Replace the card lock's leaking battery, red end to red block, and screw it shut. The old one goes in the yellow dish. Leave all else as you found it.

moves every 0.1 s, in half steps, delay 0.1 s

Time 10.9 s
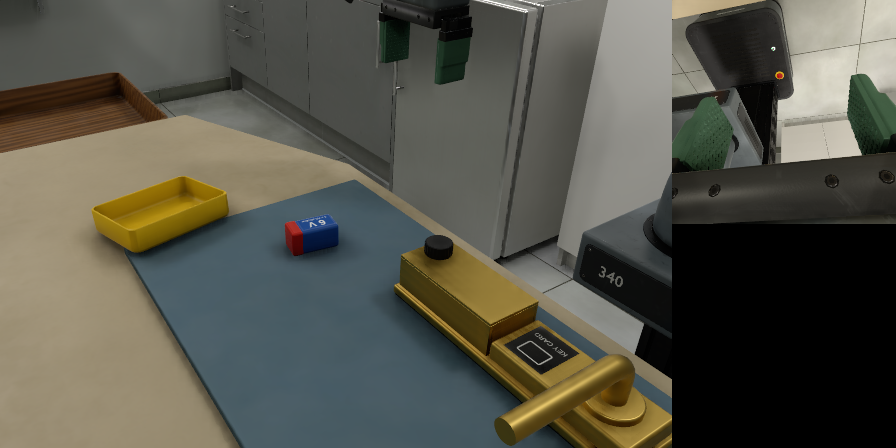C531 R525557440500600500447500584094e607489424

hold
B505500494
B518500479
B532499461
R496502500 B540498449
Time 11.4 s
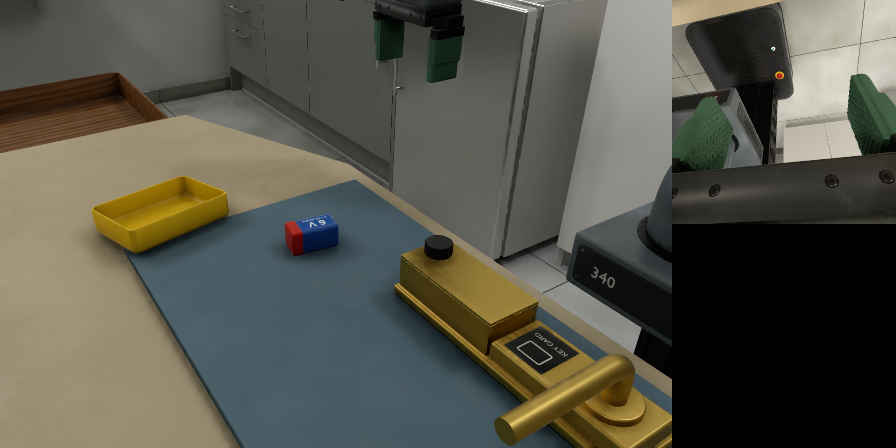C531 R520556443500600500452500587094e600489421

B540498450
B532499462
B517499481
hold
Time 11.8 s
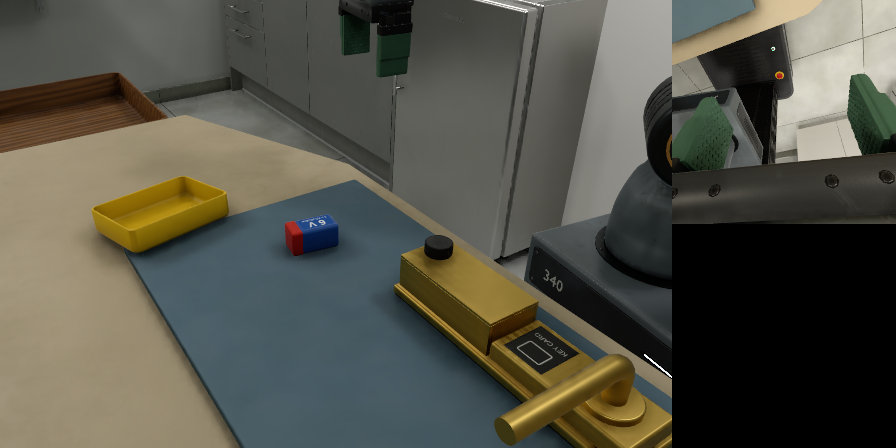C531 R510557449500600500462500592094e589489419

R504498498
hold
hold
hold
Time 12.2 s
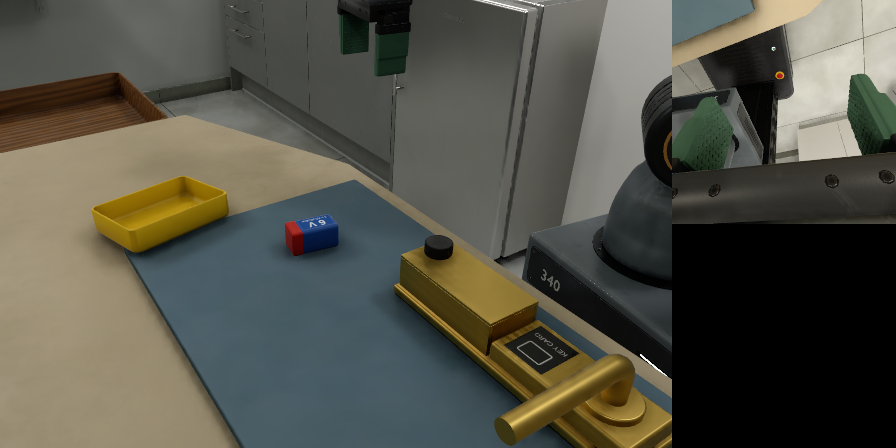C531 R510557449500600500462500592094e588489419

R502500481500530500460
R503500459500562500460
R508500435500584500460
R508500417500596500500
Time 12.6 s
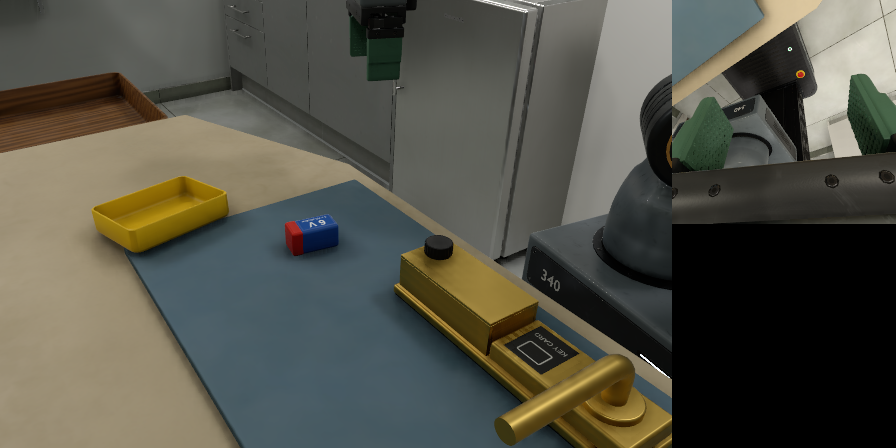C531 R511557443500600500492500600092e590488418

R510500401500602500463
R512500391498602501500
R512500387498602501500
R512500387498604501500
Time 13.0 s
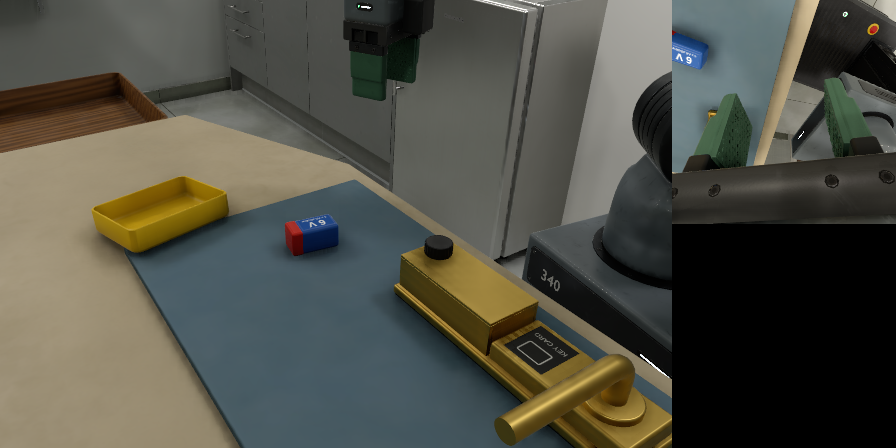C531 R514557417500600501570500571054e597488414

R511508385498604501500
R513518384497602499500
R512528387497602499500
R511534389500602500500
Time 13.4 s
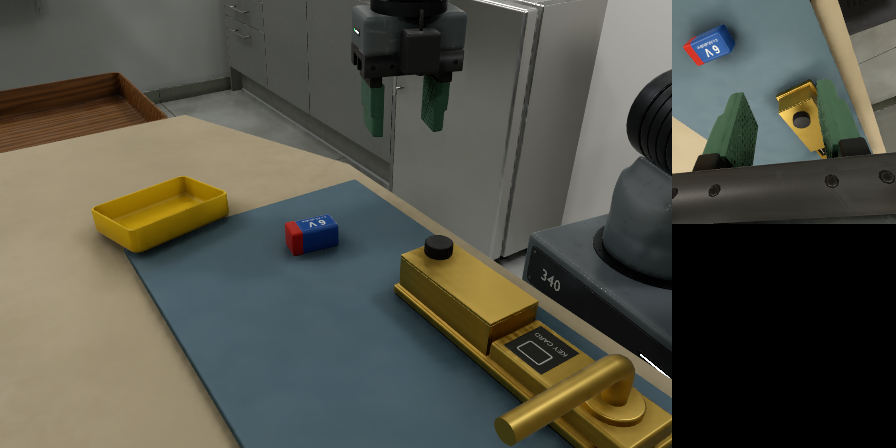C531 R517560393500600500600500501050e596488413

R510536401500602500500
R508536417498600501500
R506530440498588501500
R503522459498568501500
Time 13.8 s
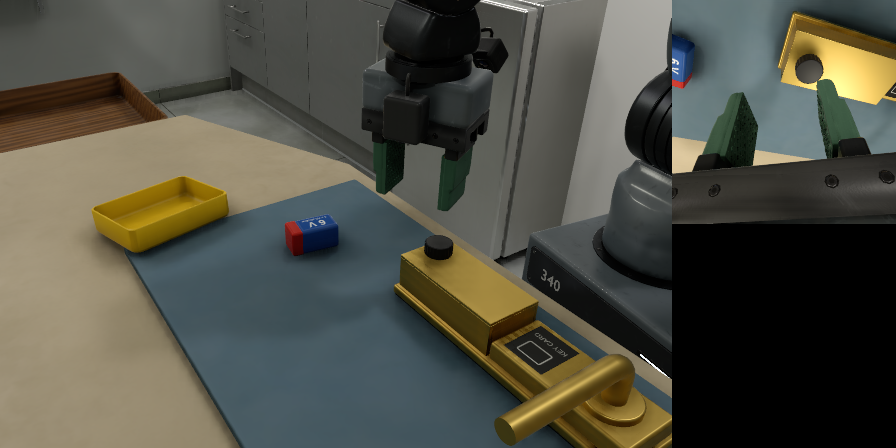C531 R519567375500600501576500434050e590488409

R502512479498538501500
hold
R500500500500502500500
hold
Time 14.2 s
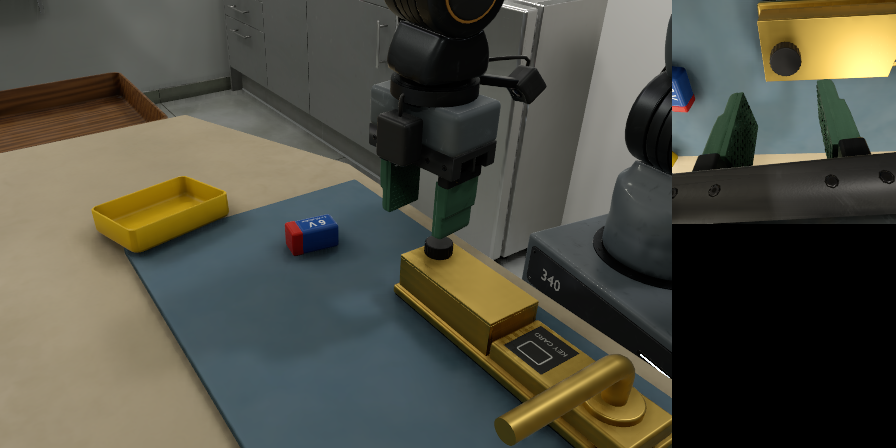C531 R519569372500600501563500422050e589489408

hold
R509506505500502500492
R519512509500504500500
R522514510
R517514508498502501500
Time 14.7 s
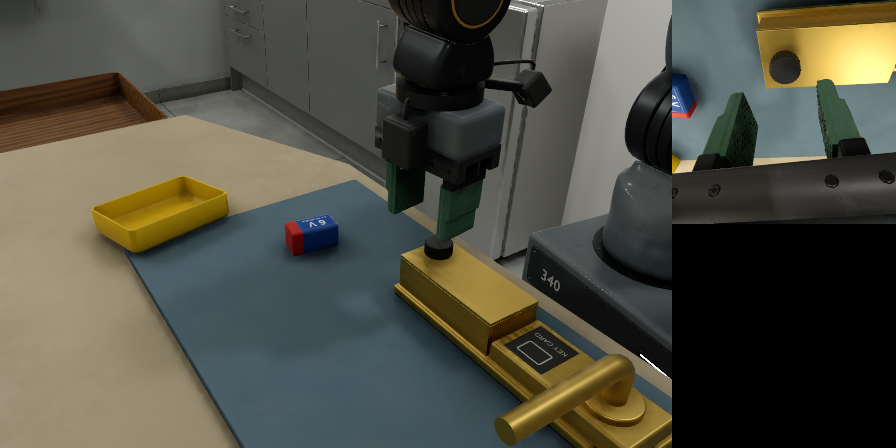C531 R521570373500600501562500421050e591488409

R509518505
R503522503500502500500
R500530500
R500532500
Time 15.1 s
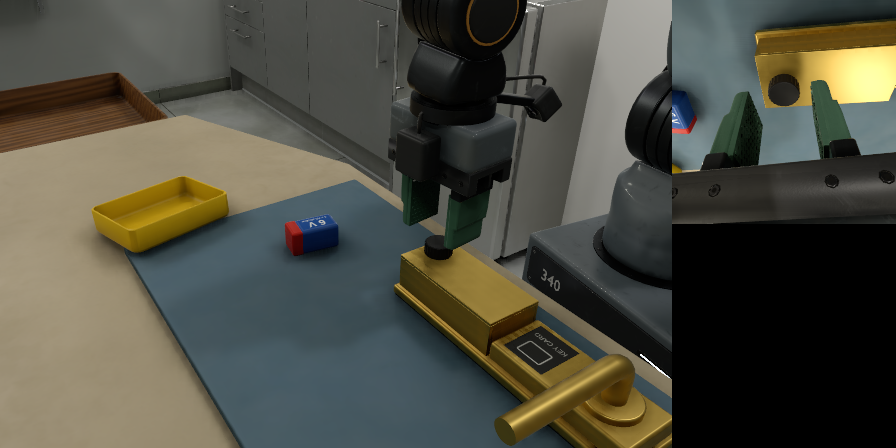C531 R523575374500600500561500420042e591488409

R500526500
R500514500500500500477
R500508500
R500504500
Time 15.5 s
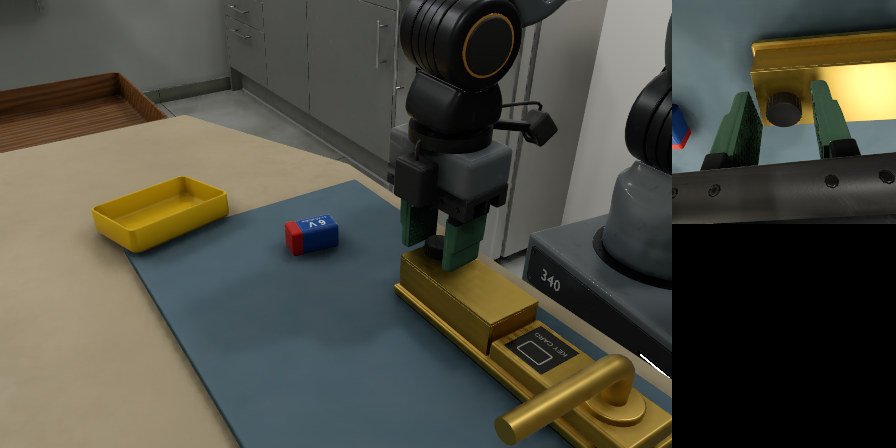C531 R523580374500600500561500420040e589489408

hold
hold
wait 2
R500500500500500500492
hold
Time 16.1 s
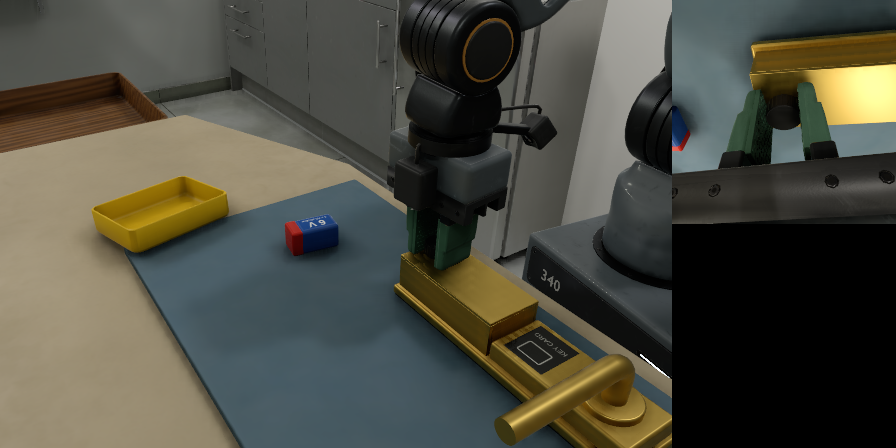C531 R523580374500600500561500420024e589489408

hold
R500500500499464498500
R500500500499428498500
R500500500500404500500
R500500500500390500500
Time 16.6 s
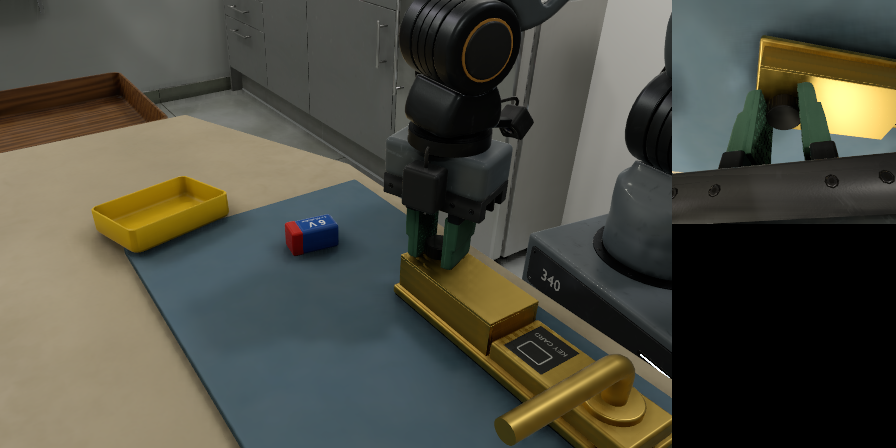C531 R523580374500600500584500446024e589489408

R500500500499382498500
R500500500499382498500
R500500500499384498500
R500500500499382498500
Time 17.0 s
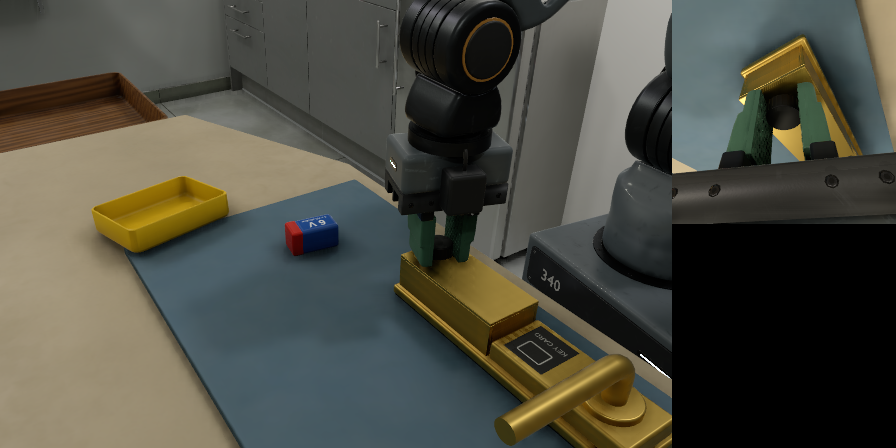C531 R523580374500600500591500541024e589489408

R502500499500382500500
R502500499502382499500
R502500499502382499500
R500500500502382499500
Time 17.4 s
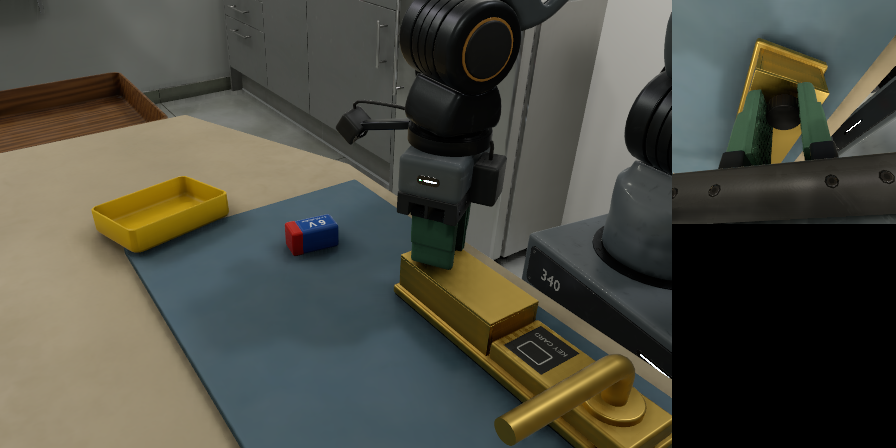C531 R523580374499600500525500597024e589489408

R500500500502382499500
R500500500502382499500
R500500500502384499500
R501500502502384499500
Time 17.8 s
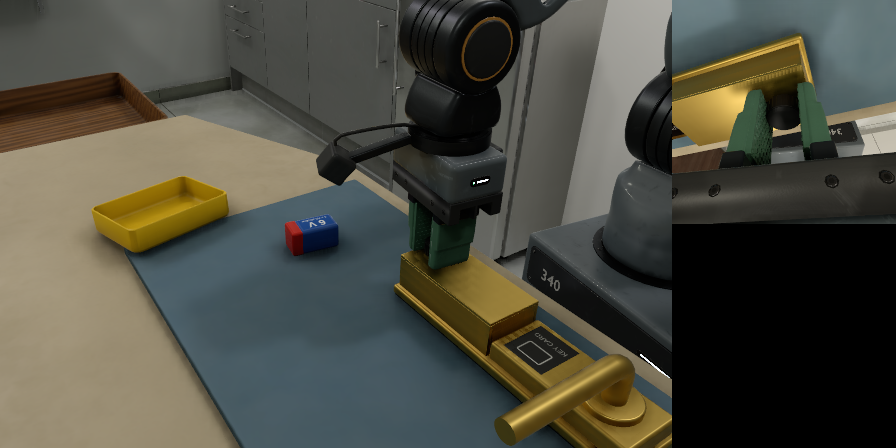C531 R523580374500600500440500580024e589489408

R501500502500382500500
R500500500500382500500
R500500500500382500500
R500500500500382500500
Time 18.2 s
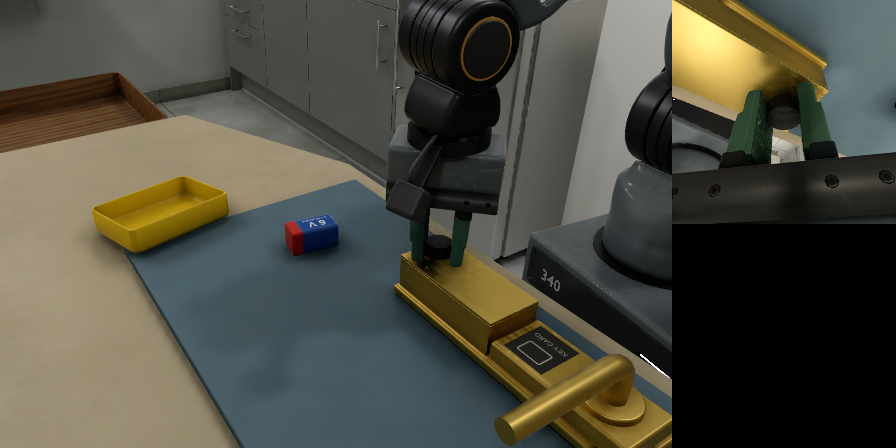C531 R523580374500600500400500504024e589489408

R500500500500382500500
R500500500500382500500
R500500500500382500500
R500500500500382500500
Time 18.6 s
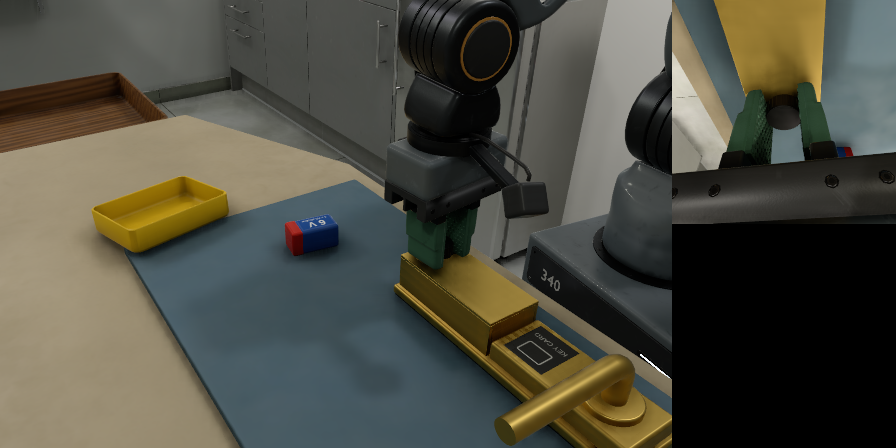C531 R523580374500600500435500424024e589489408

R500500500500382500500
R500500500500386500500
R500500500500402500500
R500500500500422500510
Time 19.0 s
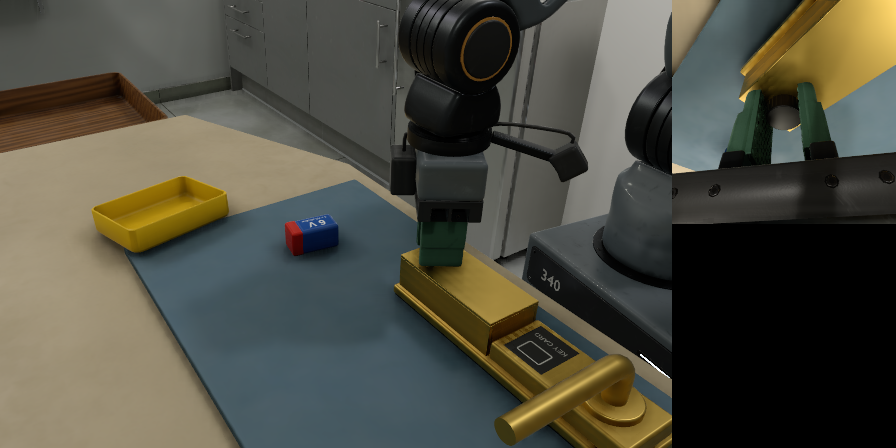C531 R523580374500600500503500400024e589489408

R500500500500456500500
R500500500500486500500
R500500500500498500500
hold
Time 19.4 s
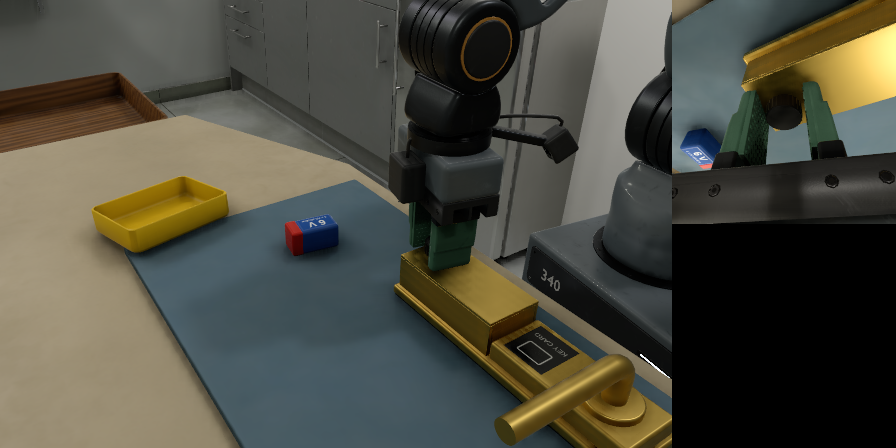C531 R523580374500600500531500405034e589489408

hold
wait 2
R500500500500534500500
R500500500500572500500
R500500500500598500500
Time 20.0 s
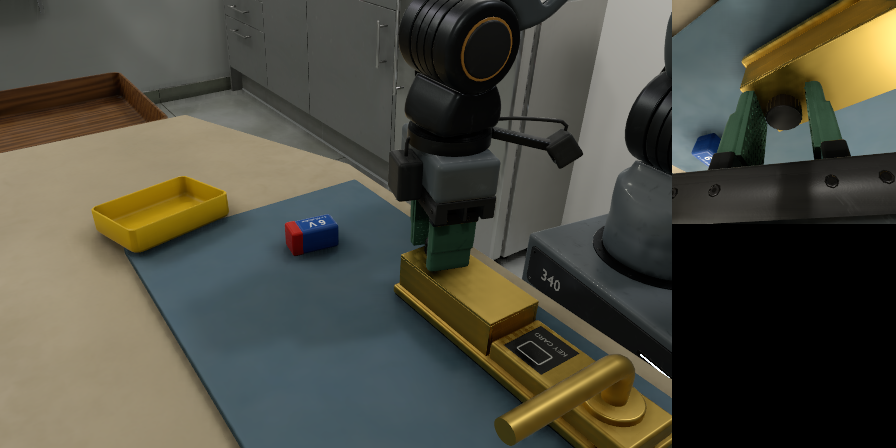C531 R523580374500600500505500400034e589489408

R500500500500610500500
R500500500500616500500
R500500500500618500500
R500500500500618500500
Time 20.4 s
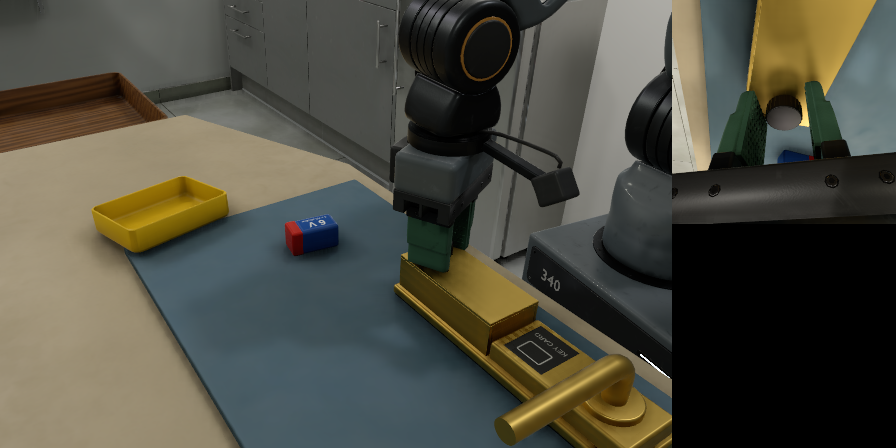C531 R523580374500600500427500431034e589489408

R500500500500616500500
R500500500502618499500
R500500500502618499500
R500500500500618500500
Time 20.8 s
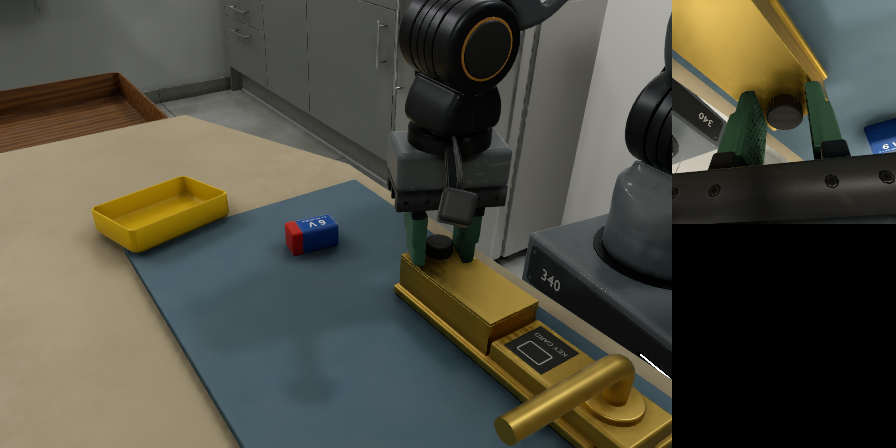C531 R523580374500600500401500513034e589489408

R500500500500618500500
R500500500500616500500
R500500500500616500500
R500500500500618500500
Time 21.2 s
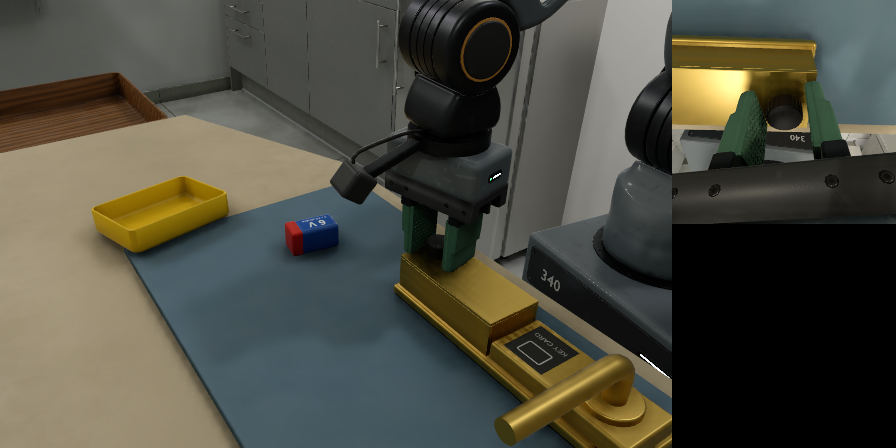C531 R523580374500600500448500585034e589489408

R500500500500618500500
R500500500500618500500
R501500502500618500500
R500500500500618500500
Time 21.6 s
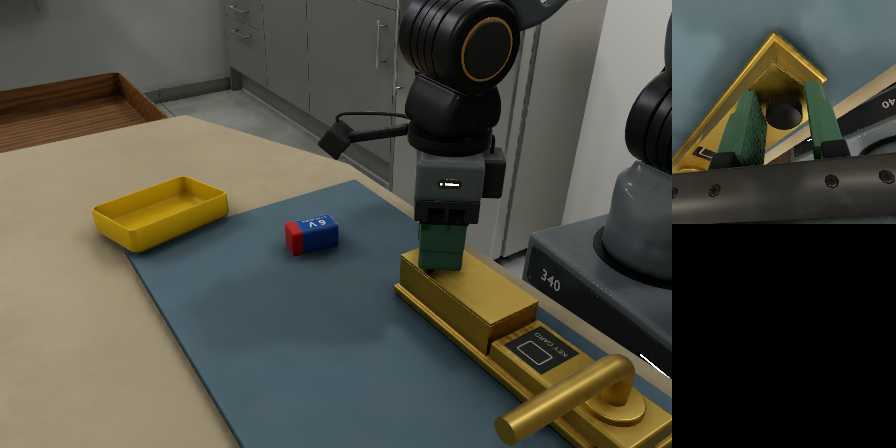C531 R523580374500600500523500597034e589489408

R500500500500616500500
R500500500500618500500
R500500500500618500500
R500500500500618500500
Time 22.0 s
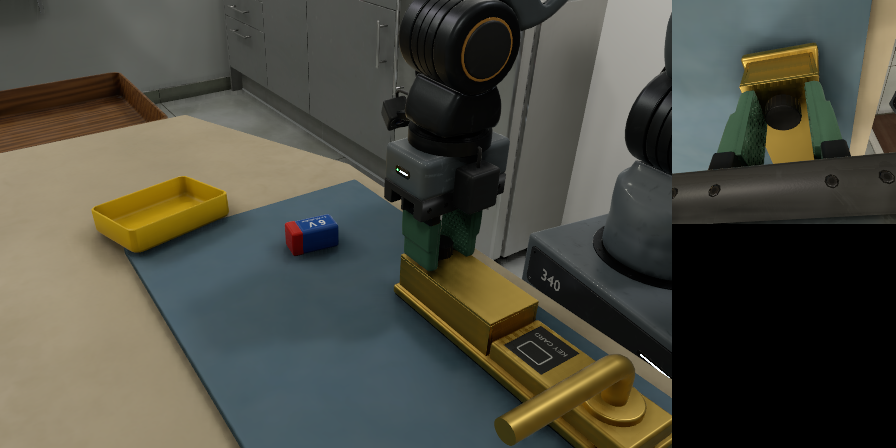C531 R523580374500600500595500533034e589489408

R500500500500618500500
R500500500500618500500
R500498500500614500500
R500498500500598500500
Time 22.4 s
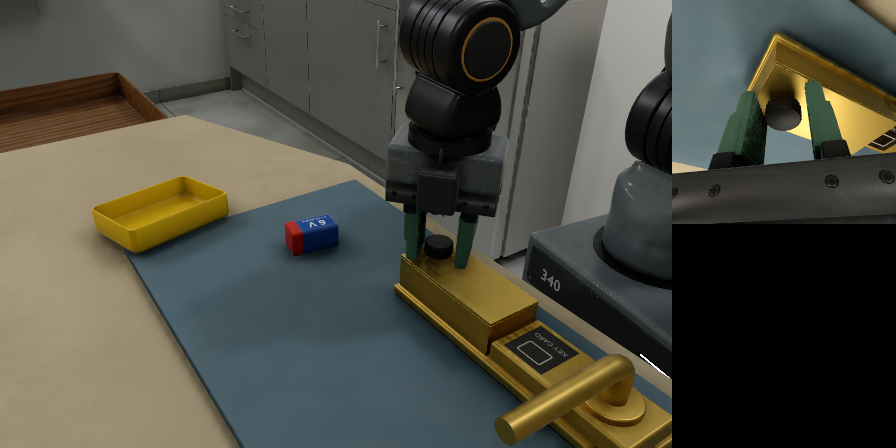C531 R523580374500600500585500448034e589489408

R500500500500578500487
R500500500502544499500
R500500500502514499500
hold
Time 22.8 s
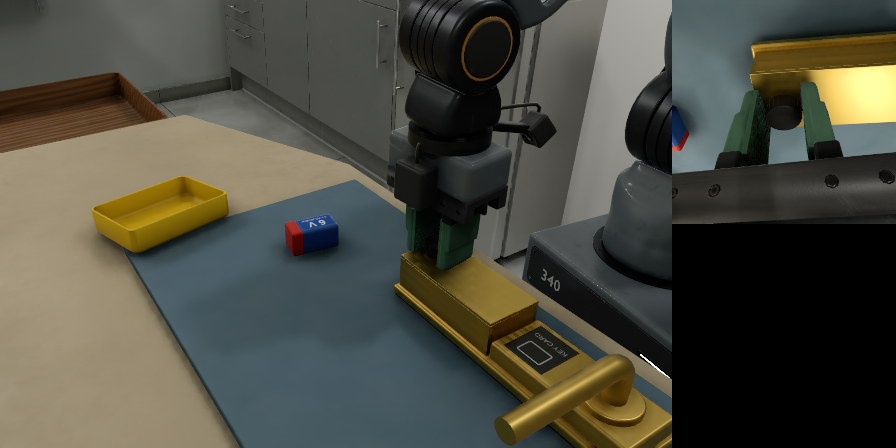C531 R523580374500600500561500421025e589489408

hold
R500500500500500500495
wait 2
R500500500498464501500
R500500500498428501500
R500500500500404500500
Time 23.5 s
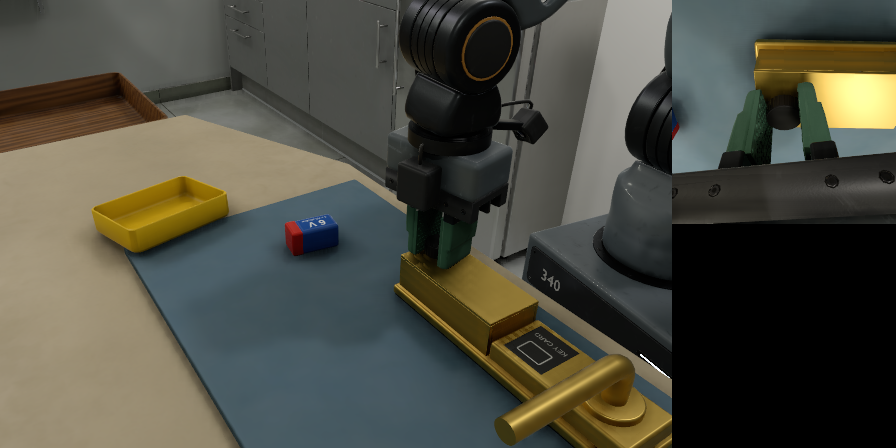C531 R523580374500600500579500439024e589489408

R500500500500390500500
R500500500500382500500
R500500500500382500500
R502500499500382500500
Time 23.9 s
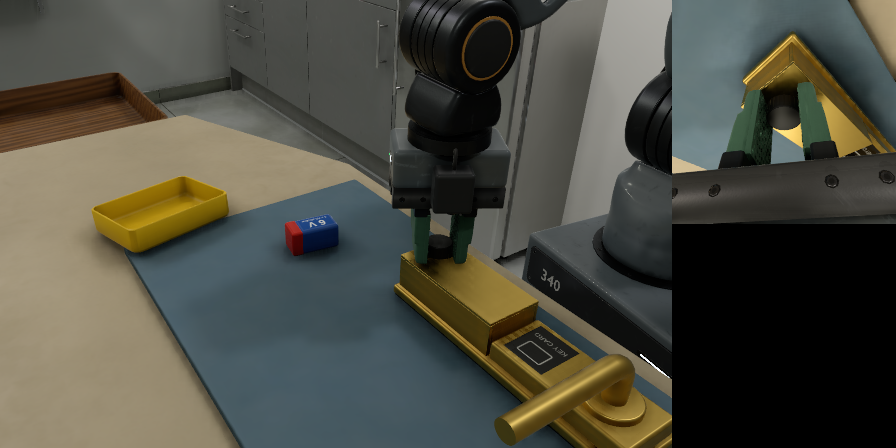C531 R523580374500600500598500521024e589489408

R502500499500382500500
R502500499500382500500
R502500499500384500500
R502500499500384500500
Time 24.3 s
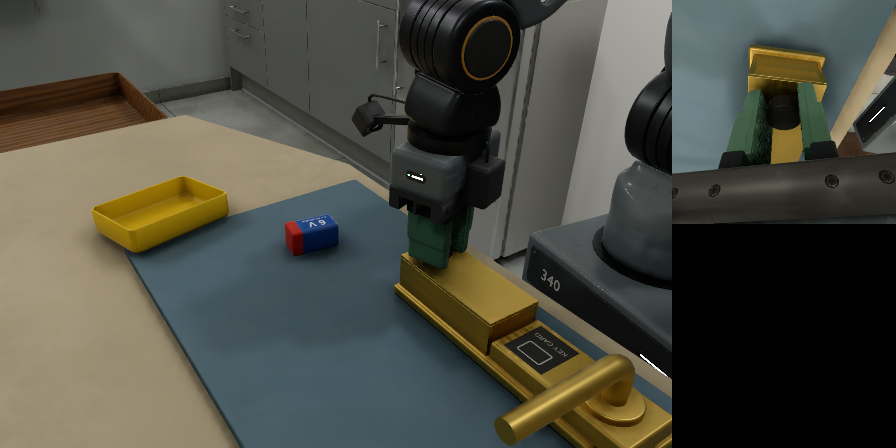C531 R523580374500600500546500589024e589489408

R502500499502382499500
R502500499502382499500
R503500501502382499500
R503500501502382499500
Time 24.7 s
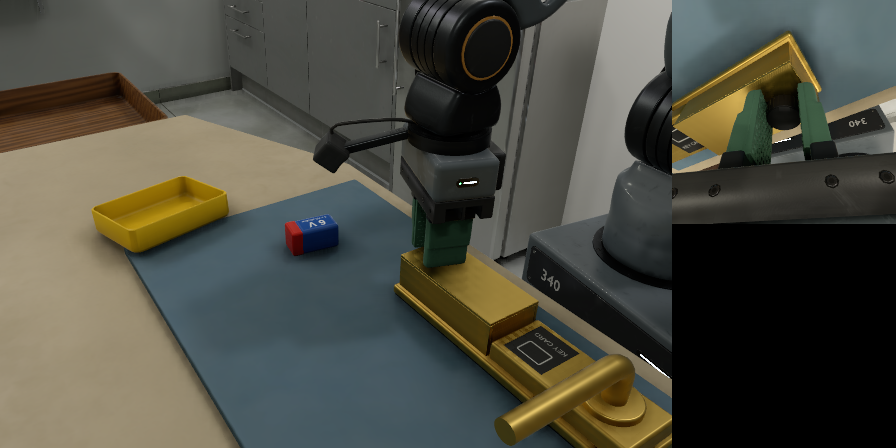C531 R523580374500600500460500592024e589489408

R503500501502382499500
R503500501502382499500
R501500502502382499500
R501500502500382500500
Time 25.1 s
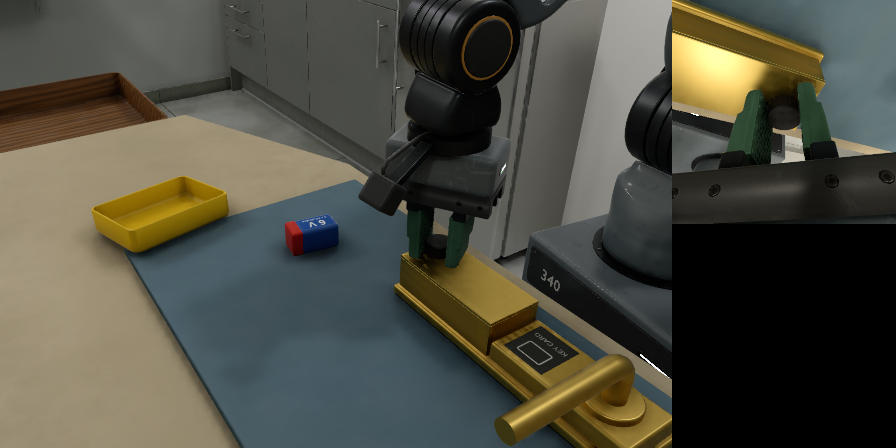C531 R523580374500600500407500536024e589489408

R501500502500382500500
R501500502500384500500
R501500502500382500500
R501500502500382500500
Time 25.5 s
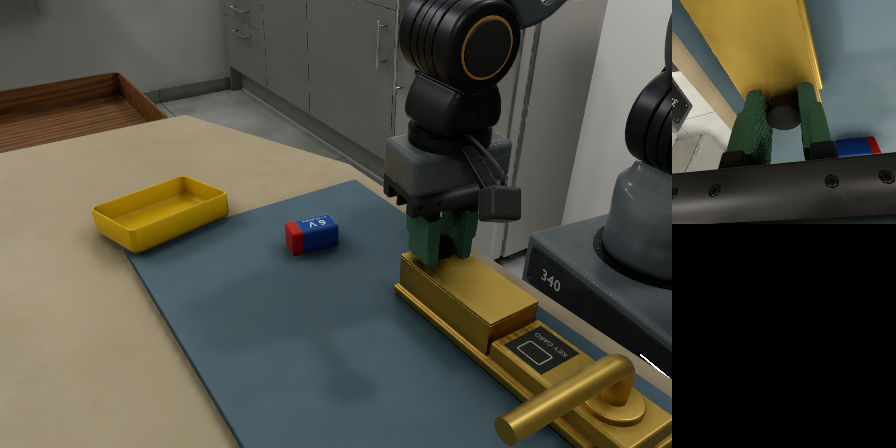C531 R523580374500600500419500441024e589489408

R501500502500382500500
R500500500500382500500
R500500500500386500500
R500500500500402500500
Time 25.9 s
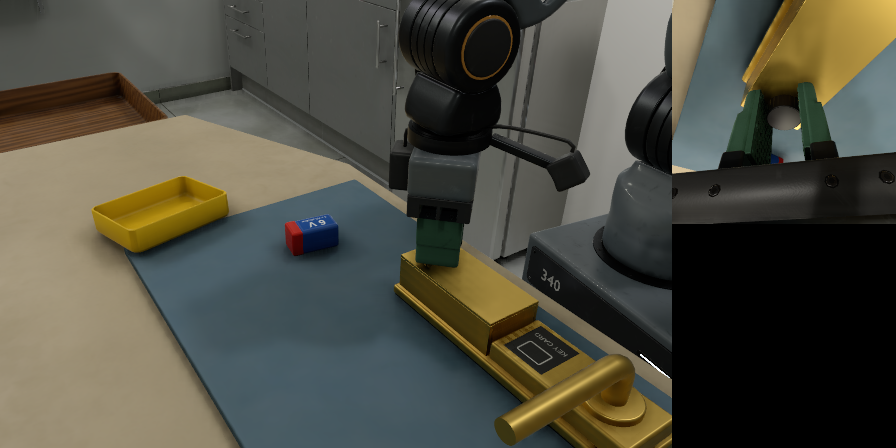C531 R523580374500600500494500400024e589489408

R500500500500422500510
R500500500500456500500
R500500500500486500500
hold
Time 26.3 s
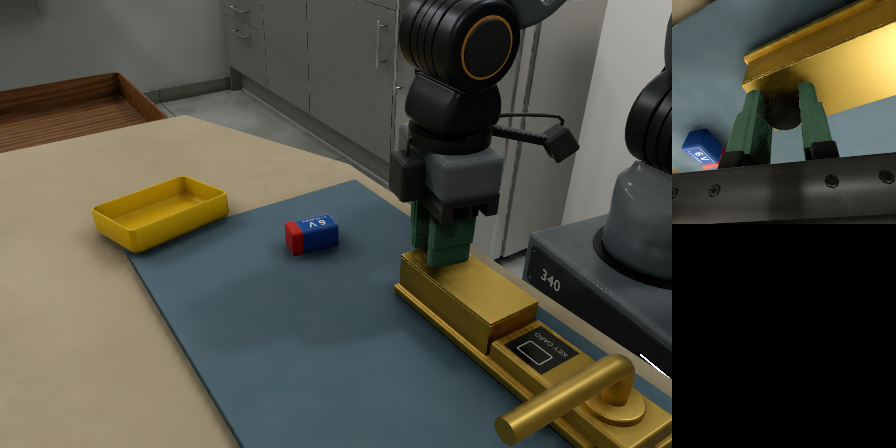C531 R523580374500600500531500405034e589489408

hold
hold
R500500500500534500500
R500500500500572500500
R500500500500596500500
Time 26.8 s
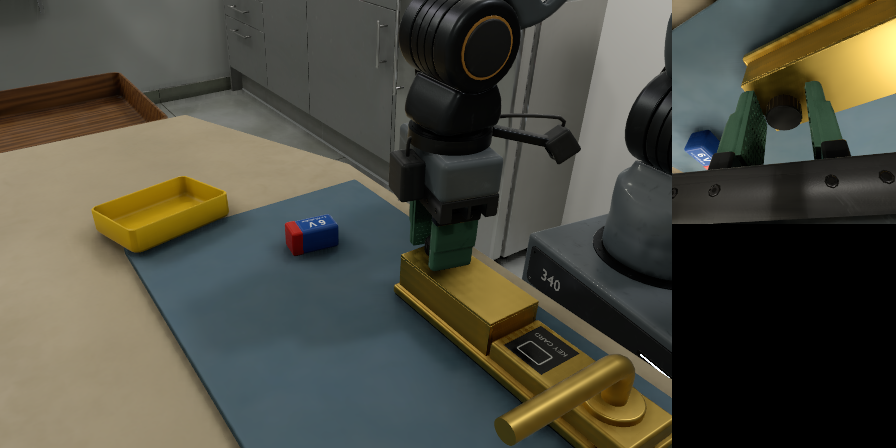C531 R523580374500600500513500401034e589489408

R500500500500610500500
R500500500501618502500
R500500500500618500500
R500500500500616500500
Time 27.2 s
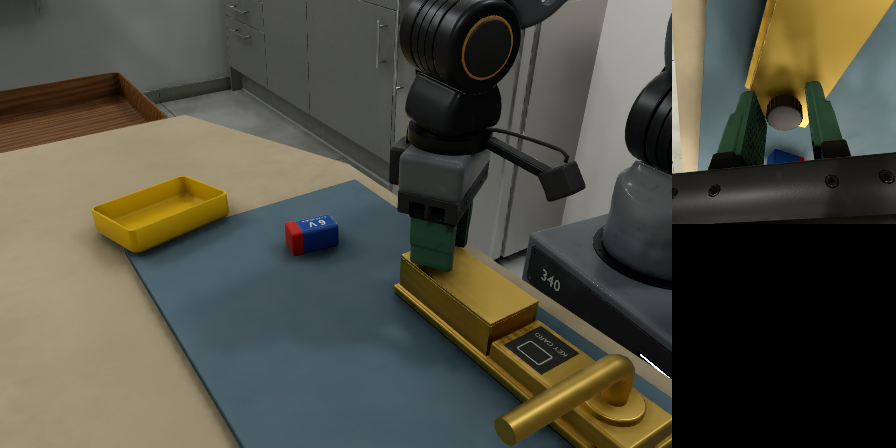C531 R523580374500600500435500424034e589489408

R498500501500616500500
R500500500500618500500
R500500500500618500500
R500500500500618500500
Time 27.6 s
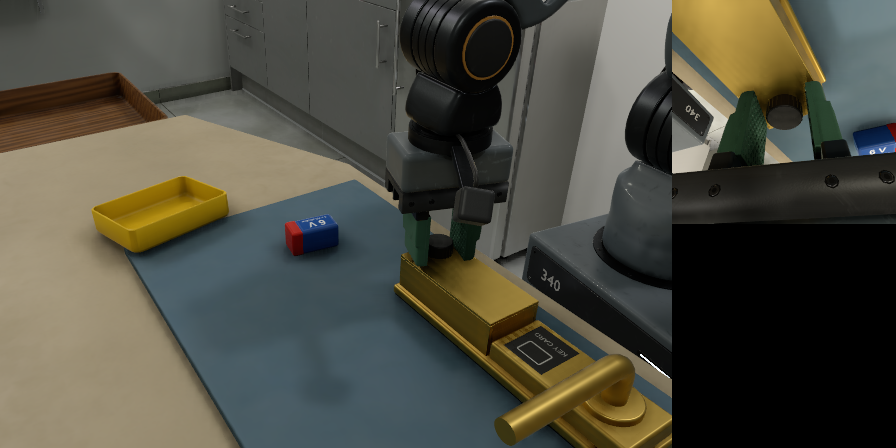C531 R523580374500600500400500502034e589489408

R500500500500618500500
R500500500500618500500
R500500500500616500500
R500500500500618500500
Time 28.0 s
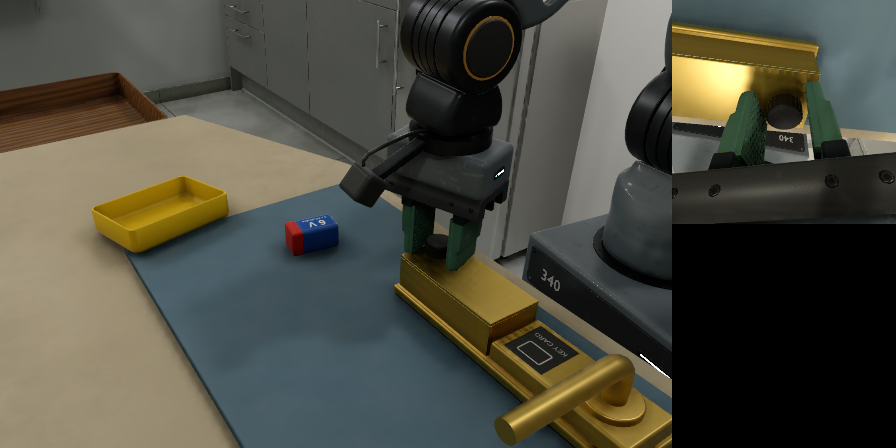C531 R523580374500600500430500572034e589489408

R500500500500618500500
R500500500500618500500
R500500500500618500500
R500500500500618500500
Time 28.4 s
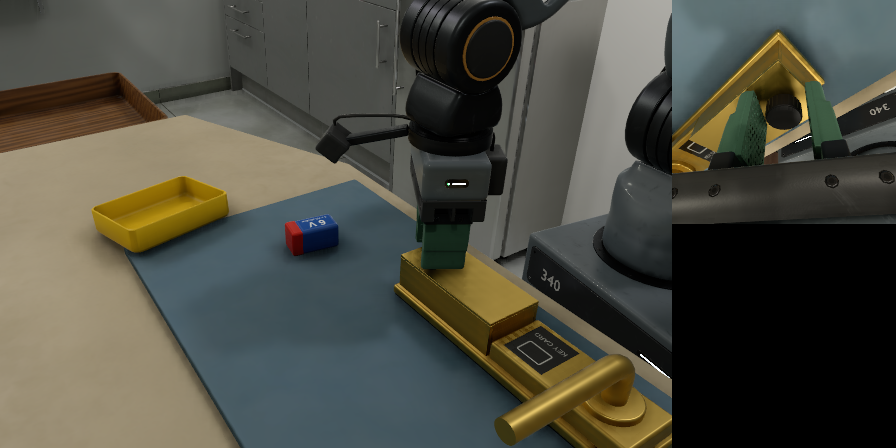C531 R523580374500600500523500597034e589489408

R500500500500618500500
R500500500500618500500
R500500500500616500500
R500500500500618500500
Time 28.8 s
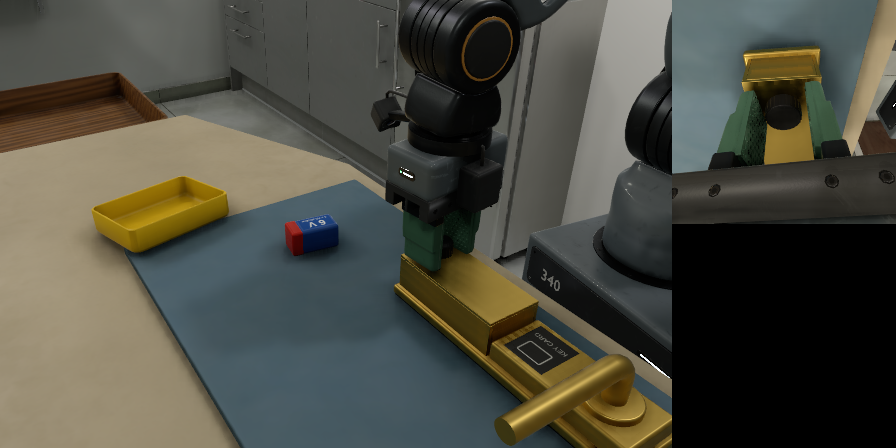C531 R523580374500600500590499543034e589489408

R500500500501618502500
R500500500501618502500
R500500500500614500500
R500500500500598500500
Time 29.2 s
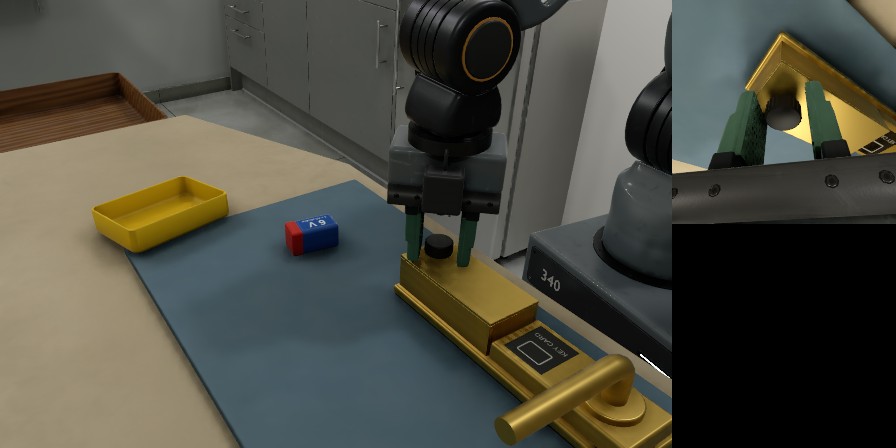C531 R523580374500600500594500467034e589489408

R500500500500578500486
R500498500500544500500
hold
hold
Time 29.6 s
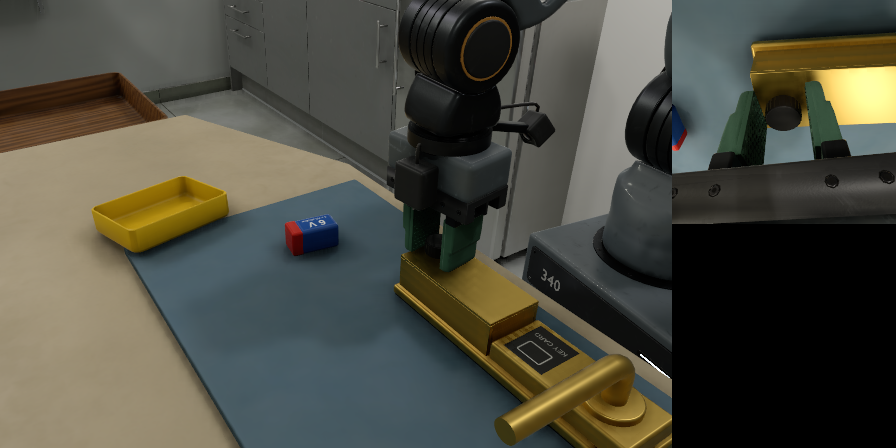C531 R523580374501600500561500421034e589489408

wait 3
R500500500500500500495
hold
hold
R500500500500466500500
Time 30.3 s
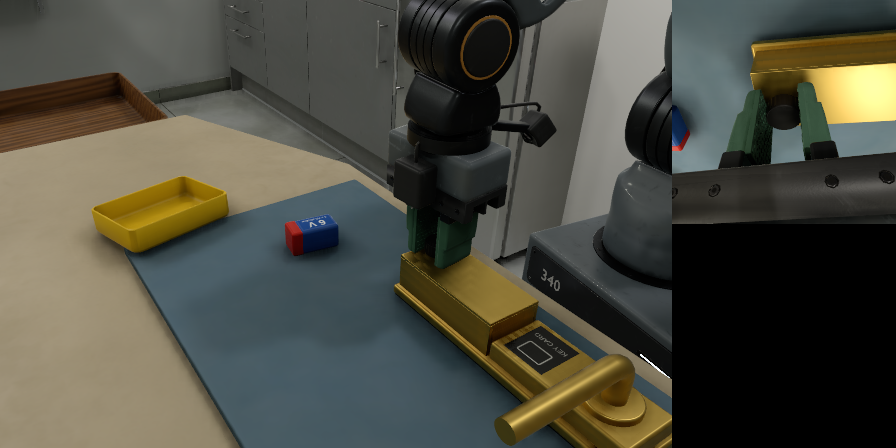C531 R523580374500600500561500421024e589489408

R500500500500428500500
R500500500500404500500
R500500500500390500500
R500500500498384501500
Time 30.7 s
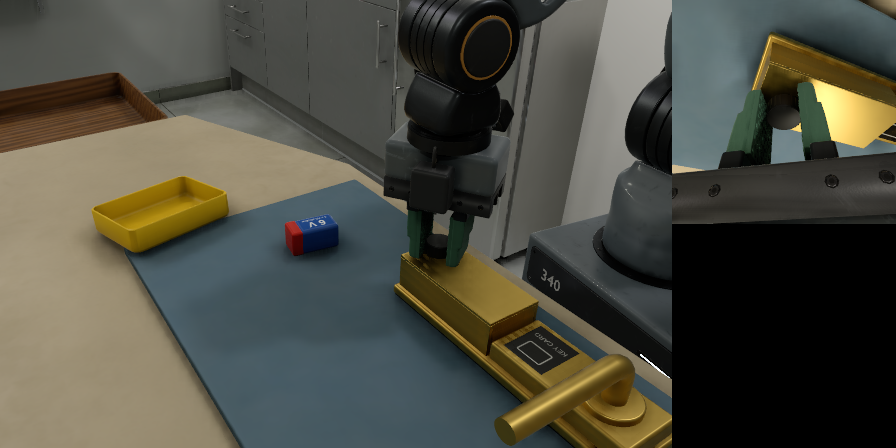C531 R523580374500600500594500465024e589489408

R500500500500382500500
R500500500500382500500
R500500500500382500500
R502500499500382500500
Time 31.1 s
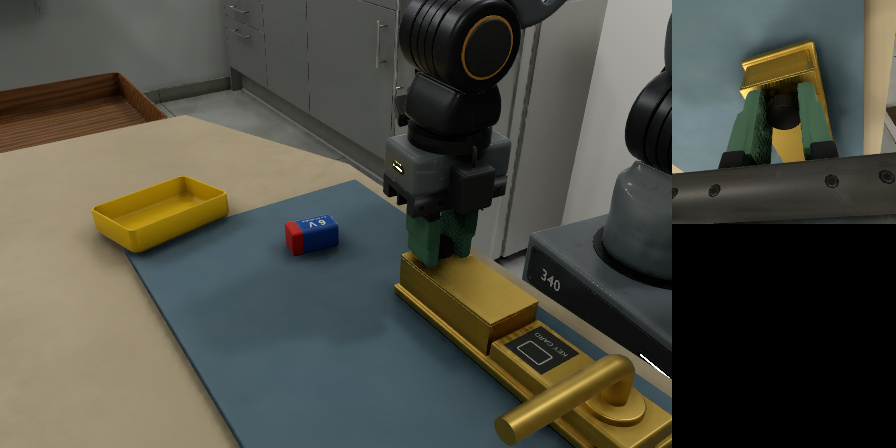C531 R523580374500600500579500561024e589489408

R502500499500382500500
R502500499499384498500
R502500499499384498500
R502500499500382500500
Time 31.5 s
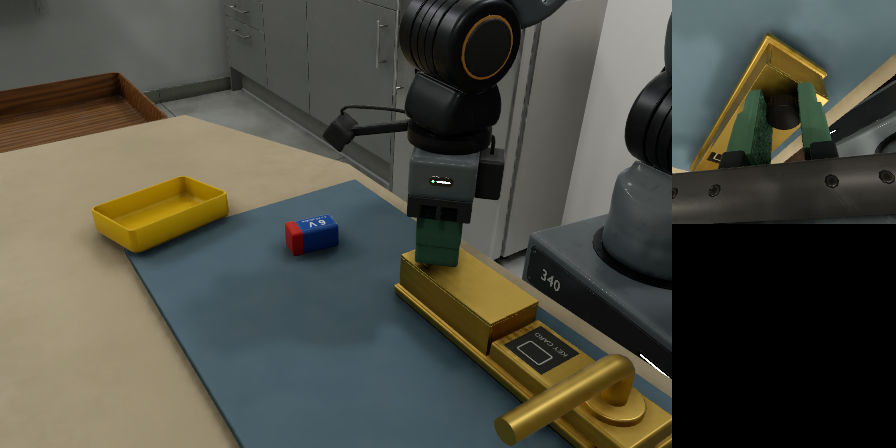C531 R523580374500600500503500600024e589489408

R502500499500382500500
R500500500500382500500
R501500502500382500500
R501500502500382500500
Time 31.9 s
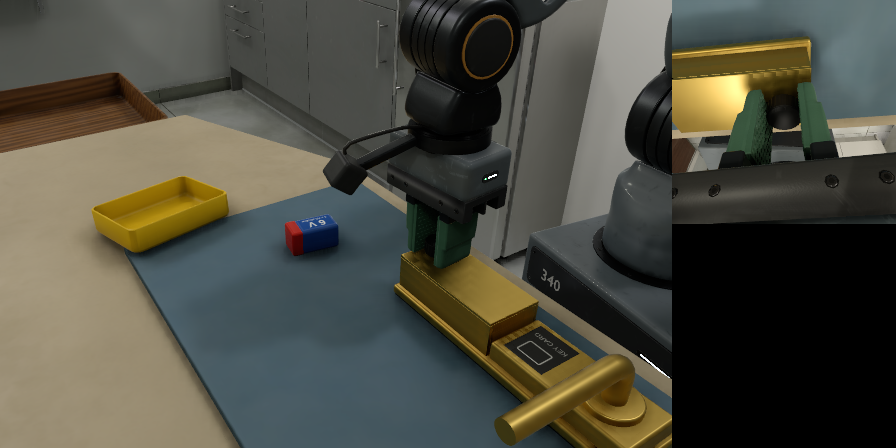C531 R523580374500600500432500573024e589489408

R501500502502382499500
R501500502502382499500
R501500502500382500500
R500500500500382500500
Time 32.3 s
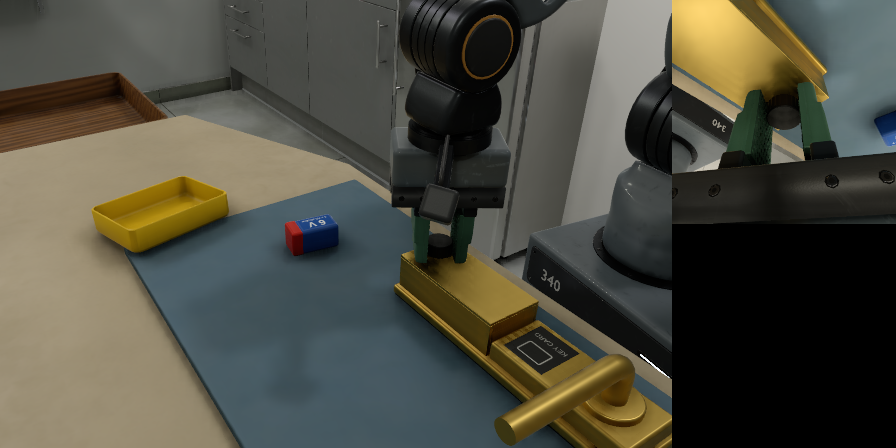C531 R523580374500600500400500492024e589489408

R500500500500382500500
R500500500500382500500
R500500500500382500500
R500500500500382500500
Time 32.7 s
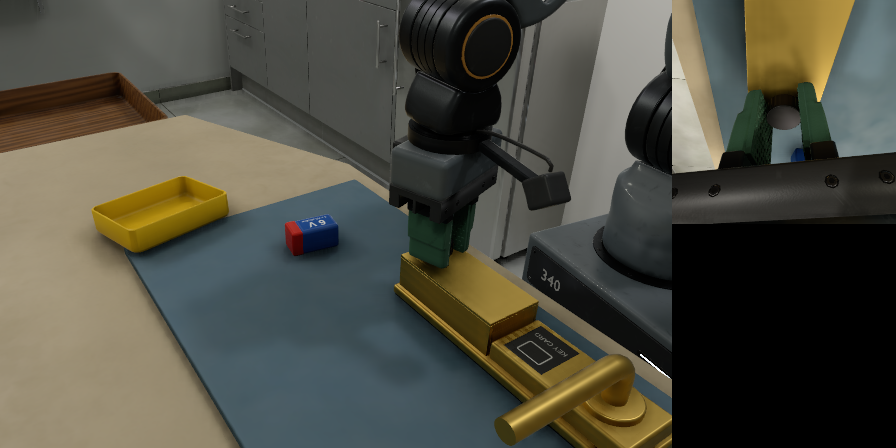C531 R523580374500600500453500412024e589489408

R500500500500386500500
R500500500500402500500
R500500500500422500510
R500500500500456500500
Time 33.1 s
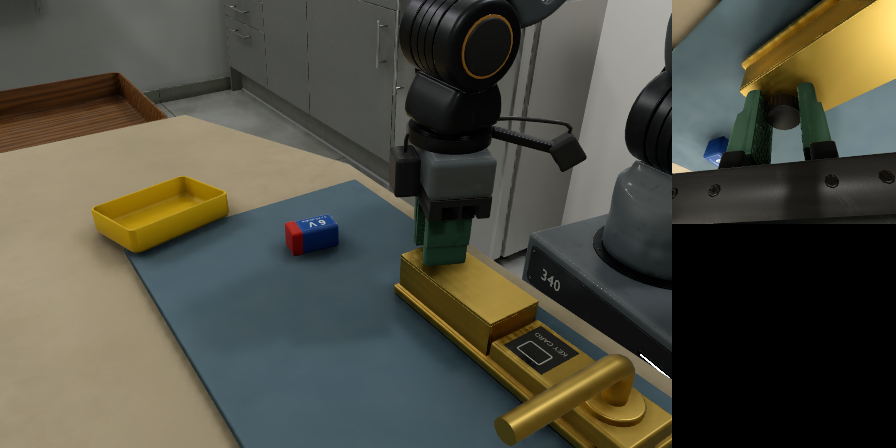C531 R523580374500600500524500403024e589489408

R500500500500486500500
R500500500500498500500
hold
hold
R500500500500536500500
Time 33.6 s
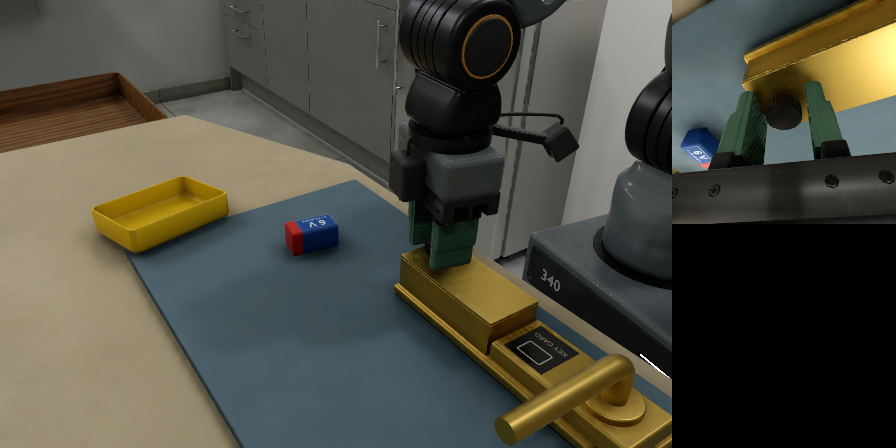C531 R523580374500600500531500405034e589489408

R500500500500572500500
R500500500500596500500
R500500500500610500500
R500500500500616500500
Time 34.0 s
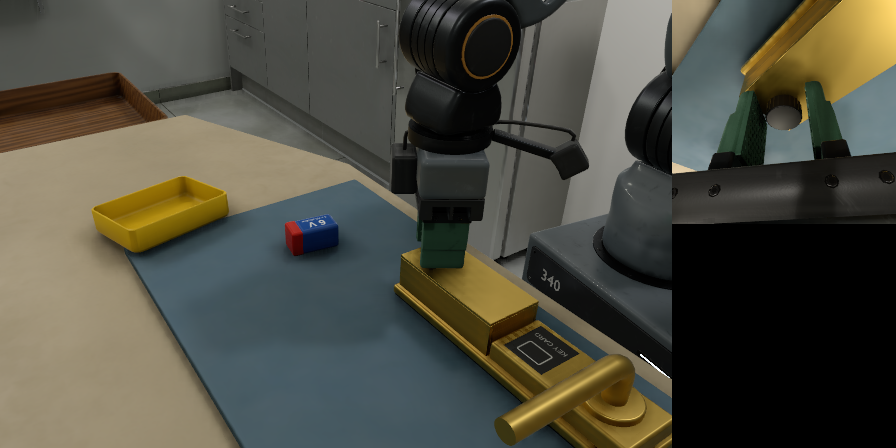C531 R523580374500600500475500403034e589489408

R500500500500618500500
R500500500500618500500
R500500500500618500500
R500500500502618499500
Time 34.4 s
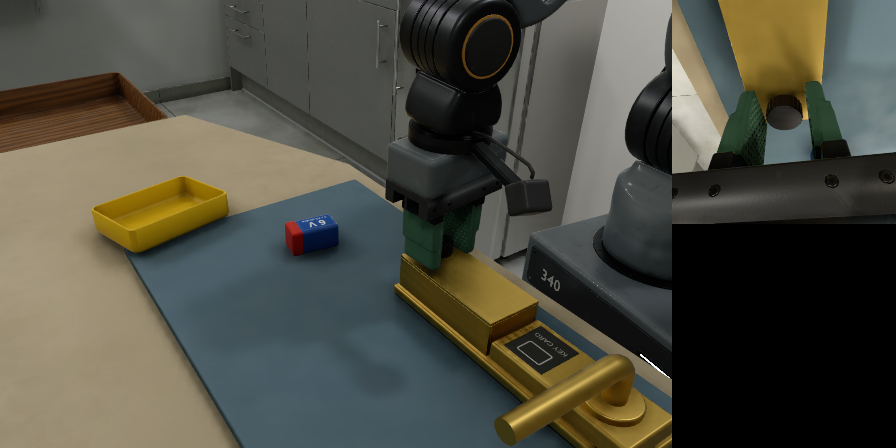C531 R523580374500600500409500458034e589489408

R500500500502618499500
R500500500500618500500
R500500500500618500500
R500500500500618500500
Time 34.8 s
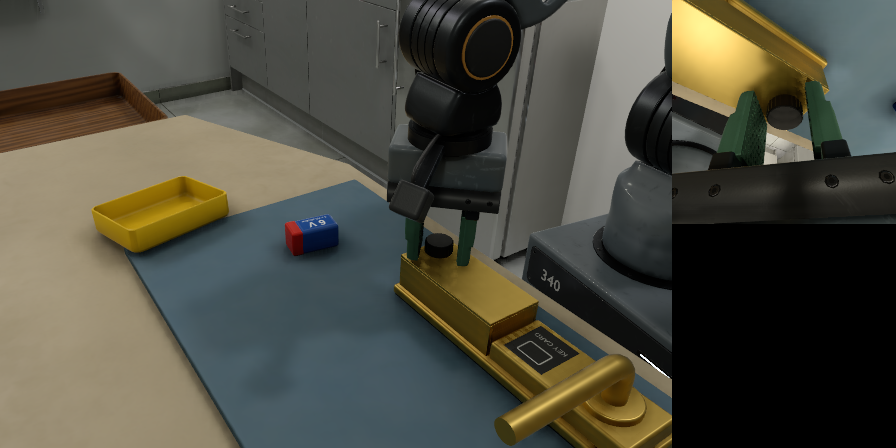C531 R523580374500600500406500535034e589489408

R500500500500618500500
R500500500500616500500
R500500500500616500500
R500500500500618500500
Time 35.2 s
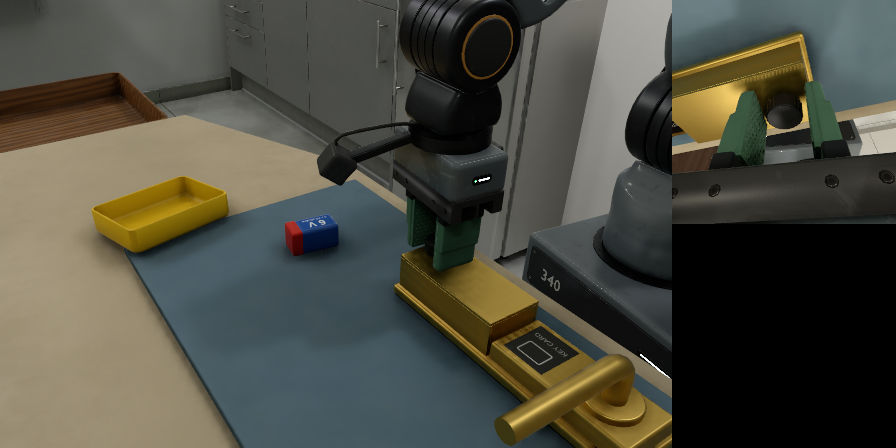C531 R523580374500600500479500598034e589489408

R500500500500618500500
R500500500500618500500
R500500500500618500500
R500500500500618500500
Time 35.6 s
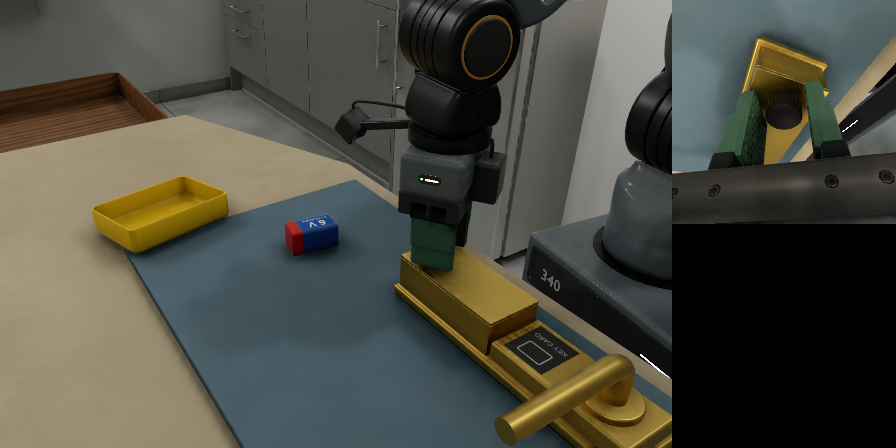C531 R523580374500600500554500584034e589489408

R498500501500618500500
R498500501500618500500
R500500500500618500500
R500500500500618500500
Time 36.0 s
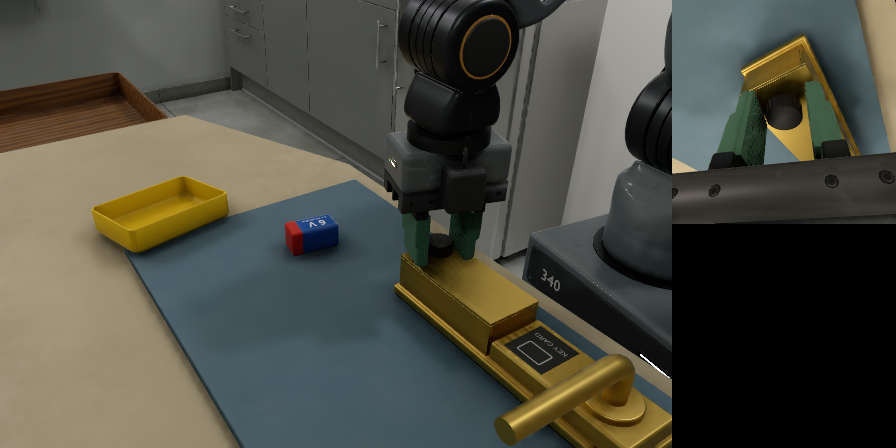C531 R523580374500600500600500500034e589489408

R500500500502614499500
R500500500502598499500
R500500500501576502486
R500498500501544502500
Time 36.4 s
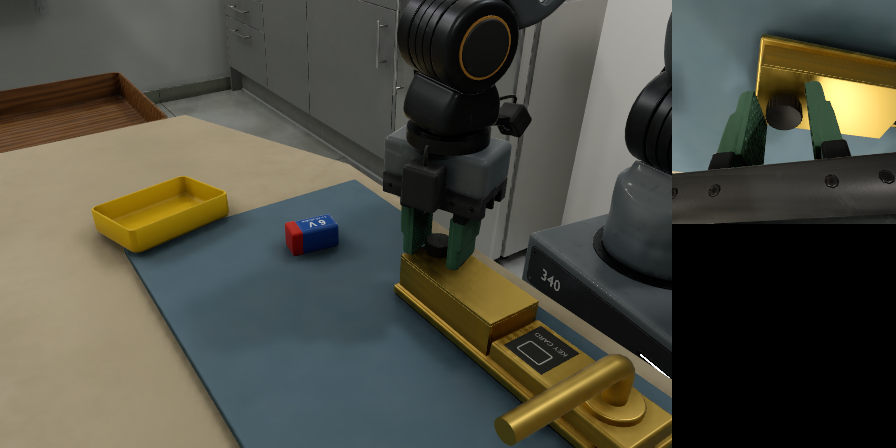C531 R523580374500600500570500429034e589489408

R500500500500516500500
R500500500
hold
hold
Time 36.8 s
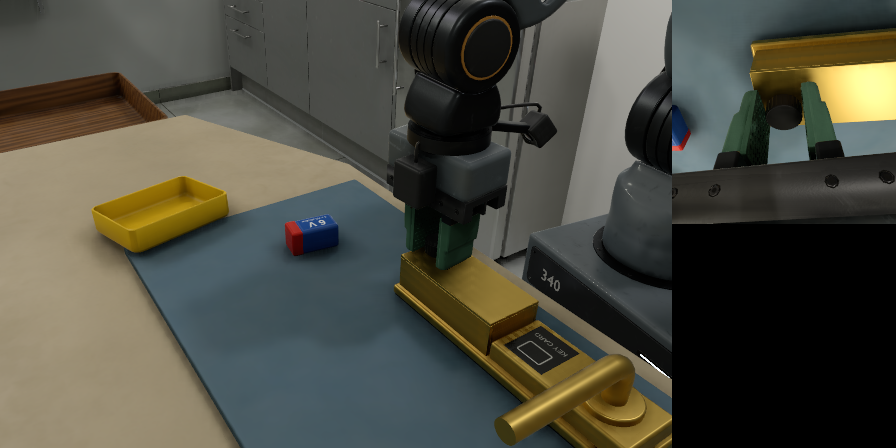C531 R523580374500600500560500420025e589489408

hold
R500500500500500500495
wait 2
R500500500500464500500
R500500500500426500500
R500500500500404500500
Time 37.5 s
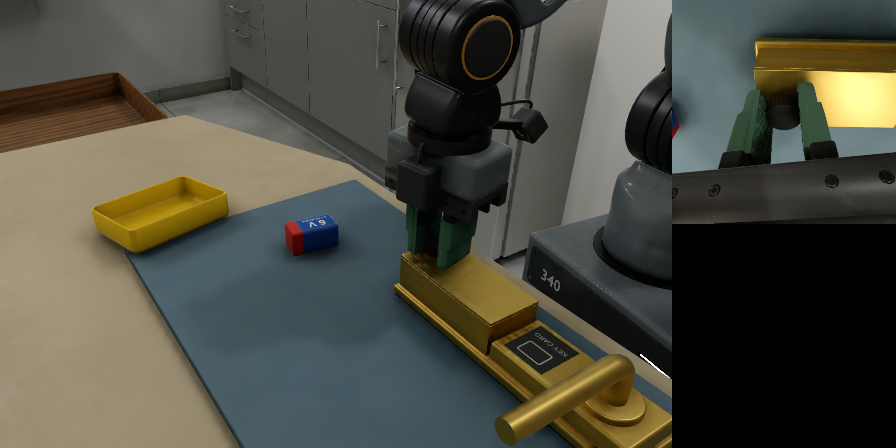C531 R523580374500600500580500440024e589489408

R500500500500390500500
R500500500500384500500
R500500500499384498500
R500500500499382498500
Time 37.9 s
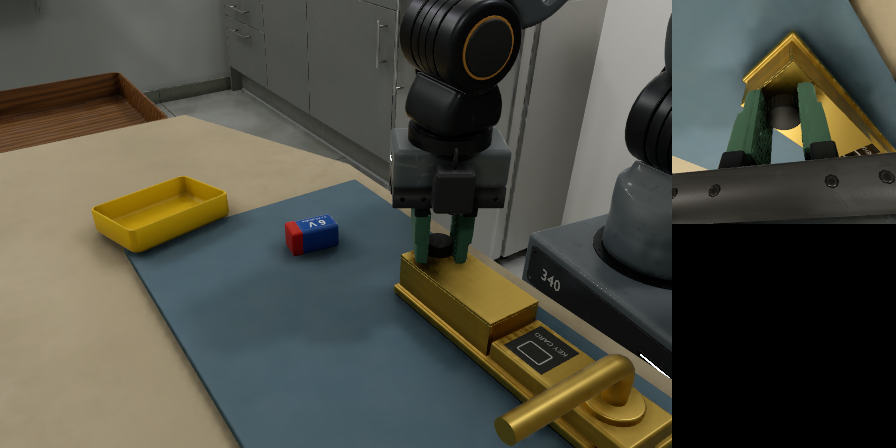C531 R523580374500600500598500520024e589489408

R500500500500382500500
R500500500500382500500
R500500500500382500500
R500500500500382500500
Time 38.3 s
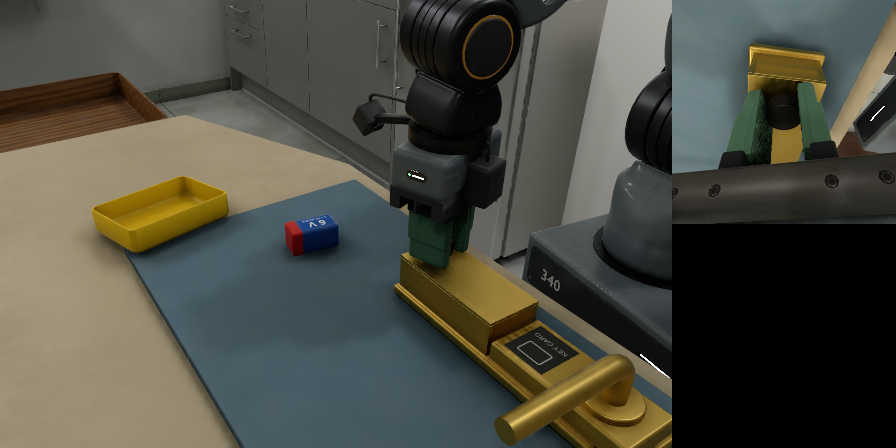C531 R523580374500600500545500589024e589489408

R500500500500384500500
R500500500500384500500
R500500500500382500500
R500500500500382500500
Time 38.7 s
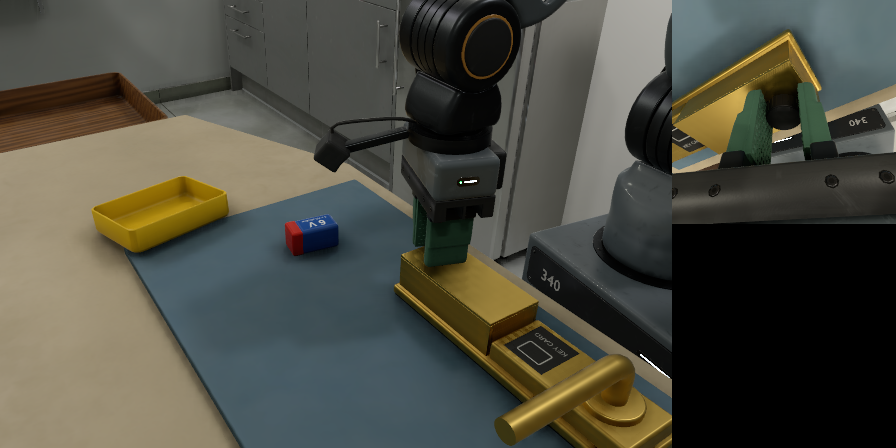C531 R523580374500600500459500591024e589489408

R500500500500382500500
R500500500500382500500
R500500500500382500500
R500500500500382500500
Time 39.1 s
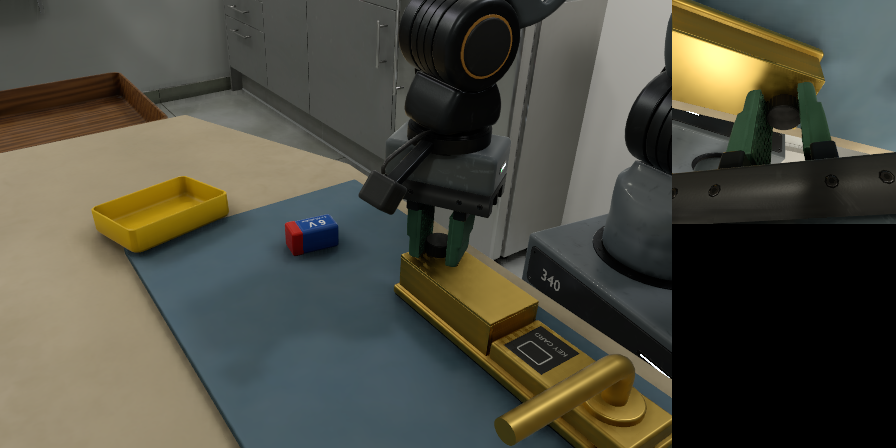C531 R523580374500600500403500526024e589489408

R500500500500382500500
R500500500500382500500
R500500500500382500500
R500500500500382500500
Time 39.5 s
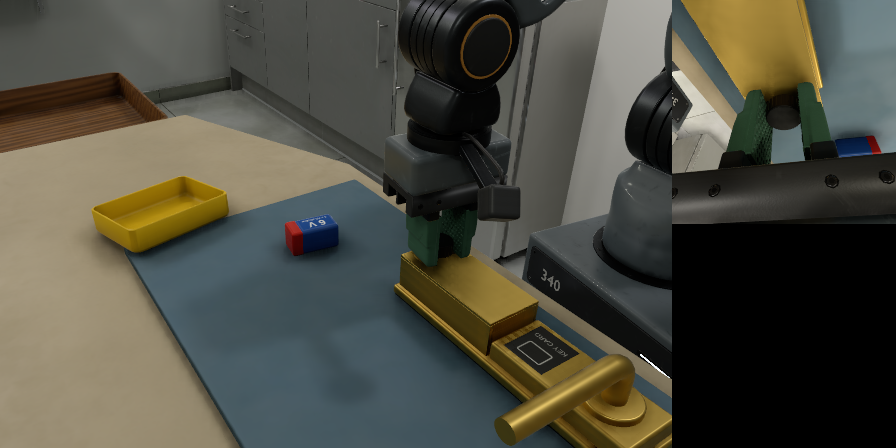C531 R523580374500600500419500441024e589489408

R500500500500382500500
R500500500500382500500
R500500500500386500500
R500500500500402500500
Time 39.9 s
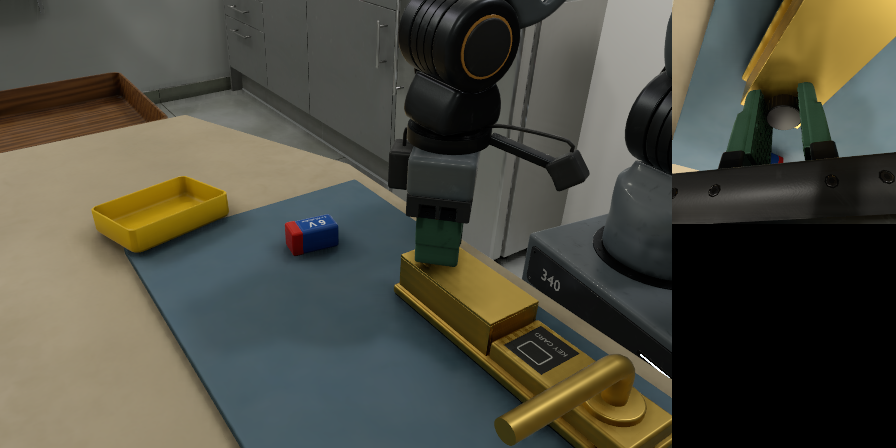C531 R523580374500600500494500400024e589489408

R500500500500422500510
R500500500500456500500
R500500500500486500500
hold
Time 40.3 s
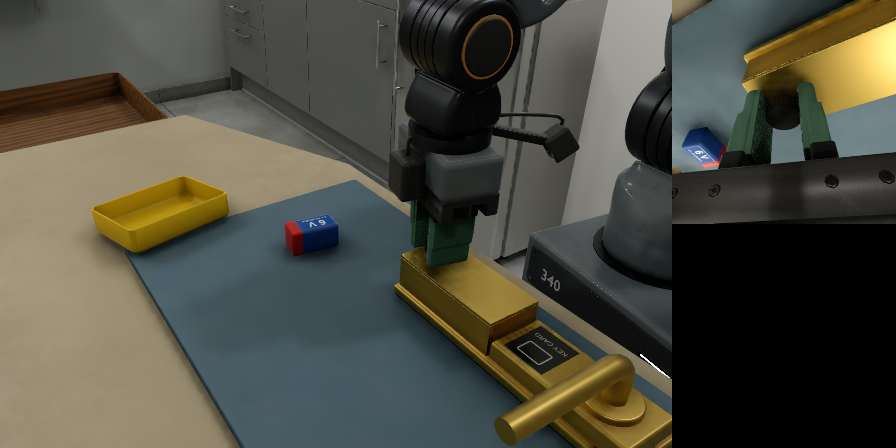C531 R523580374500600500531500405027e589489408

hold
hold
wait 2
R500500500500534500500
R500500500500570500500
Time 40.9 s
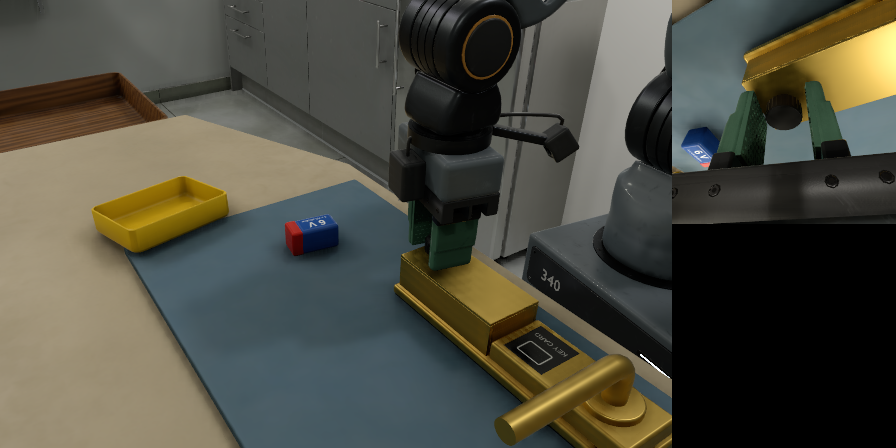C531 R523580374500600500531500405034e589489408

R500500500500594500500
R500500500500608500500
R500500500500614500500
R500500500500616500500
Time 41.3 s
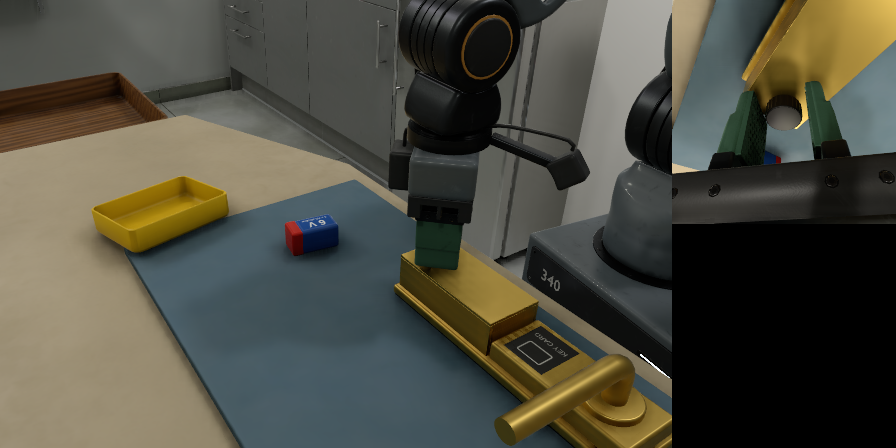C531 R523580374500600500465500406034e589489408

R500498500500616500500
R500498500500616500500
R500500500500616500500
R500500500500616500500
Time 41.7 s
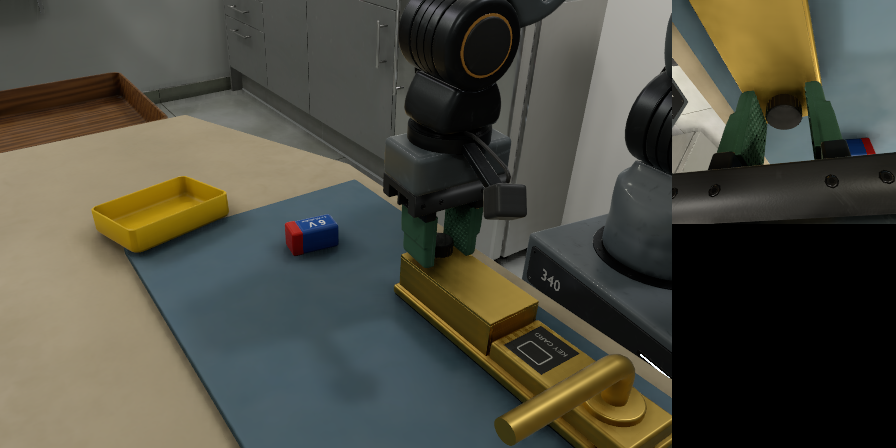C531 R523580374500600500403500477034e589489408

R500500500500616500500
R500500500500616500500
R500500500500616500500
R500500500500612500500
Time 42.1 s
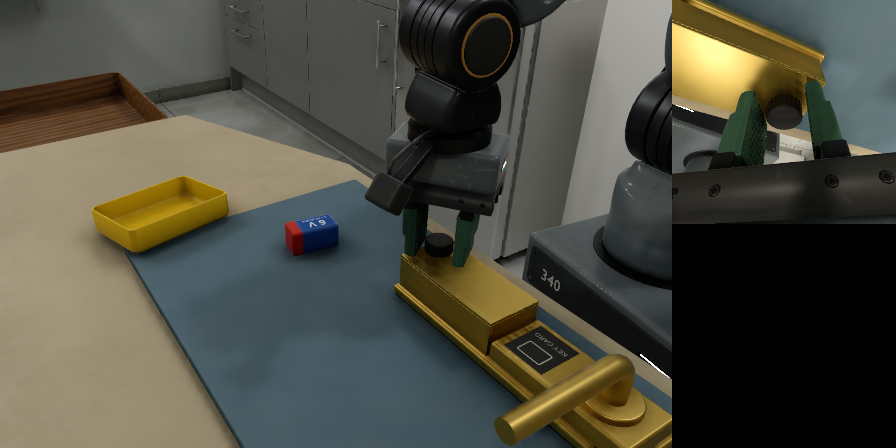C531 R523580374500600500420500560034e589489408

R500500500500596500500
R500500500500576500486
R500500500500544500500
hold
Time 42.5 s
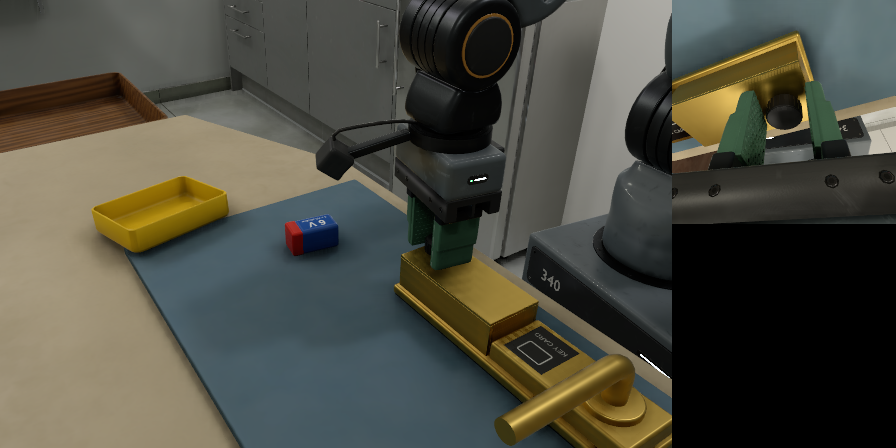C531 R523580374500600500470500595034e589489408

hold
hold
hold
hold
hold
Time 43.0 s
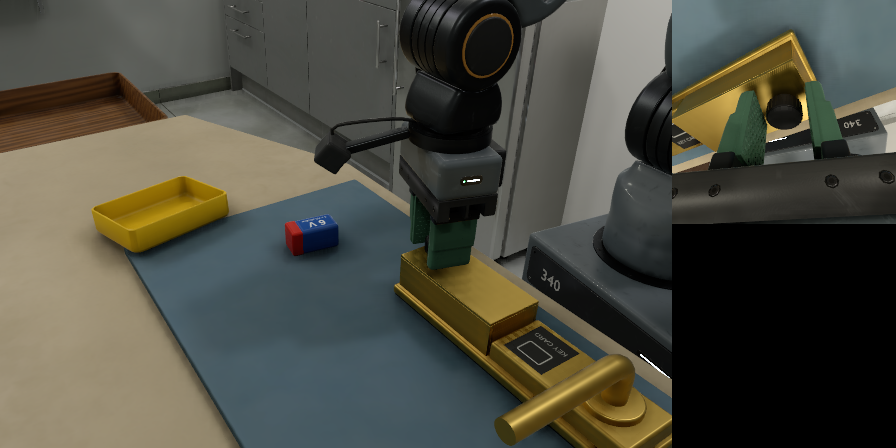C531 R523580374500600500476500597034e589489408

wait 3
R500500500500500500495
hold
hold
R500500500500466500500
R500500500500430500500
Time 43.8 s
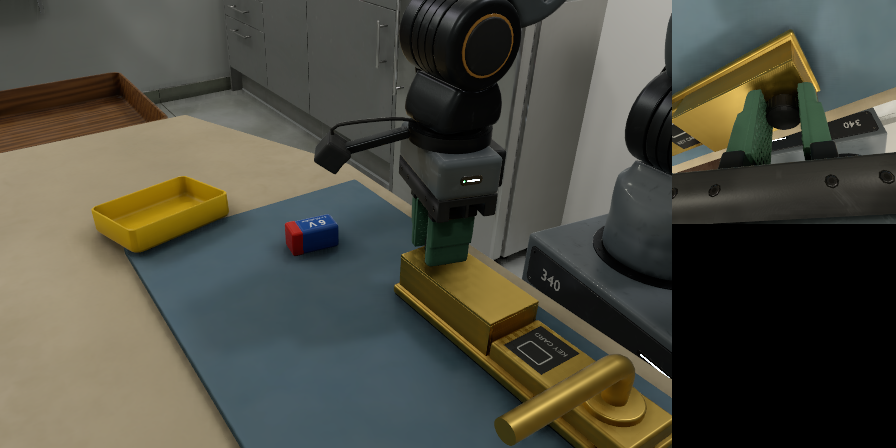C531 R523580374500600500476500597024e589489408

R500500500500406500500
R500500500500394500500
R500500500500388500500
R500500500500386500500
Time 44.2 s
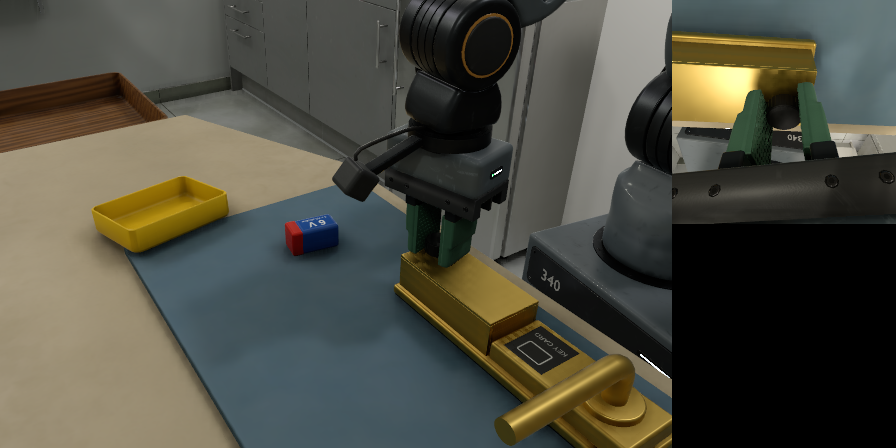C531 R523580374500600500422500562024e589489408

R500500500500386500500
R500500500500388500500
R500500500500402500500
R500500500500424500540
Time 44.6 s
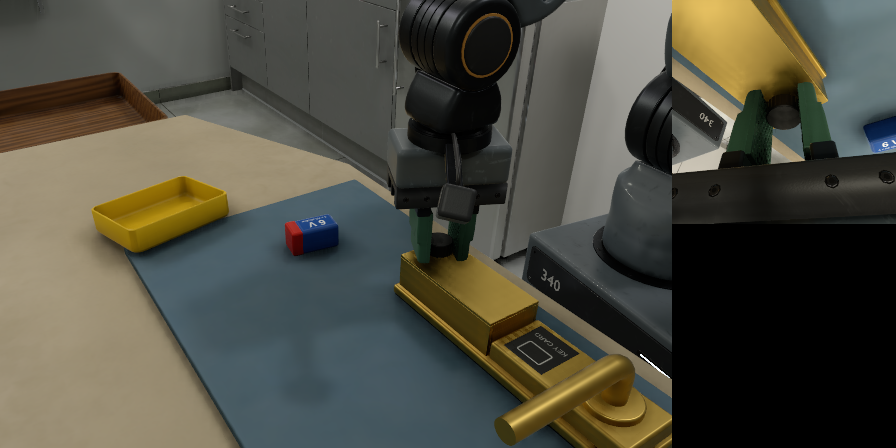C531 R523580374500600500404500472024e589489408

R500500500500458500540
R500500500500486500540
R500500500500498500540
R500500500500500500540
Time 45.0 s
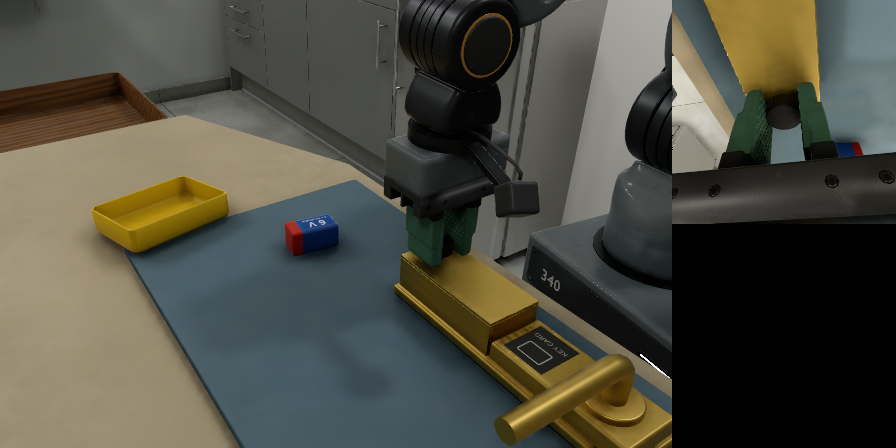C531 R523580374500600500415500447033e589489408

R500500500500502500536
hold
hold
hold
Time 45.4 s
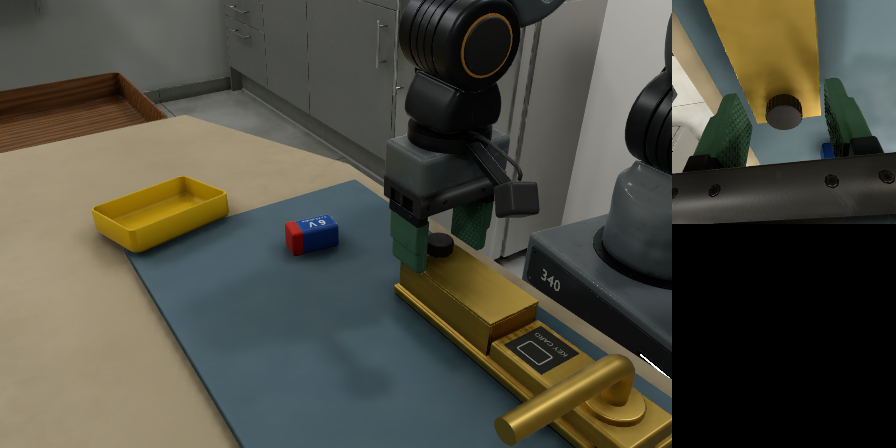C531 R523580374500600500415500448069e589489408

hold
hold
hold
R505508496
R508516490
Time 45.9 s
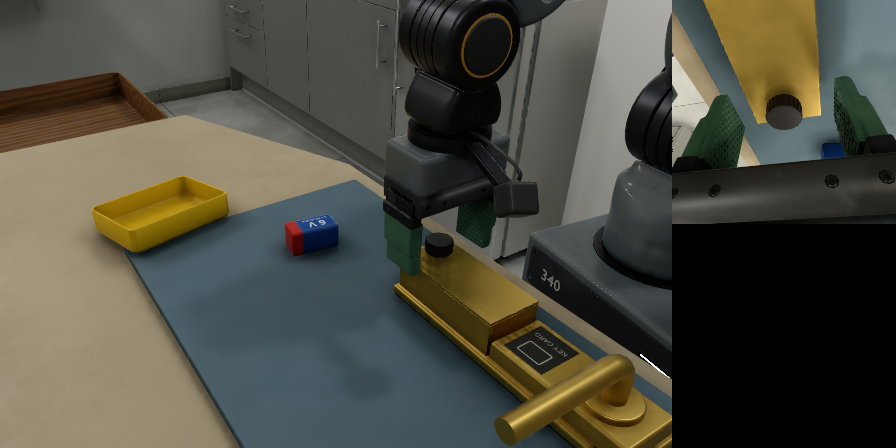C531 R523580373500600500414500448074e589489408

R510522484
R511522482
R509518485
R507512490500498500492
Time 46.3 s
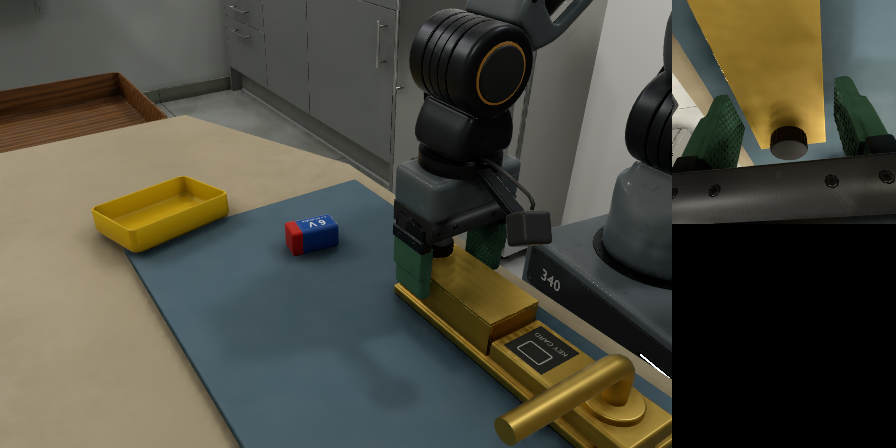C531 R525584370500600500414500448074e588489407

hold
R502502499500500500500
hold
R500500500500500500492
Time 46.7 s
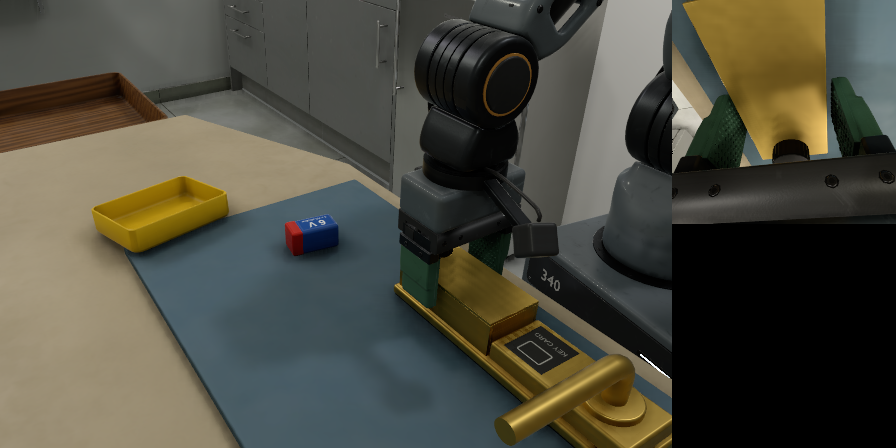C531 R526586369500600500415500448066e587489406

R500500500500500500492
R500500500500500500492
R500500500500500500492
hold
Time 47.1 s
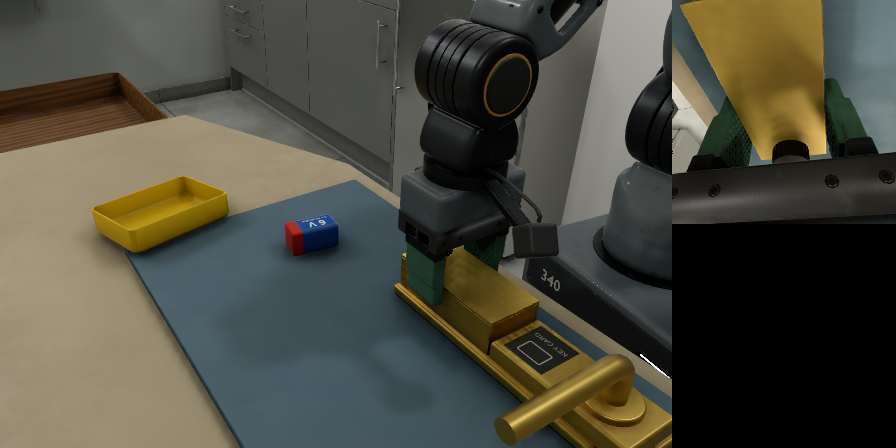C531 R526586369500600500415500448056e587489406

hold
R500498500500500500492
R500494500
R500486500
R500482500
R500488500
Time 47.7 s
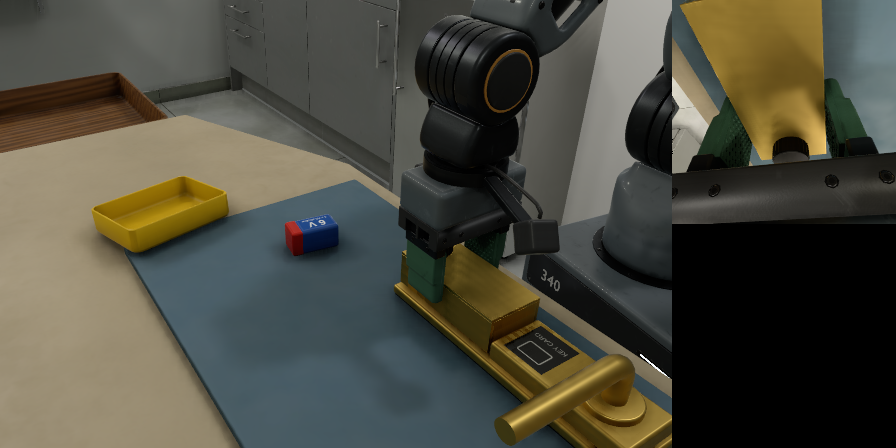C531 R526584369500600500415500448056e588489407

R500494500
hold
hold
R500490500
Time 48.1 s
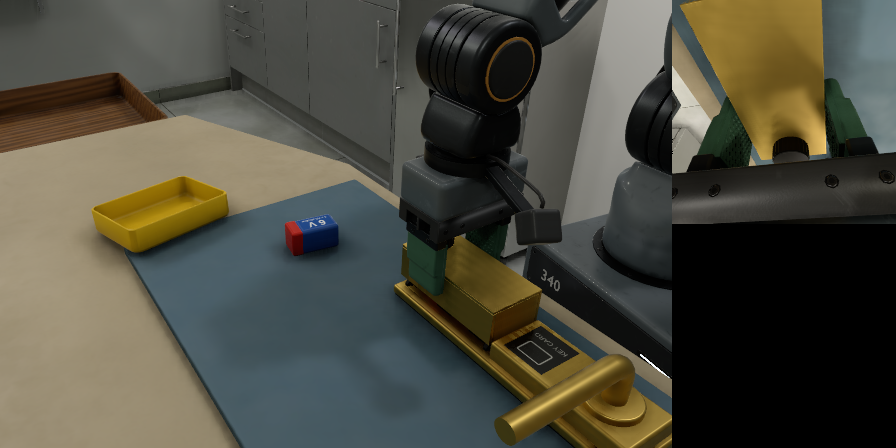C531 R526583369500600500415500448056e589489407

R500480500
R500468500
R497464499
R485468491
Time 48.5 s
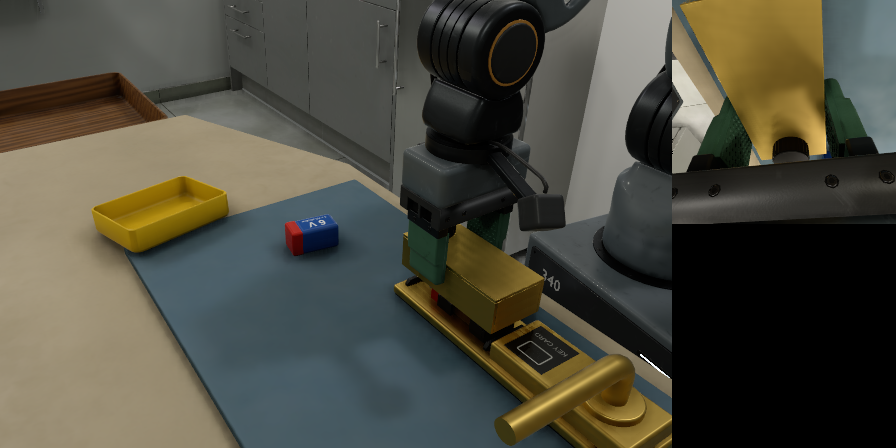C531 R526578369500600500415500448056e591488408

R469478481
R454490471
R441498463
R439508462
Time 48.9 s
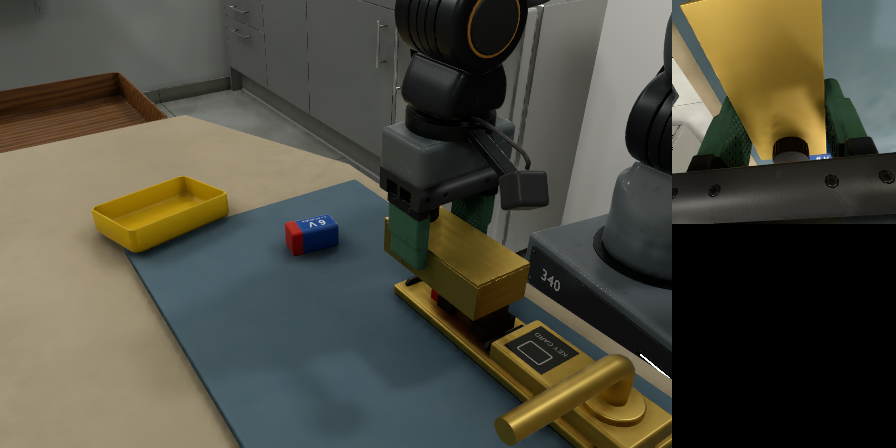C531 R520574366500600500415500448056e587489405

R443516467
R457526473
R472534482
R487540491
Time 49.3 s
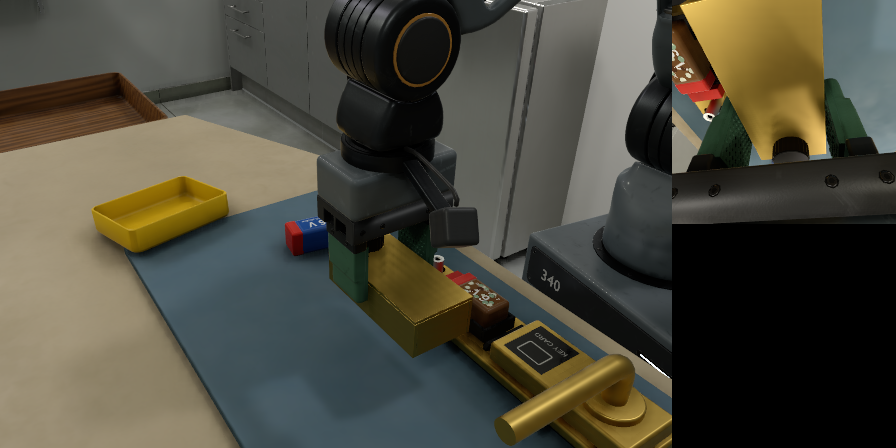C531 R508578358500600500415500448056e573494397

R495542498
R500536500
R501528502
R501518502
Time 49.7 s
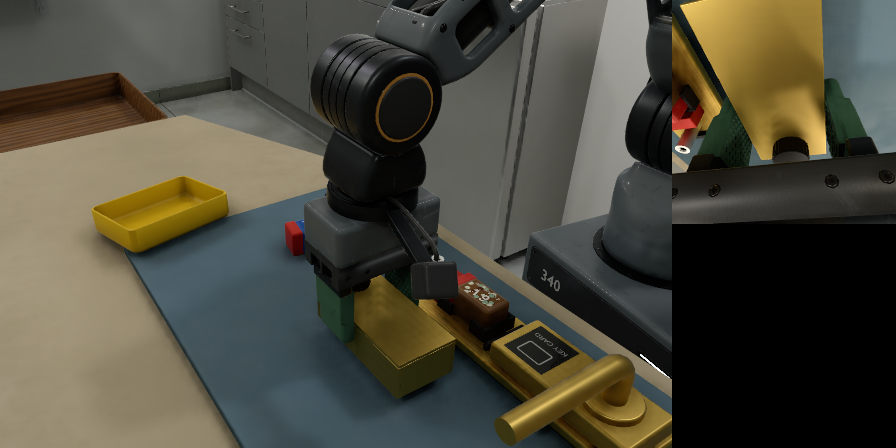C531 R506586357500600500415500448056e571496396

R500510500
hold
hold
R500502500500500500516
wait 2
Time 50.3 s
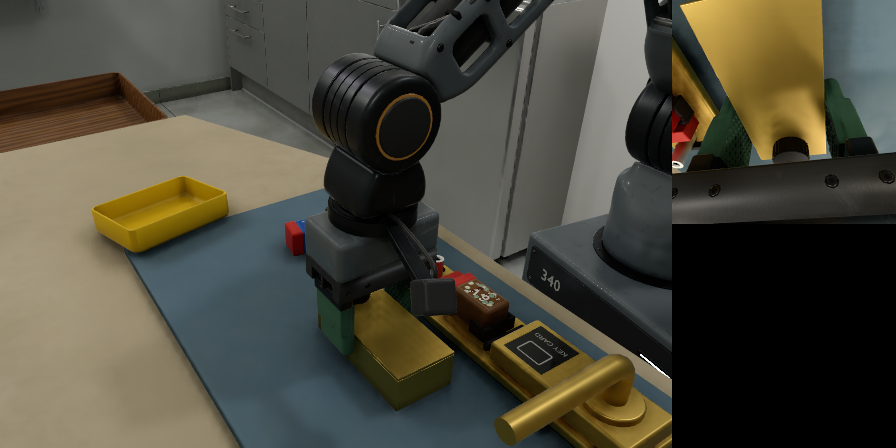C531 R506589357500600500415500448056e570496395

hold
hold
hold
R500496500
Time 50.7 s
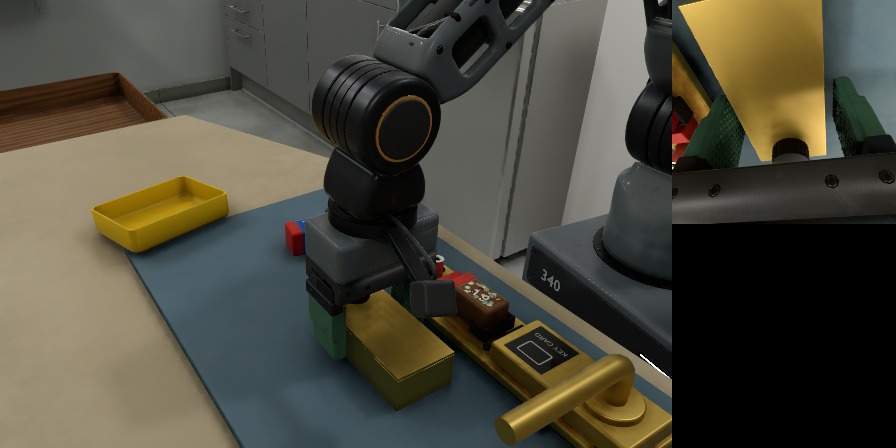C531 R506589357500600500415500448072e569496395

R500486500
R500474500
R500460500
R503450501500500500478
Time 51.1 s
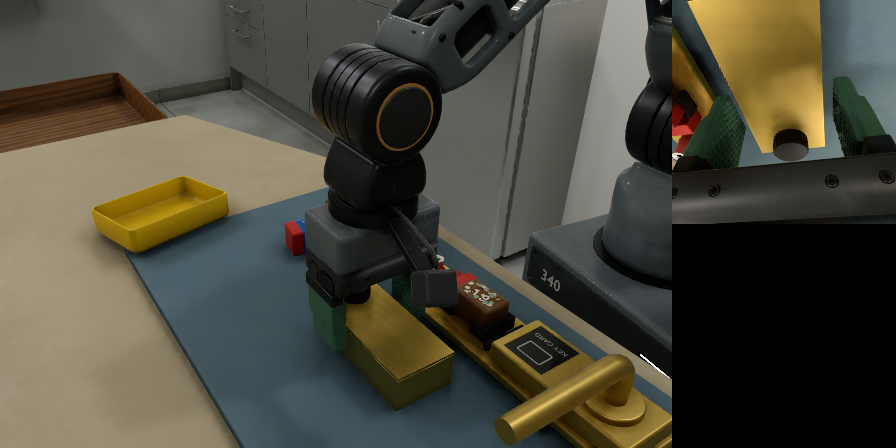C531 R506585357500600500415500448072e572495396

R517456503
R535470508
R556486512
R573496515
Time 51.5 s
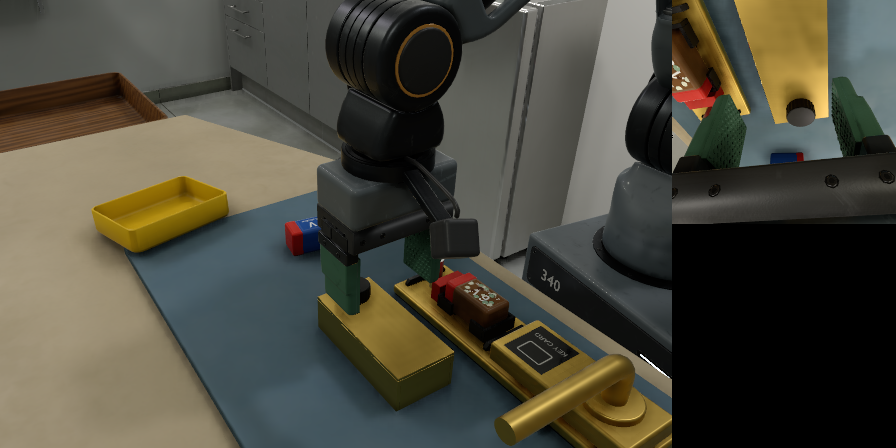C531 R512577358500600500415500448061e579492400

R575500516
R568500515
R551500512
R534500507
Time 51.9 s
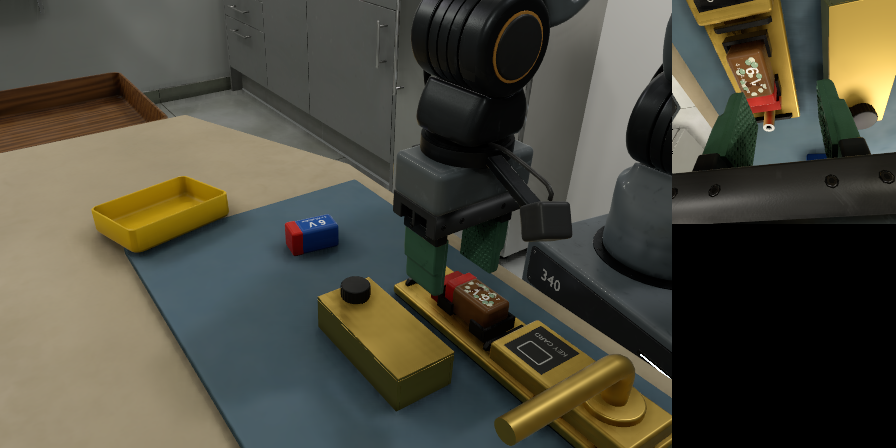C531 R527577362499600500415499448050e590489406

R516500501
hold
hold
hold
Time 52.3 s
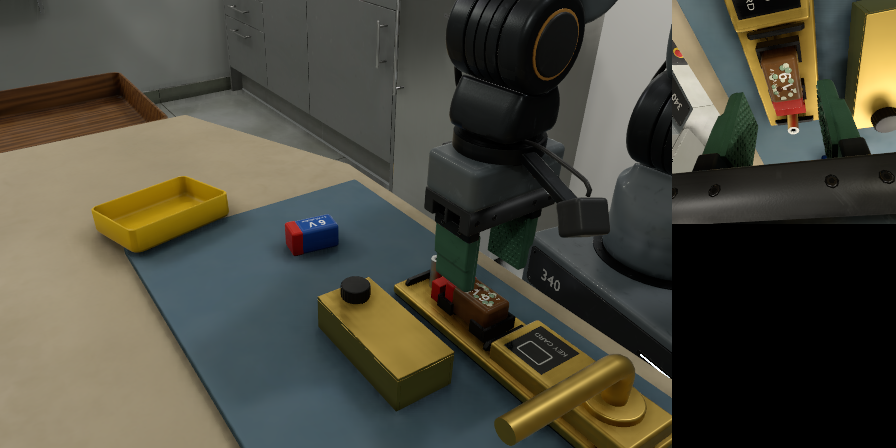C531 R530576362500600500415500448050e592488407

hold
R501512502
R501526502
R500534500
R502536499
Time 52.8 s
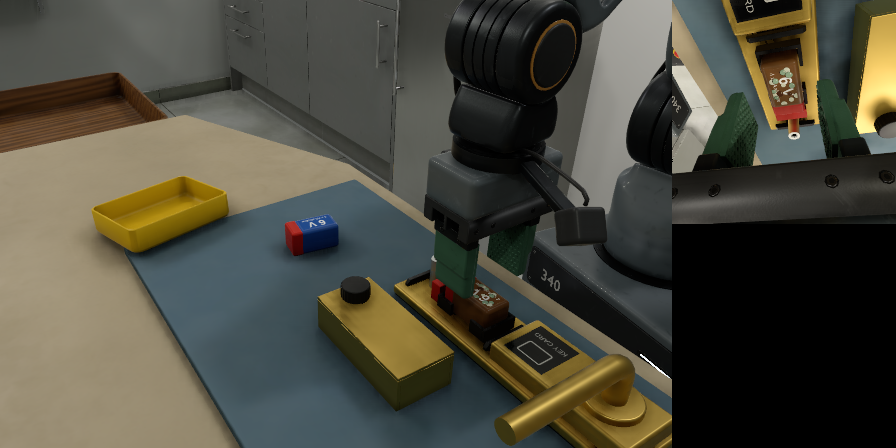C531 R530580362500600500415500448050e590489406

R502528499
R500518500500500500492
R501510502
R500504500
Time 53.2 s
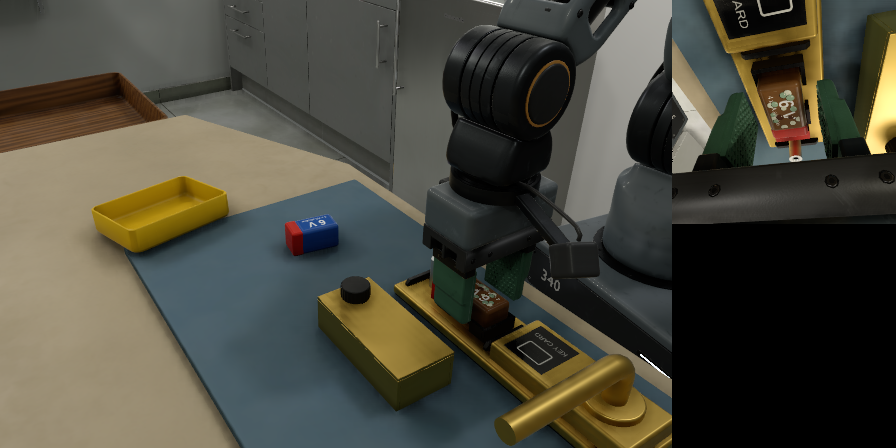C531 R531586362500600500415500448048e588489404

R500500500500502500492
hold
R500500500500500500492
hold
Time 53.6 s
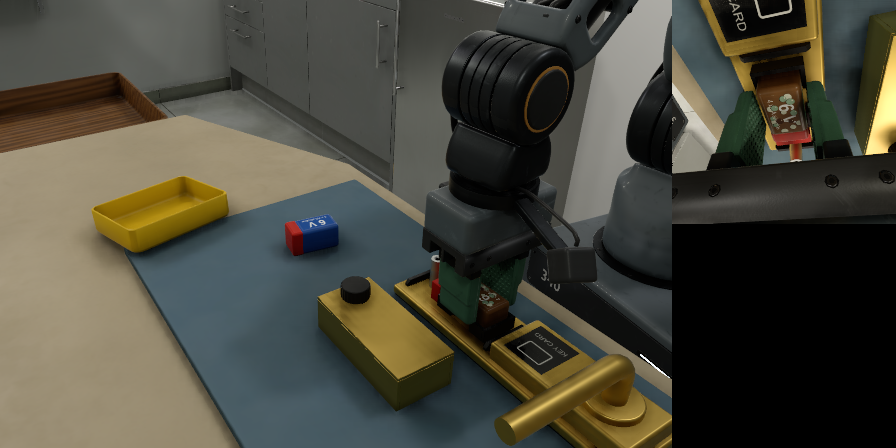C531 R531586362500600500414500448031e588489404

R500500500500500500492
hold
hold
R500486500
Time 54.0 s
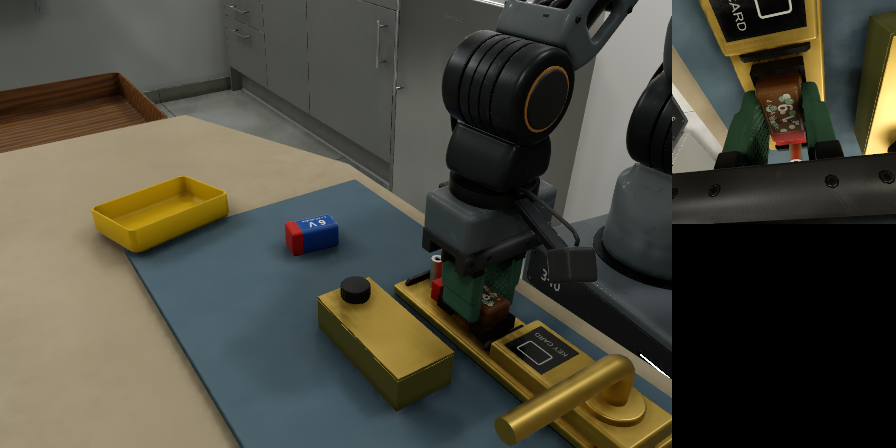C531 R531586362500600500414500448028e588489404

R500470500
R501458502
R500458500
R500474500
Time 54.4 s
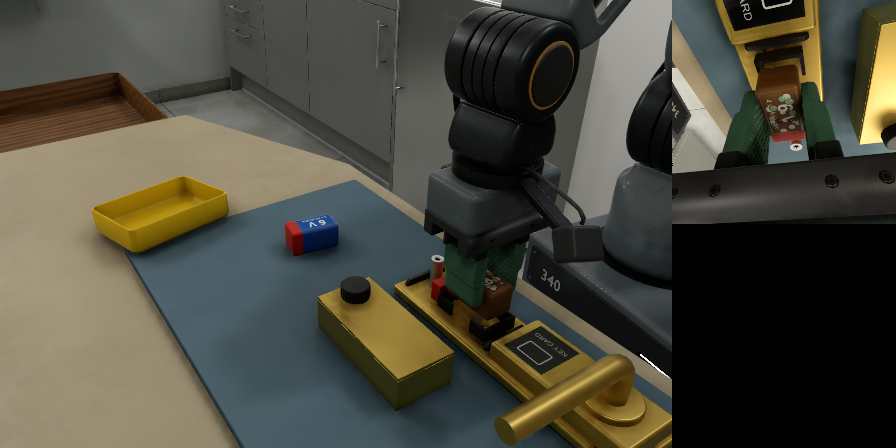C531 R531579362500600500414500448028e591488407

R500492500
hold
hold
R481490511500510500500
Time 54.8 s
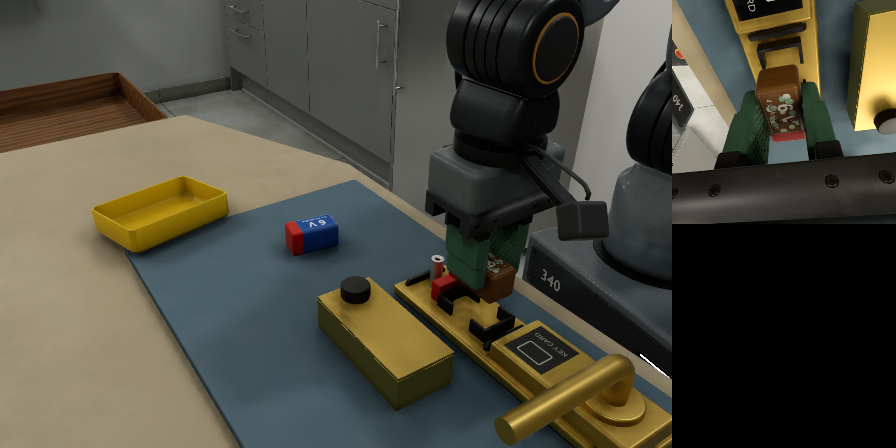C531 R531577362500600500414500448028e592488407

R460480523498522501500
R438478537496530500500
R422482546496534500500
R407490556497536499500
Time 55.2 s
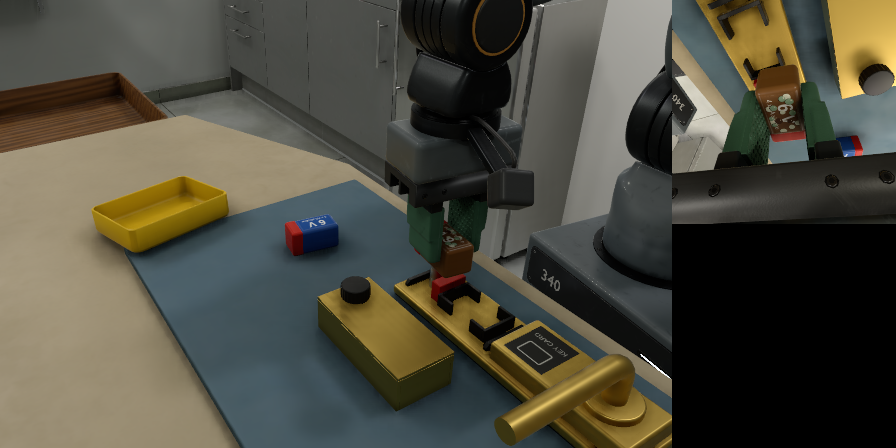C531 R518573370500600497406499467028e587489407

R397496562497538499500
R391500565498538501500
R392500567498536501500
R392500567497536499500
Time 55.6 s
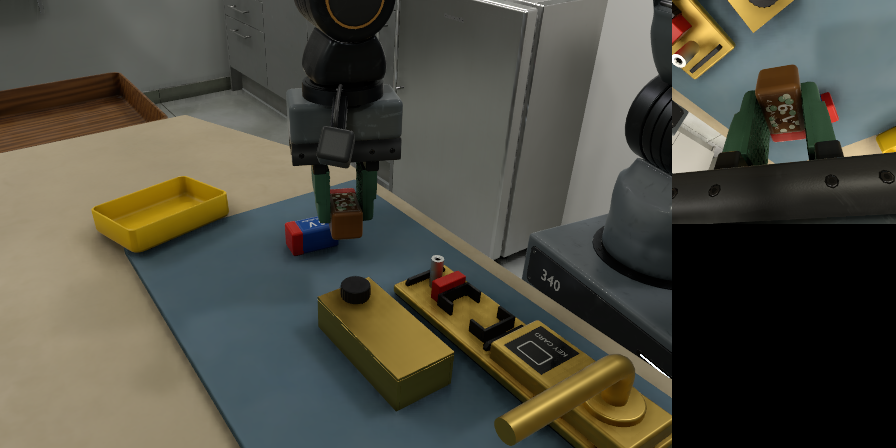C531 R495572384500600495400500495028e572493406

R391500565497536499500
R391500565497538499500
R391500565497538499500
R389500566497536499500
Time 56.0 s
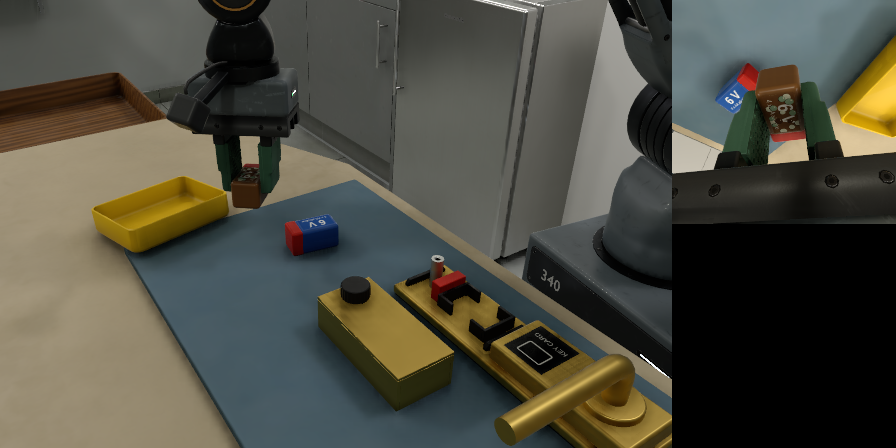C531 R475572396500600493402502519028e559500408

R393504564497536499500
R405512557497536499500
R421520545497536497500
R443524530497530497500
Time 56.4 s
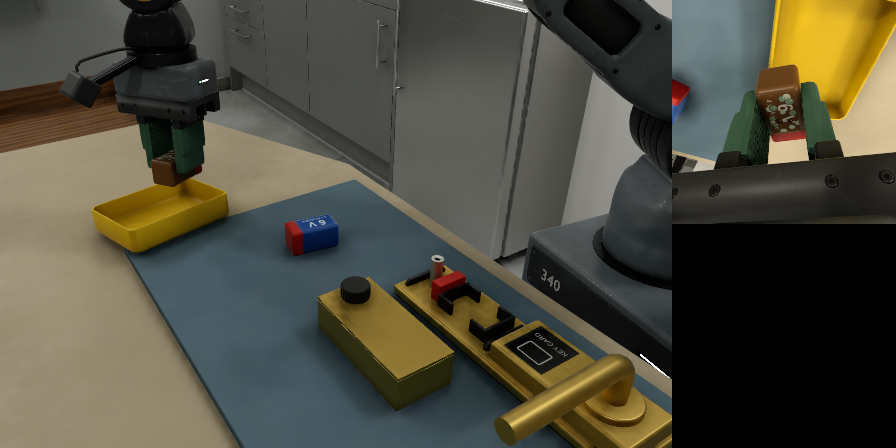C531 R451575411500599490412505548028e536522414

R463522521497524499500
R481512511498514501500
hold
hold
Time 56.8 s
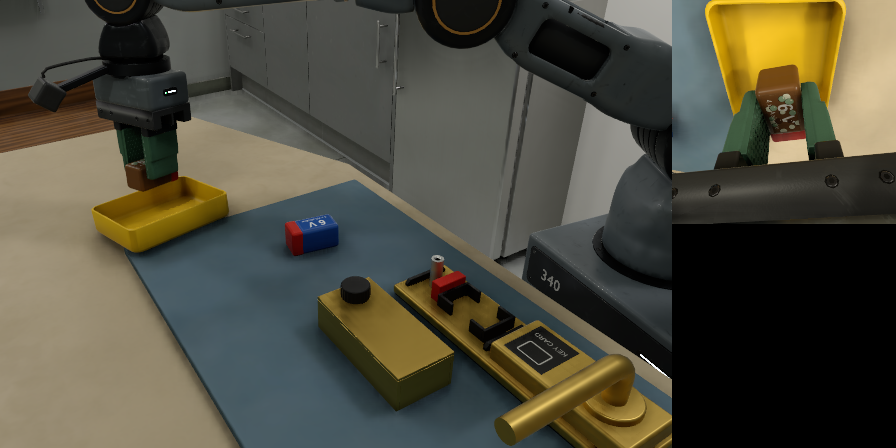C531 R446578413499599488419506558028e531529416

hold
hold
R499510489502500504500
R497520479503500507500
R496526482
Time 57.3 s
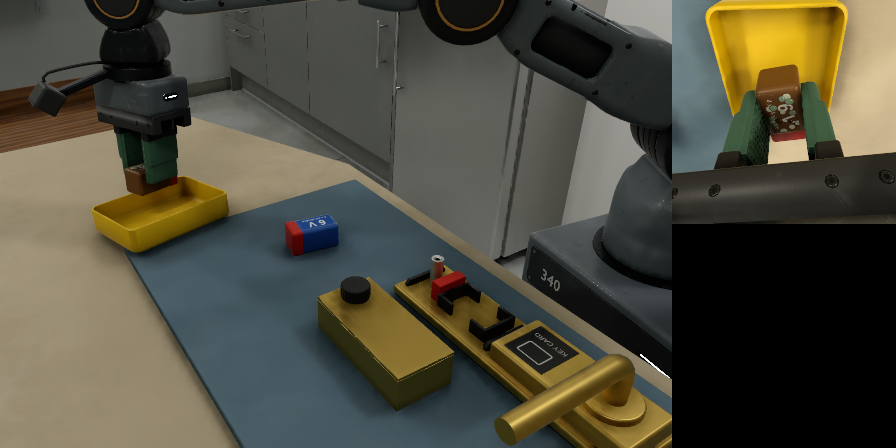C531 R446580411497599490418503558028e532527415

R499528492
R499530498
R498530496
R500522496
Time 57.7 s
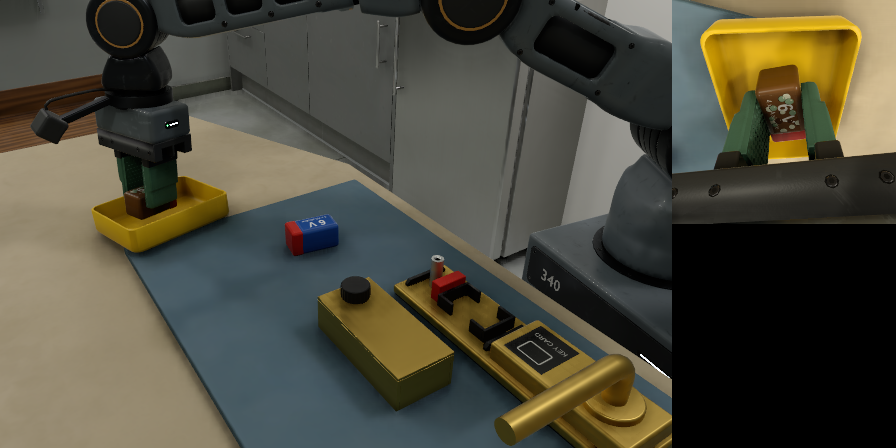C531 R445586410496599490418503558028e532528414

R499514498
R500504500
hold
hold
R500502500500500500517
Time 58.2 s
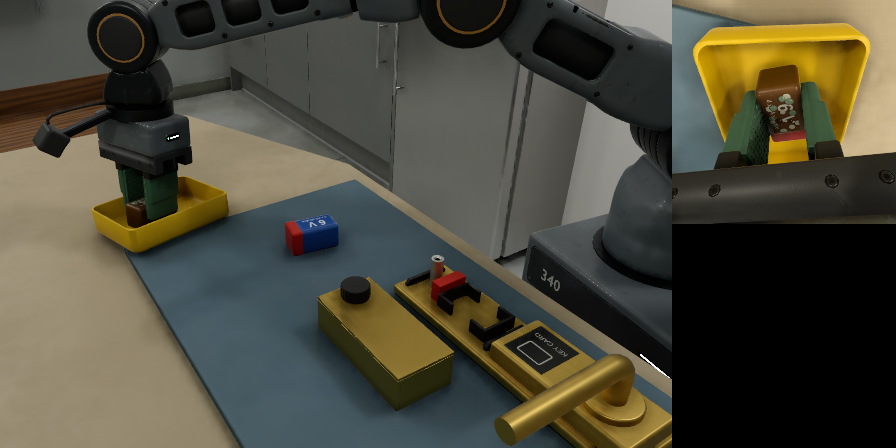C531 R445588410496599490418503558028e532529414

hold
hold
hold
hold
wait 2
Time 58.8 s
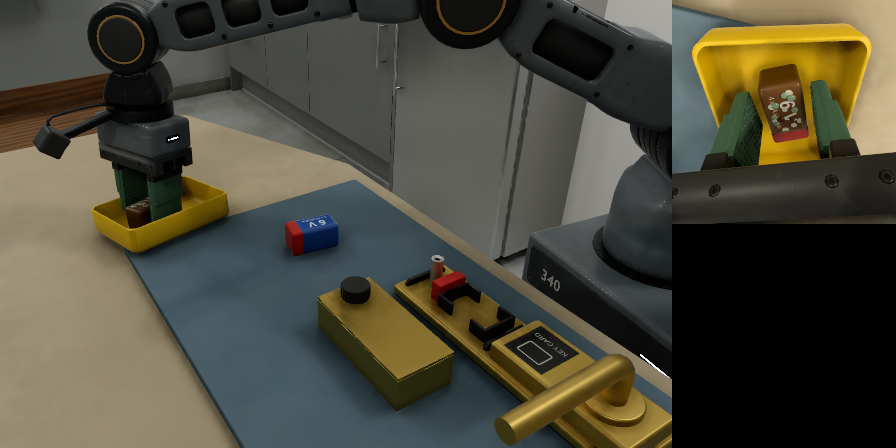C531 R445589410496599490418503558045e532529414

hold
R500494500
R500484500
R500472500
R501464502
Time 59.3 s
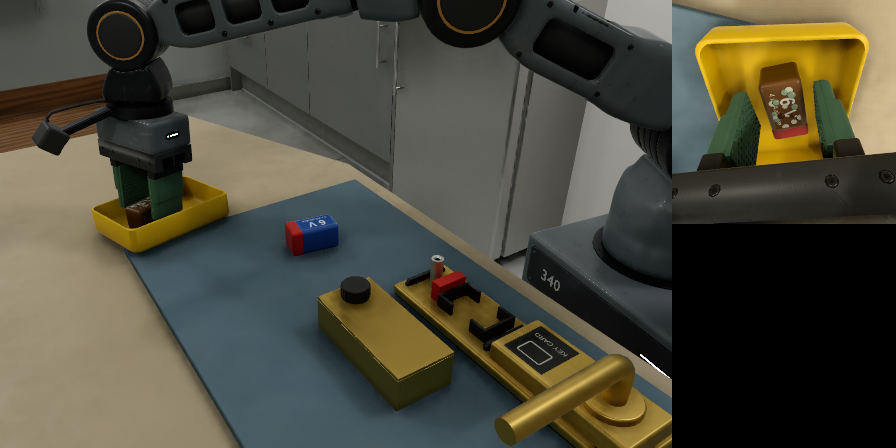C531 R445586410496599490418503558045e532528414

R510464498500504500507
R525472493502512499500
R547482487503520497500
R567492483504526494500
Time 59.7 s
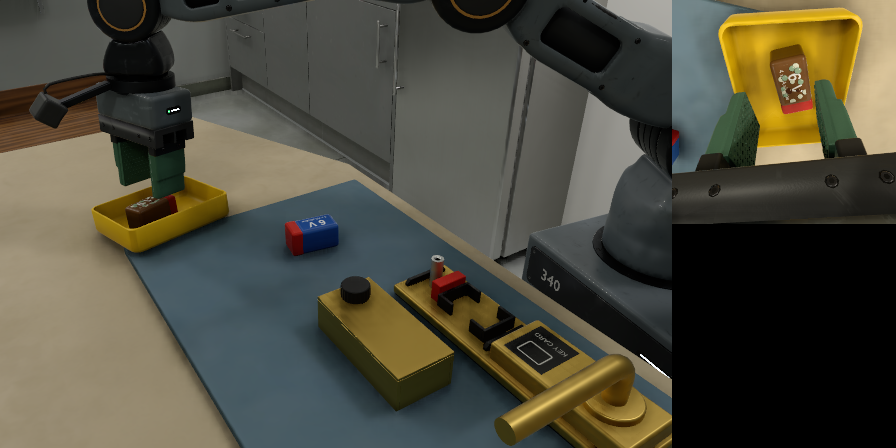C531 R449580409496600491422502563052e537520413

R584498477505528496500
R596500474505528496500
R603500475505528496500
R604500472505528496500
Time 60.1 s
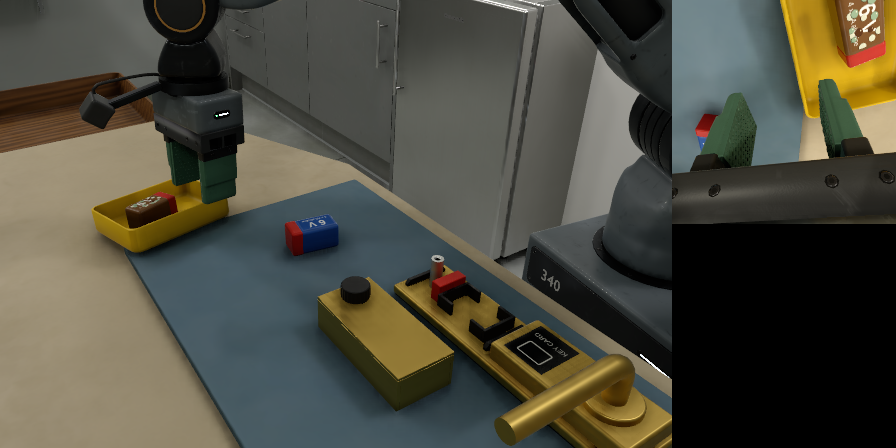C531 R465579404497600494435502576052e549507411

R594500475505528496500
R582500478505528496500
R563500484503526497500
R543500489503522497500
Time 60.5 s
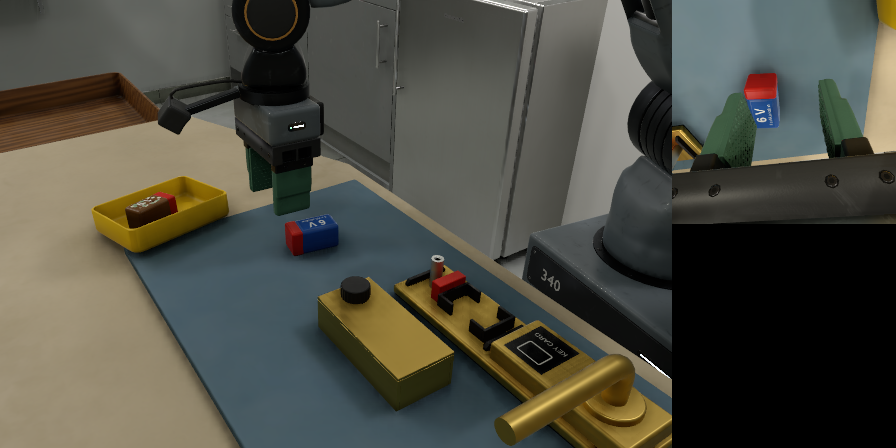C531 R487579399499600499455501589052e567495409

R523500494503514497500
R510500498501506497500
hold
R500500500
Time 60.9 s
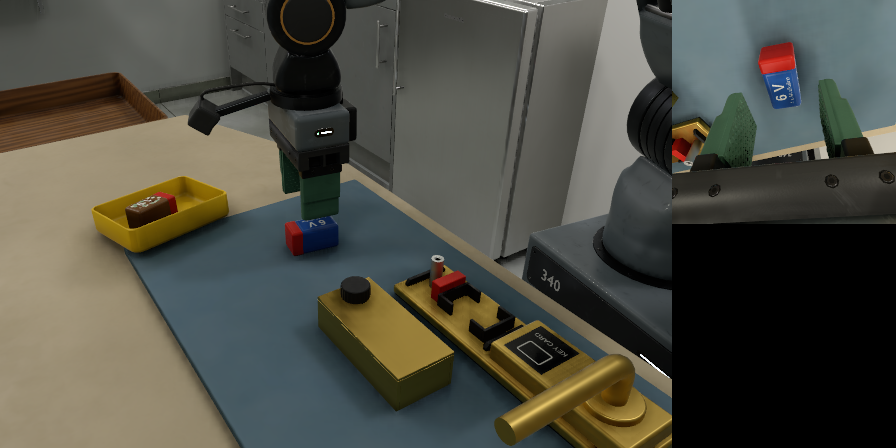C531 R492579398500600500463500593052e569494409

hold
hold
R500512500
R502526499
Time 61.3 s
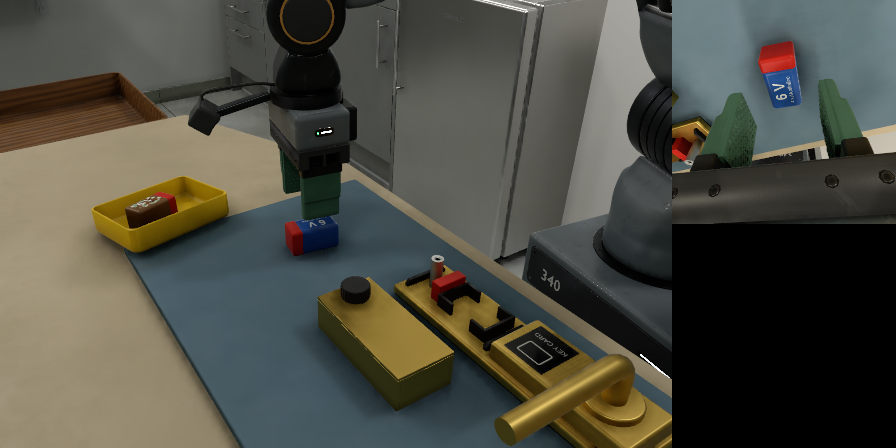C531 R492579397500600500463500593052e569494409

R502538499
R501538497
R502530499
R502518499500500500492
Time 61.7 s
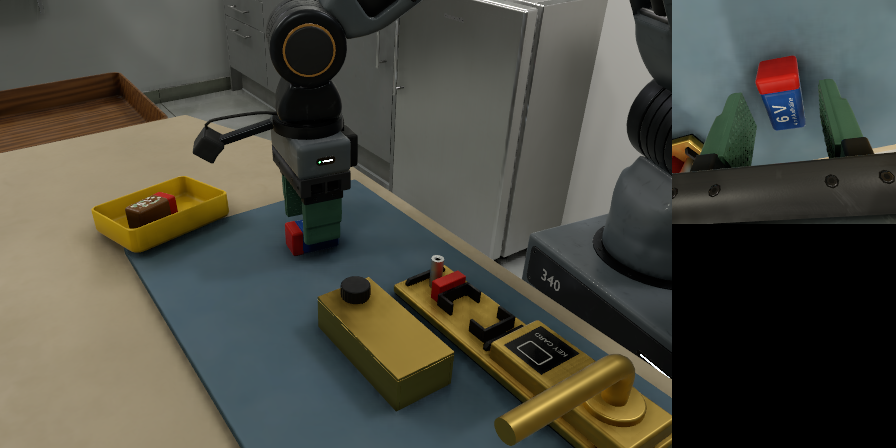C531 R492587397500600500463500593052e566496409

R500510500
hold
hold
hold
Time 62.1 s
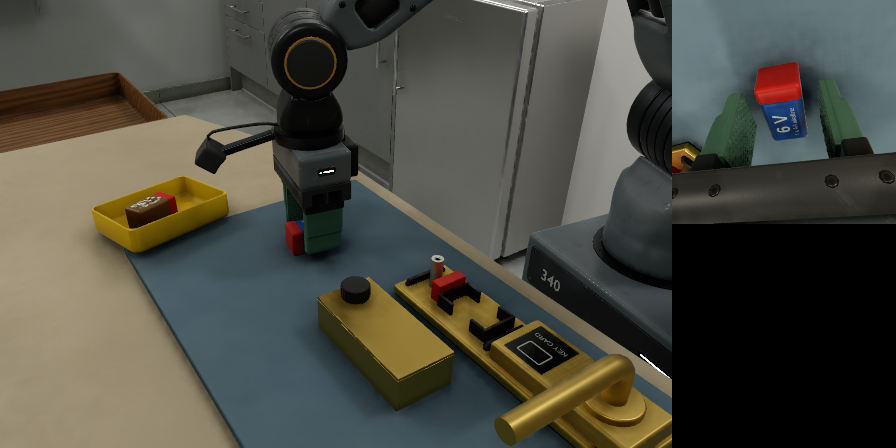C531 R493589397500600500463500593045e565496408

R500500500500500500492
hold
R500500500500500500492
hold
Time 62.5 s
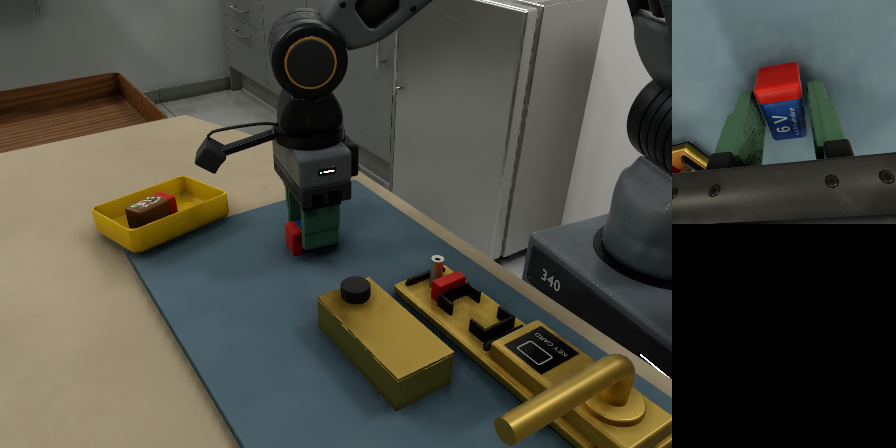C531 R493589397500600500463500593029e565496408

R500500500500500500492
hold
hold
R500486500
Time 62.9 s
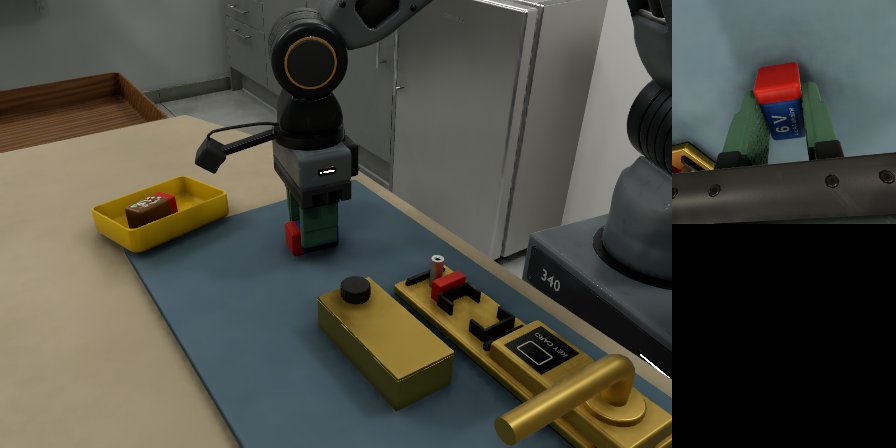C531 R493589397500600500463500593028e565496408

R500470500
R500458500
R500458500
R500474500
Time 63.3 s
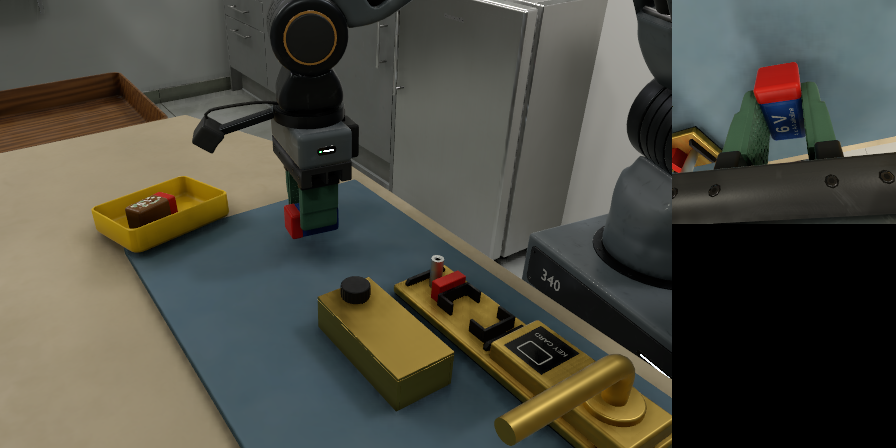C531 R493582397500600500463500593028e567495409

hold
hold
hold
R514484487500520500500
R530470473500542500500
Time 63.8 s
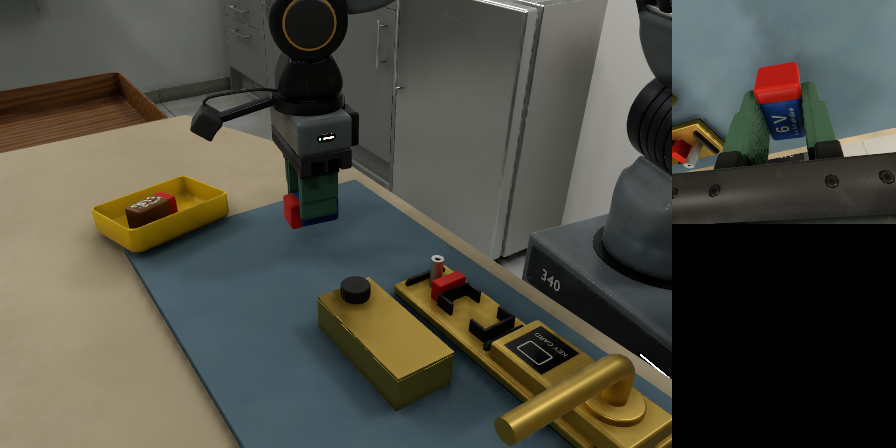C531 R493580397500600500465500594028e570494409

R548468456500558500500
R560476444500564500500
R573486434500568500500
R581496428500570500500
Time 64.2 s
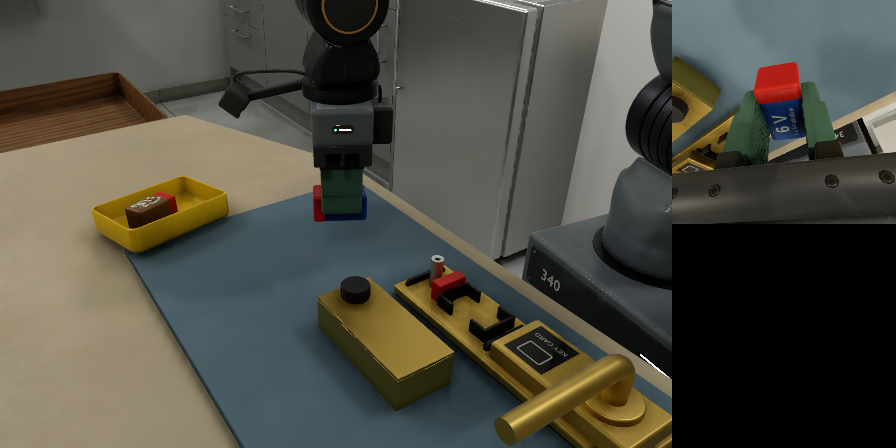C531 R502574388500600500502500600028e578491408

R584500424499568498500
R582500425499568498500
R573500434500568500500
R560502444498568501500
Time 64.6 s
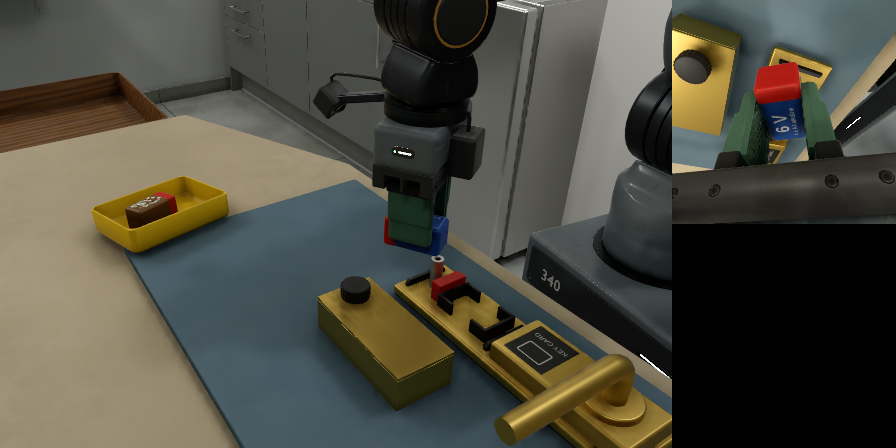C531 R522574370500600501558500582028e590488408

R544508460497558499500
R528514474499546498500
R513522485499526498500
R505526496500508500500
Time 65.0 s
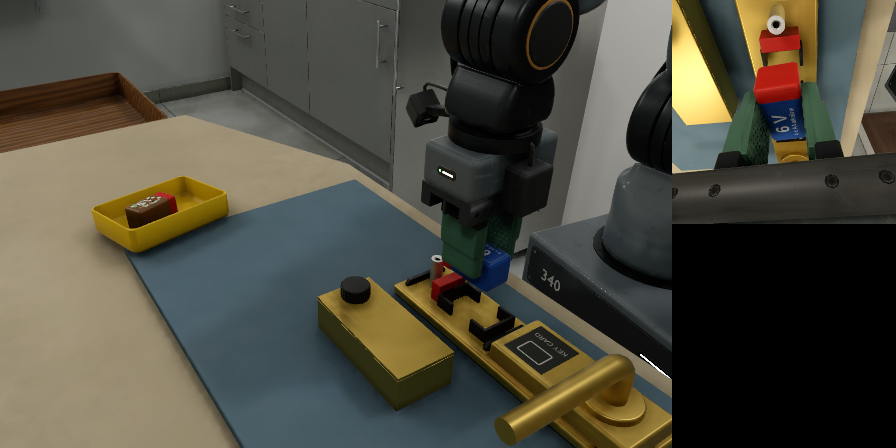C531 R530576362500600500585500553028e591488407

R500522500
R500514500
hold
hold
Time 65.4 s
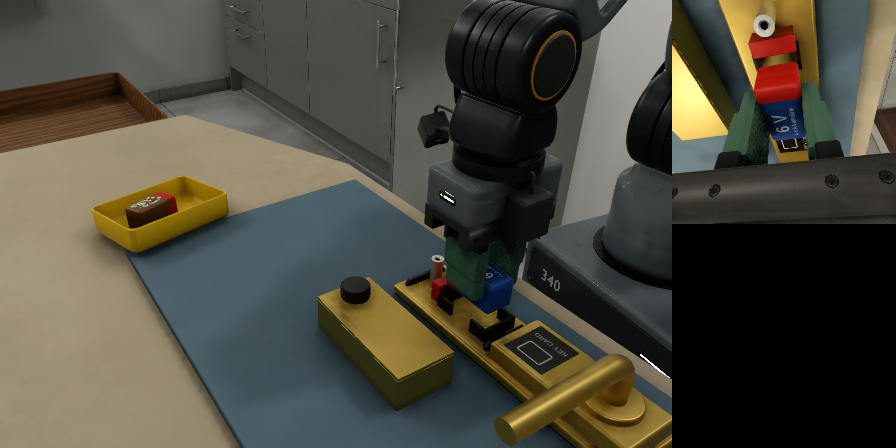C531 R531580362500600500585500552028e590489406

hold
R500506500
R500512500
R500514500
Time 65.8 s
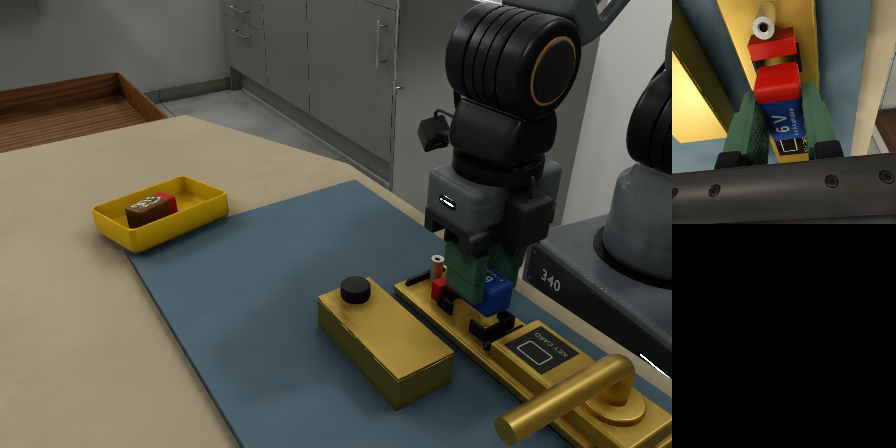C531 R531581362500600500585500552028e590489406

R500512500
R500512500
R500512500
R500510500
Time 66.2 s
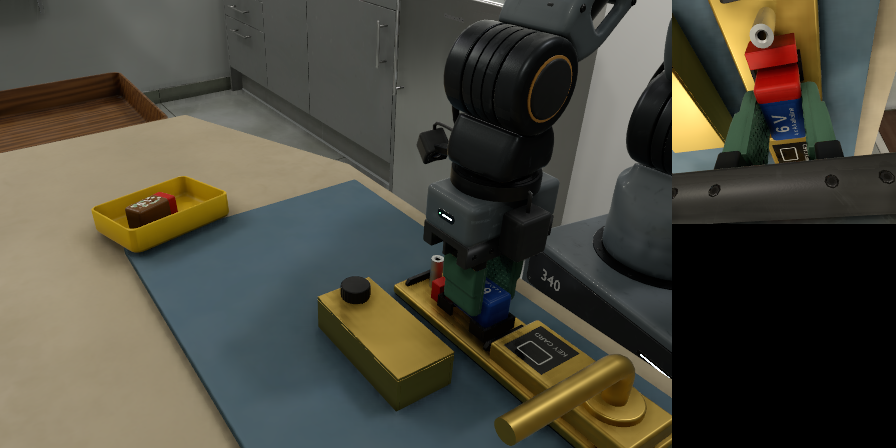C531 R531585362500600500585500552028e588489405

R500508500
R500506500
hold
hold
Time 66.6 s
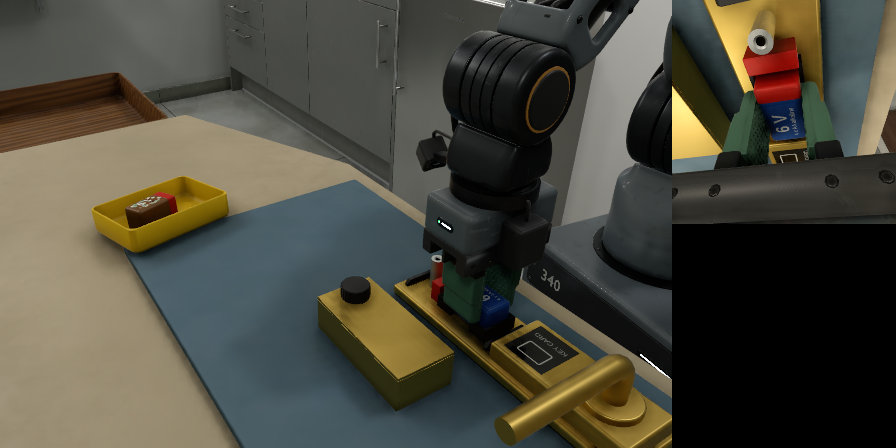C531 R531586362500600500585500552028e588489404

R500500500500500500516
hold
hold
hold
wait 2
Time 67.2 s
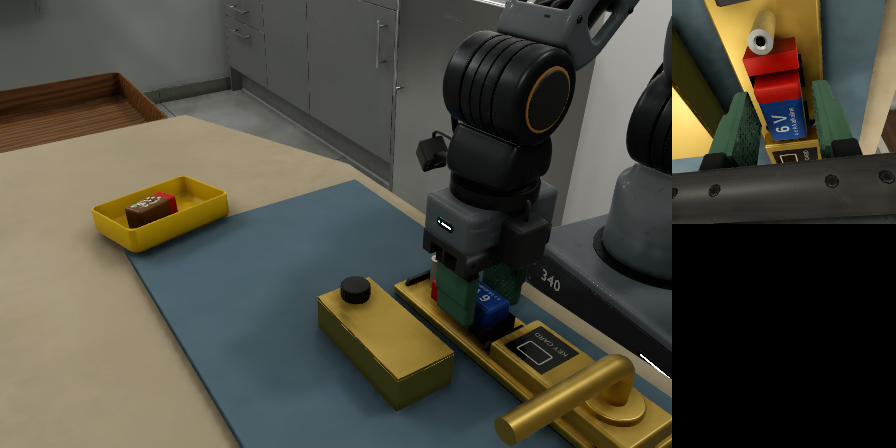C531 R531586362500600500585500552044e588489404

R500494500500500500530
R500486500
R500474500
R498464501
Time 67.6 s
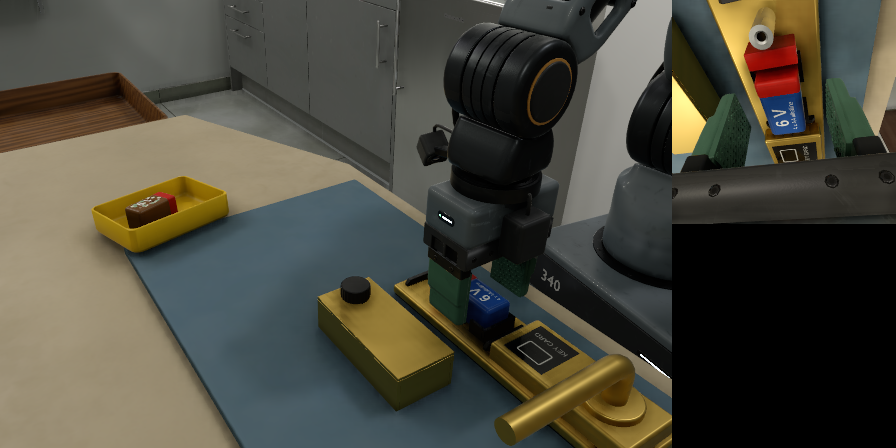C531 R531583362500600500585500552071e589489405

R490462498
R473470495
R454484490
R433494489
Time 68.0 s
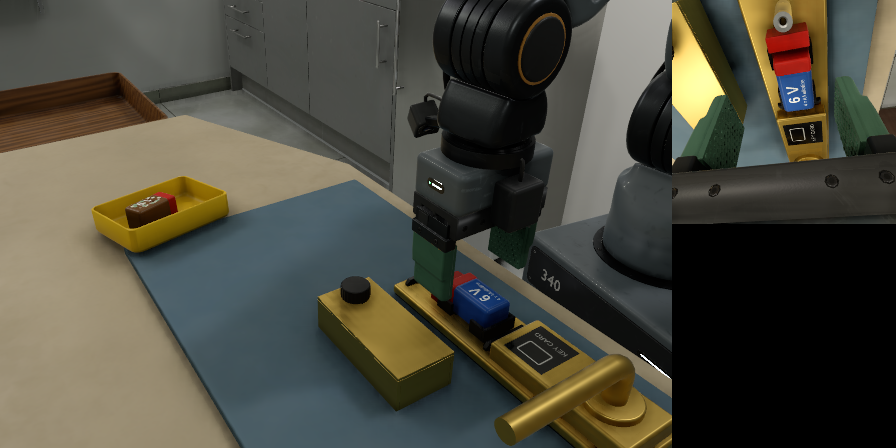C531 R525576361500600500585500552074e588489405

R425500486
R427502485
R440500488
R456500491
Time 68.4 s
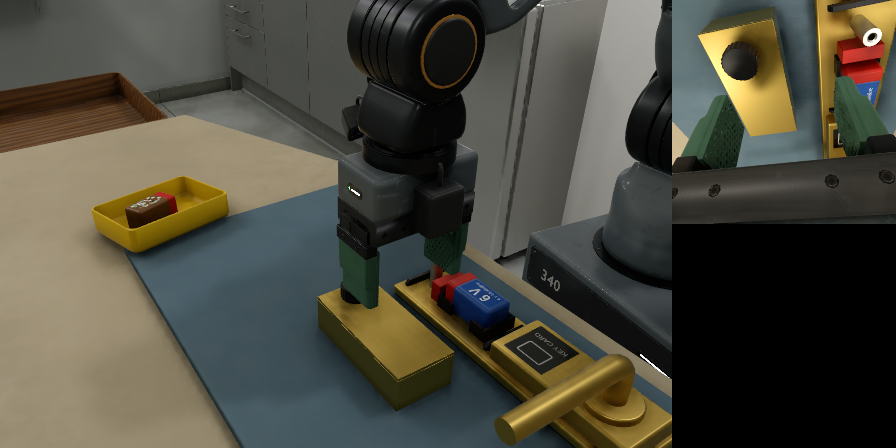C531 R510576358500600500585500552074e576493399

R473500495
hold
hold
hold
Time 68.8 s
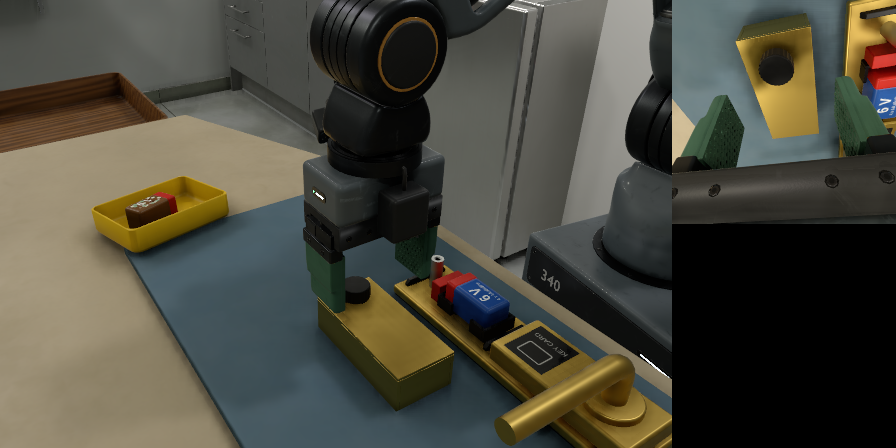C531 R507576357500600500585500552074e574494398

R500510500
R500520500
R500532500
R500538500
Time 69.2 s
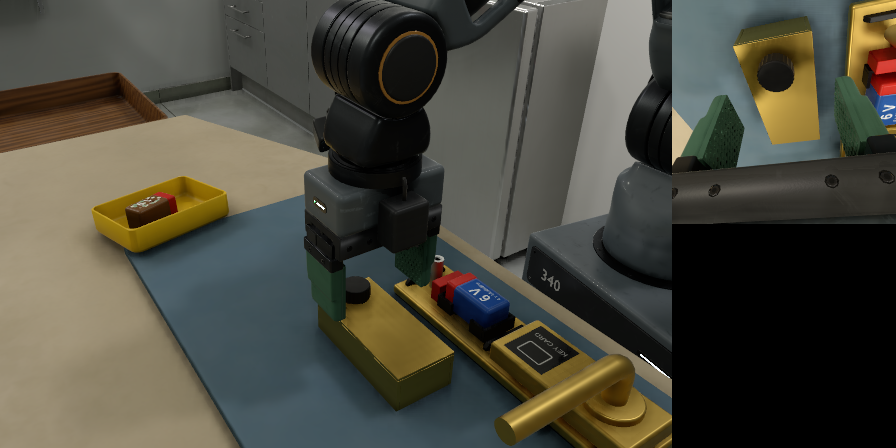C531 R507579357500600500585500552074e573494397

R498538501
R498532501
R500524500
R501514502500500500492
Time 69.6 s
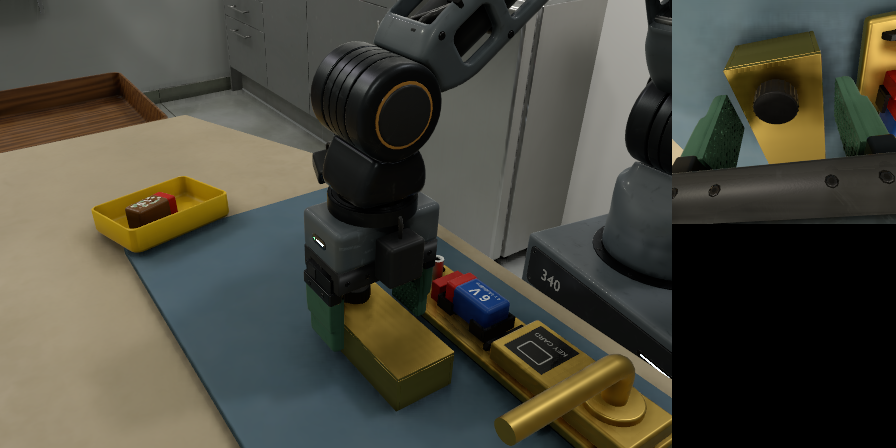C531 R506587357500600500585500552074e570496396

R500508500
hold
hold
R500500500500500500492
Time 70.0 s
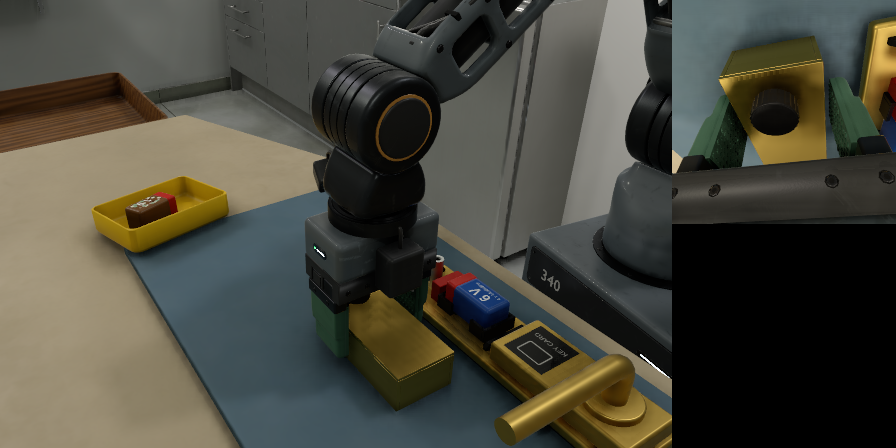C531 R506589357500600500585500552066e570496395

hold
R500500500500500500492
hold
hold
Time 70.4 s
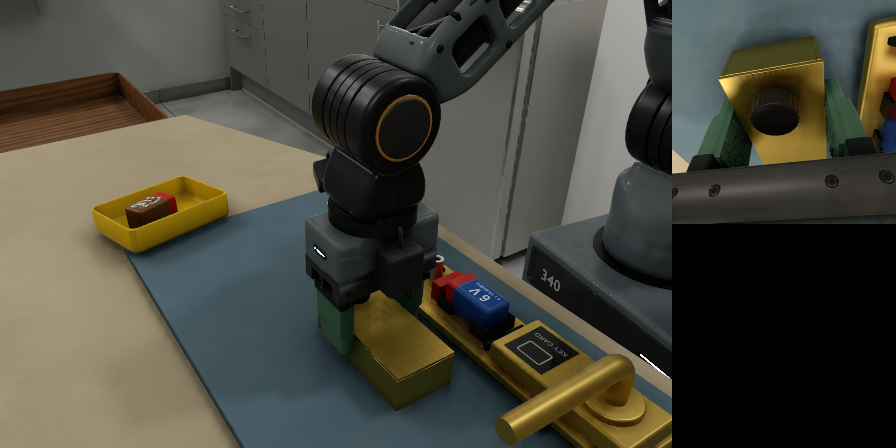C531 R506589357500600500585500552056e570496395

R501484502
R501468502500500500492
R500456500
R500458500
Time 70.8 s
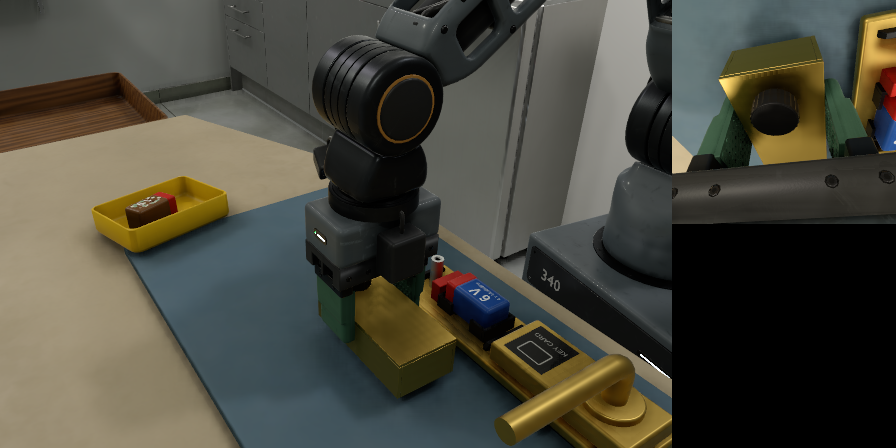C531 R506583357500600500585500552056e572495397

R500472500
hold
hold
hold
R513488509
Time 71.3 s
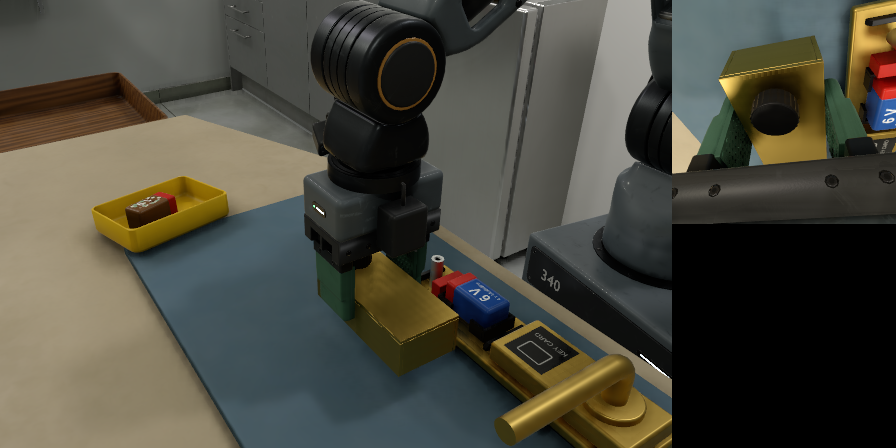C531 R506580357500600500585500552056e573495397

R530476517
R548474529
R560480536
R561488538
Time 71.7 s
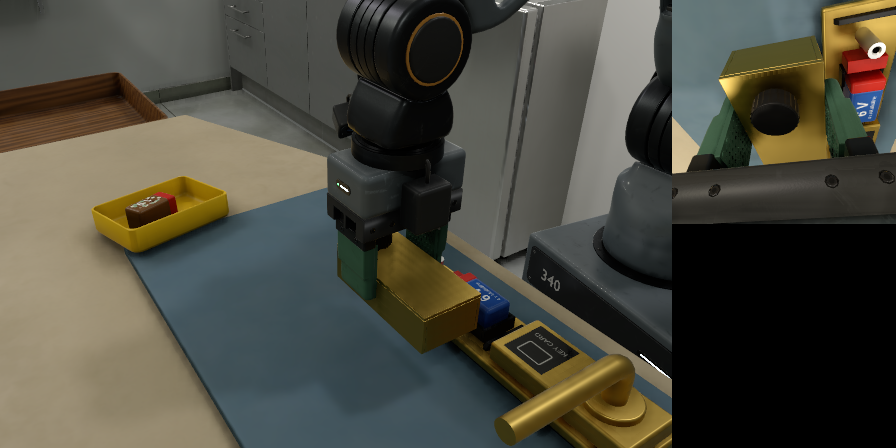C531 R514576362500600500585500552056e583490403

R557496533
R543506527
R528510518
R513506509
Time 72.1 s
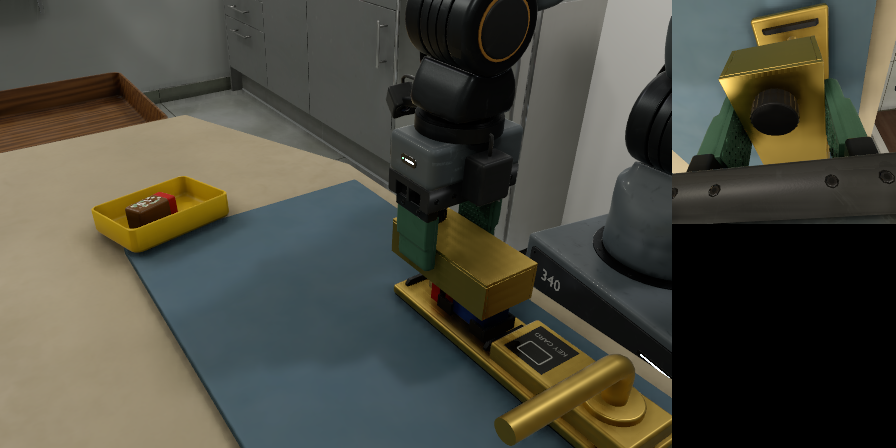C531 R525575369500600500585500552056e591488408

R505502502
hold
hold
R498510501
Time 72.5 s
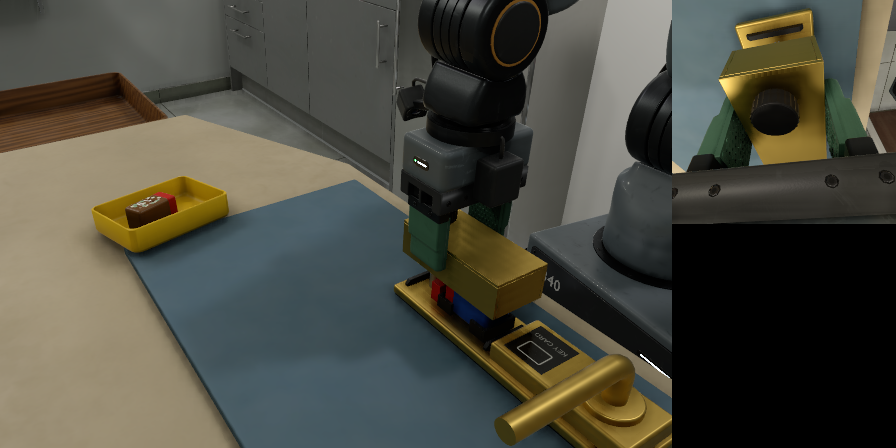C531 R526576369500600500585500552056e591488408

R500522500
R499526498
R500524500
R500522500
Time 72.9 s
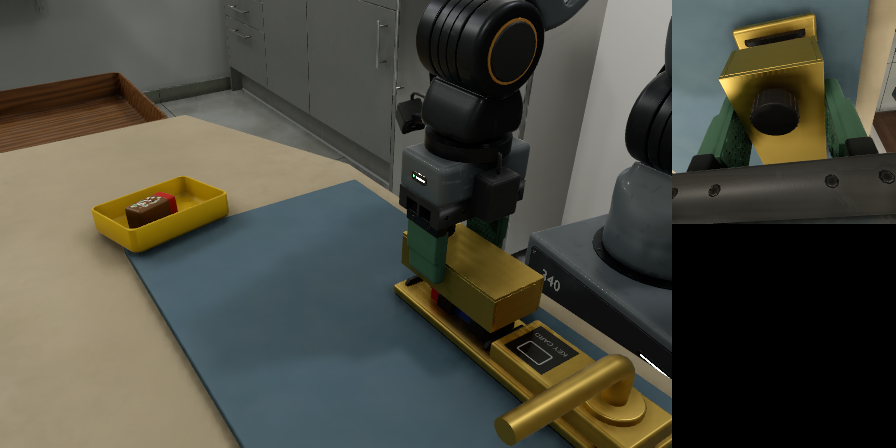C531 R526580369500600500585500552056e590489407

R500516500
R500512500
R500510500
R500508500
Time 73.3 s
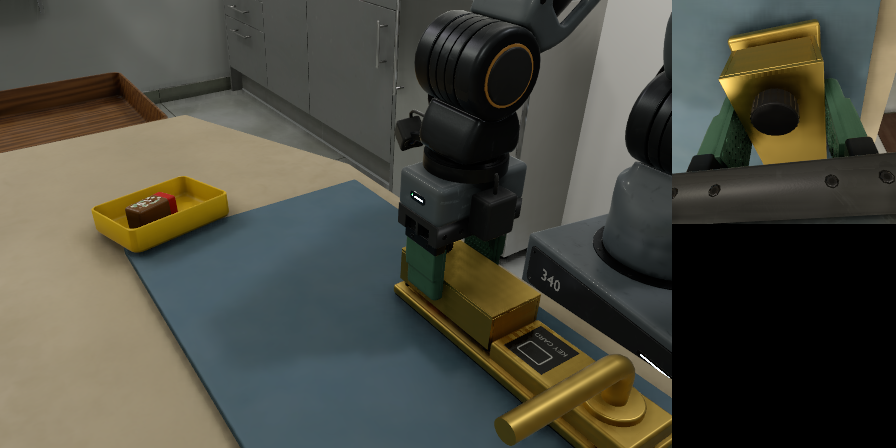C531 R526584369500600500585500552056e588489406

R500506500
hold
hold
R500500500
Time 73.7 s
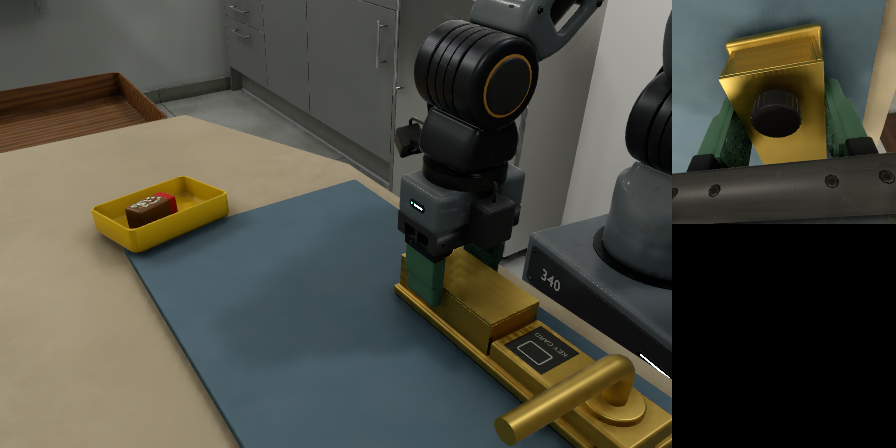C531 R526586369500600500585500552056e587489406

hold
R500500500500500500512
hold
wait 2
R499498503
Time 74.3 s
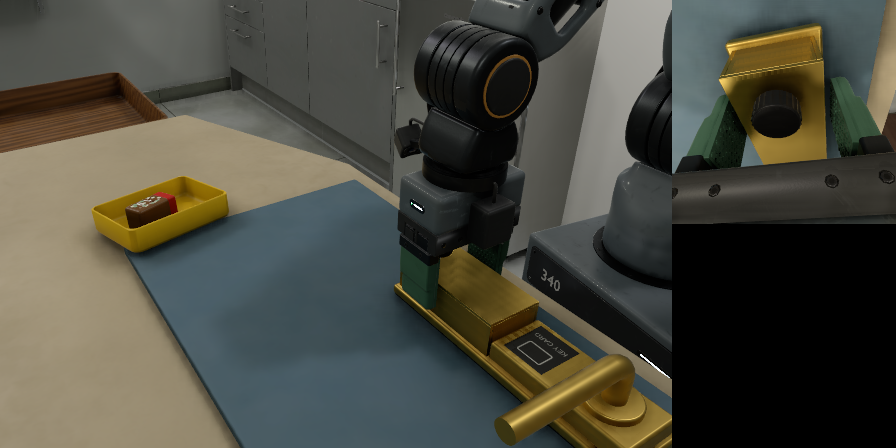C531 R526586369500600500585500552068e587489406

R495490509
R490478518
R488472521
R488474521500494500470
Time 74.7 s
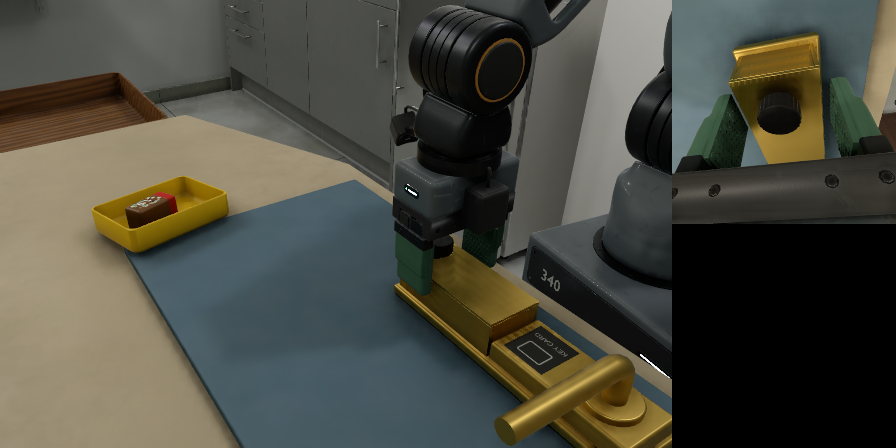C531 R524582372500600500585500552068e589489407

R492484512500466500500
R497494503500434500500
R500500500500408500500
R500500500500394500500
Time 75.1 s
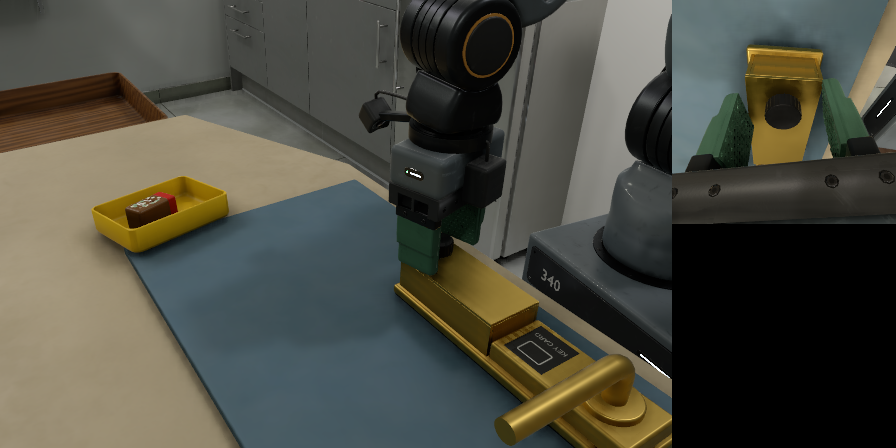C531 R523580374500600500554500584048e589489408

R500500500500388500500
R500500500500386500500
R500500500500386500500
R500500500500386500500
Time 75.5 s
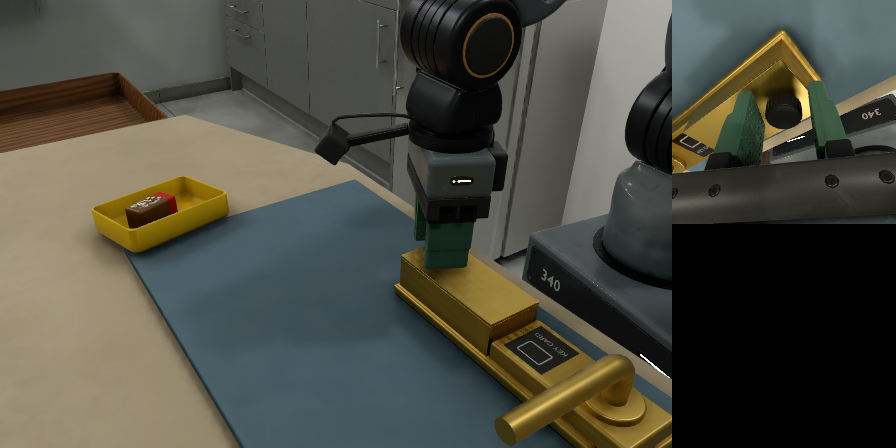C531 R523580374500600500472500596038e590489408

R500500500500388500500
R500500500500386500500
R500500500500386500500
R500500500500386500500
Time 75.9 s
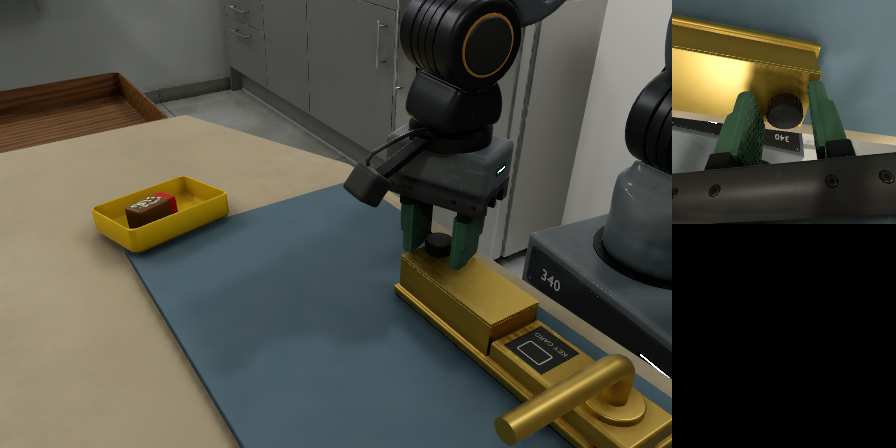C531 R523580374500600500409500541038e589489408

R500500500500386500500
R498500501500386500500
R498500501500386500500
R500500500500386500500
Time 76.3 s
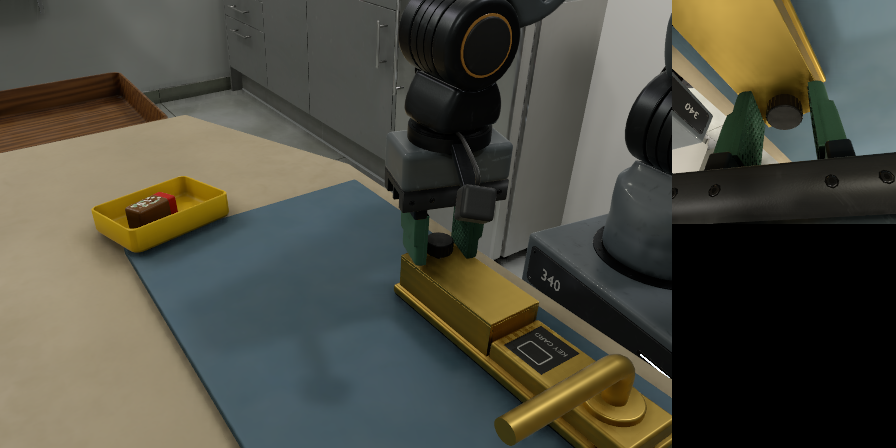C531 R523580374500600500410500457038e589489408

R502500499500388500500
R500500500500388500500
R500500500500386500500
R500500500500390500500
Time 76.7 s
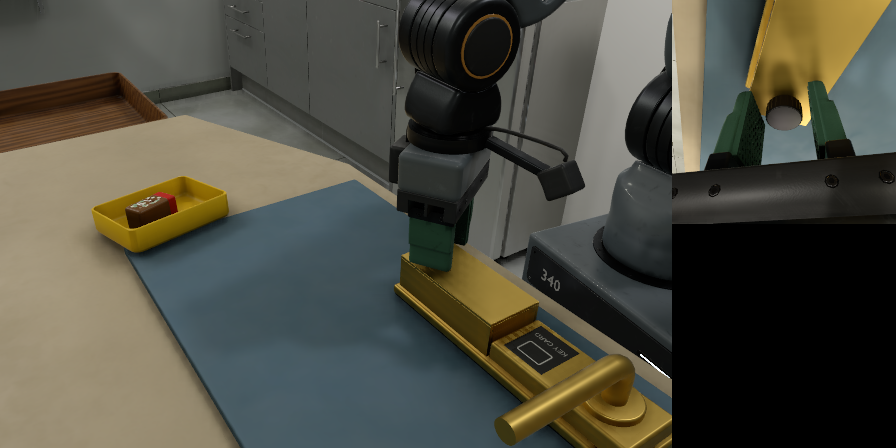C531 R523580374500600500473500404038e589489408

R500500500498404501500
R501500502498424501483
R501500502500458500500
hold
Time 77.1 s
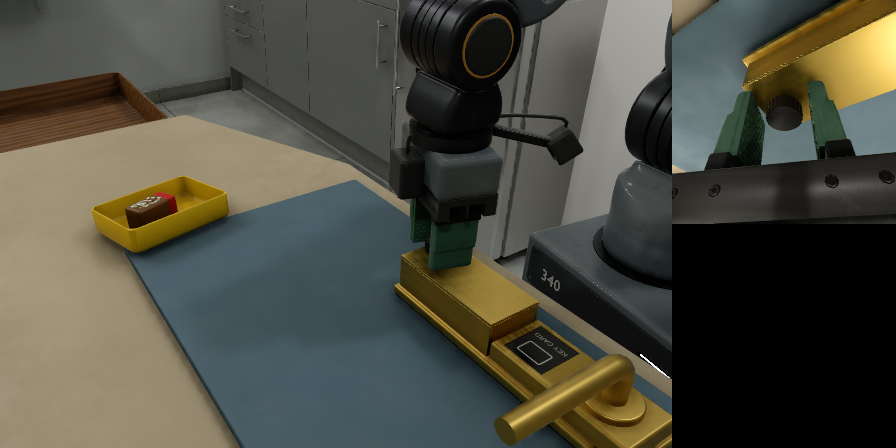C531 R523580374500600500528500404034e589489408

R499500498500498500500
hold
hold
R500500500500500500495
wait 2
R500502500500536500500
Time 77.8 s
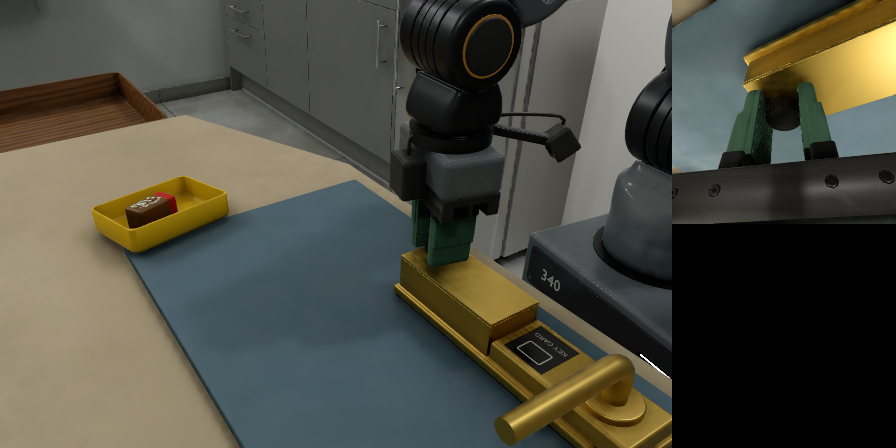C531 R523580374500600500529500404024e589489408

R500504500500572500500
R498504501500596500500
R498504501500610500500
R498504501500618500500
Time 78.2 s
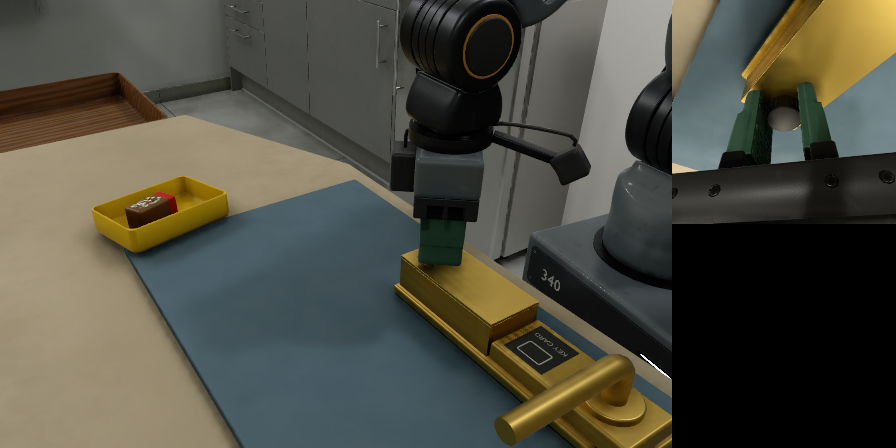C531 R523580374500600500463500407024e589489408

R498504501500618500500
R499504503500618500500
R501504502500618500500
R501504502502620499500
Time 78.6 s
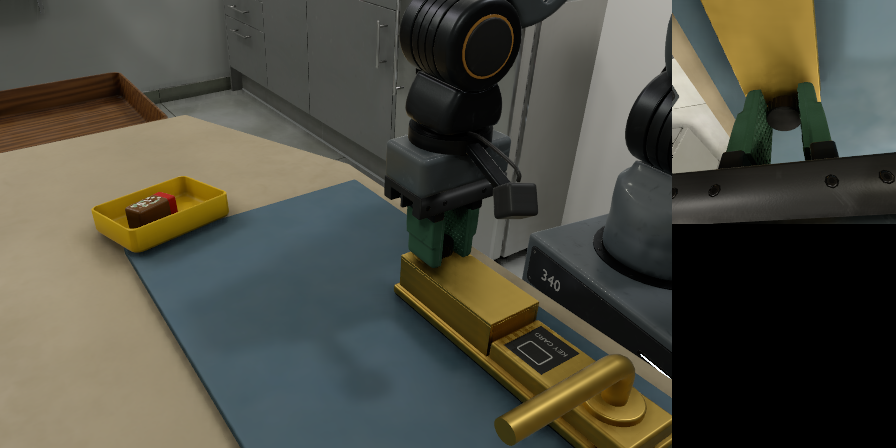C531 R523580374500600500405500470024e589489408

R501504502502618499500
R501504502500618500500
R501504502500618500500
R501504502500618500500
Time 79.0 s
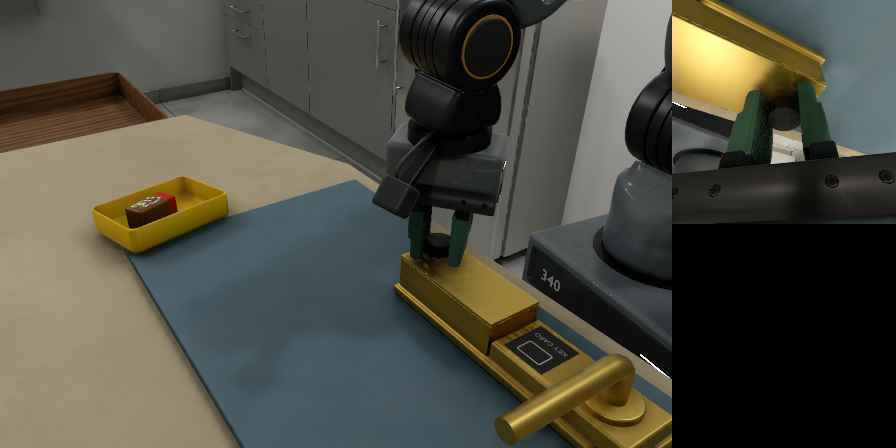C531 R523580374500600500417500556024e589489408

R502504504500618500500
R503504501500620500500
R503504501502618499500
R503504501499618498500
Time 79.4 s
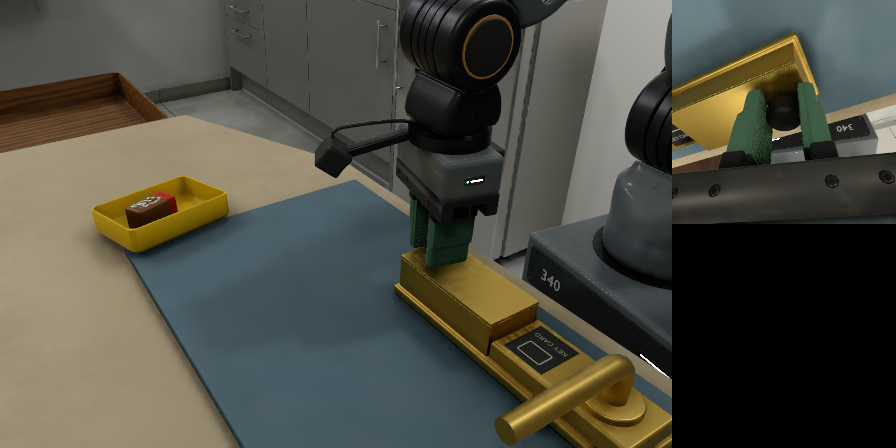C531 R523580374499600500491500600024e589489408

R503504501499618498500
R503504501499618498500
R503504501500618500500
R502504499500620500500
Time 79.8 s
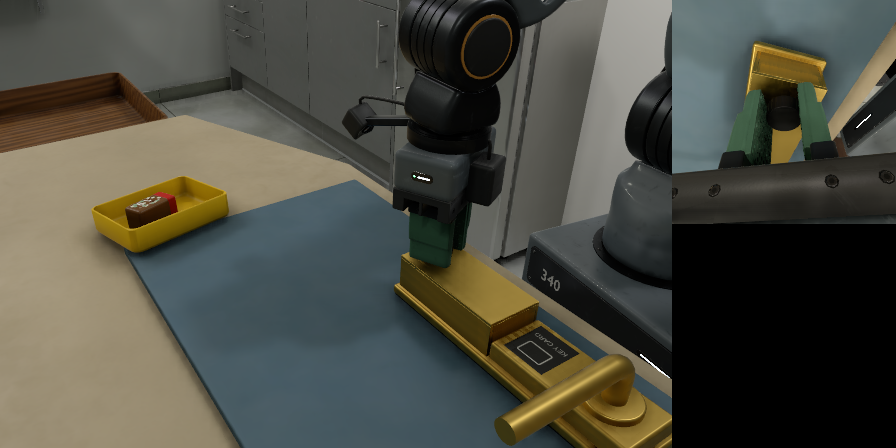C531 R523580374500600500572500570024e589489408

R502504499500618500500
R502504499500618500500
R502504499500618500500
R502504499500620500500
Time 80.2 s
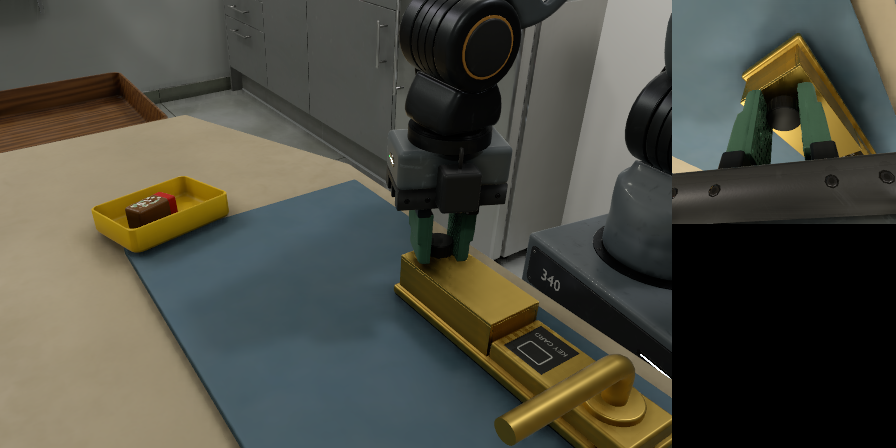C531 R523580374500600500600500499024e589489408

R502504499500616500500
R500504500500600500500
R500504500500578500510
R500504500500544500500
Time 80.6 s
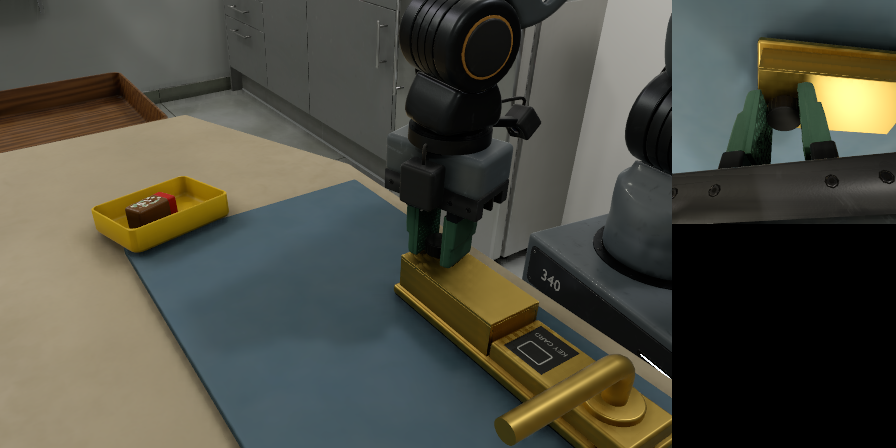C531 R523580374500600500565500424024e589489408

R500504500500516500500
hold
hold
hold
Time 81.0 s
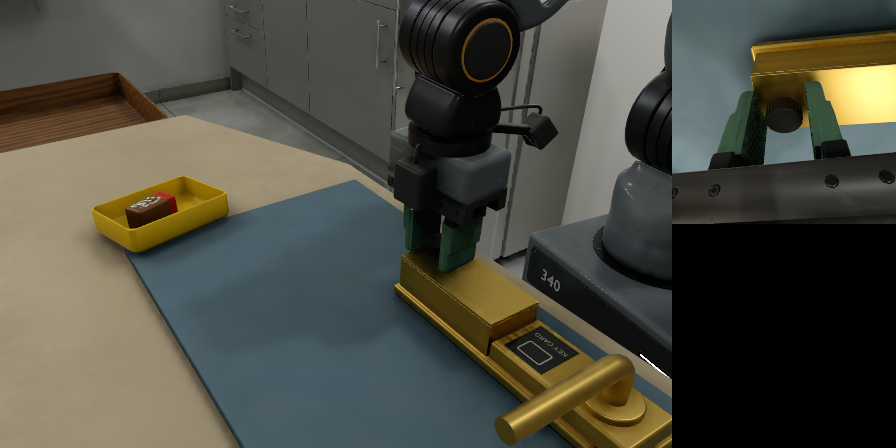C531 R523580374500600500560500420034e589489408

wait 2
R500500500500464500500
R500500500500428500500
R500500500500404500500
R500498500500390500500
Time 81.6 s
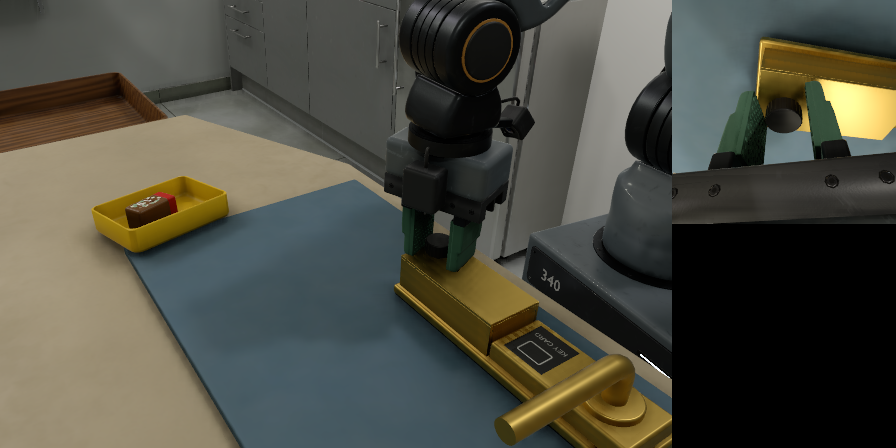C531 R523580374500600500589500455034e589489408

R500498500500384500500
R500500500500382500500
R500500500499382498500
R500500500499382498500
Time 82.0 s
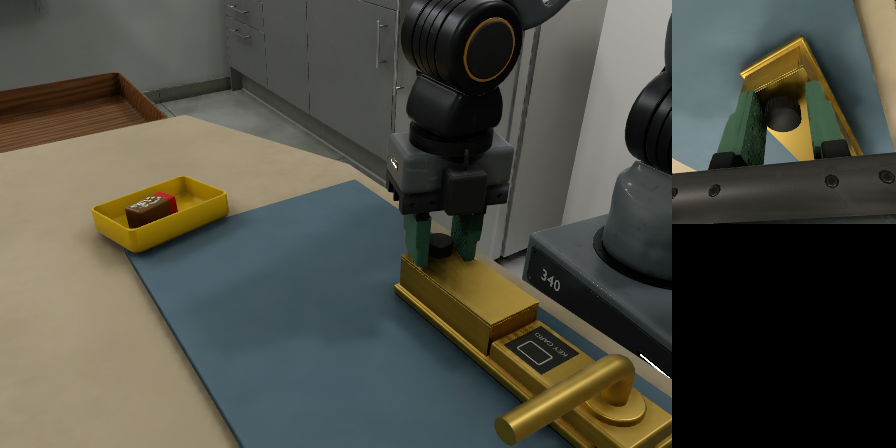C531 R523580374500600500592500540034e589489408

R500500500500382500500
R500500500500384500500
R500500500500382500500
R498500501500382500500
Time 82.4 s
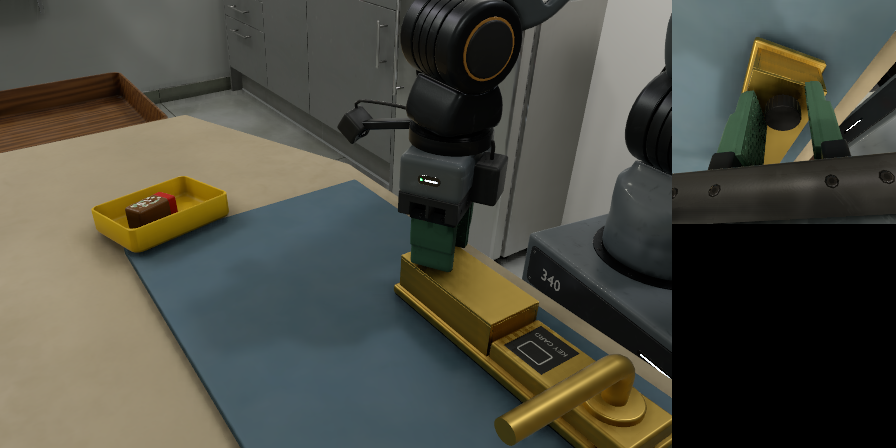C531 R523580374500600500525500597034e589489408

R500500500500384500500
R500500500500382500500
R500498500500382500500
R500498500500382500500
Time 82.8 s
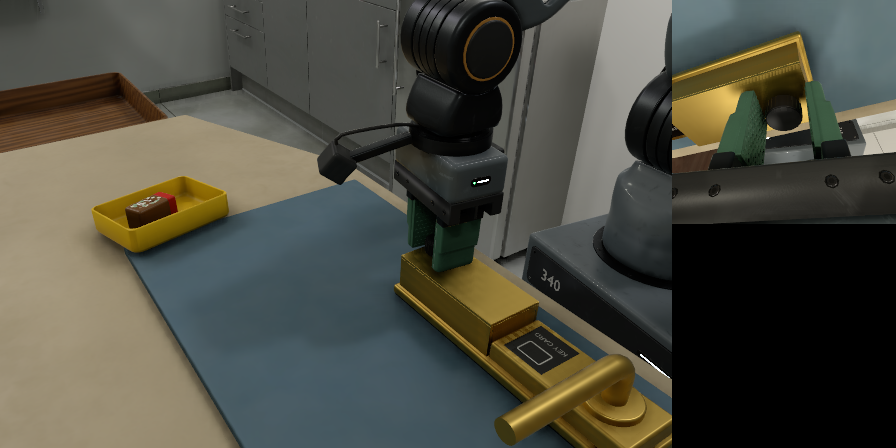C531 R523580374500600500441500580034e589489408

R500500500500384500500
R500500500502384499500
R500500500502382499500
R500500500500382500500
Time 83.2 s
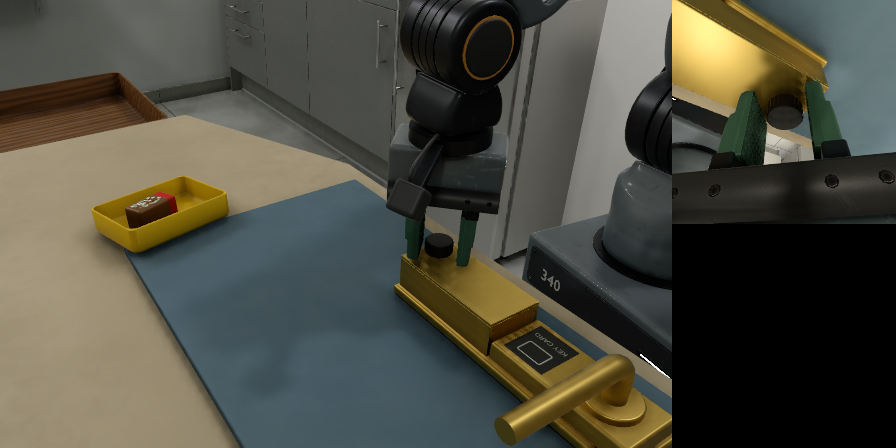C531 R523580374500600500400500505034e589489408

R500500500500382500500
R500500500500382500500
R500500500500382500500
R500500500500382500500
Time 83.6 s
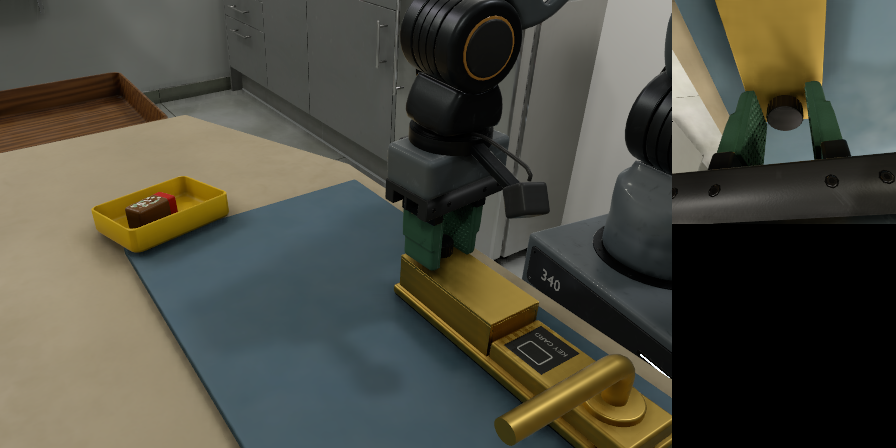C531 R523580374500600500426500433034e589489408

R500498500500382500500
R500498500500386500500
R500500500500402500500
R500500500500422500486
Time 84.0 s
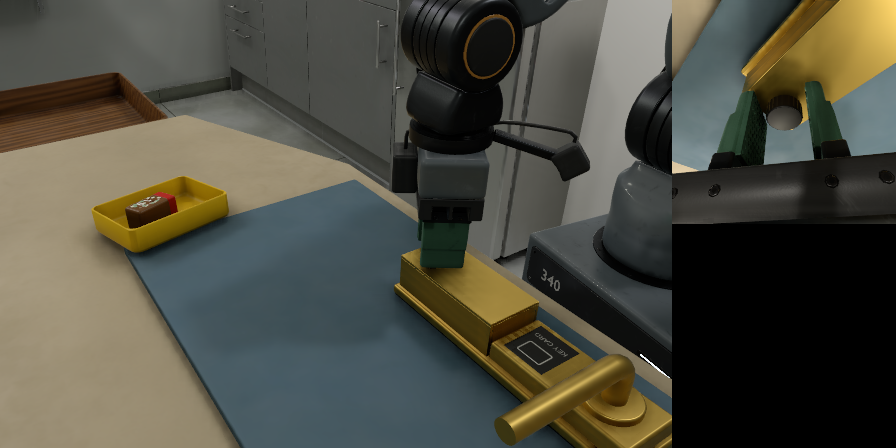C531 R523580374500600500510500401034e589489408

R500500500500456500500
R500500500500486500500
hold
hold
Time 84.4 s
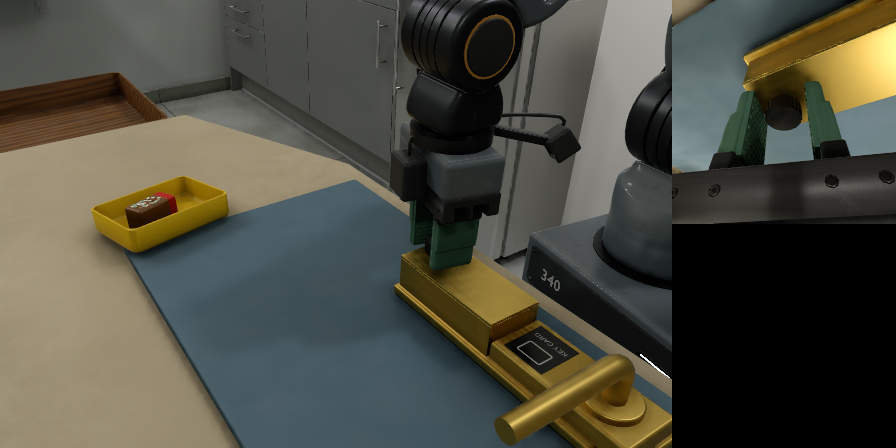C531 R523580374500600500530500405029e589489408

hold
hold
R500500500500500500495
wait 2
R500500500500534500500
R500500500500572500500
R500500500500596500500
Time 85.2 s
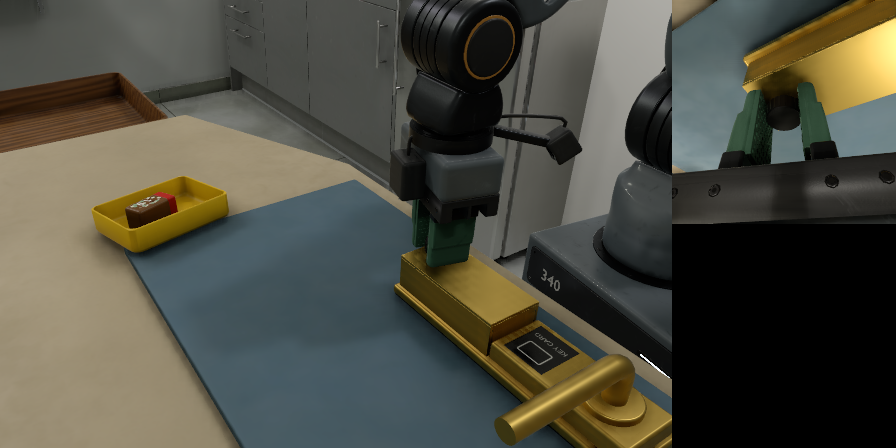C531 R523580374500600500512500401024e589489408

R500500500500610500500
R500500500500616500500
R500500500500618500500
R501500502500618500500
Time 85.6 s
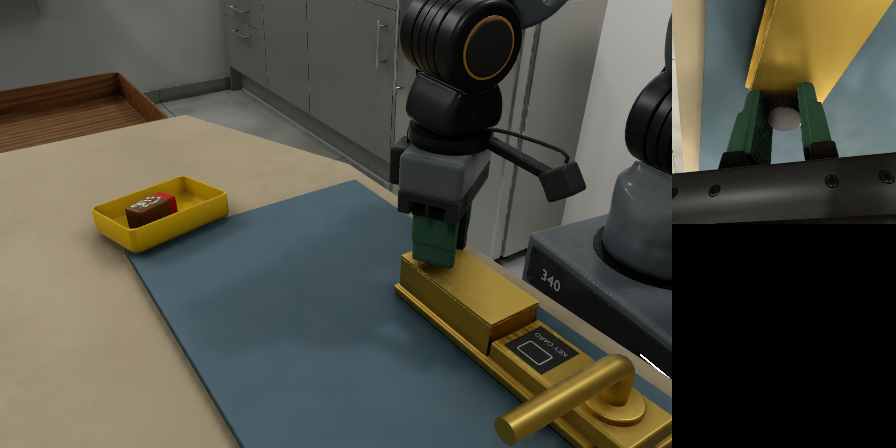C531 R523580374500600500435500424024e589489408

R501500502500618500500
R501500502500618500500
R501500502500618500500
R501500502500618500500
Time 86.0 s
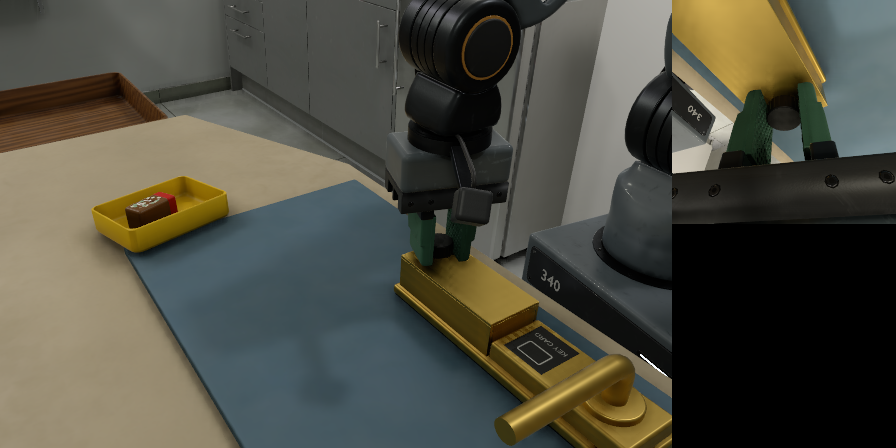C531 R523580374500600500400500503024e589489408

R501500502500618500500
R501500502500618500500
R501500502500618500500
R503500501500616500500
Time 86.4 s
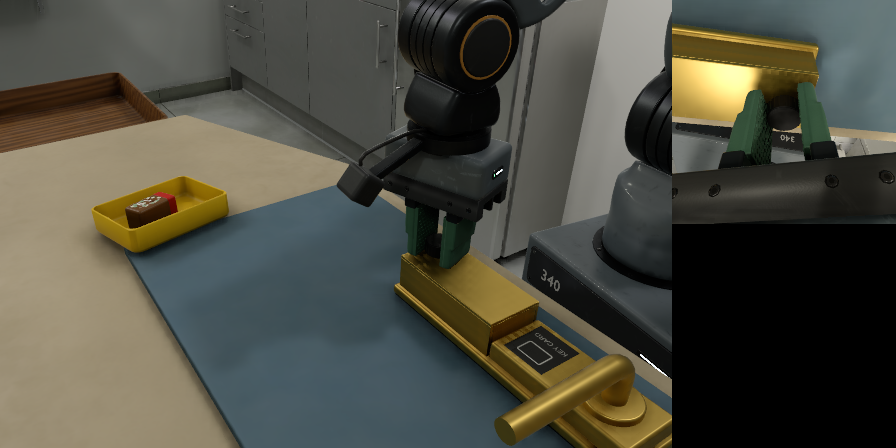C531 R523580374500600500440500580024e589489408

R503500501502618499500
R503500501502618499500
R503500501500616500500
R503500501500616500500
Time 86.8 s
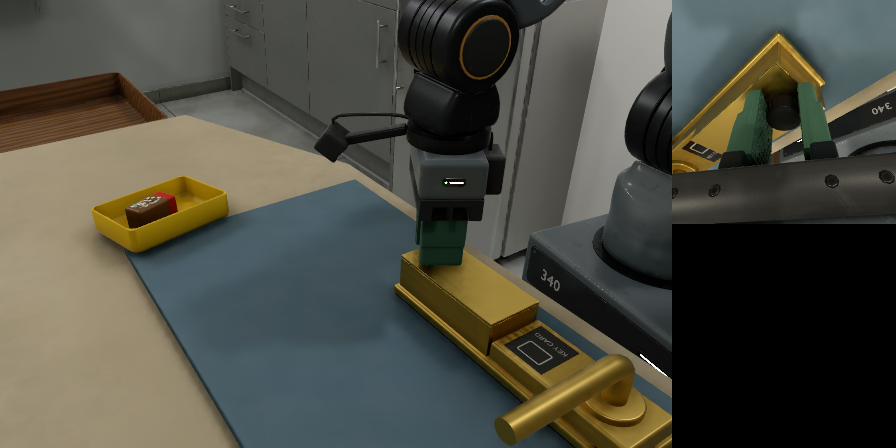C531 R523580374500600500524500597024e589489408

R503500501500618500500
R502500499500618500500
R502500499500618500500
R502500499500618500500
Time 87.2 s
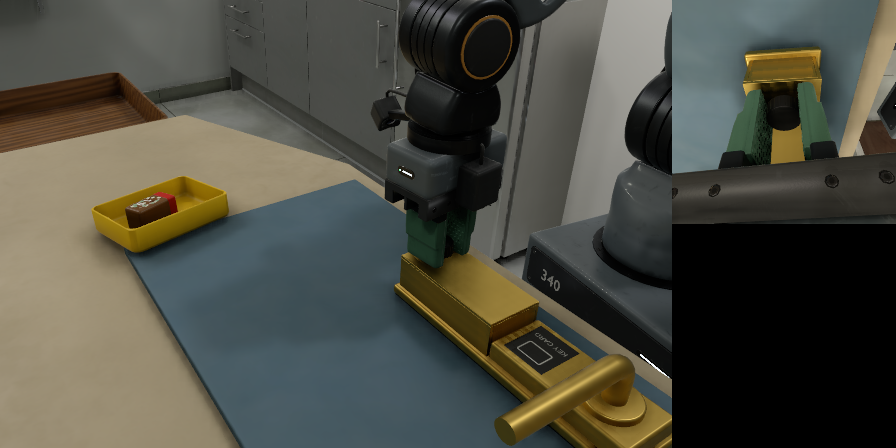C531 R523580374500600500591500542024e589489408

R502500499500618500500
R502500499500618500500
R500500500500616500500
R500500500500600500500
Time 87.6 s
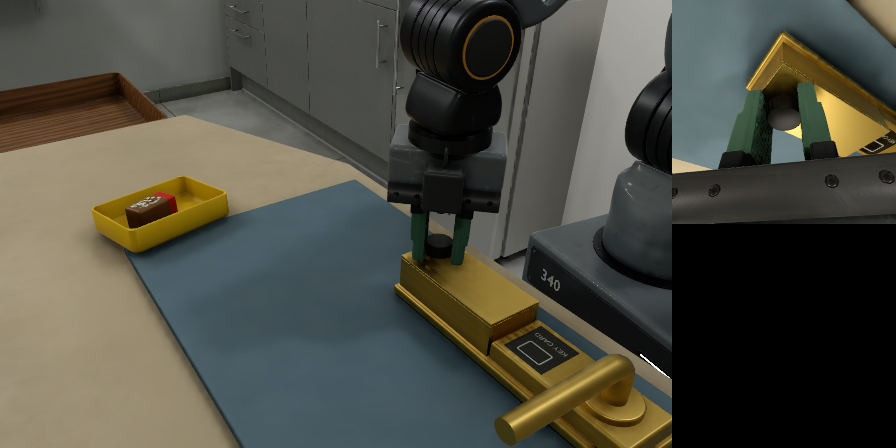C531 R523580374500600500590500456024e589489408

R500500500500578500510
R500500500500544500500
hold
hold
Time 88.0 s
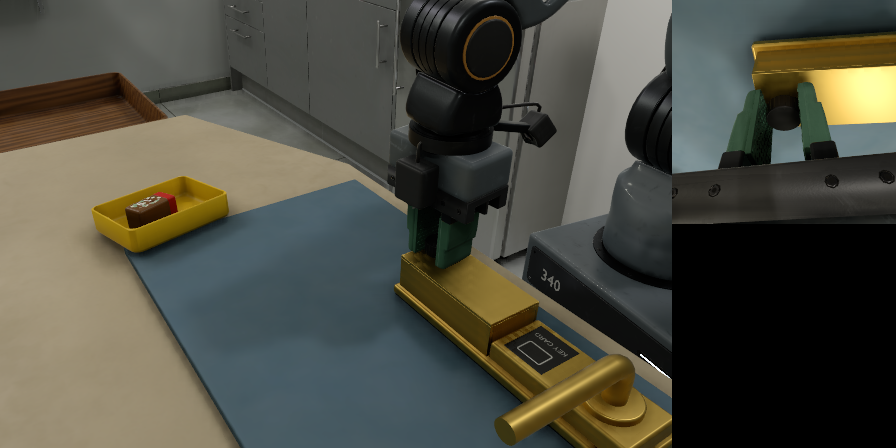C531 R523580374500600500560500420025e589489408

hold
hold
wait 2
R500500500500466500500
R500500500500428500500
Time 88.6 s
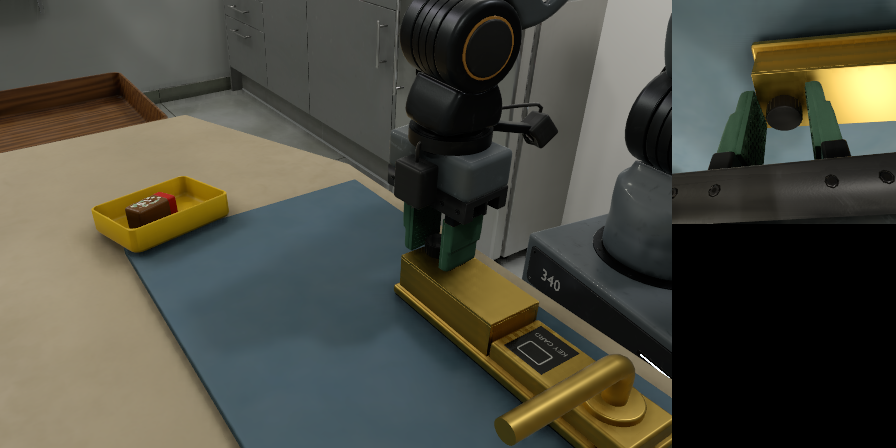C531 R523580374500600500563500422034e589489408

R500500500500404500500
R500500500500390500500
R500500500500384500500
R500500500499382498500
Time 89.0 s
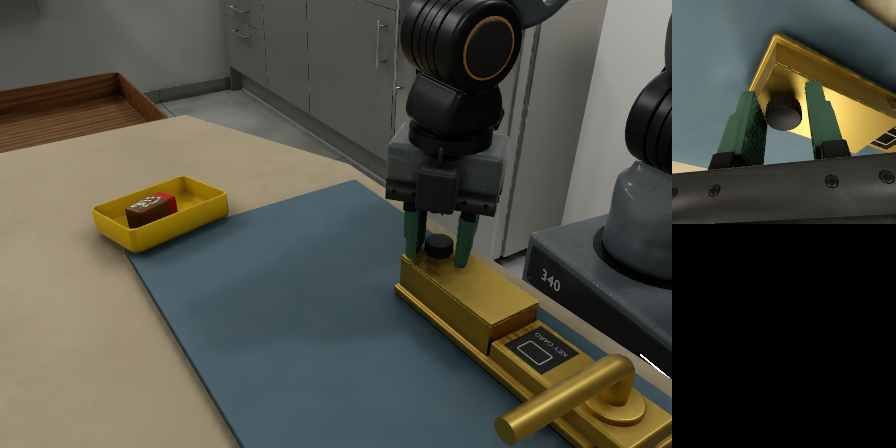C531 R523580374500600500597500475034e589489408

R500500500499384498500
R500500500500384500500
R500500500500382500500
R500500500500382500500
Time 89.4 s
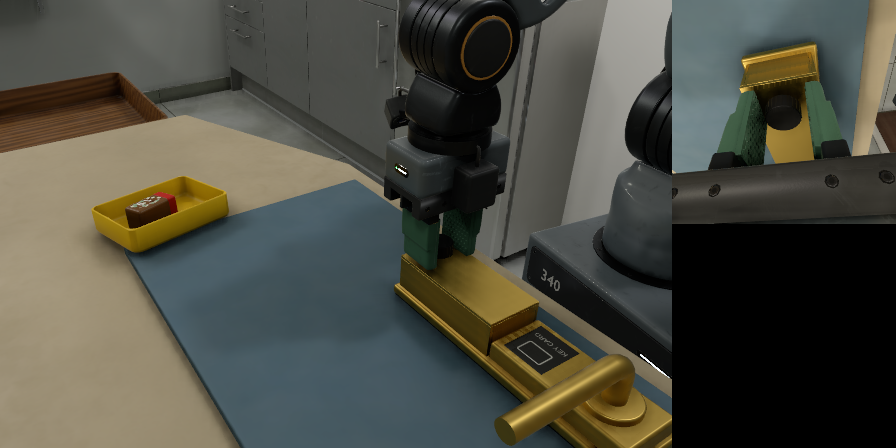C531 R523580374500600500573500568034e589489408

R500500500500382500500
R500500500500382500500
R500500500500384500500
R500500500500384500500
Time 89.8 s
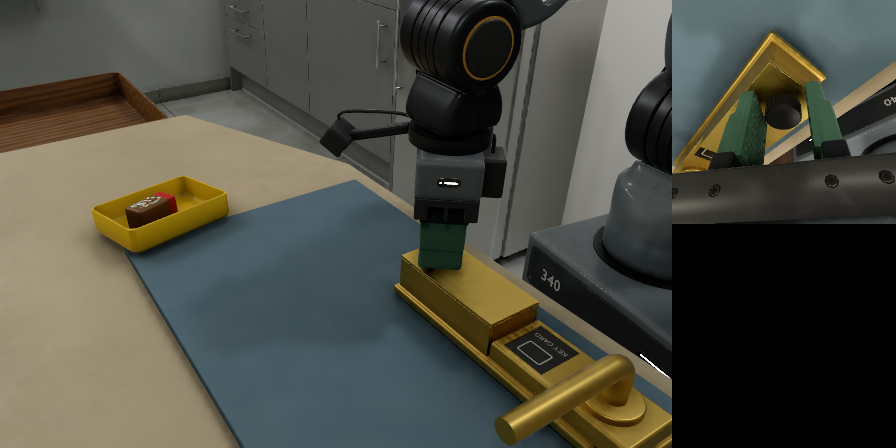C531 R523580374500600500492500600034e589489408

R500500500500382500500
R500500500500382500500
R500500500500382500500
R500500500500382500500
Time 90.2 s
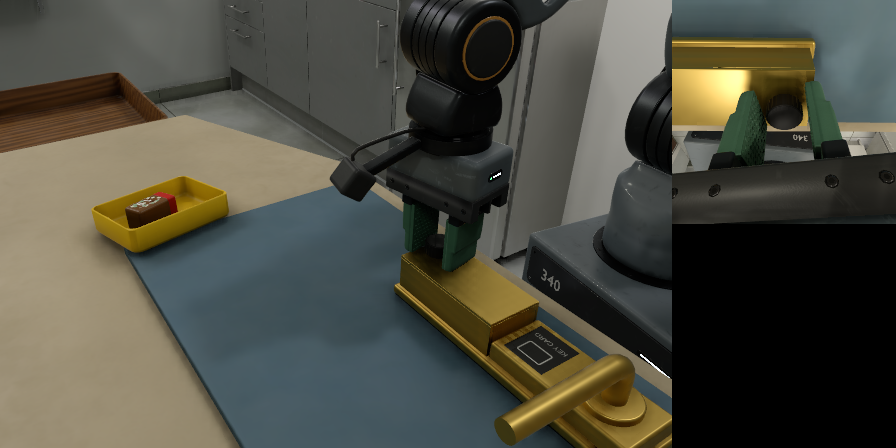C531 R523580374500600500418500557034e589489408

R500500500500382500500
R500500500500384500500
R500500500500384500500
R498500501500382500500
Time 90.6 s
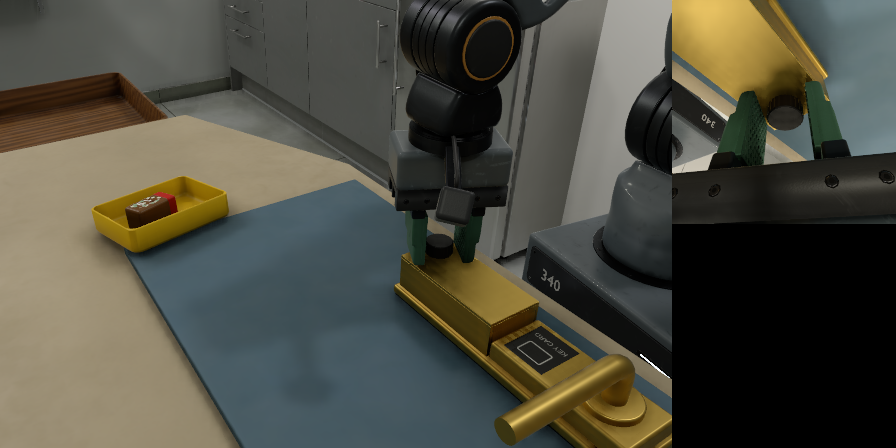C531 R523580374500600500404500472034e589489408

R498500501500382500500
R500500500500382500500
R500498500500382500500
R500498500500386500500
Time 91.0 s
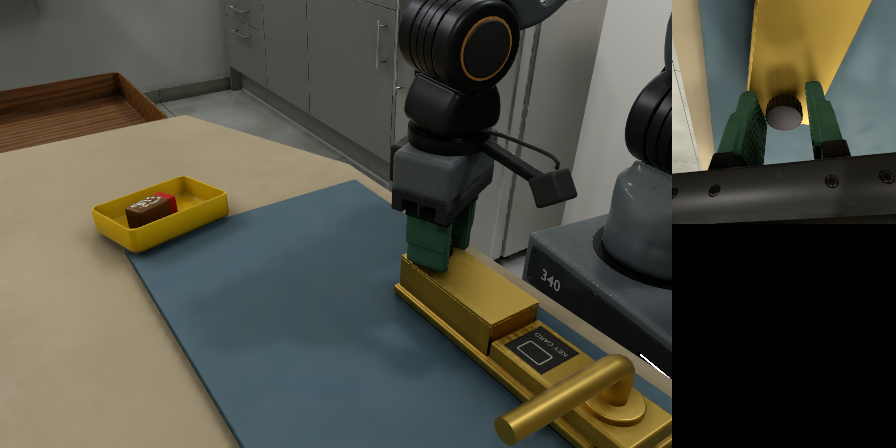C531 R523580374500600500462500407034e589489408

R500500500500402500500
R500500500500422500486
R500500500500456500500
R500500500500486500500
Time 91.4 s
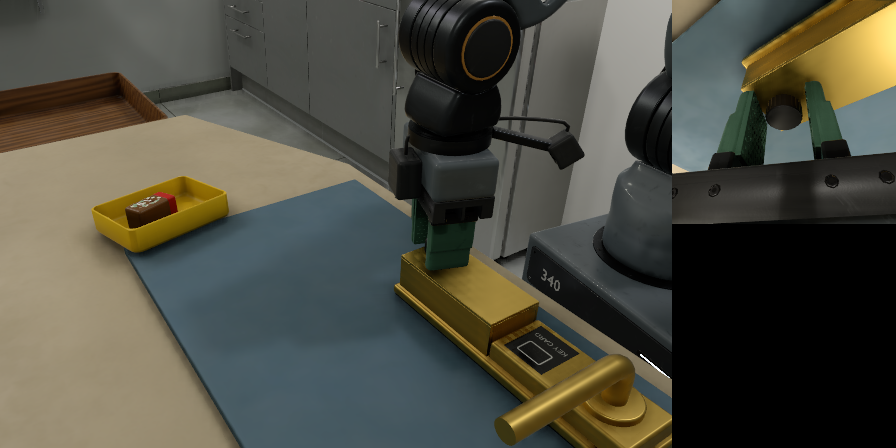C531 R523580374500600500524500403034e589489408

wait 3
R500500500500500500495
hold
hold
R500500500500536500500
R500500500500572500500
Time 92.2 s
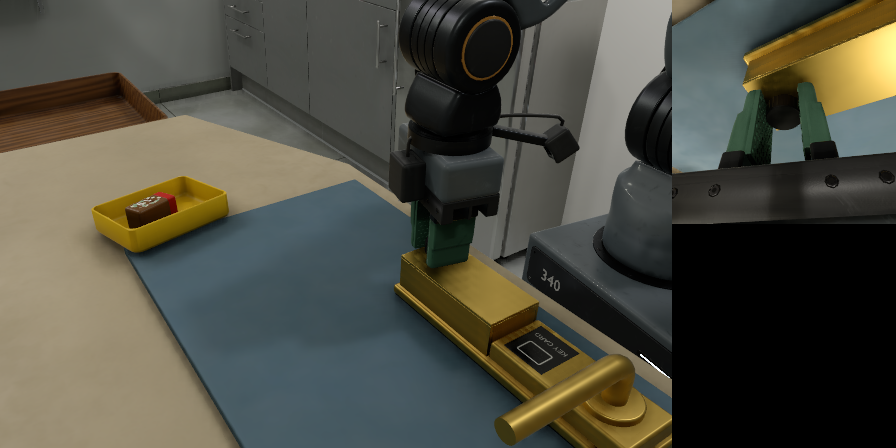C531 R523580374500600500527500404024e589489408

R500500500500596500500
R500500500500610500500
R500500500500616500500
R500500500500618500500
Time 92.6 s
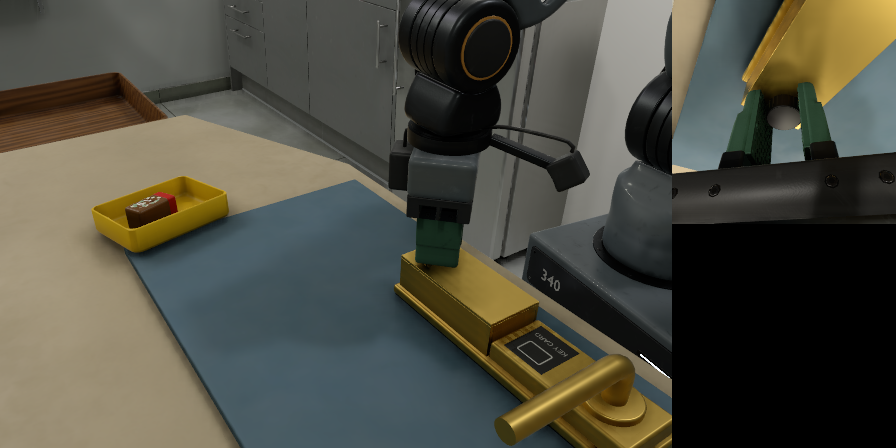C531 R523580374500600500453500412024e589489408

R501500502500618500500
R501500502501618502500
R501500502500616500500
R501500502500616500500
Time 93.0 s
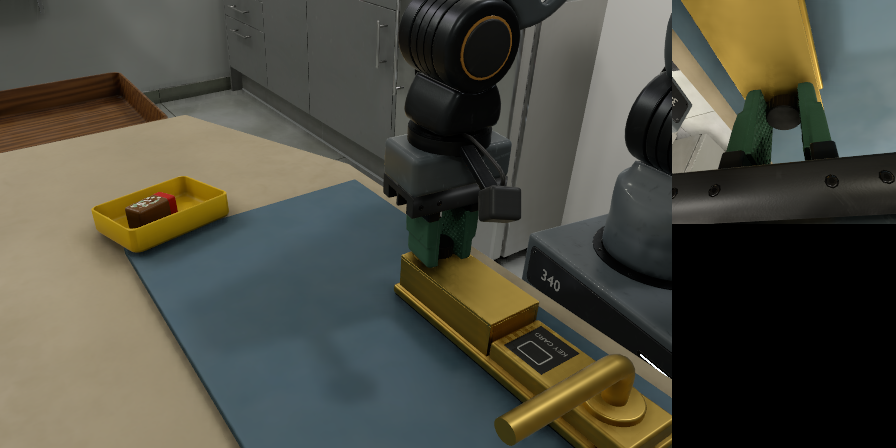C531 R523580374500600500402500481024e589489408

R501500502500618500500
R501500502500618500500
R501500502500618500500
R501500502500618500500
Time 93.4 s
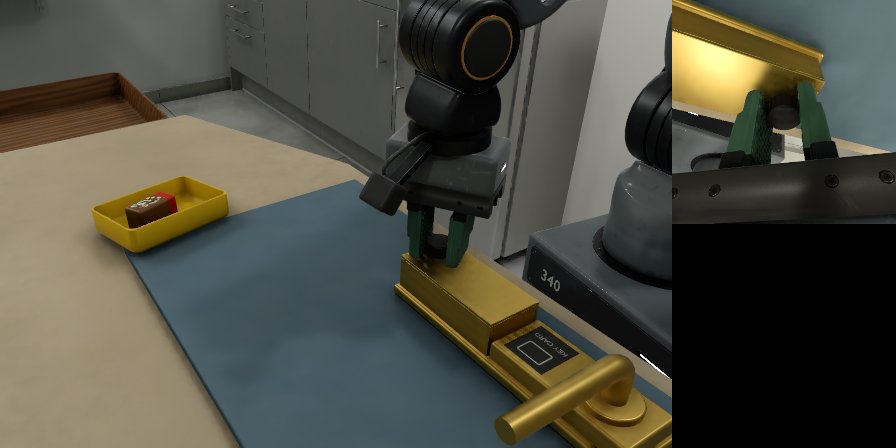C531 R523580374500600500417500555024e589489408

R501500502502618499500
R501500502500616500500
R501500502500618500500
R501500502500618500500
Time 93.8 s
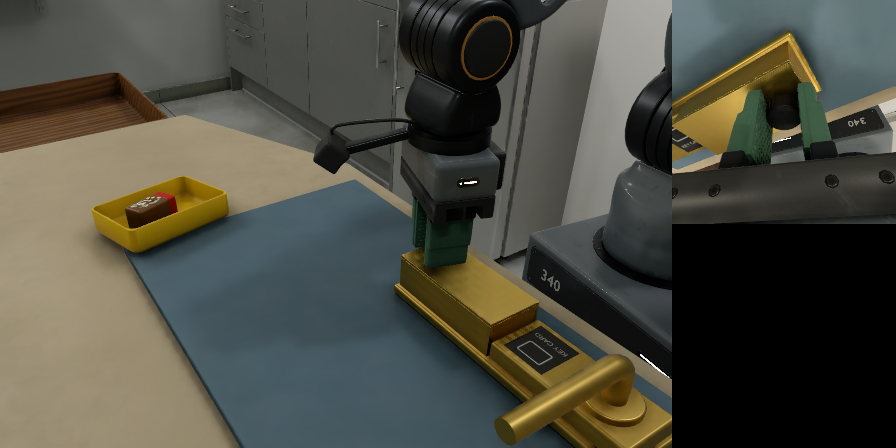C531 R523580374500600500502500600024e589489408

R500500500500618500500
R500500500500616500500
R500500500500618500500
R500500500500618500500
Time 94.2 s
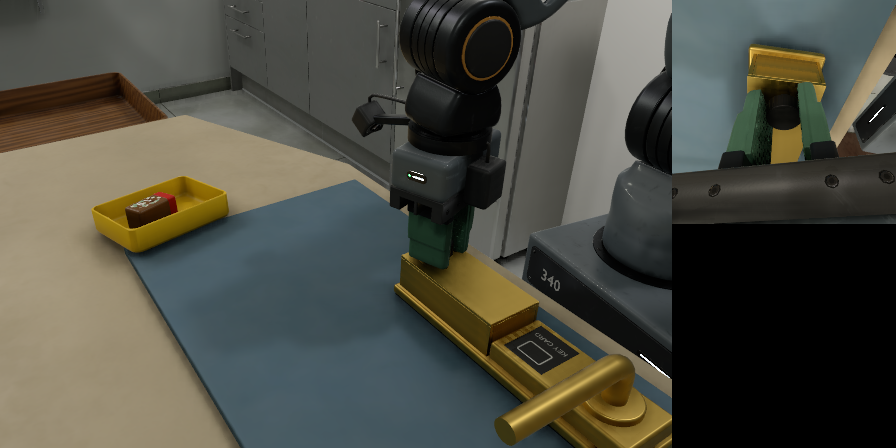C531 R523580374500600500579500562024e589489408

R500500500500618500500
R500500500500618500500
R500500500500618500500
R500500500500614500500
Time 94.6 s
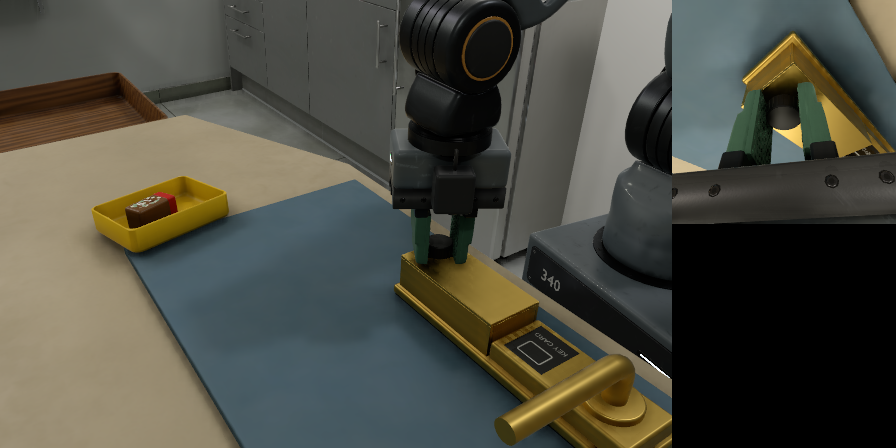C531 R523580374500600500599500488024e589489408

R500500500500598500500
R500500500500578500510
R500500500500544500500
R500500500500514500500
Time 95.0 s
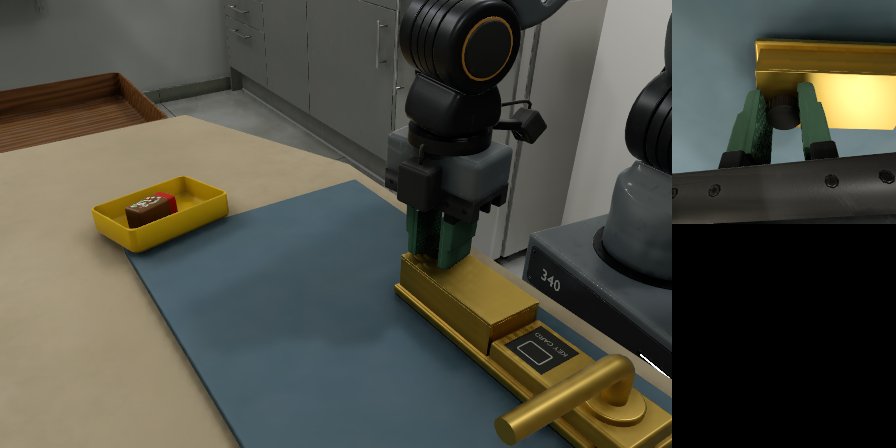C531 R523580374500600500562500421024e589489408

R500500500500502500500
hold
hold
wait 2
R500500500500464500500
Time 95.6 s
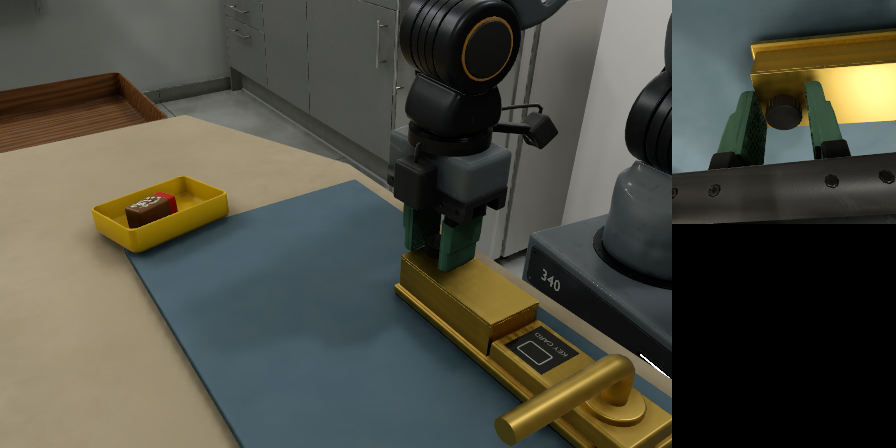C531 R523580374500600500560500420034e589489408

R500500500500428500500
R500500500500404500500
R500500500500390500500
R500500500500384500500
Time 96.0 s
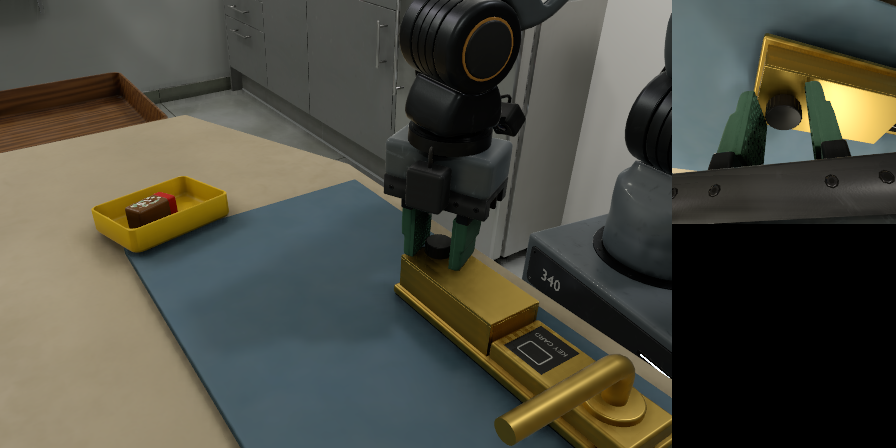C531 R523580374500600500594500465034e589489408

R500500500500382500500
R501500502500382500500
R501500502499382498500
R500500500499382498500
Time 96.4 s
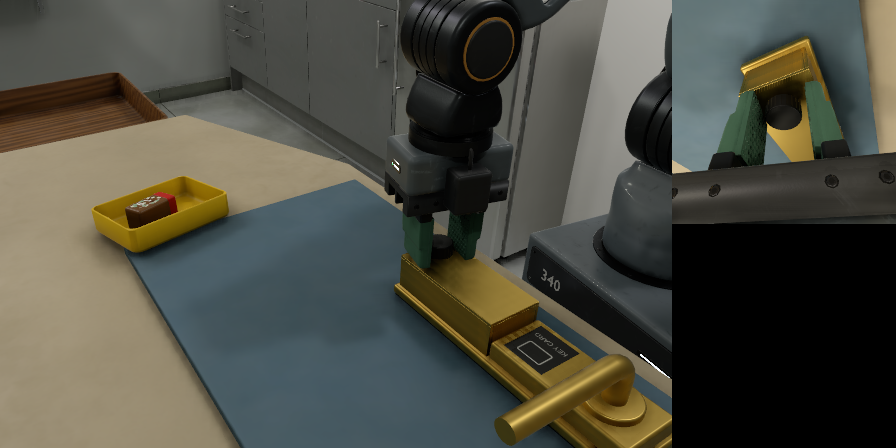C531 R523580374500600500586500551034e589489408

R499500498500384500500
R500500500500384500500
R500500500500382500500
R500500500500382500500
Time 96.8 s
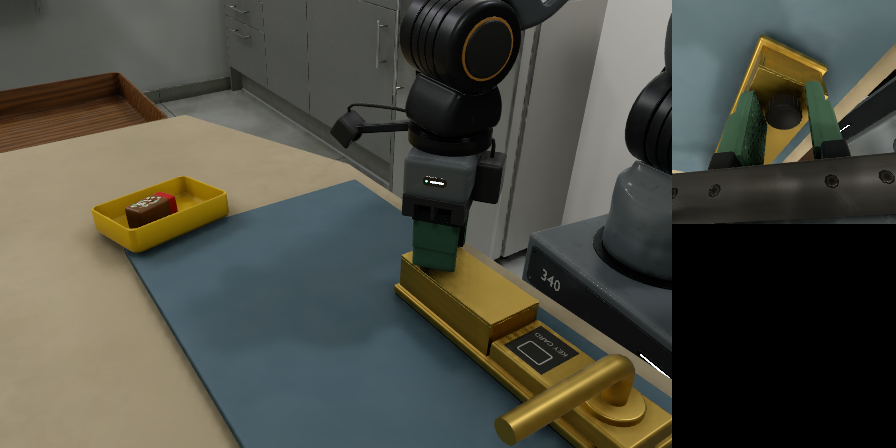C531 R523580374500600500515500599034e589489408

R500500500500382500500
R500500500500382500500
R500500500500384500500
R500500500500382500500
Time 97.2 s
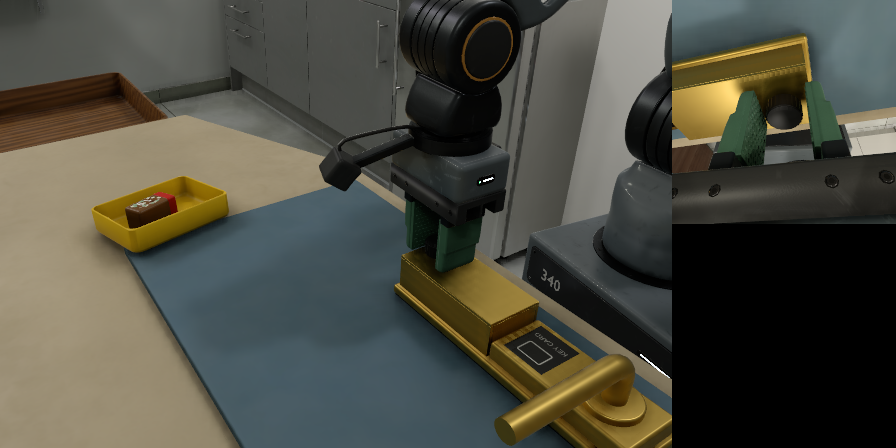C531 R523580374500600500441500581034e589489408

R500500500500382500500
R500500500500382500500
R500500500500382500500
R500500500500382500500
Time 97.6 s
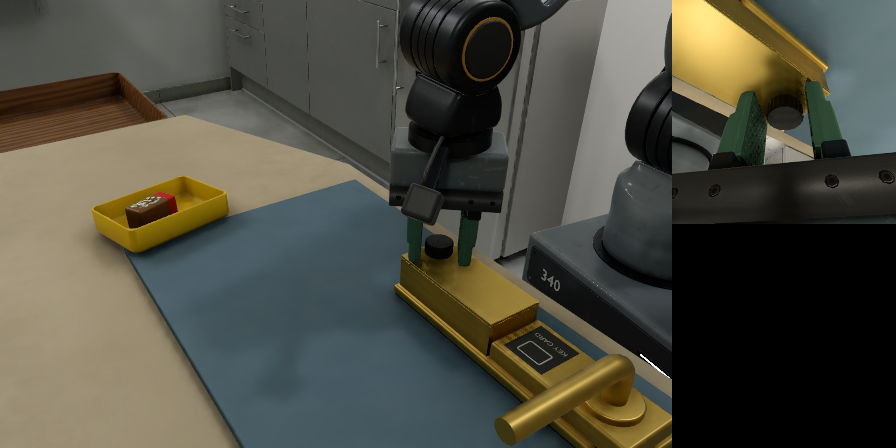C531 R523580374500600500400500505034e589489408

R500500500500384500500
R500500500500382500500
R500500500500382500500
R500500500500382500500
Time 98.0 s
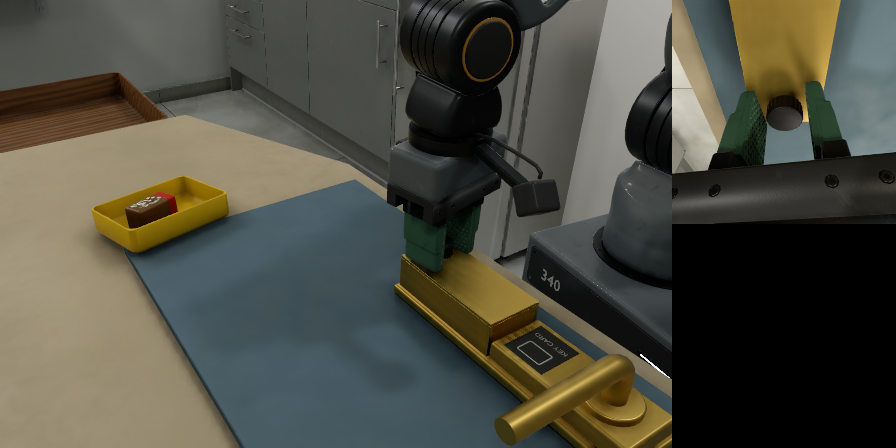C531 R523580374500600500433500425034e589489408

R500500500500384500500
R498500501500400500500
R498500501500424500486
R500500500500458500500
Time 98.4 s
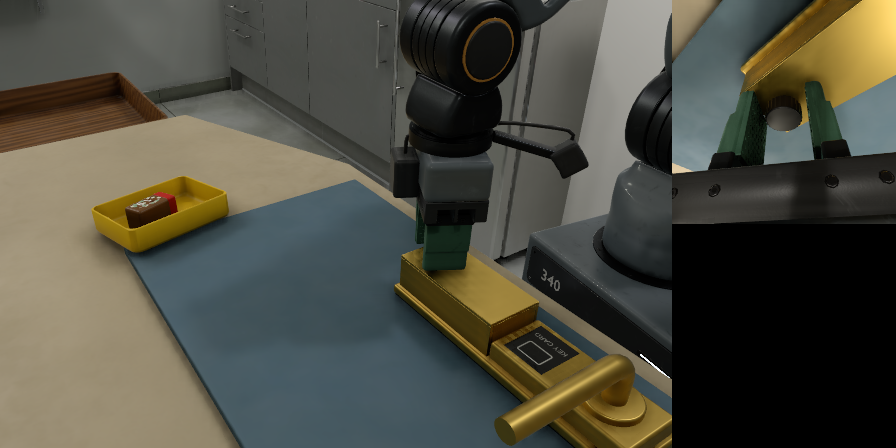C531 R523580374500600500518500402034e589489408

R500498500500486500500
hold
R500498500
hold
R500498500500500500495
hold
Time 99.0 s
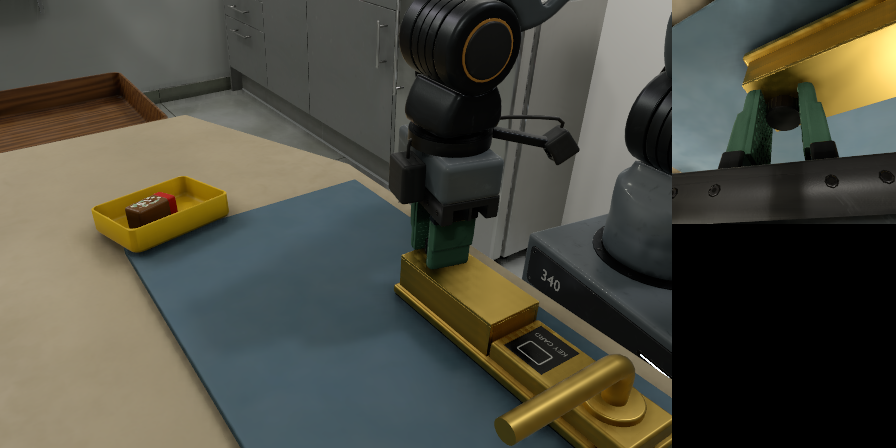C531 R523580374500600500530500405024e589489408

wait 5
R500496500500534500500
R500496500500572500500
R500496500500596500500
R500496500500610500500
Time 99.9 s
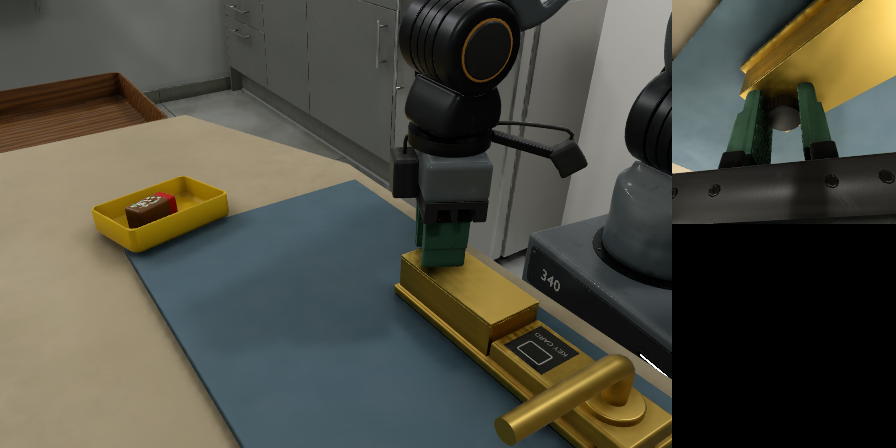C531 R523580374500600500484500401024e589489408

R500496500500616500500
R500496500500618500500
R500496500500618500500
R500496500500618500500
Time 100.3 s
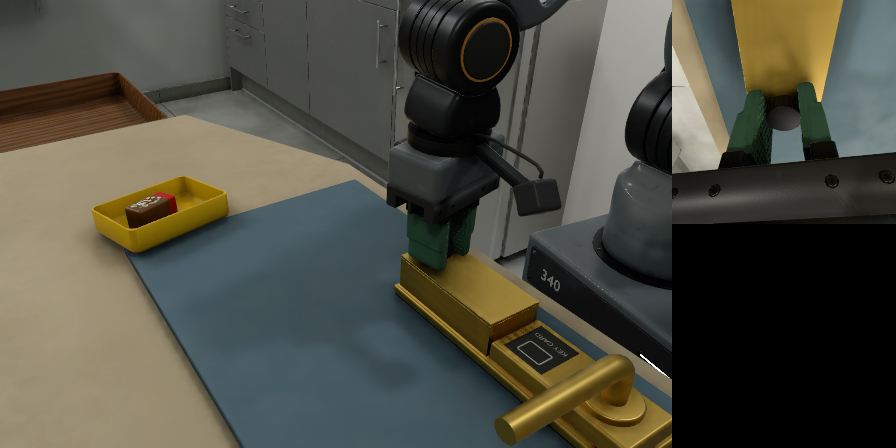C531 R523580374500600500420500440024e589489408

R500496500500618500500
R500496500500618500500
R500496500500618500500
R500496500500618500500
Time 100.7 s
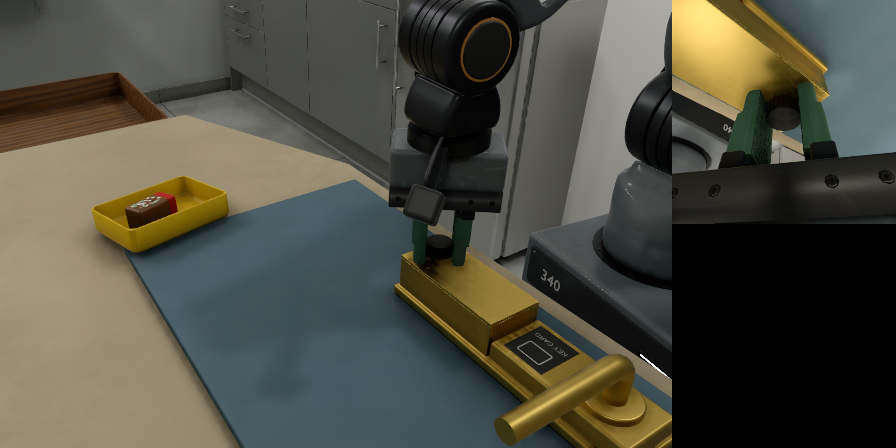C531 R523580374500600500407500536024e589489408

R500496500500618500500
R500496500500618500500
R500496500500618500500
R500496500500616500500
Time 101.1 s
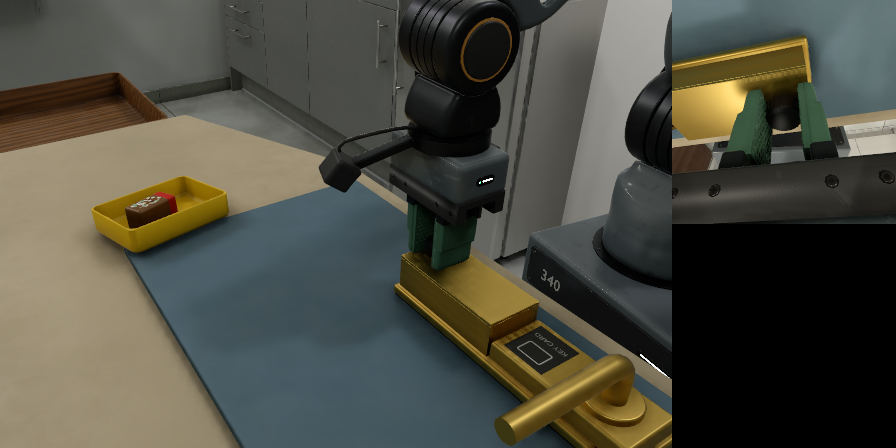C531 R523580374500600500459500591024e589489408

R500496500502618499500
R500498500500618500500
R500498500500618500500
R500498500500618500500
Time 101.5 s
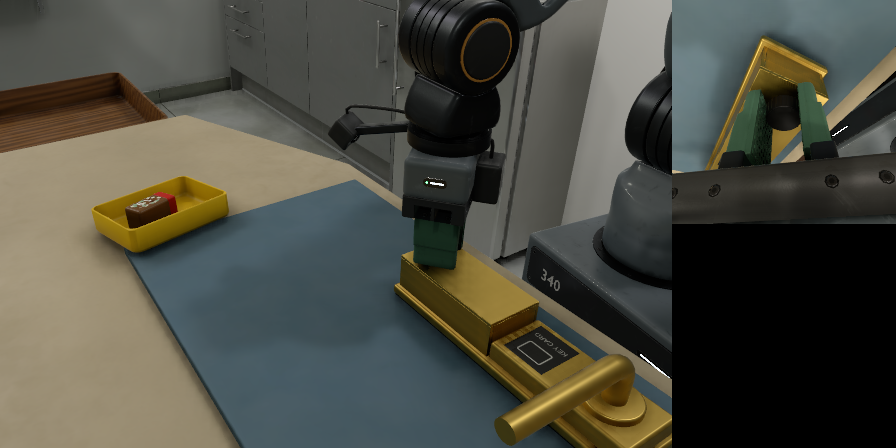C531 R523580374500600500545500589024e589489408

R500498500500618500500
R500498500500618500500
R500498500500618500500
R500498500500618500500
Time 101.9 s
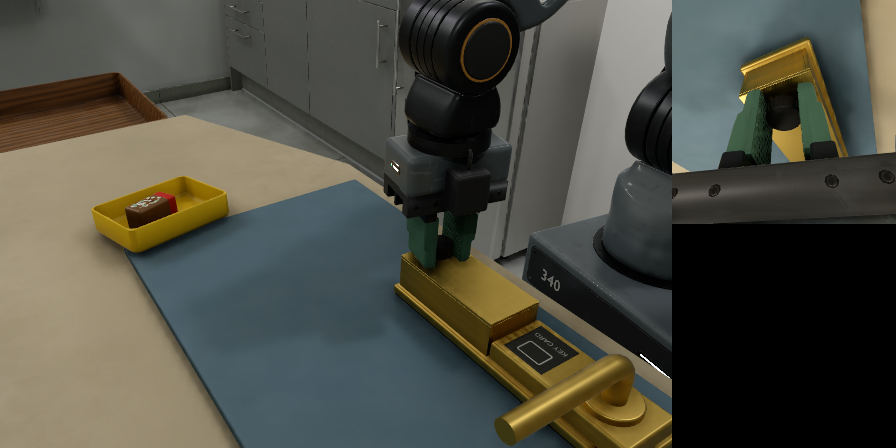C531 R523580374500600500599500510024e589489408

R500498500500618500500
R500498500500614500500
R500498500500600500500
R500498500500578500510
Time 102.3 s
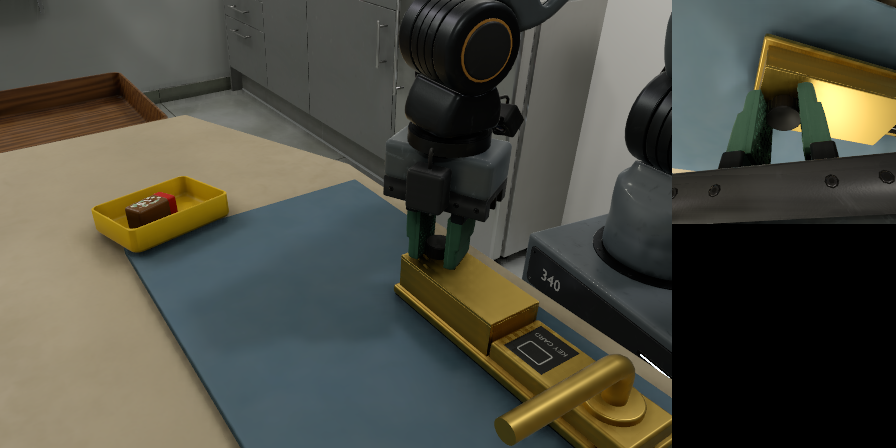C531 R523580374500600500574500433024e589489408

R500498500500544500500
hold
hold
hold
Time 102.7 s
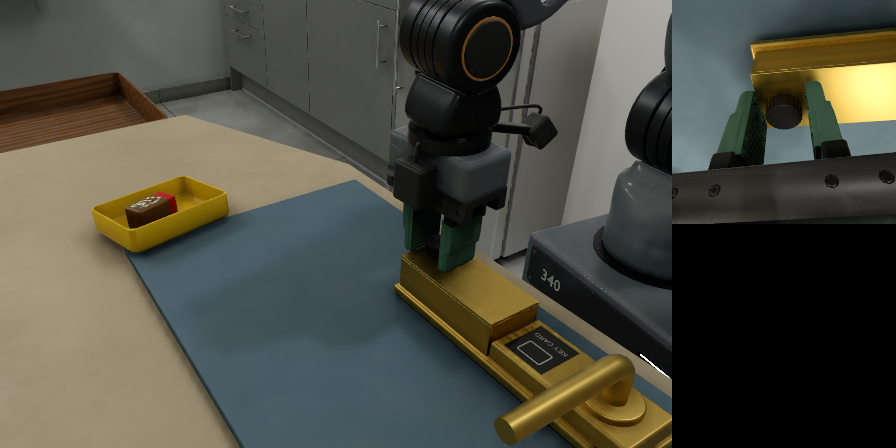C531 R523580374500600500560500420034e589489408

hold
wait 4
R500502500500466500500
R500502500500430500500
R500500500500406500500
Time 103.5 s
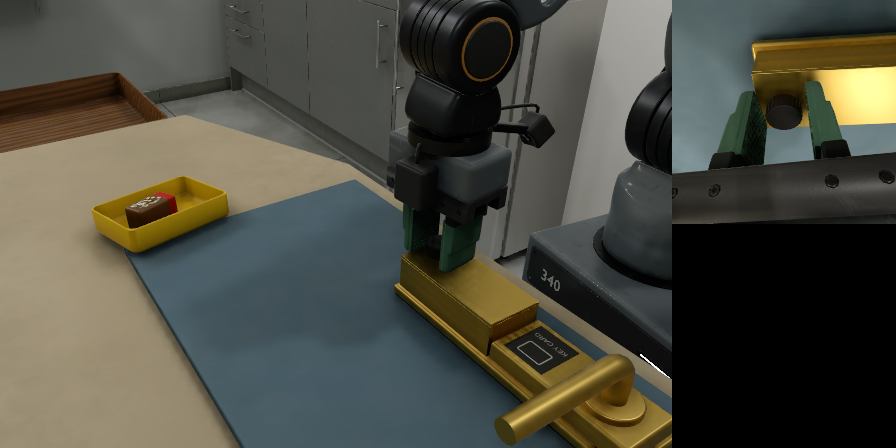C531 R523581374500600500573500432034e589489408

R500498500500392500500
R500498500500386500500
R500500500500384500500
R500500500500386500500
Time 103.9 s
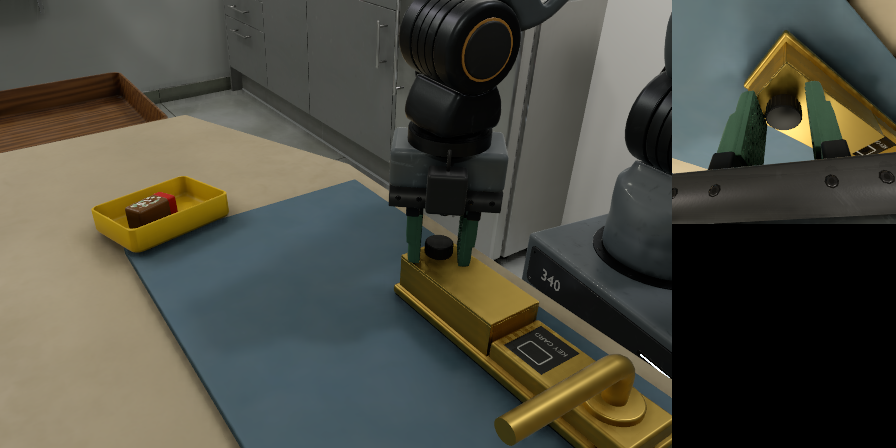C531 R523580374500600500600500495034e589489408

R500500500500386500500
R500500500500386500500
R500500500500384500500
R500500500500384500500
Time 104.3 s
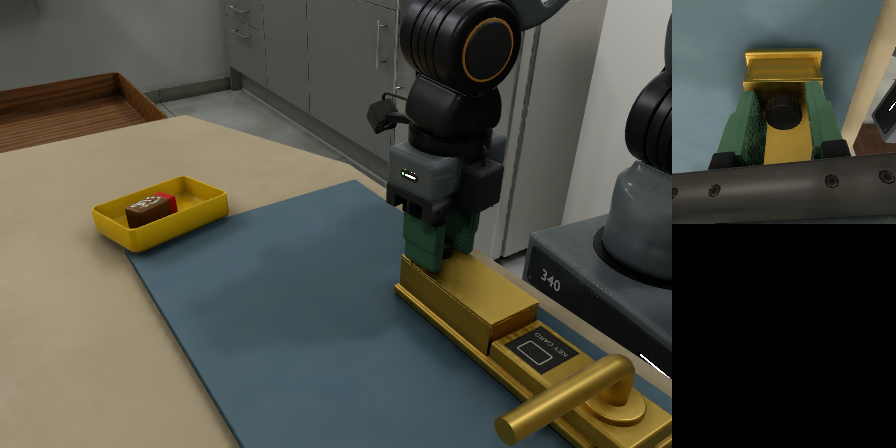C531 R523580374500600500560500580034e589489408

R500500500500388500500
R500500500500404500500
R500500500502424499486
R501500502502456499500
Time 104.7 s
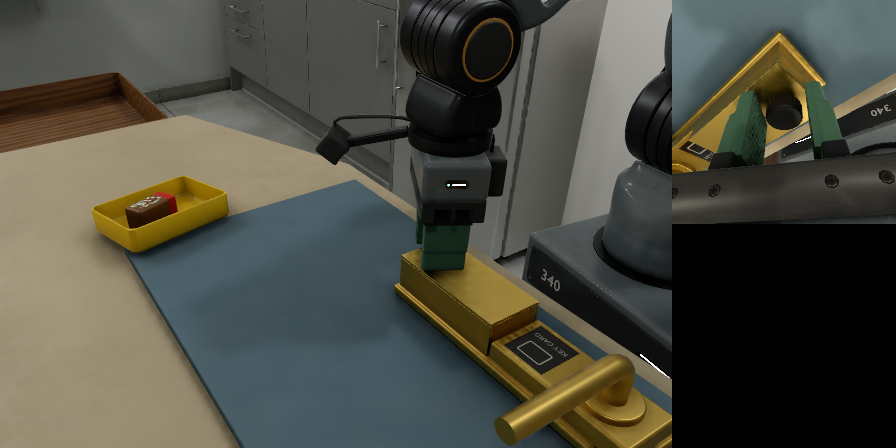C531 R523580374500600500493500600034e589489408

hold
hold
hold
hold
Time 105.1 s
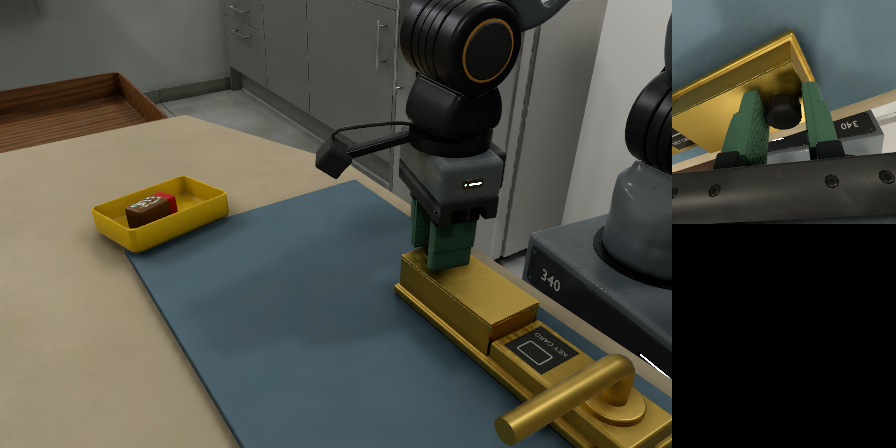C531 R523580374500600500474500597025e589489408

hold
hold
R500500500500534500495
R500500500500570500500
R498500501500594500500
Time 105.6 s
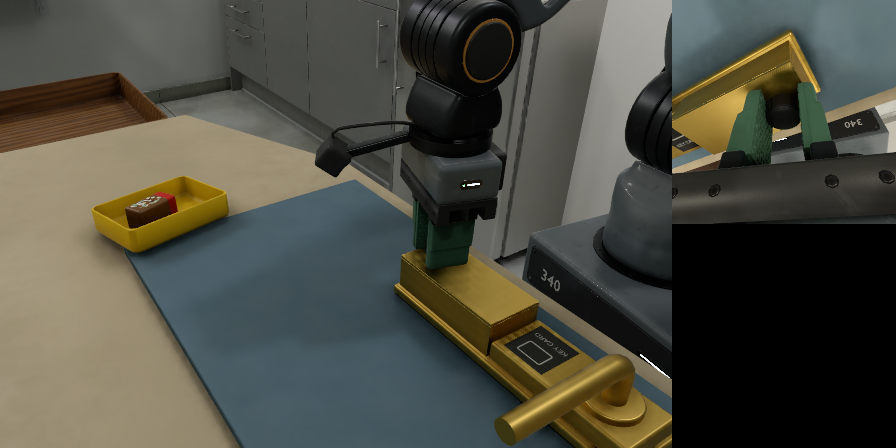C531 R523580374500600500484500599024e589489408

R498500501500608500500
R498500501500614500500
R498500501501616502500
R498500501501616502500
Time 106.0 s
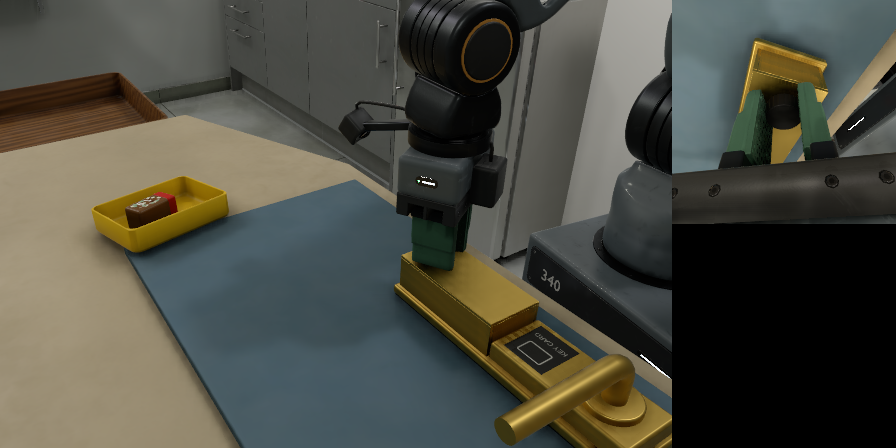C531 R523580374500600500567500575024e589489408

R499500503500614500500
R501500502500614500500
R501500502501616502500
R501500502501616502500
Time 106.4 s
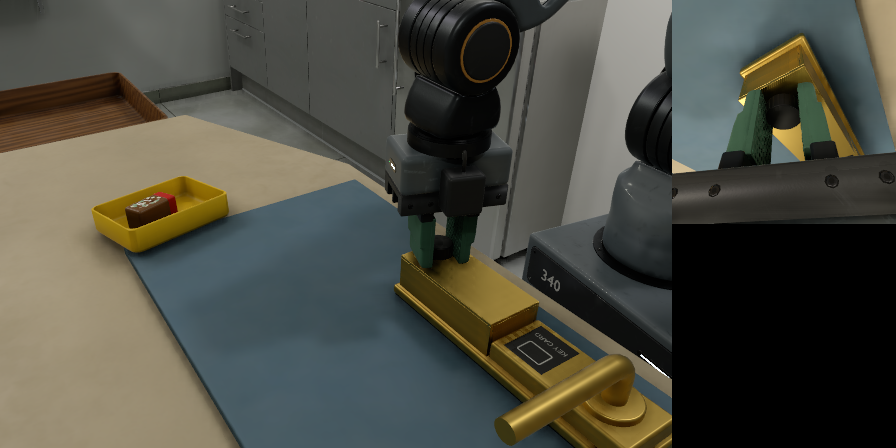C531 R523580374500600500600500498024e589489408

R501500502500614500500
R501500502500598500500
R500500500500578500510
R499500498500546500509
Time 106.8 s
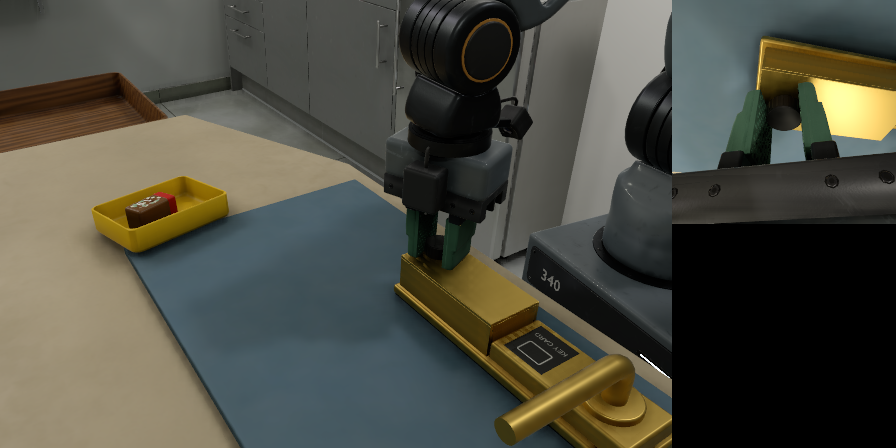C531 R523580374500600500570500429025e589489408

hold
hold
hold
hold
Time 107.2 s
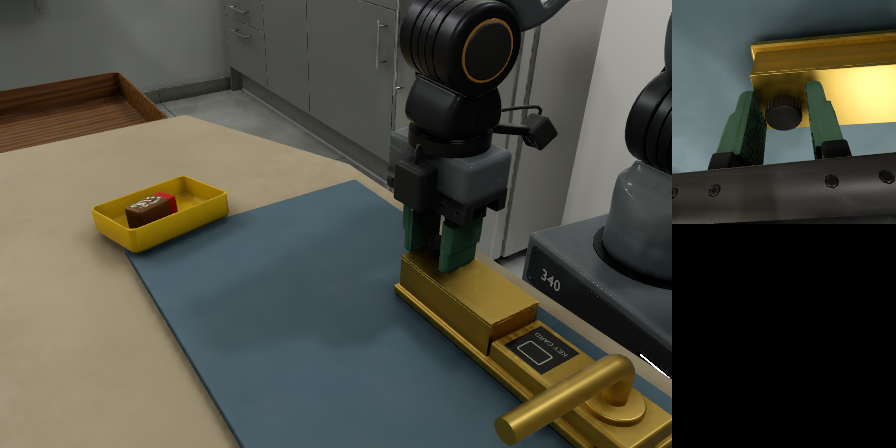C531 R523580374500600500560500420034e589489408

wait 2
R500488500500500500540
R500472500500500500540
R500458500500500500540
R500450500500500500540
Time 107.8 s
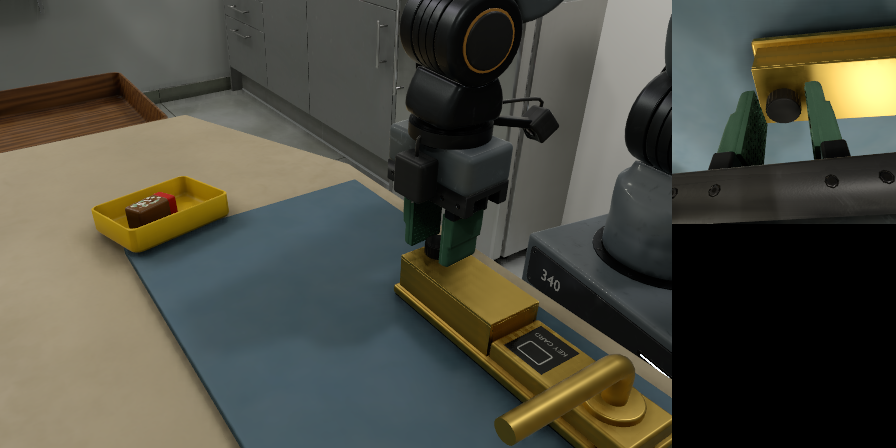C531 R523578374500600500560500420034e590488408

R500446500500500500540
R500446500500500500540
R500456500500500500535
R498468501
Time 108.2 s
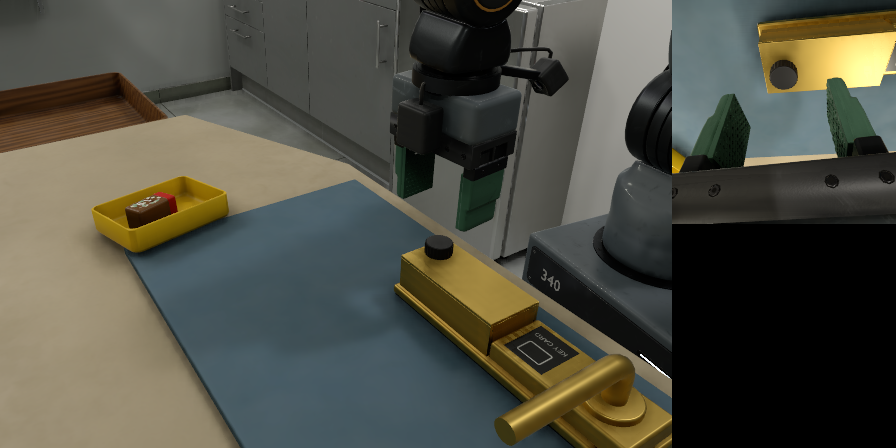C531 R523565374500600500560500420072e595488411

R498482501
hold
hold
hold
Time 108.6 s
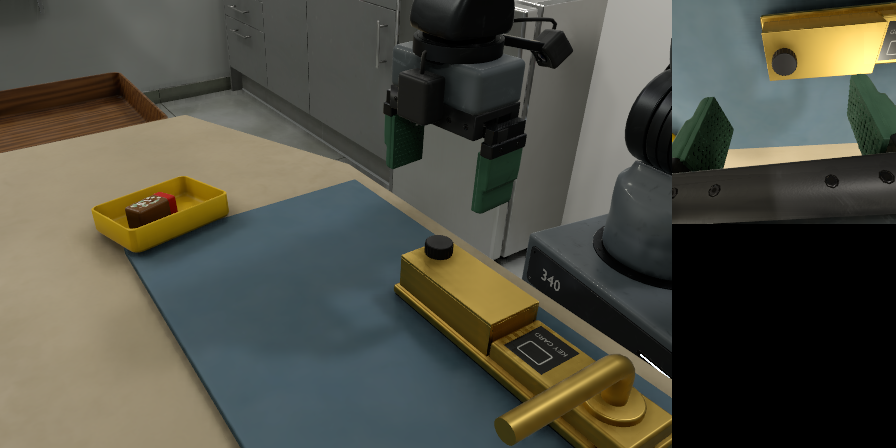C531 R523561374500600500560500420094e596488411

hold
hold
hold
hold
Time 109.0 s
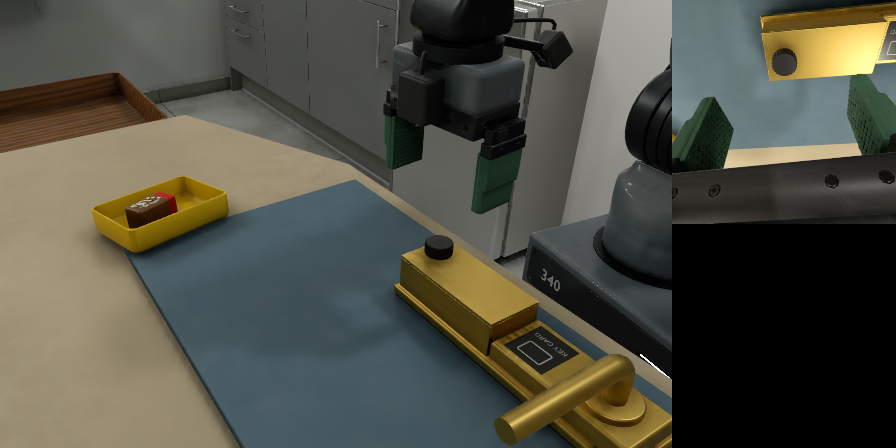C531 R523562374500600500560500420094e596488411

hold
hold
hold
hold
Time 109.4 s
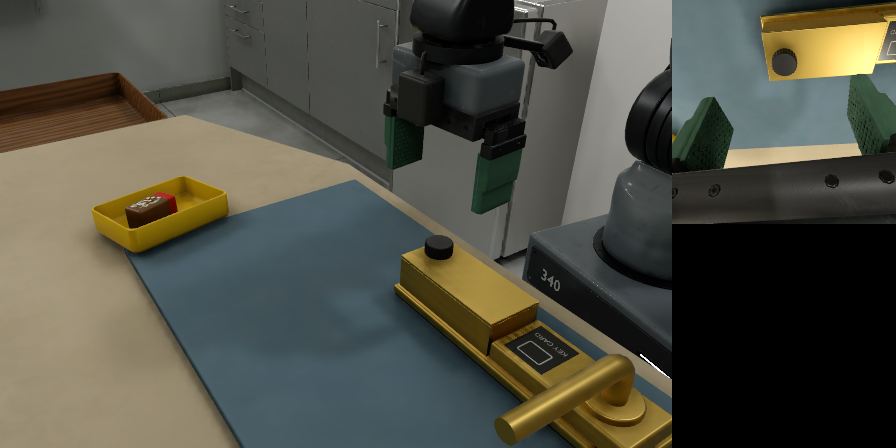C531 R523562374500600500560500420094e596488411

done
